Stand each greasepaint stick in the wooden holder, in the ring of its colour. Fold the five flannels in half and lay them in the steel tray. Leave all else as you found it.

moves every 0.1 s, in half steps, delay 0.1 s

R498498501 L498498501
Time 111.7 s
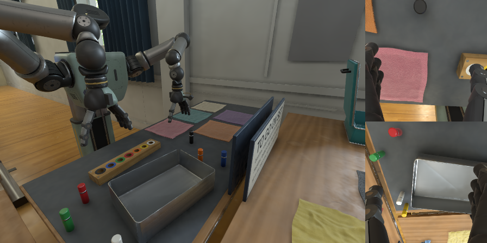C522 R437559378500600500558500582126t500425645i523574647m500574647r477574647e363471373 L491586483500600499441499419126t500576645i523426647m500426647r477426647e498487553

E510500
E535498
E569497
E598496
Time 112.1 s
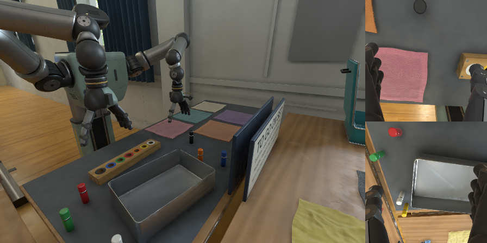C522 R437559378500600500558500582126t500425645i523574647m500574647r477574647e364471373 L491586483500600499441499419126t500576645i523426647m500426647r477426647e498486553

E614495
E611495
E589496
E555498
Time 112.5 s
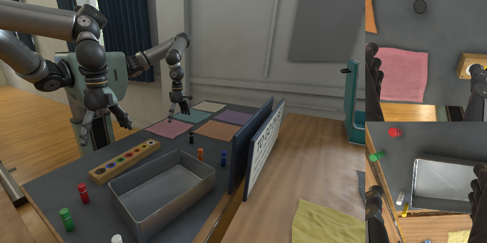C522 R437559378500600500558500582126t500425645i523574647m500574647r477574647e364471373 L491586483500600499441499419126t500576645i523426647m500426647r477426647e498486553

hold
hold
hold
hold
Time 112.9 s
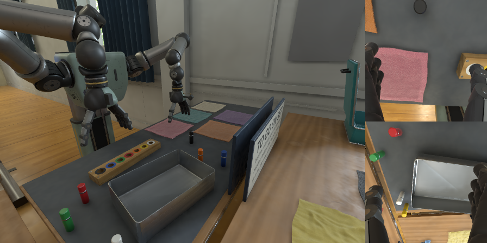C522 R437559378500600500558500582126t500425645i523574647m500574647r477574647e364471373 L491586483500600499441499419126t500576645i523426647m500426647r477426647e498486553

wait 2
E497500
E479500
E449502
E415503
E388504
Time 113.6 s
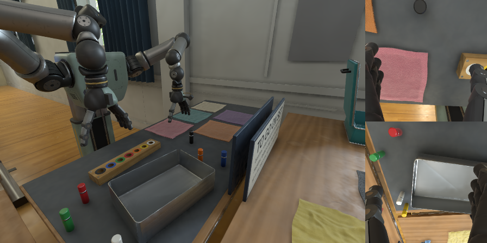C522 R437559378500600500558500582126t500425645i523574647m500574647r477574647e364471373 L491586483500600499441499419126t500576645i523426647m500426647r477426647e498486553

E375505
E379505
E400504
E434502
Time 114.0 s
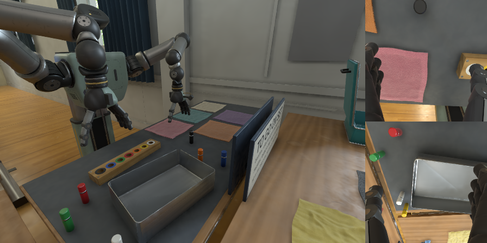C522 R437559378500600500558500582126t500425645i523574647m500574647r477574647e364471373 L491586483500600499441499419126t500576645i523426647m500426647r477426647e498486553

hold
hold
hold
hold
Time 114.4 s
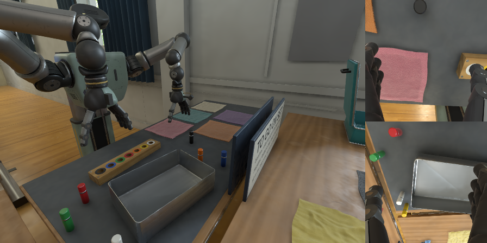C522 R437559378500600500558500582126t500425645i523574647m500574647r477574647e364471373 L491586483500600499441499419126t500576645i523426647m500426647r477426647e498486553

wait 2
R496502501500498500500t500501500i500499500m500499500r500499500 L498500501500498500500t500499500i500501500m500501500r500501500
R493504500500494500500t500504500i500496500m500496500r500496500 L501500502500494500500t500495500i500505500m500505500r500505500
R490508500500488500500t500508500i500492500m500492500r500492500 L504502499500488500500t500492500i500508500m500508500r500508500
R486512498500482500500t500510500i500490500m500490500r500490500 L508502497500482503500t500490500i500510500m500510500r500510500
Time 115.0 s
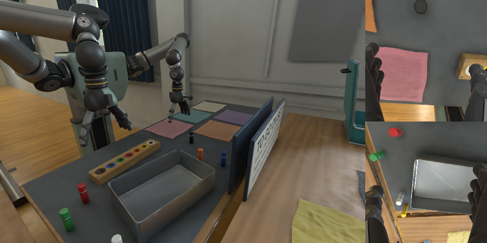C522 R436560377500600500555500583126t500427645i523571647m500571647r477571647e363471373 L491586483500600499444499417126t500573645i523429647m500429647r477429647e498487553

R482520496500474500500t500510500i500490500m500490500r500490500 L510504497500474503500t500490500i500510500m500510500r500510500
R478524494500468500500t500508499i500490499m500490499r500490499 L513504498500468503500t500491500i500510500m500510500r500510500
R476526495500468500500t500507499i500489499m500489499r500489499 L513506498500468503500t500493500i500511500m500511500r500511500
R476526495500468500500t500506500i500489500m500489500r500489500 L513506498500468503500t500494500i500511500m500511500r500511500
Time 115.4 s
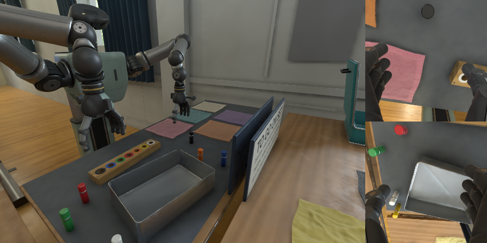C522 R433564376500600500538500593102t500438645i523558647m500558647r477558647e360474371 L494587483498600499462498408102t500562646i523442647m500442647r477442647e499489553

R476526495500466500500t500507500i500489500m500489500r500489500 L515506497500466503500t500494500i500511500m500511500r500511500
R476524495500466500500t500507500i500489500m500489500r500489500 L515506497500466503500t500493500i500511500m500511500r500511500
R476524495499468498500t500508500i500489500m500489500r500489500 L513506498500468503500t500492499i500511500m500511500r500511500
R476526495500468500500t500509500i500488500m500488500r500488500e486526483 L513506498500468503500t500491499i500511500m500511500r500511500e502506499
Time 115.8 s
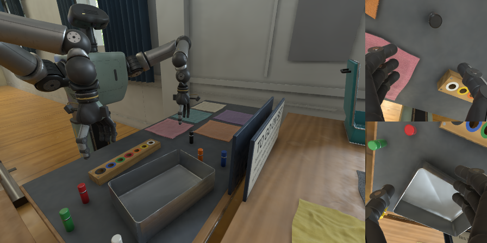C522 R428570375500600500513500599082t500445645i523545646m500545646r477545646e356477369 L497589482496600498486497401083t500555646i523455647m500455647r477455647e500492553

R476526495500468500500t500510500i500495500m500495500r500495500 L515506497500466503500t500491500i500505500m500505500r500505500e503504500
R478526494500468500500t500510500i500495500m500495500r500495500 L515504497500466503500t500490500i500505500m500505500r500505500
R478524494500468500500t500510500i500497500m500497500r500497500 L515504497500468503500t500490500i500504500m500504500r500504500
R478524496500466500500t500510500e485524486 L513506498500468503500t500490500
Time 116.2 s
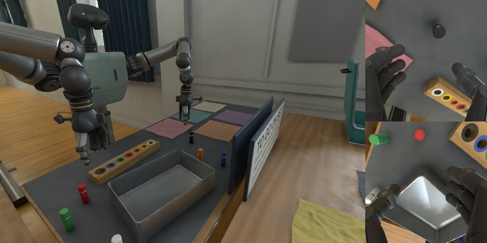C522 R424576373500600500489500599064t500455645i523537647m500537647r477537647e353481366 L501590481494600496511497401065t500545645i523463647m500463647r477463647e500493553

R476524495500466500500t500501500e484532484 L513506498500468503500t500499500
R476526495500468500500t500509498i500493499m500493499r500493499 L513506498500468503500t500491499i500507499m500507499r500507499
R476526495500468500500t500502500i500499500m500499500r500499500 L515506497500466503500t500498500i500501500m500501500r500501500
R476526495500468500500t500503499i500499500m500499500r500499500 L515506497498466504500t500497500i500501500m500501500r500501500
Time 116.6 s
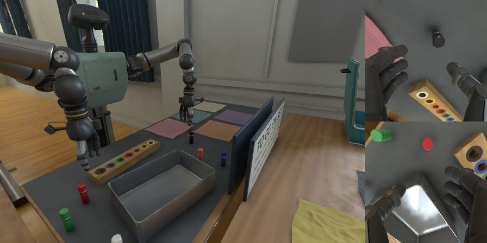C522 R419582372500600500465500594053t500462645i523532646m500532646r477532646e349486363 L504592480492600494535497406053t500538645i523468647m500468647r477468647e501496554

R476524495500468500500t500501500i500502500m500502500r500502500 L513506498498468504500t500499500i500498500m500498500r500498500
R476524495500466500500e486524491 L514506499500468503500
R478524496500466500500e486532488 L513506498500468503500
R476526495500468500500 L515506497500466503500t500499500
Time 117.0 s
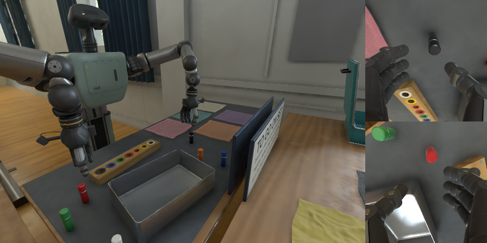C522 R414588370500600500442500582052t500464645i523533646m500533646r477533646e345492361 L508594479491599492557498418052t500537645i523467647m500467647r477467647e502498555

R478526494500468500500 L515506497500466503500
R479524495500468500500 L513504498500468503500
R480520497499472498500e486522495 L512504499500474503500
R483516497499480498500e485526493 L508504501500480500500
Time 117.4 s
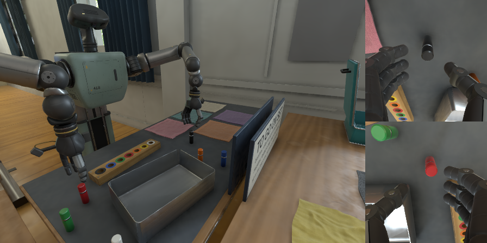C522 R410593369500600500425500566052t500464645i523534646m500534646r477534646e341496360 L511595478491599489575500434052t500536645i523466647m500466647r477466647e502500555

R489510498500486500500e494520495 L506502501500484500500
R493506500500492500500 L503500500500490500500
R496502501500496500500
hold
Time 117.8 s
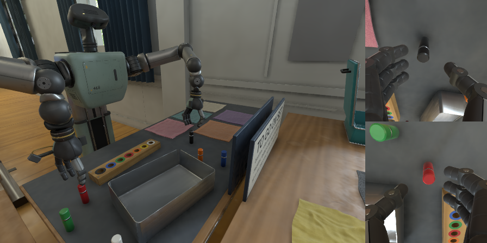C522 R408596368500600500419500558052t500464645i523534646m500534646r477534646e339499360 L512596478492599488581500442052t500536645i523466647m500466647r477466647e502501555

L498498501
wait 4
R497496502 L497496502
hold
hold
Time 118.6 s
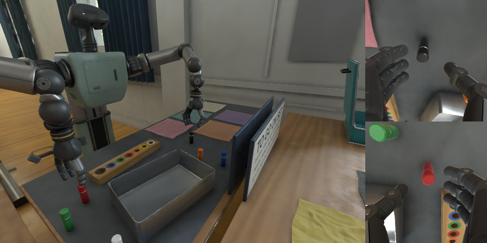C522 R408596368500600500419500558052t500464645i523534646m500534646r477534646e339499360 L512596478492599488581500442052t500536645i523466647m500466647r477466647e502501556

hold
R500502503
R501506504
R501512504
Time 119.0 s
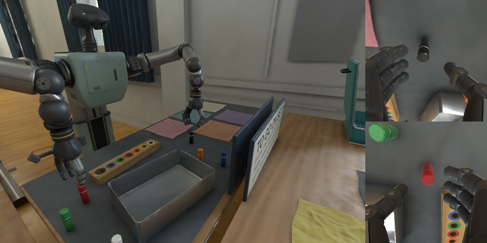C522 R408596369500600500419500558052t500464645i523534646m500534646r477534646e339499359 L512595478492599488581500442052t500536645i523466647m500466647r477466647e502501556

R499516506
R500524507
R500530507
R499534506e513526493
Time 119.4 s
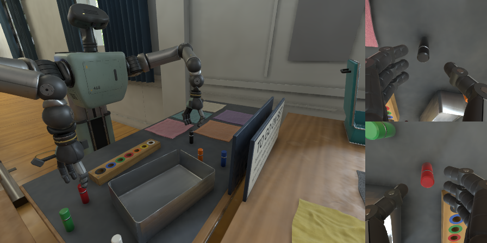C522 R408602370500600500419500558052t500464645i523534646m500534646r477534646e341501359 L512595478492599488581500442052t500536645i523466647m500466647r477466647e502501556

R499532506e510528493
R498528504
R497520502
R498514501
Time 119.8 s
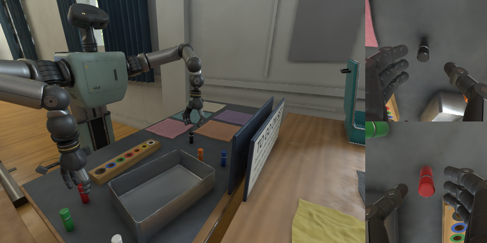C522 R408608370500600500419500558052t500464645i523534646m500534646r477534646e342505358 L512595478492599488581500442052t500536645i523466647m500466647r477466647e502501556

R500506503
R500502503e503510498
hold
hold
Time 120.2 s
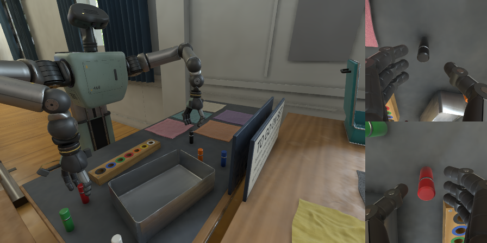C522 R408609370500600500419500558052t500464645i523534646m500534646r477534646e342507357 L512595478492599488581500442052t500536645i523466647m500466647r477466647e502501555

hold
Rt500501500i500499500m500499500r500499500
Rt500505500i500495500m500495500r500495500
Rt500508500i500492500m500492500r500492500
Rt500511500i500489500m500489500r500489500
Rt500512500i500489500m500489500r500489500
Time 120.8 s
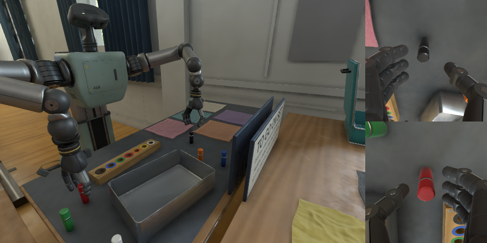C522 R408609370500600500419500558043t500468645i523528646m500528646r477528646e342507357 L512596478492599488581500442052t500536645i523466647m500466647r477466647e502501555

Rt500512500i500490500m500490500r500490500
Rt500503500i500499500m500499500r500499500
Ri500500501m500500501r500500501
Rt500502500i500498500m500498500r500498500
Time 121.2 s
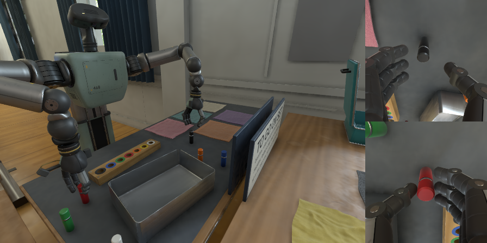C522 R408609370500600500419500558024t500478645i523520646m500520646r477520646e342507357 L512595478492599488581500442052t500536645i523466647m500466647r477466647e502501555

Rt500502500i500499500m500499500r500499500
Rt500507498i500497499m500497499r500497499
Rt500502500i500498500m500498500r500498500
Ri500499500r500499500
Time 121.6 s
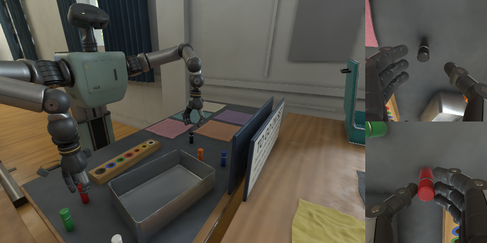C522 R408609370500600500419500558021t500480644i523518646m500519647r477518646e342507357 L512595478492599488581500442052t500536645i523466647m500466647r477466647e502501555

Rt500504499i500498500m500496499r500498500
Rt500509497i500496499m500494498r500496499
hold
Rt500509497i500496499m500493498r500496499
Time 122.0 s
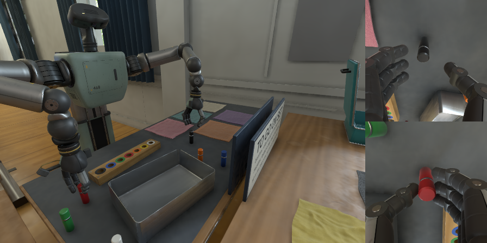C522 R408609370500600500419500558020t500482644i523515646m500520647r477515646e342507357 L512595478492599488581500442052t500536645i523466647m500466647r477466647e502501555

Rt500506498
Rt500504499i500499500m500493498r500499500
Rt500502499
Rt500501500i500501500m500494498r500501500
R498498501i500502500r500502500
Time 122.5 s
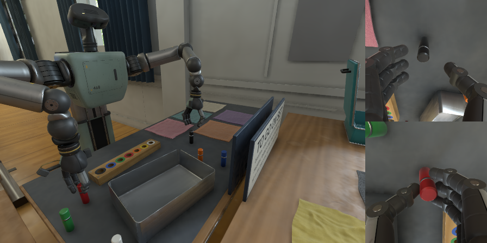C522 R408609370500600500419500558020t500483644i523513646m500520647r477513646e342507357 L512595478492599488581500442052t500536645i523466647m500466647r477466647e502501555

R498492501t500501500m500495499
R497482502t500501500m500495499
R498466504t500502499m500494498
R499452506t500503499
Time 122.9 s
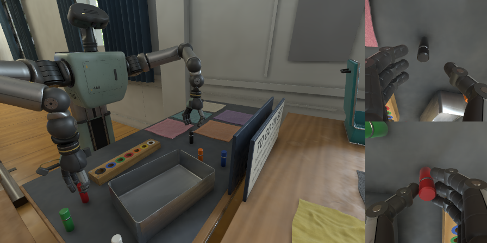C522 R408607370500600500419500558021t500481645i523515646m500519647r477515646e341506358 L512596478492599488581500442052t500536645i523466647m500466647r477466647e502501555

R500440510
R502432516t500504499i500499500r500499500
R508444531t500505499m500494499
R515462548502500503500e532470504
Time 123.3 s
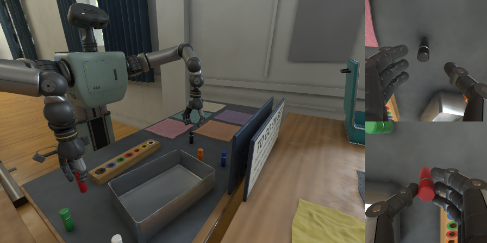C522 R409594373501600500419500558020t500481645i523515646m500519647r477515646e340502359 L512595478492599488581500442052t500536645i523466647m500466647r477466647e502501555

R521482564e556470506 L500500503
R527494575502500503500t500503499m500494498
R527498582502500503500t500502499i500501500m500495498r500501500
R528500583502500503500t500501500i500501501r500501501
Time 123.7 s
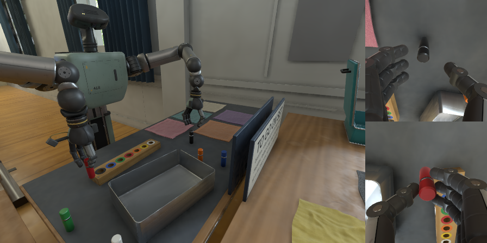C522 R414591387498600501419497558020t500482645i523514646m500519647r477514646e352496360 L512596478492599488581500442052t500536645i523466647m500466647r477466647e502501556

R528500581502500503500t500501500m500496499
R528500581502500503500t500501500i500501501e581484516
R527500582504500502500r500501500e581484523
R528500581504500502500t500501499m500497499
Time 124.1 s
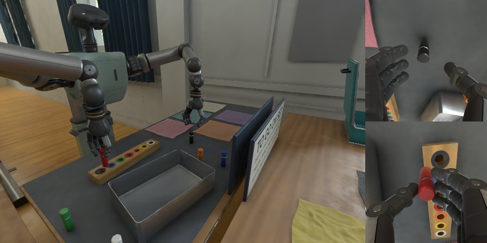C522 R420591404495600503419495558021t500481645i523516647m500519647r477515646e370493363 L512596478492599488581500442052t500536645i523466647m500466647r477466647e502501556

R528500581502500503500i500501500
R527500579502500503500
R527500579504500502500
R525504576504500502500t500503499i500499500m500496499r500499500
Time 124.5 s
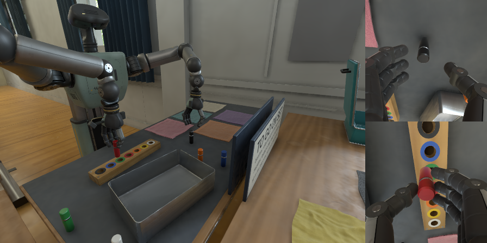C522 R426592422493600504419492558021t500480645i523516647m500519647r477516646e387492370 L512596478492599488581500442052t500536645i523466647m500466647r477466647e502501556

R521516556t500505499e559506531
R513526535501500502500m500495499r500498500
R507524517
R503516508t500503499m500495499
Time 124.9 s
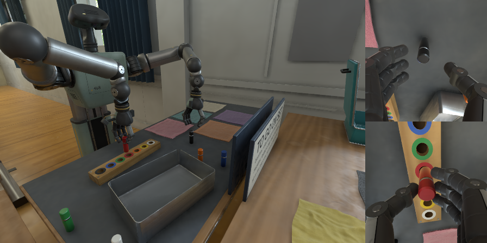C522 R431596433491599505419489558020t500481645i523515647m500519647r477515646e397494375 L512596478492599488581500442052t500536645i523466647m500466647r477466647e502501556

R500508503t500502500m500496499r500501500
Rt500501500
hold
Ri500501500
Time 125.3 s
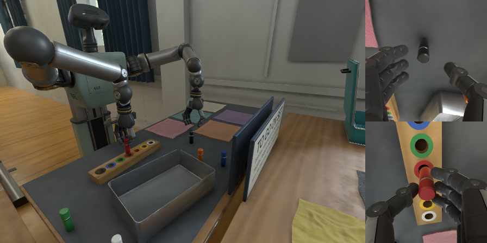C522 R431597433491599506419489558021t500481645i523515647m500519647r477515646e398495375 L512596478492599488581500442052t500536645i523466647m500466647r477466647e502501556

Rt500501499m500497499r500501500
hold
hold
R496498498t500501500
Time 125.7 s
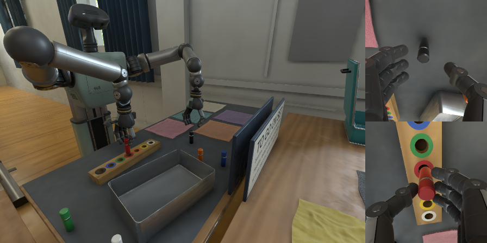C522 R431597433491599506419489558021t500480645i523516647m500519647r477516646e398495375 L512596478492599488581500442052t500536645i523466647m500466647r477466647e502501556

Rt500502500m500496499
Rt500503500i500499500r500499500
Rt500503499
hold
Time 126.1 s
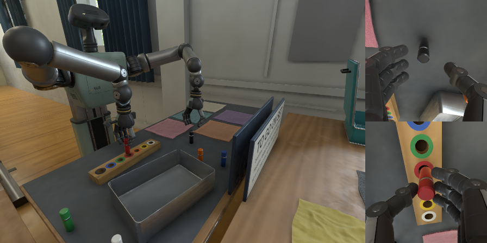C522 R431597433491599506419489558021t500480645i523516647m500519647r477516646e398495375 L512596478492599488581500442052t500536645i523466647m500466647r477466647e502501556

R498500501t500502499m500497499
R498502501499500498500i500501500r500501500
R497506502496500495500t500501500
R496510505493500493500
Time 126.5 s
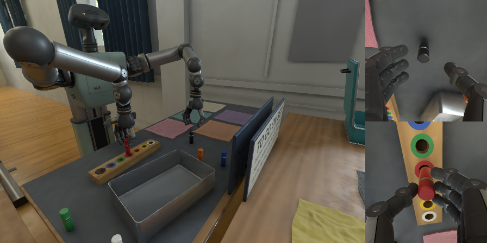C522 R431598433493600504419491558021t500480645i523516647m500519647r477516646e398495375 L512596478492599488581500442052t500536645i523466647m500466647r477466647e502501556

R497510507493500493500
R496506505
R497504502499500498500
R497502500499500498500
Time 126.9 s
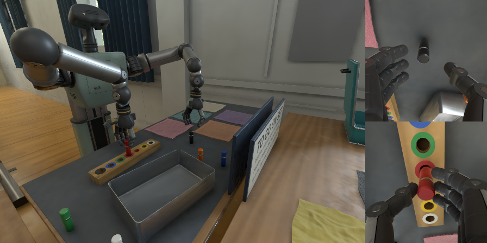C522 R431600434496600501419496559021t500480645i523516647m500519647r477516646e401496377 L512596478492599488581500442052t500536645i523466647m500466647r477466647e502501556

hold
hold
hold
hold
R498502501m500498499
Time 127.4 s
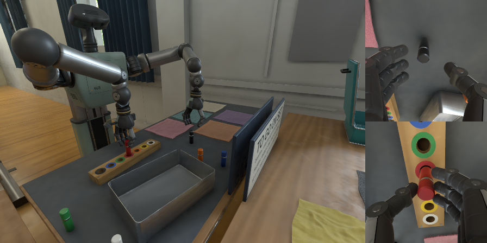C522 R431600434496600501419496559021t500480645i523516647m500519647r477516646e401496377 L512596478492599488581500442052t500536645i523466647m500466647r477466647e502501556

R498506501
R497508500
R497510500
R497514500
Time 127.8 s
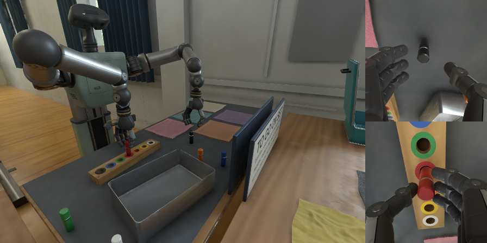C522 R431602434496600501419496559021t500480645i523516647m500519647r477516646e401497377 L512596478492599488581500442052t500536645i523466647m500466647r477466647e502501556

R497516500t500502499
R497516500
R498516501
R498516501m500497499
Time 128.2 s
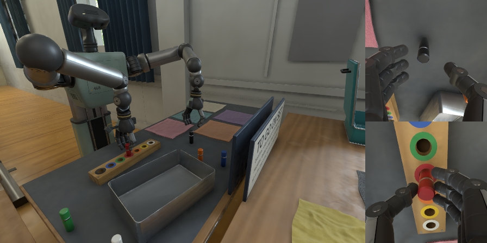C522 R431606434496600501419496559021t500480645i523516647m500519647r477516646e403500377 L512596478492599488581500442052t500536645i523466647m500466647r477466647e502501556

R497512500t500503499i500499500m500496499r500499500
R497510500
R497506500t500503499
R497504500
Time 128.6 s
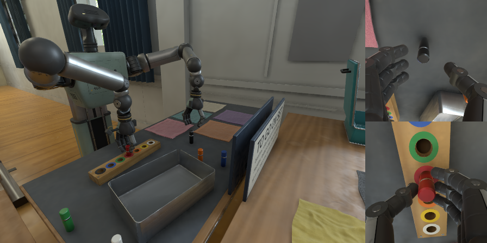C522 R431608434496600501419496559021t500481645i523516647m500519647r477516646e403502377 L512596478492599488581500442052t500536645i523466647m500466647r477466647e502501556

hold
R498502501
hold
hold
Rt500502500m500497500
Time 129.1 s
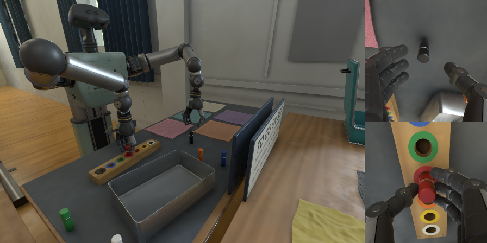C522 R431608434496600501419496559021t500481645i523515647m500519647r477515646e403502377 L512596478492599488581500442052t500536645i523466647m500466647r477466647e502501556

Rt500501500m500499500
Rt500499500m500501500
Ri500501500r500501500
Rt500498500i500502500r500502500
Rm500501500
Rt500497500i500504500m500503500r500504500
Rt500493500i500509500m500506500r500508500
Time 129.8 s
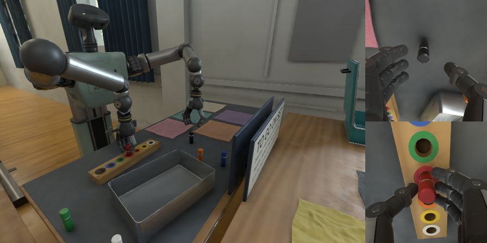C522 R431609434496600501419496559024t500479645i523517647m500521647r477517646e404502377 L512596478492599488581500442052t500536645i523466647m500466647r477466647e502501556

Rt500490500i500511500m500509499r500511500
Rt500490500i500511500m500509499r500511500
Rm500506500
hold
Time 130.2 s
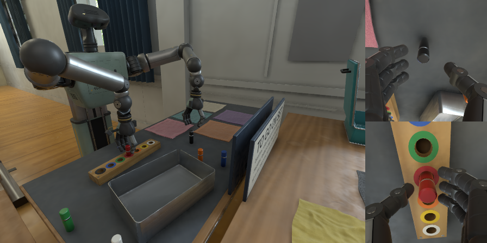C522 R431609434496600501419496559042t500470645i523528647m500529646r477528646e404502377 L512596478492599488581500442052t500536645i523466647m500466647r477466647e502501556

Ri500502500r500502500
hold
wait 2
R497490500
R497480500
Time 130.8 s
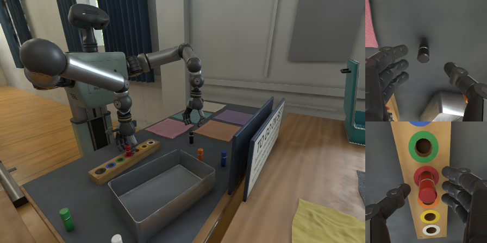C522 R431608434496600501419496559046t500468645i523531647m500531647r477531646e403501377 L512596478492599488581500442052t500536645i523466647m500466647r477466647e502501556

R497464500500500497500
R496450498499500496500e480460500
R493440487499500496500
R491438474499500496500
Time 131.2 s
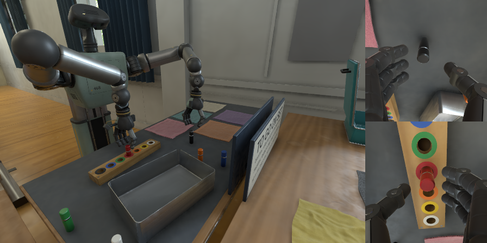C522 R431598433499600500419499558046t500468645i523531647m500531647r477531646e399494376 L512596478492599488581500442052t500536645i523466647m500466647r477466647e502501556

R484456447
R478478425
R477492413
R476496409
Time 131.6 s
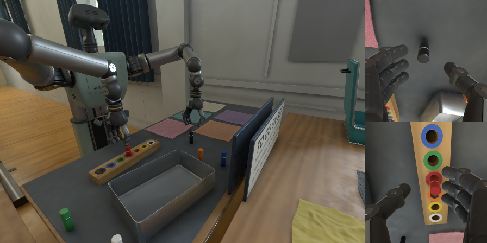C522 R427592419500600500419500559046t500468645i523531647m500531647r477531646e382492368 L512596478492599488581500442052t500536645i523466647m500466647r477466647e502501556

R476498409e417506466
R475498407e420508474
R474498410e425512478
R474498410e427514481
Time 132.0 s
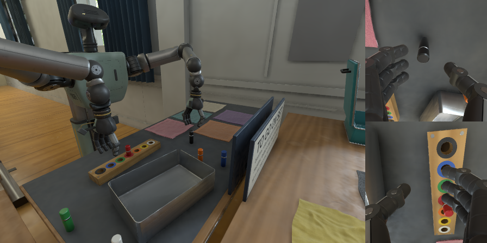C522 R422592399500600501419499559046t500468645i523531647m500531647r477531646e364494362 L512596478492599488581500442052t500536645i523466647m500466647r477466647e502501556

R476496409e433514486
R476498409e439512490
R476498409
R476496409
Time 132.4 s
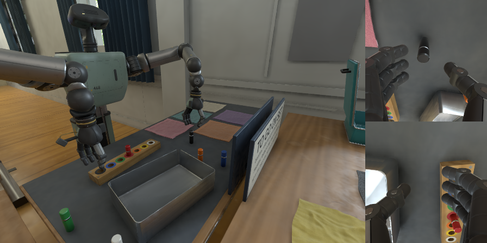C522 R418591379500600501419499559046t500468645i523531647m500531647r477531646e350497359 L512596478492599488581500442052t500536645i523466647m500466647r477466647e502501556

R476496409
R477498410
R476498409
R477498410e483506500
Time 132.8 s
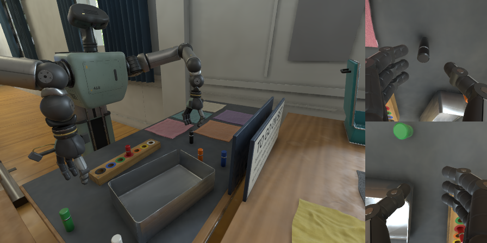C522 R413591359500600501419499559046t500468645i523531647m500531647r477531646e342500359 L512596478492599488581500442052t500536645i523466647m500466647r477466647e502501556

R477500413e488502501
R479506424e497504500
R487522451e503506498
R495536479
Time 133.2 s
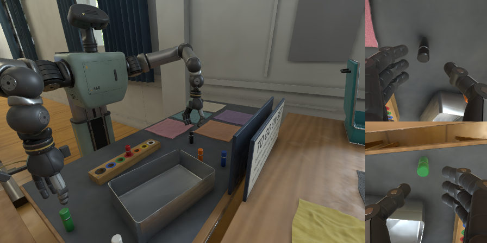C522 R409593342500600501419500559046t500468645i523531647m500531647r477531646e340501359 L512595478492599488581500442052t500536645i523466647m500466647r477466647e502501556

R498534497
R500522503
hold
hold
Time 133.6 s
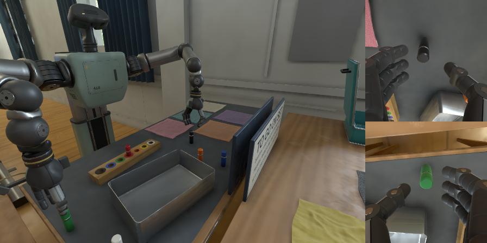C522 R409599342500600500419500559046t500468645i523531647m500531647r477531646e341503358 L512596478492599488581500442052t500536645i523466647m500466647r477466647e502501556

R498498501
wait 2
R500498503
R501498504
R502496506
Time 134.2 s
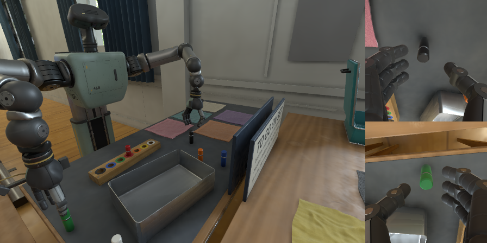C522 R409599342500600500419500559046t500468645i523531647m500531647r477531646e341503358 L512596478492599488581500442052t500536645i523466647m500466647r477466647e502501556

hold
hold
hold
R500500503
R500504503
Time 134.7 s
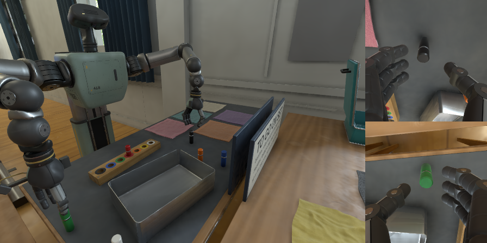C522 R409599342500600500419500559046t500468645i523531647m500531647r477531646e341503358 L512596478492599488581500442052t500536645i523466647m500466647r477466647e502501556

R501508504
R502512506
R503518508
R500524507
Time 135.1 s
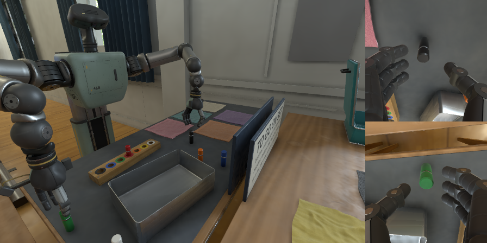C522 R410602343500600500419500559046t500468645i523531647m500531647r477531646e342504358 L512596478492599488581500442052t500536645i523466647m500466647r477466647e502501556

R501526504
R500526503
R498520501
R498516501
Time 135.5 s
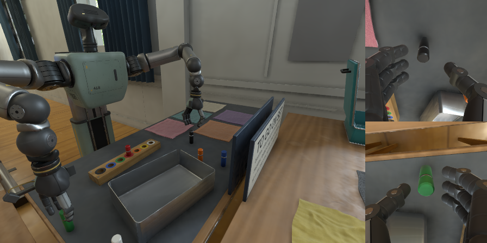C522 R410608343500600500419500559046t500468645i523531647m500531647r477531646e343507357 L512596478492599488581500442052t500536645i523466647m500466647r477466647e502501556

R498510501e500516497
R498506501e500516497
hold
R500498503
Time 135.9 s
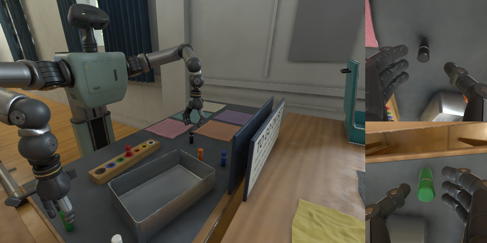C522 R410610343500600500419500559046t500468645i523531647m500531647r477531646e343509357 L512596478492599488581500442052t500536645i523466647m500466647r477466647e502501556

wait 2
Rt500502500i500498500m500498500r500499500
Rt500505500i500495500m500494500r500495500
Rt500509500i500491500m500491500r500492500
Rt500511500i500489500m500489500r500489500
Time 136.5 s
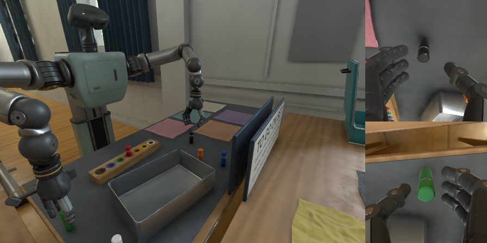C522 R410609344500600500419500559041t500470645i523528647m500528647r477528646e343509357 L512596478492599488581500442052t500536645i523466647m500466647r477466647e502501556

Rt500502500i500499500m500499500r500499500
Rt500505498i500497499m500497499r500498499
Rt500502500i500498500m500497500r500498500
Rt500505500i500495500m500495500r500496500
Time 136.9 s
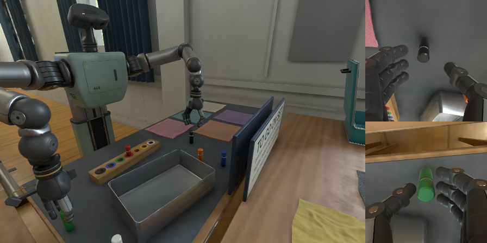C522 R410609344500600500419500559028t500477644i523522646m500522647r477523646e343509357 L512596478492599488581500442052t500536645i523466647m500466647r477466647e502501556

Rm500495500
Ri500497500m500497500r500496500
Rt500503499m500498499r500499500
Rt500506498i500497499m500496499r500498500
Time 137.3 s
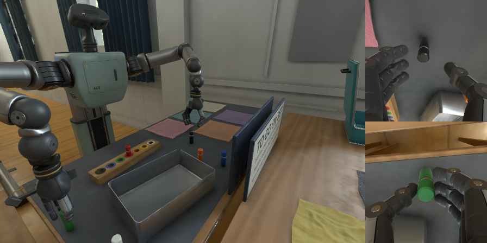C522 R410609344500600500419500559022t500480645i523518647m500519647r477518646e343509357 L512596478492599488581500442052t500536645i523466647m500466647r477466647e502501556

Rr500499499
Rt500507498i500497499m500494498r500497499
Rm500493498
Ri500498500
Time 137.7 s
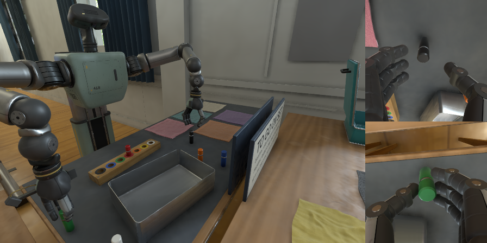C522 R410609344500600500419500559020t500482644i523515646m500519647r477516645e343509357 L512596478492599488581500442052t500536645i523466647m500466647r477466647e502501556

Rm500492498
hold
R498490501t500504499
R497478502m500493498
R495460504t500503499
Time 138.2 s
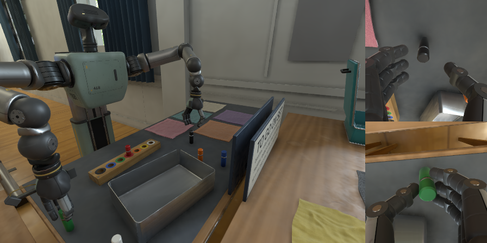C522 R410608344500600500419500559020t500482644i523514646m500519647r477516645e343508357 L512596478492599488581500442052t500536645i523466647m500466647r477466647e502501556

R495442506i500501500
R496422508
R495410511t500503499
R499424533
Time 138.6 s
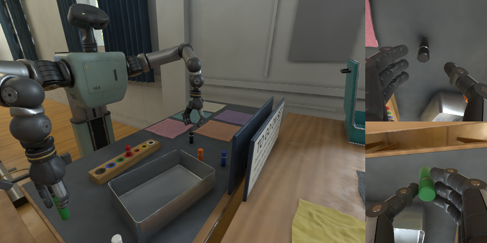C522 R409592345500600500419500559020t500482644i523514646m500519647r477516645e339504358 L512596478492599488581500442052t500536645i523466647m500466647r477466647e502501556

R505450555e505470506
R513474579e515464507
R516490594e521470505
R516498602
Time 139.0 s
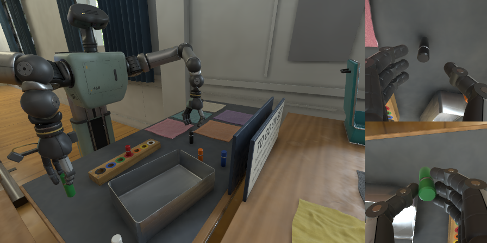C522 R411586360500600500419500559020t500482644i523515646m500519647r477516645e340498360 L512596478492599488581500442052t500536645i523466647m500466647r477466647e502501556

R518500600
R518500600
R518498600
R518498603
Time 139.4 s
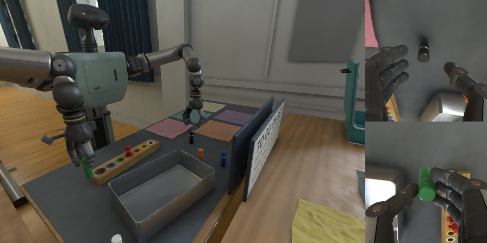C522 R415586382500600499419500559020t500482644i523515646m500519647r477516645e348495360 L512596478492599488581500442052t500536645i523466647m500466647r477466647e502501556

R516498602e563476509
R516500602e572474515
R516498602e577478518
R518498600502500499500e582484522
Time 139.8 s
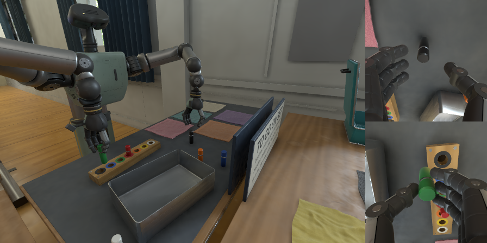C522 R419586404499600499419500559020t500482644i523515646m500519647r477516645e364490363 L512596478492599488581500442052t500536645i523466647m500466647r477466647e502501556

R519500598e586484527
R514514588e584492528
R510528569
R505540541
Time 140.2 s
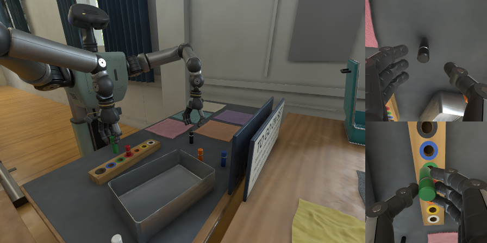C522 R423589422500600500419500559020t500482644i523515646m500519647r477516645e382488369 L512596478492599488581500442052t500536645i523466647m500466647r477466647e502501556

R501548514
R497542502
R496526498
R497510500
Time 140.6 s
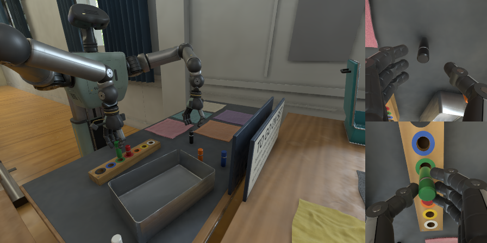C522 R423598424500600500419500559020t500482644i523515646m500519647r477516645e387494369 L512596478492599488581500442052t500536645i523466647m500466647r477466647e502501556

hold
hold
hold
hold
hold
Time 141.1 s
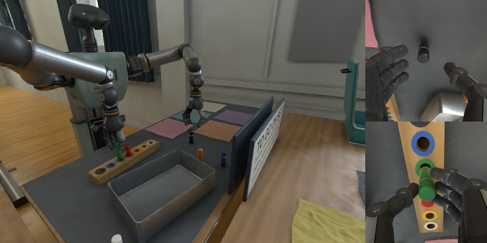C522 R423598424500600500419500559020t500482644i523515646m500519647r477516645e387494369 L512596478492599488581500442052t500536645i523466647m500466647r477466647e502501556

R496498498
hold
R496500498
hold
hold
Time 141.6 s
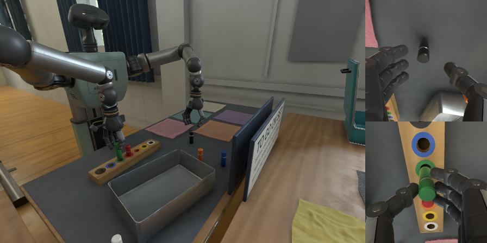C522 R423598424500600500419500559020t500482644i523515646m500519647r477516645e387494369 L512596478492599488581500442052t500536645i523466647m500466647r477466647e502501556

hold
R500500500501500502500
R500502500
R503506500504500505500
R503508500505500506500
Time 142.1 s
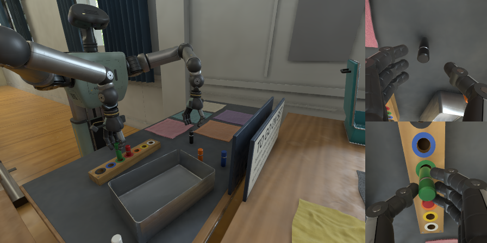C522 R423599424499600501419498559020t500482644i523515646m500519647r477516645e387495368 L512596478492599488581500442052t500536645i523466647m500466647r477466647e502501556

R501508502505500506500
R500506500
R498502501501500502500
hold
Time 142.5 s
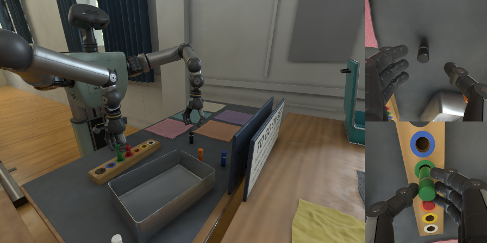C522 R424600424495600504419494558020t500482644i523515646m500519647r477516645e388497368 L512596478492599488581500442052t500536645i523466647m500466647r477466647e502501556

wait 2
R497500500
hold
R497504500
R497508500
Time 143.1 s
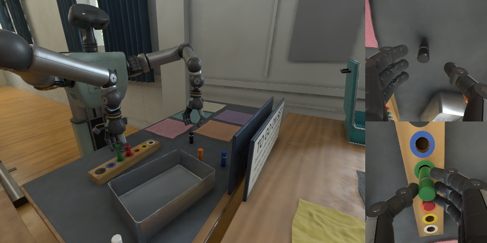C522 R424601424495600504419493558020t500482644i523515646m500519647r477516645e388497368 L512596478492599488581500442052t500536645i523466647m500466647r477466647e502501556

R497512500
R497514500
R497516500
R498516501
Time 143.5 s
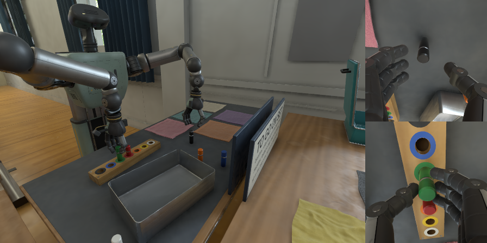C522 R424604424494600504419493559020t500482644i523515646m500519647r477516645e389499368 L512596478492599488581500442052t500536645i523466647m500466647r477466647e502501556

R498514501
R498514501
R497512500e508506504
R497510500e506498505
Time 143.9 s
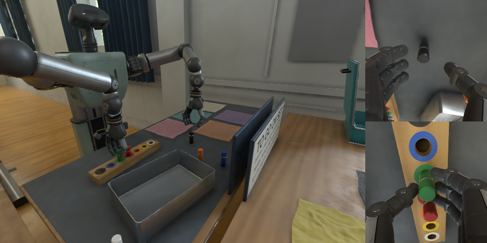C522 R424607424494600504419493558020t500482644i523515646m500519647r477516645e390501368 L512596478492599488581500442052t500536645i523466647m500466647r477466647e502501556

R497506500e504502502
Rm500492498
R497502500500500500500
hold
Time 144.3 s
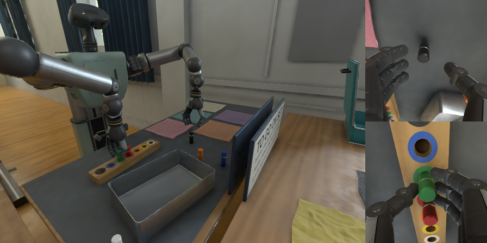C522 R424608424494600504419493558020t500482644i523515646m500519647r477516645e391501368 L512596478492599488581500442052t500536645i523466647m500466647r477466647e502501556

hold
Rt500502500m500494498
Rt500501500m500498499
Rt500499500m500501500
Ri500501500r500501500
Rt500499500i500502500m500501500r500502500
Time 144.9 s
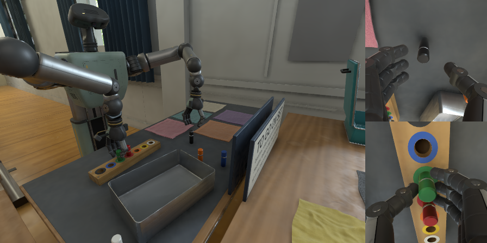C522 R424608424494600504419493558022t500481645i523515646m500520647r477516645e391501368 L512596478492599488581500442052t500536645i523466647m500466647r477466647e502501556

R498500501t500499500m500501500
Rt500496500i500504500m500503500r500504500
Rt500493500i500509501m500506500r500508501
Rt500490500i500512501m500509500r500511501
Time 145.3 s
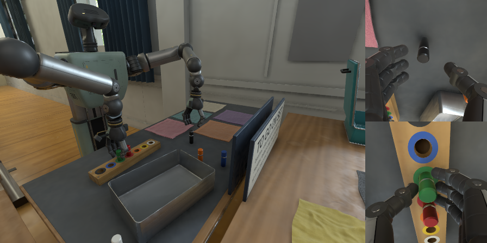C522 R424609424494600504419493558026t500479645i523518646m500522647r477519645e391502368 L512596478492599488581500442052t500536645i523466647m500466647r477466647e502501556

Rt500490500i500512501m500508500r500511501
Ri500508500
hold
hold
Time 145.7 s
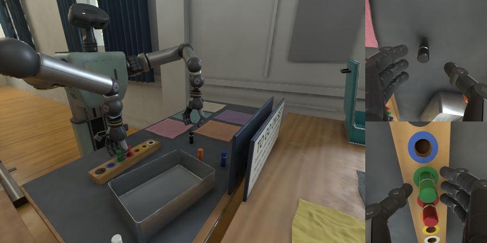C522 R424609424494600504419493558044t500469645i523530647m500530647r477530646e391502368 L512596478492599488581500442052t500536645i523466647m500466647r477466647e502501556

hold
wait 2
R497490500
R497480500499500498500
R498462501498500497500
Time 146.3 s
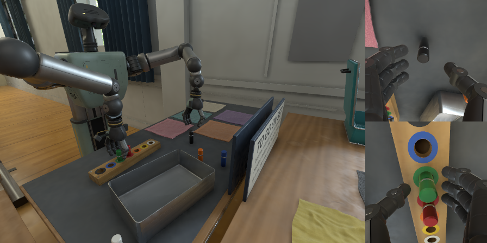C522 R424607424494600504419493558045t500468645i523531647m500531647r477530646e390500368 L512596478492599488581500442052t500536645i523466647m500466647r477466647e502501556

R499446498496500495500
R500434490495500494500
R505434476495500494500
R514452451496502495500
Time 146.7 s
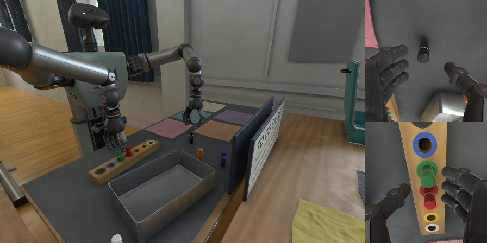C522 R424596422499600501419499558045t500468645i523531647m500531647r477530646e384492368 L512596478492599488581500442052t500536645i523466647m500466647r477466647e502501556

R522476428499504498500e448488483
R526490410500506500500
R528494406500506500500
R527496407500506500500
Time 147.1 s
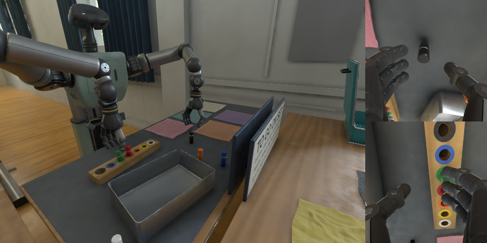C522 R430591406500600500421500561045t500468645i523531647m500531647r477530646e374492365 L512596478492599488581500442052t500536645i523466647m500466647r477466647e502501556

R529498407
R528498409498506501500
R528496406497506500500e497498500
R528496406499506498500
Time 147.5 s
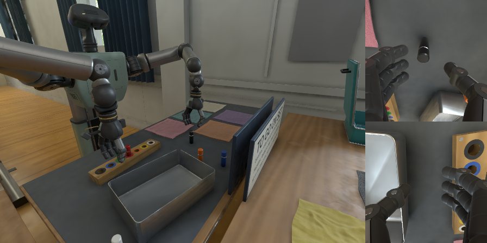C522 R436590386499600500424499564045t500468645i523531647m500531647r477530646e370493363 L512596478492599488581500442052t500536645i523466647m500466647r477466647e502501556

R529496407499506498500
R528496409
R528496409500504500500
R529496407500506500500
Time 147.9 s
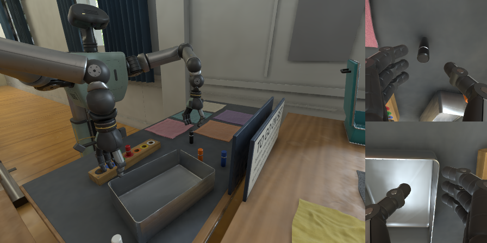C522 R443589365500600501426500567045t500468645i523531647m500531647r477530646e373494363 L512596478492599488581500442052t500536645i523466647m500466647r477466647e502501556

R529496407497506500500
R529496407497506500500
R528496409499506498500 L498498501
R528496409499506498500
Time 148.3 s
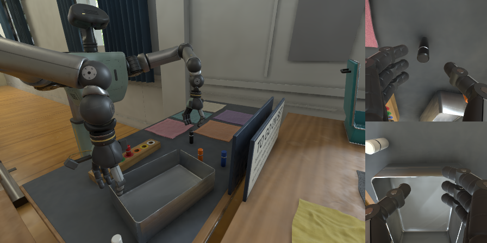C522 R449589345500600501429499570045t500468645i523531647m500531647r477530646e382496366 L512596478492599488581500442052t500536645i523466647m500466647r477466647e502501556

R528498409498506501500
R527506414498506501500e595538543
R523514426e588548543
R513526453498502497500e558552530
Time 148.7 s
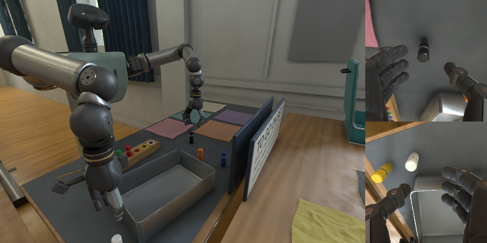C522 R456590326499600501432499573045t500468645i523531647m500531647r477530646e400504374 L512596478492599488581500442052t500536645i523466647m500466647r477466647e502501556

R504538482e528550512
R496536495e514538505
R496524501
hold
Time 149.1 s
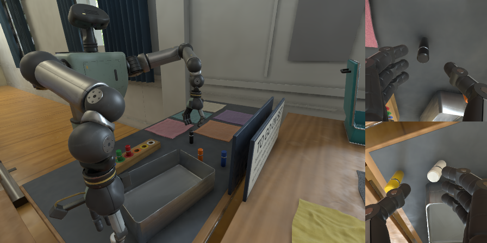C522 R457597321500600501432500573045t500468645i523531647m500531647r477530646e403511374 L512596478492599488581500442052t500536645i523466647m500466647r477466647e502501556

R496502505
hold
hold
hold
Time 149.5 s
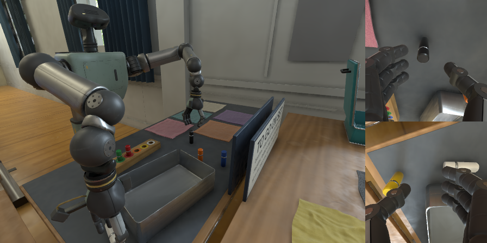C522 R457598321500600500432500573045t500468645i523531647m500531647r477530646e402510374 L512596478492599488581500442052t500536645i523466647m500466647r477466647e502501556

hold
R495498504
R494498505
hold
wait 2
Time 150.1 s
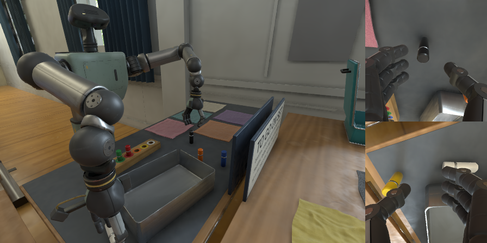C522 R457598322500600500432500573045t500468645i523531647m500531647r477530646e402510374 L512596478492599488581500442052t500536645i523466647m500466647r477466647e502501556

R497498502500502500500
R497496502500504500500
R495492504500510497500
R495486504502516496500
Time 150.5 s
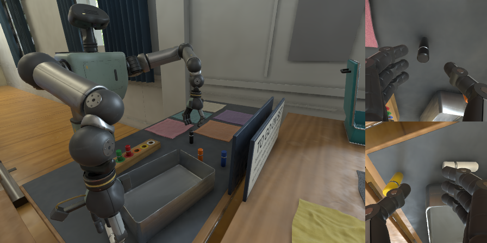C522 R457597322501600500435500576045t500468645i523531647m500531647r477530646e401510373 L512596478492599488581500442052t500536645i523466647m500466647r477466647e502501556

R494482502504520495500
R497482502503524493500
R497480502503526493500
R495478504504526495500
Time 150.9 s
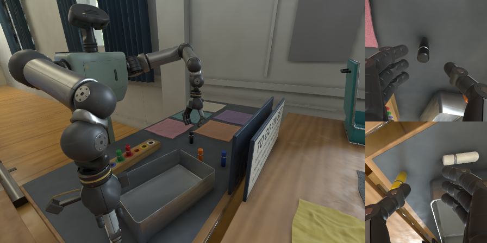C522 R457594321506600502449501586045t500468645i523531647m500531647r477530646e397508371 L512596478492599488581500442052t500536645i523466647m500466647r477466647e502501556

R494478502504526495500
R497478502504526492500
R497480502504526492500
R497482502503526493500
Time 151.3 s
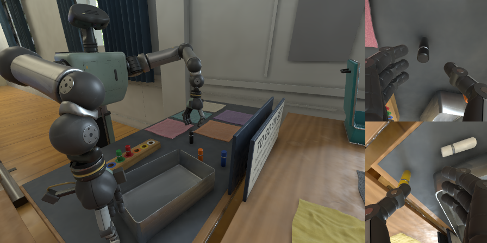C522 R457589321511599504467500594045t500468645i523531647m500531647r477530646e393506368 L512596478492599488581500442052t500536645i523466647m500466647r477466647e502501556

R500486500501526494500
R503490498501526494500
R506496498501526494500
R508500497498528494500
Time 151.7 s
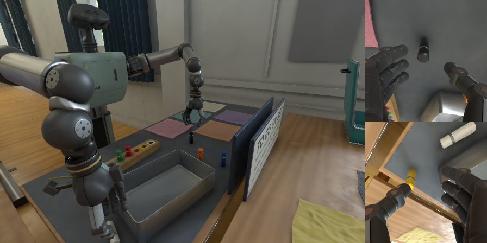C522 R458587320516599502486501599045t500468645i523531647m500531647r477530646e389506366 L512596478492599488581500442052t500536645i523466647m500466647r477466647e502501556

R508500497498526494500
R509498496498526494500
R509498496498526494500
R509500496498526494500
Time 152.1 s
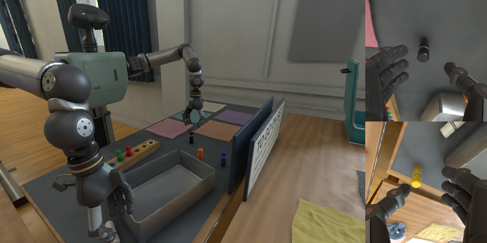C522 R461588319520598497506502600045t500468645i523531647m500531647r477530646e386507365 L512596478492599488581500442052t500536645i523466647m500466647r477466647e502501556

R510500497498526494500
R510500497496528495500
R509498496496526495500
R509498496498526494500
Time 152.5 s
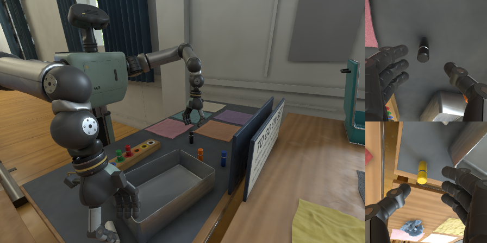C522 R464588318522597491526503597045t500468645i523531647m500531647r477530646e385509364 L512596478492599488581500442052t500536645i523466647m500466647r477466647e502501556

R509498496498526494500
R509498496498526494500
R509500496498526494500
R510500497499528496500
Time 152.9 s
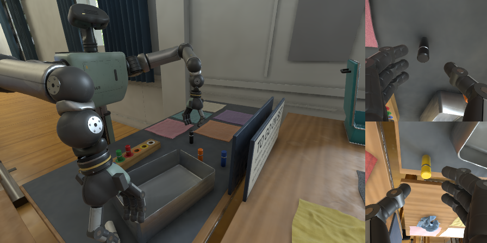C522 R466588316524596485544503590045t500468645i523531647m500531647r477530646e385510364 L512596478492599488581500442052t500536645i523466647m500466647r477466647e502501556

R510498497499528496500
R509498496498526494500
R509500496498526494500
R509502496498526494500
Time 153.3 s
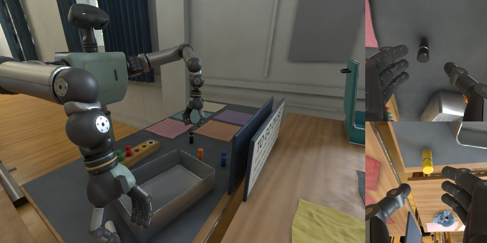C522 R469588315524595480562501578045t500468645i523531647m500531647r477530646e386512364 L512596478492599488581500442052t500536645i523466647m500466647r477466647e502501556

R509510496496522495500
R511520495498518497500
R511530495499510498500
R508536497
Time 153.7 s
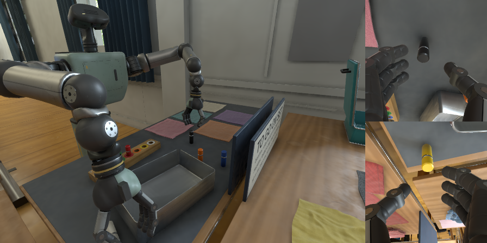C522 R472592313523594475572500570045t500468645i523531647m500531647r477530646e390515366 L512596478492599488581500442052t500536645i523466647m500466647r477466647e502501556

R503530498
R500520500
R498506501
hold
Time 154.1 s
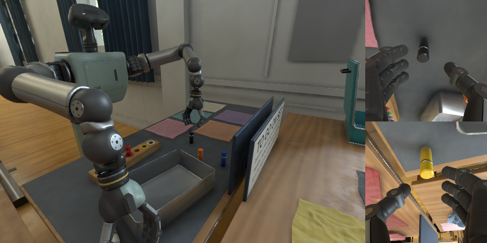C522 R473597312523594475572501570045t500468645i523531647m500531647r477530646e391518366 L512596478492599488581500442052t500536645i523466647m500466647r477466647e502501556

hold
R497498502
hold
R498502501
R498504501
R498508501
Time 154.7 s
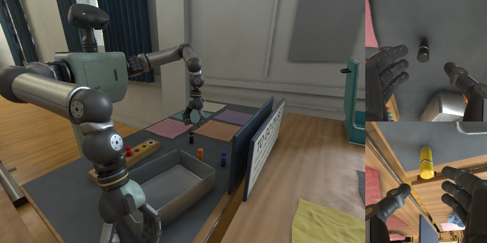C522 R473598312523594475572500570045t500468645i523531647m500531647r477530646e392518366 L512596478492599488581500442052t500536645i523466647m500466647r477466647e502501556

R500514503
R500522503
R500526503
R498528501
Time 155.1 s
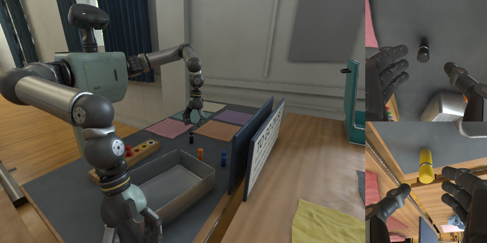C522 R473602312523594475572500570045t500468645i523531647m500531647r477530646e393521367 L512596478492599488581500442052t500536645i523466647m500466647r477466647e502501556

R498526501
R497522502
R497516502
R497512502
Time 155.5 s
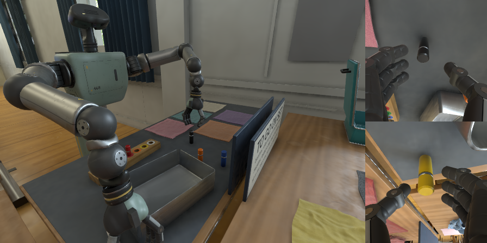C522 R473607312523594475572501570045t500468645i523531647m500531647r477530646e394524367 L512596478492599488581500442052t500536645i523466647m500466647r477466647e502501556

R497506502
R497502502
hold
hold
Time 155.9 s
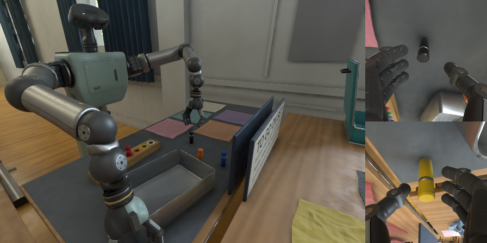C522 R473609312523594475572501570045t500468645i523531647m500531647r477530646e394524367 L512596478492599488581500442052t500536645i523466647m500466647r477466647e502501556

hold
hold
hold
R498496501
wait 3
Rt500503500i500497500m500496499r500497500
Rt500507500i500493500m500492499r500493500
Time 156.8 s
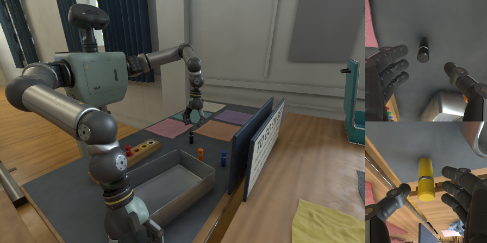C522 R473609312523594475572501570045t500468645i523530647m500530647r477530646e394524368 L512596478492599488581500442052t500536645i523466647m500466647r477466647e502501556

Rt500510500i500490500m500489500r500490500
Rt500512500i500489500m500489500r500489500
Rt500503500i500499500m500499500r500499500
Ri500499500m500499500r500499500
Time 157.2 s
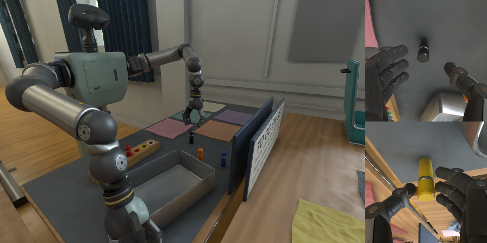C522 R473609312523594475572500570024t500478645i523520647m500520647r477520647e394524368 L512596478492599488581500442052t500536645i523466647m500466647r477466647e502501556

Rt500501500i500498500m500497500r500498500
Ri500499500m500499500r500499500
Rt500506498i500497499m500498499r500497499
Rt500502500i500498500m500498500r500498500
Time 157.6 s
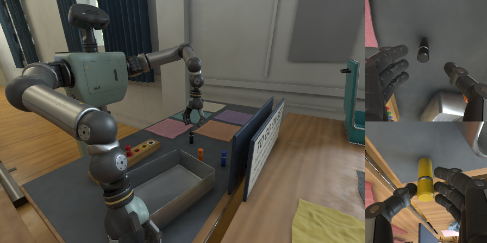C522 R473609312523594475572500570023t500479645i523520646m500519647r477520646e394524368 L512596478492599488581500442052t500536645i523466647m500466647r477466647e502501556

Ri500499500m500499500r500499500
Rt500504499i500498500m500496499r500498500
Rt500508497i500496499m500495498r500496499
Rt500510496m500494498
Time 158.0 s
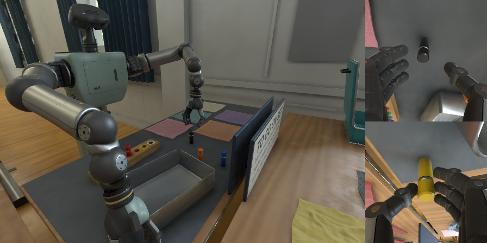C522 R473609312523594475572500570021t500481644i523518646m500519646r477517646e394524368 L512596478492599488581500442052t500536645i523466647m500466647r477466647e502501556

Rt500509497i500496499m500493498r500496499
Rt500507498m500492498
Rm500490497
Ri500498499r500498499
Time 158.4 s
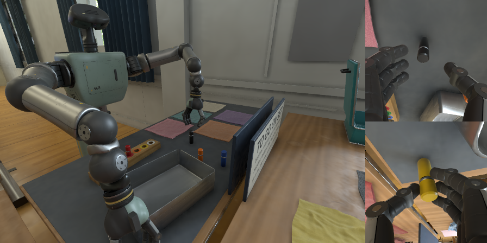C522 R473609312523594475572500570019t500483643i523514645m500520647r477514645e394524368 L512596478492599488581500442052t500536645i523466647m500466647r477466647e502501556

Rt500505499i500499500r500499500
R497494502t500504499m500490497
R495488504
R494474505t500504499m500492498
R490460507t500503499i500501500r500501500
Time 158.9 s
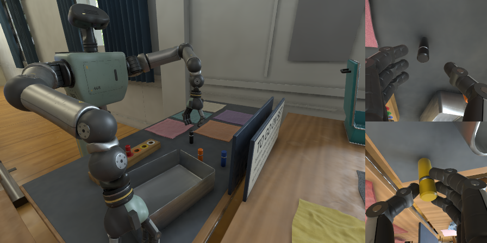C522 R473606312524594475572501570020t500483644i523513645m500520647r477513645e393523367 L512596478492599488581500442052t500536645i523466647m500466647r477466647e502501556

R487446512m500493498e483464490
R484430516t500502500e479456491
R482430520502496499500i500501501r500501501
R484440526502490499500m500492498
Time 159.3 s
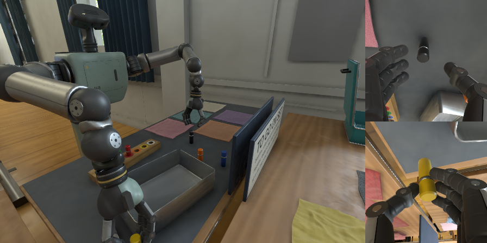C522 R471593315524594475571500570020t500481645i523514645m500519647r477514645e386514364 L512596478492599488581500442052t500536645i523466647m500466647r477466647e502501556

R483454534500484500500m500493498
R484462539500480500500t500503499m500495499r500501500
R483466542501478502500t500502499i500501500
R484466543501478502500m500496499
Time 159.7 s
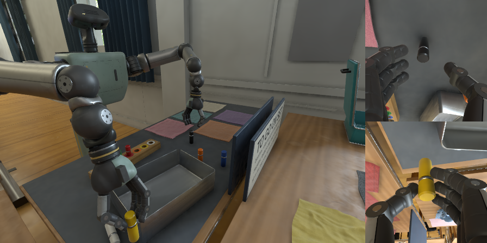C522 R467585323527594479561500580020t500481645i523515646m500519647r477515646e378510361 L512596478492599488581500442052t500536645i523466647m500466647r477466647e502501556

R482464547500476500500t500501500r500501500
R482462550500476500500i500501500
R481468553500474500500m500495499
R485474558502474499500t500503499
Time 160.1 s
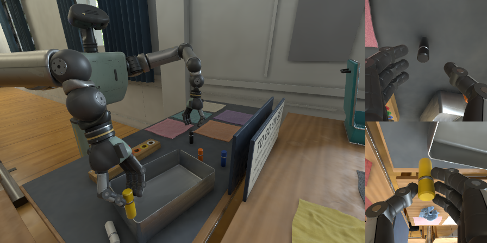C522 R464578333531594484545501589021t500480645i523516646m500518647r477516646e370507359 L512596478492599488581500442052t500536645i523466647m500466647r477466647e502501556

R487484564503474500500m500496499
R488494568501472502500t500503499
R488500575500470500500
R487500578500472500500t500502499
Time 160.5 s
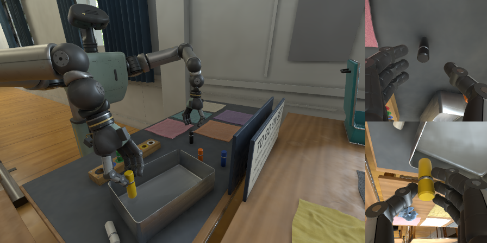C522 R462576348533594491525500597021t500480645i523516646m500518647r477516646e364506358 L512596478492599488581500442052t500536645i523466647m500466647r477466647e502501556

R487502581500470500500e489498498
R486502587502468499500e493494500
R488502593503466500500t500503499
R487502595501464502500t500504499i500499500r500499500
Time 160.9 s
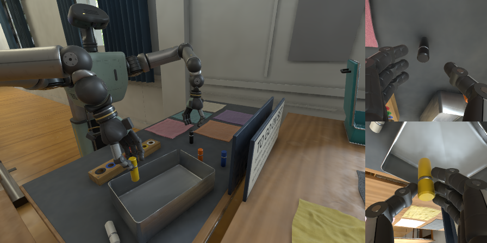C522 R459577367534594499502500600021t500480645i523516646m500518647r477516646e361506358 L512596478492599488581500442052t500536645i523466647m500466647r477466647e502501556

R486502594500464500500t500505499m500495499
R486504594502464499500
R486502594502464499500t500504499m500495498
R486502594500464500500t500502499m500495498
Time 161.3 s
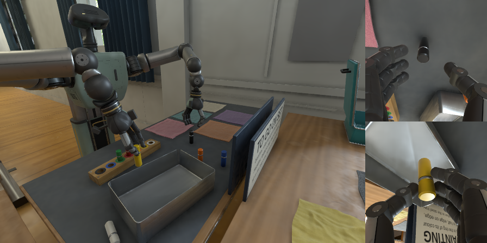C522 R457578387534594508475500597020t500481645i523515646m500519648r477515646e362506358 L512596478492599488581500442052t500536645i523466647m500466647r477466647e502501556

R486502594501464502500i500501500m500496498r500501500
R487502595501464502500t500501500m500496499
R489502594502466499500e533492508
R487504595502464499500t500502499
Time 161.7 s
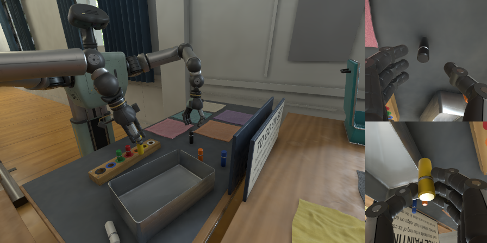C522 R454579408530594517451500587021t500480645i523516646m500518647r477516646e369505359 L512596478492599488581500442052t500536645i523466647m500466647r477466647e502501556

R486502594500464500500t500503499
R486502594500464500500
R486504594500466500500
R485504595501464502500m500495498
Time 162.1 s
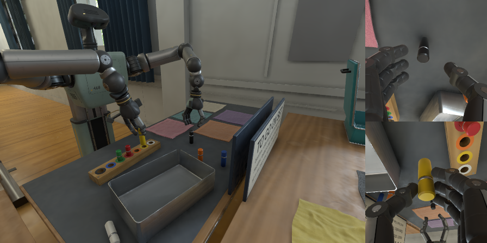C522 R451580428524594524430500571021t500480645i523516646m500518647r477516646e379504362 L512596478492599488581500442052t500536645i523466647m500466647r477466647e502501556

R482508592503470500500
R477516591502480499500t500503499e555504525
R472530584500490500500i500499500e555506525
R471544570500496500500t500504499r500499500
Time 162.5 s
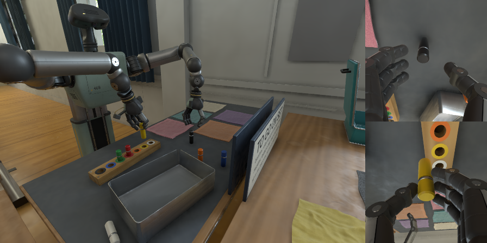C522 R447584447520594527419500559020t500480645i523516646m500518647r477516646e391505368 L512596478492599488581500442052t500536645i523466647m500466647r477466647e502501556

R479554550
R488556521
R494548505
R496534501t500503499m500496499
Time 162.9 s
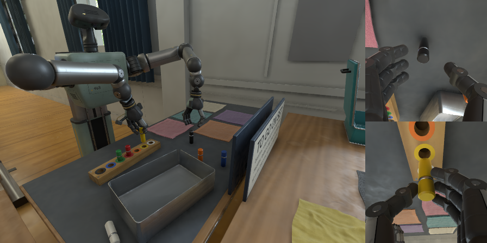C522 R444596454520594528419500558020t500481645i523515646m500518647r477515646e397512370 L512596478492599488581500442052t500536645i523466647m500466647r477466647e502501556

R497518500t500502499i500501500r500501500
hold
hold
hold
Rt500504499i500499500m500495499r500499500
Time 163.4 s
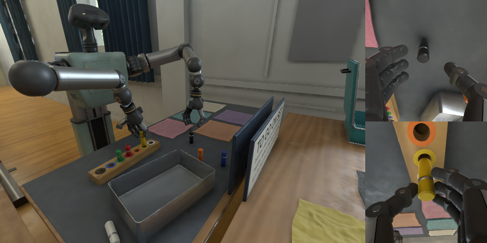C522 R444598454520594528419500558021t500480645i523516646m500519647r477516646e398514370 L512596478492599488581500442052t500536645i523466647m500466647r477466647e502501556

Rt500505499
hold
R498500497m500494498
Rt500503499m500495498
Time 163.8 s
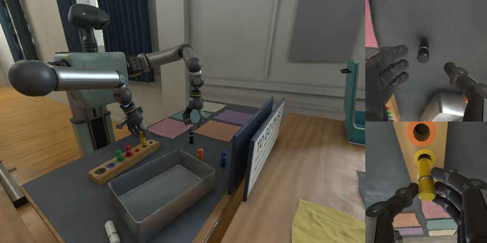C522 R444598454520594528419500558020t500481645i523515646m500519647r477515646e397514370 L512596478492599488581500442052t500536645i523466647m500466647r477466647e502501556

Rt500501499r500501500
Rt500501500i500501500
Rt500501500m500496499
Rm500496499
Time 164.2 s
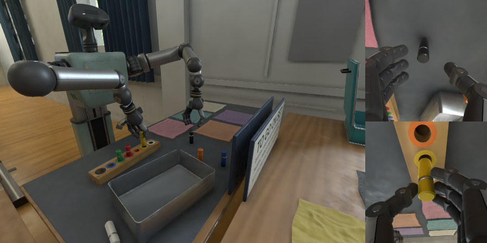C522 R445598454520594528419500558021t500480645i523516646m500518647r477516646e397515370 L512596478492599488581500442052t500536645i523466647m500466647r477466647e502501556

R498502501501500502500t500503499
R500504500504500505500
R500506500506500505500
R500506500505500504500
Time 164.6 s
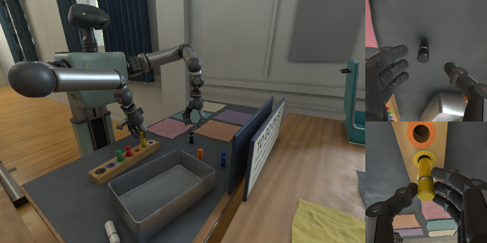C522 R445599454517594530419496558021t500480645i523516646m500518647r477516646e397516369 L512596478492599488581500442052t500536645i523466647m500466647r477466647e502501556

R500504500
Rt500503499
R498498501500500500500
Rm500495499
Ri500499500
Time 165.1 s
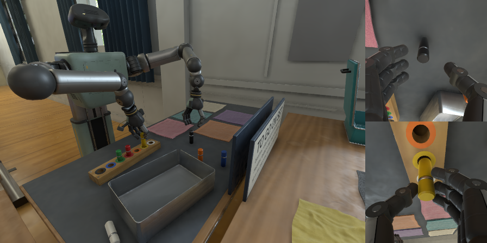C522 R445600454516594531419495558021t500480645i523516646m500518647r477516646e397517369 L512596478492599488581500442052t500536645i523466647m500466647r477466647e502501556

hold
R498498497
R498500497m500496499
R498502497
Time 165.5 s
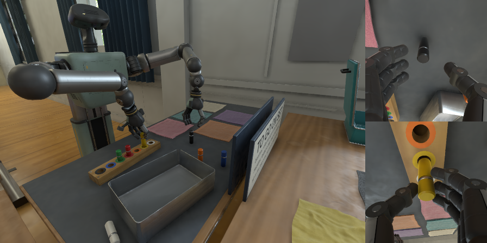C522 R445600453516594531419495558020t500480645i523515646m500518647r477516646e397517369 L512596478492599488581500442052t500536645i523466647m500466647r477466647e502501556

R497504500i500501500
R498506501t500502499
R498508501
R497512500
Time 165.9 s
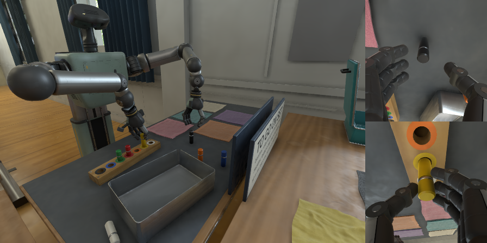C522 R445601453516594531419495558021t500480645i523516646m500518647r477516646e397518369 L512596478492599488581500442052t500536645i523466647m500466647r477466647e502501556

R496514501t500503499
R497514500t500504499i500499500m500495498r500499500
R497516500
R497516500
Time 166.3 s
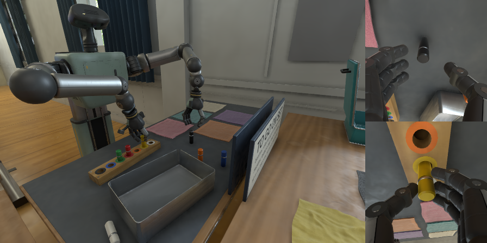C522 R445605453516594531419495558020t500480645i523516646m500518647r477516646e397520369 L512596478492599488581500442052t500536645i523466647m500466647r477466647e502501556

R497514500
R497508500
R498504501
R498502501t500503499
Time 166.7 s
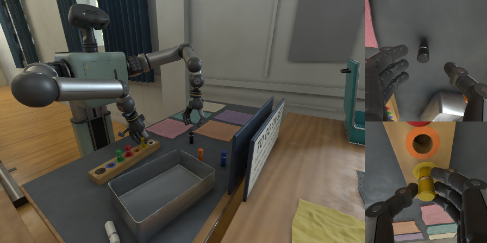C522 R445607453516594531419495558020t500481645i523515646m500518647r477515646e397522369 L512596478492599488581500442052t500536645i523466647m500466647r477466647e502501556

R497502500
Rt500502500r500501500
hold
Rm500497499
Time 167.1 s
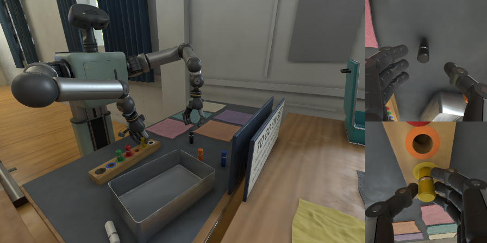C522 R445608453516594531419495558020t500481645i523515646m500518647r477515646e397522369 L512596478492599488581500442052t500536645i523466647m500466647r477466647e502501556

Rt500501500m500499500r500499500
Rt500500499m500501500r500499500
Ri500501500r500501500
Rt500499500i500502500m500501500
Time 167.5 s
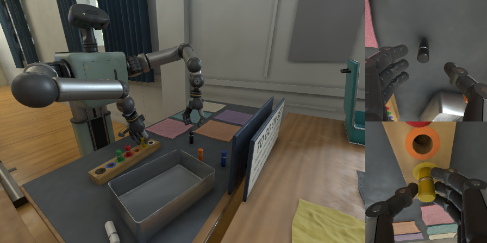C522 R445608453516594531419495558022t500480645i523516646m500520647r477516646e397522369 L512596478492599488581500442052t500536645i523466647m500466647r477466647e502501556

Rt500498500m500501500r500502500
Rt500496500i500504500m500503500r500504500
Rt500493500i500508500m500506500r500508500
Rt500490500i500511500m500509499r500511500
Rt500490500i500511500m500509499r500511500
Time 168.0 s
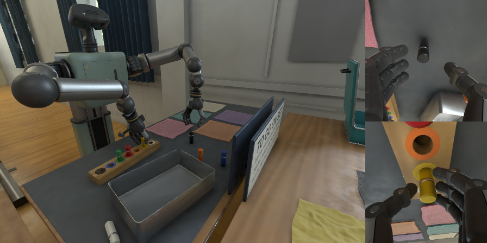C522 R445608453516594531419495558031t500476645i523521646m500524647r477521646e397522369 L512596478492599488581500442052t500536645i523466647m500466647r477466647e502501556

Rt500493500i500508500m500506500
Rr500505500
hold
hold
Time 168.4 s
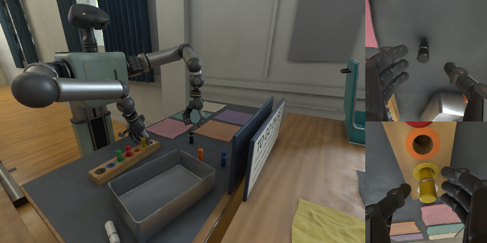C522 R445608453516594531419495558046t500467645i523531646m500531647r477531646e397522369 L512596478492599488581500442052t500536645i523466647m500466647r477466647e502501556

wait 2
R497492500t500496500i500504500m500504500r500504500
R497482500t500493500i500507500m500507500r500507500
R496468498499500498500t500490500i500510500m500510500r500510500e497474500
R495454496498500497500t500489500i500511500m500510500r500510500e496462501
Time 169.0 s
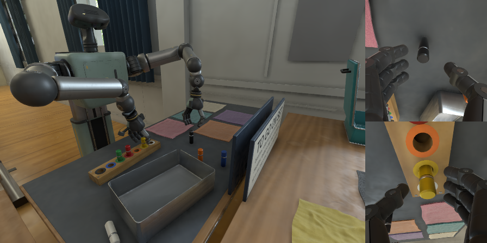C522 R445604453517594531419495558057t500462645i523536646m500537647r477537646e397519369 L512596478492599488581500442052t500536645i523466647m500466647r477466647e502501556

R493436493496500495500e489452495 Le499494496
R492428489496502495500
R492438479497508500500
R491456467498514501500
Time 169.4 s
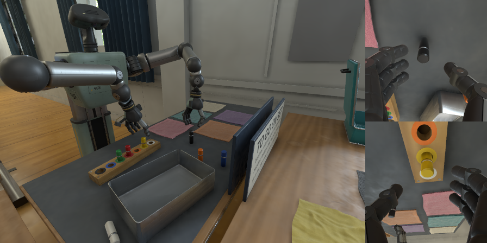C522 R444591450520594528420499560071t500455645i523544646m500543647r477543646e393509368 L512596478492599488581500442052t500536645i523466647m500466647r477466647e502500555

R493476453501520504500
R492492441502526506500
R492500437502528506500
R493500439502530506500
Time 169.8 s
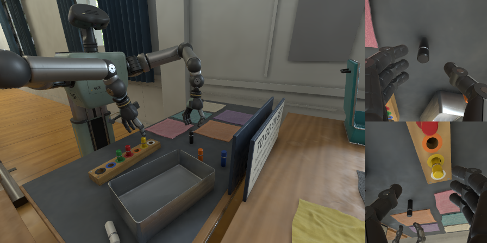C522 R443588439521594525433495574071t500455645i523544646m500543647r477543646e383508363 L512596478492599488581500442052t500536645i523466647m500466647r477466647e502500555

R493498439502530506500
R493498439502528506500
R493500439502528506500e457498489
R493500439502530506500
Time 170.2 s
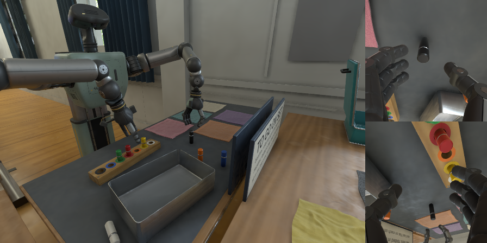C522 R442588425522595522450491586071t500455645i523544646m500543647r477543646e372509360 L512596478492599488581500442052t500536645i523466647m500466647r477466647e502500555

R493498439502528506500
R493498439500528507500
R493500439500528507500
R494500440502528506500
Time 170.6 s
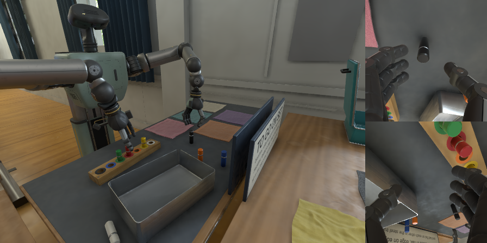C522 R441588411521596519471488595071t500455645i523544646m500543647r477543646e364510358 L512596478492599488581500442052t500536645i523466647m500466647r477466647e502500555

R494498440502530506500
R493498439502530506500
R493498439502528506500
R493500439500528507500
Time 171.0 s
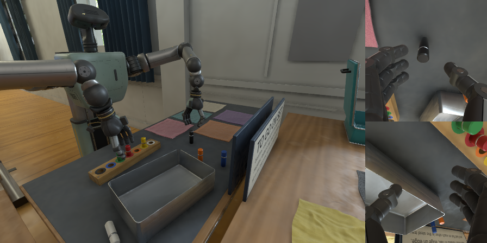C522 R439588398521596516492485599071t500455645i523544646m500543647r477543646e357511357 L512596478492599488581500442052t500536645i523466647m500466647r477466647e502500555

R496498439500528507500e487492499
R496498439502528506500e490484503
R494498440502530506500e490482503
R491500440500530507500e490490500
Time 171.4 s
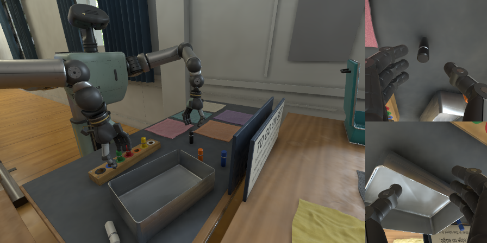C522 R439588384519597513515484598071t500455645i523544646m500543647r477543646e354508357 L512596478492599488581500442052t500536645i523466647m500466647r477466647e502500555

R493498439500528507500e498492501
R494500440502528506500e500484503
R496498439502528506500e502482503
R494498440502528506500
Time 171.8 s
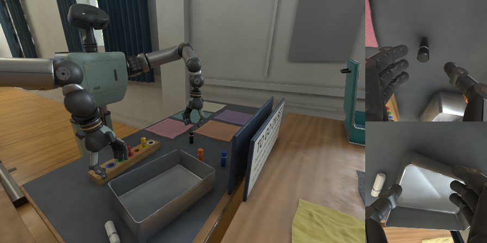C522 R438588371517598511536483592071t500455645i523544646m500543647r477543646e353505357 L512596478492599488581500442052t500536645i523466647m500466647r477466647e502500555

R494498440500530507500
R493500439500530507500e512486503
R494500440502528506500e515484504
R494498440501528504500e514492502
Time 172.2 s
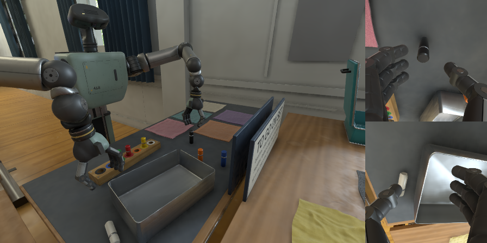C522 R436588357514599509556484582071t500455645i523544646m500543647r477543646e354503358 L512596478492599488581500442052t500536645i523466647m500466647r477466647e502500555

R494498440500528507500
R494498440500528507500
R495500442502528506500
R495506445502528506500
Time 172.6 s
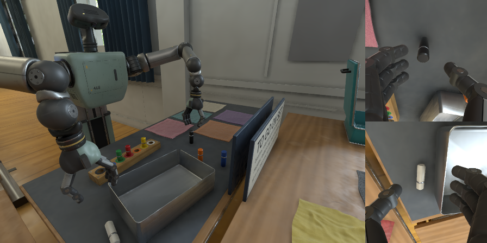C522 R435588344511599508572486568071t500455645i523544646m500543647r477543646e357503358 L512596478492599488581500442052t500536645i523466647m500466647r477466647e502500555

R495524459501520504500
R497542475500512503500
R496552488498506501500
R498548497
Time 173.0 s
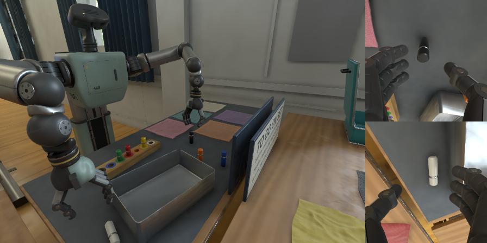C522 R435596337509599508580488559071t500455645i523544646m500543647r477543646e361507358 L512596478492599488581500442052t500536645i523466647m500466647r477466647e502500556

R498534501
R497520502
R500508503
hold
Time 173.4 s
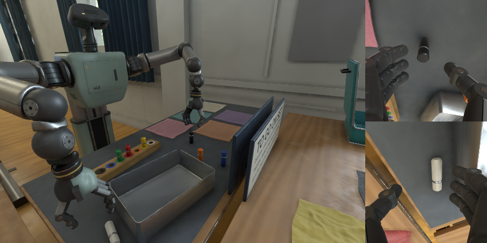C522 R435602337509599507580488559071t500455645i523544646m500543647r477543646e361510357 L512596478492599488581500442052t500536645i523466647m500466647r477466647e502500556

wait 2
R497498502
hold
R498500501
R500504503
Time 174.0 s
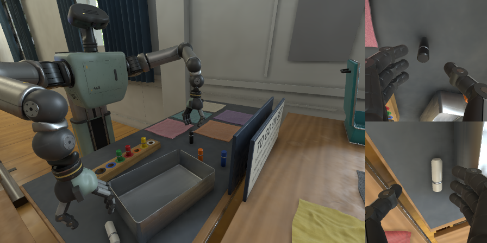C522 R435602337510599507580488559071t500455645i523544646m500543647r477543646e361510357 L512596478492599488581500442052t500536645i523466647m500466647r477466647e502500556

R501510504498500501500
R502514506
R505522506497500502500
R505526506498500504500e524508502
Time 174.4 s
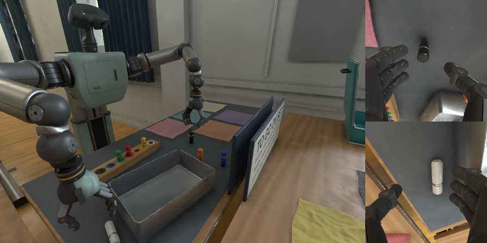C522 R436606338508599506580490559071t500455645i523544646m500543647r477543646e363511357 L512596478492599488581500442052t500536645i523466647m500466647r477466647e502500555

R503530508498500504500e525504504
R502530506e522508504
R502530506e516516501
R501530504
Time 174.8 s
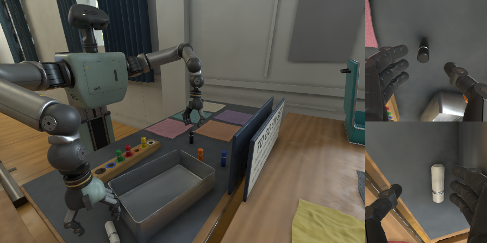C522 R436613339506600505580492559071t500455645i523544646m500543647r477543646e366513358 L512596478492599488581500442052t500536645i523466647m500466647r477466647e502500556

R500530503
R498530501
R500526503
R500520503
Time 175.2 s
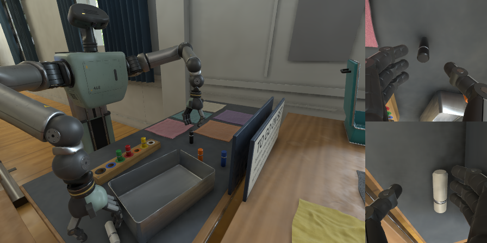C522 R437619339506600505580492560071t500455645i523544646m500543647r477543646e367517358 L512596478492599488581500442052t500536645i523466647m500466647r477466647e502500556

R498510501
R498506501
hold
hold
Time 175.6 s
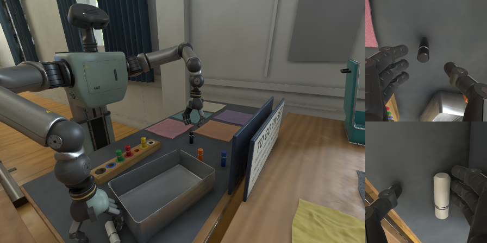C522 R437621339506600505580492560071t500454645i523544646m500543647r477543646e368518358 L512596478492599488581500442052t500536645i523466647m500466647r477466647e502500556

hold
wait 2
R500498503
hold
R500498503
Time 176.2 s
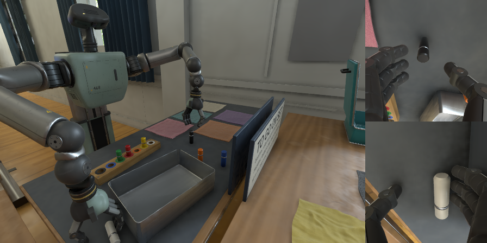C522 R437621339507600505580492560072t500454645i523544646m500543647r477543646e368518358 L512596478492599488581500442052t500536645i523466647m500466647r477466647e502500556

hold
hold
Rt500504500i500496500m500497500r500496500
Rt500507500i500493500m500493500r500493500
Rt500510500i500490500m500490500r500490500
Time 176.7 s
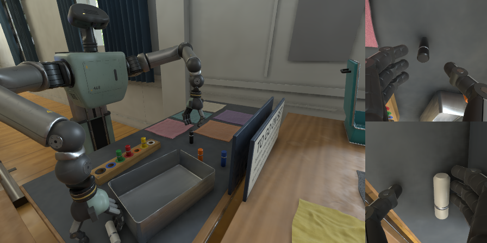C522 R437621339507600505580492560067t500457645i523541646m500541647r477541646e368518358 L512596478492599488581500442052t500536645i523466647m500466647r477466647e502500556

Rt500512500i500489500m500488500r500488500
Rt500512500i500488500m500488500r500488500
Rt500512500i500488500m500488500r500488500
Rt500512500i500488500m500488500r500489500
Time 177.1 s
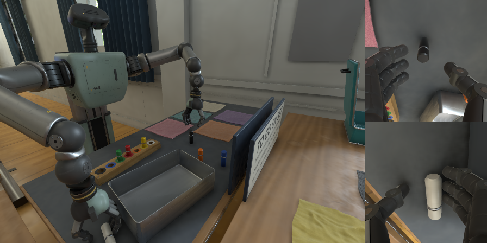C522 R437621339507600505580492560041t500469645i523528646m500528647r477527646e368518358 L512596478492599488581500442052t500536645i523466647m500466647r477466647e502500556

Rt500512500i500488500m500489500r500489500
Rt500505500i500495500m500494500r500496500
Rt500505500i500495500m500495500r500496500
Rt500502499i500499500m500498499r500499500
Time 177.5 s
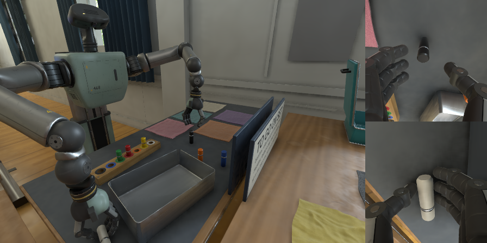C522 R437621339507600505580492560023t500478645i523519647m500518647r477519646e368518358 L512596478492599488581500442052t500536645i523466647m500466647r477466647e502500556

Rt500507498i500497499m500496499r500497499
Rt500511496i500495499m500494498r500495499
Rt500513495i500494498m500493497r500494498
Rm500491497r500494498
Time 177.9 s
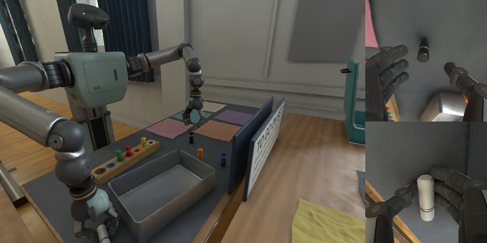C522 R437621339507600505580492560019t500481644i523514646m500518647r477518646e368518358 L512596478492599488581500442052t500536645i523466647m500466647r477466647e502500556

Rt500510497i500497499r500494498
Rt500510497m500490497r500493498
hold
hold
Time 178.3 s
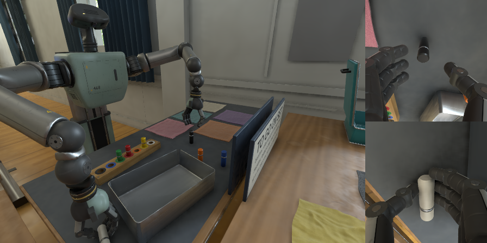C522 R437621339507600505580492560019t500481644i523513645m500518647r477517646e368518358 L512596478492599488581500442052t500536645i523466647m500466647r477466647e502500556

R498490501 L498496501498500501500t500498500i500502500m500502500r500502500
R498482501t500509497i500499500r500495499 L498492501i500501500m500501500r500501500
R496466501i500501500m500491497 L498486501t500493499i500503500m500503500r500503500
R493452500t500508497 L497482502498500501500t500498500i500501500m500501500r500501500
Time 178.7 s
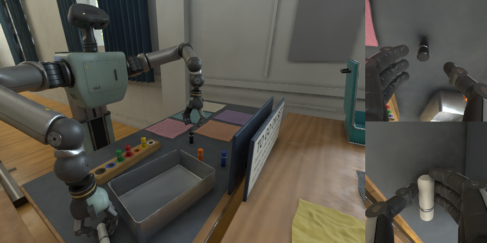C522 R437618339507600505580492560019t500481644i523513645m500518647r477517646e367516358 L512594478491599488581500442049t500534645i523468647m500468647r477468647e502500556

R492434499 L497476502
R492422499498498501500m500492497 L498470504497500502500
R492418506497492502500 L497470502t500501500
R491420514496484501500i500499500e492454506 L496472501497500502500
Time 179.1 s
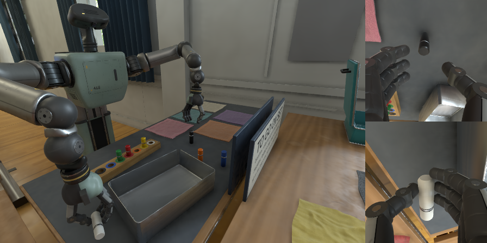C522 R435602339506600504578493562019t500481644i523514645m500518647r477517646e363509358 L512589478490598486581500442047t500533645i523468647m500468647r477468647e501498558

R490424520494476502500e490454507 L494472499497500502500
R490426524492472503500e494454509 L492474499497500502500
R491432529491472501500e494448512 L489480498495500504500
R493436532491472501500 L485482496494500505500
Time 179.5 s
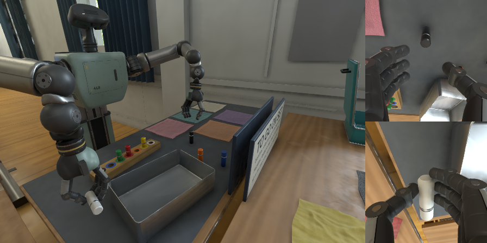C522 R433587343505600499565497576019t500481644i523513645m500518647r477517646e359498359 L510584477488598483581500442047t500533645i523468647m500468647r477468647e500497560

R499454540495474496500 L482486496492500506500
R507472547499474491500 L481488494490500507500
R507490551502474489500 L479490491490500507500
R513498555504474485500 L477490489492500506500
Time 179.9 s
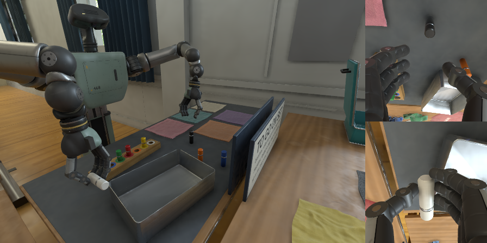C522 R434580353510599498549496587019t500481644i523513645m500518647r477517646e355496360 L506581475483596477581500441048t500533645i523468647m500468647r477468647e499498564

R515502558504476485500 L479492491492500506500
R515502558504476485500 L477492492490500507500
R513502559504476485500 L477492492490500507500
R514502561503474483500 L477492492492500506500
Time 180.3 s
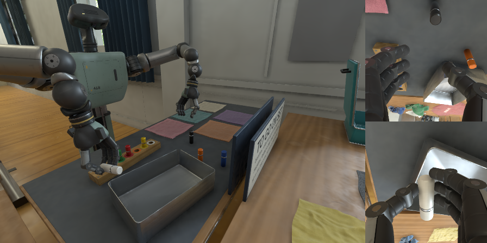C522 R438581365521598504531490594019t500481644i523513645m500518647r477517646e350498359 L502579473479593471581500442048t500533645i523468647m500468647r477468647e499500567

R515502558503474483500 L477492492492500506500
R514502557504476485500 L476490490490500507500
R515502558504476485500 L479490491490500507500
R515502558502476486500 L479492491492500506500
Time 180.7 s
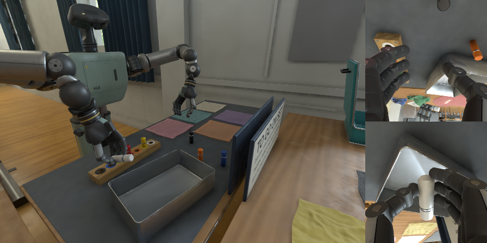C522 R442582378531595511512485598019t500481644i523513645m500518647r477517646e347501358 L497578471474590465581500442048t500533645i523468647m500468647r477468647e498502570

R515502558502474486500 L477492492492500506500
R515502558503474483500 L477492492490500507500
R514502557503476483500t500507498i500501500m500492498r500495498 L477492492490500507500
R514500557504476485500e504506499 L476492490491500504500e497502510
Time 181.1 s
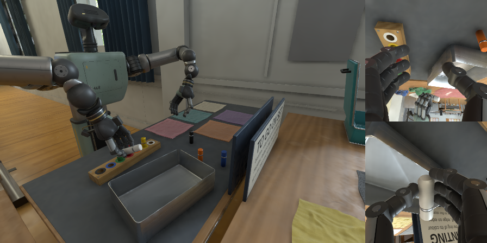C522 R446583391538590518491484598019t500481644i523513645m500518647r477517646e347504358 L492576469470586459581500442048t500533645i523468647m500468647r477468647e498504572

R515502558504474485500e509504499 L479490491491500504500
R515502558504474485500 L479490491490500507500
R514502557502476486500 L477492492490500507500
R515502558503476483500 L477492492492500506500
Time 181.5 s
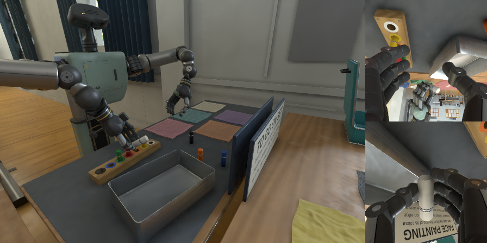C522 R449583403543586528471484594019t500481645i523514645m500518647r477517646e349505357 L488574466467582453581500442048t500533645i523468647m500468647r477468647e497505575

R515502558503474483500 L476492490492500506500
R514502557504474485500 L476492490490500507500
R515502555504476485500 L477492492490500507500
R515504558503476483500i500499500m500493498e524508500 L477490492492500506500
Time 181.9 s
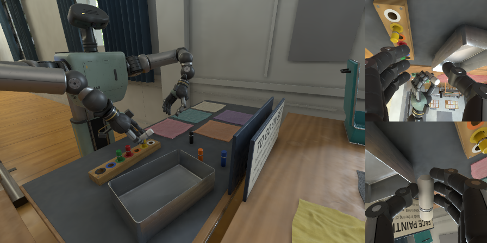C522 R453584416547580539452486587019t500481645i523514645m500518647r477517646e353509357 L483573464463577448581500442048t500533645i523468647m500468647r477468647e496508577

R515502558501474484500t500507498 L477492492492500506500
R515502558502474486500 L477492489490500507500
R517502557504476485500 L476492490490500507500
R517502557504476485500 L476490490492500506500
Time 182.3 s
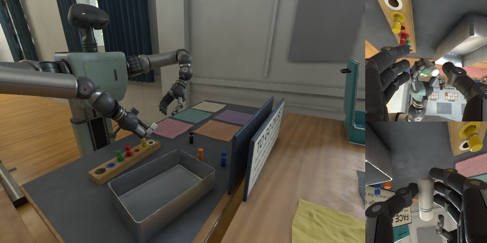C522 R457585428547574548436491576020t500481645i523514645m500518647r477517646e360511357 L478571462459572444581500442048t500533645i523468647m500468647r477468647e496510578

R514502557503474483500 L476492490492500506500
R514502557503474483500 L479492491492500506500
R512502548502480486500t500506498m500494498r500496499 L480492492492500506500
R510502537501484492500e530504503 L484494494494500505500
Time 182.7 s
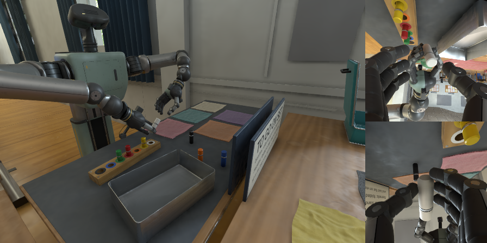C522 R461586440545568558422498563020t500481645i523514645m500518647r477516646e367514358 L474569459456567440581500442048t500533645i523468647m500468647r477468647e495511580

R506500525501490494500e524500505 L488496497
R503498515501494494500 L493498497496500501500
hold
L496498501500500500500
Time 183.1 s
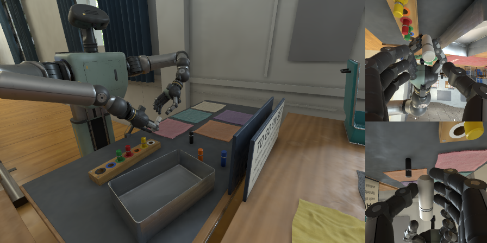C522 R462586444544566561419500559020t500480645i523514645m500518647r477517646e370514359 L473569459455564438581500442048t500533645i523468647m500468647r477468647e495513580

hold
R497500500
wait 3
R497500500
hold
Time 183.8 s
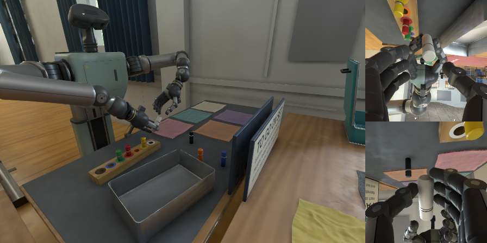C522 R462586444544566561419500559020t500480645i523514645m500518647r477517646e370514358 L472569459455565438581500442048t500533645i523468647m500468647r477468647e495512580

hold
R497498500
hold
L497500500
L498502497
L496504495
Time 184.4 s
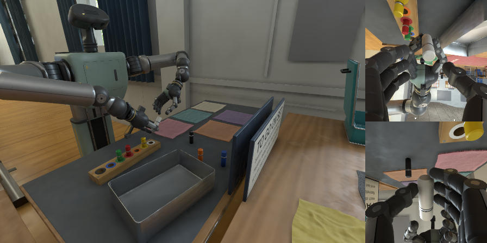C522 R462586444544566561419500559020t500480645i523514645m500518647r477517646e370515358 L472569459455565438581500442048t500533645i523468647m500468647r477468647e495512580

L496508491
L493512487
L492516486
L491518484
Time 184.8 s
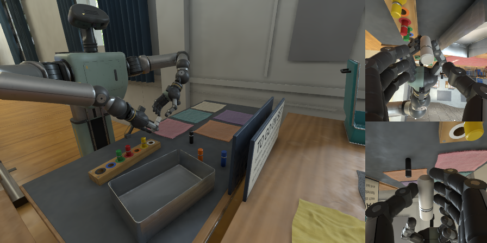C522 R462586444544566561419500559020t500480645i523514645m500518647r477517646e370515358 L472572456455565438581500442048t500533645i523468647m500468647r477468647e497513577

L488518484
L486516488
L489514491e506498481
L491510494
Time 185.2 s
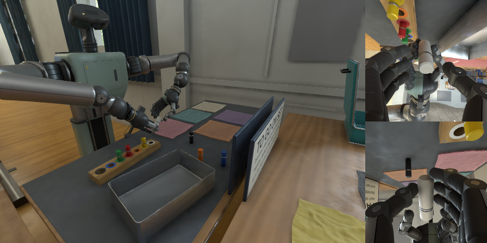C522 R462586444544566561419500559020t500480645i523514645m500518647r477517646e370514358 L469576453455565438581500442048t500533645i523468647m500468647r477468647e499513574

L494504495
L496502498
hold
hold
hold
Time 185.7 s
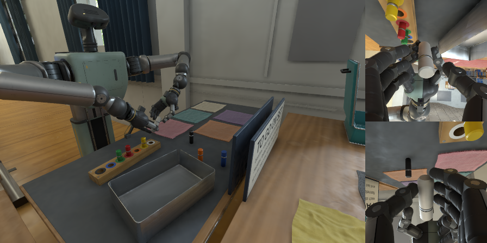C522 R462586444544566561419500559020t500480645i523514645m500518647r477517646e370514358 L469577452455565438581500442048t500533645i523468647m500468647r477468647e499513573

Lt500497500i500503500m500503500r500503500
Lt500493500i500507500m500507500r500507500
Lt500490500i500510500m500510500r500510500
Lt500488500i500512500m500512500r500512500
Lt500498500i500501500m500501500r500501500
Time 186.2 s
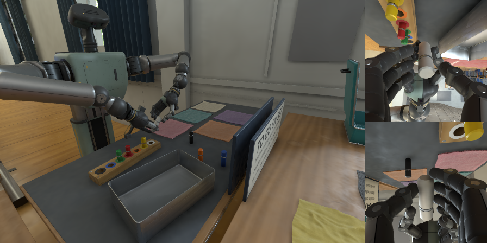C522 R462586444544566561419500559020t500480645i523514645m500518647r477517646e370514358 L469577452455565438581500442031t500525645i523477647m500477647r477477647e499513573

Lt500494498i500503499m500503499r500503499
Lt500498500i500502500m500502500r500502500
Lt500495500i500505500m500505500r500505500
hold
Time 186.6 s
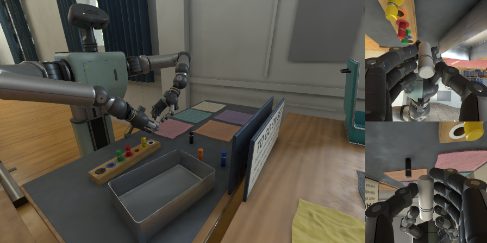C522 R462586444544566561419500559020t500480645i523514645m500518647r477517646e370514358 L469577452455565438581500442023t500521644i523480646m500480646r477480646e499513573

Lt500497500i500501500m500501500r500501500
Lt500493498i500502499m500503499r500502499
Lt500495498
Lt500496499m500504499
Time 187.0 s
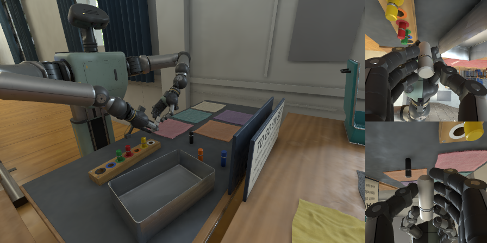C522 R462586444544566561419500559020t500480645i523514645m500518647r477517646e370514358 L469577452455565438581500442020t500519644i523483646m500481647r477483646e499513573

Li500501500r500501500
Li500501500m500505499r500501500
hold
Lt500496499i500501500r500501500
Rt500503499m500497499r500498499
Rt500501500m500499500r500499500
Rt500499500i500501500m500501500r500501500
Lt500497499
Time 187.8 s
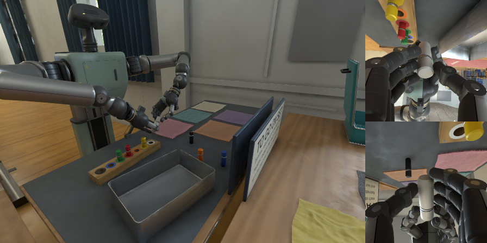C522 R462586444544566561419500559021t500480645i523514645m500519647r477518647e370514358 L469577452455565438581500442020t500518645i523484646m500481647r477484646e499513573

Rt500499500i500502500m500501500r500501500
Rt500499500i500502500m500501500r500501500
Rt500495500i500506501m500505500r500505500
Rt500491500i500511501m500508500r500508500 Lt500498499
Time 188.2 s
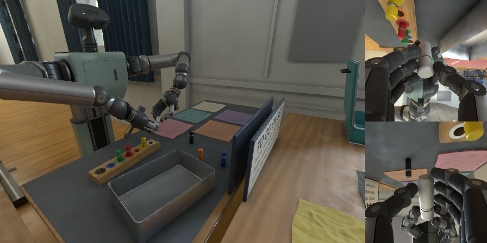C522 R462586444544566561419500559025t500478645i523516645m500520647r477520647e370514358 L469577452455565438581500442020t500518645i523484646m500481647r477484646e499513573

Rt500489500i500514501m500511500r500511500
Rt500490500i500513501m500510500r500511500
hold
Ri500505500 Lt500496499
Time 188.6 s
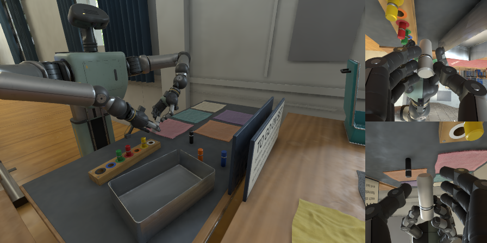C522 R462586444544566561419500559047t500467645i523530647m500531647r477531647e370514358 L469577452455565438581500442020t500519644i523484646m500481647r477484646e499513573

Lm500505498
Li500501500r500501500
Lm500506498
hold
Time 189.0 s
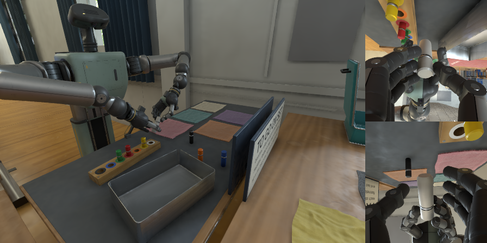C522 R462586444544566561419500559050t500466645i523533647m500533647r477533647e370514358 L469577452455565438581500442020t500518644i523485646m500481647r477485646e499513573

hold
R494496495
R489494488
R481490477
R473486465 Lt500497499
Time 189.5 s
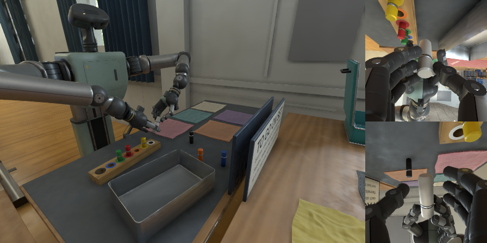C522 R460585441544566561419500559050t500466645i523533647m500533647r477533647e366514358 L469577452455565438581500442020t500518644i523485646m500481647r477485646e499513573

R461482446497500502500
R454484432494498505500
R453488425489498508500e443476499
R455492424485500511500e452474502
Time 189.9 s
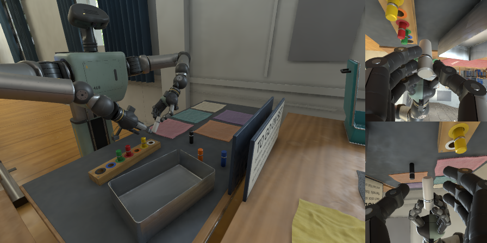C522 R451582427542570558419500558050t500466645i523533647m500533647r477533647e353511357 L469577452455565438581500442020t500518644i523485646m500481647r477485646e499514573

R457494423484500512500e458478503 L497500502502500499500
R457496423484500512500e465482506 L494500505505500496500
R457496423484500512500e467482506 L490500507508500494500
R455496424485500513500 L487500509513500491500
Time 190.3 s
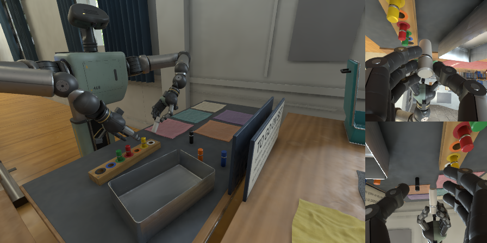C522 R442581410536579549419500558050t500466645i523533647m500533647r477533647e343507357 L468577453457568440581500442020t500518644i523485646m500481647r477485646e499512572

R455496421482500513500 L482502516518500487500
R457496423482500513500 L478504518521500485500
R458496424484500512500 L478504518521500485500
R457496423484500512500 L478504518523500484500
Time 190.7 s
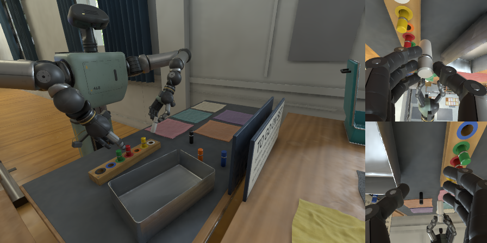C522 R432581393529587539419500559050t500466645i523533647m500533647r477533647e337505359 L464579456464579451581500442020t500518644i523485646m500481647r477485646e501507566

R457496423484500512500e492484506 L480506520523500484500
R457494423482500513500 L480506520523502484500
R458494424482498513500 L480504520523500484500e501454440
R455496424484498512500 L477504519523500484500
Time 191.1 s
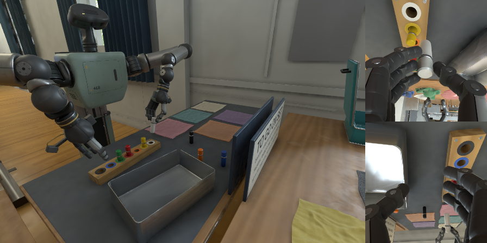C522 R423580376521594529419500558050t500466645i523533647m500533647r477533647e334503360 L460580461475590465581500442020t500518644i523485646m500481647r477485646e502499555

R457496423484500512500 L477506519523500484500
R457496423482502513500 L478506518523500484500
R458496424482500513500 L480508517522500482500
R459496426484500512500e504488502 L482514516520500483500
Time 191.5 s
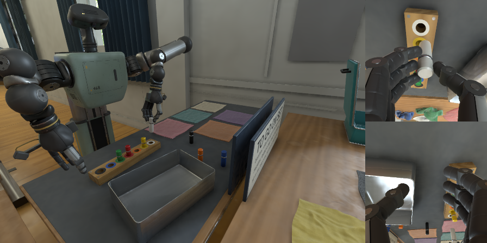C522 R413580358512598517419500558050t500466645i523533647m500533647r477533647e332502360 L456582464486597481581500442020t500518644i523485646m500481647r477485646e501490540

R466496439485500511500e507484503 L484532509515500489500
R470496452489500508500 L488548504509500496500
R482496468492500506500 L490552500
R490498483494500505500 L493546497
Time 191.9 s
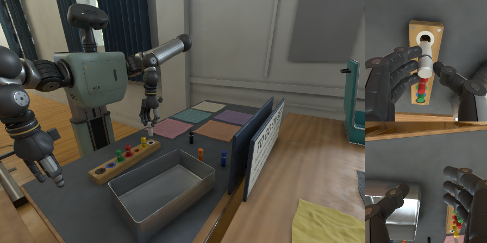C522 R407579346507599510419500559050t500466645i523533647m500533647r477533647e332500361 L453591465491599489581500442020t500518644i523485646m500481647r477485646e501492528

R495498494 L496532498
L497518500
R498498504 L498508501
hold
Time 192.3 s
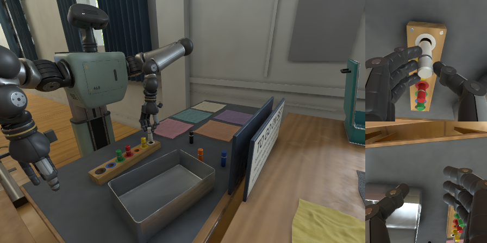C522 R406580345506600508419500558050t500466645i523533647m500533647r477533647e332500361 L452597464491599488581500442020t500518644i523485646m500481647r477485646e501496526

hold
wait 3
R502496506 L501498504
hold
hold
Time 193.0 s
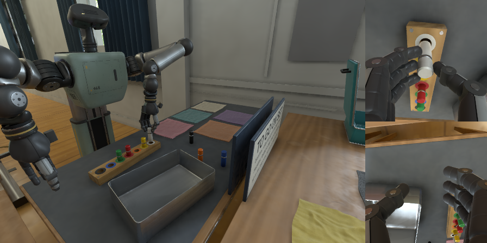C522 R406579346506600508419500558050t500466645i523533647m500533647r477533647e333500361 L453597464491599488581500442020t500518644i523485646m500481647r477485646e501496526

hold
hold
L498500501499500498500
L497502502497500500500e499496498
L498506504496500498500
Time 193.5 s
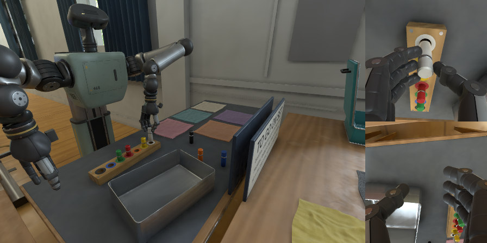C522 R406579346506600508419500558050t500466645i523533647m500533647r477533647e333500361 L452597464492599488581500442020t500518644i523485646m500481647r477485646e501495526

L498508504494500499500
L496508505
L498504504497500500500
hold
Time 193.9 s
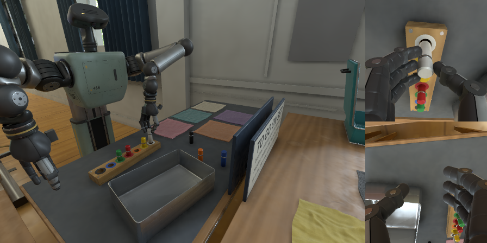C522 R406579346506600508419500558050t500466645i523533647m500533647r477533647e333500360 L452598464492599485581498442020t500518644i523485646m500481647r477485646e502496526

hold
hold
hold
L500500500
L500502500
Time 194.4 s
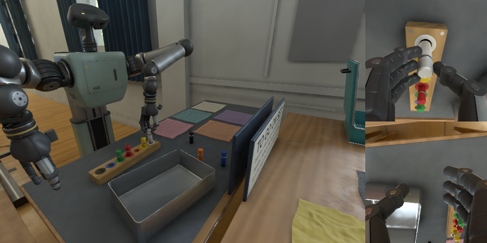C522 R406579346506600508419500558050t500466645i523533647m500533647r477533647e333500360 L452599464492599485581497442020t500518644i523485646m500481647r477485646e502496526

L498506501
L498508504
L500508503
L500510503
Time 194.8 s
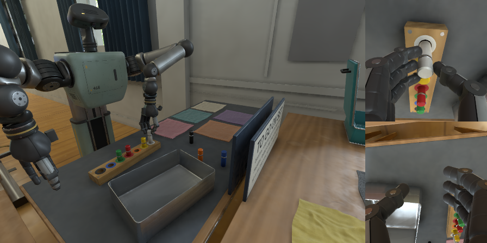C522 R406579346506600508419500558050t500466645i523533647m500533647r477533647e333500360 L452600464492599485581497442020t500518644i523485646m500481647r477485646e502498525

L500514503
L500516503
L500516503
L500514503
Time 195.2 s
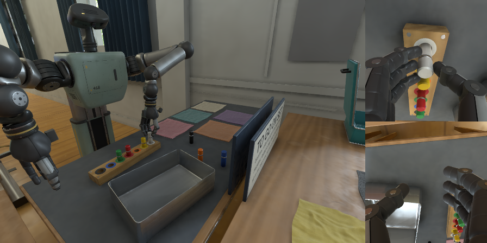C522 R406579346506600508419500558050t500466645i523533647m500533647r477533647e333500360 L452604464492599485581498442020t500518644i523485646m500481647r477485646e503501524

L500512503
L500510503
L500506503
L500502503
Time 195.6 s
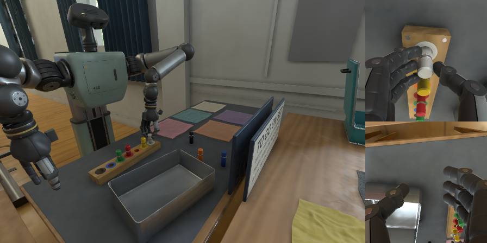C522 R406579346506600508419500558050t500466645i523533647m500533647r477533647e333500360 L452606464492599485581497442020t500518644i523485646m500481647r477485646e503502524

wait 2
Lt500499500m500503499
Lt500499500m500500501
Lt500501500i500499500m500499500r500499500
Lm500499500
Lt500502500i500498500m500499499r500498500
Lt500502500i500498500m500499500r500498500
Lt500505500i500494500m500495500r500494500
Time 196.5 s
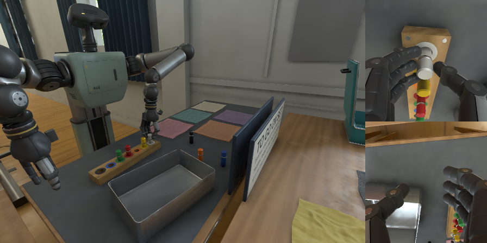C522 R406579346506600508419500558050t500466645i523533647m500533647r477533647e333500361 L452606464492599485581497442023t500520645i523484646m500479647r477484646e503502524

Lt500509500i500490501m500492500r500490501
Lt500511500i500487501m500490500r500487501
Lt500509500m500493500
hold
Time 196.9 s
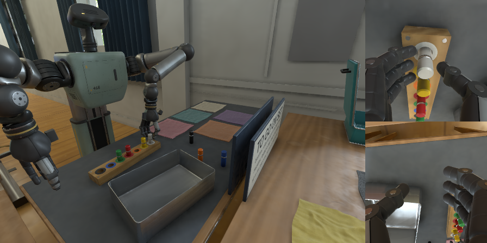C522 R406579346506600508419500558050t500466645i523533647m500533647r477533647e333500360 L452606464492599485581497442039t500528645i523474647m500471647r477474647e503502524

Li500497500m500499500r500497500
hold
Lt500501500
Li500499500r500499500
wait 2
L500492503
L500484503
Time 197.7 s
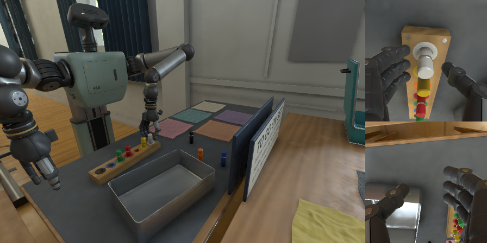C522 R406579346506600508419500558050t500466645i523533647m500533647r477533647e333500360 L452606464492599485581497442046t500532645i523469647m500469647r477469647e503502524

L498468501
L500454503503500500500
L504440502506500501500
L511436505e486452522
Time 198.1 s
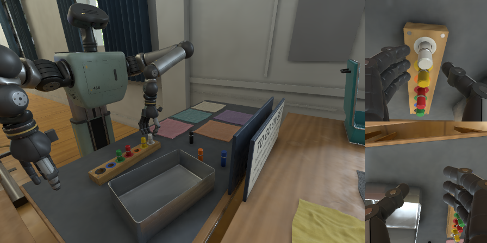C522 R406579346506600508419500558050t500466645i523533647m500533647r477533647e333500360 L452599464492599486581498442046t500532645i523469647m500469647r477469647e502496526

L527448507503500500500
L547468513
L566486516501500502500
L577496518
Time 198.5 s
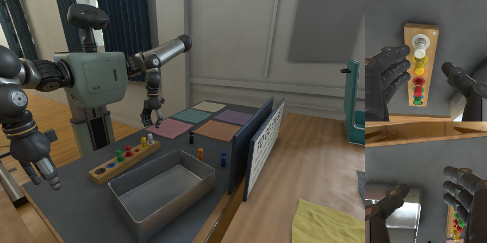C522 R406579346506599508419500558050t500466645i523533647m500533647r477533647e333500361 L460589466492599488581500442046t500532645i523469647m500469647r477469647e501491536

L580500519
L578500520
L578500520
L577500518e499502536
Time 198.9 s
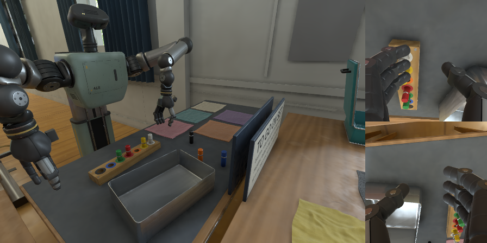C522 R407579346506600508419500558050t500466645i523533647m500533647r477533647e333500361 L477589469491599488581500442046t500532645i523469647m500469647r477469647e502494547

L577502518
L580500519
L578500520500500500500
L577502518
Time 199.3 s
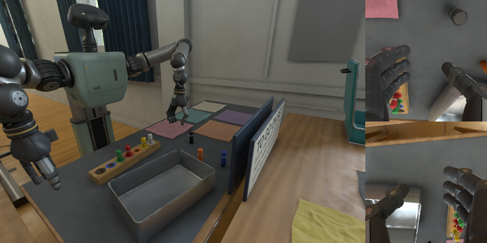C522 R406579346506600508419500558050t500466645i523533647m500533647r477533647e333500361 L495590473491599488581500442046t500532645i523469647m500469647r477469647e501495553

L565512515
L554524513
L530536508
L511540502
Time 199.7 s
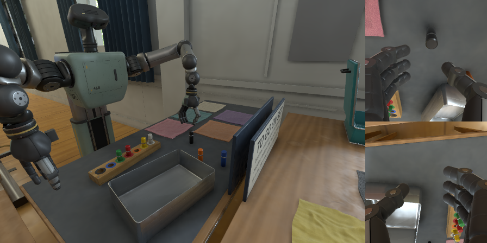C522 R407579346506600508419500558050t500466645i523533647m500533647r477533647e333500361 L508593476491599488581500442046t500532645i523469647m500469647r477469647e502498554

L501532502
L498518501
L497508502
hold
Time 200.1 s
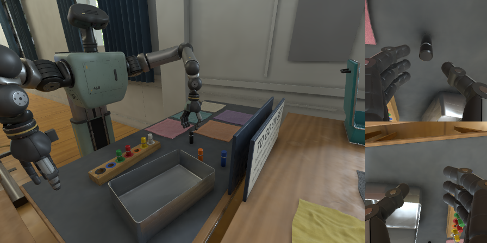C522 R407579346506600508419500558050t500466645i523533647m500533647r477533647e333500361 L509600475491599488581500442046t500532645i523469647m500469647r477469647e503501553

L500500503
hold
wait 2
L498502501e500496493
L498508501
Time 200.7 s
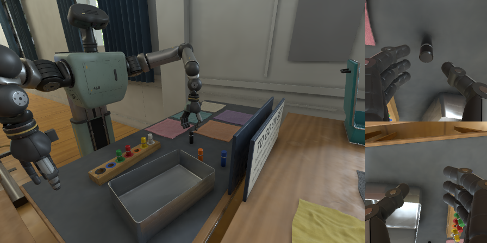C522 R407579346506600508419500558050t500466645i523533647m500533647r477533647e333500361 L509600476491599488581500442046t500532645i523469647m500469647r477469647e503501553

L498518501
L498528504
L501532504
L500532503
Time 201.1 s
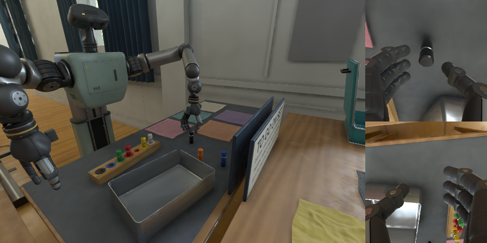C522 R406579346506600508419500558050t500466645i523533647m500533647r477533647e333500361 L509605476491599488581500442046t500532645i523469647m500469647r477469647e503503552

L498524501
L498514501
hold
hold
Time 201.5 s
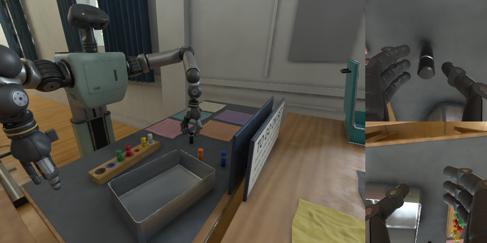C522 R407579346506600508419500558050t500466645i523533647m500533647r477533647e333500361 L509609476491599488581500442046t500532645i523469647m500469647r477469647e504505551

hold
Lt500497500i500504500m500504500r500504500
Lt500493500i500507500m500507500r500507500
Lt500490500i500510500m500510500r500510500
Lt500488500i500511500m500511500r500511500
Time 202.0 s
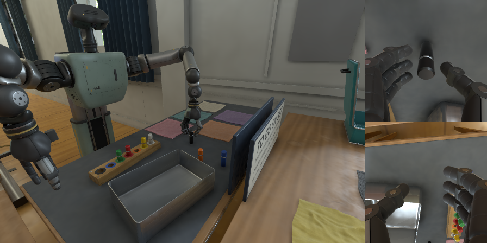C522 R407579346506600508419500558050t500466645i523533647m500533647r477533647e333500361 L509609476491599488581500442035t500528645i523475647m500475647r477475647e504505551

L500500503t500497500i500502500m500502500r500502500
Li500501500m500501500r500501500
Lt500499500i500502500m500503500r500502500
Lt500499500i500501500m500501500r500501500
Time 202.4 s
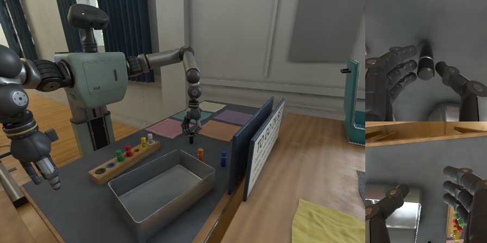C522 R406579346506600508419500558050t500466645i523533647m500533647r477533647e333500361 L509610476491599488581500442026t500523645i523479647m500479647r477479647e504505551

Lt500494499i500503499m500503499r500503499
Lt500499500i500501500m500502500r500501500
Lt500499500m500501500
Lt500497499i500502500m500503499r500502500
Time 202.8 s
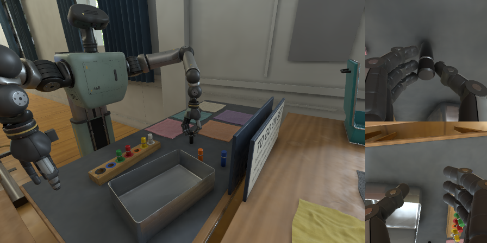C522 R407579346506600508419500558050t500466645i523533647m500533647r477533647e333500361 L509610476491599488581500442022t500521645i523481646m500481647r477481646e504505551

Lt500493498i500504499m500505499r500504499
Lt500490496i500505498m500506498r500505498
Lt500491497
Li500503499m500509497r500503499
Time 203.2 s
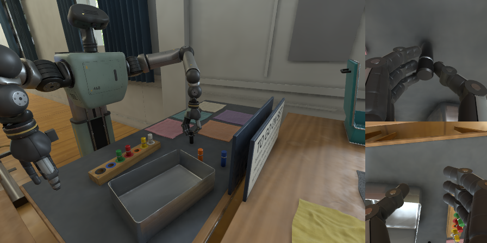C522 R407579346506600508419500558050t500466645i523533647m500533647r477533647e333500361 L509610476491599488581500442020t500518643i523485645m500480647r477485645e504505551

hold
hold
L497490502
L497478502
L497462502t500495499
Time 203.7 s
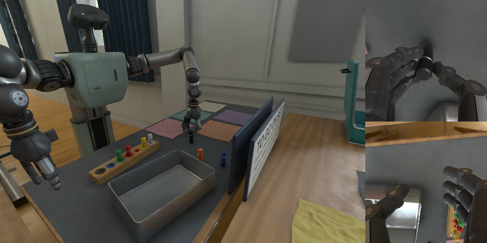C522 R407579346506600508419500558050t500466645i523533647m500533647r477533647e333500361 L509608476491599488581500442019t500517643i523487645m500480647r477487645e504504552

L494444502
L490424503e489458508
L487410502
L480414497t500496499i500500501r500500501
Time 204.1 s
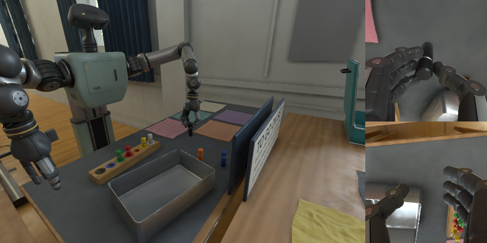C522 R407579346506600508419500558050t500466645i523533647m500533647r477533647e333500361 L507592476492599488581500442020t500517644i523487645m500480647r477487645e501497555

L471428487i500499501m500509498r500499501
L452456468t500497499m500508498
L436480452t500497499m500507498
L425494443t500499499i500499500m500506498r500499500
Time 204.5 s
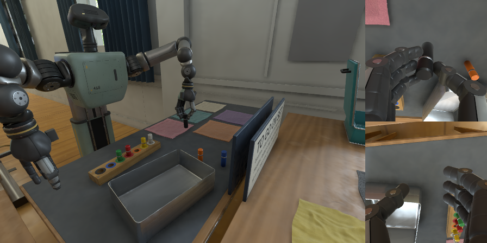C522 R406579346506600508419500558050t500466645i523533647m500533647r477533647e333500361 L497582469492599488581500442020t500518644i523486645m500481647r477486645e500492550

L422498440t500499500i500498500r500498500e501486433
L422500443t500499500e497486428
L423500445m500506498
L422500443t500495499i500501500m500507498r500501500
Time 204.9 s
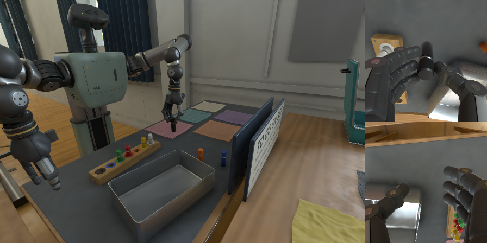C522 R406579346506600508419500558050t500466645i523533647m500533647r477533647e333500361 L481582456491599488581500442021t500520645i523485646m500481647r477485646e500489535

L421500441t500494498
L423500442
L423498442e478490418
L423498442t500496499m500506498e472490417
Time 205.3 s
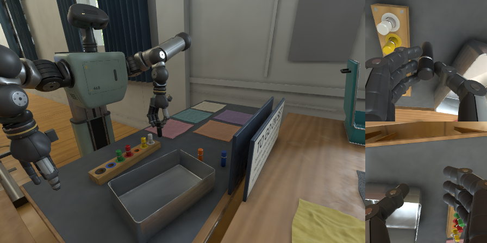C522 R406579346506600508419500558050t500466645i523533647m500533647r477533647e333500361 L463583443491599489581501442020t500519645i523486645m500481647r477486645e497488517

L425498443499500498500t500497499e470498418
L424500446i500499500r500499500e469504419
L426500445e463502421
L427500447t500498500m500505499
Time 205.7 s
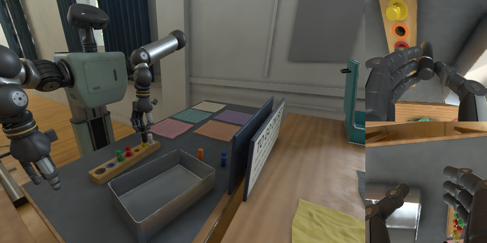C522 R406579346506600508419500558050t500466645i523533647m500533647r477533647e333500361 L447583430492599489581500442020t500519645i523485645m500481647r477485645e489487500

L428498448t500497499m500506498
L428498448
L427498447
L430500447
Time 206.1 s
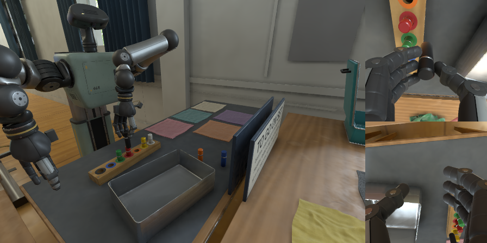C522 R406579346506600508419500558050t500466645i523533647m500533647r477533647e333500361 L431583418492599489581500442020t500520645i523485646m500482647r477485646e479488485

L429500445t500496499
L427500447
L428502451e433508445
L433520465e442514453
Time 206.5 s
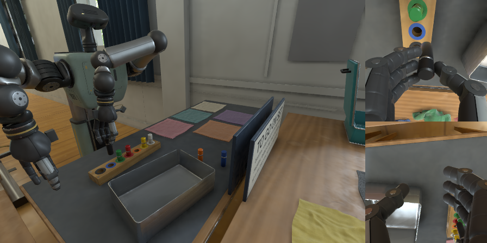C522 R406579346506600508419500558050t500466645i523533647m500533647r477533647e333500361 L416583406491599489581501442020t500519645i523485646m500482647r477485646e465490472

L442542478
L467554492
L490554500
L501540504
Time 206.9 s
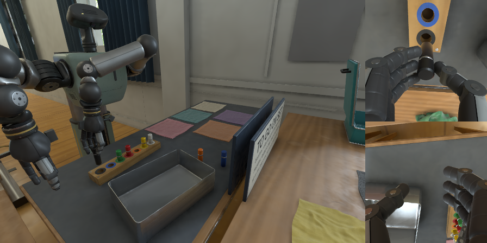C522 R406579346506600508419500558050t500466645i523533647m500533647r477533647e333499361 L407594403491599489581500442020t500519645i523485646m500482647r477485646e459497465

L501524504
L500508503
L500502503
hold
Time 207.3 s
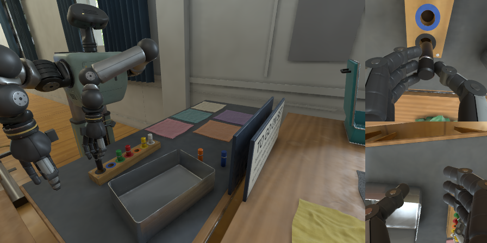C522 R406579346506600508419500558050t500466645i523533647m500533647r477533647e333500361 L408598403491599488581500442020t500519645i523485646m500482647r477485646e459499465

hold
L498502504
L495504504
L495506504
L497506502
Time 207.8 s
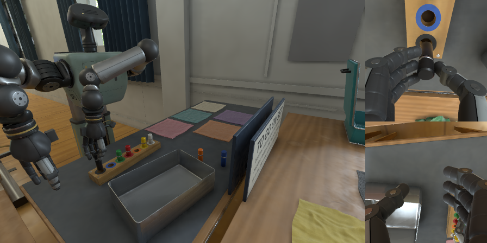C522 R406579346506600508419500558050t500466645i523533647m500533647r477533647e333500361 L407598403491599488581500442020t500519645i523485646m500482647r477485646e459500464

L500508503
L500508503
L500508503
L500508503
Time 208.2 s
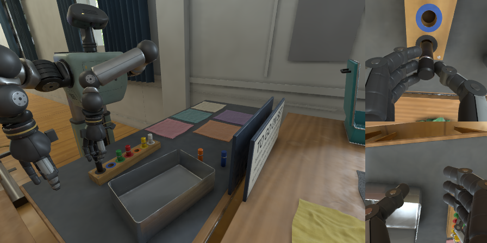C522 R406579346506600508419500558050t500466645i523533647m500533647r477533647e333500361 L407601403491599488581500442020t500519645i523485646m500482647r477485646e459501464

L501508504
L501510504
L500514503
L500516503
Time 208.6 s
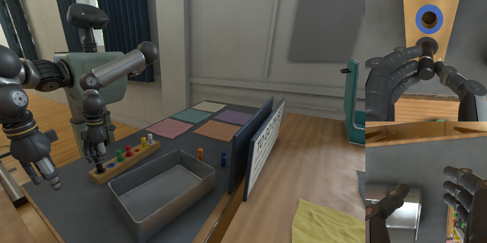C522 R406579346506600508419500558050t500466645i523533647m500533647r477533647e333500361 L407603403491599488581500442020t500519645i523485646m500482647r477485646e459503463

L500516503
L500516503
L500514503
L500508503
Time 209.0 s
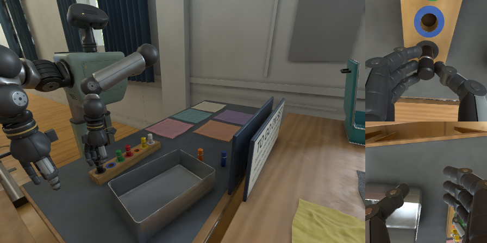C522 R406579346506600508419500558050t500466645i523533647m500533647r477533647e333500361 L407607403491599488581500442020t500519645i523485646m500482647r477485646e459505463

L500502503
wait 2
Lt500498499m500503499
Lt500499500m500500501
Lt500501500i500499500m500499500r500499500
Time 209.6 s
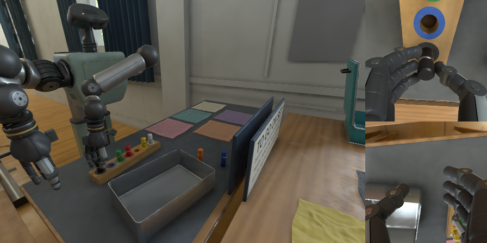C522 R406579346506600508419500558050t500466645i523533647m500533647r477533647e333500361 L407608403491599488581500442021t500520645i523485646m500481647r477485646e459505463

Lt500501500
Lt500502500i500498500m500499499r500498500
Lt500502500i500498500r500498500
Lt500506500i500494500m500495500r500494500
Lt500508500i500490501m500492500r500490501
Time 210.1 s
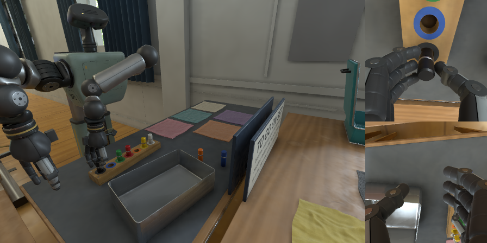C522 R406579346506600508419500558050t500466645i523533647m500533647r477533647e333500361 L407608403491599488581500442024t500522645i523483646m500480646r477483646e459505463

Lt500510500i500487501m500490500r500487501
hold
hold
hold
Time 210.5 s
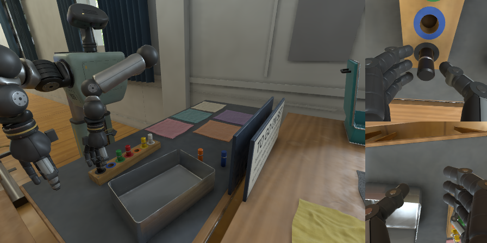C522 R406579346506600508419500558050t500466645i523533647m500533647r477533647e333500361 L407608403491599488581500442043t500531645i523471646m500470647r477471646e459505463

hold
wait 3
L500492503
L500482503
L500466503
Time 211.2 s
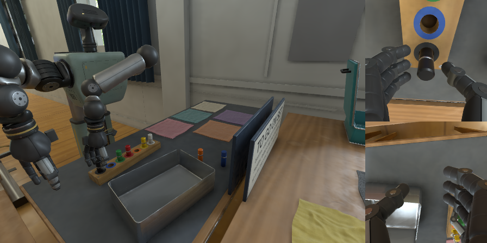C522 R406579346506600508419500558050t500466645i523533647m500533647r477533647e333500361 L407607403491599488581500442045t500532645i523470646m500469647r477470646e459504463

L500452503
L501434504e494456509
L505424504e499450516
L517432507
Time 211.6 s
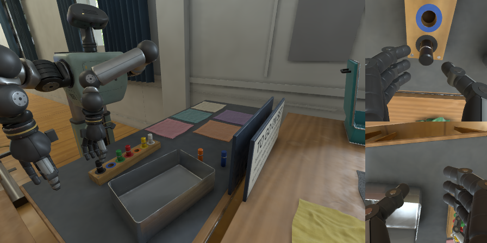C522 R406579346506600508419500558050t500466645i523533647m500533647r477533647e333500361 L407596403491599488581500442045t500532645i523470646m500469647r477470646e459496466

L535450511
L559472517
L574488518
L581496520
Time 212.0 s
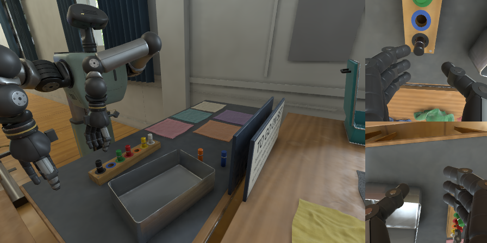C522 R406579346506600508419500558050t500466645i523533647m500533647r477533647e333500361 L417587405491599488581500442045t500532645i523470646m500469647r477470646e467491472

L584498521
L582498522
L581498520
L581498520
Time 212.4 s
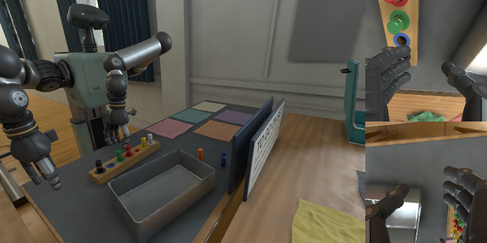C522 R406579346506600508419500558050t500466645i523533647m500533647r477533647e333500361 L435586409491599488581500442046t500532645i523470646m500469647r477470646e477491481

L584498521
L584498521
L584498521e526494536
L581498520e522492534
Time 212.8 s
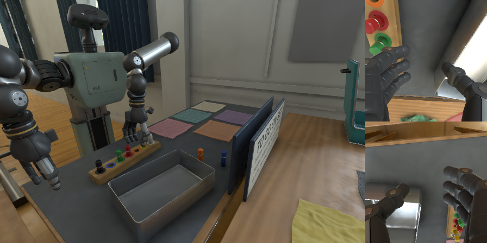C522 R406579346506600508419500558050t500466645i523533647m500533647r477533647e333500361 L453586413491599488581500442046t500532645i523470646m500469647r477470646e484490490

L581496520
L581496520500500500500
L582498522
L584498521
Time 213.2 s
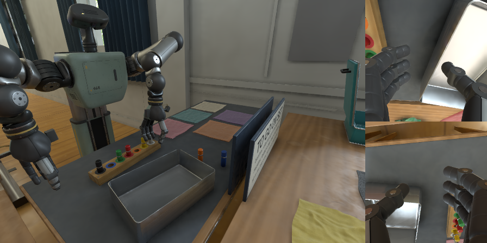C522 R406579346506600508419500558050t500466645i523533647m500533647r477533647e333500361 L471586417491599488581500441046t500532645i523470646m500469647r477470646e489490497

L582498522
L583496519
L581496520
L584498521
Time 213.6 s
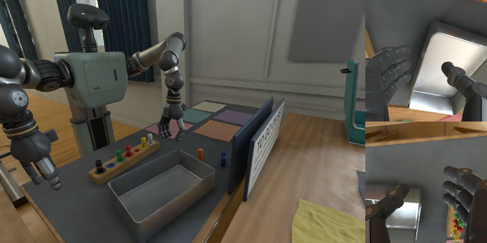C522 R406579346506600508419500558050t500466645i523533647m500533647r477533647e333500361 L490586420491599488581500441046t500532645i523470646m500469647r477470646e492491502

L581498520
L581500520
L580502519
L564518513
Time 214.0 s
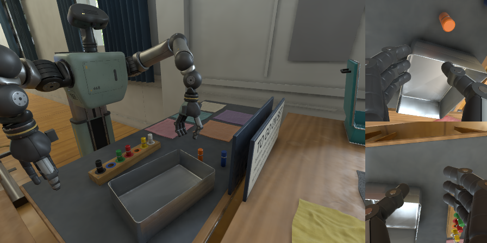C522 R406579346506600508419500558050t500466645i523533647m500533647r477533647e332500361 L508586424491599488581500441046t500532645i523470646m500469647r477470646e493492503

L550536508
L530546503
L513544498
L504534499
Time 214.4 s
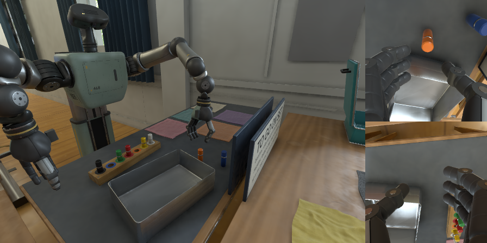C522 R407579346506600508419500558050t500466645i523533647m500533647r477533647e332500361 L517594425491599488581500442046t500532645i523470646m500469647r477470646e494498501

L501520502
L501508502
hold
hold
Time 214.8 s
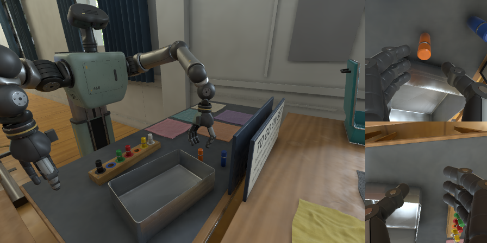C522 R406579346506600508419500558050t500466645i523533647m500533647r477533647e332500361 L518598424492599488581500442046t500532645i523470646m500469647r477470646e494500500

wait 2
L498500504
L496504505e496498495
L495510506
L496512508
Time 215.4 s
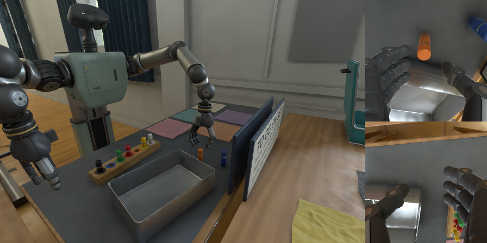C522 R406579346506600508419500558050t500466645i523533647m500533647r477533647e332500361 L518599425492599488581500441046t500532645i523470646m500469647r477470646e494500500

L496520508
L496524505
L498528504
L498526504
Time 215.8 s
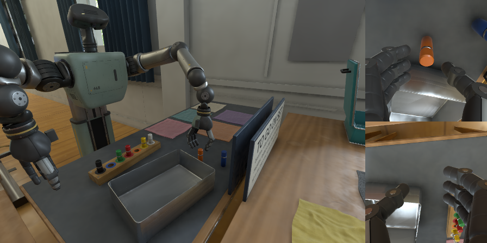C522 R406579346506600508419500558050t500466645i523533647m500533647r477533647e332500361 L517604425492599488581500442046t500532645i523470646m500469647r477470646e495503500

L498522504e505530496
L500518503e505530496
L501512504
L500506503
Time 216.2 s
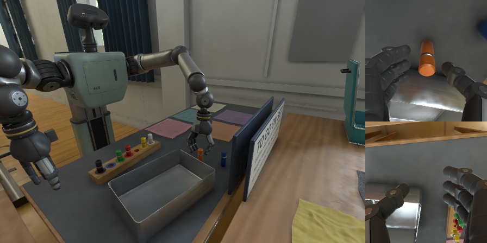C522 R406579346506600508419500558050t500466645i523533647m500533647r477533647e332500361 L517609425492599488581500442046t500532645i523470646m500469647r477470646e496507500

hold
hold
hold
Lt500496500i500503500m500503500r500503500
Lt500493500i500507500m500507500r500507500
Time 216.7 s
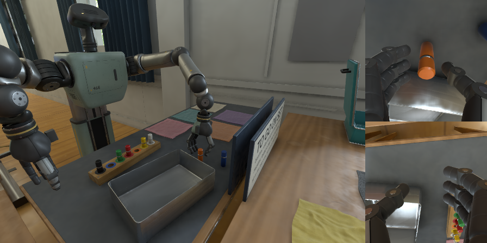C522 R406579346506600508419500558050t500466645i523533647m500533647r477533647e332500361 L517609425492599488581500442045t500532645i523470646m500469647r477470646e496508500

Lt500489500i500510500m500510500r500510500
Lt500489500i500511500m500512500r500511500
Lt500496499i500501500m500501500r500501500
Lt500499500i500501500m500501500r500501500
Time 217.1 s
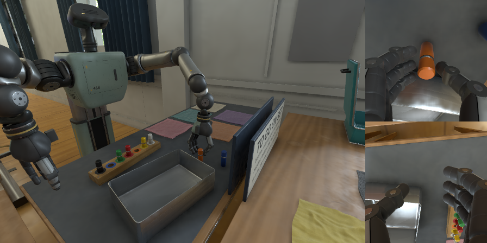C522 R406579346506600508419500558050t500466645i523533647m500533647r477533647e332500361 L517609425492599488581500442024t500522645i523480647m500480647r477480647e496508500

Lt500497500i500502500m500502500r500502500
Lt500497500i500502500m500502500r500502500
Lt500494498i500503499m500504499r500503499
Lt500498500i500502500m500502500r500502500
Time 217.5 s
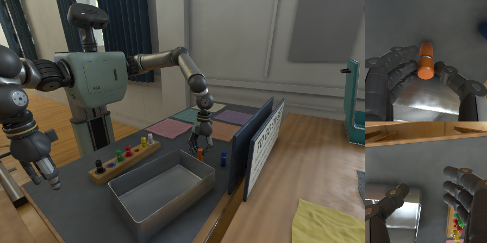C522 R406579346506600508419500558050t500466645i523533647m500533647r477533647e332500361 L517609425492599488581500442022t500520645i523481646m500480647r477481646e496508500

Lt500498500i500501500r500501500
Lt500494499i500503500m500504499r500503500
Lt500490497i500504499m500506498r500504499
hold
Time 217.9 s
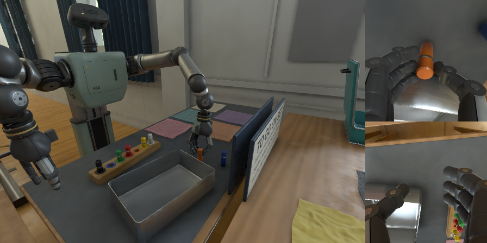C522 R406579346506600508419500558050t500466645i523533647m500533647r477533647e332500361 L517609425492599488581500442020t500518645i523484646m500480647r477484646e496508500

Lt500493497i500503499m500507498r500503499
Lt500496499i500501500r500501500
Lt500499499m500506498
Lt500499500i500499501m500506499r500499501
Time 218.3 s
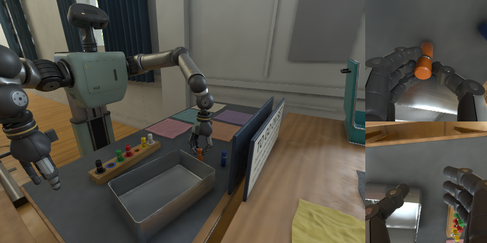C522 R406579346506600508419500558050t500466645i523533647m500533647r477533647e332500361 L517609425492599488581500442020t500516644i523486646m500479647r477486646e496508500

Lt500499500i500498501m500505499r500498501
L498494504t500499500
L498486504t500499500
L498472504i500499500r500499500
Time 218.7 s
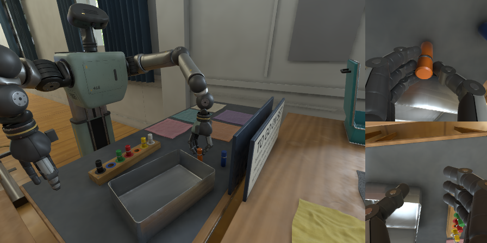C522 R406579346506600508419500558050t500466645i523533647m500533647r477533647e332500361 L517608425492599488581500442021t500518645i523484646m500479647r477484646e496507500

L496456505t500499500i500499500m500504499r500499500
L495436506
L493418507m500503499
L490412510t500499499
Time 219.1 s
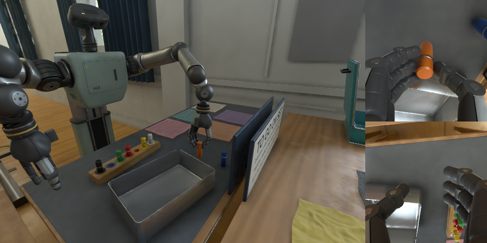C522 R406579346506600508419500558050t500466645i523533647m500533647r477533647e332500361 L516595426492599488581500442021t500519645i523483646m500480647r477483646e496499503

L484414509
L473432510
L458460513
L449484515t500497499m500504499
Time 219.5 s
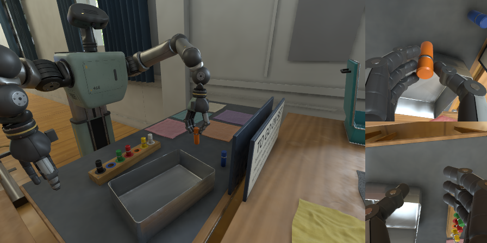C522 R406579346506600508419500558050t500466645i523533647m500533647r477533647e332500361 L510581428492599488581499442021t500519645i523483646m500480647r477483646e495491508

L445496515t500496499i500501500m500505499r500501500
L442500515
L439500514t500496499e501494512
L439500514m500504499
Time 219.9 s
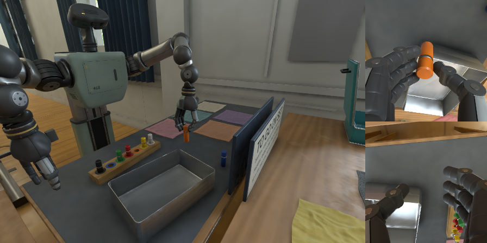C522 R406579346506600508419500558050t500466645i523533647m500533647r477533647e333500361 L498581431492599488581500442021t500518645i523484646m500480647r477484646e496489512

L437500516t500498500
L434502518i500499500r500499500
L431502518t500499500
L427502518m500503499
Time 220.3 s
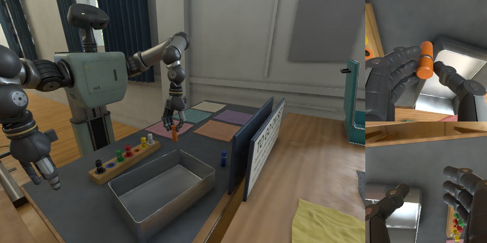C522 R406579346506600508419500558050t500466645i523533647m500533647r477533647e333500361 L484582433492599488581500442021t500519645i523484646m500480647r477484646e496489514

L422502519
L420502518e497498492
L415500519e493494487
L412500522e493496483
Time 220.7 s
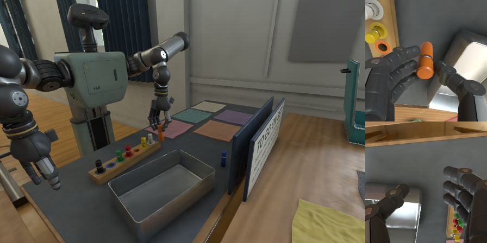C522 R406579346506600508419500558050t500466645i523533647m500533647r477533647e333500361 L466582437492599488581500442021t500519645i523483646m500480647r477483646e496488513

L409502521e491498477
L409504521
L409504521
L419516521
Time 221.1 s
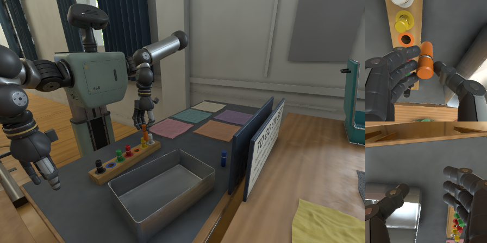C522 R406579346506600508419500558050t500466645i523533647m500533647r477533647e333500361 L446583441492599488581500442021t500519645i523483646m500480647r477483646e493488508

L434536521
L454552516
L481556508
L496548505e500524483
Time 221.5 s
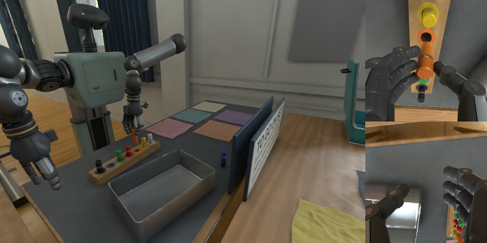C522 R406579346506600508419500558050t500466645i523533647m500533647r477533647e333500361 L436593444491599488581500442021t500519645i523483646m500480647r477483646e492494500

L501532504e500516490
L501514502
L500504503
hold
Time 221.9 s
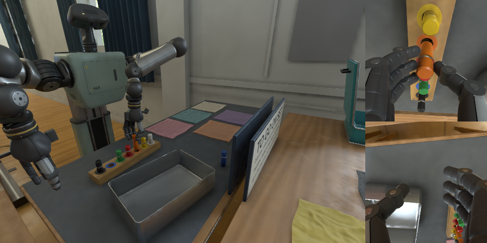C522 R406579346506600508419500558050t500466645i523533647m500533647r477533647e333500361 L437598444491599488581500442021t500519645i523483646m500480647r477483646e492496499

hold
hold
L500502500
L502504499501500502500
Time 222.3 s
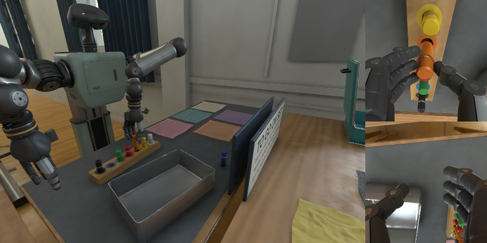C522 R406579346506600508419500558050t500466645i523533647m500533647r477533647e333500361 L437598444491599488581500442021t500519645i523483646m500480647r477483646e492496499

L500506500
L500506500
L498506501
L500506503
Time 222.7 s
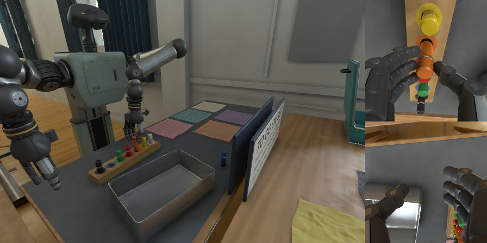C522 R406579346506600508419500558050t500466645i523533647m500533647r477533647e333500361 L437600443490599489581501442021t500519645i523483646m500480647r477483646e493498498

L500508503
L500508503
L500510503
L500512503
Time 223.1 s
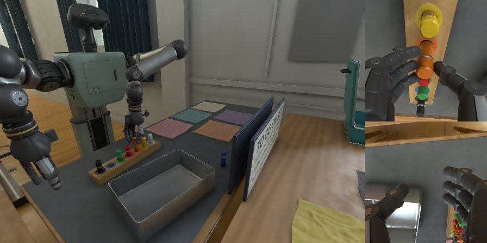C522 R406579346506600508419500558050t500466645i523533647m500533647r477533647e333500361 L437602443490599489581501442021t500519645i523483646m500480647r477483646e493499497

L500514503
L500516503
L500516503
L500516503
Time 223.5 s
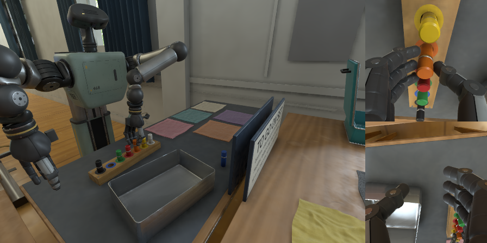C522 R406579346506600508419500558050t500466645i523533647m500533647r477533647e333500361 L437605443490599489581501442021t500519645i523483646m500480647r477483646e493502496

L500514503
L500508503
L500504503
hold
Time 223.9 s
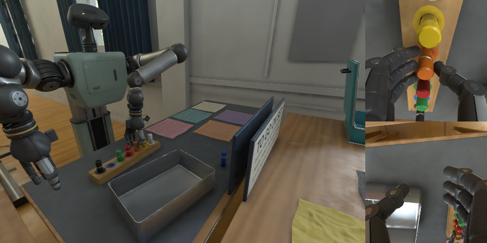C522 R406579346506600508419500558050t500466645i523533647m500533647r477533647e333500361 L437608443490599489581501442021t500519645i523483646m500480647r477483646e493504496

L500500503
hold
Lt500499500m500502500
Lm500501500
Lt500501500m500499500
Li500499500r500499500
Lt500501500i500498500m500499500r500498500
Lt500502500m500499500
Lt500503500i500496500m500497500r500496500
Lt500507500i500493500m500494500r500493500
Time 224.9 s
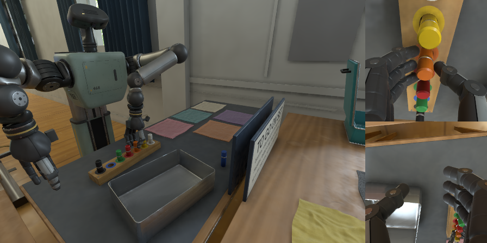C522 R406579346506600508419500558050t500466645i523533647m500533647r477533647e333500361 L437608443490599489581501442025t500521646i523481647m500478647r477481647e493504496

Lt500509499i500490500m500491499r500490500
Lt500510499i500490500m500491499r500490500
hold
Lm500498500
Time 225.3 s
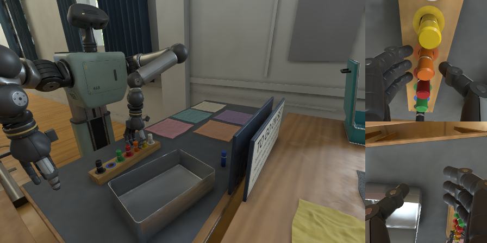C522 R406579346506600508419500558050t500466645i523533647m500533647r477533647e333500361 L437608443490599489581501442044t500530645i523471647m500469646r477471647e493504496

hold
Lt500501500
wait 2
L500492503
L500484503
L500470503
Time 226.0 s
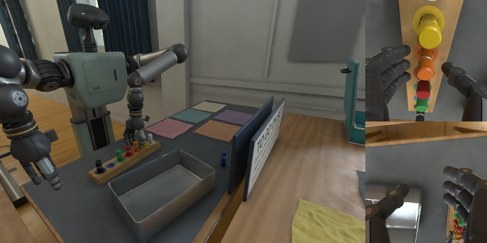C522 R406579346506600508419500558050t500466645i523533647m500533647r477533647e333500361 L437607443490599489581501442046t500532645i523469647m500469646r477469647e493503496

L500458503
L500442503
L501430502499500498500e493450517
L510434500499498498500e495452524
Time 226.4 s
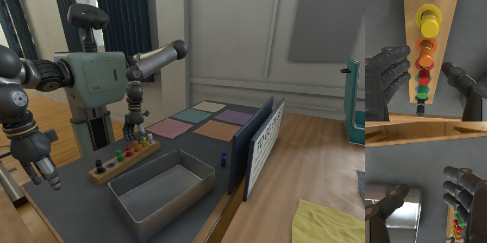C522 R406579346506600508419500558050t500466645i523533647m500533647r477533647e333500361 L437597443490599489581501442045t500532645i523469647m500469646r477469647e492495500

L522446499499494498500
L541464495500486500500
L556480492498478501500
L566492489498474501500
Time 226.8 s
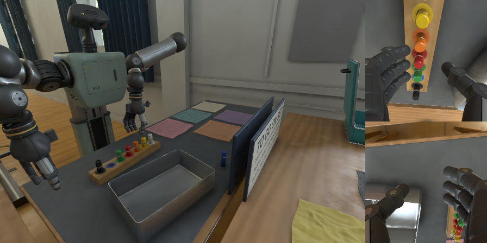C522 R406579346506600508419500558050t500466645i523533647m500533647r477533647e333500361 L443587442492599487585500448045t500532645i523469647m500469646r477469647e494490507

L572496490499474498500
L573498489499474498500
L572498487499474498500
L571498489497474500500e508504519
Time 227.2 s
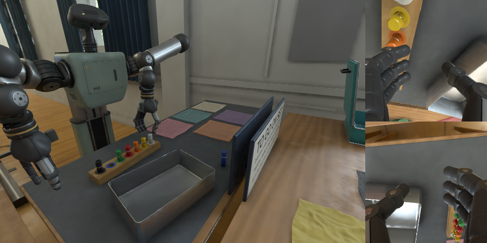C522 R406579346506600508419500558050t500466645i523533647m500533647r477533647e333500361 L459586439495599485594500465045t500532645i523469647m500469646r477469647e497492512

L573498489497474500500e507502517
L573496489499474498500e507506513
L572496490500474500500e504506509
L573496489498474501500
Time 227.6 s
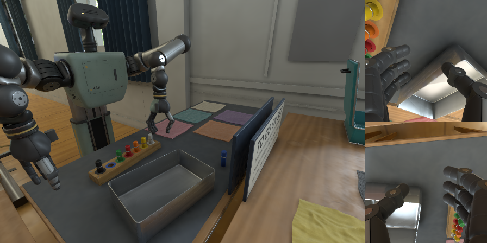C522 R406579346506600508419500558050t500466645i523533647m500533647r477533647e333500361 L475586436498599484599499484045t500532645i523469647m500469646r477469647e498493516

L573496489497474500500
L572498490499474498500
L571498489499474498500
L572498487499474498500
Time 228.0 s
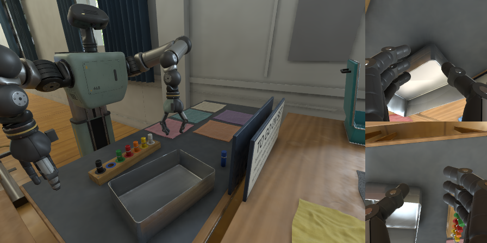C522 R406579346506600508419500558050t500466645i523533647m500533647r477533647e333500361 L491585433501599483600500504045t500532645i523469647m500469646r477469647e499494516

L572496487499474498500
L571496489497474500500
L569496490497476500500e497504482
L565498490499478498500
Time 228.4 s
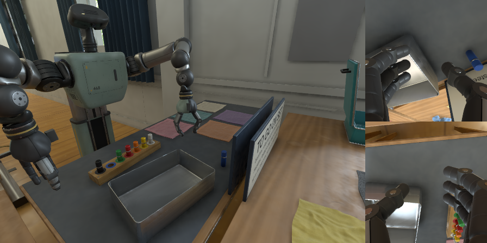C522 R406579346506600508419500558050t500466645i523533647m500533647r477533647e332500361 L507585429504598482597500523045t500532645i523469647m500469646r477469647e499496514

L562496490499478498500
L557498491499478498500
L556496492499480498500
L553498494499482498500
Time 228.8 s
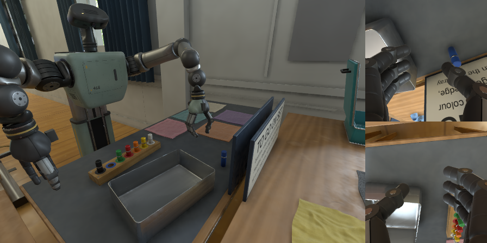C522 R406579346506600508419500558050t500466645i523533647m500533647r477533647e332500361 L520585427507598483592500538045t500532645i523469647m500469646r477469647e498497510

L550498494499482498500
L547498493497482500500
L546500492497482500500
L541508492499484498500
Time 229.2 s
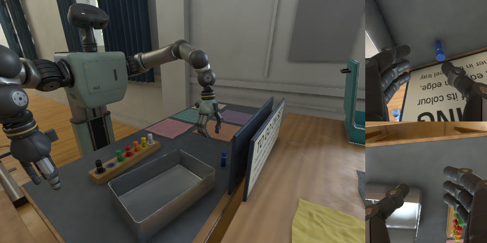C522 R406579346506600508419500558050t500466645i523533647m500533647r477533647e332500361 L531585425510598483586500551045t500532645i523469647m500469646r477469647e496500504

L536516491499488498500
L531530492
L526540491500498500500
L517542493
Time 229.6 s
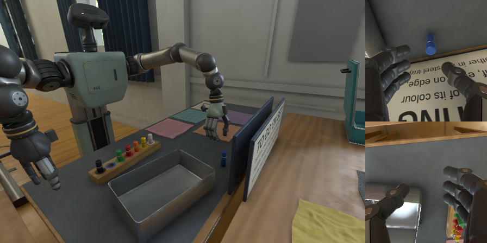C522 R406579346506600508419500558050t500466645i523533647m500533647r477533647e332500361 L539590422511598484582500557045t500532645i523469647m500469646r477469647e494506497

L513534493
L508522497
L503514500
L500506503
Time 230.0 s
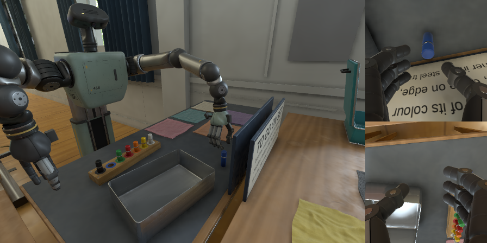C522 R406579346506600508419500558050t500466645i523533647m500533647r477533647e332500361 L542597420511598484582500557045t500532645i523469647m500469646r477469647e493510493

hold
hold
hold
hold
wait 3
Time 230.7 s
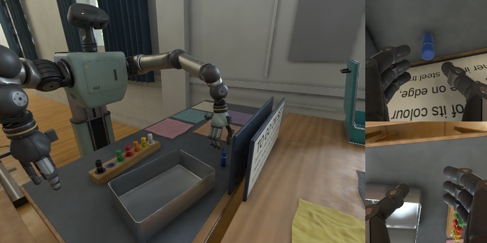C522 R406579346506600508419500558050t500466645i523533647m500533647r477533647e332500361 L542597420511598484582500557045t500532645i523469647m500469646r477469647e493510494

L498500504
L498504504
L500510503
L502516503
L502522503
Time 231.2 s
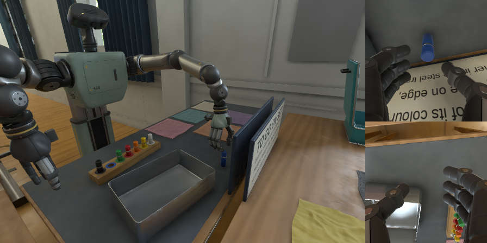C522 R406579346506600508419500558050t500466645i523533647m500533647r477533647e332500361 L542600420511598484582500557045t500532645i523469647m500469646r477469647e493512493

L501526504
L498528504
L498528504
L498522504
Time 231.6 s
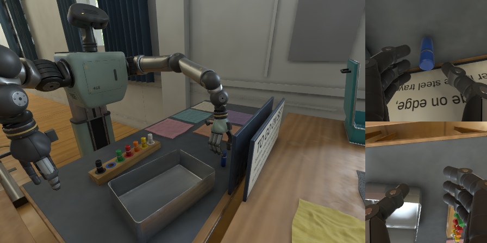C522 R406579346506600508419500558050t500466645i523533647m500533647r477533647e332500361 L543606420511598484582500557045t500532645i523469647m500469646r477469647e493516492

L498516504
L498512504
L498508504
hold
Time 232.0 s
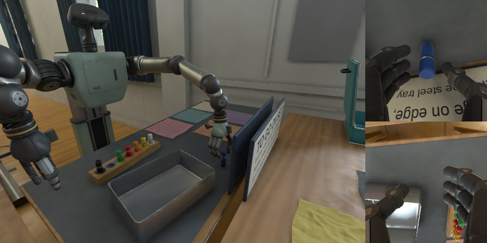C522 R406579346506600508419500558050t500466645i523533647m500533647r477533647e332500361 L543609420511598484582500557045t500532645i523469647m500469646r477469647e492518492

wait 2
Lt500497500i500503500m500503500r500503500
Lt500493500i500507500m500507500r500507500
Lt500490500i500510500m500510500r500510500
Lt500488500i500511500m500511500r500511500
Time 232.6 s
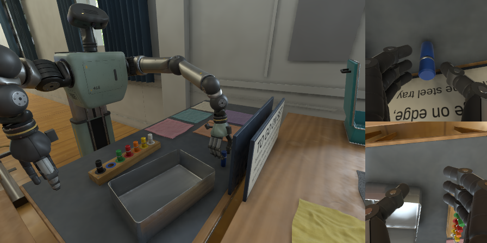C522 R406579346506600508419500558050t500466645i523533647m500533647r477533647e332500361 L543609420511598484582500557035t500527645i523475647m500475646r477475647e493518492

Lt500498500i500501500m500501500r500501500
Lt500494498i500503499m500503499r500503499
Lt500499500i500502500m500502500r500502500
Lt500499500i500501500m500501500r500501500
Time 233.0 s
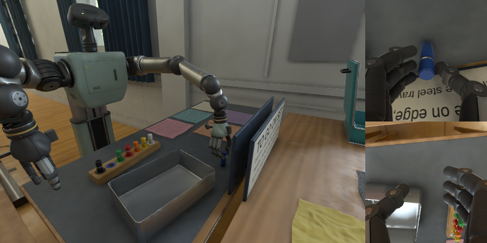C522 R406579346506600508419500558050t500466645i523533647m500533647r477533647e332500361 L543609420511598484582500557024t500521644i523480646m500480646r477480646e493518492

Lt500497500i500502500m500501500r500502500
Lt500492498i500504499m500504499r500504499
Lt500490497i500505499m500505499r500505499
hold
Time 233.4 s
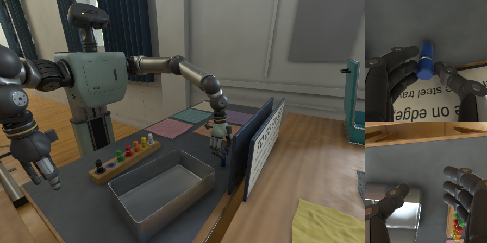C522 R406579346506600508419500558050t500466645i523533647m500533647r477533647e332500361 L543609420511598484582500557020t500518644i523483646m500480646r477483646e493518492

Lt500493498i500504499m500508498r500504499
hold
Lm500509497
Lt500495499
Lt500496499m500509498
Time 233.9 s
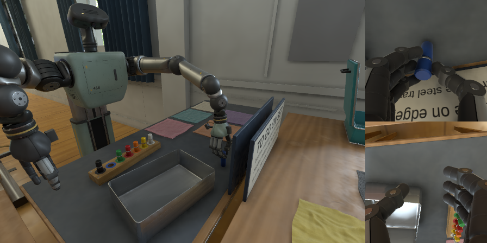C522 R406579346506600508419500558050t500466645i523533647m500533647r477533647e332500361 L543609420511598484582500557019t500516644i523487645m500479647r477487645e493518492

L498494504t500497499m500508498
L496488505i500499501m500506499r500499501
L495476506t500498500
L491460509
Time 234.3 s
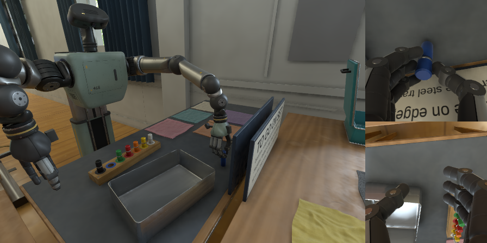C522 R406579346506600508419500558050t500466645i523533647m500533647r477533647e332500361 L542608420511598484582500557020t500517644i523486645m500479647r477486645e493516493

L488438511e504456516
L485420513t500498499i500499500r500499500
L483408514t500499500m500505499
L481406514m500504499
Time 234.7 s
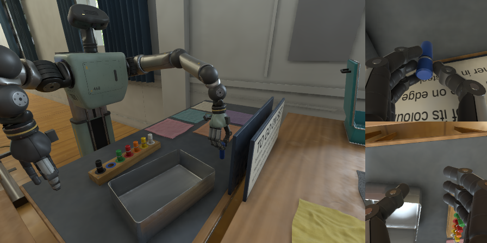C522 R406579346506600508419500558050t500466645i523533647m500533647r477533647e332500361 L540594422512598484582500557020t500518645i523485646m500480647r477485646e494505498

L475422513500502500500t500499500i500499500r500499500
L463442510500508500500m500503499
L451468503501514502500
L443488499501516502500t500499499
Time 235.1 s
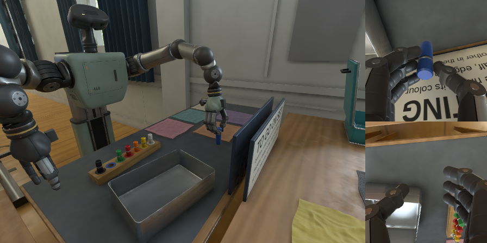C522 R406579346506600508419500558050t500466645i523533647m500533647r477533647e332500361 L534579423511598483584500553021t500519645i523484646m500480647r477484646e495496504

L439498497500518500500
L437500498500520500500
L433500496498520501500t500498499
L429500497498520501500t500496499i500501500m500504499r500501500
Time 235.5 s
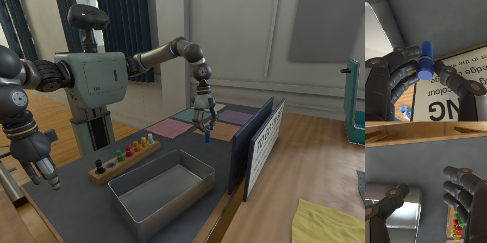C522 R406579346506600508419500558050t500466645i523533647m500533647r477533647e332500361 L520578422509598482591499541021t500519645i523484646m500481647r477484646e496495507

L423500496501522502500t500495499m500505499e497490500
L418500495501526502500t500494499e494488492
L412500494500528500500t500496499
L409502494500528500500t500497499
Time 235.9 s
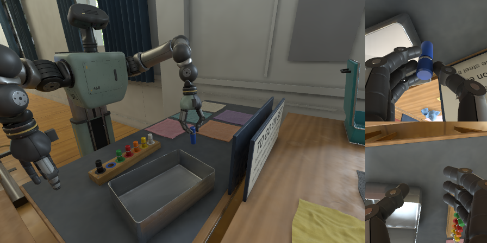C522 R406579346506600508419500558050t500466645i523533647m500533647r477533647e333500361 L503579421505598481597500524020t500518645i523485646m500480647r477485646e495492508

L407500493498528501500t500499499i500499500m500505498r500499500
L405500495498528501500t500499500m500504499
L405500495501528502500t500499500
L407502493501528502500t500499500
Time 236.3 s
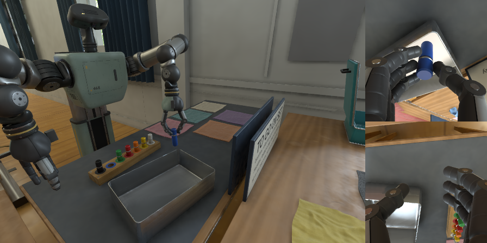C522 R406579346506600508419500558050t500466645i523533647m500533647r477533647e333500361 L483579419501598480600500504021t500519645i523485646m500480647r477485646e494492504

L407502493500530500500e481494467
L405500495500530500500m500503499e479492468
L405498495498528501500e477494465
L407500493498528501500
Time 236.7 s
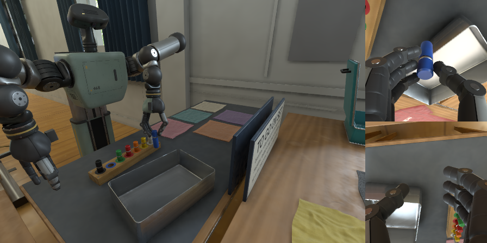C522 R406579346506600508419500558050t500466645i523533647m500533647r477533647e333500361 L462580417497598481598500482021t500519645i523484646m500481647r477484646e489490498

L407500493500528500500
L404502493501528502500
L405502492501528502500
L405500492498530501500i500499500r500499500
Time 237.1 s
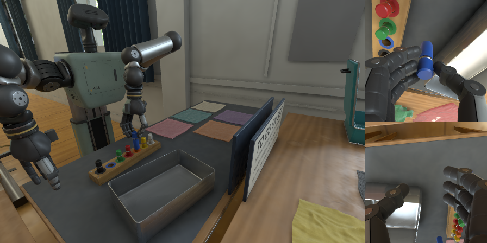C522 R406579346506600508419500558050t500466645i523533647m500533647r477533647e333500361 L441580415493598482592500462021t500519645i523484646m500481647r477484646e483490488

L408502495498528501500
L409506497500526500500
L418522500500520500500e458506456
L436548504500510500500
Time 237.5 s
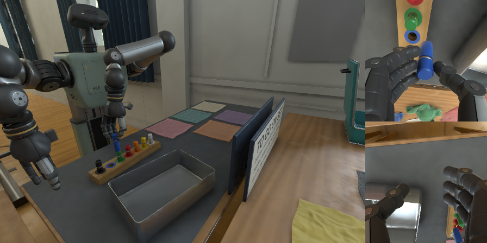C522 R406579346506600508419500558050t500466645i523533647m500533647r477533647e333500361 L421582413489598484583500444021t500519645i523483646m500481647r477483646e474490479

L460562506t500498499i500501500r500501500
L485562506
L498548504498500501500
L500530503m500504499
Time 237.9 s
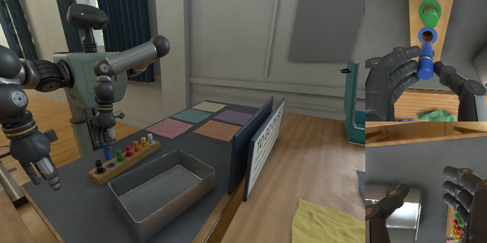C522 R406579346506600508419500558050t500466645i523533647m500533647r477533647e333500361 L414594414489598484581500442021t500519645i523484646m500481647r477484646e472498474

L501516504
L500504503
hold
hold
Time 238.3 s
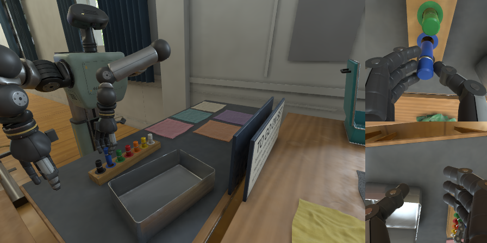C522 R406579346506600508419500558050t500466645i523533647m500533647r477533647e333500361 L414598414488598484581500442021t500519645i523484646m500481647r477484646e472499473

hold
Lt500497499
hold
L501498502
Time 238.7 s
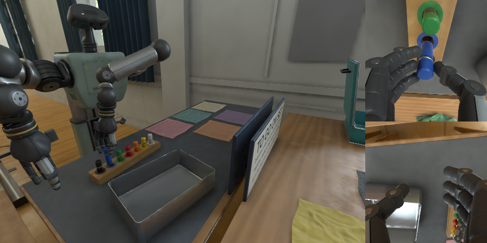C522 R406579346506600508419500558050t500466645i523533647m500533647r477533647e333500361 L414598414488598484581500442021t500519645i523484646m500481647r477484646e472499473

hold
hold
hold
L502500506500500503500
L505504506501500504500
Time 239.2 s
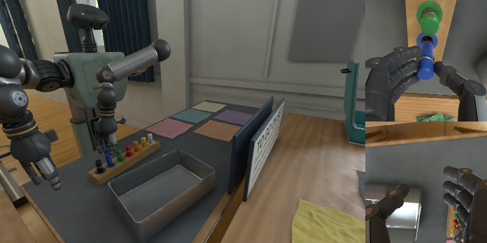C522 R406579346506600508419500558050t500466645i523533647m500533647r477533647e333500361 L414598414488598484581500442020t500519645i523484646m500481647r477484646e473499474

L505506506501500504500
L504506505499500506500
L501504504
L500504503
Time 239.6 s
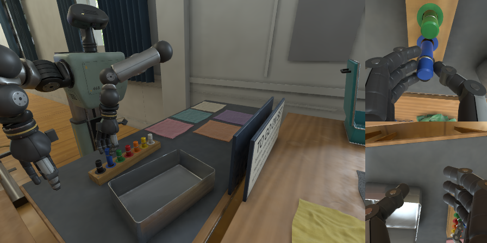C522 R406579346506600508419500558050t500466645i523533647m500533647r477533647e333500361 L415599414484597484581503442020t500519645i523484646m500481647r477484646e476501475

L500506503
L500508503
L500508503
L500510503
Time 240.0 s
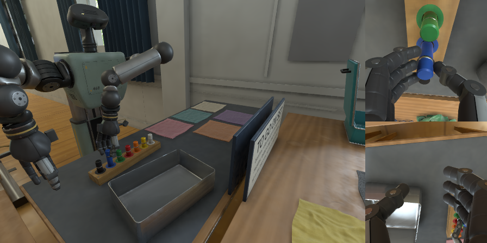C522 R406579346506600508419500558050t500466645i523533647m500533647r477533647e333500361 L415601414484597484581503442020t500519645i523484646m500481647r477484646e476503475

L500514503
L500516503
L500516503
L500516503
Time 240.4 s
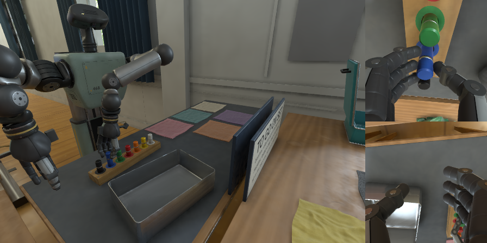C522 R406579346506600508419500558050t500466645i523533647m500533647r477533647e333500361 L415604414484597484581503441020t500519645i523484646m500481647r477484646e475505474

L500514503
L500508503
hold
L500500503
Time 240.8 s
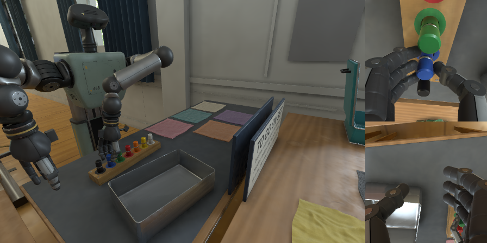C522 R406579346506600508419500558050t500466645i523533647m500533647r477533647e333500361 L415607414484597484581503442020t500519645i523484646m500481647r477484646e475506474

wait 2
Lt500499500m500502499
Lt500501500m500501500
Li500499500m500499500r500499500
Lt500501500m500499500
Lt500501500i500498500m500498500r500498500
Lt500502500i500498500r500498500
Lt500505500i500494500m500495500r500494500
Lt500508500i500491501m500493500r500491501
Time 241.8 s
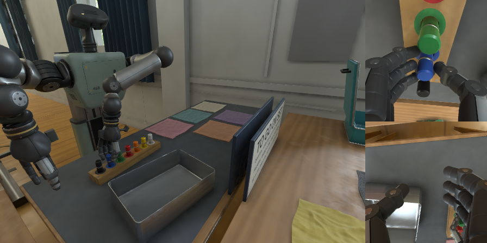C522 R406579346506600508419500558050t500466645i523533647m500533647r477533647e333500361 L415607414484597484581503442025t500521645i523482646m500479647r477482646e475507474

Lt500511500i500488501m500491500r500488501
Lm500493499
Li500494500r500494500
hold
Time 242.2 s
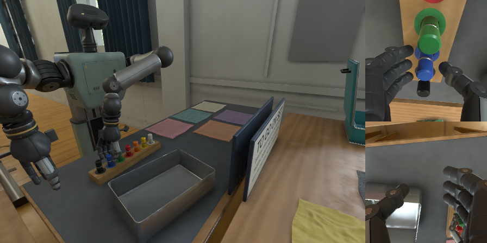C522 R406579346506600508419500558050t500466645i523533647m500533647r477533647e333500361 L415607414484597484581503442043t500530645i523471647m500470647r477471647e475507474

hold
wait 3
E507498
E526491
E555481
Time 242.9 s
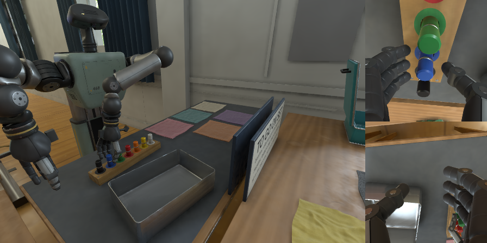C522 R406579346506600508419500558050t500466645i523533647m500533647r477533647e333500361 L415607414484597484581503442046t500532645i523469647m500469646r477469647e475507474

E587470
E617460
E640452
E653448
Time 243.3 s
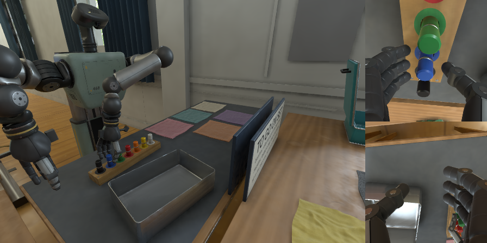C522 R406579346506600508419500558050t500466645i523533647m500533647r477533647e333500361 L415607414484597484581503442046t500532645i523469647m500469646r477469647e475507474

E657446
E650449
E634454
E609463
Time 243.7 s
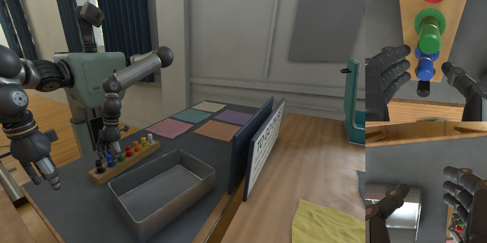C522 R406579346506600508419500558050t500466645i523533647m500533647r477533647e333500361 L415607414484597484581503442046t500532645i523469647m500469646r477469647e475507474

E578473
hold
hold
hold
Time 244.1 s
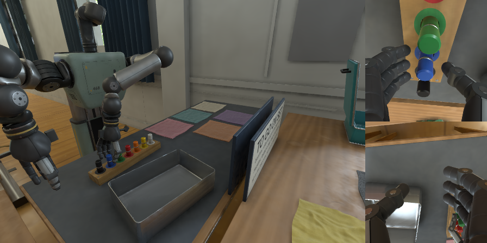C522 R406579346506600508419500558050t500466645i523533647m500533647r477533647e333500361 L415607414484597484581503442046t500532645i523469647m500469646r477469647e475507474

hold
hold
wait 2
L500492503t500502500i500497500m500498500r500497500
L500482503500500497500
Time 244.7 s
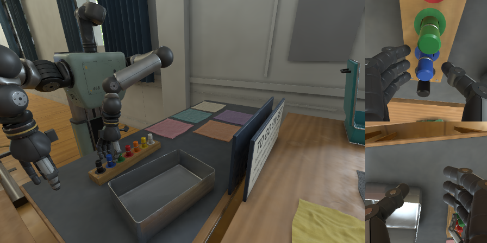C522 R406579346506600508419500558050t500466645i523533647m500533647r477533647e333500361 L415607414484597484581503442046t500532645i523469647m500468646r477469647e475506474

L500464503t500502500i500498500r500498500
R499498504 L499448501500500497500e493462504
R502498510 L501434504500500497500e492450509
R507500518 L506426508500500494500
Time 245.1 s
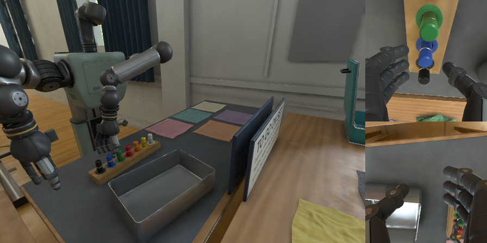C522 R407579346506600508419500558050t500466645i523533647m500533647r477533647e333500361 L415596414487598484581501441049t500534645i523467647m500467646r477467647e474498475

R516502532 L521440521501500496500
R525502546497500500500 L540460533504500496500
R535504562 L557482545506500497500
R539508575497500503500 L568494553506500497500
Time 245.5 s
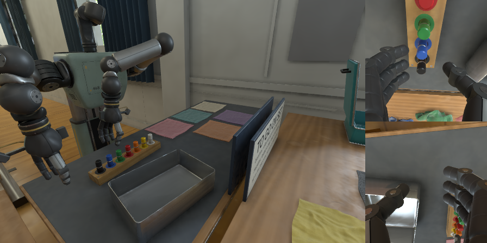C522 R412581355505600507419500559050t500466645i523533647m500533647r477533647e336499360 L423587420490599486581500441049t500534645i523467647m500467646r477467647e479492482

R542510580e548480499 L571500556507500496500
R542508580499500501500 L570502554506500494500
R541508582499500501500 L570502554506500494500
R541510582499500501500 L571502556507500496500
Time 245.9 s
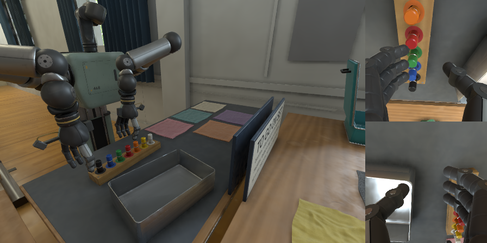C522 R421583372503600505419500559050t500466645i523533647m500533647r477533647e347495360 L439588432493599490581500442049t500534645i523467647m500467646r477467647e487490494

R542508580497500500500 L571502556507500496500e529488556
R542508580497500500500 L570502554506500497500
R541508582499500501500 L570500554506500497500
R542508580499500501500e582484519 L569500556507500496500
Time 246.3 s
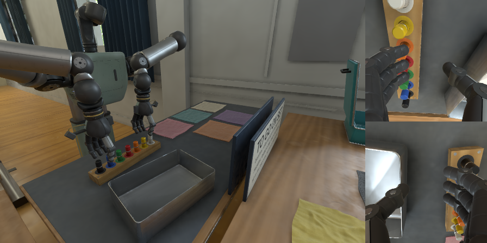C522 R430585389502600503419500559050t500466645i523533647m500533647r477533647e362493362 L455589443496600495581500442049t500534645i523467647m500467646r477467647e493489506

R542508577499500501500 L569502556506500494500
R539508577499500501500 L568502553506500494500
R538510576499500501500 L559500546
R538508570497498500500 L546498536504500499500
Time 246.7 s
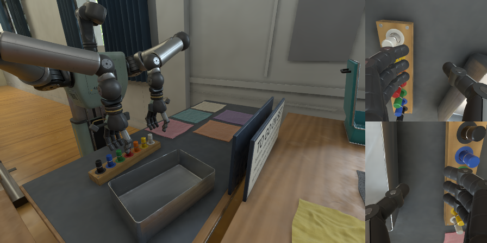C522 R439588405501600502419500559050t500466645i523533647m500533647r477533647e380490367 L470589454499600498581500442049t500534645i523467647m500467646r477467647e497488518

R530506560 L529500525503500497500
R523504548499500501500 L516500513503500497500
R514502531 L506498506
R507502518e520496514
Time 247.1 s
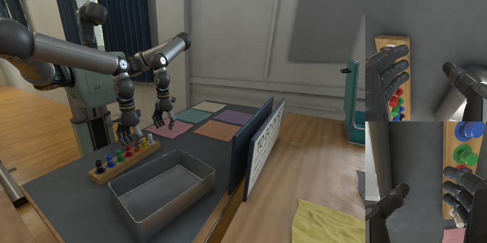C522 R445589416500600500419500558050t500466645i523533647m500533647r477533647e391491373 L474589457500600500581500441049t500534645i523467647m500467646r477467647e498488521

R501500507
hold
hold
hold
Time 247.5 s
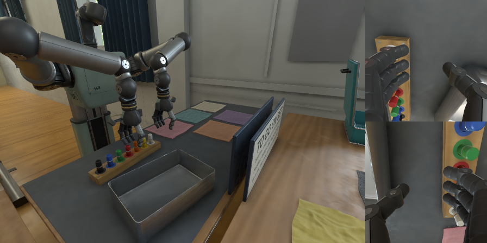C522 R445589417500600500419500558050t500466645i523533647m500533647r477533647e392490373 L474589457500600500581500441049t500534645i523467647m500467646r477467647e498488521

L499500501
hold
hold
R497500500 L497500500
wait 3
E494502
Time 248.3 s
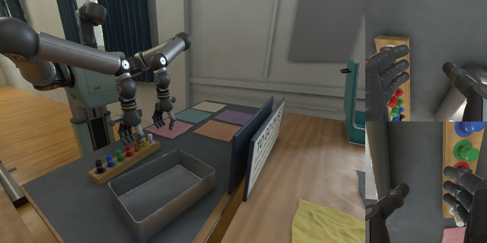C522 R445589417500600500419500558050t500466645i523533647m500533647r477533647e392490373 L474590457500600500581500441049t500534645i523467647m500467646r477467647e498489521

E475510
E446521
E413533
E384544
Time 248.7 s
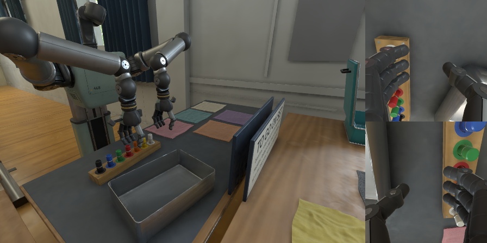C522 R445589417500600500419500558050t500466645i523533647m500533647r477533647e392490373 L474590457500600500581500441049t500534645i523467647m500467646r477467647e498489521

E361552
E347558
E343559
R498498500 E349557
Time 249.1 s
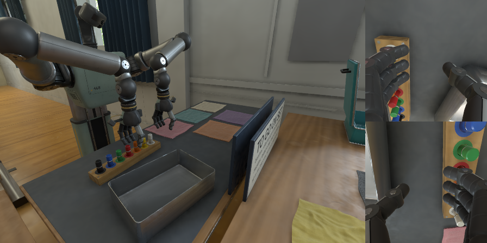C522 R445589417500600500419500558050t500466645i523533647m500533647r477533647e392490373 L474590457500600500581500441049t500534645i523467647m500467646r477467647e498489521

E365551
E390542
E422530
E455517
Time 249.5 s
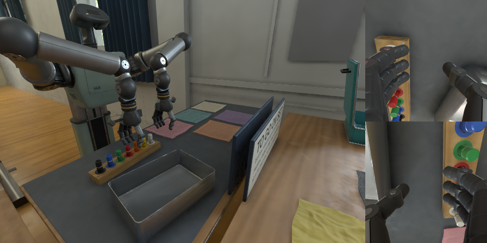C522 R445589416500600500419500558050t500466645i523533647m500533647r477533647e392490373 L474589457500600500581500441049t500534645i523467647m500467646r477467647e498489521

hold
hold
hold
hold
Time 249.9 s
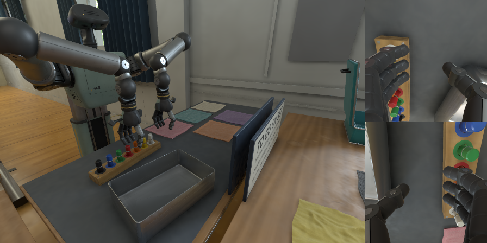C522 R445589416500600500419500558050t500466645i523533647m500533647r477533647e392490373 L474589457500600500581500441049t500534645i523467647m500467646r477467647e498489521

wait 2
B499501500
B497506500
B493514500
B487524500
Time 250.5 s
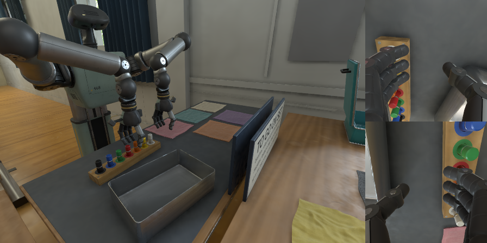C522 R445590418500600501419499558050t500466645i523533647m500533647r477533647e392490376 L474590459500600501581500441049t500534645i523467647m500467646r477467647e498489524

B482533500
B478541501
B475547501
B472552500
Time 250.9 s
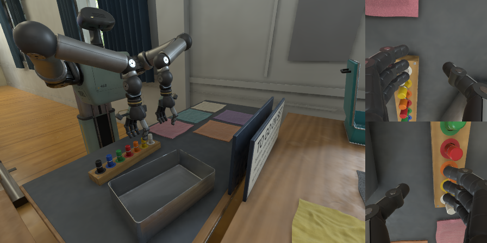C522 R448589439500600500419500558050t500466645i523533647m500533647r477533647e395490395 L477589479500600500581500442049t500534645i523467647m500467646r477467647e501489544

B470556500
B469559500
B469560501
B469559501
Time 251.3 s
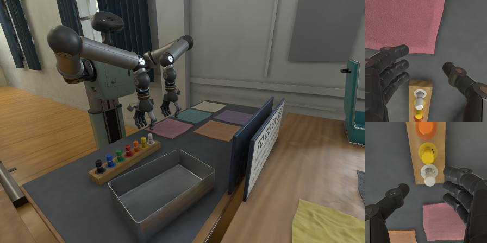C522 R452589467500600500419500558050t500466645i523533647m500533647r477533647e399490423 L481589508500600500581500442049t500534645i523467647m500467646r477467647e505489571

B469559501
B471555500
B473551500
B475545500
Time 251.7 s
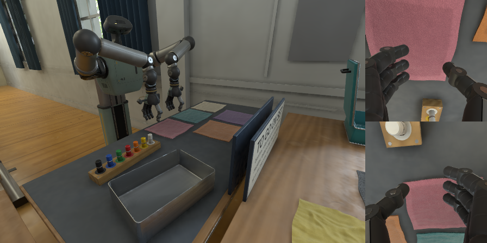C522 R456589494500600500419500558050t500466645i523533647m500533647r477533647e403490450 L485589535500600500581500442049t500534645i523467647m500467646r477467647e508489599

B479538501
B484531501
B489523500
R498500497 B493513499
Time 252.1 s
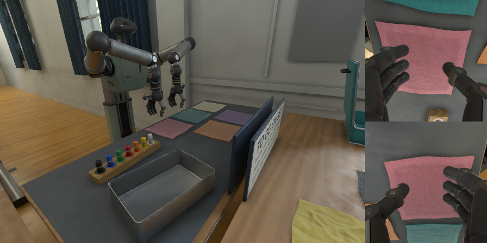C522 R458589510500600500418500558050t500466645i523533647m500533647r477533647e405490466 L487589551500600500581500442049t500534645i523467647m500467646r477467647e510489614

hold
hold
hold
hold
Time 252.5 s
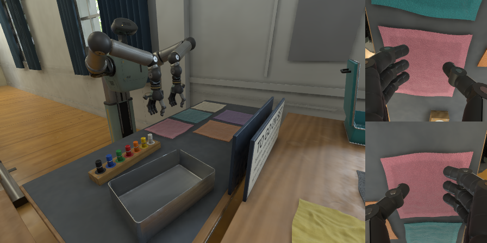C522 R458590510500600500419500558050t500466645i523533647m500533647r477533647e405490467 L487590551500600500581500442049t500534645i523467647m500467646r477467647e510489615

hold
R499506506 L499506506
R500518503 L498518501
R501536502 L497536500
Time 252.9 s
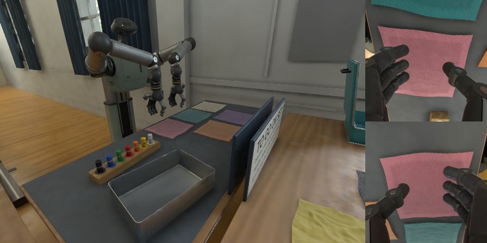C522 R458591511500600500418500558050t500466645i523533647m500533647r477533647e406491467 L487591552500600500581500442049t500534645i523467647m500467646r477467647e511490615

R502548503 L497548500
R501556504 L497554502
R502556506 L497556502
R502554506 L497556502
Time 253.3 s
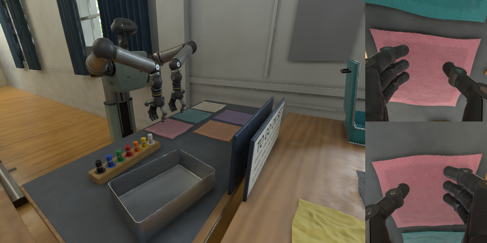C522 R459603512499600500419499558050t500466645i523533647m500533647r477533647e410498467 L487603552500600501581500442049t500534645i523467647m500467646r477467647e513497612

R500556507 L497558502
R502556506e522532506 L498556501e504532485
R501554504499500498500 L498554501
R501540504 L498540501
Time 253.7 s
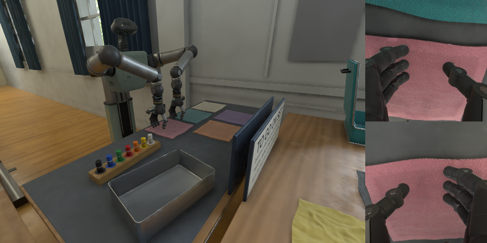C522 R460615513500600500419500558050t500466645i523533647m500533647r477533647e414506468 L487615552500600500581500442049t500534645i523467647m500467646r477467647e514504609

R500526503 L497524502
R500516503 L498514501
R497512502 L498514501
R498510501 L498512501
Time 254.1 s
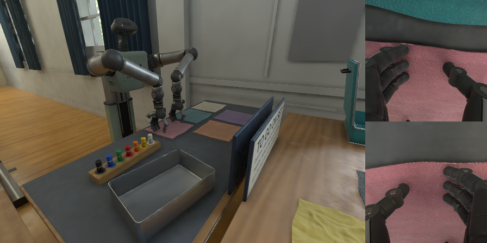C522 R460620513500600500419500558050t500466645i523533647m500533647r477533647e416509468 L487620552500600500581500442049t500534645i523467647m500467646r477467647e514508607

R498508501 L498508501
R498506501 L498504501
L498502501
R498500501
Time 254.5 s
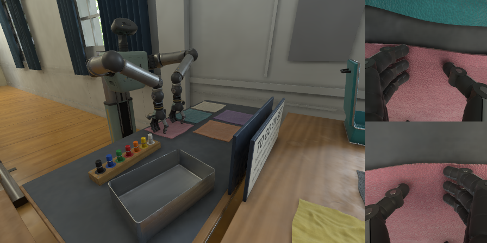C522 R460621513500600500419500558050t500466645i523533646m500533647r477533647e416510468 L487622552500600500581500442049t500534645i523467647m500467646r477467647e514509607

Rm500500499
Rm500501499
hold
hold
Lt500501500
hold
L497498500
Ri500501500m500500501 Lr500499500
Rt500499499 Lt500501500
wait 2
R498502501 L497500500
R499504498m500501500 L499502498
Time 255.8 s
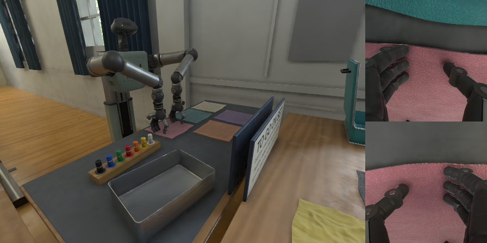C522 R460621513500600500419500558050t500465644i523533646m500533647r477533647e416510468 L486622552500600500581500442050t500535645i523467647m500467646r477467647e514509607

R499504498t500500501 L499504498
R499504498 L499504498r500501500
R499504498
Lt500499500
Lt500500501
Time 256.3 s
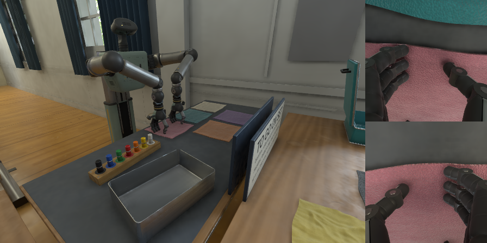C522 R460622513500600500419500558050t500466645i523533647m500533647r477533647e416510468 L486622551500600500581500442050t500534645i523467647m500467646r477466647e514509607

Ri500500501 Lt500500501
Rt500502500i500499500m500499500r500498500 Lt500498500i500502500m500501501r500502500
Rt500505500i500495500m500495500r500495500 Lt500495500i500505500m500505501r500505500
Lt500494500m500505500
Rt500505500r500495500 Li500505500m500505500r500505500
Rt500505500i500495500m500495500r500495500 Lt500494500i500505500m500506500r500505500
Rt500505500i500495500m500495500r500495500 Lt500494500i500505500r500505500
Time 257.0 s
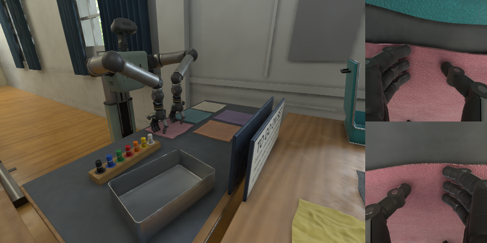C522 R460622513500600500419500558046t500469645i523531647m500532647r477531647e416510468 L486622551500600500581500442045t500531646i523471647m500468647r477469647e514509607

Rt500506500i500495500r500495500 Lt500494500i500506500m500506500r500505500
Rt500506500i500494500m500495500r500494500 L502504499499500498500t500493499i500506499m500507499r500506499
Rt500506500m500494500 Lt500493499i500506499
Rt500506500i500494500r500494500 L500504500t500493499i500506499m500502499r500506499
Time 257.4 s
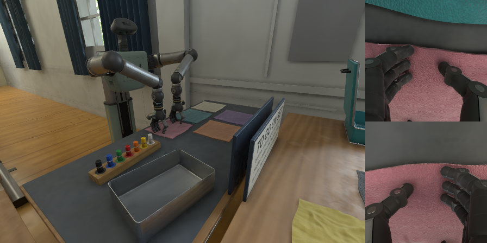C522 R460622513500600500418500558040t500473646i523528647m500531647r477528647e416510468 L486622551500600500581500441038t500526645i523476647m500470647r477474646e514509607

Rt500507499i500494499r500493499 Lt500494499i500505500r500505500
Rt500507499i500493499m500494499r500493499 Lt500494500i500505500
Rt500507499i500493499m500494499r500493499 Lt500494500i500505500r500504500
Rr500493499 Li500506500r500505500
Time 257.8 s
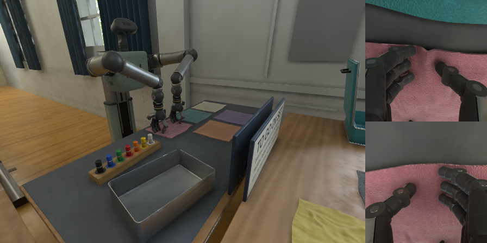C522 R460622513500600500418500558032t500478645i523525647m500527647r477525647e416510468 L486622551500600500581500442033t500521645i523478647m500470646r477476647e514509607

Rt500506500i500494500m500495500 Lt500494499i500507499r500505500
Rt500506500i500494500m500495500r500494500 Lt500493499i500502499r500506500
Rm500495500r500494500 Li500502499r500506499
Rt500501499i500493499m500494499r500493499 Lt500494499m500499500r500507499
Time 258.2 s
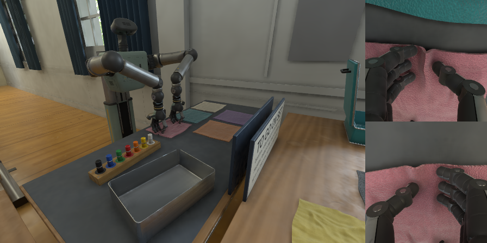C522 R460621513500600500419500558026t500481646i523523648m500525647r477523648e416510468 L486622551500600500581500441028t500516645i523479647m500471646r477477647e514509607

Ri500492499m500494500r500492499 Lt500495500r500502499
Rm500494500r500492499 Lt500495500
Ri500493499r500497499 Lt500495500
Ri500493499m500493499 Lt500494500
Rt500501500i500493499m500496499 Lt500494500r500501500
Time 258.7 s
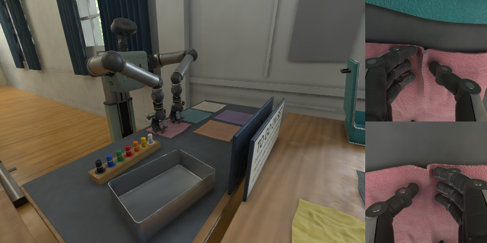C522 R459621513500600500418500558025t500480645i523518647m500522648r477520647e416510468 L486622551500600500581500441024t500512645i523478647m500471646r477477647e514509607

Ri500493499m500498499 Lt500494499
Ri500498499m500497499r500498499 Lt500497499i500502499
Rt500504499i500497499m500496499r500497499 Lt500495497i500504499m500502500r500504499
Rt500507498i500495498m500494499r500495499 Lt500492497i500506499m500504500r500506499
Rt500508497i500494498m500493498 Lt500492496r500506498
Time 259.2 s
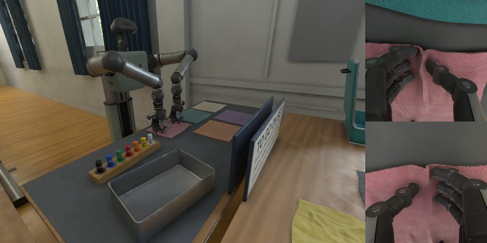C522 R459622513500600500419500558024t500481645i523517647m500522647r477520647e416510468 L486622551500600500581500441018t500507644i523479647m500471646r477477647e514509607

hold
Rr500495499 Li500505499m500503500r500505499
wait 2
Rt500502500i500498500m500495499
Rt500506498i500496499m500493499r500494498 Lt500495498i500507498m500504499r500505499
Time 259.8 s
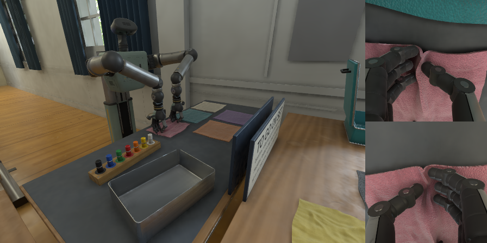C522 R459622513500600500418500558015t500487642i523512646m500520646r477517646e416510468 L486622551500600500581500442011t500502642i523480647m500473646r477480646e514509606

Rt500512495i500493497m500489497r500491497 Lt500488494i500510496m500508498r500509497
Rt500514494i500491497m500488497r500489497 Lt500486492i500512496m500510498r500510497
Rm500489497r500491497 Lr500509497
Rt500509496i500494499m500490498r500492498 Li500508498m500509498
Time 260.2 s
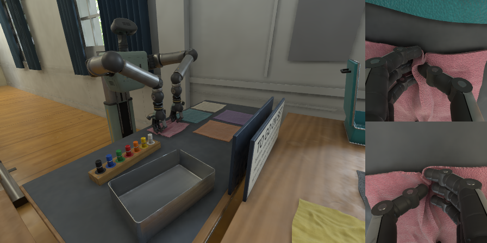C522 R460622513500600500418500558003t500495640i523505644m500516645r477512645e416510468 L486622551500600500581500442003t500496640i523487645m500475646r477484645e514509606

Rt500509496m500489497 Li500506498
Ri500495498 L501500502t500490495r500507498
R500502497t500510496m500489497r500492497 Li500504499
R500500497i500495498m500488497 L501498502r500507498
Rt500510495 L501498502t500490494i500504499m500510498r500508498
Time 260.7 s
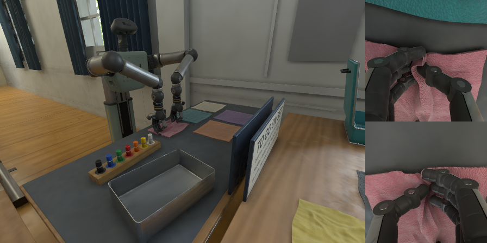C522 R460622513500600500418500558002t500496641i523504644m500516646r477511645e416510468 L486622551500600500581500442003t500496640i523490644m500475646r477485645e514509607

R499500498r500492497 L501498502
R499500498i500495498m500487496r500491497 Lt500490494i500504499
Rt500511494 Li500504499
Lt500489494m500511498
Lr500508497
R500500497 L500498503i500504498m500511497
R500494497 L500494503i500505498
R499488498 L501486502m500512497r500509497
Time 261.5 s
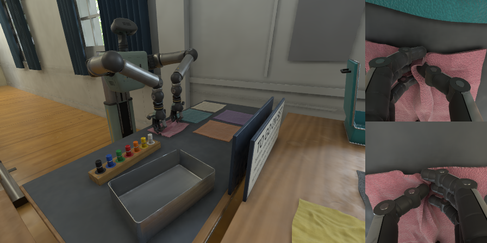C522 R460621513500600500418500558002t500495641i523502644m500515646r477509645e416510468 L486621551500600500581500442003t500496641i523491644m500475646r477486645e514509607

R497478500 L501476502t500489493
R496466498 L500464503
R496452498 L498454504t500488493
R497446500 L498448504
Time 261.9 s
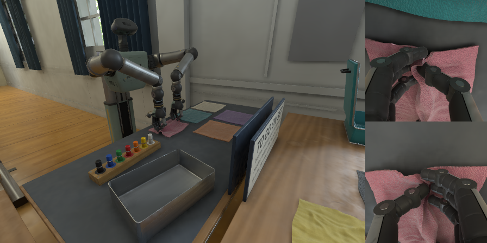C522 R460616513500600500418500558002t500495641i523502643m500515647r477509645e414506468 L487616551500600500581500442003t500496641i523493644m500475646r477487645e514504609

R497444500 L500444503e496460515
R496444498 L501444504e494458516
R498442497 L500444503
R498442497e485460503 L500444503
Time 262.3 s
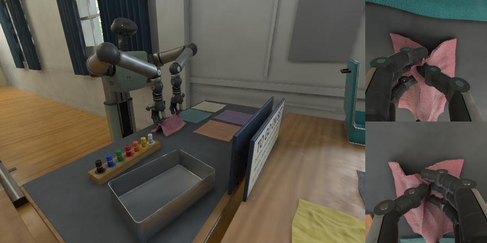C522 R460604513501600500418500558002t500495641i523502643m500515647r477509645e411499468 L486604551500600500581499442003t500495641i523493644m500475647r477486645e512496612

R496442498 L500444503
R496444498 L500444503
R496444498 L501444504
R496444498m500487495 L501444504
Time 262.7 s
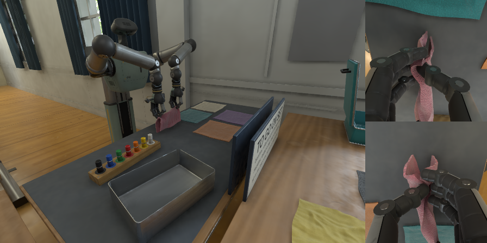C522 R460592512501600500418501558002t500495641i523502643m500515647r477509645e407491468 L487592551500600500581499441003t500495641i523493644m500475647r477486646e511490615

R496444498 L500444503
R496446498e486466508 L500446503
R496454498e486456515 L500456503
R496466498e489460515 L501466504e491478509
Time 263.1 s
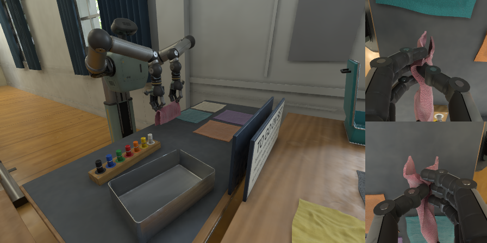C522 R460581512501600500418500558002t500495641i523502643m500514647r477509645e404483470 L487581551500600500581499441003t500495641i523493644m500475647r477486646e509484618

R497478500e493476510 L501478504e490480507
R498486497 L500486503e492480506
hold
hold
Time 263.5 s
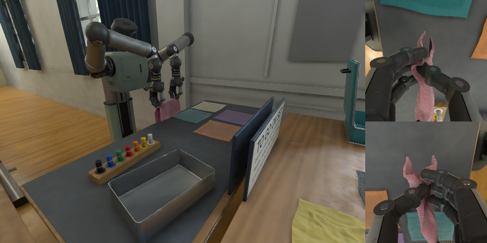C522 R460577512500600500418500558002t500495641i523502643m500514647r477509645e402480471 L487576551500600500581499441003t500495641i523493644m500475647r477486646e507480619

hold
hold
hold
hold
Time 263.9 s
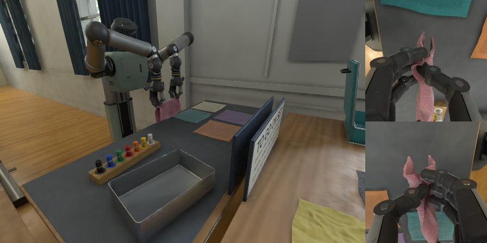C522 R460577512500600500418500558002t500495641i523502643m500514647r477509645e402480471 L487577551500600500581499441003t500495641i523493644m500475647r477486646e507480619

hold
R499498496 L504498502
R503496493 L509496499
R511492487 L514492492
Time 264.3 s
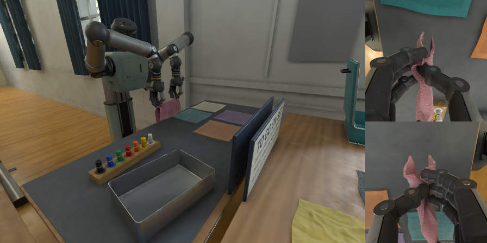C522 R460576512500600500418500558002t500495641i523502643m500514647r477509645e403479471 L487576551500600500581500441003t500495641i523493644m500475647r477486646e507480619

R519488482i500496499 L521490488
R529484475 L532486482
R533482471 L538482478
R537480469i500496498r500492497 L540480474
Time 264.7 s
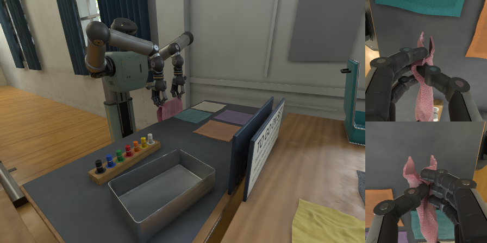C522 R466574508500600500418500558002t500495641i523502644m500514647r477509645e404479473 L493574547500600500581500441003t500495641i523493644m500475647r477486646e506479617

R537480469t500512494 L540480474
R532482472 L534482478
R524486478i500496498 L527486486
R514488485 L519490492
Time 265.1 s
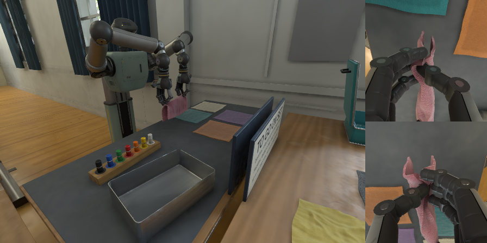C522 R474570502500600500418500558002t500496641i523501644m500515647r477509646e407478475 L500570541500600500581500441003t500495641i523493644m500475647r477486646e505478613

R507492490 L512494496
hold
L501498502500500500500
hold
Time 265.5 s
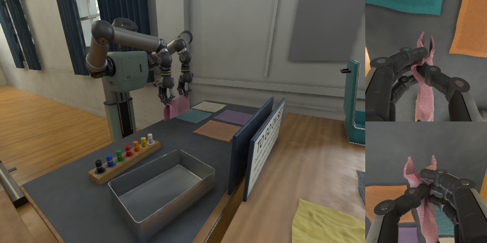C522 R476569501500600500418500558002t500496641i523501644m500515647r477509646e407478476 L502569540500600500581500441003t500495641i523493644m500475647r477486646e505478613

hold
hold
B502497499
B507491497
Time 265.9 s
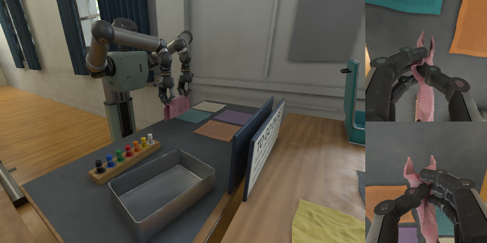C522 R476569501500600500418500558002t500496641i523501644m500515647r477509646e407478475 L502569540500600500581500441003t500495641i523493644m500475647r477486646e505478612

B513483494
R496502491500502500500 B519476492
R495502486 B525470489
Ri500496498 B529464487
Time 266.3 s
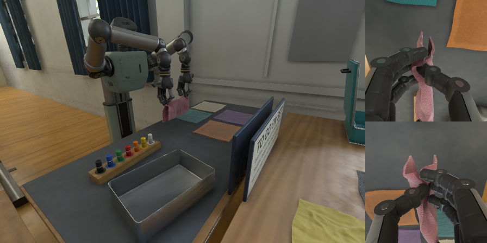C522 R474569490500600500420501559001t500496641i523501644m500515647r477509646e405478463 L502569528500600500580500440003t500495641i523493644m500475647r477486646e505478597

B533458485
B536454484
B539451482
B542447481
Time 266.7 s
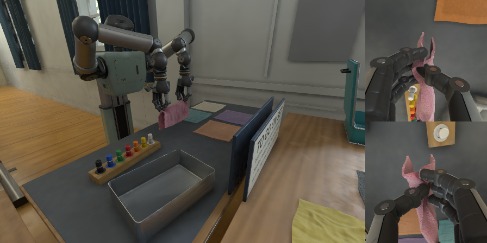C522 R470569462500600500423500563001t500496641i523501644m500515647r477509646e400478437 L500569499500600500577500436003t500495641i523493644m500475647r477486646e506478566

B543445481
B543445481
B542446480
B542446480
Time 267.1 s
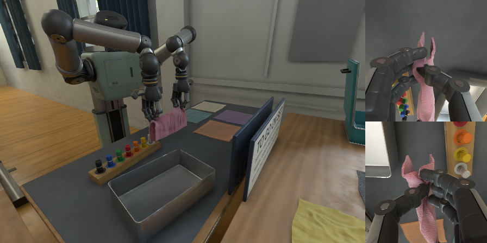C522 R464569426500600500426500568001t500496641i523501644m500515647r477509646e391478406 L495569462500600500573500432003t500495641i523493644m500475647r477487645e506478529

B540449482
Rm500486495 B537453484
B534457485
B530463487
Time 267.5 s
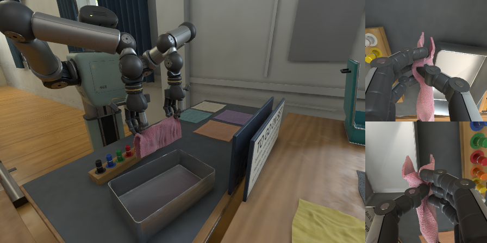C522 R455569395501600500430500571001t500496641i523501644m500515647r477509646e382478380 L488569428500600500569500428003t500495641i523493643m500475647r477487645e503478497

Rr500491496 B525468488
B520475491
B514482493
B509489496
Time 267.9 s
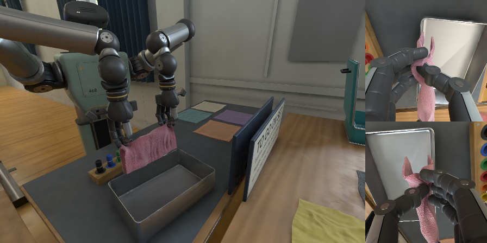C522 R449569376501600500432500574001t500496641i523500644m500514647r477509646e377478365 L483569408500600500567500426003t500495641i523493643m500475647r477487645e501478479

hold
hold
hold
hold
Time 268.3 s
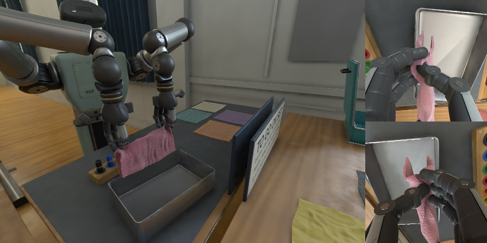C522 R449569374501600500433500574001t500496641i523500643m500514647r477509646e376478364 L483569406500600500567500426003t500495641i523494643m500475647r477487645e501478477

hold
R497500497500500500500 L499500499
hold
hold
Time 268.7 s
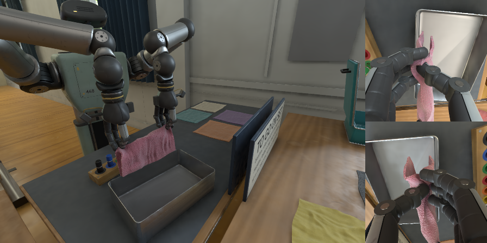C522 R449569374501600500432500574001t500496641i523500643m500514647r477508646e377478364 L483569406500600500567500426003t500495641i523494643m500475647r477487645e501478477

Rt500512494
L500498503
R497498500
hold
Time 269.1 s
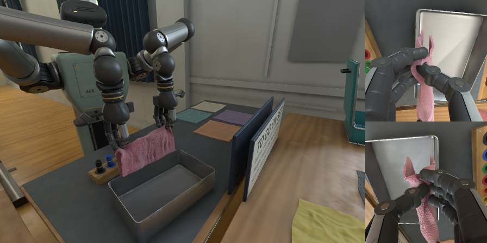C522 R449569374501600500432500574001t500496641i523500644m500515647r477508645e377478364 L483569406500600500567500426003t500495641i523494643m500475647r477487645e500478477

hold
hold
hold
hold
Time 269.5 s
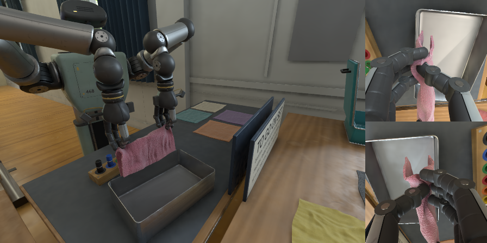C522 R449569374501600500432500574001t500496641i523500644m500515647r477508645e377478364 L483569406500600500567500426003t500495641i523494643m500475647r477487645e500478477

R500498497 L503500500
R504500493 L506500497e493492496
R508502488499500499500 L512500489499500499500e488488492
R513502482497500497500 L519500485497500497500e488492489
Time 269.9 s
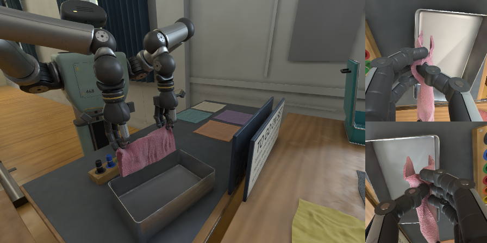C522 R450569373501600500432501574001t500496641i523500644m500515647r477508645e378478364 L484569405500600500567500426003t500495641i523494643m500475647r477487645e499477476

R521502476497502497500 L526504477497500497500e492500485
R528502472496502496500 L531504472496500496500e493506481
R531504469 L534504471e492508479
R531504469494500497500 L534504471496498496500
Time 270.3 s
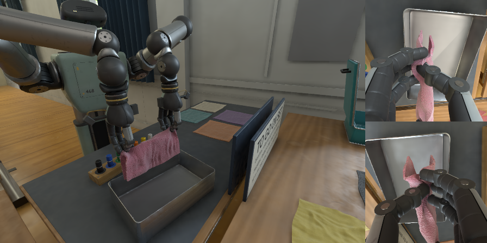C522 R455570368503600498433504574001t500496641i523500643m500515647r477508645e381479365 L490570400502600497567496426003t500495641i523494643m500475647r477487645e497477473

R530504470494500497500 L534504471496498496500
R530502470496500496500 L535504470496500496500
R528504469496500496500 L535504470496500496500e499520475
R528508469496502496500 L533506470496500496500
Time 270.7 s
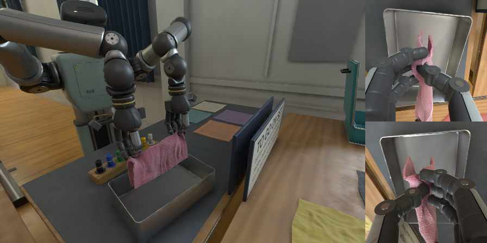C522 R463571362505600495433507573001t500496642i523500643m500515647r477508645e386481367 L497571393505600495567493426003t500495641i523494643m500475647r477487645e497479469

R524516473496502496500 L530514473496500496500
R520522478496500496500 L526520477497500494500
R515528481496500496500i500496498 L520528483497500494500
R510536482494500497500 L516536485496500496500r500508497
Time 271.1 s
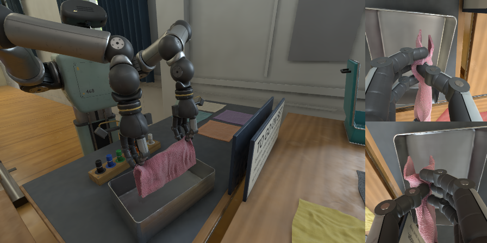C522 R468575356508599492433511573001t500496642i523500643m500514647r477508645e390484367 L503574387507599493567490426003t500495641i523494643m500475647r477487645e496483465

R512538484494500497500 L516540485496500496500
R513538482496502496500t500513493 L519540485496500496500
R513536480496502496500 L520538483496500496500
R514536478496500496500 L519538482496500496500
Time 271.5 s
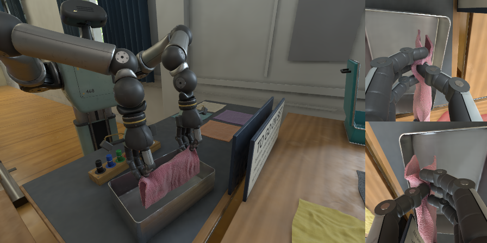C522 R472583353510599489433514573001t500496642i523500643m500514647r477508645e393490366 L507583383509599490567486427003t500495641i523494643m500475647r477487645e497489462

R514534478496500496500 L520538481494500495500
R514534478496500496500 L520536481494500495500
R513530482496500496500 L516530485
R509524487 L512524489497500497500
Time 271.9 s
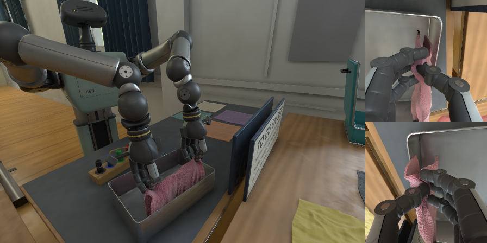C522 R476591348512598487433518572001t500496642i523500643m500514647r477508645e396495366 L511591378512598486566482427003t500495641i523494643m500475647r477487645e497494459

R504514490497502497500 L510516495
R500508494 L507508498
R497502497 L503504500
hold
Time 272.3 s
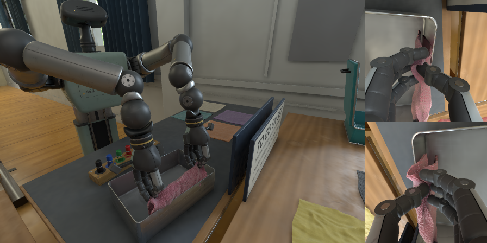C522 R477594346514598486434520573001t500496642i523500643m500514647r477508645e397497366 L513594377513598486566481427003t500495641i523494643m500475647r477487645e497496458

hold
hold
hold
hold
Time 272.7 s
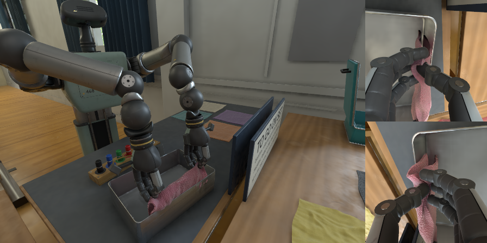C522 R477594346514598486434520573001t500496642i523500643m500514647r477508645e397497366 L513594376513598485566481427003t500495641i523494643m500475647r477487645e497496458

hold
hold
hold
hold
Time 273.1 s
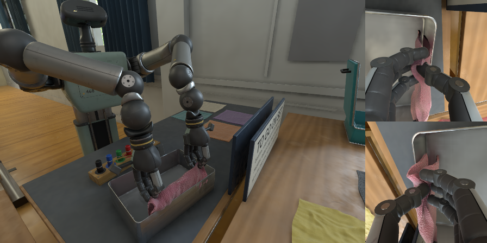C522 R477594346514598486434520573001t500496642i523500643m500514647r477508645e397497366 L513594376513598485566481427003t500495641i523494643m500475647r477487645e497496458

hold
hold
hold
hold
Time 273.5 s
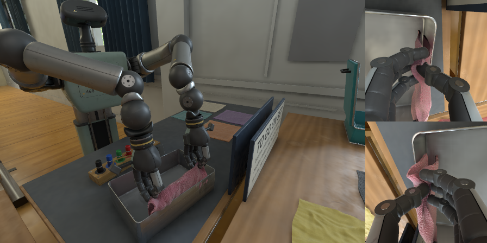C522 R477594346514598486434520573001t500496642i523500643m500514647r477508645e397497366 L513594376513598485566481427003t500495641i523494643m500475647r477487645e497496458

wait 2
R494500500 L499502504
R493504502 L499504504
R493508505 L496508507
R492512506 L493514510
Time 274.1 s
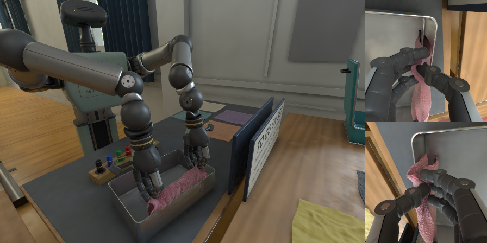C522 R477594347514598486434520573001t500496642i523500643m500514647r477508645e397497366 L513594377513598485566480428003t500495641i523494643m500475647r477487645e497496458

R488518508 L491520513
R485520511 L489522515
R482522514 L488522516
R481520515 L488520519
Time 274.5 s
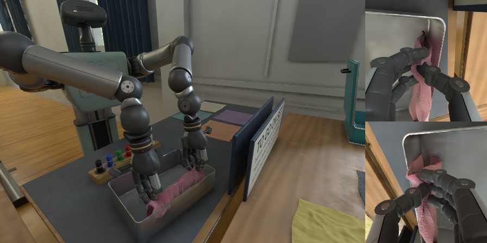C522 R475598349514598485434520573001t500496642i523500643m500514647r477507645e396499364 L510599379513598485566481427003t500495641i523494643m500475647r477487645e499498459

R481518518e497504497 L486520522
R481518518 L484518521
R480516517 L484518521e503504503
R480516517 L484518521
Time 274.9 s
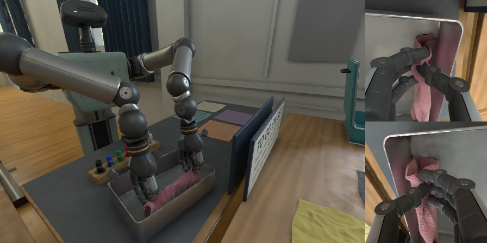C522 R472603352514598485434520573001t500496642i523500643m500514647r477507645e394499363 L507603382513598485566481428003t500495641i523494643m500475647r477487645e501499461

R480516517 L483518522500500497500
R478516518 L483518522
R478516518 L483516522
R480516519 L483516522
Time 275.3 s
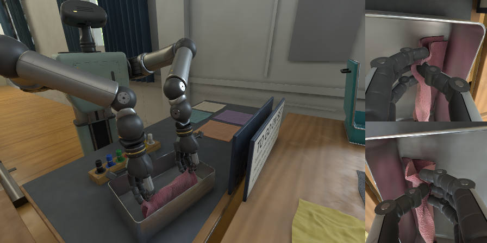C522 R468607356514598486434520573001t500496642i523500643m500514647r477508645e392501362 L504607386514598485566480427003t500495641i523494643m500475647r477487645e502500463

R478514518 L483516522
R478516518 L483516522
R478516518 L483516522
R478516518 L483516522
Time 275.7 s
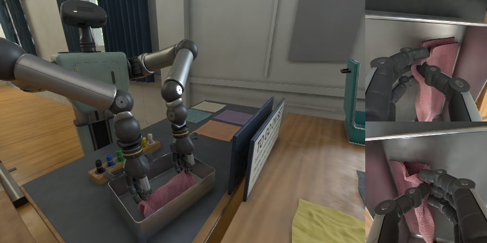C522 R465610360514598485434520573001t500496642i523500643m500514647r477507645e391502360 L500610390514598485566480428003t500495641i523494643m500475647r477487645e504501464

R478514518 L483516522
R480514519 L483516522
R480514519 L483516522
R478516518 L483516522
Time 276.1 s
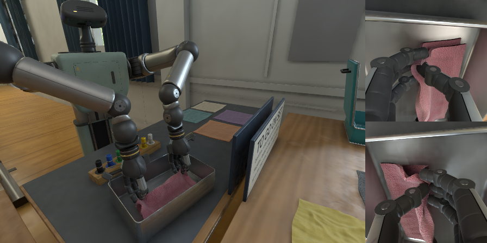C522 R461614364514598486434520573001t500496642i523500643m500514647r477507645e389504359 L496614394514598485566480428003t500495641i523494643m500475647r477487645e505502466

R481512515 L485514519
R484510512 L489510515
R489506509 L493506510e507520504
R493504505 L496504507e510526507
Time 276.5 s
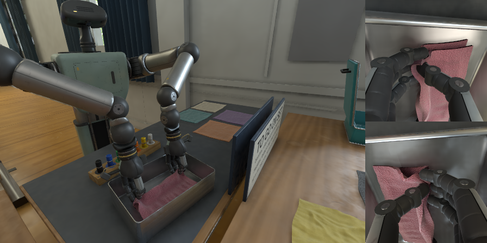C522 R458616367514598485434520573001t500496642i523500643m500514647r477508645e389505359 L493616397514598485566480428003t500495641i523494643m500475647r477487645e506504467

R494502503 Le504516501
R494500500
hold
hold
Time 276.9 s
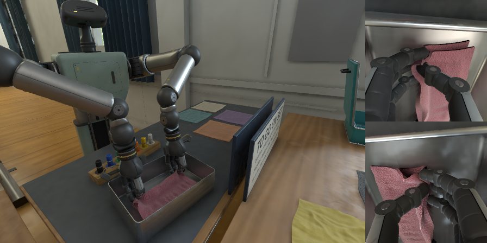C522 R458617368514598485434520573001t500496642i523500643m500514647r477508645e389505359 L493617398514598485566480428003t500495641i523494643m500475647r477487645e507506467

Rt500512493
Rt500505497i500503501m500492497r500498499 Lt500498497i500498501m500510498r500504499
Rt500490502i500515503m500502499r500508501 Lt500516502i500489502m500505499r500495500
Rt500480503i500517502m500509499r500515501 Lt500527503i500483503m500501500r500490501
Rt500478503i500517502m500510500r500516501 Lt500526503i500483503r500489501
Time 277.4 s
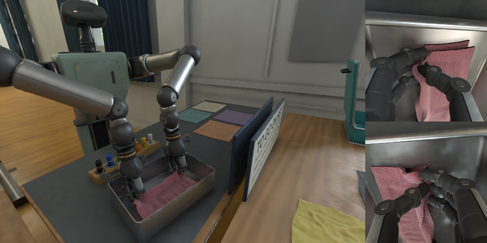C522 R457617368513598485434520573004t500493642i523507645m500514646r477511646e389505359 L493617398514598485566480428006t500501642i523489644m500478646r477486645e507506467

Rt500484502i500514501r500511501 Lt500522502i500490502
Rt500492501i500509501 Lt500512501
Rr500501500 Lt500506501i500499500
Lt500502500
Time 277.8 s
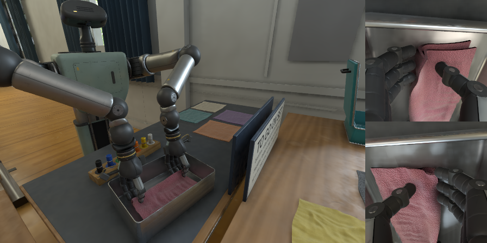C522 R457617368513598485434520573031t500475645i523523647m500524647r477524647e389505358 L493617398514598485566480428031t500525645i523476647m500477647r477476646e507506467

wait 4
L499498504
hold
hold
hold
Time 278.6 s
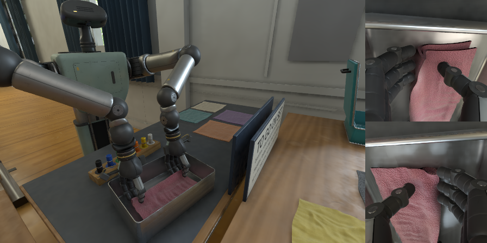C522 R457617368513598485434520573032t500474645i523524647m500524647r477524647e389505359 L493617398514598485566480428032t500526645i523476647m500477647r477476646e507506467

R499494501 L499496501
R500490500 L499494501501500501500
R500482500501500501500 L499490501
R500476500504500504500 L499486501503500503500
R501466499506500505500e502476507 L499480501504500504500
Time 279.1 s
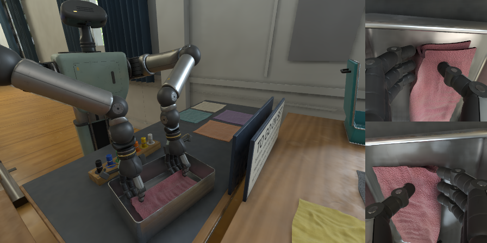C522 R457614367513598486434519573032t500474645i523524647m500524647r477524647e388503359 L493616398513598486566481427032t500526645i523476647m500477647r477476646e507505468

R504458496506500505500e503474508 L500476500504500504500
R504456496506500505500 L500476500504500504500
R504456496506500505500 L500478500504500504500
R507458493507500507500 L501480499504500504500
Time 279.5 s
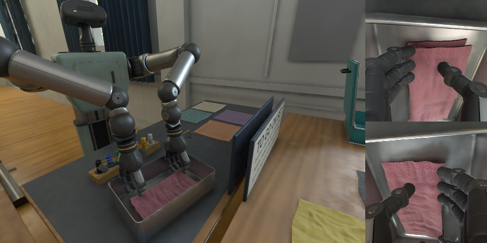C522 R458606367509599491433512574032t500474645i523524647m500524647r477524647e388498360 L493611398510599490567486427032t500526645i523476647m500477647r477476646e506503468

R508458491507500507500 L504482496506500505500
R508458491507500507500 L507486493506500505500
R508460491507500507500 L508488488506500505500
R507464493506500505500 L507490490504500504500
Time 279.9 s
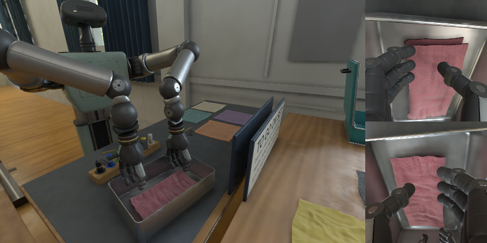C522 R460597365504600497433505574032t500474645i523524647m500524647r477524647e389494362 L495608397506600494567491426032t500526645i523476647m500477647r477476646e505502466

R505472494504500504500 L505492494503500503500
R503482497502500504500 L503496497
R500488500 L501496499501500501500
R499494501501500501500 L500498500
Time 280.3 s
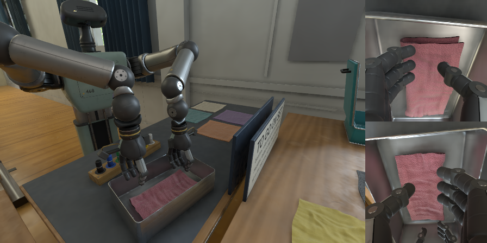C522 R461592363500600499433501574032t500474645i523524647m500524647r477524647e391492364 L496607395504600496567494426032t500526645i523476647m500477647r477476646e504502465

hold
hold
R497498500
Rt500499500i500501500m500501500r500502500 L499492501t500502500i500498500m500497500r500498500
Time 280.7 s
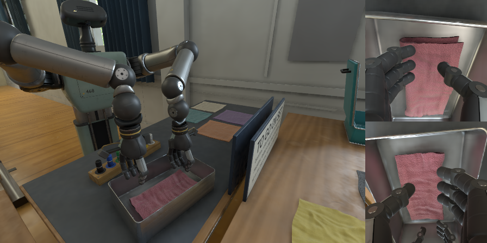C522 R461592363500600500433500574032t500474645i523524647m500524647r477524647e391492364 L496607395504600496567495426032t500526645i523476647m500477647r477476646e504502464

R496494496t500495500i500505500m500505500r500505500 L497464497501500501500t500505500i500494500m500494500r500494500
R493488493t500492500i500508500m500508500r500508500 L495434493504500504500t500508500i500492500m500491500r500492500
R491486489r500507500 L492418490504500504500m500493500
R491488492t500495500i500505500m500505500 L491422492504498504500i500496500
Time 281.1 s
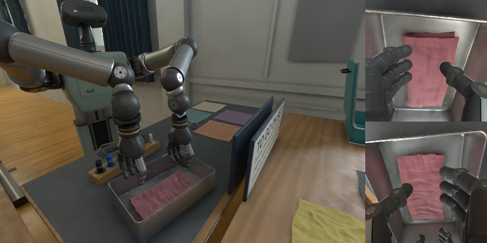C522 R460590362500600500433500574044t500469645i523530647m500530647r477530647e390491363 L496595394502600498567498426045t500532645i523469647m500469647r477469647e502496465

R496492496 L494450495
L499482499501500501500
hold
hold
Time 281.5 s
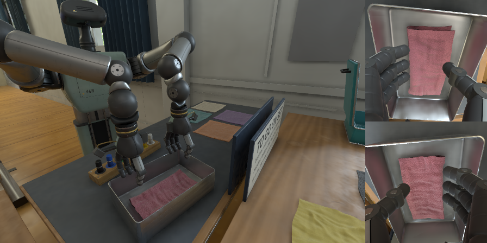C522 R460589361500600500433500574048t500467645i523532647m500532647r477532647e389491363 L495589393500600500568500426049t500534645i523468647m500468647r477468647e501493464

hold
hold
R497498503
R497498503
R497498503
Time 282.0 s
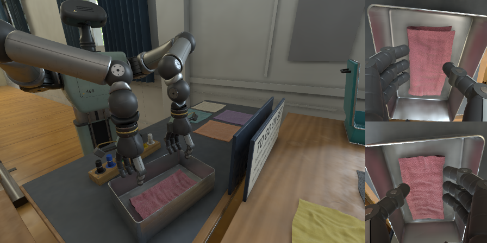C522 R460589361500600500433500574048t500466645i523532647m500532647r477532647e389491363 L495589393500600500568500426049t500534645i523468647m500468647r477468647e501493464

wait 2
B499502500
B498507502
B496515503
B494523505
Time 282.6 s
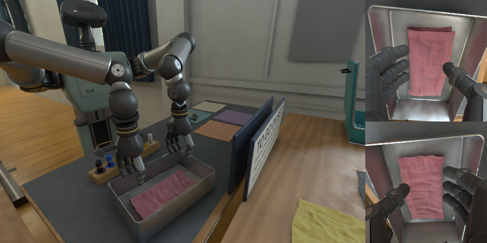C522 R461589362500600500433500574048t500466645i523532647m500532647r477532647e391491366 L496589394500600500568500426049t500534645i523468647m500468647r477468647e502493467

B492531507
B490538509
B488544509
B486549510
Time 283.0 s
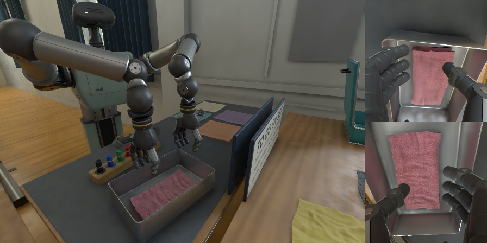C522 R472589377500600500431500572048t500466645i523532647m500532647r477532647e403491380 L506589410500600500569500428049t500534645i523468647m500468647r477468647e512493484

B484555512
B483559514
B483563514
B482565514
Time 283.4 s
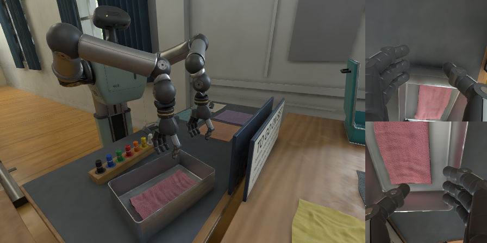C522 R489589402500600500428500570048t500466645i523532647m500532647r477532647e421491403 L522589436500600500572500431049t500534645i523468647m500468647r477468647e525493511

B481568515
B481568516
B481568515
B481568515
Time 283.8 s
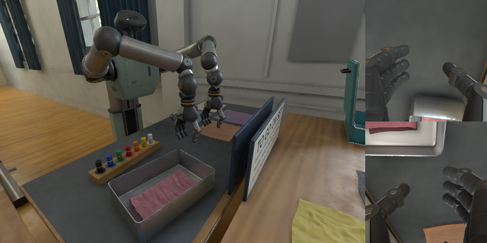C522 R509589433500600500425500566048t500466645i523532647m500532647r477532647e440491431 L540589469500600500575500434049t500534645i523468647m500468647r477468647e540493544

B481567515
B482563514
B483560513
B485556512
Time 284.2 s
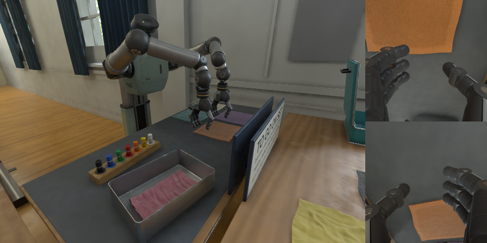C522 R527589465500600500422500563048t500466645i523532647m500532647r477532647e458491459 L556589501500600500578500437049t500534645i523468647m500468647r477468647e552493576

B486551511
B488545510
B489538509
B491531507
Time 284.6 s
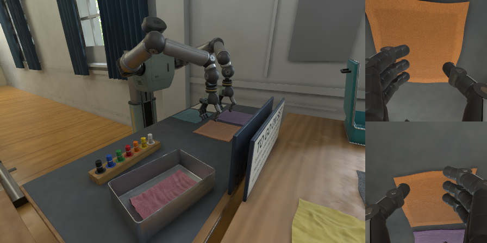C522 R539589488500600500420500561048t500466645i523532647m500532647r477532647e470491479 L568589526500600500580500440049t500534645i523468647m500468647r477468647e561493599

B493524505
B496517504
B498509502
hold
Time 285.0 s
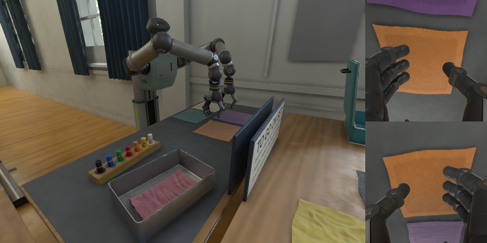C522 R544589499500600500420500559048t500466645i523532647m500532647r477532647e474491487 L572589537500600500581500441049t500534645i523468647m500468647r477468647e564493607

hold
hold
hold
hold
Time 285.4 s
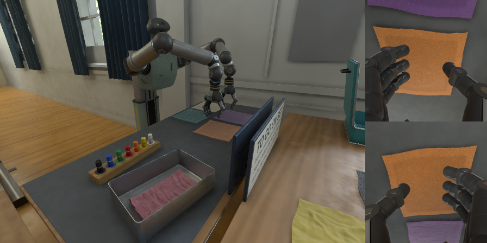C522 R544589498500600500420500560048t500466645i523532647m500532647r477532647e474491487 L572589536500600500581500441049t500534645i523468647m500468647r477468647e564493607

hold
hold
hold
hold
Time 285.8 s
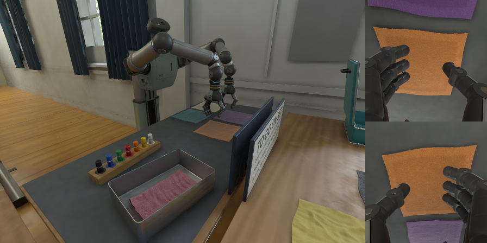C522 R544589499500600500420500559048t500466645i523532647m500532647r477532647e474491487 L572589537500600500581500441049t500534645i523468647m500468647r477468647e564493608

R498506501 L497506502
R498516501 L497516502
R497534500 L495534504
R497550500 L494550502
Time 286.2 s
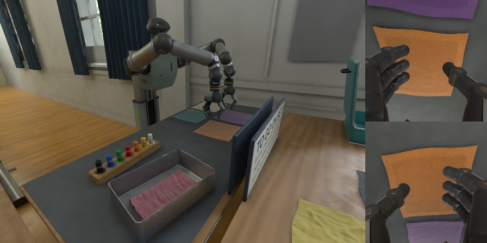C522 R544592499500600500420500559048t500466645i523532647m500532647r477532647e475493486 L572592537500600500581500441049t500534645i523468647m500468647r477468647e564495607

R496558501 L494556502
R497556500500498500500 L494556502
R497556500 L492556503
R497556500 L492556503
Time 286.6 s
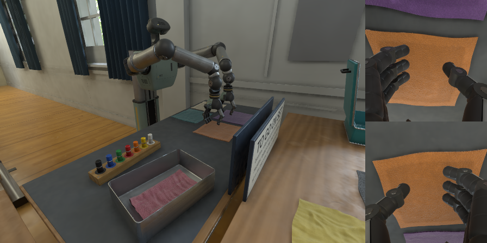C522 R544604498500600500419499559048t500466645i523532647m500532647r477532647e477501486 L571604537500600500581500441049t500534645i523468647m500468647r477468647e566503605

R497556502 L494556502
R497552500 L494552502
R497540500 L494540502
R497526500 L495524504
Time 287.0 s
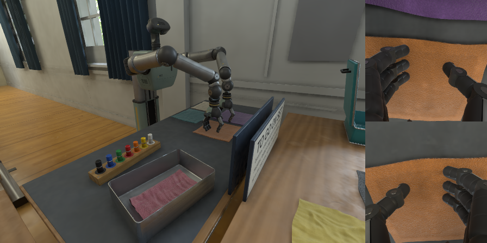C522 R544616498500600500419500559048t500466645i523532647m500532647r477532647e479508485 L570616537500600500581500441049t500534645i523468647m500468647r477468647e566510604

R497516502499498498500 L497516502
R497514502 L498514501
R498512501 L497514500500498500500
R500510500 L498510501
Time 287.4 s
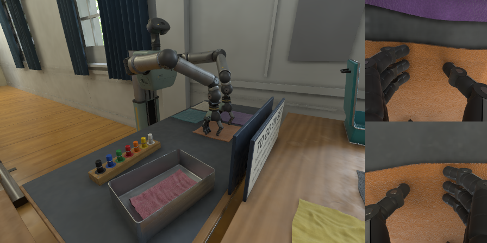C522 R543620498500600500419500558048t500466645i523532647m500532647r477532647e480510485 L570620537500600500581500441049t500534645i523468647m500468647r477468647e566512603

R498506501 L498506501
R498504501 L498502501
Rt500499500 L498502501
R498504501 L498502501
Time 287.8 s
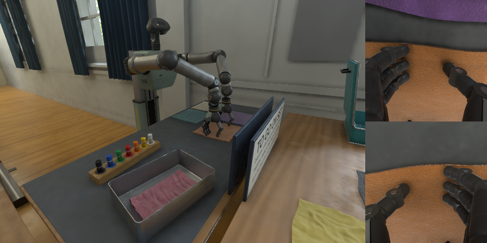C522 R544621498500600500419500558049t500466645i523533647m500533647r477532647e480511486 L569622537500600500581500442049t500534645i523468647m500468647r477468646e566513602

hold
L498502501i500499500
Lt500500501
Lr500499500
Rt500501500i500498500m500498500r500498500 Lt500499500i500501500m500501500r500501500
Rt500505500i500495500m500495500r500495500 Lt500495500i500505500m500505500r500505500
hold
Rt500505500i500495500m500495500r500495500 L498504501t500495500i500505500
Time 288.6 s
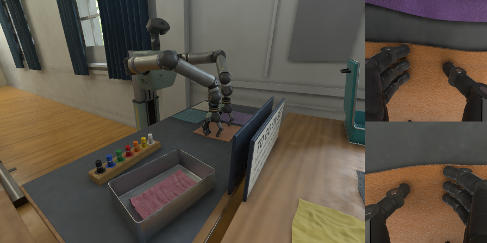C522 R543621498500600500419500558046t500468645i523531647m500532647r477531647e480511486 L569622537500600500581500442045t500532645i523470647m500469647r477470647e566513602

Rt500505500i500495500m500494500r500495500 Lt500495500i500505500m500505500r500505500
Rt500505500i500495500r500495500 Lt500494500i500505500m500505500r500505500
Rt500506500i500494500r500495500 Li500505500
Rt500506500m500494500r500494500 Lt500494500i500506500m500506500r500505500
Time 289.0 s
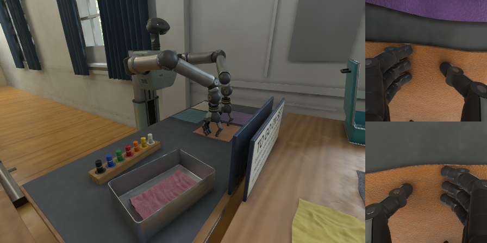C522 R543621498500600500419500558041t500472645i523528647m500531647r477528647e480511486 L569622537500600500581500442040t500528645i523473647m500470647r477472647e566513602

Rt500506500i500494500r500494500 Lt500494500r500506500
Rt500506499i500494499m500493499r500494499 Lt500494500i500506500
Rt500506499i500494499m500498499r500493499 L503504500t500493499i500507499m500506499r500506499
Rt500506499i500494499r500493499 Lt500493499m500506499r500506499
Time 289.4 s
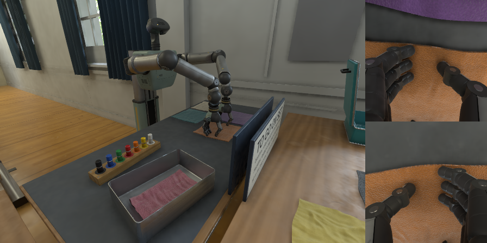C522 R543621498500600500419500558035t500476645i523524647m500529647r477525647e480511486 L569622537500600500581500442034t500524646i523476647m500473647r477475647e566513602

Rt500506500 Lt500493499i500507499r500507499
Ri500495500m500499500r500494500 Li500506500m500506500
Rt500506500i500495500r500494500 Lt500494500r500506500
Rt500506500i500495500r500493500 Lt500494500i500506500r500506500
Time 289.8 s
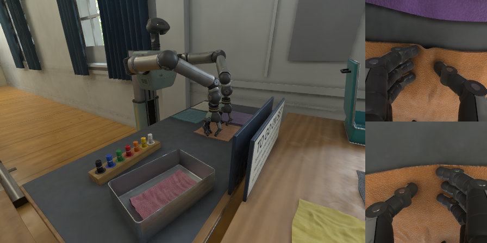C522 R544621498500600500419500558033t500479646i523522647m500530647r477523648e480511486 L569622537500600500581500442027t500519645i523482647m500475647r477478647e566513602

Rt500507499i500494499r500498499 Lt500494500i500506500m500506500
Rt500507499i500493499 Lt500493499i500506499m500507499r500507499
Rt500507500 Lt500498499i500507499m500507499r500508499
Rt500507499i500494500 Li500506499m500502499
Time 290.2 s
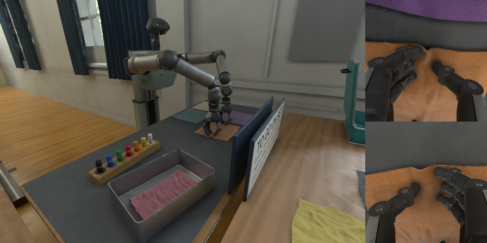C522 R544621498500600500419500558028t500484646i523519647m500529647r477523647e480511486 L569622537500600500581500442021t500516646i523487647m500477647r477481648e566513602

Rt500502499i500494499 Li500506500r500507499
Ri500493499 Li500505500r500502499
Rt500504499i500497499m500499500 Li500505500
Rt500507498i500496499m500497500r500496499 Li500507500
Rt500510497i500494498m500496499r500495499 Li500507499
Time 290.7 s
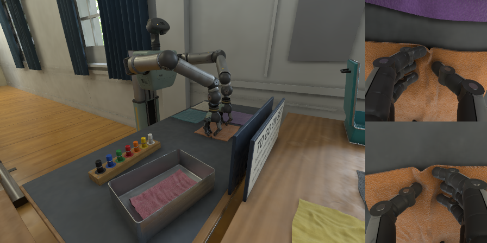C522 R544621498500600500419500558025t500486645i523517647m500528647r477522647e480511486 L569622537500600500581500442022t500517645i523492648m500478647r477481647e566513602

Lt500498499i500503498m500501500r500503499
Lt500494498i500504497m500503499r500505498
Rt500504498r500495498 Lt500491497i500505497m500504499r500506498
Rm500497500r500495499
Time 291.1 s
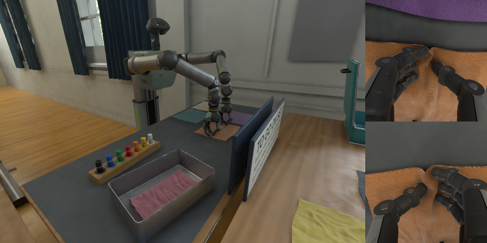C522 R543621498500600500419500558015t500493643i523516647m500526646r477521647e480511486 L569622537500600500581500442020t500516645i523494646m500479646r477482647e566513602

Ri500494499
Lm500502500
Lm500502500r500504499
hold
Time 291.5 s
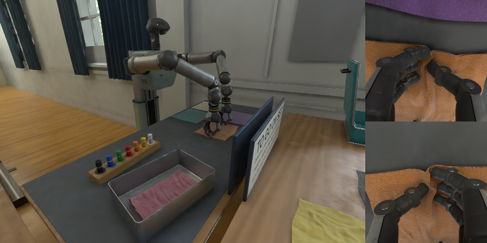C522 R543622498500600500419500558012t500495642i523514646m500525646r477519646e480511486 L569622537500600500581500442010t500509643i523496645m500482646r477485646e566513602

Ri500495498 Lt500498499
Rt500502500
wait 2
Ri500495499r500497499
Rt500502499m500497499
Rr500496499
hold
Rm500498500
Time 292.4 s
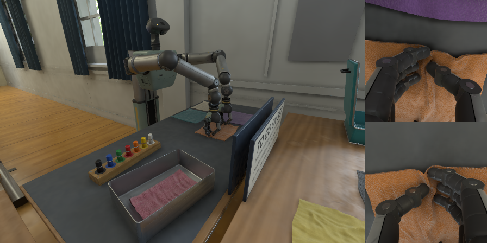C522 R543622498500600500419500558010t500496642i523512646m500524646r477518646e480511486 L569622537500600500581500442010t500509642i523496645m500482646r477486646e566513602

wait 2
Rt500506497i500495498m500496499r500494498 Lt500494497i500505498m500504499r500506498
Rt500512494i500492497m500492498r500491497 Lt500488494i500508497m500507498r500509497
Rt500512494i500492497 Lt500488494i500508497m500507498
Ri500493498m500493499r500493498 Lm500507498r500507498
Rr500494499 Lt500490495i500505498
Rt500508496m500493499 L501500502r500506498
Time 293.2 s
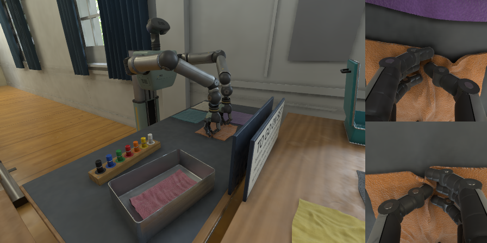C522 R544622498500600500418500558003t500501641i523507644m500521645r477512645e480511486 L569622537500600500581500442005t500505641i523503643m500483645r477490645e566513602

R499500498t500509495i500495498
R499498498i500495498r500494498 L501498502m500508498
R497496500m500493498 Li500503499
R497494500i500495498 L500494503
R497486500 L500486503r500506498
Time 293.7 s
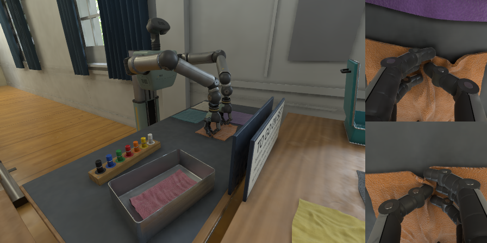C522 R544621498500600500419500558003t500501641i523506644m500521645r477512645e480511486 L569622537500600500581500442005t500505641i523504643m500483645r477490645e566513603

R497478500 L500476503e497480500
R497466500i500496499m500492498e497476502 L500466503
R497460500t500509495 L498458501t500490496i500502499
R497450500 L498450504
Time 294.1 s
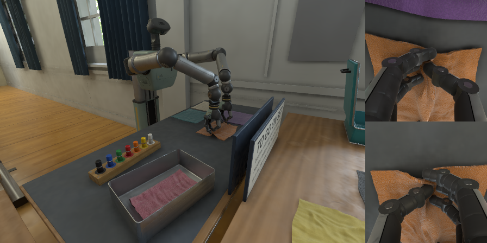C522 R544615498500600500419500558002t500501641i523504644m500521645r477511645e479506485 L570615537500600500581500442004t500505641i523505643m500483646r477491645e566508604

R497444500 L500444503r500506498
R497440500t500509495i500497499 L500440503t500490495i500502499m500509497r500507498
R497442500 L498440501m500510497
R497442500 L500442503i500502499
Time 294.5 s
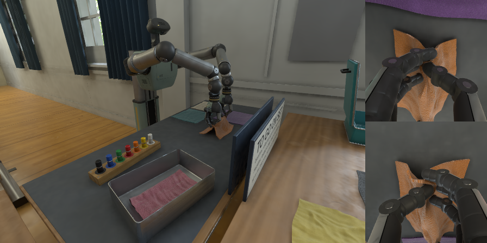C522 R544603498500600500419500558002t500502641i523503644m500521646r477511645e476499485 L569603537500600500581500442004t500504641i523505643m500482646r477490645e565501606

R498440501t500510495r500495499 L500442503
R497440500m500491498 L500440503
R496442501r500495498 L498440501t500490495i500502500
R496440501i500496499m500490498r500494498 L498440501
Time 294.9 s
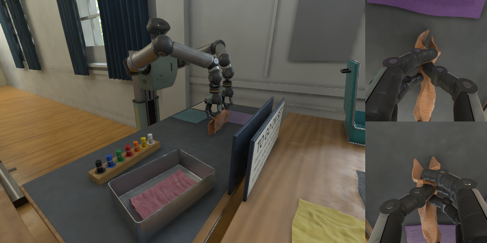C522 R544590498500600500419500558002t500502641i523503644m500522646r477511645e474492486 L570590537500600500581500442004t500504642i523506642m500483646r477491645e564494608

R497440500t500510494e494466512 L498442501
R497442500e495466514 L500442503t500489494r500508497e486460501
R497444500t500511494r500494498 L498442504m500511497e477450499
R497448500m500490497 L498446504e479458498
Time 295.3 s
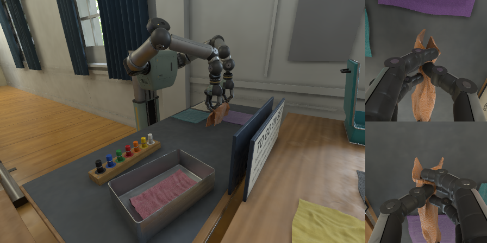C522 R544578498501600500419500558002t500502641i523502644m500521646r477510645e471485488 L570578537500600500581500442004t500504642i523507643m500482646r477491646e561485609

R497456500 L498454501i500501499e484474499
R497464500i500496498m500489497 L501464502
R497472500 L500474503
R499480498 L500482503
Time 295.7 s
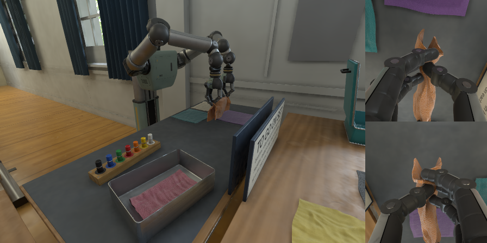C522 R544570498500600500419500558002t500502642i523502644m500522646r477510645e470481489 L570570537500600500581500442004t500504642i523508642m500483646r477491646e559480610

R498488501 L500488503
hold
hold
R497500500
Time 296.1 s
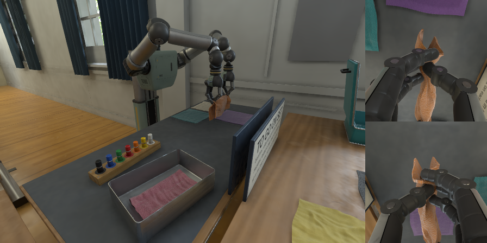C522 R544569498500600500419500558002t500502642i523502644m500522646r477510645e470480490 L570569537500600500581500442004t500504642i523508642m500483646r477491646e558479610

hold
hold
hold
hold
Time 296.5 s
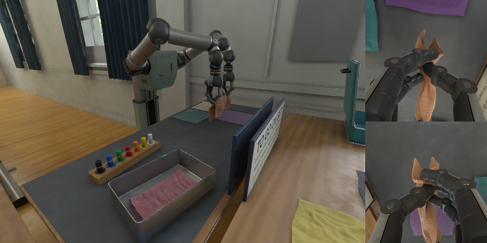C522 R544569498500600500419500558002t500502642i523502644m500522646r477510645e470480490 L570569537500600500581500442004t500504642i523508642m500483646r477491646e558479610

hold
hold
hold
hold
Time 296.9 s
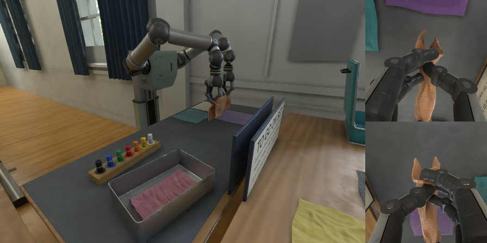C522 R544569498500600500419500558002t500502642i523502644m500522646r477510645e470480490 L570569537500600500581500442004t500504642i523508642m500483646r477491646e558479610

hold
B501497499
B502491498
B504482496
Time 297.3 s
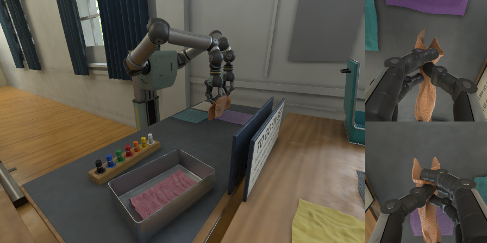C522 R543568497500600500419500558002t500502642i523502644m500522646r477510645e469480488 L569569536500600500581500441004t500504642i523508642m500483646r477491646e558479608

B507474495
B509466493
B510459491
B512453489
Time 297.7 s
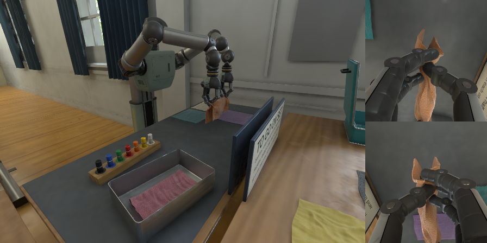C522 R535569481500600500420500560002t500502642i523502644m500522646r477510645e461480474 L562569520500600500580500440004t500504642i523508642m500483646r477491646e552479592

B513448488
B514443487
B515438486
B516435485
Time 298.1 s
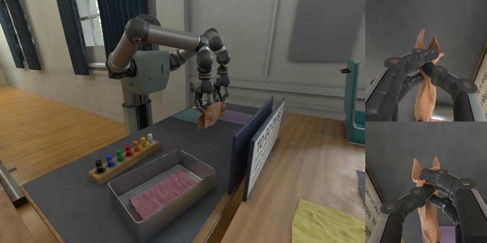C522 R521569455500600500422500563002t500502642i523502644m500522646r477510645e447480451 L549569492500600500577500437004t500504642i523508642m500483646r477491645e542479565

B516432485
B516432485
B517431484
B517432484
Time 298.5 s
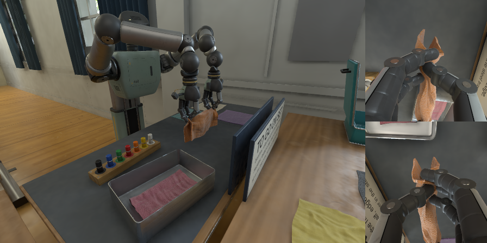C522 R501569422500600500425500567002t500502642i523502644m500522646r477510645e427480422 L531569459500600500574500433004t500504642i523508642m500483646r477492645e528479532

B516433485
B516435486
B515438486
B514443487
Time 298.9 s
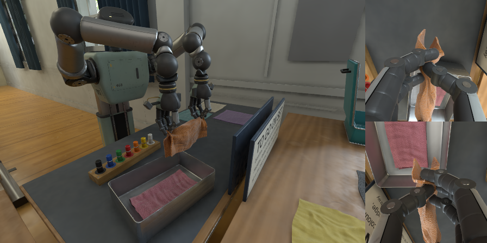C522 R482569393500600500428500570002t500502642i523502644m500522646r477510645e408480397 L513569428500600500571500430004t500504642i523508642m500483646r477492645e513479502

Rr500493498 B513448488
B512453489
B510460491
B508466493
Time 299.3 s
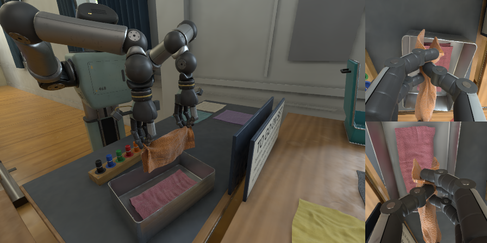C522 R466569372500600500431500572002t500502642i523502644m500522646r477510646e393480378 L499569406500600500569500428004t500504642i523508642m500483646r477492645e502479480

B506475494
B505482496
B503490498
hold
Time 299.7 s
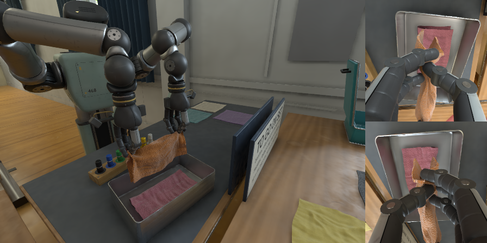C522 R460569364500600500432500573002t500502642i523502644m500521646r477510646e387480371 L493569397500600500568500427004t500504642i523508642m500483646r477492645e497479471

hold
hold
hold
hold
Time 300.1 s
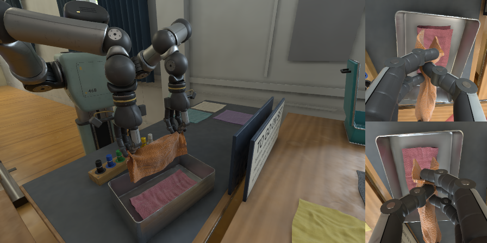C522 R460568364500600500432500573002t500502642i523502644m500521646r477510646e387480371 L494569398500600500568500427004t500504642i523508642m500483646r477492645e497479471

hold
hold
hold
hold
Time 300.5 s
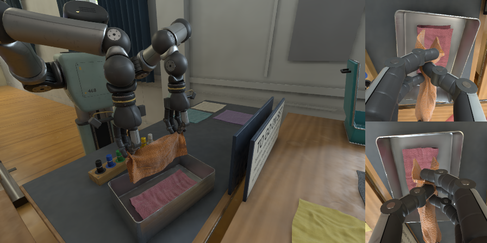C522 R460569364500600500432500573002t500502642i523502644m500521646r477510646e387480371 L493569397500600500568500427004t500504642i523508642m500483646r477492645e497479471

R499498501 L499498501
L499498501
hold
hold
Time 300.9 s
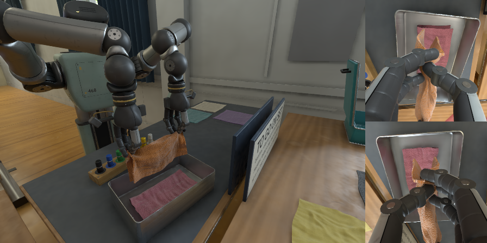C522 R460568364500600500432500573002t500502642i523502644m500521646r477510646e387480371 L493569397500600500568500427004t500504642i523508642m500483646r477492645e496479471

hold
hold
hold
hold
hold
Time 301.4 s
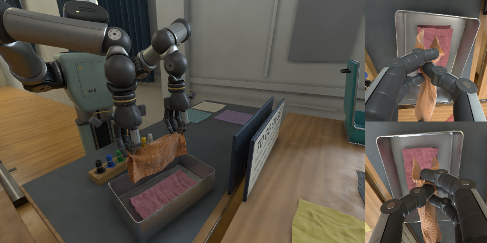C522 R460568364500600500432500573002t500502642i523502644m500521646r477510646e387480371 L493569397500600500568500427004t500504642i523508642m500483646r477492645e496479471

hold
R500500500 L503500500
R503502497499500499500 L506502497499500499500
R508506491496500496500 L511506491497500497500
R513510485494502495500 L516508485496500496500
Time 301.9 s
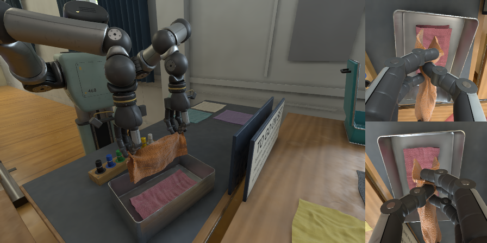C522 R462569363502600499432502573002t500502642i523502644m500521646r477510646e387480371 L495569396501600499568499427004t500504642i523508642m500483646r477492645e496480470

R519514479494502495500 L522510479494500495500
R521516476493502493500t500511493 L526512475493502493500
R521520476491502492500 L527518473491502492500
R519526479493500493500 L527522476491500492500
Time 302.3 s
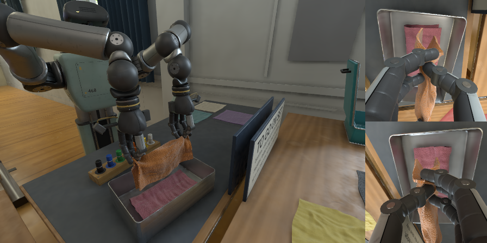C522 R467572358506600494433509573002t500502642i523502644m500521646r477510646e389483370 L500572391505600494567492426004t500504642i523508642m500483646r477492645e496482468

R516532482494500495500 L522528479493500493500
R513536482494500495500 L519534482494500495500
R512536484496500496500r500494497 L518538484494500495500
R513536482496500496500 L518538484494500495500
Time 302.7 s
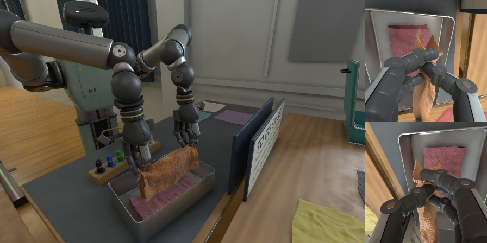C522 R470579354510599490433514573002t500502642i523502644m500521646r477510646e391487369 L504579386509599490567487427004t500504642i523508642m500483646r477492645e497486466

R516534482496502496500 L518536484496500496500
R517536481496500496500 L519536482496500496500
R516534479494500497500 L520536481496500496500
R515534481 L520534481496500496500
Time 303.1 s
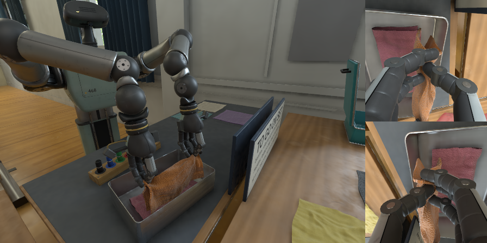C522 R474587350512598487433517572002t500502642i523501644m500521646r477509645e394493369 L509586381511599487566483427003t500504642i523508642m500483646r477492645e497492463

R512528484497500497500 L518530484
R508522488497500497500 L514524488497500497500
R505514491 L507516493
R503510494 L504510498
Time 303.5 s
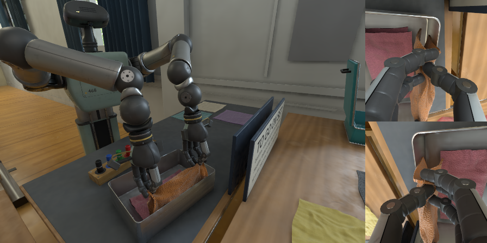C522 R477592347513598486434519572002t500502642i523501644m500521646r477509645e397496369 L511592378513598486566481427003t500504642i523508642m500483646r477492645e497496460

R499506499499500499500 L501506501i500501500
R496506502 L500506503
R493510505 L496510504
R490514508 L495514509
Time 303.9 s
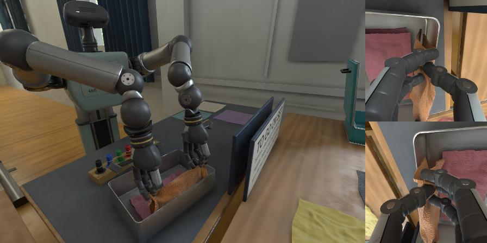C522 R477593347514598485434520572002t500502642i523502644m500521646r477509645e397497369 L511593378513598485566481428003t500504642i523508642m500483646r477492645e497497460

R488518511 L492518512
R486522512 L489522515
R484522515 L487522518
R482522516 L485522519
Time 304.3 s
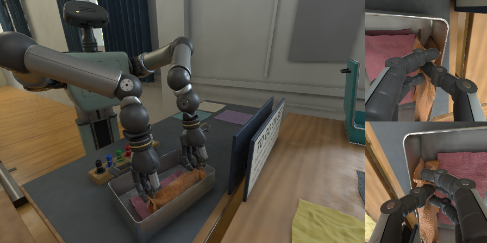C522 R475598349514598485434520572002t500502642i523501644m500521646r477509645e395499367 L509597381513598485566480428003t500504642i523508642m500483646r477492645e499498461

R481520518 L484520521e503502503
R481518518 L484518521e503502503
R480516519 L483516519e506508503
R480516519 L481518521
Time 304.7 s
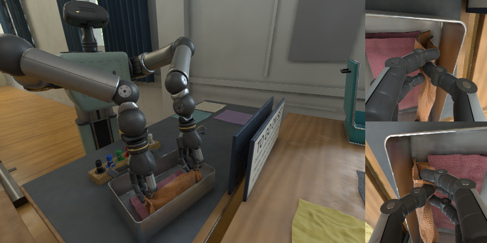C522 R471602353514598485434520572002t500502642i523501644m500521646r477509645e393500365 L506601384513598485566480428003t500504642i523508642m500483646r477492645e500498463

R480516519 L483518522
R480516519 L483518522
R481516521e497504497 L483516522
R480516519e499504499 L483516522
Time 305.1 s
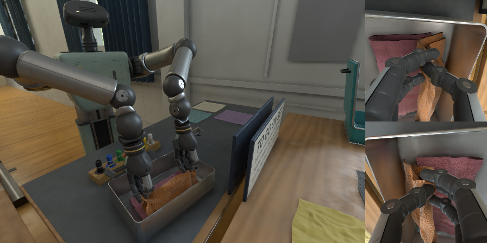C522 R468605357514598485434520572002t500502642i523501644m500521646r477509645e391500364 L502605388513598485566480428003t500504642i523508642m500483646r477492645e502500465

R480514519 L483514522
R480516519 L481514521
R480516519 L481516521
R480516519 L483516522500500497500
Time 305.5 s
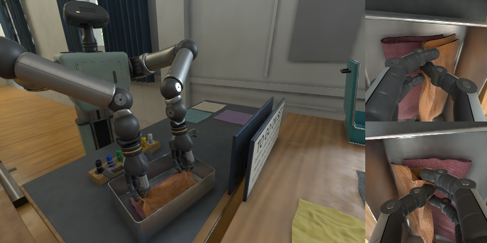C522 R464608361514598485434520572002t500502642i523501644m500521646r477509645e389501363 L499608392513598485566480428003t500504642i523508642m500483646r477492645e504501467

R478516521 L483516522
R478516521 L483516522500500500500
R478516521 L483518522
R480516519 L483518522
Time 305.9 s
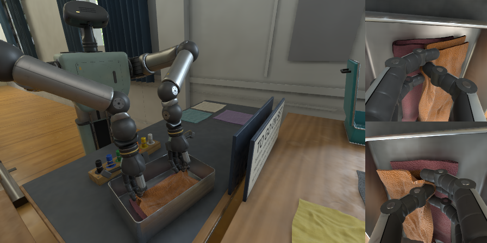C522 R460612365514598485434520572002t500502642i523501644m500521646r477509645e388503362 L495612396513598485566480428003t500504642i523508642m500483646r477492645e505502468

R482514516 L484514518
R485510513 L487510515
R489506509 L491506510
R492504506 L495504509
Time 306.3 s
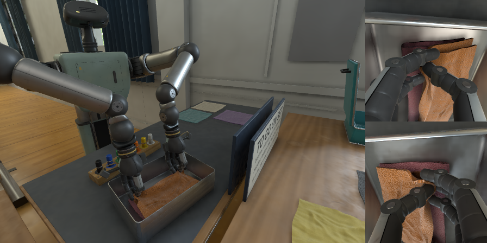C522 R458614367514598485434520572002t500502642i523501644m500521646r477509645e387504361 L492614399513598485566480428003t500504642i523508642m500483646r477492645e506503469

hold
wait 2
Rt500508495i500499499m500490497r500496498 Lt500492496i500497501m500509497r500505498
Rt500494500i500508501m500495499r500503500 Lt500503500i500486504m500503499r500496500
Rt500478503i500517502m500501500r500511501 Lt500517503i500479504m500496500r500487501
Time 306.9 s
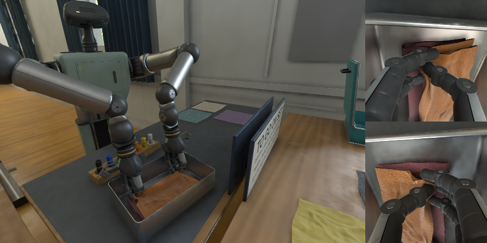C522 R458614368514598485434520572002t500501642i523502644m500521646r477510645e387504361 L492614399513598485566480427004t500504642i523505643m500483646r477492645e506503469

Rt500478503i500521503m500503500r500514502 Lt500521503i500475503m500493500r500485501
Rt500474503i500519502r500512501 Lt500520502i500481501r500487501
Rt500485501i500510501 L497500500t500512501i500485501
Rt500492500r500503500 Lt500505500r500497500
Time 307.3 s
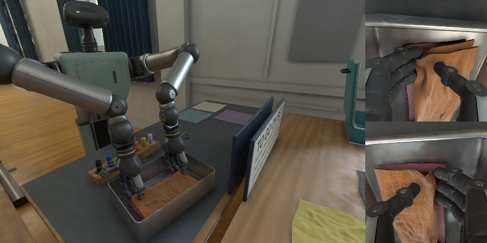C522 R457615368514598485434520572029t500477645i523524647m500524646r477523646e387504361 L492615400513598485566480428030t500524645i523481646m500477646r477477646e506503469

hold
hold
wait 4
R500500500
hold
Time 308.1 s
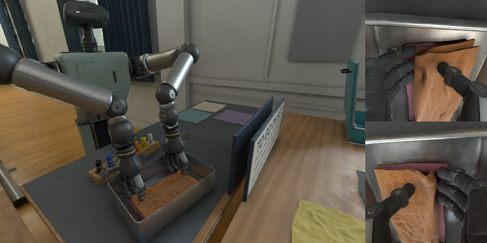C522 R458615367514598485434520572032t500474645i523524647m500524646r477524646e387504361 L492615399513598485566480428032t500525644i523476647m500476646r477476646e506504469

hold
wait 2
R499494501 L499494501
R499488501501500501500 L499488501501500501500
R500478500503500503500 L500478500503500503500
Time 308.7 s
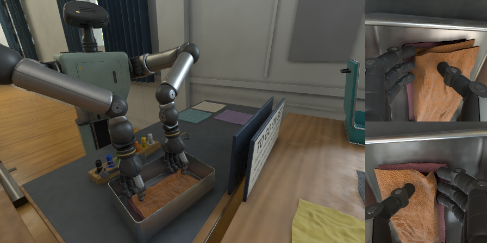C522 R458614367513598485434520572032t500474645i523524647m500524646r477524646e387503361 L492614400513598485566480428032t500525644i523476647m500476646r477476646e506503469

R501468499504500504500 L501470499504500504500
R503458497507500507500 L503458497507500507500e490474496
R503450497509500508500 L503450497509500508500
R505448494509500508500e508472512 L505446494509500508500
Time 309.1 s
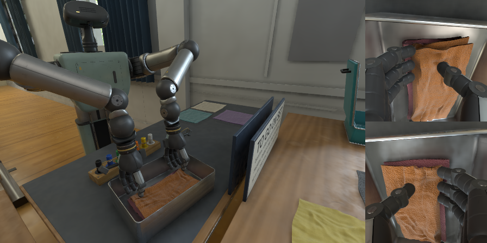C522 R458607367509599490433514573032t500474645i523524647m500524646r477524646e387499362 L493607399509599490567486427032t500525644i523476647m500476646r477476646e504498469

R507448493509500508500 L507448493509500508500
R509448490507500507500 L509448490507500507500
R508450488507500507500 L511450491507500507500
R507456490507500507500 L507456493507500507500
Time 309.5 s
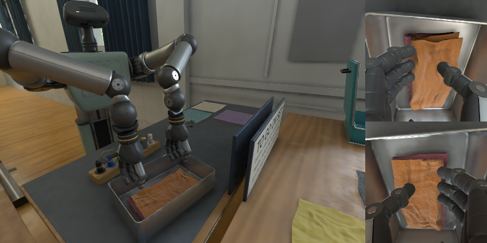C522 R460596365504600496432506574032t500474645i523524647m500524646r477524646e388494365 L495596397504600496567494426032t500525644i523476647m500476646r477476646e502493468

R505466494506500505500 L505466494506500505500
R503478497 L504478496
R501486499501500501500 L503486500501498501500
R500492500 L499492501
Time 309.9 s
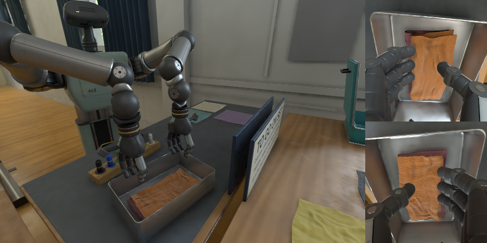C522 R461590363501600500432501574032t500474645i523524647m500524646r477524646e390491366 L496590396500600499567499426032t500525644i523476647m500476646r477476646e500491467

hold
hold
hold
B499503500
B498508501
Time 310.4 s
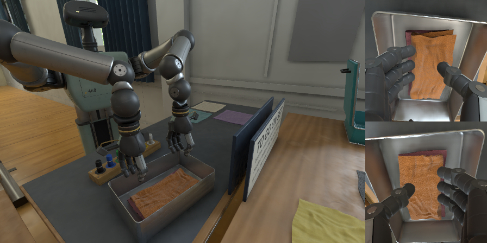C522 R461589363501600500432500574032t500474645i523524647m500524646r477524646e390491367 L496589396500600499568499426032t500525644i523476647m500476646r477476646e500491467

B497514502
B496520503
B494527504
B493532505
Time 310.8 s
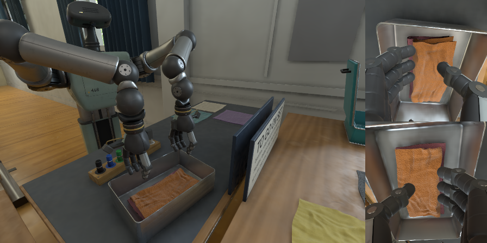C522 R466590369501600500432500573032t500474645i523524647m500524646r477524646e396491374 L500589402500600500568499427032t500525644i523476647m500476646r477476646e505491475

B492537506
B491541507
B490546507
B489551508
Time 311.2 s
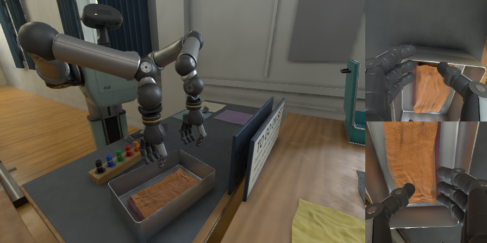C522 R478590385501600500430500572032t500474645i523524647m500524646r477524646e408491389 L512589418500600500570499428032t500525644i523476647m500476646r477476646e516491492

B488555508
B486559509
B486562510
B485564510
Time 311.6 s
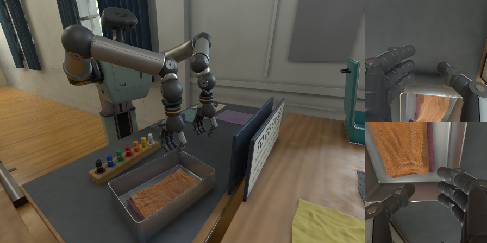C522 R495590408501600500429500570032t500474645i523524647m500524646r477524646e426491411 L528589442500600500571500430032t500525644i523476647m500476646r477476646e530491517

B485567510
B485569511
B484571511
B484571511
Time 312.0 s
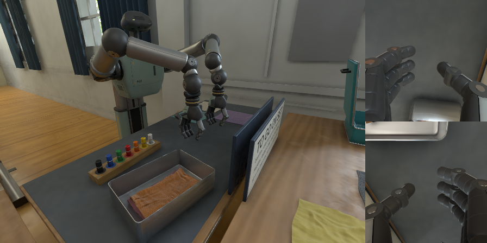C522 R514589436501600500426500568032t500474645i523524647m500524646r477524646e445491437 L547589471500600500574499432032t500525644i523476647m500476646r477476646e547491547

B484573511
B484572511
B483572511
B483571512
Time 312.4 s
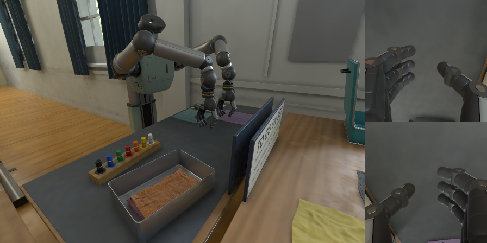C522 R534589467501600500424500565032t500474645i523524647m500524646r477524646e465491466 L565589503500600499576499435032t500525644i523476647m500476646r477476646e563491579

B484570511
B485568510
B486565510
B486562510
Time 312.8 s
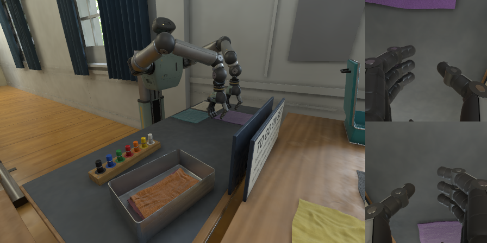C522 R553589498501600500422501563032t500474645i523524647m500524646r477524646e484491493 L582589535500600499578499437032t500525644i523476647m500476646r477476646e577491610

B487559509
B487556509
B488553509
B489548508
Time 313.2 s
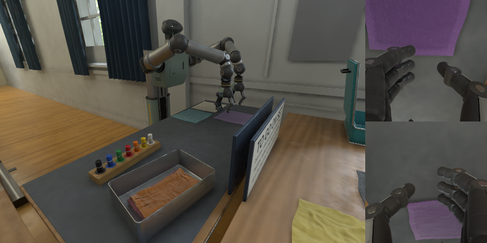C522 R567590524501600500420500561032t500474645i523524647m500524646r477524646e498491517 L596589562500600499580500439032t500525644i523476647m500476646r477476646e588491636

B491543506
B492538505
B493532505
B494527505
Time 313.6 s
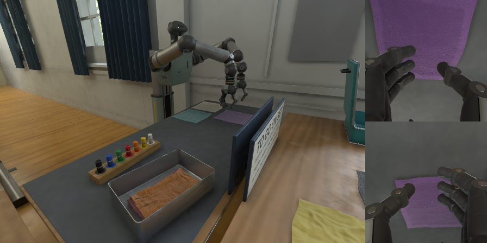C522 R577589543501600500419500559032t500474645i523524647m500524646r477524646e507491533 L605589581500600499581499441032t500525644i523476647m500476646r477476646e596491653

B495521503
B496516502
B498511502
hold
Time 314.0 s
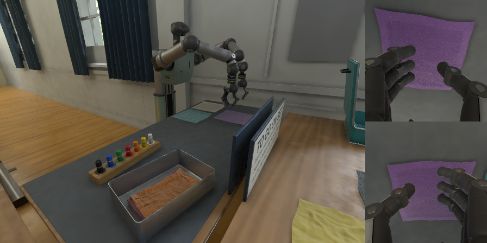C522 R582589552501600500419501558032t500474645i523524647m500524646r477524646e511491540 L609589591500600499581499442032t500525644i523476647m500476646r477476646e599491661

hold
hold
hold
hold
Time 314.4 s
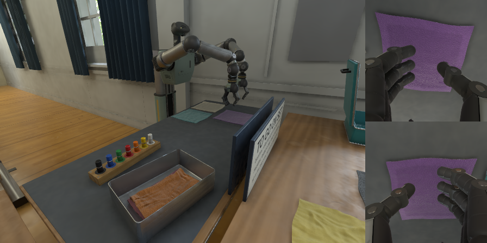C522 R582590552501600500419500558032t500474645i523524647m500524646r477524646e511491540 L609589591500600500581500442032t500525644i523476647m500476646r477476646e599491661

hold
hold
hold
hold
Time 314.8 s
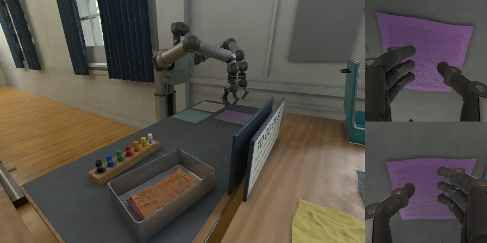C522 R582589552501600500419501558032t500474645i523524647m500524646r477524646e511491540 L610589591500600499581499442032t500525644i523476647m500476646r477476646e599491662

R500506503t500498500i500502500m500502500r500502500 L500506503t500502500i500498500m500498500r500498500
R499516506t500494500i500505500m500505500r500505500 L501516504t500506500i500494500m500495500r500495500
R501534509t500492500i500508500m500508500r500508500 L505534506t500509500i500491500m500492500r500492500
R504548509 L506550508i500493500
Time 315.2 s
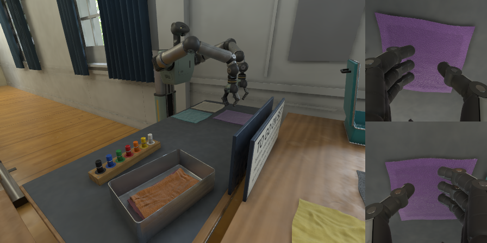C522 R582592553501600500419501558037t500472645i523527647m500527646r477527646e513494541 L610592591500600500581499442037t500528645i523473647m500473647r477473646e600493661

R505556511 L507558510
R505556511 L509556509
R504556512 L507556510
R504554512 L507554510
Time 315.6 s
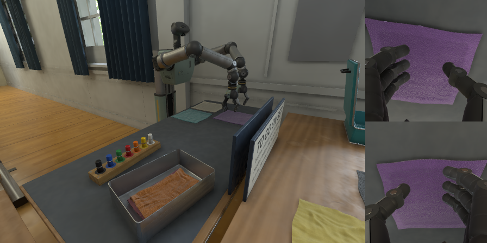C522 R584604555500600500419500558048t500467645i523532647m500532646r477532646e517502541 L612604593500600500581500442049t500534645i523468647m500468647r477468646e602501661

R505556514 L505556511
R504552512 L507554510
R501540509500500500500 L505540506
R501524504 L502524503
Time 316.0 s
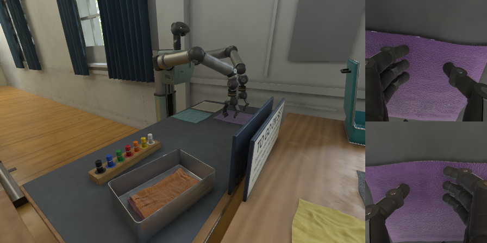C522 R585616557500600500419500558048t500466645i523532647m500532646r477532646e520509543 L614617595500600500581500442049t500534645i523468647m500468647r477468646e603508660

R500516503 L498516504
R497516502 L497514502
R498512501 L498512501
R498510501 L498510501
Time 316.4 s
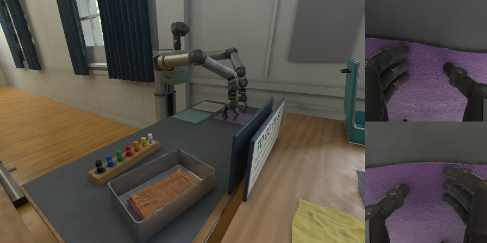C522 R585620557500600500419500558048t500466645i523532647m500532646r477532646e521512544 L614620595500600499581499442049t500534645i523468647m500468647r477468646e603510660

R498506501 L498506501
R497504500 L498504501
hold
R498504501 L498502501
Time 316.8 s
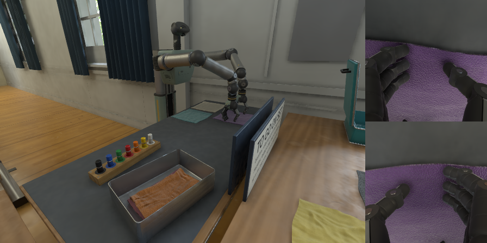C522 R586621557500600500419500558048t500466645i523532647m500532646r477532646e521512544 L614622595500600499581499442049t500534645i523468647m500468646r477468646e603511659

Lm500499500
Rt500499500m500501500
Rt500499500 L498502501
Rt500499501 Lt500500501r500499501
Rt500501500i500498500m500499500r500499500 Lt500499500i500502500m500501500r500501500
Rt500504500i500495500m500496500r500495500 Lt500495500i500505500m500504500r500505500
R496504501t500505500
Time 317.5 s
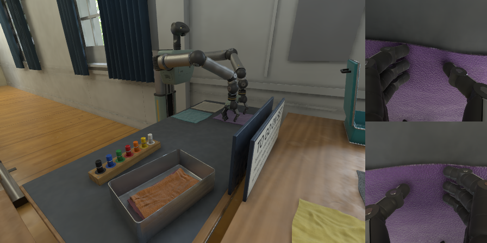C522 R586621557500600500419500558048t500467645i523532647m500532646r477532646e521512544 L614622595500600500581500442048t500534645i523468647m500468646r477468646e603511659

Rm500496500 Li500505500m500505500
Ri500495500m500496500r500495500 Lt500495500i500505500r500505500
Rt500505500i500495500m500496500r500495500 Lt500495500i500505500m500505500r500505500
Rt500505500i500495500m500495500 Lt500495500i500506500
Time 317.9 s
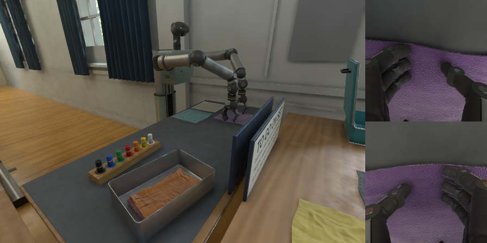C522 R585621558500600500419500558043t500469645i523530647m500529646r477529647e521512544 L614622595500600500581500442041t500530645i523471647m500471646r477471647e603511659

Rt500505500i500495500r500495500 Lt500495500m500505500r500505500
Rt500505500i500494500m500495500r500495500 Lt500495500i500506500m500505500r500505500
Rt500506500m500495500r500494500 Lt500495500i500507499m500505500r500505500
Ri500494499m500495500 Lt500495500m500505500r500506500
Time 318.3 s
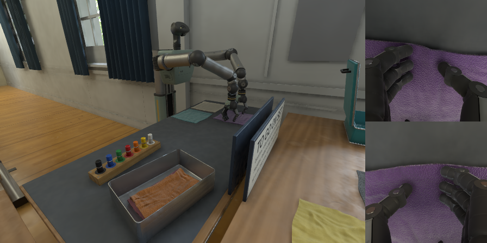C522 R585621558500600500419500558037t500471645i523528647m500526647r477526647e521512544 L614622595500600500581500442033t500525645i523473647m500475647r477474647e603511659

Rt500506499i500493499m500495500r500494499 Lt500495500i500507499m500505500r500506499
Rt500501499m500495500r500493499 Lt500495500i500506500m500506500r500507500
Ri500494500m500495500 Lt500494500i500505500r500502499
Ri500494500m500494500r500494500 L502504499502500499500t500494500i500505500m500507500
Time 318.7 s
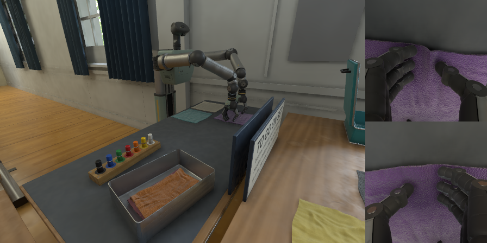C522 R585621558500600500419500558033t500472645i523524647m500522647r477522647e521512544 L614622595500600500581500442027t500521645i523479647m500477647r477475648e603511659

Rm500494500r500494500 L502504499t500494499i500506499m500507499
Rt500501500i500494500m500494500r500494500 Lt500494500i500506500m500503499
Ri500493499m500493499r500493499 Lt500494500i500506500r500501500
Ri500493499m500492499r500492499 Lt500494500i500505500
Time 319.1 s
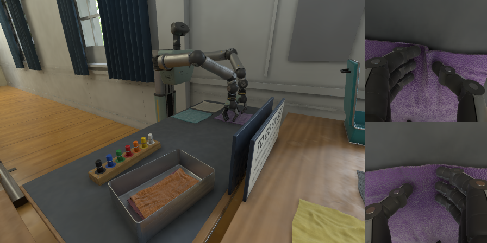C522 R585621558500600501419500558031t500471645i523522648m500520648r477519648e521512544 L614622595500600501581500442021t500516646i523484647m500478647r477475647e603511658

Rt500501500i500492499m500492499r500492499 Lt500493499i500507499m500502499
Rm500493499r500493499 Lt500493499i500507499
Ri500493499m500493499r500493499 Lt500493499i500507499
Ri500493499m500493499r500492499 Lt500494500i500507500m500501500
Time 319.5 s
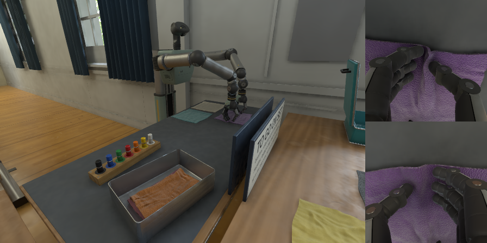C522 R585621558500600501419500558025t500471645i523517647m500514647r477515648e521512544 L614622595500600500581500442015t500511645i523488647m500478647r477474647e603511658

Rm500494499 Lt500494500i500507499
Ri500494500m500494500r500497499 Lt500494499i500503499
Ri500494500m500494500 Lt500492499
Ri500494500m500494500 Lt500495498i500506498m500502500r500502500
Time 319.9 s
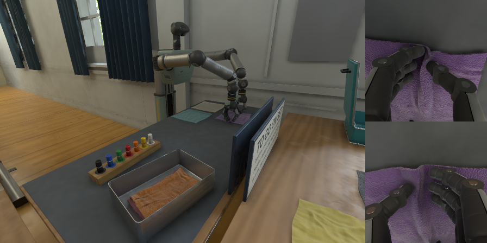C522 R585621558500600501419500558021t500471645i523513647m500510648r477514648e521512544 L614622595500600500581500442012t500508646i523488648m500479647r477475647e603511658

Ri500493499m500497499 Lt500493496i500508497m500504499r500504499
Rt500502499i500497498m500496498r500497499 Lt500491495i500510497m500506499r500506499
Rt500506499i500496498m500494498r500495499
Rt500509498i500495497m500493497r500494498 Lm500504499
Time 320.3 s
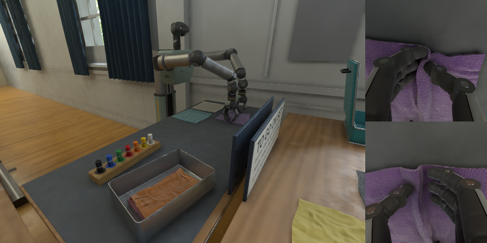C522 R585621558500600501419500558020t500472645i523511647m500509647r477512647e521512544 L614622595500600500581500442007t500504644i523494646m500480647r477478646e603511658

Ri500495498
Rm500494498
R499504498t500505499i500497500m500495499r500496499
hold
Ri500497500
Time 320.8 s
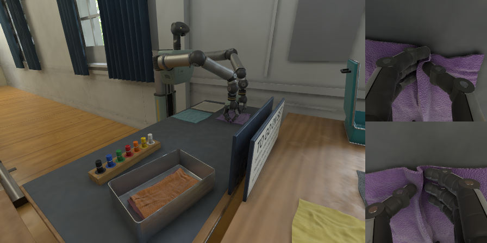C522 R585622558500600500419500558009t500478644i523506646m500505646r477508646e521512544 L614622595500600500581500442005t500503644i523496646m500480646r477479646e603511658

Rt500504499i500497499m500495499r500497499
Rt500504499i500497499r500497499
Ri500497499
Rt500504499i500497499m500495498r500497499
Rt500504499
hold
Rt500504499r500498500
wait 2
Ri500497500m500494498
hold
Rt500504499
Ri500497499r500499500
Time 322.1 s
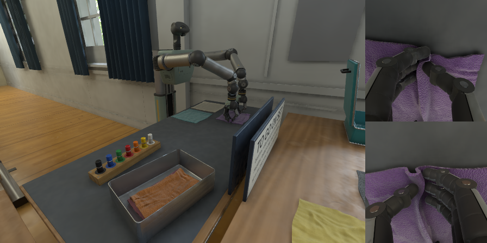C522 R585621558500600500419500558007t500480643i523504646m500504647r477504645e521512544 L614622595500600500581500442005t500503644i523496646m500480646r477479646e603511658

Rt500505499 Lt500494497i500502499m500504499
Rt500509498i500495498m500491497r500496499 Lt500490495i500504498m500506498r500504498
Rt500509497 Lm500507498r500505498
Rt500509497i500494497
Rt500508497i500495498m500490496r500497499
Rm500489496 Li500502499r500502500
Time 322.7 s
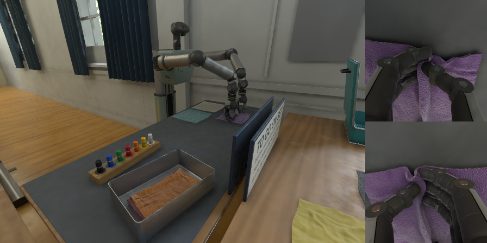C522 R585621558500600500419500558004t500483643i523499644m500505647r477500644e521512544 L614622595500600500581500442004t500502643i523499644m500480646r477482645e603511658

R497504500
L500500503
R499502498
R499500498t500508498 L498498504
R497498500 L497496502
R497492500 L498488501
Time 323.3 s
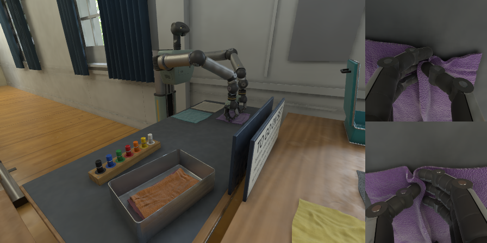C522 R586621558500600500419500558004t500483643i523499644m500505648r477500644e521512544 L614622595500600500581500442004t500502643i523499644m500480646r477482645e603511659

R497482500t500508497i500498500m500488495r500498499 L498478501e497484500
R497470500t500509497 L500468503e498476504
R497458500 L497460502t500492496
R497450500i500498499r500497499e499470506 L498452501i500502500
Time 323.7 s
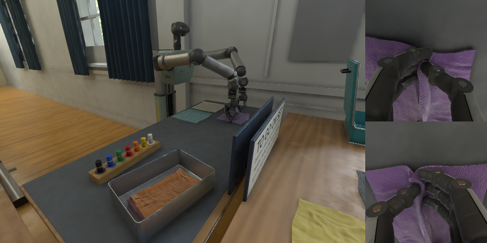C522 R586615557500600500419500558003t500483643i523498644m500504648r477500644e520508543 L614616595500600500581500442003t500501643i523499644m500480646r477482645e603506660

R497446500m500489495e496464505 L498446501
R498442501 L500440503
R498440501 L500440503t500492496m500508498r500502500
R497440500 L497440502
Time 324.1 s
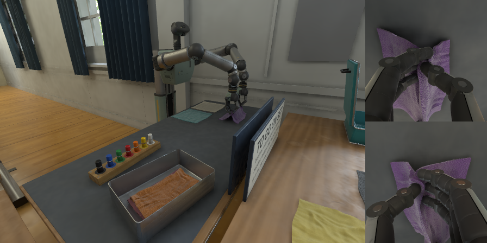C522 R586603558501600500419500558003t500484644i523497644m500504648r477500645e518500543 L614604595500600500581500442003t500501643i523500644m500480647r477483645e602499662

R497442500 L497442500
R497440500 L498442501500500500500t500492496m500509498
R497442500 L498442501
R497442500 L498440501
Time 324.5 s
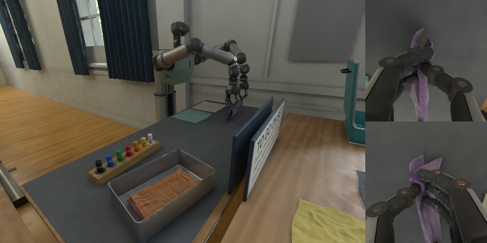C522 R585591557501600500419500558003t500484644i523497644m500504648r477500645e515493544 L614591595500600500581500442003t500500643i523500644m500479647r477483645e601492664

R498442501 L500440503i500502499
R497442500 L498442504r500502499
R497442500 L498442501e484468499
R497446500 L498446501
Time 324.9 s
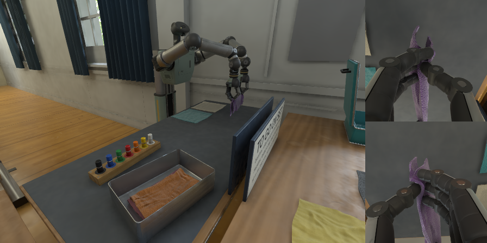C522 R585579557501600500419500558003t500484644i523497644m500504648r477500645e513486545 L614579595500600500581500442003t500500643i523501644m500479647r477484645e598485666

R497454500 L498452501t500492496
R497462500 L498464501
R498472501 L498472501
R498480501 L498480501
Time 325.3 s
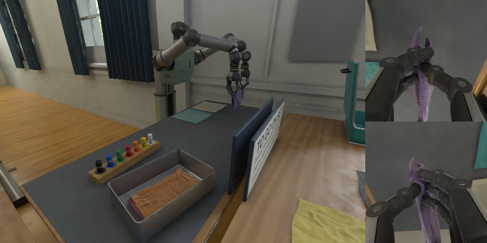C522 R585570557501600500419500558003t500484644i523497644m500504648r477500645e512482547 L614570595500600500581500442003t500500643i523501644m500479647r477484645e596481666

R497488500 L497486502
R497492500
hold
hold
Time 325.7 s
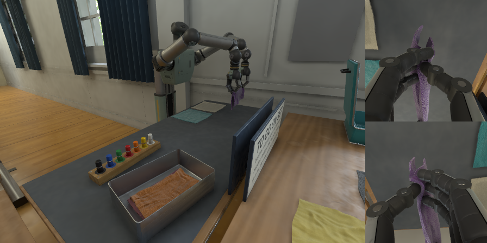C522 R585569557500600500419500558003t500484644i523497644m500504648r477500645e512481547 L614569595500600500581500442003t500500643i523501644m500479647r477484645e596480666

hold
hold
hold
hold
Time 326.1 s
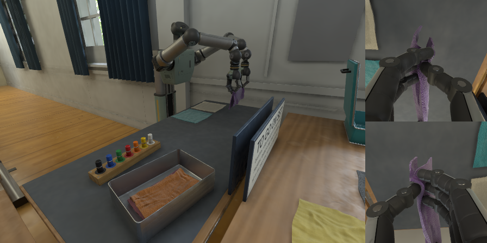C522 R585569557500600500419500558003t500484644i523497644m500504648r477500645e512481547 L614569595500600500581500442003t500500643i523501644m500479647r477484645e596480666

hold
hold
hold
hold
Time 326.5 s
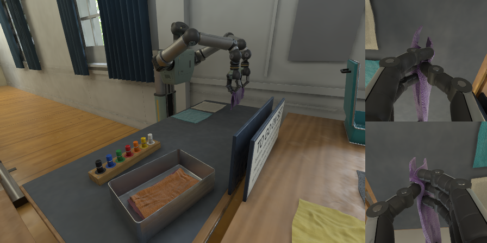C522 R585569557500600500419500558003t500484644i523497644m500504648r477500645e512481547 L614569595500600500581500442003t500500643i523501644m500479647r477484645e596480666

hold
B501497500
B502492499
B503486498
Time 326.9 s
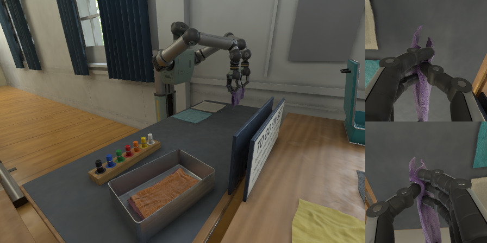C522 R585569556500600500419500558003t500484644i523497644m500504648r477500645e511481546 L614569594500600500581500442003t500500643i523501644m500479647r477484645e595480665

B504480497
B505474496
B506469495
B507463494
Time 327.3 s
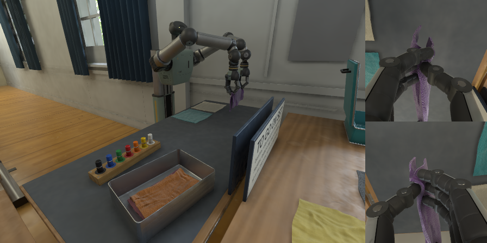C522 R579569545500600500419500559003t500484644i523497644m500504648r477500645e505482535 L608569582500600500581500441003t500500643i523501644m500479647r477484645e591480654

B509459494
B510454493
R496500498 B510450492
B511445492
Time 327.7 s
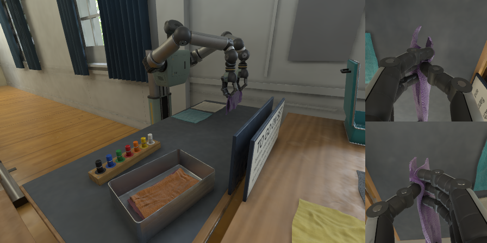C522 R569569525500600500421500561003t500484644i523497644m500504648r477500645e495482517 L599569561500600500579500439003t500500643i523501644m500479647r477484645e582480633

B512442492
B513437490
B513435490
L497498500 B514433490
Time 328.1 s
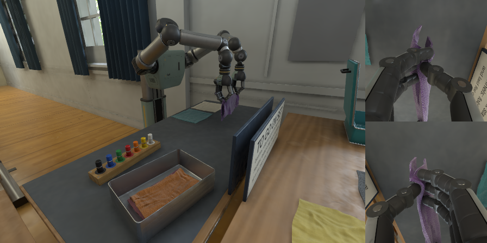C522 R553569497500600500422500563003t500484644i523497644m500504648r477500645e479482492 L584569533500600500578500437003t500500643i523501644m500479647r477484645e570480606

B514431490
B514430489
B514428489
B515428489
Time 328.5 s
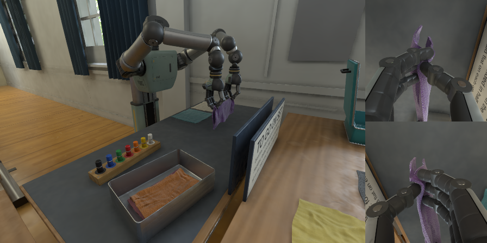C522 R535569467500600500424500565003t500484644i523497644m500504648r477500645e461482464 L567569502500600500576500434003t500500643i523501644m500479647r477484645e555480575

B515426489
B514428489
Lt500492496 B514428489
B515429489
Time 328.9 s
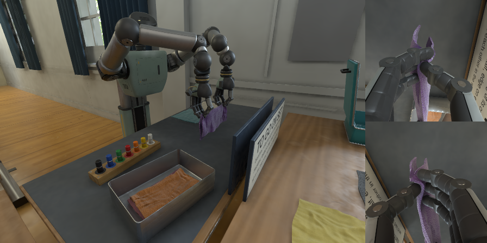C522 R515569436500600500427500568003t500484644i523497644m500504648r477500645e441482435 L548569469500600500573500432003t500500643i523501644m500479647r477484645e539480543

B514432490
B513433490
B513436490
B513439490
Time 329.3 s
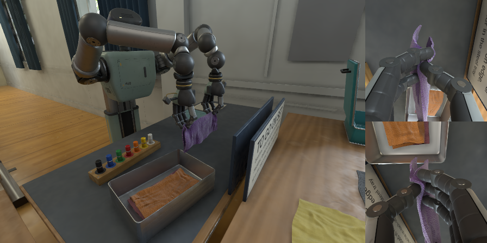C522 R496569408500600500429500570003t500484644i523497644m500504648r477500645e422482409 L530569440500600500571500430003t500500643i523501644m500479647r477484645e523480514

B512443491
Lm500510497 B511445492
B510450493
B509455493
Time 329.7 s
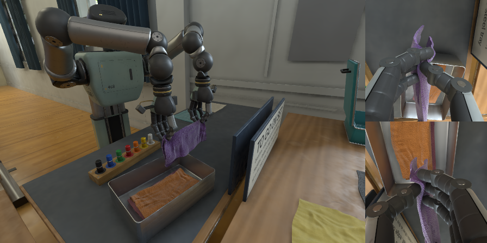C522 R479569385501600500430500572003t500484644i523497644m500504648r477500645e405482388 L514569417500600500569500428003t500500643i523501644m500479647r477484645e509480491

B508460494
B507464495
B506470496
B505476496
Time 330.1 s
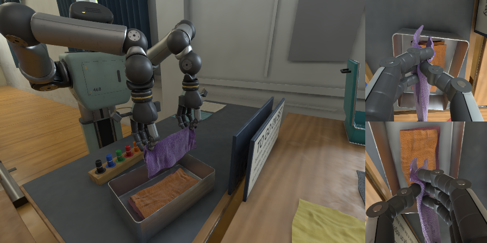C522 R468569370501600500432500573003t500484644i523497644m500504648r477500645e394482375 L503569402500600500568500427003t500500643i523501644m500479647r477484645e500480476

B504482497
B503487498
B502493499
hold
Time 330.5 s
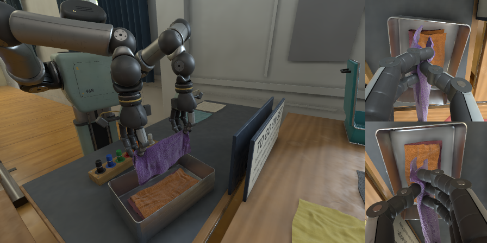C522 R464569365501600500432500573003t500484643i523497644m500504648r477500645e390482370 L499569396500600500568500426003t500500643i523501644m500479647r477484645e496480470

hold
hold
hold
hold
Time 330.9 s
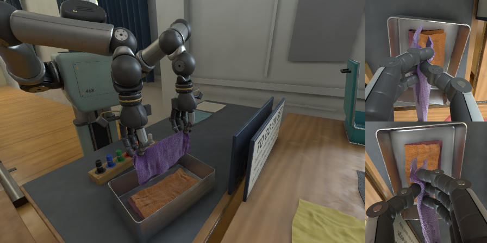C522 R464569365500600500432500573003t500484643i523497644m500504648r477500645e390482370 L500569396500600500568500426003t500500643i523501644m500479647r477484645e496480470

hold
hold
hold
hold
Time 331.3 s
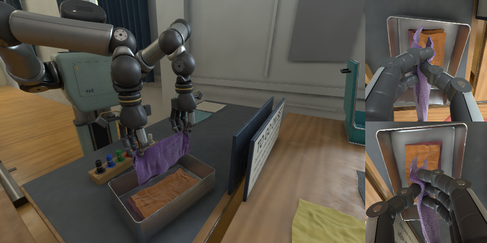C522 R464569365500600500432500573003t500484643i523497644m500504648r477500645e390482370 L500569396500600500568500426003t500500643i523501644m500479647r477484645e496480470

hold
R499500499499500499500 L499500499
R498502493e502496504 L500500494499500499500
R499504486497500497500 L501504487496500496500
R501504482494500495500 L503506479494500495500
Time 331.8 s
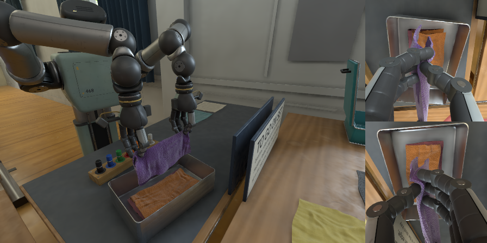C522 R464569364501600499432501573003t500484644i523497644m500504648r477500645e390481370 L500569395501600499568499426003t500500643i523501644m500479647r477484645e496480469

R500510473491502492500 L507508471493500493500
R503514467490502491500 L510510466491500492500
R508518467491500492500 L511516467491502492500
R513522471493500493500 L514520470491502492500
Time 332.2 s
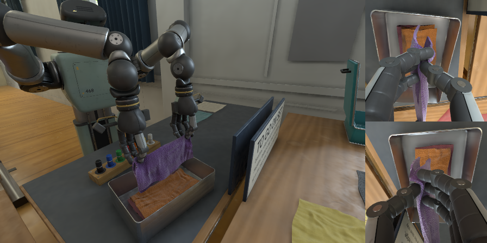C522 R465572358507600493433509573003t500484644i523497644m500504648r477500645e388482368 L502572388506600494567492427003t500500643i523501644m500479647r477484645e495483466

R516526477493500493500 L519526476493500493500
R517528481494500495500 L522528479493500493500
R517528481494500495500 L520530481494500495500
R516530482 L519532482496500496500
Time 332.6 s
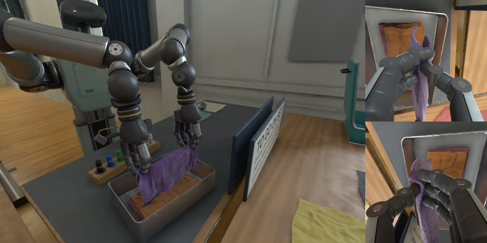C522 R470578352511599489433515573003t500484644i523497644m500504648r477499644e390487367 L506577382510599489567485427003t500500643i523501644m500479647r477484645e495487463

R516530482497500497500 L517532481496500496500
R516528482496502496500 L516530482496500496500
R512524484 L513524485
R509518490497500497500 L512520490497500497500
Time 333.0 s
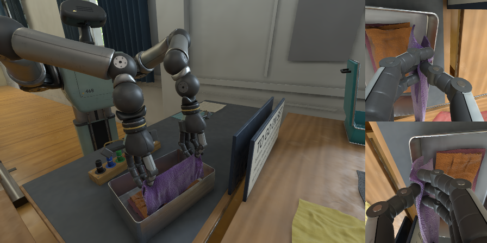C522 R474585348513598486434519573003t500483644i523497644m500504648r477499644e393491367 L510585378512598486566481428003t500500643i523501644m500479647r477484645e495492460

R505512494 L507512493
R503506497 L503508497
R499504499 L499504501
R496504502 L499504504
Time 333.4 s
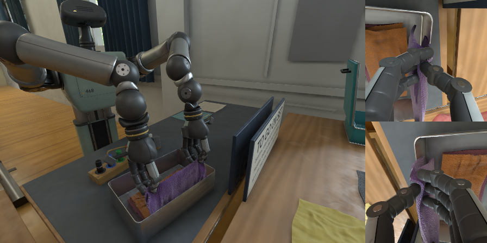C522 R475587346514598486434520572003t500483644i523497644m500504648r477499644e394493367 L512588376513598485566480428003t500500643i523501644m500479647r477484645e495494458

R495508506 L496506507
R493512507 L493512510
R491518510 L491518510
R488520513 L489520512
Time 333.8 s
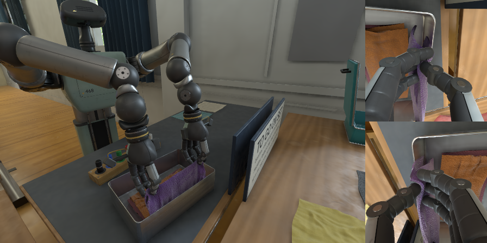C522 R474590347514598486434520572003t500483644i523497644m500504648r477499644e393494366 L511590377513598485566480428003t500500643i523501644m500479647r477484645e496495459

R485520513 L485520516
R482518516 L485518519
R481516518 L483518519
R481516521 L483518519
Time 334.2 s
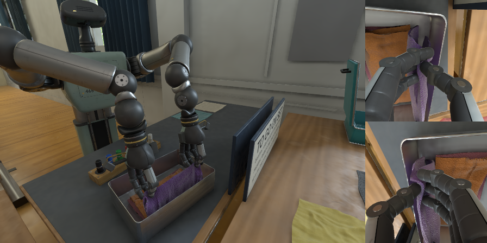C522 R471594350514598485434520572003t500483644i523497644m500504648r477499644e391496364 L508594380513598485566480428003t500500643i523501644m500479647r477484645e498496461

R483516519 L483516519
R481516518 L484514521
R481514518 L483514519
R481514521e499502499 L483514519e501502501
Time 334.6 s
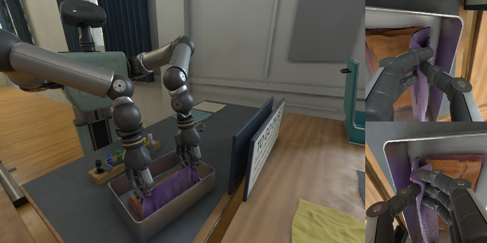C522 R468598354514598485434520572003t500483644i523497644m500504648r477499644e389497362 L505598384513598485566480428003t500500643i523501644m500479647r477484645e500497463

R483514519 L481514521
R483514519 L483514522
R481514521 L484514521
R480514519 L483514519
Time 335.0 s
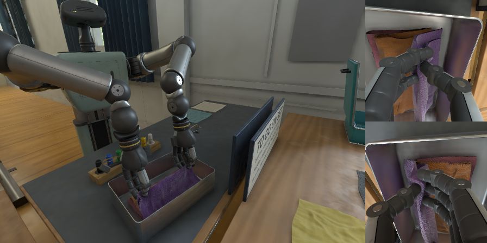C522 R464602358514598485434520572003t500483644i523497644m500504648r477499644e388497361 L501602388513598485566480428003t500500643i523501644m500479647r477484645e502498465

R480514519 L481516521
R483514519 L481516521
R483514519 L484514521
R481516521 L481514521
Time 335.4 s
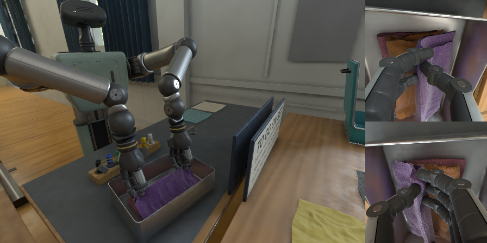C522 R461605362514598485434520572003t500483644i523497644m500504648r477499644e386499360 L498605391513598485566480428003t500500643i523501644m500479647r477484645e503499467

R481516518 L481516521
R481514518 L483516519
R485512516 L485512516
R488508513 L489508515
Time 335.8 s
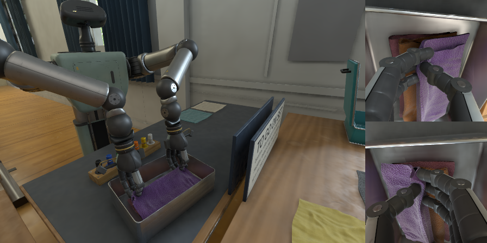C522 R457609366514598485434520572003t500483644i523497644m500504648r477499644e386500359 L494609395513598485566480428003t500500643i523501644m500479647r477484645e504501468

R492504509 L493504510
R495502506 L495502506
R496502504
L497500503
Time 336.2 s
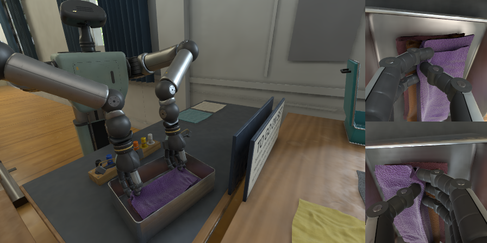C522 R456610367514598485434520572003t500483644i523497644m500504648r477499644e385501359 L493610397513598485566480428003t500500643i523501644m500479647r477484645e504501468

hold
hold
Ri500499500 Li500501500r500501500
Rt500505498i500505501m500497497r500504501 Lt500500498i500495501m500507498r500499500
Rt500497500i500516502m500510498r500516502 Lt500514501i500484502m500501499r500495501
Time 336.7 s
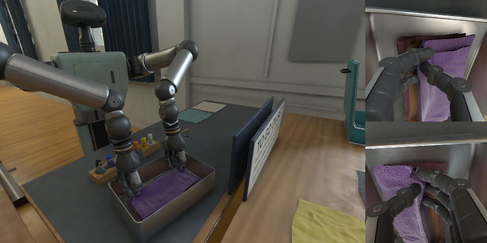C522 R456610367514598486434520572003t500484644i523498644m500504648r477500645e385501359 L493610397513598485566480428003t500500643i523501644m500479647r477484645e505501468

Rt500492501i500519502m500515499r500522502 Lt500524501i500479502m500497499r500492501
Rt500490502i500522502m500514499r500519501 Lt500524502m500496500r500493502
Rm500514500r500513500 Lt500518501i500486501
Rr500507500 Lt500509501
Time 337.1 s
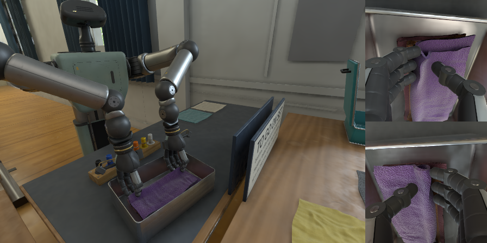C522 R456610367514598485434520572025t500476645i523520646m500519646r477521646e385501359 L493610397513598485566480428028t500522645i523481646m500477647r477477647e505501468

Rt500498500i500504500m500505500
Ri500502500 Lt500501500
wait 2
R499494501 L499494501
R500488500501500501500 L500490500501500501500
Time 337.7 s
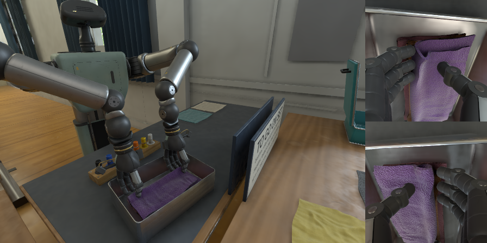C522 R456610367514598485434520572032t500474645i523524647m500524646r477524646e385501359 L493610397513598485566480428032t500526645i523476647m500476647r477476647e505501468

R500480500503500503500 L500482500503500503500
R499474499504500504500 L500474500504500504500
R500464497506500505500 L501464499506500505500
R503456497507500507500 L501456499506500505500
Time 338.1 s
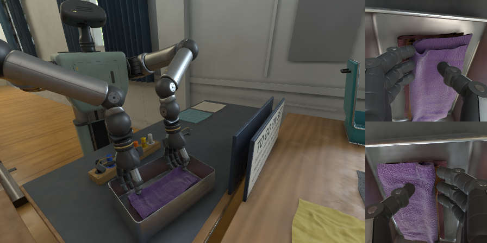C522 R456606367511599488433516573032t500474645i523524647m500524646r477524646e385498359 L493606397511599488567484427032t500526645i523476647m500476647r477476647e504498468

R507454495507500507500e509476514 L504454498507500507500e487474494
R511456494509500508500 L506456497509500508500
R515456492509500508500 L507456498510500509500
R515460489509500508500 L508458500509500508500
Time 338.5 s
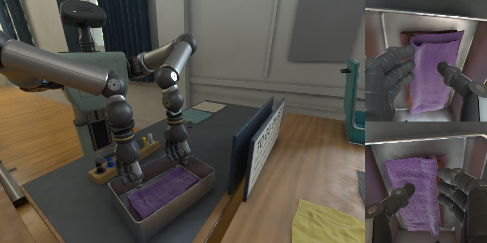C522 R458596366506600494433508574032t500474645i523524647m500524646r477524646e386493362 L494597396506600494567491426032t500526645i523476647m500476647r477476647e502493468

R514468491506500508500 L507464498507500507500
R508474494505500507500 L506472500506500505500
R506480497504500504500 L503482500504500504500
R501488499 L501488501
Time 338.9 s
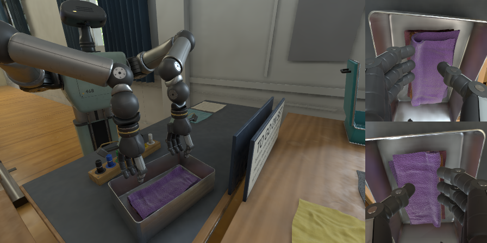C522 R461590364501600499432501574032t500474645i523524647m500524646r477524646e390491365 L496590396501600499567499426032t500526645i523476647m500476647r477476647e500491467

hold
R499498501
hold
hold
R500506500 L499506499
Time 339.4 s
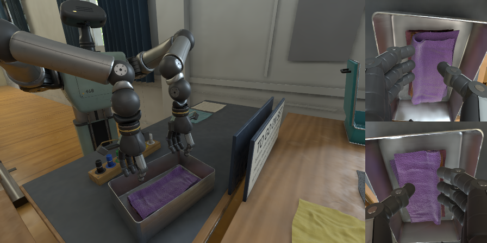C522 R461589364500600500433500574032t500474645i523524647m500524646r477524646e390491365 L496589396500600499567500426032t500526645i523476647m500476647r477476647e500490467

R501514496501500501500 L500514494501500501500
R505530491 L501530487
R509542487501500501500 L503542481503500503500
R511548485503500503500 L505548477
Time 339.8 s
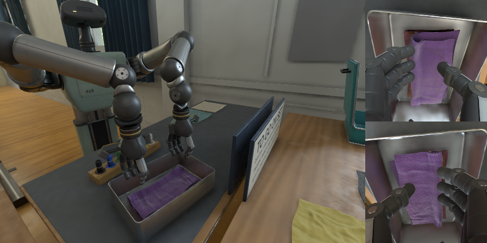C522 R462594362499600501433499574032t500474645i523524647m500524646r477524646e393495365 L496594394499600500567501426032t500526645i523476647m500476647r477476647e499495462

R511548485 L505546477501500501500
R511548485501500501500 L502546480501500501500
R508544485501500501500 L502544480503500503500
R507532490501500501500 L501534484
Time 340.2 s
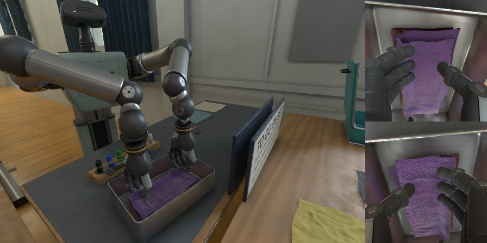C522 R465605358497600503433496574032t500474645i523524647m500524646r477524646e398503367 L497605388497600503567504426032t500526645i523476647m500476647r477476647e495503455

R504520496 L501520493
R500514500 L500514500
R499512501500500500500 L499512501
R499512501 L499512501
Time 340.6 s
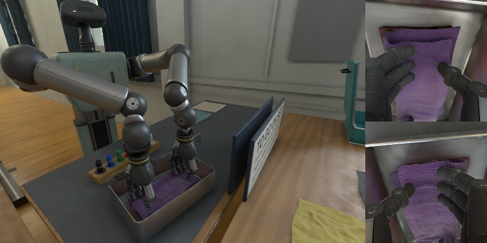C522 R466610357497600504433495574032t500474645i523524647m500524646r477524646e400506367 L498610387497600503567505426032t500526645i523476647m500476647r477476647e494506453

R499510501 L499510501
R499506501 L499506501
R497502503 L499502501
R497500503 L497500503
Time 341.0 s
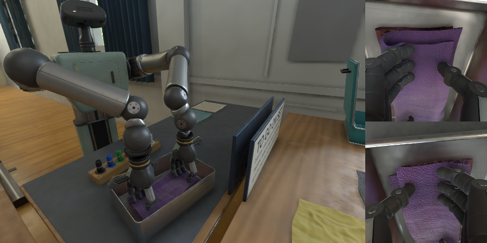C522 R466612357497600504433495574032t500474645i523524647m500524646r477524646e400508367 L498612386497600503567505426032t500526645i523476647m500476647r477476647e494507453

hold
hold
hold
R497500500 L499500501
R497502500 L499502501
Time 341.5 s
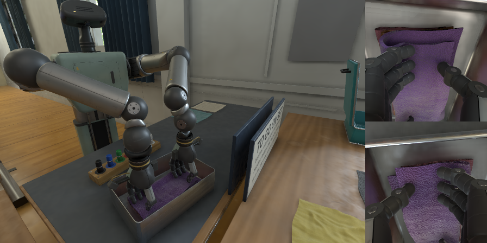C522 R466612357497600504433495574032t500474645i523524647m500524646r477524646e400508367 L498612386497600503567505426032t500526645i523476647m500476647r477476647e494507453

R499502501 L499502501
R497502503 L499502501
hold
hold
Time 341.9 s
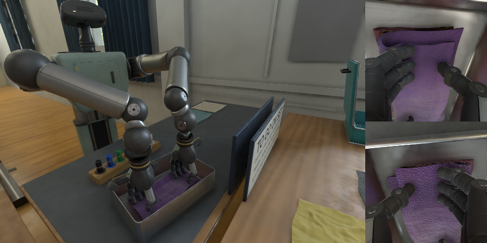C522 R466613357497600504433495574032t500474645i523524647m500524646r477524646e400508367 L498613386497600503567505426032t500526645i523476647m500476647r477476647e494508453

R499498501
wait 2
R501500501 L502498504
R503500503 L503498506
R504498504 L505500507
R504498504 L506500505
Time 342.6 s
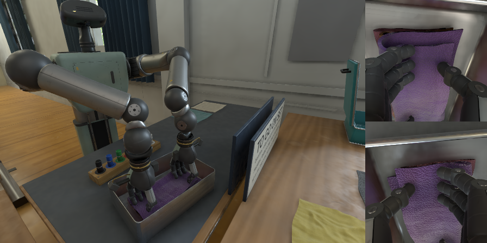C522 R467613357497600504433495574032t500474645i523524647m500524646r477524646e401509368 L499613387497600503567505426032t500526645i523476647m500476647r477476647e495508453

R506498503 L504498504
R506500503 L503498506
R506500503 L503498506
R503498503 L504498504
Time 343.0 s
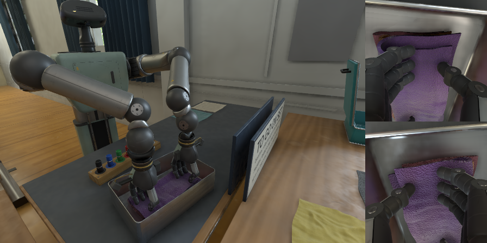C522 R468613357497600504433495574032t500474645i523524647m500524646r477524646e403509369 L500613387497600503567505426032t500526645i523476647m500476647r477476647e495508454

R501498501
L500498503
hold
hold
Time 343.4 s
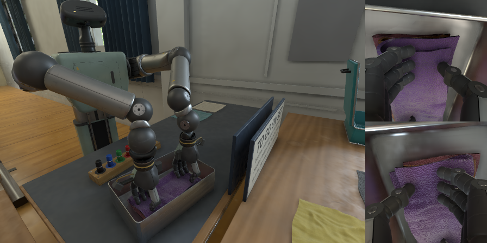C522 R469613357497600504433495574032t500474645i523524647m500524646r477524646e403509370 L501613388497600503567505426032t500526645i523476647m500476647r477476647e495508454

L497502503
L497504503
hold
L499500501
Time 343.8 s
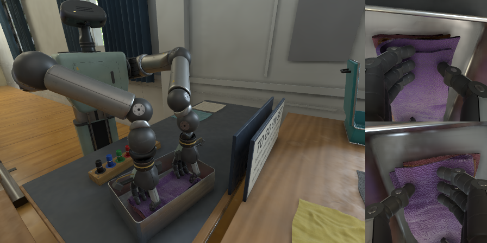C522 R469613357497600504433495574032t500474645i523524647m500524646r477524646e403509370 L500614388497600503567505426032t500526645i523476647m500476647r477476647e495508454

R499498501 L501500501
L504500504
R501498501 L506498505
R504498501 L509498505e501514499
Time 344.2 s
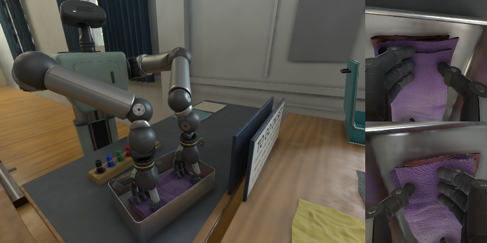C522 R469613357497600504433495574032t500474645i523524647m500524646r477524646e404510370 L501614388497600503567505426032t500526645i523476647m500476647r477476647e496509454

R504498501 L509498505e501514499
R503500503e509516505 L507500507e498512496
R501498501 L506498505
R501498501 L504498504
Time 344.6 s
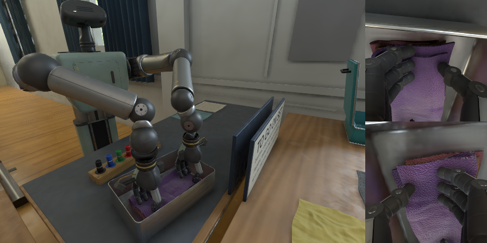C522 R471613357497600504433495574032t500474645i523524647m500524646r477524646e405511371 L504614389497600503567505426032t500526645i523476647m500476647r477476647e497510455

L503498503
hold
hold
hold
R497494500 L499494501
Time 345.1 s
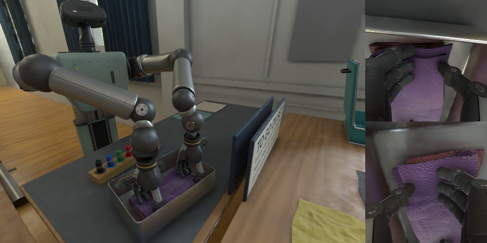C522 R471613357497600504433495574032t500474645i523524647m500524646r477524646e405511371 L504614389497600503567505426032t500526645i523476647m500476647r477476647e497510455

R497490500 L499490501
R497482503 L497482503
R496476504 L496476504
R492470506499500499500 L493470505
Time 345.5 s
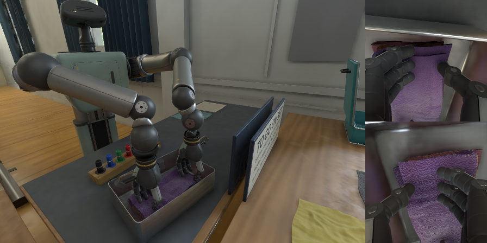C522 R471610357497600504433495574032t500474645i523524647m500524646r477524646e404509371 L504611389497600503567505426032t500526645i523476647m500476647r477476647e497508456

R488470510 L488470508
R484474512499500499500 L482472511499500499500
R478480515497500497500 L479478514497500497500
R474484517497500497500 L478480515497500497500
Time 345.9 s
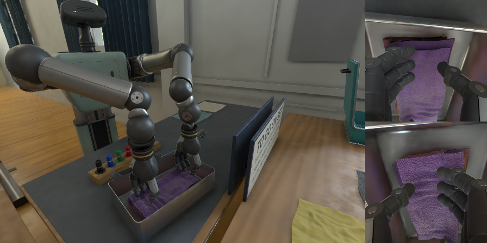C522 R468605360498600502433497574032t500474645i523524647m500524646r477524646e399504367 L501606391498600502567503426032t500526645i523476647m500476647r477476647e499504459

R475484515497500497500 L477482517497500497500
R478486515 L480486517497500497500
R482488514499500499500 L484486512
R488492510499500499500 L488490508499500499500
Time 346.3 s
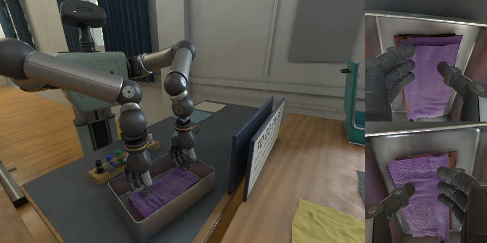C522 R463602362500600500432500574032t500474645i523524647m500524646r477524646e394501364 L497602394500600500567500426032t500526645i523476647m500476647r477476647e501501463

R492496506 L492494506
R494498503
hold
R499498501
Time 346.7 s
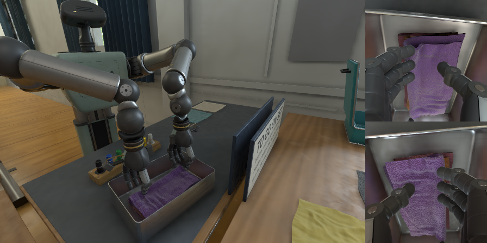C522 R463602363500600500433500574032t500474645i523524647m500524646r477524646e393501363 L496602394500600500567500426032t500526645i523476647m500476647r477476647e501500464

hold
L499500501
R496508504 L496508504
R495518506 L495518506
R494526503 L496526504
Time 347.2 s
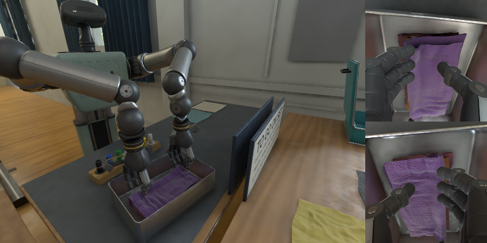C522 R462604364500600500433500574032t500474645i523524647m500524646r477524646e393502363 L496604395500600500568500426032t500526645i523476647m500476647r477476647e502502464

R496528502 L497528503
R499528501 L499528501
R499524501 L499524501
R499518501 L499518501
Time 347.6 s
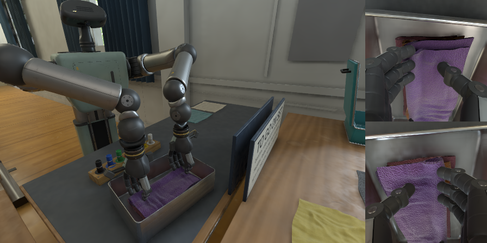C522 R462610363500600500433500574032t500474645i523524647m500524646r477524646e394506363 L496610395500600500567500426032t500526645i523476647m500476647r477476647e502505462

R497514503 L499512501
R497510503 L497508503
L499504501
L499500501
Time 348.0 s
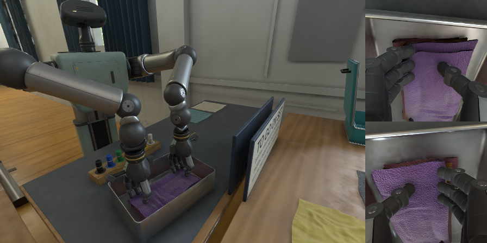C522 R462612364500600500433500574032t500474645i523524647m500524646r477524646e394507363 L496612395500600500567500426032t500526645i523476647m500476647r477476647e502507462

R499494501 L499494501
R497486500 L499486501
R497478500 L499478501
R499468501 L496468502
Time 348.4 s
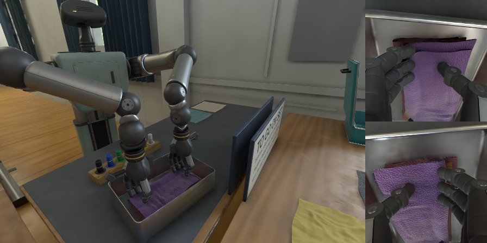C522 R462610363500600500433500574032t500474645i523524647m500524646r477524646e394506363 L496610395500600500567500426032t500526645i523476647m500476647r477476647e502506463

R499460501 L496460502
R499452501 L499452501
R499446501 L499446501
R499446501 L499444501e490464502
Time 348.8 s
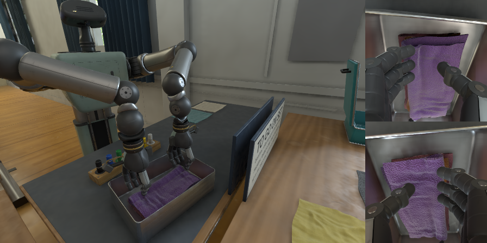C522 R462600363500600500433500574032t500474645i523524647m500524646r477524646e392501363 L496600394500600499567500426032t500526645i523476647m500476647r477476647e502500464

R499448501 L499448501e490470499
R499454501 L499454501e492476500
R499464501 L499464501
R499476501 L499476501
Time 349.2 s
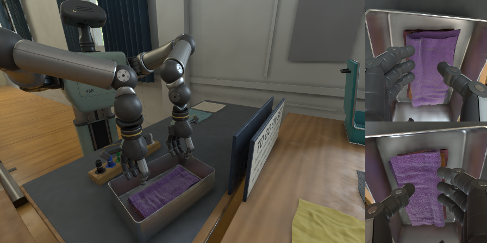C522 R462591364500600500433500574032t500474645i523524647m500524646r477524646e391495364 L496591395500600500567500426032t500526645i523476647m500476647r477476647e501494466

R499486501 L499486501
hold
hold
hold
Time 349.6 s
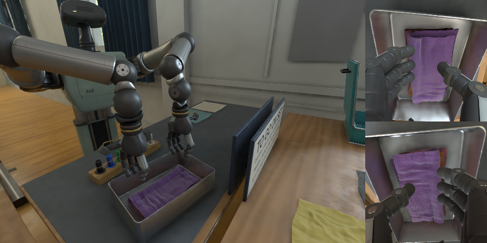C522 R462589364500600500433500574032t500474645i523524647m500524646r477524646e391494364 L496589395500600500567500426032t500526645i523476647m500476647r477476647e500493466

B499501500
B497504501
B493509502
R499496504 B489515503
B485520504
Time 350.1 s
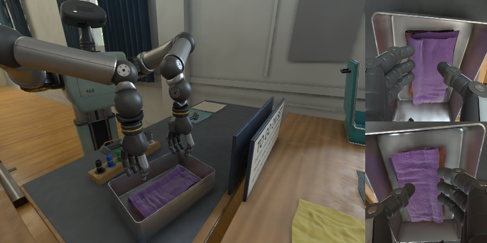C522 R463590366500600500432500574032t500474645i523524647m500524646r477524646e392494369 L497590397500600500568500426032t500526645i523476647m500476647r477476647e501493471

B482525505
B479529505
L500498503 B475533506
B472537507
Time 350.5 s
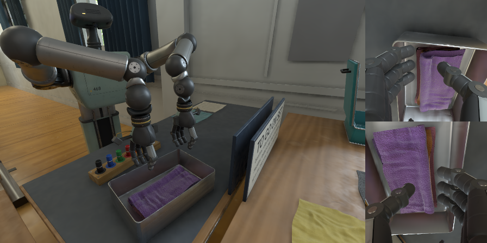C522 R468589382500600500431500573032t500474645i523524647m500524646r477524646e397494384 L501589413500600500569500427032t500526645i523476647m500476647r477476647e504493488

B469541508
B467544509
B465547510
B463549510
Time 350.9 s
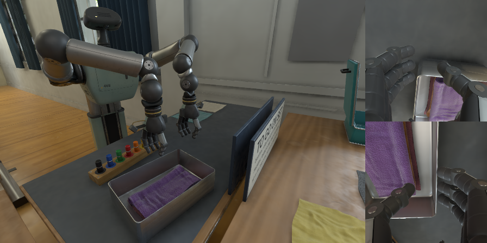C522 R474589406500600500429500571032t500474645i523524647m500524646r477524646e404494407 L507589439500600500571500429032t500526645i523476647m500476647r477476647e509493514

B460553510
B459554510
B457557511
B456558512
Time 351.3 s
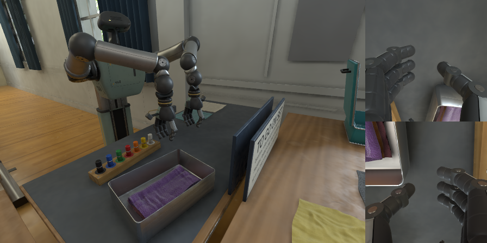C522 R482589437500600500427500569032t500474645i523524647m500524646r477524646e411494437 L513589471500600500573500431032t500526645i523476647m500476647r477476647e513493547

B455559512
B456559512
B456558512
B455559512
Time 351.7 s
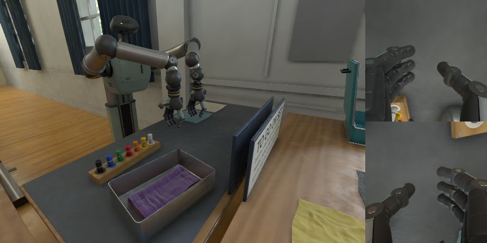C522 R489589473500600500425500566032t500474645i523524647m500524646r477524646e419494470 L520589508500600500575500434032t500526645i523476647m500476647r477476647e516493583

B456558511
B458556511
B458555511
B459554511
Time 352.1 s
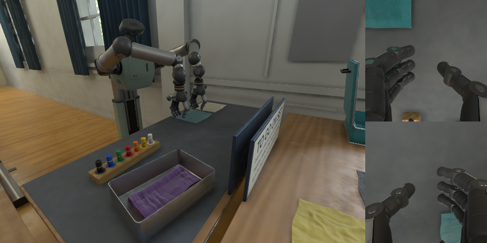C522 R495589508500600500423500563032t500474645i523524647m500524646r477524646e425494502 L524589543500600500577500437032t500526645i523476647m500476647r477476647e518493619

B462551510
B465548509
B466545509
B469541508
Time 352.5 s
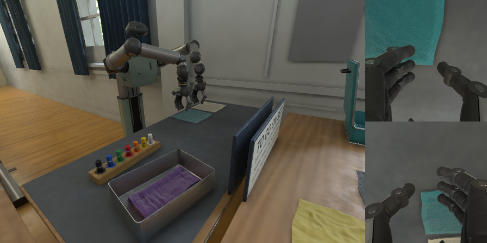C522 R500589538500600500421500561032t500474645i523524647m500524646r477524646e429494529 L527589575500600500579500439032t500526645i523476647m500476647r477476647e519493648

B471538508
B475534507
B478530506
B481525505
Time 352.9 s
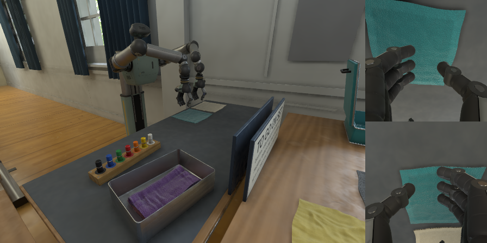C522 R502589560500600500419500559032t500474645i523524647m500524646r477524646e432494549 L529589598500600500581500441032t500526645i523476647m500476647r477476647e519493670

B484520504
B488516503
B492511502
B496506501
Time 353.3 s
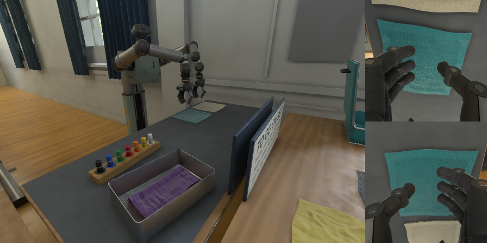C522 R503589572500600500419500558032t500474645i523524647m500524646r477524646e433494558 L530589609500600500581500442032t500526645i523476647m500476647r477476647e519493680

hold
hold
hold
hold
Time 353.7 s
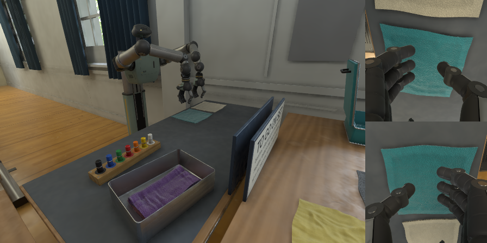C522 R503589573500600500419500558032t500474645i523524647m500524646r477524646e433494559 L530590610500600500581500442032t500526645i523476647m500476647r477476647e519493681

hold
hold
hold
hold
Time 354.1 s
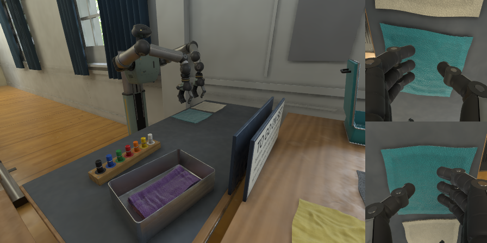C522 R503589573500600500419500558032t500474645i523524647m500524646r477524646e433494559 L530589610500600500581500442032t500526645i523476647m500476647r477476647e519493681

hold
hold
R497506502t500497500i500503500m500504500r500503500 L498506501t500503500i500497500m500497500r500497500
R496516501t500493500i500507500m500507500r500507500 L498516501t500506500i500494500m500493500r500494500
R496534498500502500500t500492500i500508500m500508500r500508500 L500534500500502500500t500508500i500492500m500492500r500492500
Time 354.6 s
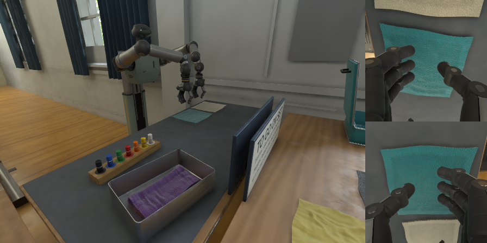C522 R503591573500600500419500558037t500472645i523526647m500527646r477526646e433495558 L530591610500600500581500442036t500528645i523474647m500474647r477474647e519494681

R495550496500504500500 L500550497500504500500
R495556496500504500500 L500556497500504500500
R495556496500504500500 L500556497500504500500
R494556499499504498500 L502556499499504498500
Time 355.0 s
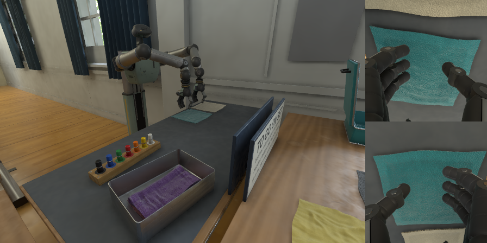C522 R503603572500600500420500561048t500467645i523532647m500532646r477532646e435502557 L530603609500600500580500439048t500533645i523468647m500468647r477468647e520501678

R493556497499504498500 L502556499499504498500
R493556497 L502556499
R493552497500502500500 L500552497500502500500
R494540499500502500500 L499540498500504500500
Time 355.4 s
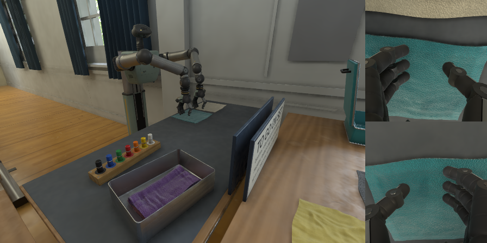C522 R502615571500600500422500562048t500466645i523532647m500532646r477532646e436510556 L531615609500600500578500438048t500534645i523468647m500468647r477468647e521509675

R497526500 L500526500
R498516501 L498516501
R497514502 L497514502
R498512501 L497512502
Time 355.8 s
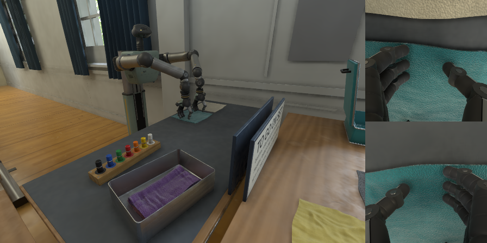C522 R501620571500600500422500563048t500466645i523532647m500532646r477532646e437513557 L531620609500600500577500437048t500534645i523468647m500468647r477468647e521512674

R498510501 L498510501
R498506501 L500506500
R498504501 L498504501
hold
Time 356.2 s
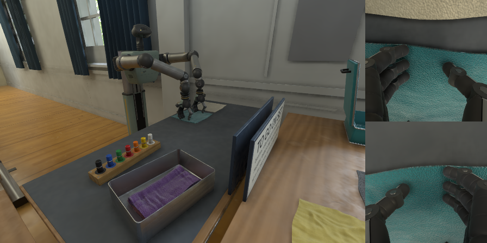C522 R501621571500600500422500563048t500466645i523532647m500532646r477532646e437514557 L531622609500600500577500437048t500534645i523467647m500468647r477468647e521513674

R498504501 L500504500
Lt500501500
Rt500499500
Lr500500499
Li500501500
Rt500501500i500498500m500499500r500499500 Lt500499500i500502500m500502500r500502500
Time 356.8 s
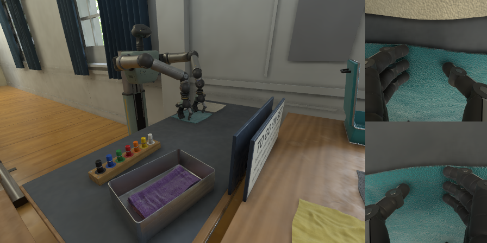C522 R501621571500600500422500563049t500466645i523532647m500532646r477532646e437514557 L531622609500600500577500437048t500533645i523467647m500467647r477467646e521513673

Rt500505500i500495500m500495500r500495500 Lt500495500i500505500m500505500r500504500
hold
Li500505500m500505500r500505500
Rt500505500i500495500m500495500r500495500 Lt500495500i500505500m500505500
Rt500505500i500495500m500495500r500495500 Lt500495500i500505500m500505500r500505500
Rt500505500 Lt500495500i500506500m500506500
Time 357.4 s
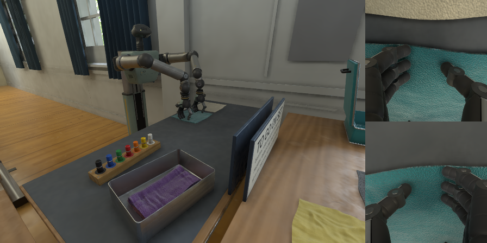C522 R501621571500600500422500563041t500470645i523531647m500529647r477529647e437514557 L531622609500600500577500437043t500530645i523470647m500470647r477469647e521513673

Rt500505500i500494500m500495500r500495500 Lt500495500i500506500r500505500
Rt500505500m500495500r500495500 Lt500494500i500506500m500506500r500505500
Rt500505500m500495500r500495500 Li500506500m500506500r500505500
Rt500506500i500499499m500494500r500494500 Lt500494499i500507499m500507499r500505499
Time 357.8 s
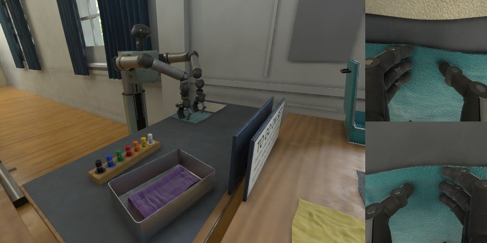C522 R501621571500600500422500563035t500473645i523530647m500525647r477526647e437514557 L531622609500600500577500437036t500527645i523474647m500473647r477471647e520513673

Rt500506500i500499499m500494500r500494500 Lt500494499i500507499m500507499r500506499
Rt500506499m500494499r500494499 Lt500494500i500507499m500507499r500506500
Rt500507499m500493499r500493499 Li500506499m500506499
Ri500499500r500493499 Lt500494500i500506500m500506500r500505500
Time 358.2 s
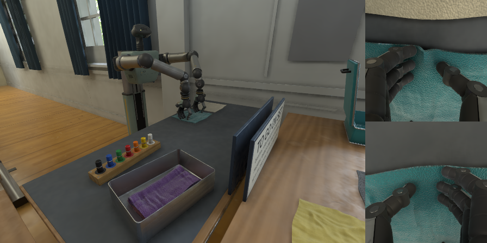C522 R501621571500600500422500563028t500477645i523530647m500522647r477523647e437514557 L531622608500600500577500437029t500524645i523479647m500477647r477475647e520513673

R497504500t500506500m500494500 Lt500498500i500506500m500506500r500506500
Rt500506500m500494500r500494500 Lt500499499i500506500m500506500
Rt500506500m500494500r500494500 Li500506499m500507499r500507499
Rt500507499m500497499r500494499 Li500507499m500507499r500507499
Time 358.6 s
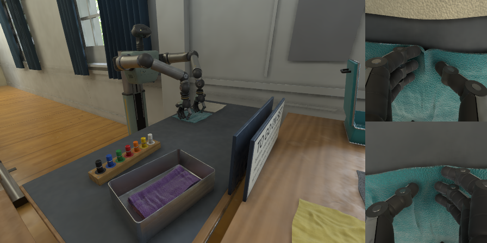C522 R501621571500600500422500563021t500481646i523530647m500520648r477519647e437514557 L531622608500600500577500437024t500523646i523484647m500482647r477477648e521513673

Rt500507499r500493499 Lm500507499r500507499
Rt500507499r500492499 Li500505500r500502500
Li500505500m500506499r500501499
Rt500506500r500497499 Li500505500m500506500
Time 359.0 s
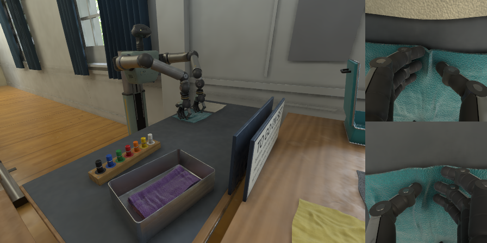C522 R501621571500600500422500563016t500486645i523529647m500519647r477517648e437514557 L531622609500600500577500437019t500523645i523490647m500487647r477478647e521513674

R499506498499502498500t500505500 Li500506500
Rt500505500 Li500506500m500506500r500501500
Rt500506499 Li500506500m500502499
Rt500506499m500498499r500497499 Li500502499m500504499
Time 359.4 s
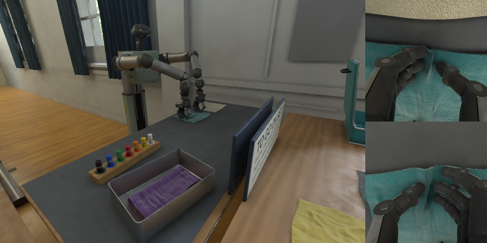C522 R501621571501600500422500563011t500490645i523529647m500519647r477517648e437514556 L531622609500600500577500437017t500523645i523494648m500489648r477479647e521513673

Rt500506499 Lt500494499i500503498m500505498r500502500
Rt500505500 Lt500491497i500505497m500507497r500504499
Rt500501499i500499500
Rt500504498i500497500m500495499r500495499 Lt500493498m500507498r500504499
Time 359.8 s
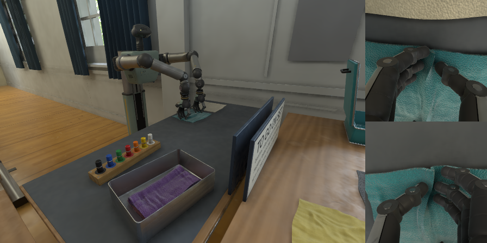C522 R501621571501600500422500563008t500494645i523529647m500520647r477517647e437514557 L531622609500600500577500437010t500519644i523497646m500491647r477480647e520513673

Rt500507496i500495499m500493498r500492498 Lr500504499
hold
Rr500493498 Lt500497499i500503499
Lm500505498
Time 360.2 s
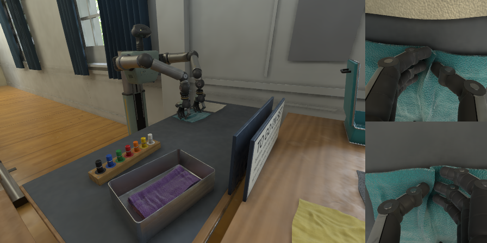C522 R501621571500600500422500563005t500496644i523527646m500519647r477516647e437515557 L531622609500600500577500437005t500515643i523499645m500493646r477482646e521513673

Ri500497500 Lt500497499
hold
Lr500502500
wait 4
Lr500502499
hold
hold
Lr500502500
hold
hold
Rt500509496i500496499m500493498r500492497 Lt500494498i500504499m500507498r500503499
Rt500510495i500495499m500492498 Lt500492497i500505498m500508497r500504499
Rr500492497
Lt500492497i500505498r500504499
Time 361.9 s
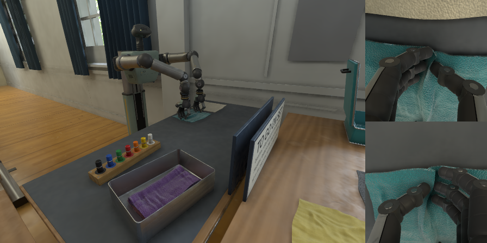C522 R501622571500600500422500563004t500498643i523525646m500519647r477511645e437515557 L531622609500600500577500437003t500514643i523500645m500493646r477485645e521513673

Rt500509495 Lm500509497
R497502500 L500500500
hold
R498500501 Li500502500r500502500
R498498501500500500500 L501496502t500493497
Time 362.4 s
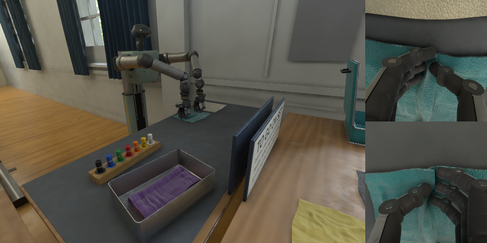C522 R501622571500600500422500563003t500498643i523523646m500519647r477510645e437514557 L531622609500600500577500437002t500513643i523504644m500493647r477488645e521513673

R497496500 L501494502
R497486500 L498486501t500492497i500502499m500510497
R498476501i500499500m500490498 L497476502r500501500
R498466501i500499500 L497464502i500502499
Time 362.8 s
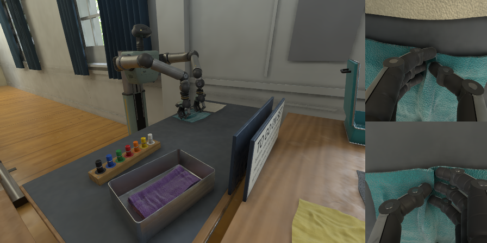C522 R501620571500600500422500563002t500499643i523522645m500519647r477509645e436513556 L531620608500600500577500437002t500513643i523505644m500493647r477489645e521511674

R498458501r500497500e500472503 L497458502m500510496e494472499
R498448501m500491497 L498448501r500501500
R497442502i500499500 L498442501t500492497
R497438500t500509496r500497499 L500438503m500511496
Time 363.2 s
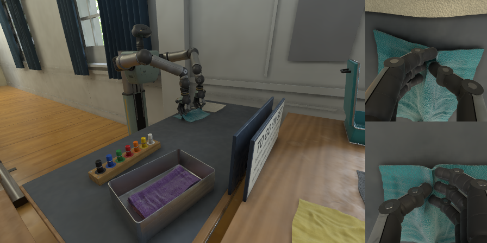C522 R501610571500600500422500563002t500499643i523521645m500519647r477509645e434506556 L531611608500600500577500437002t500513643i523506644m500493647r477490645e520504676

R498438501 L500440503
R498440501m500490497 L498440501t500491497
R498442501 L497440502r500501500
R497440500i500499500 L498438501
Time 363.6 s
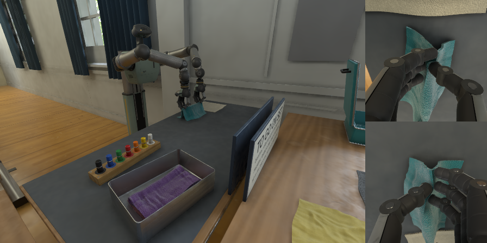C522 R501598571501600500422500563002t500500643i523520645m500519647r477509645e432499556 L531598609500600500577500437002t500513643i523506643m500493648r477490645e519497678

R497438500 L498440501m500512495
R498440501 L498440501t500491496
R498440501e498456518 L498438501r500501500
R498440501r500496499e498448524 L500440503
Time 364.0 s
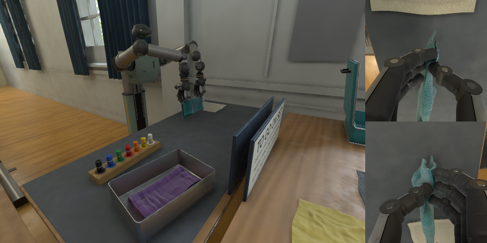C522 R501585571501600500423500563002t500500643i523520645m500519647r477509645e430491558 L531585608500600500577500437001t500512644i523506643m500493648r477491645e518490680

R498440501e495458521 L500440503
R496446501m500489497 L497446502e479464495
R497454500 L497454500e475460493
R497464500t500509496 L498464501e483472493
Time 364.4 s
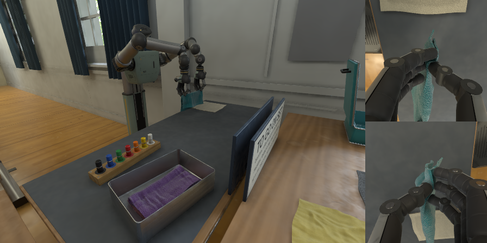C522 R501573571500600500423500563002t500500643i523519645m500519647r477509646e428483560 L531573609500600500577500437001t500512644i523506643m500493648r477492645e514482680

R498472501e502482516 L498472501e489486495
R498482501t500509495e504482516 L500482503
R498488501t500510495i500499500m500488497e503486515 L500488503
hold
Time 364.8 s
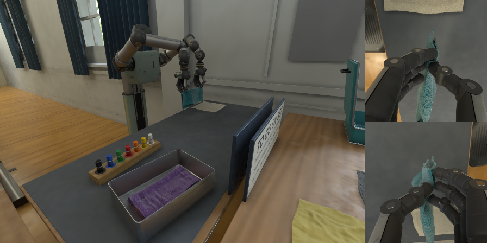C522 R501568571500600500422500563002t500500643i523519645m500519647r477509646e427478563 L531568609500600500577500437001t500512644i523506643m500493648r477492645e512479680

hold
Rr500496498
hold
hold
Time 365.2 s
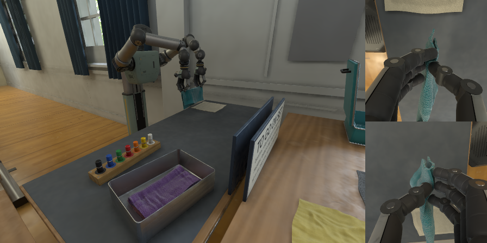C522 R501567570500600500422500563002t500500644i523519645m500519648r477509646e427478563 L531567609500600500577500437001t500512644i523506643m500493648r477492645e512479680

hold
hold
hold
hold
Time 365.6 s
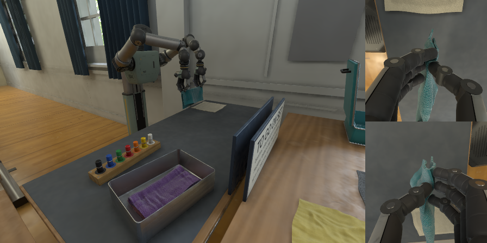C522 R501567571500600500422500563002t500500644i523519645m500519648r477509646e427478563 L531567609500600500577500437001t500512644i523506643m500493648r477492645e512479680

hold
hold
hold
B502498500
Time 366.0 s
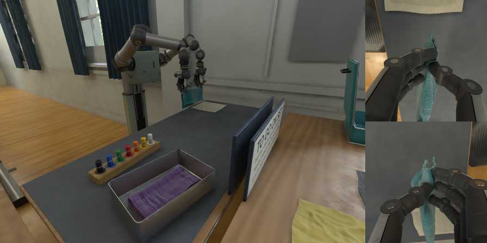C522 R501567571500600500422500563002t500500644i523519645m500519648r477509646e427478563 L531567609500600500577500437001t500512644i523506643m500493648r477492645e512479680

B505494499
B509488497
B512483496
B516479495
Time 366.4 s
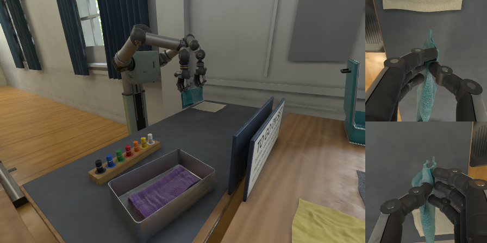C522 R501567566500600500423500564002t500500644i523519645m500519648r477509646e427478557 L531567604500600500577500436001t500512644i523506643m500493648r477492645e512479674

B519474494
B523469493
B526465493
B529462492
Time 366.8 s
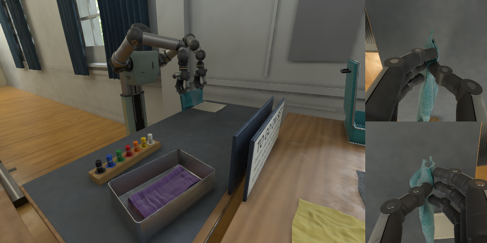C522 R499567549500600500424500565002t500500644i523519645m500519648r477509646e425478541 L530567587500600500576500435001t500512644i523506643m500493648r477492645e512479656

B531457491
B534454490
B536451489
B538448488
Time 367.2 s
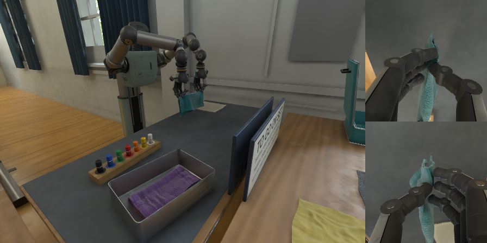C522 R496567523500600500426500567002t500500644i523519645m500519648r477509646e421478516 L528567560500600500574500433001t500512644i523506643m500493648r477492645e512479628

B540445488
B542444488
B543442488
B543441487
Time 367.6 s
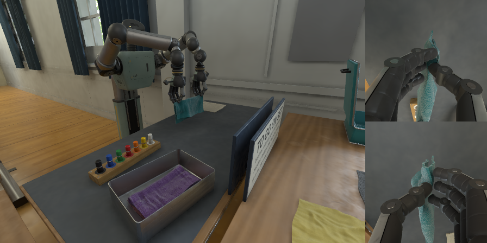C522 R490567490500600500428500570002t500500644i523519645m500519648r477509646e415478485 L524567525500600500571500430001t500512644i523506643m500493648r477492645e510479594

B543441487
B544440487
B544440487
B543441487
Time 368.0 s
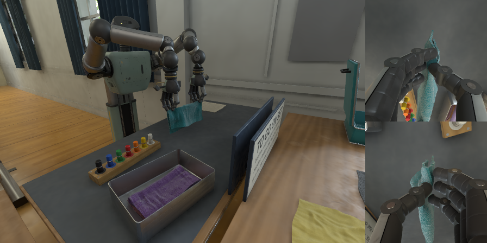C522 R483567454500600500431500572002t500500644i523519645m500519648r477509646e408478452 L518567488500600500569500427001t500512644i523506643m500493648r477492645e507479558

B543442487
R497498503 L497498503 B541444488
B540446488
B538449489
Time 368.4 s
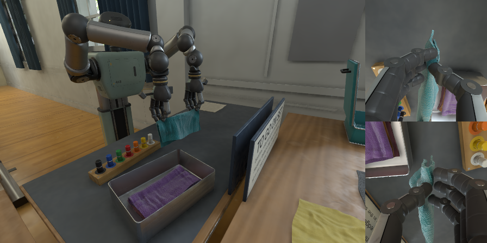C522 R475567420500600500434500575002t500500643i523519645m500519648r477509645e399478422 L510568453500600500566500425001t500512644i523506643m500493648r477492645e503479523

B537450489
B534453490
B531457491
B529461491
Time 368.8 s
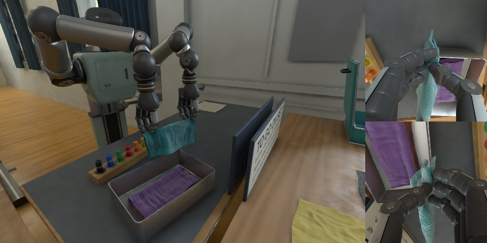C522 R467567391500600500436500577002t500500643i523519645m500519648r477509645e392478396 L503567423500600500563500423001t500512644i523506643m500493648r477492645e498479494

B527465492
B524469493
B520473494
B516478495
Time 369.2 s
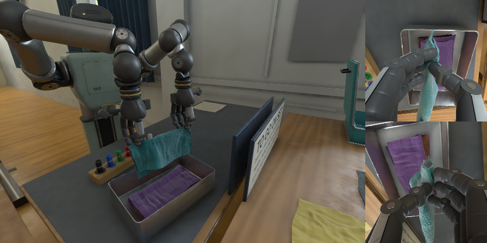C522 R460567371500600500438500579002t500500643i523519645m500519648r477509645e386478379 L498567402500600500562500421001t500512644i523506643m500493648r477492645e495479475

B513483496
B509488498
B505492499
hold
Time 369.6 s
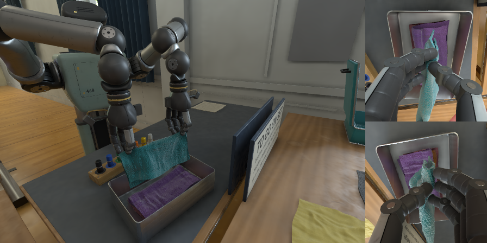C522 R457567362501600500439500579002t500500643i523519645m500519648r477509645e383478372 L495567392500600500561500421001t500512644i523506643m500493648r477492645e493479467

hold
hold
hold
hold
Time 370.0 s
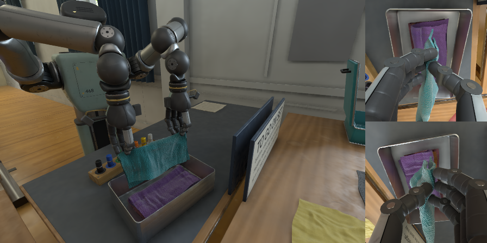C522 R457567362500600500439500579002t500500643i523519645m500519648r477509645e383478372 L495567393500600500561500421001t500512644i523506643m500493648r477492645e493479467

hold
hold
hold
hold
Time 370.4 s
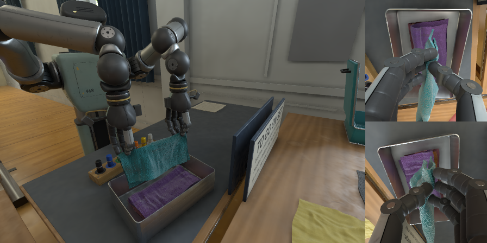C522 R457567362500600500439500579002t500500643i523519645m500519648r477509645e383478372 L495567392500600500561500421001t500512644i523506643m500493648r477492645e493479467

hold
hold
hold
hold
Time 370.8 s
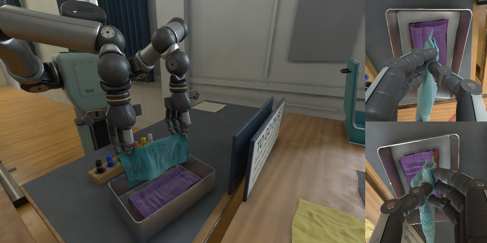C522 R457567362500600500439500579002t500500643i523519645m500519648r477509645e383478372 L495567392500600500561500421001t500512644i523506643m500493648r477492645e493479467

hold
hold
hold
hold
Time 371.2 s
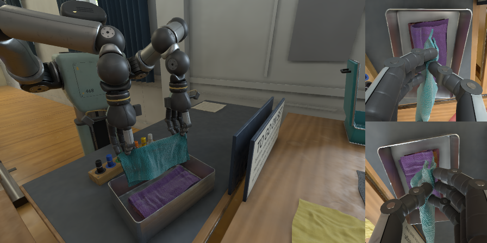C522 R457567362500600500439500579002t500500643i523519645m500519648r477509645e383478372 L495567392500600500561500421001t500512644i523506643m500493648r477492645e493479467

hold
hold
hold
hold
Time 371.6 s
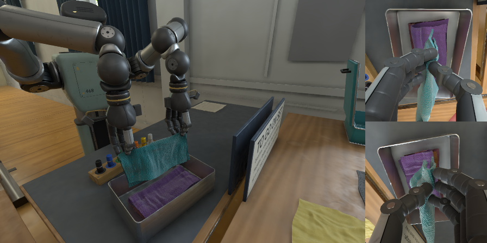C522 R457567362500600500439500579002t500500643i523519645m500519648r477509645e383478372 L495567392500600500561500421001t500512644i523506643m500493648r477492645e493479467

hold
hold
hold
hold
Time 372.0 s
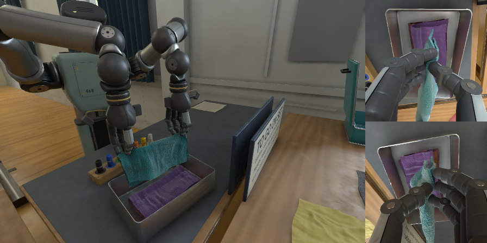C522 R457567362500600500439500579002t500500643i523519645m500519648r477509645e383478372 L495567392500600500561500421001t500512644i523506643m500493648r477492645e493479467

hold
hold
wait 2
R500500500 L502500501
R504502498498498499500 L503502500498498499500
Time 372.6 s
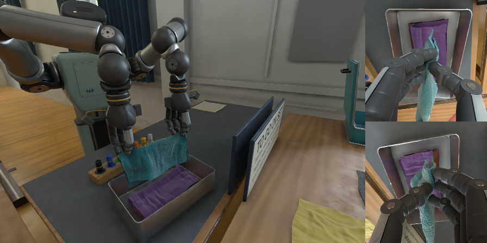C522 R457567362500600500439500579002t500500643i523519645m500519648r477509645e384478372 L495567392500600500561500421001t500512644i523506643m500493648r477492645e493479467

R511504494497496497500 L508506497497496497500
R516508490495496496500 L514508493494494495500
R523512486494494495500 L522512490492492493500
R529514482492492493500 L523514488492492493500
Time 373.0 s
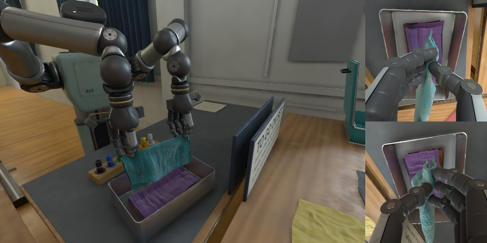C522 R461569360503600497436504577002t500500643i523519645m500519648r477508645e386480372 L498569390503600496564495423001t500512644i523506643m500493648r477492645e494481467

R528516480491492492500 L526518485492492493500
R527518478491494492500 L526518483491494492500
R525520477491496492500 L523520480491498492500
R524520476491498492500 L521522479492500493500
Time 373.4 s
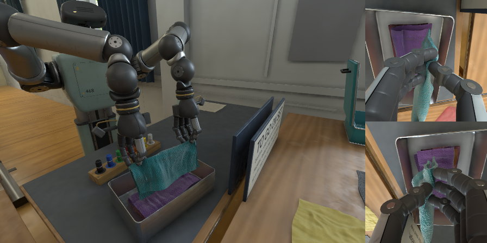C522 R468574355508599491433512573002t500500644i523519645m500519648r477508645e389483372 L504574386508599491567487427001t500512644i523506643m500493648r477492645e495484466

R521524476494500495500 L520524477494500495500
R518526476495500496500 L520524477495500496500
R520526477495500496500 L518526479495500496500
R520526477495500496500 L520524480495500496500
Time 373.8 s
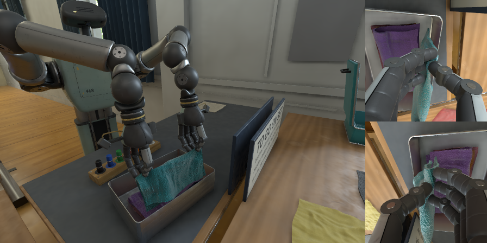C522 R473579349511599488433517573002t500500644i523519645m500519648r477508645e393487372 L509580381511599487566483427001t500512644i523506643m500493648r477492645e495488463

R516520482 L517520483
R512516486497500497500r500496499 L512516486497500497500
R508510491 L507510492
R501506496 L503504497
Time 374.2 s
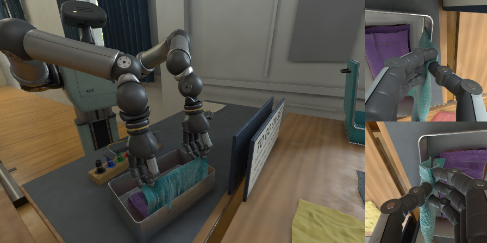C522 R476583345513598486433519572002t500500644i523519645m500519648r477508646e396491373 L512584377513598486566481427001t500512644i523506643m500493648r477492645e495491460

R497504500 L500502500
R497504503 L497504503
R495508506 L495508506
R492512509 L492512509
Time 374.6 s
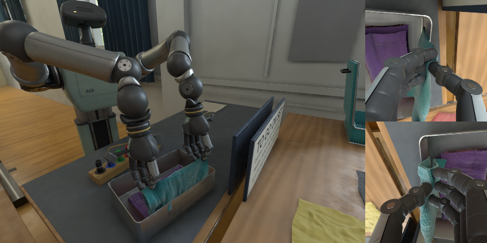C522 R476585346513598486434519572002t500500644i523519645m500519648r477508646e396492373 L512585377513598485566480427001t500512644i523506643m500493648r477492645e495492460

R488518511 L489518512
R487520512 L488522514
R484520515 L486522517
R483518520 L483518520
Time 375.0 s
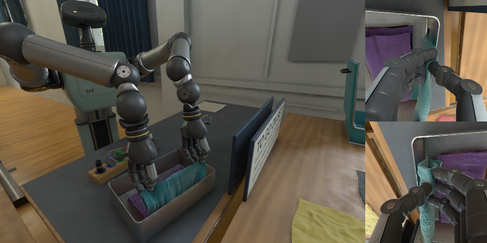C522 R474589348513598486434519572002t500500644i523519645m500519648r477508646e394493371 L510590380513598485566480427001t500512644i523506643m500493648r477492645e497494462

R480518520 L482516521
R480516520 L482516521
R482516521 L482516521
R480516520 L482516521
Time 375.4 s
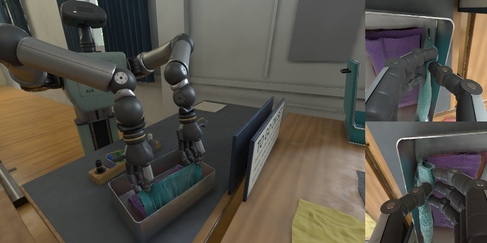C522 R470593352513598485434520572002t500500644i523519645m500519648r477508646e391494368 L506594384513598485566480428001t500512644i523506643m500493648r477492645e500495465

R480516520e492502493 L482516521e503502503
R480514520e491500495 L480514520
R480514520e492506493 L482514521
R480514523e492508493 L482516521
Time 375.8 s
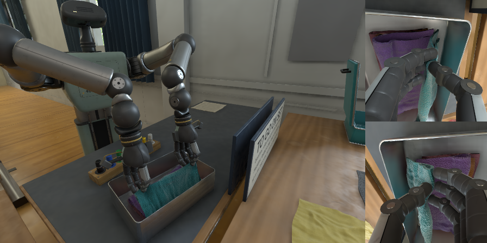C522 R466597356513598485434520572002t500500644i523519645m500519648r477508646e389494367 L502597388513598485566480428001t500512644i523506643m500493648r477492645e501495467

R482514521e494506495 L482514521
R482514521e494506495 L482514521
R480514520e497508495 L480514523
R479516521e497508495 L480516523
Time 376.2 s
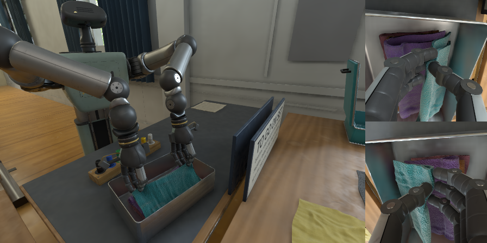C522 R463601360513598486434519572002t500500644i523519645m500519648r477508646e387495365 L499601392513598485566480428001t500512644i523506643m500493648r477492645e503496469

R479514521 L479514521
R479514521 L480514520
R480514520 L482514521
R482512521 L482514521
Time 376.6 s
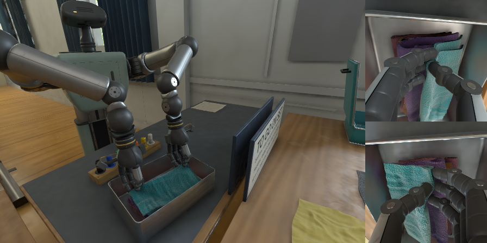C522 R459604365513598486434520572002t500500644i523519645m500519648r477508646e385496364 L495604396513598485566480428001t500512644i523506643m500493648r477492645e504497470

R484510518 L483510520
R485508514 L487508515
R489506509 L491504511
R493504508 L495502506
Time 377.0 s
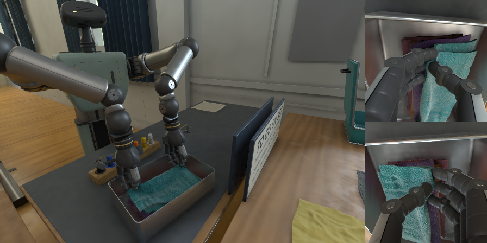C522 R456606367513598486434520572002t500500644i523519645m500519648r477508646e384497363 L492606400513598485566480428001t500512644i523506643m500493648r477492645e505498471

L497500503
hold
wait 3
R497498500 L497498500
L497498500500500497500
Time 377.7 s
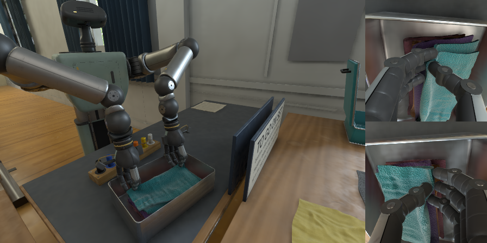C522 R456607368513598486434519572002t500500644i523519645m500519648r477508646e384497363 L492607400513598485566480428001t500512644i523506643m500493648r477492645e505498471

R497498500
R497498500 L499498502500500500500
hold
L499498502
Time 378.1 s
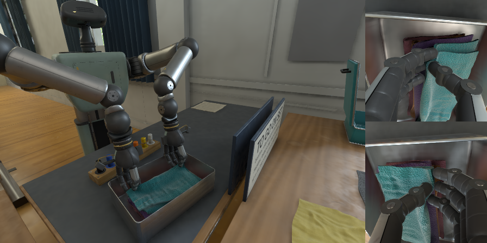C522 R456607368513598486434519572002t500500644i523519645m500519648r477508646e384497363 L492607400513598485566480428001t500512644i523506643m500493648r477492645e505498471

Rt500507496m500489497r500498499 Lt500493497i500498501m500509496r500499500
Rt500494500i500502501m500495498r500505500 Lt500501499i500487503m500499498r500493501
Rt500480501i500504501m500502499r500513501 Lt500510501i500475503m500487499r500487502
Rt500480501i500505501m500505499r500515501 Lt500513502i500479502r500486502
Rt500477501m500507500r500512501 Lt500513501i500485500m500484499
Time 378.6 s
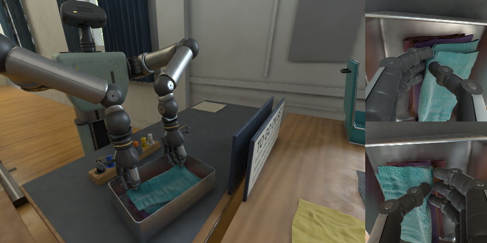C522 R456607368513598486434519572010t500491644i523521646m500518647r477515646e384497363 L492607400513598485566480428010t500516644i523492646m500488647r477484646e505498470

Rt500486500 Lt500508501i500488501m500490500
Rt500492500m500502500 Lm500495500
Lt500501500
hold
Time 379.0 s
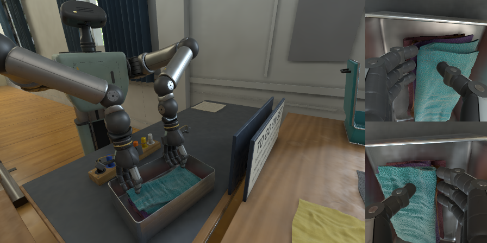C522 R456607368513598486434519572032t500475645i523523646m500524647r477524647e384497363 L492607400513598485566480428032t500525645i523478647m500476647r477477647e505498470

Li500499500
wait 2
R499494502 L499494502
R500490500 L499490502502500501500
R500484500503500503500 L500484500503500503500
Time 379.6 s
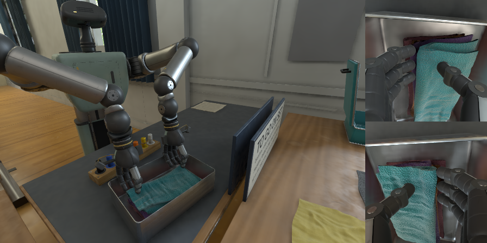C522 R456606368513598486434519572032t500474645i523524646m500524647r477524647e384496363 L492606400513598486566481428031t500525645i523476647m500476647r477477647e505498471

R500476500505500504500 L500478497505500504500
R503470497506500505500 L501470496506500505500
R507466492508500507500 L504468495508500507500
R511474488509500508500 L508474488508500507500
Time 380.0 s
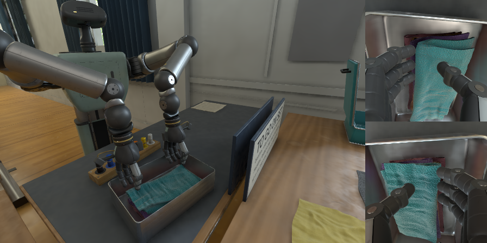C522 R456600367509599490433513573033t500474645i523524646m500524647r477524647e384494364 L492600399509599490567486427031t500525645i523476647m500476647r477477647e504495470

R514484483508500507500 L510482482508500507500
R517492480508500507500 L511490478508500507500
R518494479508500507500 L513494476508500507500
R518496479506500505500 L513496476506500505500
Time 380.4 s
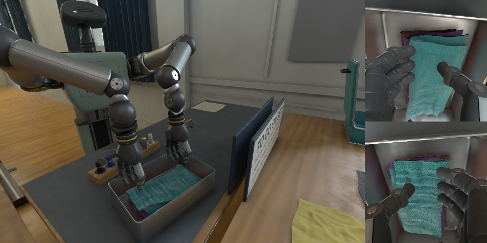C522 R460598363504600496432505573033t500474645i523524646m500524647r477524647e389495366 L495598394504600496567494426031t500525645i523476647m500476647r477477647e501496465

R516496482505500504500 L510496479506500505500
R513496488505500504500 L506494484505500504500
R511496491 L505494488503500503500
R505496494502500501500 L504496493
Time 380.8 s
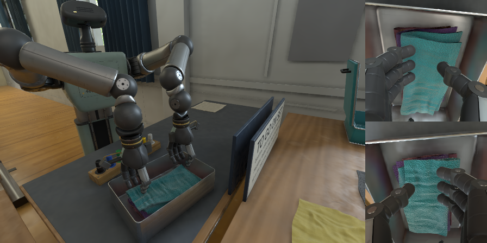C522 R464597359501600500432501574033t500474645i523524646m500524647r477524647e393496369 L497597390501600499567499426031t500525645i523476647m500476647r477477647e497497461

R501498496 L503498497
L500498500500500500500
R499498502
hold
hold
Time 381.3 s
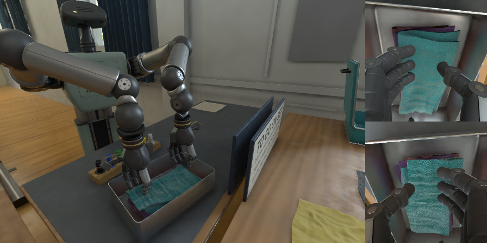C522 R464597358501600500432500574033t500474645i523524646m500524647r477524647e394496369 L498597389500600500567500426031t500525645i523476647m500476647r477477647e497497460

R497504503502500501500 L498504499502500501500
R496510502 L500510494
R496520502505500504500 L499520489503498503500
R496528502506500505500 L499528486506498505500
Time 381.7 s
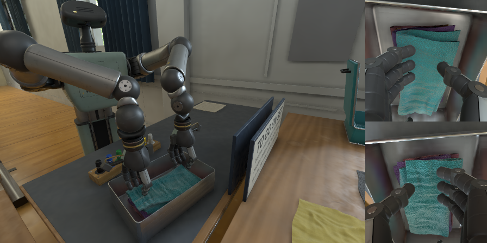C522 R464600359499600502432498574033t500474645i523524646m500524647r477524647e395498370 L498600388499600501568502426031t500525645i523476647m500476647r477477647e495499457

R496532502505500507500 L500532484506500505500
R496530502503500505500 L502530486505500504500
R495520503503500503500e510528501 L499520492503500503500
R495512503 L498512496
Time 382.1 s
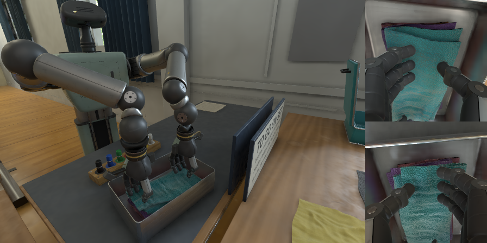C522 R463606359495600505432493573033t500474645i523524646m500524647r477524647e398504370 L498606385495600506567507426031t500525645i523476647m500476647r477477647e491505451

R497508503502502501500 L498510499502500501500
R497510503 L499514502
R499512502500500500500 L500514503
R499510502 L500512503
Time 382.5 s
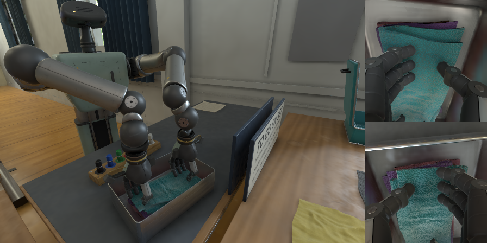C522 R463609359495600506433492574033t500474645i523524646m500524647r477524647e399506370 L498609384495600506567508427031t500525645i523476647m500476647r477477647e490508449

R499508502 L497508503
R497506503 L497504503
hold
L499500502e500512497
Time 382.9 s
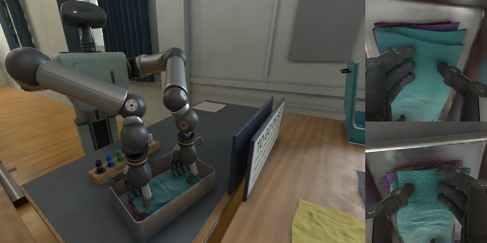C522 R463610359495600506433492574033t500474645i523524646m500524647r477524647e399507370 L498611384495600506567508427031t500525645i523476647m500476647r477477647e490509449

Le498512496
hold
hold
L497500503
R499500502 L497502503
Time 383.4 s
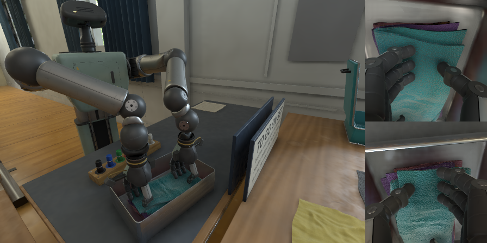C522 R463610359495600506433492574033t500474645i523524646m500524647r477524647e399507370 L498611384495600506567508427031t500525645i523476647m500476647r477477647e490510449

R499502502 L497504503
L499504502
L499502504
R502498501 L500500506
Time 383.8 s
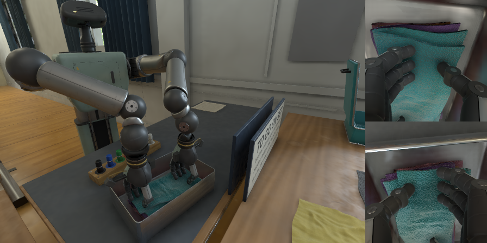C522 R463611359495600506433492574033t500474645i523524646m500524647r477524647e399507370 L498612384495600506567508427031t500525645i523476647m500476647r477477647e490510449

R506498502t500501500 L502498507
R507498504 L505498510
R506498502 L505498510
R506500502 L503498508
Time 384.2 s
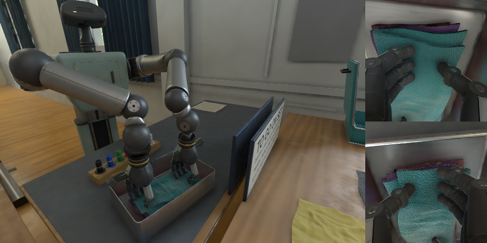C522 R465611359495600506433492574032t500475645i523524646m500524647r477524647e401508371 L499612385495600506567508427031t500525645i523476647m500476647r477477647e491510450

R507500501 L503498508
R507498501 L503498508
R506498502t500499500 L503500508
R503498503 L502500507
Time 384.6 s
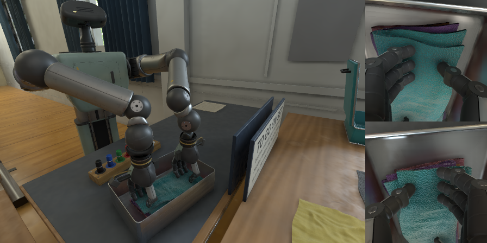C522 R467611359495600506433492574032t500475645i523524646m500524647r477524647e403509373 L500612387495600506567508427031t500525645i523476647m500476647r477477647e493510451

hold
hold
R497496500 L497494503
R499494502 L497492503i500500499
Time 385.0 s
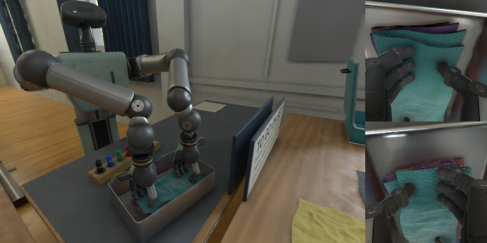C522 R467611359495600506433492574032t500474645i523524646m500524647r477524647e403509373 L500612387495600506567508427031t500525645i523476647m500476647r477477647e493510452

R499494502
R500496503 L500496503
R503498500 L502498504
R504498498 L502498507
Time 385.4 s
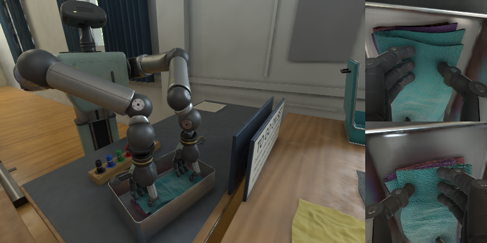C522 R468610359495600506433492574032t500474645i523524646m500524647r477524647e403508374 L501611387495600506567508427031t500525645i523476646m500476647r477477647e493509452

R506498500 L502500507
R504498501 L502498504
R502500501 L499498504
R500498500 L499498504
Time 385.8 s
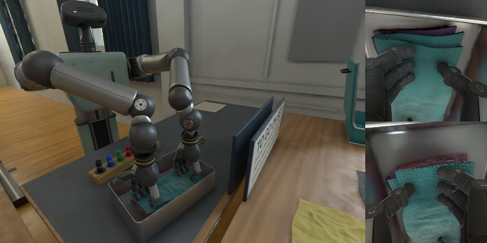C522 R469610358495600506433492574032t500474645i523524646m500524647r477524647e405509375 L501611388495600506567508427031t500525645i523476646m500476647r477477647e494509453

hold
R499498502
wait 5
R496500505
hold
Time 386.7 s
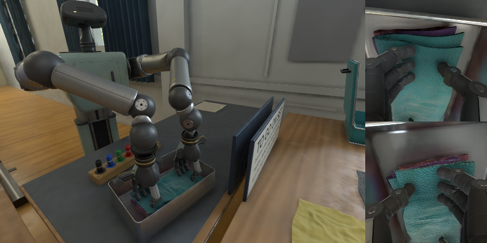C522 R469610358495600506433492574032t500474645i523524646m500524647r477524647e405509375 L501611388495600506567508427031t500525645i523476646m500476647r477477647e494509453

hold
R497498500
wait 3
L499500502
R499498502 L499500504
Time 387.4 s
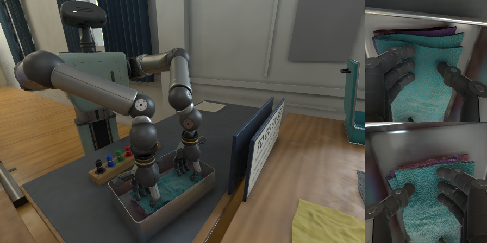C522 R469610358495600506433492574032t500474645i523524646m500524647r477524647e405509375 L501611388495600506567508427031t500525645i523476646m500476647r477477647e494509453

R502498501 L500500506
R504498501 L502498507
R506498502 L502498507
R506498502 L502498507
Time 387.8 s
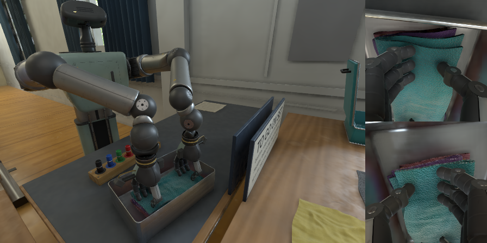C522 R471610358495600506433492574032t500474645i523524646m500524647r477524647e406510376 L502612389495600506567508427031t500525645i523476646m500476647r477477647e494509453

R504498501 L502498507
R506498500 L502498507
R504498501 L502498507
R503500503e512522508
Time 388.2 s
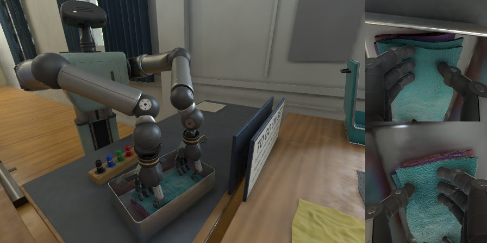C522 R472610358495600506433492574032t500474645i523524646m500524647r477524647e408511378 L503612390495600506567508427031t500525645i523476646m500476647r477477647e495509454

L500498503
hold
R496498502
hold
hold
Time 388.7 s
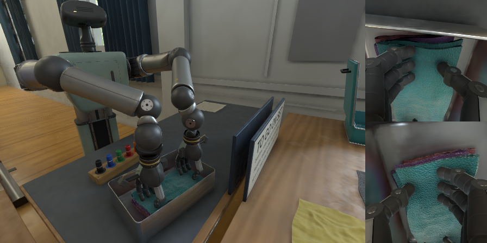C522 R473610358495600506433492574032t500474645i523524646m500524647r477524647e408512378 L503612390495600506567508427031t500525645i523476646m500476647r477477647e495509454

R496494502 L497494503
R496486502 L497488503
R496476502 L499476502
R497466503 L499466502
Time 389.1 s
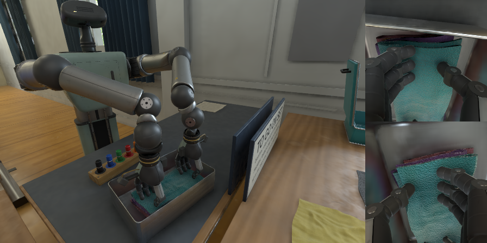C522 R473608358495600506433492574032t500474645i523524646m500524647r477524647e408511378 L503609390495600506567508427031t500525645i523476646m500476647r477477647e495507455

R497454503 L497454503
R495448506 L498448506
R491452511498500499500 L496450510498500499500
R487462515497500497500 L495460514497502497500
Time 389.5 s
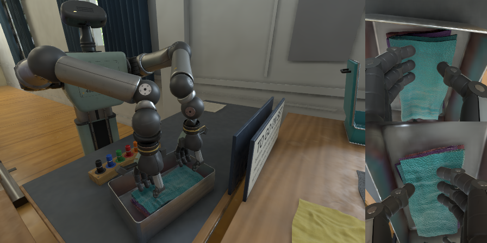C522 R472598359495600505433493574032t500474645i523524646m500524647r477524647e406504377 L503599391495600506567507426031t500525645i523476646m500476647r477477647e496501457

R484472518497502497500 L496470517495502496500
R482476521497502497500 L499474520495502496500
R482476521495502496500 L497474521495502496500
R482478521495502496500 L496472523
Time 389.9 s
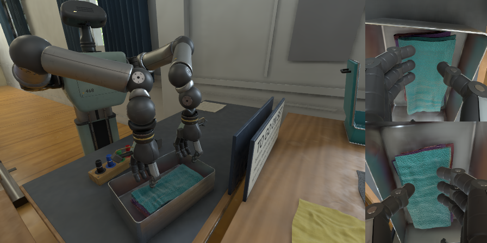C522 R469593363498600502434497575032t500474645i523524646m500524647r477524647e399499373 L503593394498600502566503425031t500525645i523476646m500476647r477477647e500496464

R483480520495502496500 L496476520497500497500
R487484518 L496482517497500497500
R491488511498500499500 L497486513497502497500
R493492508 L499490507
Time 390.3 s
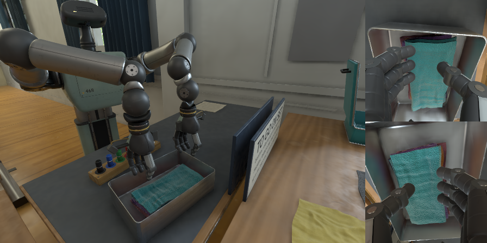C522 R467589366500600500434500575032t500474645i523524646m500524647r477524647e395496370 L502589398500600500566500425031t500525645i523476646m500476647r477477647e502493469

hold
hold
R497498500 L496498502
hold
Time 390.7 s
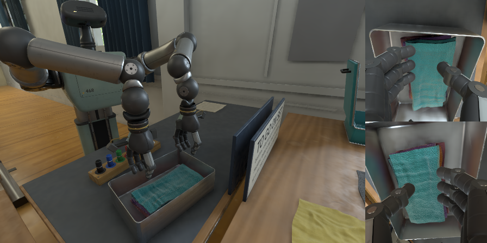C522 R466589366500600500434500575032t500474645i523524646m500524647r477524647e395495370 L503589398500600500566500425031t500525645i523476646m500476647r477477647e502493470

hold
B499502500
B497505501
B494510502
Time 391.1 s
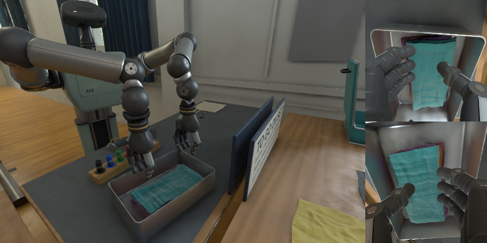C522 R467589367500600500434500575032t500474645i523524646m500524647r477524647e395495371 L503589399500600500566500425031t500525645i523476646m500476647r477477647e503493471

B492515502
B489519503
B487523503
B484527504
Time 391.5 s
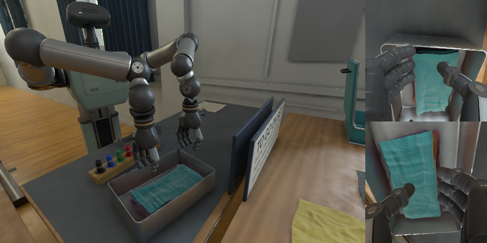C522 R471589377500600500433500575032t500474645i523524646m500524647r477524647e399495380 L506589409500600500566500425031t500525645i523476646m500476647r477477647e506493480

B482531505
B480534506
B479538506
B476542506
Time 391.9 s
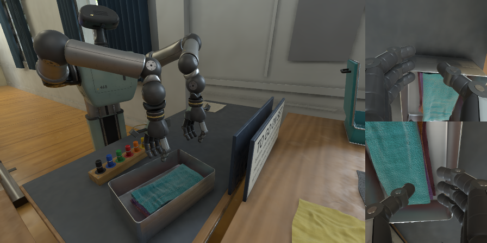C522 R478589394500600500432500574032t500474645i523524646m500524647r477524647e406495396 L513589426500600500568500426031t500525645i523476646m500476647r477477647e511493498

B474545506
B472547507
B471550508
B469554508
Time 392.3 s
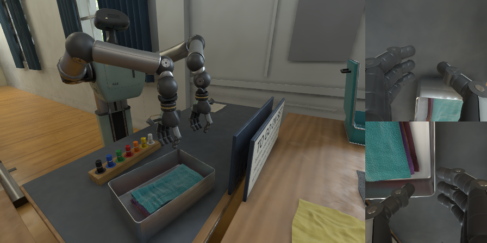C522 R487589419500600500431500572032t500474645i523524646m500524647r477524647e416495419 L522589452500600500569500428031t500525645i523476646m500476647r477477647e519493524

B468555508
B467557509
B465560510
B465561509
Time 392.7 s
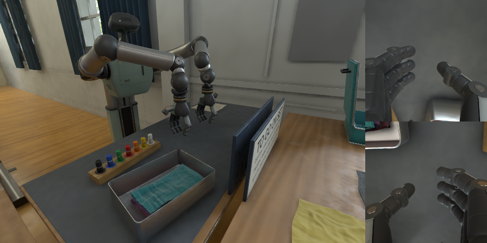C522 R498589449500600500429500570032t500474645i523524646m500524647r477524647e427495448 L532589483500600500571500430031t500525645i523476646m500476647r477477647e527493555

B464562509
B463564510
B462565510
B462565510
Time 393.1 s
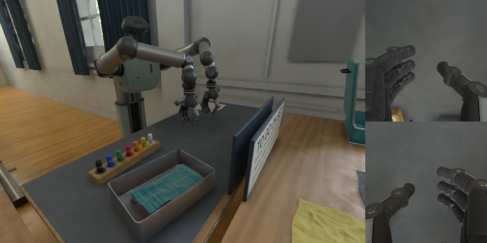C522 R509589482500600500427500568032t500474645i523524646m500524647r477524647e438495479 L542589517500600500573500432031t500525645i523476646m500476647r477477647e535493589

B462565510
B462564510
B463564510
B462565510
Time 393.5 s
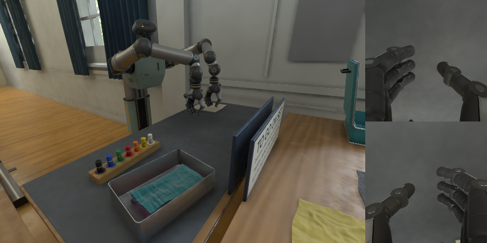C522 R520589517500600500425500566032t500474645i523524646m500524647r477524647e448495512 L551589553500600500575500434031t500525645i523476646m500476647r477477647e542493624

B463565510
B464563509
B464562509
B465559509
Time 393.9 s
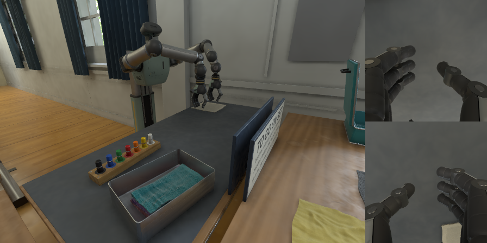C522 R529589552500600500423500564032t500474645i523524646m500524647r477524647e457495544 L560589589500600500577500436031t500525645i523476646m500476647r477477647e548493659

B467557509
B468556509
B469553508
B471550508
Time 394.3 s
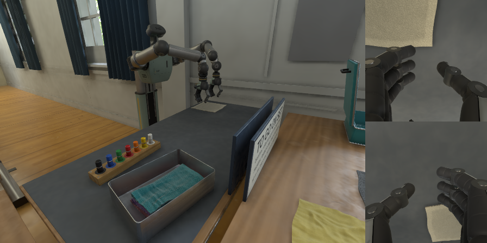C522 R536589582500600500421500562032t500474645i523524646m500524647r477524647e465495573 L566589620500600500579500438031t500525645i523476646m500476647r477477647e552493690

B472547507
B474545507
B476541506
B479538506
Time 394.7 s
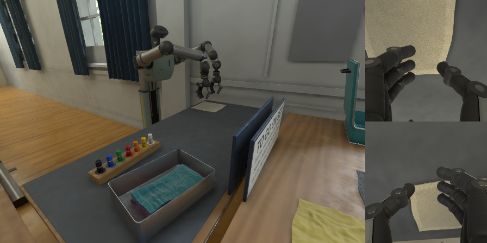C522 R541589607500600500420500560032t500474645i523524646m500524647r477524647e470495596 L570589645500600500580500440031t500525645i523476646m500476647r477477647e555493715

B480534505
B482531505
B484527504
B487523503
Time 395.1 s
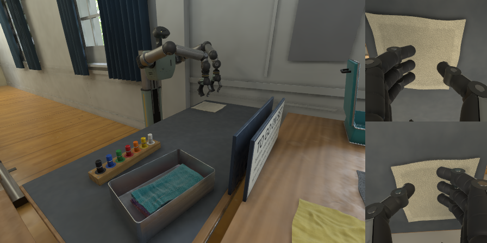C522 R545589624500600500419500559032t500474645i523524646m500524647r477524647e474495612 L573589663500600500581500441031t500525645i523476646m500476647r477477647e557493732

B490519503
B492515502
B494510502
B496506501
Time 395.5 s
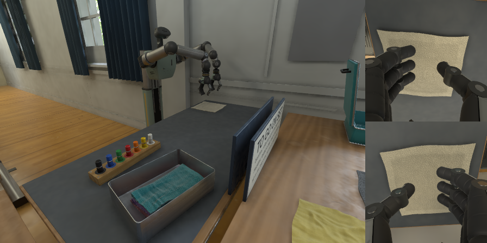C522 R546589633500600500419500558032t500474645i523524646m500524647r477524647e476495620 L574589672500600500581500441031t500525645i523476646m500476647r477477647e558493741

hold
hold
hold
hold
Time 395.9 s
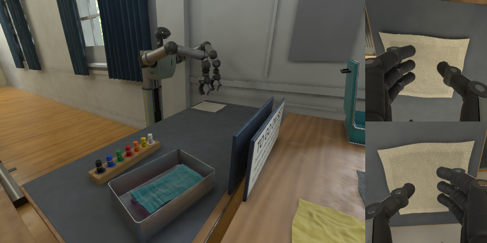C522 R546589633500600500419500558032t500474645i523524646m500524647r477524647e476495621 L574589672500600500581500442031t500525645i523476646m500476647r477477647e558493742

hold
R497506502i500501500m500501500r500501500 L497506502t500501500i500499501m500499500r500499500
R494516499t500496500i500505500m500504500r500504500 L496518498t500504500i500496501m500496500r500495500
R494536495t500492500i500508500m500508500r500508500 L495536496t500508500i500492500m500492500r500492500
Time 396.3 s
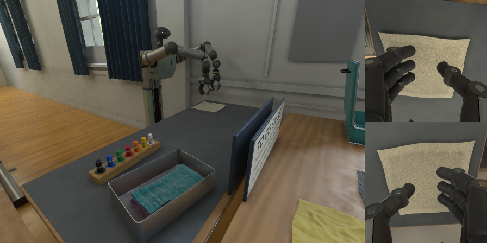C522 R546591633500600500419500558034t500474645i523525646m500525647r477525647e476496620 L574591672500600500581500442033t500526645i523475647m500475647r477475647e558494741

R495550494i500508500 L495550494t500508500m500492500r500492500
R495558494 L495556494
R494556495 L495556494i500497500
R492556496r500501500 L494556495
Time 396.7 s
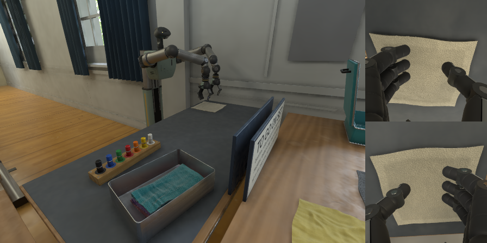C522 R545603632500600500419500558047t500467645i523532646m500532647r477532647e477503619 L574603670500600500581500442048t500533645i523468646m500468647r477468647e559501738

R494556495 L493558493
R494556495 L495558494
R494554495 L495554494
R495540496 L495540496
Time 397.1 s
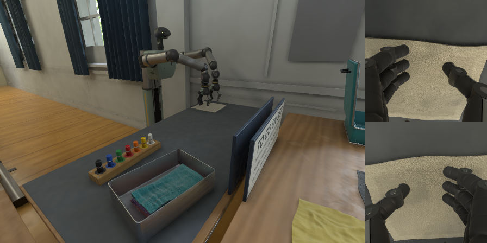C522 R545615630500600500419500558048t500466645i523532646m500532647r477532647e478511618 L573615669500600500581500442049t500534645i523468646m500468647r477468647e559509735

R496524498 L496526498499498498500
R497516500499498498500 L497516500
R496514501 L497514502500500500500
R497512502 L498512501
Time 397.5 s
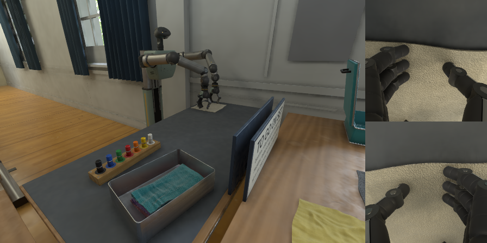C522 R544620630500600500418500557048t500466645i523532646m500532647r477532647e478514618 L572620668500600500582500442049t500534645i523468646m500468647r477468647e559512734

R498510501 L498510501
R498506501 L498506501
R498504501 L498502501
L498504501
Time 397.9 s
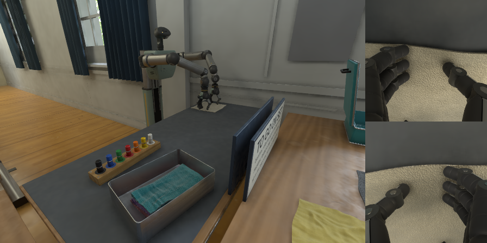C522 R544621630500600500418500557048t500466645i523533646m500532647r477532647e478515618 L572622668500600500582500442049t500534645i523468646m500468647r477468647e559513733

R498504501
Rm500501500r500501500
hold
Ri500500501
Rt500499500r500501500
Rt500501500i500499500m500499500r500499500 Lt500499500i500501500m500502500r500502500
Rt500505500i500495500m500495500r500495500 Lt500495500i500505500m500505500r500505500
hold
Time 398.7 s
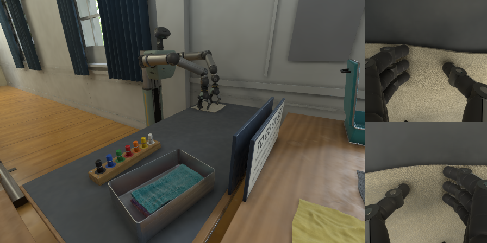C522 R544621630500600500418500557048t500466645i523532647m500532646r477532646e479515618 L572622668500600500581500442048t500534645i523468646m500468647r477468647e559513733

Ri500495500 Lm500505500r500505500
Rt500505500i500495500m500495500r500495500 Lt500495500i500505500m500505500r500505500
Rt500505500i500495500r500495500 Lt500495500i500505500m500505500r500505500
Rt500505500i500494500m500495500 Lt500495500i500505500m500506500r500506500
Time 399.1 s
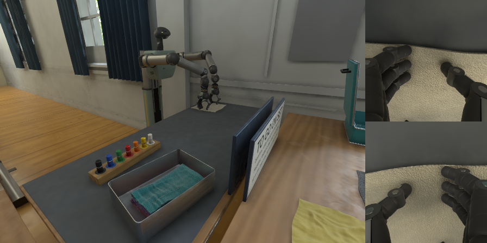C522 R544621630500600500418500557043t500470645i523529647m500530647r477530647e479515618 L572622668500600500581500442041t500530645i523472647m500471647r477470647e559513733

Rt500505500m500495500r500494500 Lt500495500i500505500
Rt500505500i500494500m500495500 Lt500495500i500505500m500506500r500506500
Rt500505500i500494500m500494500r500494500 Lt500494500i500505500m500506500r500506500
Rt500506500i500493500r500493500 Lt500494500i500505500m500507499r500507499
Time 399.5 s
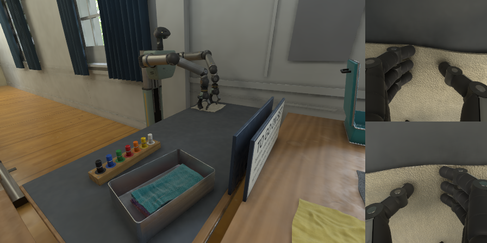C522 R544621630500600500418500557038t500474645i523527647m500529647r477528647e479515619 L572622668500600500581500442035t500527645i523477647m500474647r477472647e559513733

Rt500506500i500493499m500494500r500493499 Lt500494500i500505500m500507499r500507499
Rt500506500i500492499m500494500r500493499 Lt500493499i500505500m500507499r500507499
Rt500506500i500492499m500493500r500498499 Lt500493499i500506499m500506499r500506499
R500504497t500507499i500493499m500493499 Lt500498499m500506499r500506499
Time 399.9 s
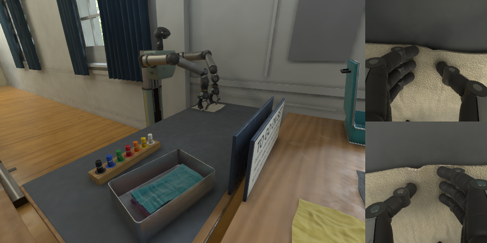C522 R544621630500600500418500557032t500478646i523523647m500527648r477525647e479515619 L572622668500600500581500442027t500523646i523482647m500479647r477477647e559513733

Rt500507499i500493499m500498499 Li500506500m500506500r500506500
Rt500507499i500493499 Lm500506500
Rt500506499m500498499 Li500505500m500506500r500506500
Rt500506500i500494500 Li500506499m500507499r500507499
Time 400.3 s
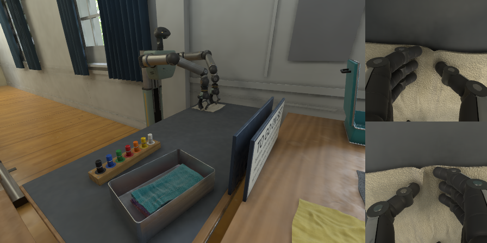C522 R544621630500600500418500557026t500483645i523517647m500527647r477526647e479515618 L572622668500600500581500442024t500523645i523486647m500481648r477480647e559513733

Rt500506500i500494500m500499500 Lt500499500i500507499m500508499r500507499
Ri500494500 Lm500503499r500507499
Rt500501499i500493499 Li500506500r500507499
Ri500492499 Li500506500
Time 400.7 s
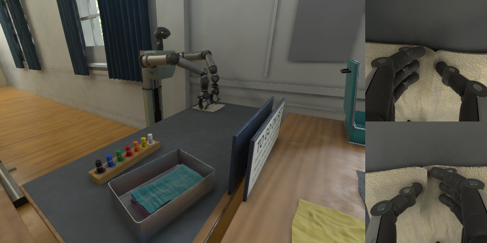C522 R544621630500600500418500557023t500486646i523514648m500527647r477526647e479515618 L572622668500600500581500442023t500523645i523491647m500483648r477485647e559513733

Rt500503498i500496498m500498499 Li500506500r500506500
Rt500507498i500495498m500496499r500497499 Li500507499r500505500
Rt500510497i500494497m500495499r500495499 Lr500505500
Li500503498r500506499
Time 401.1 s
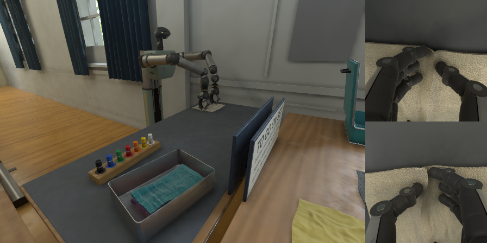C522 R544621630500600500418500557019t500489644i523512647m500526647r477525647e479515618 L572622668500600500582500442023t500523645i523495648m500483647r477490647e559513733

Li500501499r500507499
Lr500507499
Ri500496499m500496499 Lr500507499
Lr500503499
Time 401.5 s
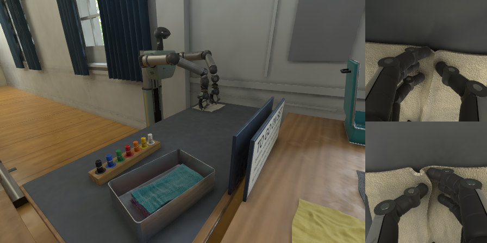C522 R544621630500600500418500557013t500494643i523509646m500525646r477524646e479515618 L572622668500600500581500442023t500523645i523497646m500483647r477493648e559513733

Lt500495499i500502500m500504499r500504498
Lt500492498i500503499m500506498r500506497
Lt500491497i500504498
Lm500506498
Lr500505498
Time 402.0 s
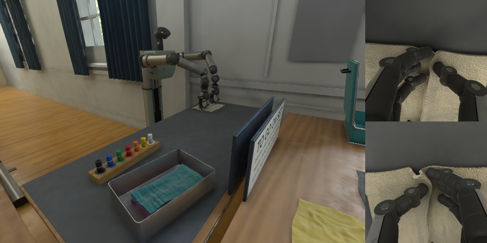C522 R544622630500600500418500557013t500494643i523509646m500524646r477524646e479515618 L572622668500600500581500442014t500517643i523500645m500486646r477496646e559514733

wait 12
Rt500506498i500496499m500494499r500494499 Lt500494498i500504499m500506498r500505498
Rt500508496i500494498m500493498r500493498 Lt500491497i500505498m500507498r500506497
hold
Rt500507497i500494498m500494499r500493499 Lt500493498i500504499r500506498
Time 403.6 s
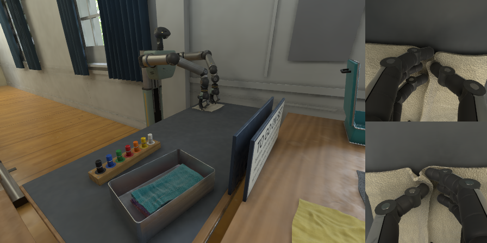C522 R544622630500600500418500557007t500497642i523507646m500521645r477522646e479515618 L572622668500600500581500442007t500513642i523503644m500488646r477498645e559514733

Lt500494498m500506499
Rr500495499 Lt500494498m500507498r500505499
R499500498t500507497m500495499r500494499 L498500501i500502499
R499498498i500495498 L498498501t500493498m500507498r500505498
L501496502m500507498r500505498
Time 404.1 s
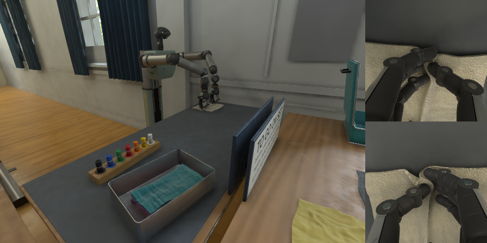C522 R544622630500600500418500557005t500497642i523506645m500520646r477520646e479515618 L572622668500600500581500442005t500511642i523505644m500489646r477501645e559513733

R499494498 L500494503
R497484500t500507497i500495498m500495499 L498486501t500493497i500501500m500508498r500505498
R497476500r500496499 L498476501
R496466501i500494498m500494499 L498464501r500505498
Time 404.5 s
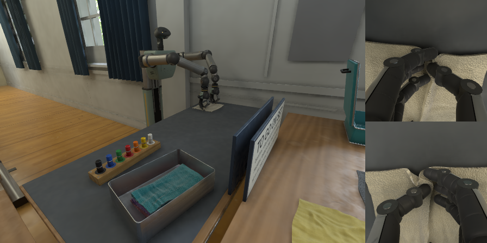C522 R545619630500600500418500557005t500498642i523505645m500520646r477517645e478513618 L572620668500600500581500442002t500510642i523506643m500490646r477502645e559512734

R496458501t500507496r500498499 L498456504t500493497m500507497r500505498e497470502
R497448500t500508496r500498499 L498448504
R497442500 L498442501
R497440500e497462507 L498440501
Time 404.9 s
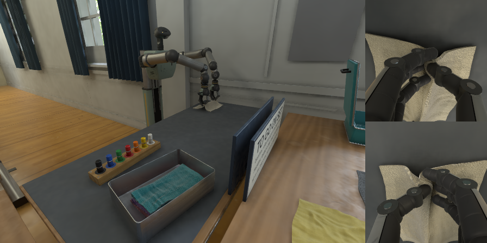C522 R544610630500600500418501557004t500498642i523504645m500520646r477515645e476507617 L572610668500600500581500442002t500510642i523506643m500490646r477502645e559504736

R497438500 L498438501
R498438501 L500438503
R497438500 L498438501
R497440500 L498440501
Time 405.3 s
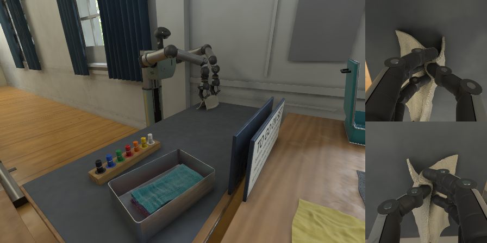C522 R544597630500600500418501557004t500498642i523504645m500520646r477515645e474499618 L572597668500600500581500442002t500510642i523506643m500490646r477502645e558497738

R497440500 L498440501
R496440501 L500438503
R497440500e493460515 L498438501
R498438501e496454522 L497438502
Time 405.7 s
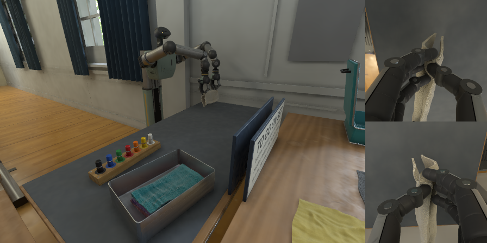C522 R544584630500600500418500558004t500498642i523504645m500520646r477515645e472491619 L573584668500600500581500442002t500510642i523506643m500490646r477502645e556490739

R498440501e496460522 L497440502e480460497
R496446501 L498446501e476456495
R497454500 L498452501e480466492
R497464500 L498464501e486480495
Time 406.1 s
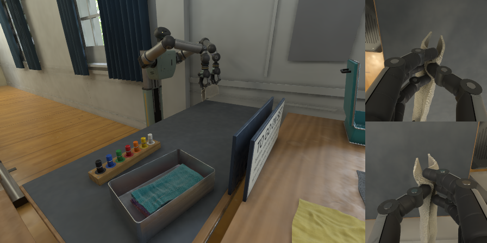C522 R544572630500600500418500557004t500498642i523504645m500520646r477515645e471483622 L572572669500600500581500442002t500510642i523506643m500490646r477502645e552482740

R497472500e501482514 L498472501
R497480500e501482514 L500480503
R497488502e502488513 L500488503
Re503496508
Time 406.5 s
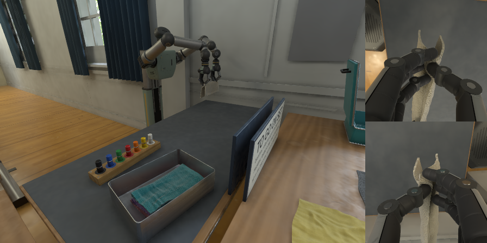C522 R544567630500600500418500557004t500498642i523504645m500520646r477515645e470479624 L572567668500600500581500442002t500510642i523506643m500490646r477502645e550479739

R497498500
L498498501
hold
hold
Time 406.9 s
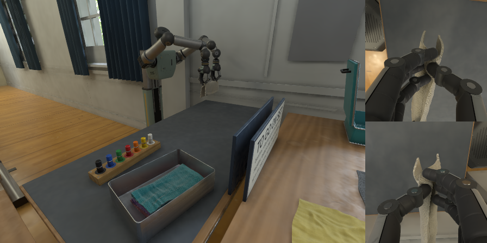C522 R544567630500600500418500557004t500498642i523504645m500520646r477515645e470479625 L573567668500600500581500442002t500510642i523506643m500490646r477502645e550479739

hold
hold
hold
hold
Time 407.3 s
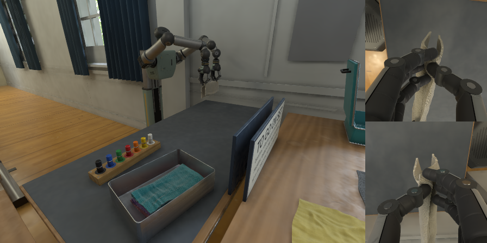C522 R544567630500600500418500557004t500498642i523504645m500520646r477515645e470479625 L572567668500600500581500442002t500510642i523506643m500490646r477502645e550479739

hold
hold
hold
B501499500
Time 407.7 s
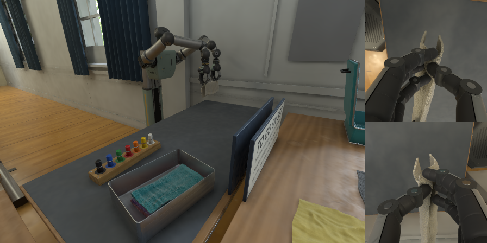C522 R544567630500600500418500557004t500498642i523504645m500520646r477515645e470479625 L573567668500600500581500442002t500510642i523506643m500490646r477502645e550479739

B503495499
R497498500 B505491499
B507486498
B510482498
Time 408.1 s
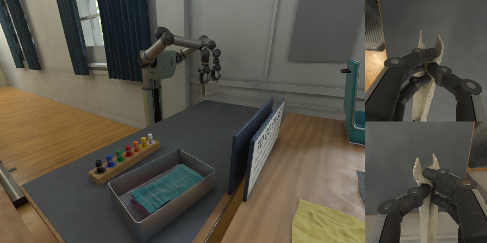C522 R544566627500600500418500558004t500498642i523504645m500520646r477515645e469479621 L572567666500600500581500442002t500510642i523506643m500490646r477502645e550479735

B513478497
B515474496
B517470496
B519466496
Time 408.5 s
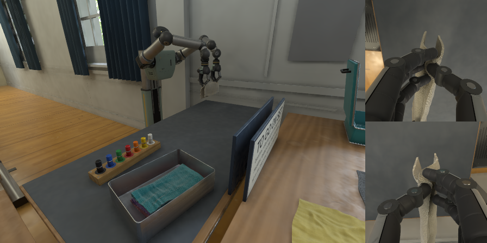C522 R542567614500600500419500558004t500498642i523504645m500520646r477515645e467479608 L570567652500600500581500441002t500510642i523506643m500490646r477502645e549479721

B521462495
B522459494
B525455494
B526453493
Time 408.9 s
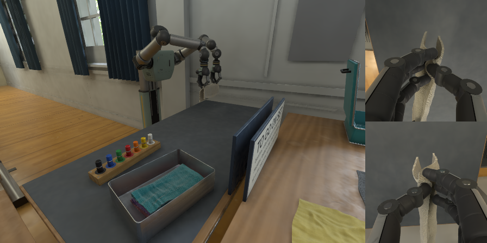C522 R537567593500600500420500560004t500498642i523504645m500520646r477515645e462479587 L567567631500600500580500440002t500510642i523506644m500490646r477502645e546479700

B528449493
B530447493
B532444493
B532442492
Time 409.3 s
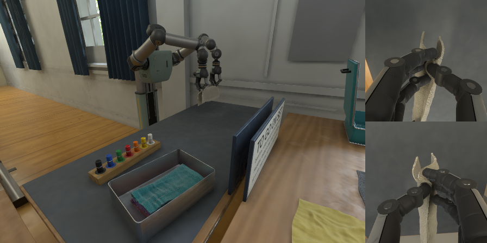C522 R532566566500600500421500561004t500498642i523504645m500520646r477515645e456479561 L562567603500600500578500438002t500510642i523506644m500490646r477502645e542479671

B533440491
B534438491
B535437492
B535436492
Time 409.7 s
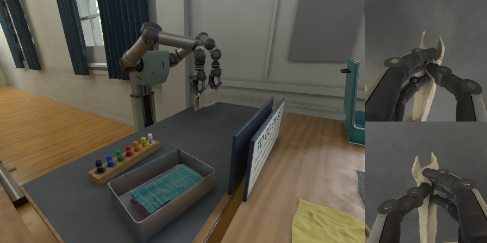C522 R524567533500600500423500563004t500498642i523504645m500520646r477515645e448479530 L554567570500600500577500436002t500510642i523506644m500491646r477502645e537479638

B536435491
B536434491
B537434491
B536434491
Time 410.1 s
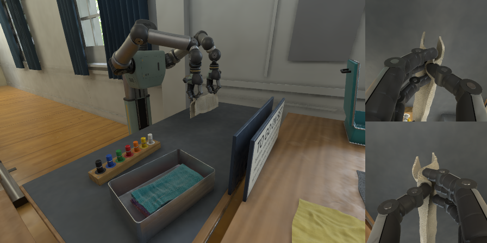C522 R514567499500600500424500565004t500498642i523504645m500520646r477515645e438479498 L546567535500600500575500434002t500510642i523506644m500491646r477502645e530479603

B537433491
B536434491
B535436491
B535437491
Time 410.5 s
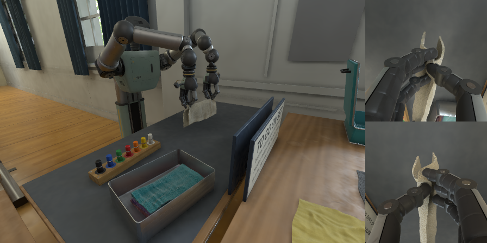C522 R504567464500600500426500567004t500498642i523504645m500520646r477515645e428479465 L537567499500600500573500432002t500510642i523506644m500491646r477502645e523479568

Rr500498500 B534439492
B534440492
B532442492
Ri500495498m500493498 B531445492
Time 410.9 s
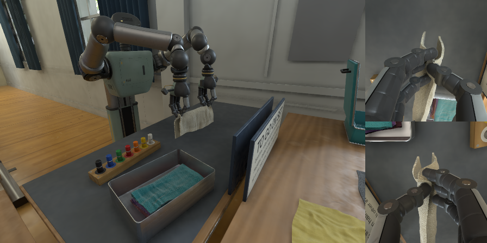C522 R494567433500600500428500569004t500498642i523504645m500520646r477515645e418479436 L527567467500600500572500430002t500510642i523506644m500491646r477503645e515479537

B529447493
B528450493
B526452494
B525455494
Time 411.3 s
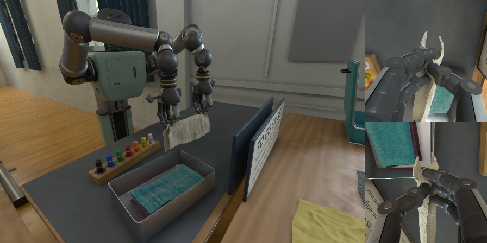C522 R484567406500600500429500571004t500498642i523504645m500520646r477515645e408479411 L518567439500600500570500429002t500510642i523506644m500491646r477503645e508479510

B523459494
B521463494
B519466496
B517470497
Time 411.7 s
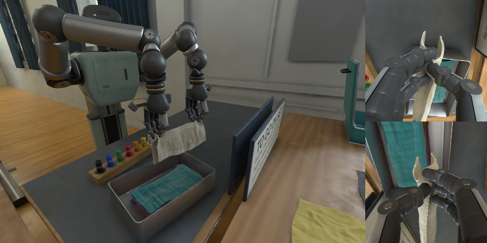C522 R476567385500600500431500572004t500498642i523504645m500520646r477515645e401479392 L511567417500600500569500427002t500510642i523506644m500491646r477503645e502479490

B515474496
B512478496
B510482498
B508486499
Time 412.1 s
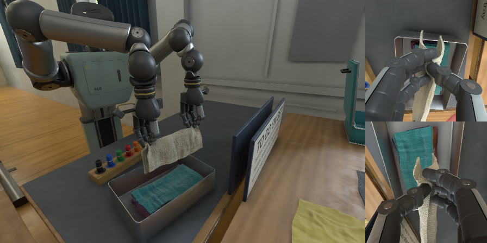C522 R471567372500600500431500573004t500498642i523504645m500520646r477515645e397479381 L506567404500600500568500427002t500510642i523506644m500491646r477503645e499479478

B505491499
B502496499
hold
hold
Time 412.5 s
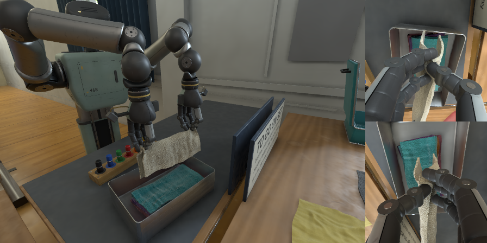C522 R469567368500600500431500573004t500498642i523504645m500520646r477515645e395479379 L505567400500600500568500426002t500510642i523506644m500491646r477503645e498479475

hold
hold
hold
hold
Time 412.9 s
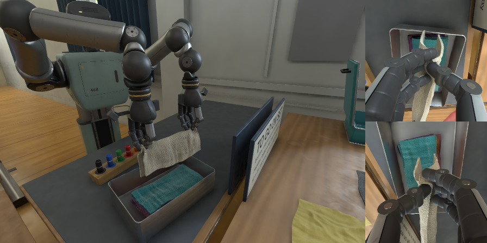C522 R470567369500600500431500573004t500498642i523504645m500520646r477515645e396479379 L505567401500600500568500427002t500510642i523506644m500491646r477503645e498479475

hold
hold
hold
hold
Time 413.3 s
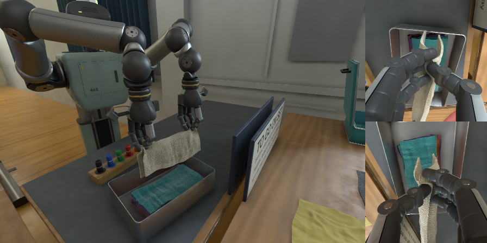C522 R470567369500600500431500573004t500498642i523504645m500520646r477515645e396479379 L505567401500600500568500426002t500510642i523506644m500491646r477503645e498479475

hold
hold
hold
hold
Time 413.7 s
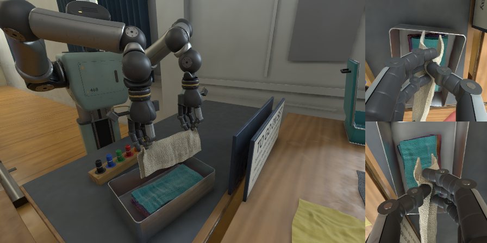C522 R470567369500600500431500573004t500498642i523504645m500520646r477515645e396479379 L505567401500600500568500427002t500510642i523506644m500491646r477503645e498479475

hold
hold
hold
hold
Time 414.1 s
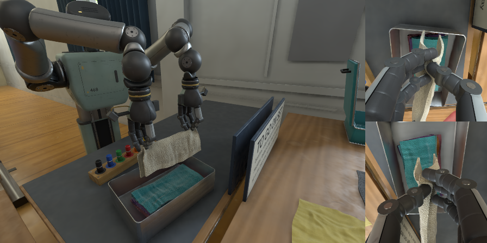C522 R470567369500600500431500573004t500498642i523504645m500520646r477515645e396479379 L505567401500600500568500427002t500510642i523506644m500491646r477503645e498479475

hold
hold
hold
hold
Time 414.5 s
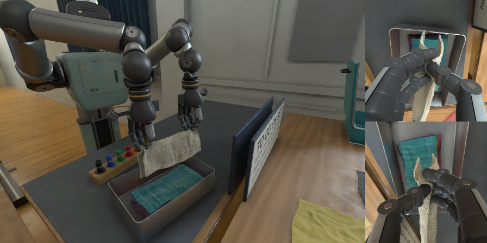C522 R470567369500600500431500573004t500498642i523504645m500520646r477515645e396479379 L505567401500600500568500427002t500510642i523506644m500491646r477503645e498479475

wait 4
R499500499 L499500499
R498502493499500499500 L497502494499500499500
R498508485497500497500 L495508487496500496500
R496512478494502495500 L494512480494500495500
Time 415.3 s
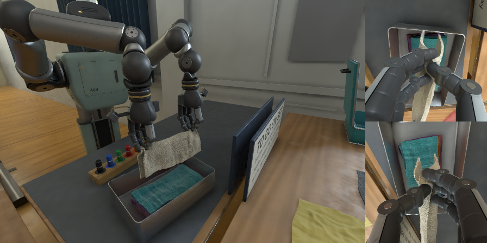C522 R470568367501600499432502573004t500498642i523504645m500520646r477515645e395479378 L505568399501600499568498427002t500510642i523506644m500491646r477503645e498480474

R497514470493502493500 L495516473493500493500
R500518465493502493500 L496518466491500492500
R505520462491500492500 L504518466490502491500
R511518464491500492500 L513518468490502491500
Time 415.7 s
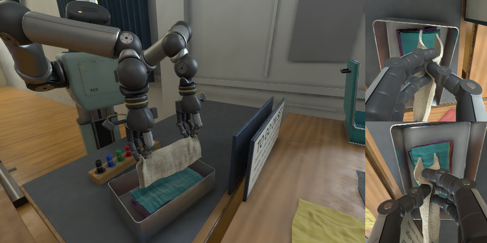C522 R471572359506600493433509573004t500498642i523504645m500520646r477514645e393482375 L505572392507599493567490426002t500510642i523506644m500491646r477503645e497482471

R518518468491500492500 L520518472491500492500
R524520471493500493500 L524520473494500495500
R526522472494500495500 L526520475494500495500
R526522472494500495500 L526522475
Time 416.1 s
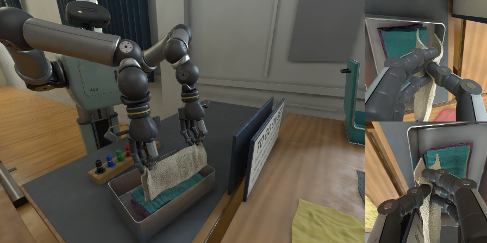C522 R476576352511599488433516573004t500498642i523504645m500520646r477514645e396486375 L510576385511599488566483427002t500510642i523506644m500491646r477503645e497486468

R520520475496500496500 L522518479496500496500
R515514481496500496500 L515512484
R507508490 L508506491497500497500
R503504494 L504504496
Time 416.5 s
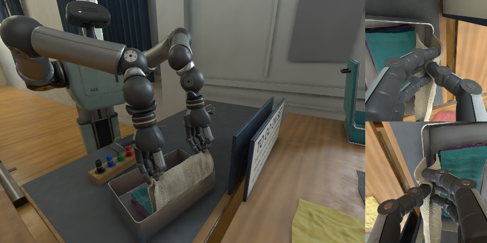C522 R480580347513598486434520572004t500498642i523504645m500520646r477515645e399489375 L514580381513598486566481427002t500510642i523506644m500491646r477503645e496489464

R500502500 L501504501
R497504503 L499504504
R495508506 L496508507
R493512507 L495512509
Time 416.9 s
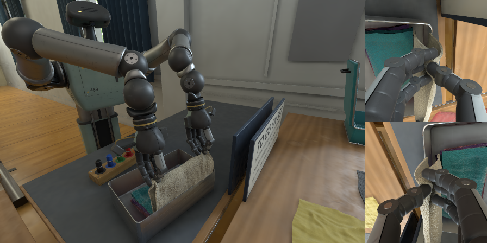C522 R480581348513598486434520572004t500498642i523504645m500520646r477515645e399490375 L514581381514598485566480427002t500510642i523506644m500491646r477503645e496490465

R489518509 L489518512
R485522513 L486522515
R484520518 L485520516
R482518519 L484518518
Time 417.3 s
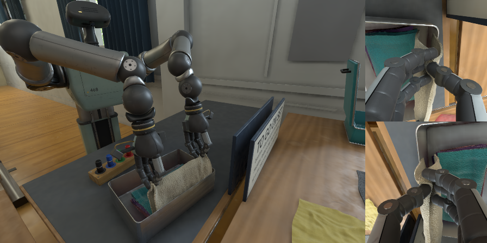C522 R478586350513598486434520572004t500498642i523504645m500520646r477515645e397491373 L512586384514598485566480427002t500510642i523506644m500491646r477503645e498492466

R481516518 L484516521
R480516519 L483516522
R481516521 L481516521
R481516521 L481516521
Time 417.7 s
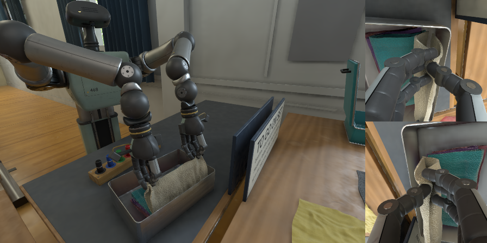C522 R474590354514598485434520572004t500498642i523504645m500520646r477514645e394492370 L508590387514598485566480427002t500510642i523506644m500491646r477503645e501493469

R481516521 L483516522
R481514521e494502495 L483516522e504502504
R480514519e493500496 L480516522
R480514519 L480514522
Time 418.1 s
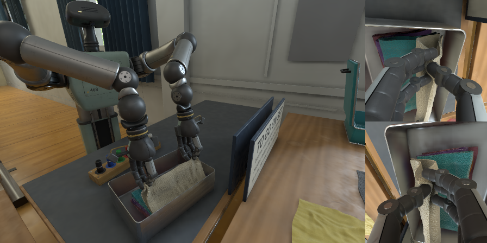C522 R471593358514598485434520572004t500498642i523504645m500520646r477514645e392492369 L505594392514598485566480428002t500510642i523506644m500491646r477503645e502493471

R478516521 L481514521
R481514521 L483514522
R481514521 L483516522
R481514521 L481514521
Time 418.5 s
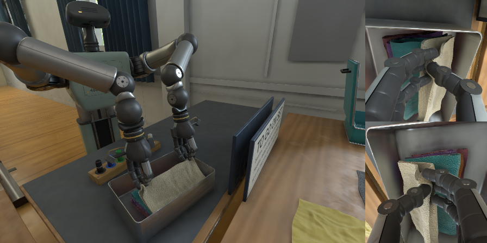C522 R467597362514598485434520572004t500498642i523504645m500520646r477514645e390493367 L501597396513598485566480428002t500510642i523506644m500491646r477503645e504494473

R478516521 L481514521
R478516521 L481514521
R481514521 L483514522
R481512521 L483512522
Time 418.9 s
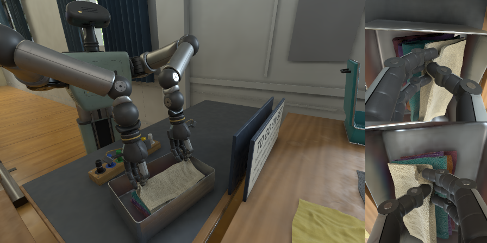C522 R463601366514598485434520572004t500498642i523504645m500520646r477514645e388494366 L497601400513598485566480427002t500510642i523506644m500491646r477503645e506495474

R484510518 L485510519
R488508513 L486508515
R491506510 L491506510
R492502506 L495504506
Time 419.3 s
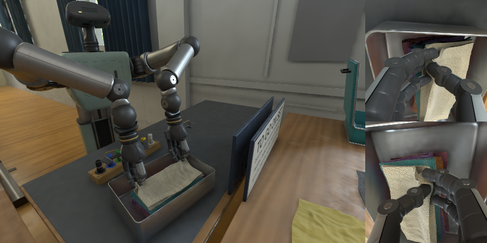C522 R460603369513598485434520572004t500498642i523504645m500520646r477514645e388495365 L494603403513598485566480428002t500510642i523506644m500491646r477503645e507496475

hold
hold
R499498501 L499498504
hold
hold
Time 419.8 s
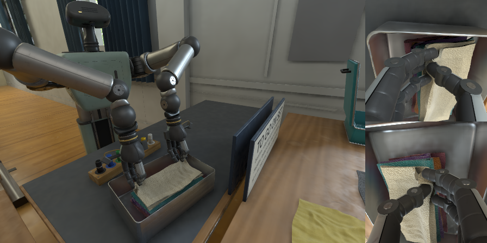C522 R460603370513598486434520572004t500498642i523504645m500520646r477514645e387495365 L494603403513598485566480428002t500510642i523506644m500491646r477503645e507496475

L499498501
Rt500501499i500501500m500496499r500501500 Lt500498499i500493502m500502499r500497500
Rt500487502i500512501m500501500r500506501 Lt500508501i500486502m500492500r500486501
Rt500477502i500516501m500504500r500509501 Lt500515503i500473503m500486501r500481501
Rt500476503i500518501m500505501 Lt500516502m500486500r500476501
Rt500484502r500505501 Lt500511502i500482501r500483501
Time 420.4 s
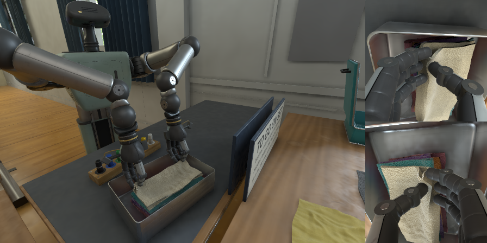C522 R460603369513598485434520572018t500486644i523515646m500521646r477520646e387495365 L494603403513598485566480428018t500518644i523490646m500482647r477490646e507496475

Lm500496500
Rt500497500
hold
Li500499500
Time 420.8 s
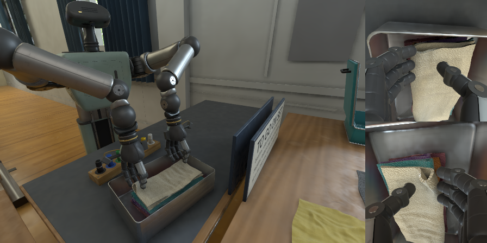C522 R460603369513598485434520572032t500474645i523524647m500524647r477524647e387495365 L494603403513598485566480428032t500525645i523476646m500476647r477476647e507496475

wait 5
R500500503
hold
R499498501
hold
hold
R500494500 L499494501
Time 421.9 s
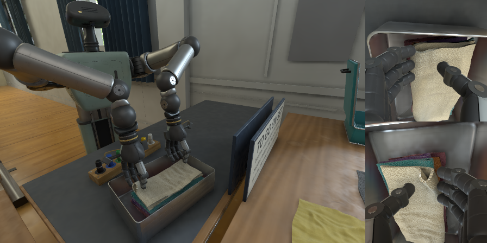C522 R460603370513598485434520572032t500474645i523524647m500524647r477524647e388495365 L494603403513598485566480428032t500525645i523476646m500476647r477476647e507496475

R500488500501500501500 L500488500501500501500
R500480500503500503500 L500480500503500503500
R500472500504500504500 L500472500504500504500
R501462499506500505500 L500462497506500505500
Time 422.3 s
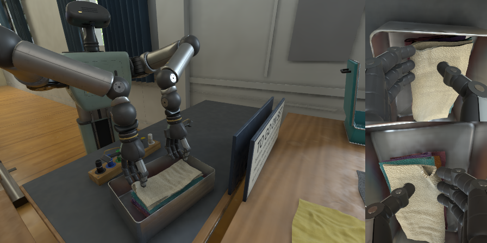C522 R461599369512599487433517573032t500474645i523524647m500524647r477524647e387493366 L494600403512599487566483427032t500525645i523476646m500476647r477476647e506495476

R501458496507500507500 L501456493507500507500e485478489
R501464490509500508500 L504462487509500508500e481480482
R501472484509500508500 L503472481510500509500e480494474
R499482483509500508500 L503482479509500508500e480504468
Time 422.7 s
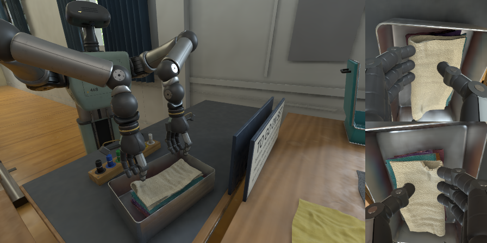C522 R461592367506600494433509573032t500474645i523524647m500524647r477524647e388490367 L495592400506600494567491426032t500525645i523476646m500476647r477476647e503491473

R499486483509500508500 L503486479509500508500e479504467
R501488487507500507500 L504488484507500507500
R500490492506500505500 L502488489504498504500
R498492496 L501492493
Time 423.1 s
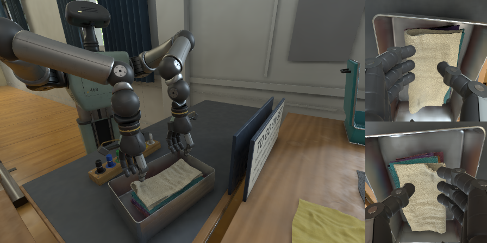C522 R461590364501600500432501574032t500474645i523524647m500524647r477524647e390490369 L496590396501600499568499426032t500525645i523476646m500476647r477476647e500491468

L501496496501500501500
R499498501500500500500 L499498499
hold
hold
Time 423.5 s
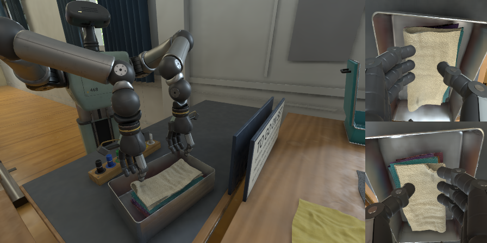C522 R461589364501600500432500574032t500474645i523524647m500524647r477524647e390490369 L496589396500600500568500426032t500525645i523476646m500476647r477476647e499491467

R499498501
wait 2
L499498504
hold
R499498501
hold
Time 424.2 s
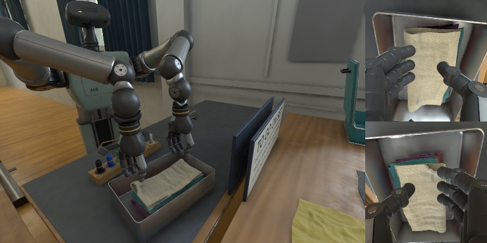C522 R461589364501600500432500574032t500474645i523524647m500524647r477524647e390490369 L496589396500600500568500426032t500525645i523476646m500476647r477476647e499491467

hold
R499500501 L499502501
R500504503 L499506504
R503510506 L500512506
R505516510 L499516507
R508524512 L500524508
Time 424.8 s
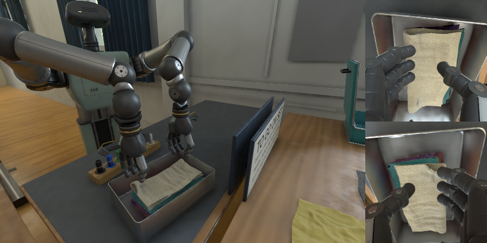C522 R462591364501600500432500574032t500474645i523524647m500524647r477524647e391491369 L496591396500600500568500426032t500525645i523476646m500476647r477476647e500492467

R509528511 L499530510
R507530510 L502532510
R503532508e519516506 L500532508
R500532506e517518505 L499532507
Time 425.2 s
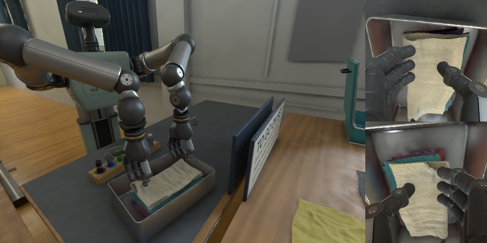C522 R464598366500600500432500574032t500474645i523524647m500524647r477524647e395495369 L497598398500600500568500426032t500525645i523476646m500476647r477476647e501496467

R499532504 L497530506
R499528504500500500500 L499526504
R500522503 L500520503
R499514501 L499512501
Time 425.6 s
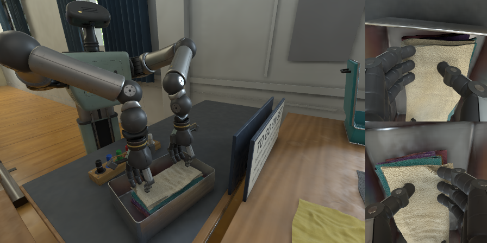C522 R464604367500600500432500574032t500474645i523524647m500524647r477524647e396499369 L497604398500600500568500426032t500525645i523476646m500476647r477476647e502500467

R497508503 L499506501
hold
L497500503
hold
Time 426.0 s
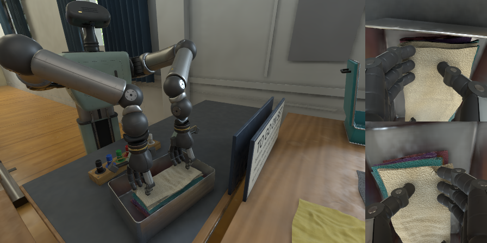C522 R464606367500600500432500574032t500474645i523524647m500524647r477524647e396500369 L497606398500600500568500426032t500525645i523476646m500476647r477476647e502501466

hold
R497494500 L499494501
R497490500 L499490501
R499482501 L499482501
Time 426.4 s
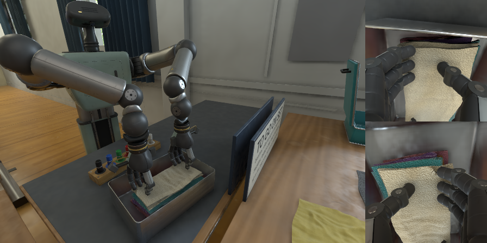C522 R464605367500600500432500574032t500474645i523524647m500524647r477524647e396499369 L497606398500600500568500426032t500525645i523476646m500476647r477476647e502500467

R499474501 L499474501
R497466500 L499464501
R497458500 L499458499
R496454499 L497456497
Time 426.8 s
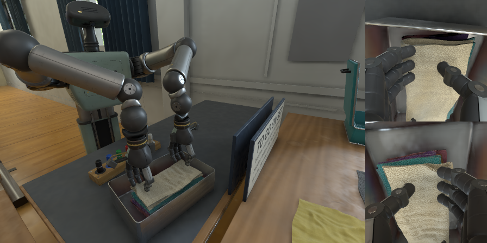C522 R464600366500600500432500574032t500474645i523524647m500524647r477524647e395495369 L497600398500600500568500426032t500525645i523476646m500476647r477476647e502496468

R493458499 L498458496
R494464497 L500462497
R494470497 L499470499
R496480499 L497480500
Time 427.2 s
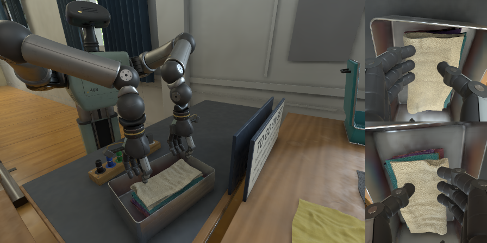C522 R463592366500600500432500574032t500474645i523524647m500524647r477524647e392491370 L497591397500600500568500426032t500525645i523476646m500476647r477476647e500492468

R497488500 L497488500
R499494501 L499494501
hold
hold
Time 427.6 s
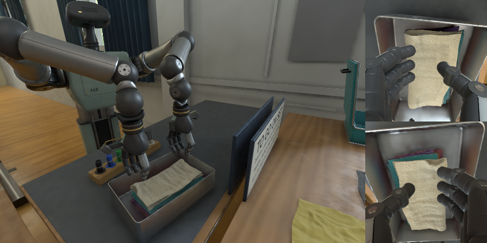C522 R463589365500600500432500574032t500474645i523524647m500524647r477524647e392490370 L497589397500600500567500426032t500525645i523476646m500476647r477476647e500492468

L499498501
Rt500499500i500501500m500502500r500502500 Lt500502500i500498500m500499500r500498500
R494492503t500495500i500505500m500505500r500505500 L497492503t500505500i500495500m500495500r500495500e494492497
R492486503t500492500i500508500m500508500r500509500 L496486507t500508500i500492500m500492500r500491500
R486472506t500489500i500511500m500510500r500511500 L492474514t500511500i500489500m500489500r500489500
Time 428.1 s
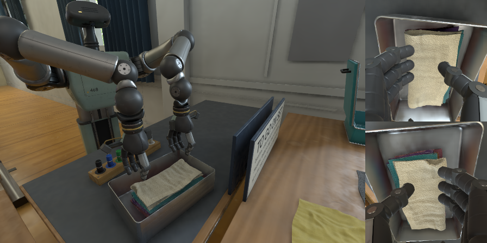C522 R462588365500600500432500574039t500471645i523528647m500528647r477528647e391489370 L496588397500600500568500426039t500529645i523472647m500472647r477472647e500490469

R479462511t500488500i500511500m500512500r500512500 L490462520t500512500i500488500m500488500r500488500
R469450513t500487500i500512500m500512500r500512500 L488448527t500513500i500488500m500488500r500488500
R460444514t500487500i500512500m500512500r500512500 L484444535t500513500i500488500m500488500r500488500
R451448518t500487500i500512500m500512500r500512500e456464498 L483448545t500513500i500488500m500488500r500488500
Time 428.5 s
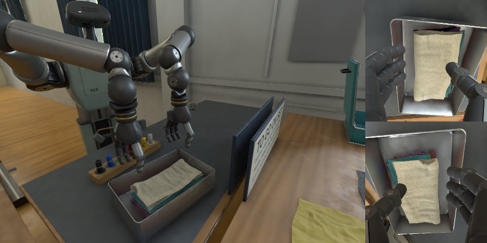C522 R456578368501600500432501574066t500458645i523541647m500541647r477542647e384483369 L494578403500600500568500426066t500542645i523459647m500459647r477458647e501484475

R446456518t500488500i500512500m500512500r500511500 L484456550t500512500i500488500m500488500r500489500
R444466517r500508500 L485468554m500492500
R444472517 L487472556
R443474515 L485474557e501466547
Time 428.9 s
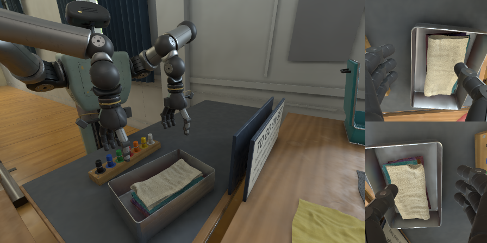C522 R445571371501600500432501574088t500447645i523552647m500552647r477552647e372477367 L491571414500600499568499426088t500553645i523448647m500448647r477448647e504479486

R438472517 L486472560e496462548
R434472518 L484470562r500499500e502474551
R436472517 L483472563e508486551
R445474515 L485476554e508490545
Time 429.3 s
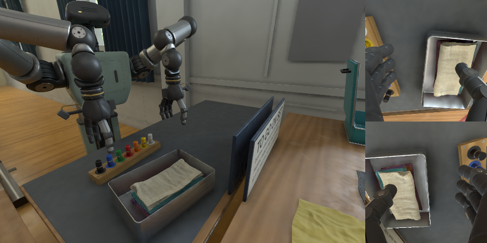C522 R431565374501600500432501574089t500446645i523553647m500553647r477553647e359474366 L488565427500600499567499426089t500554645i523447647m500447647r477447647e505473498

R455480513 L489482544e504494534
R471486508e476490505 L494486530
R482492505e488488508 L495492517
R492494503e497492506 L498494509
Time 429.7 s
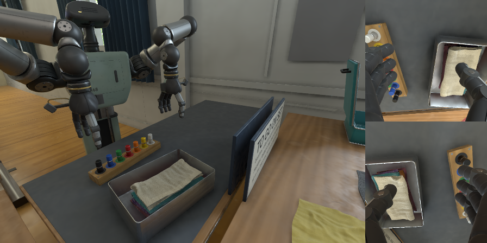C522 R424562376500600500432500574089t500446645i523553647m500553647r477553647e352472366 L487562434500600500567500426089t500554645i523447647m500447647r477447647e505471504

Re501498501 L499498504
hold
hold
hold
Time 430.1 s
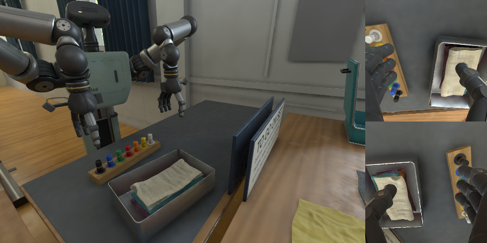C522 R424562376500600500432500574089t500446645i523553647m500553647r477553647e352472367 L487562434500600500567500426089t500554645i523447647m500447647r477447647e505471505

hold
hold
hold
hold
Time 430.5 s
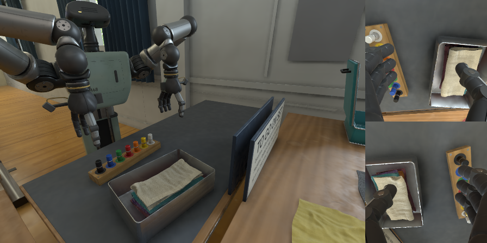C522 R424562376500600500432500574089t500446645i523553647m500553647r477553647e352472367 L487562434500600500567500426089t500554645i523447647m500447647r477447647e505471505

done
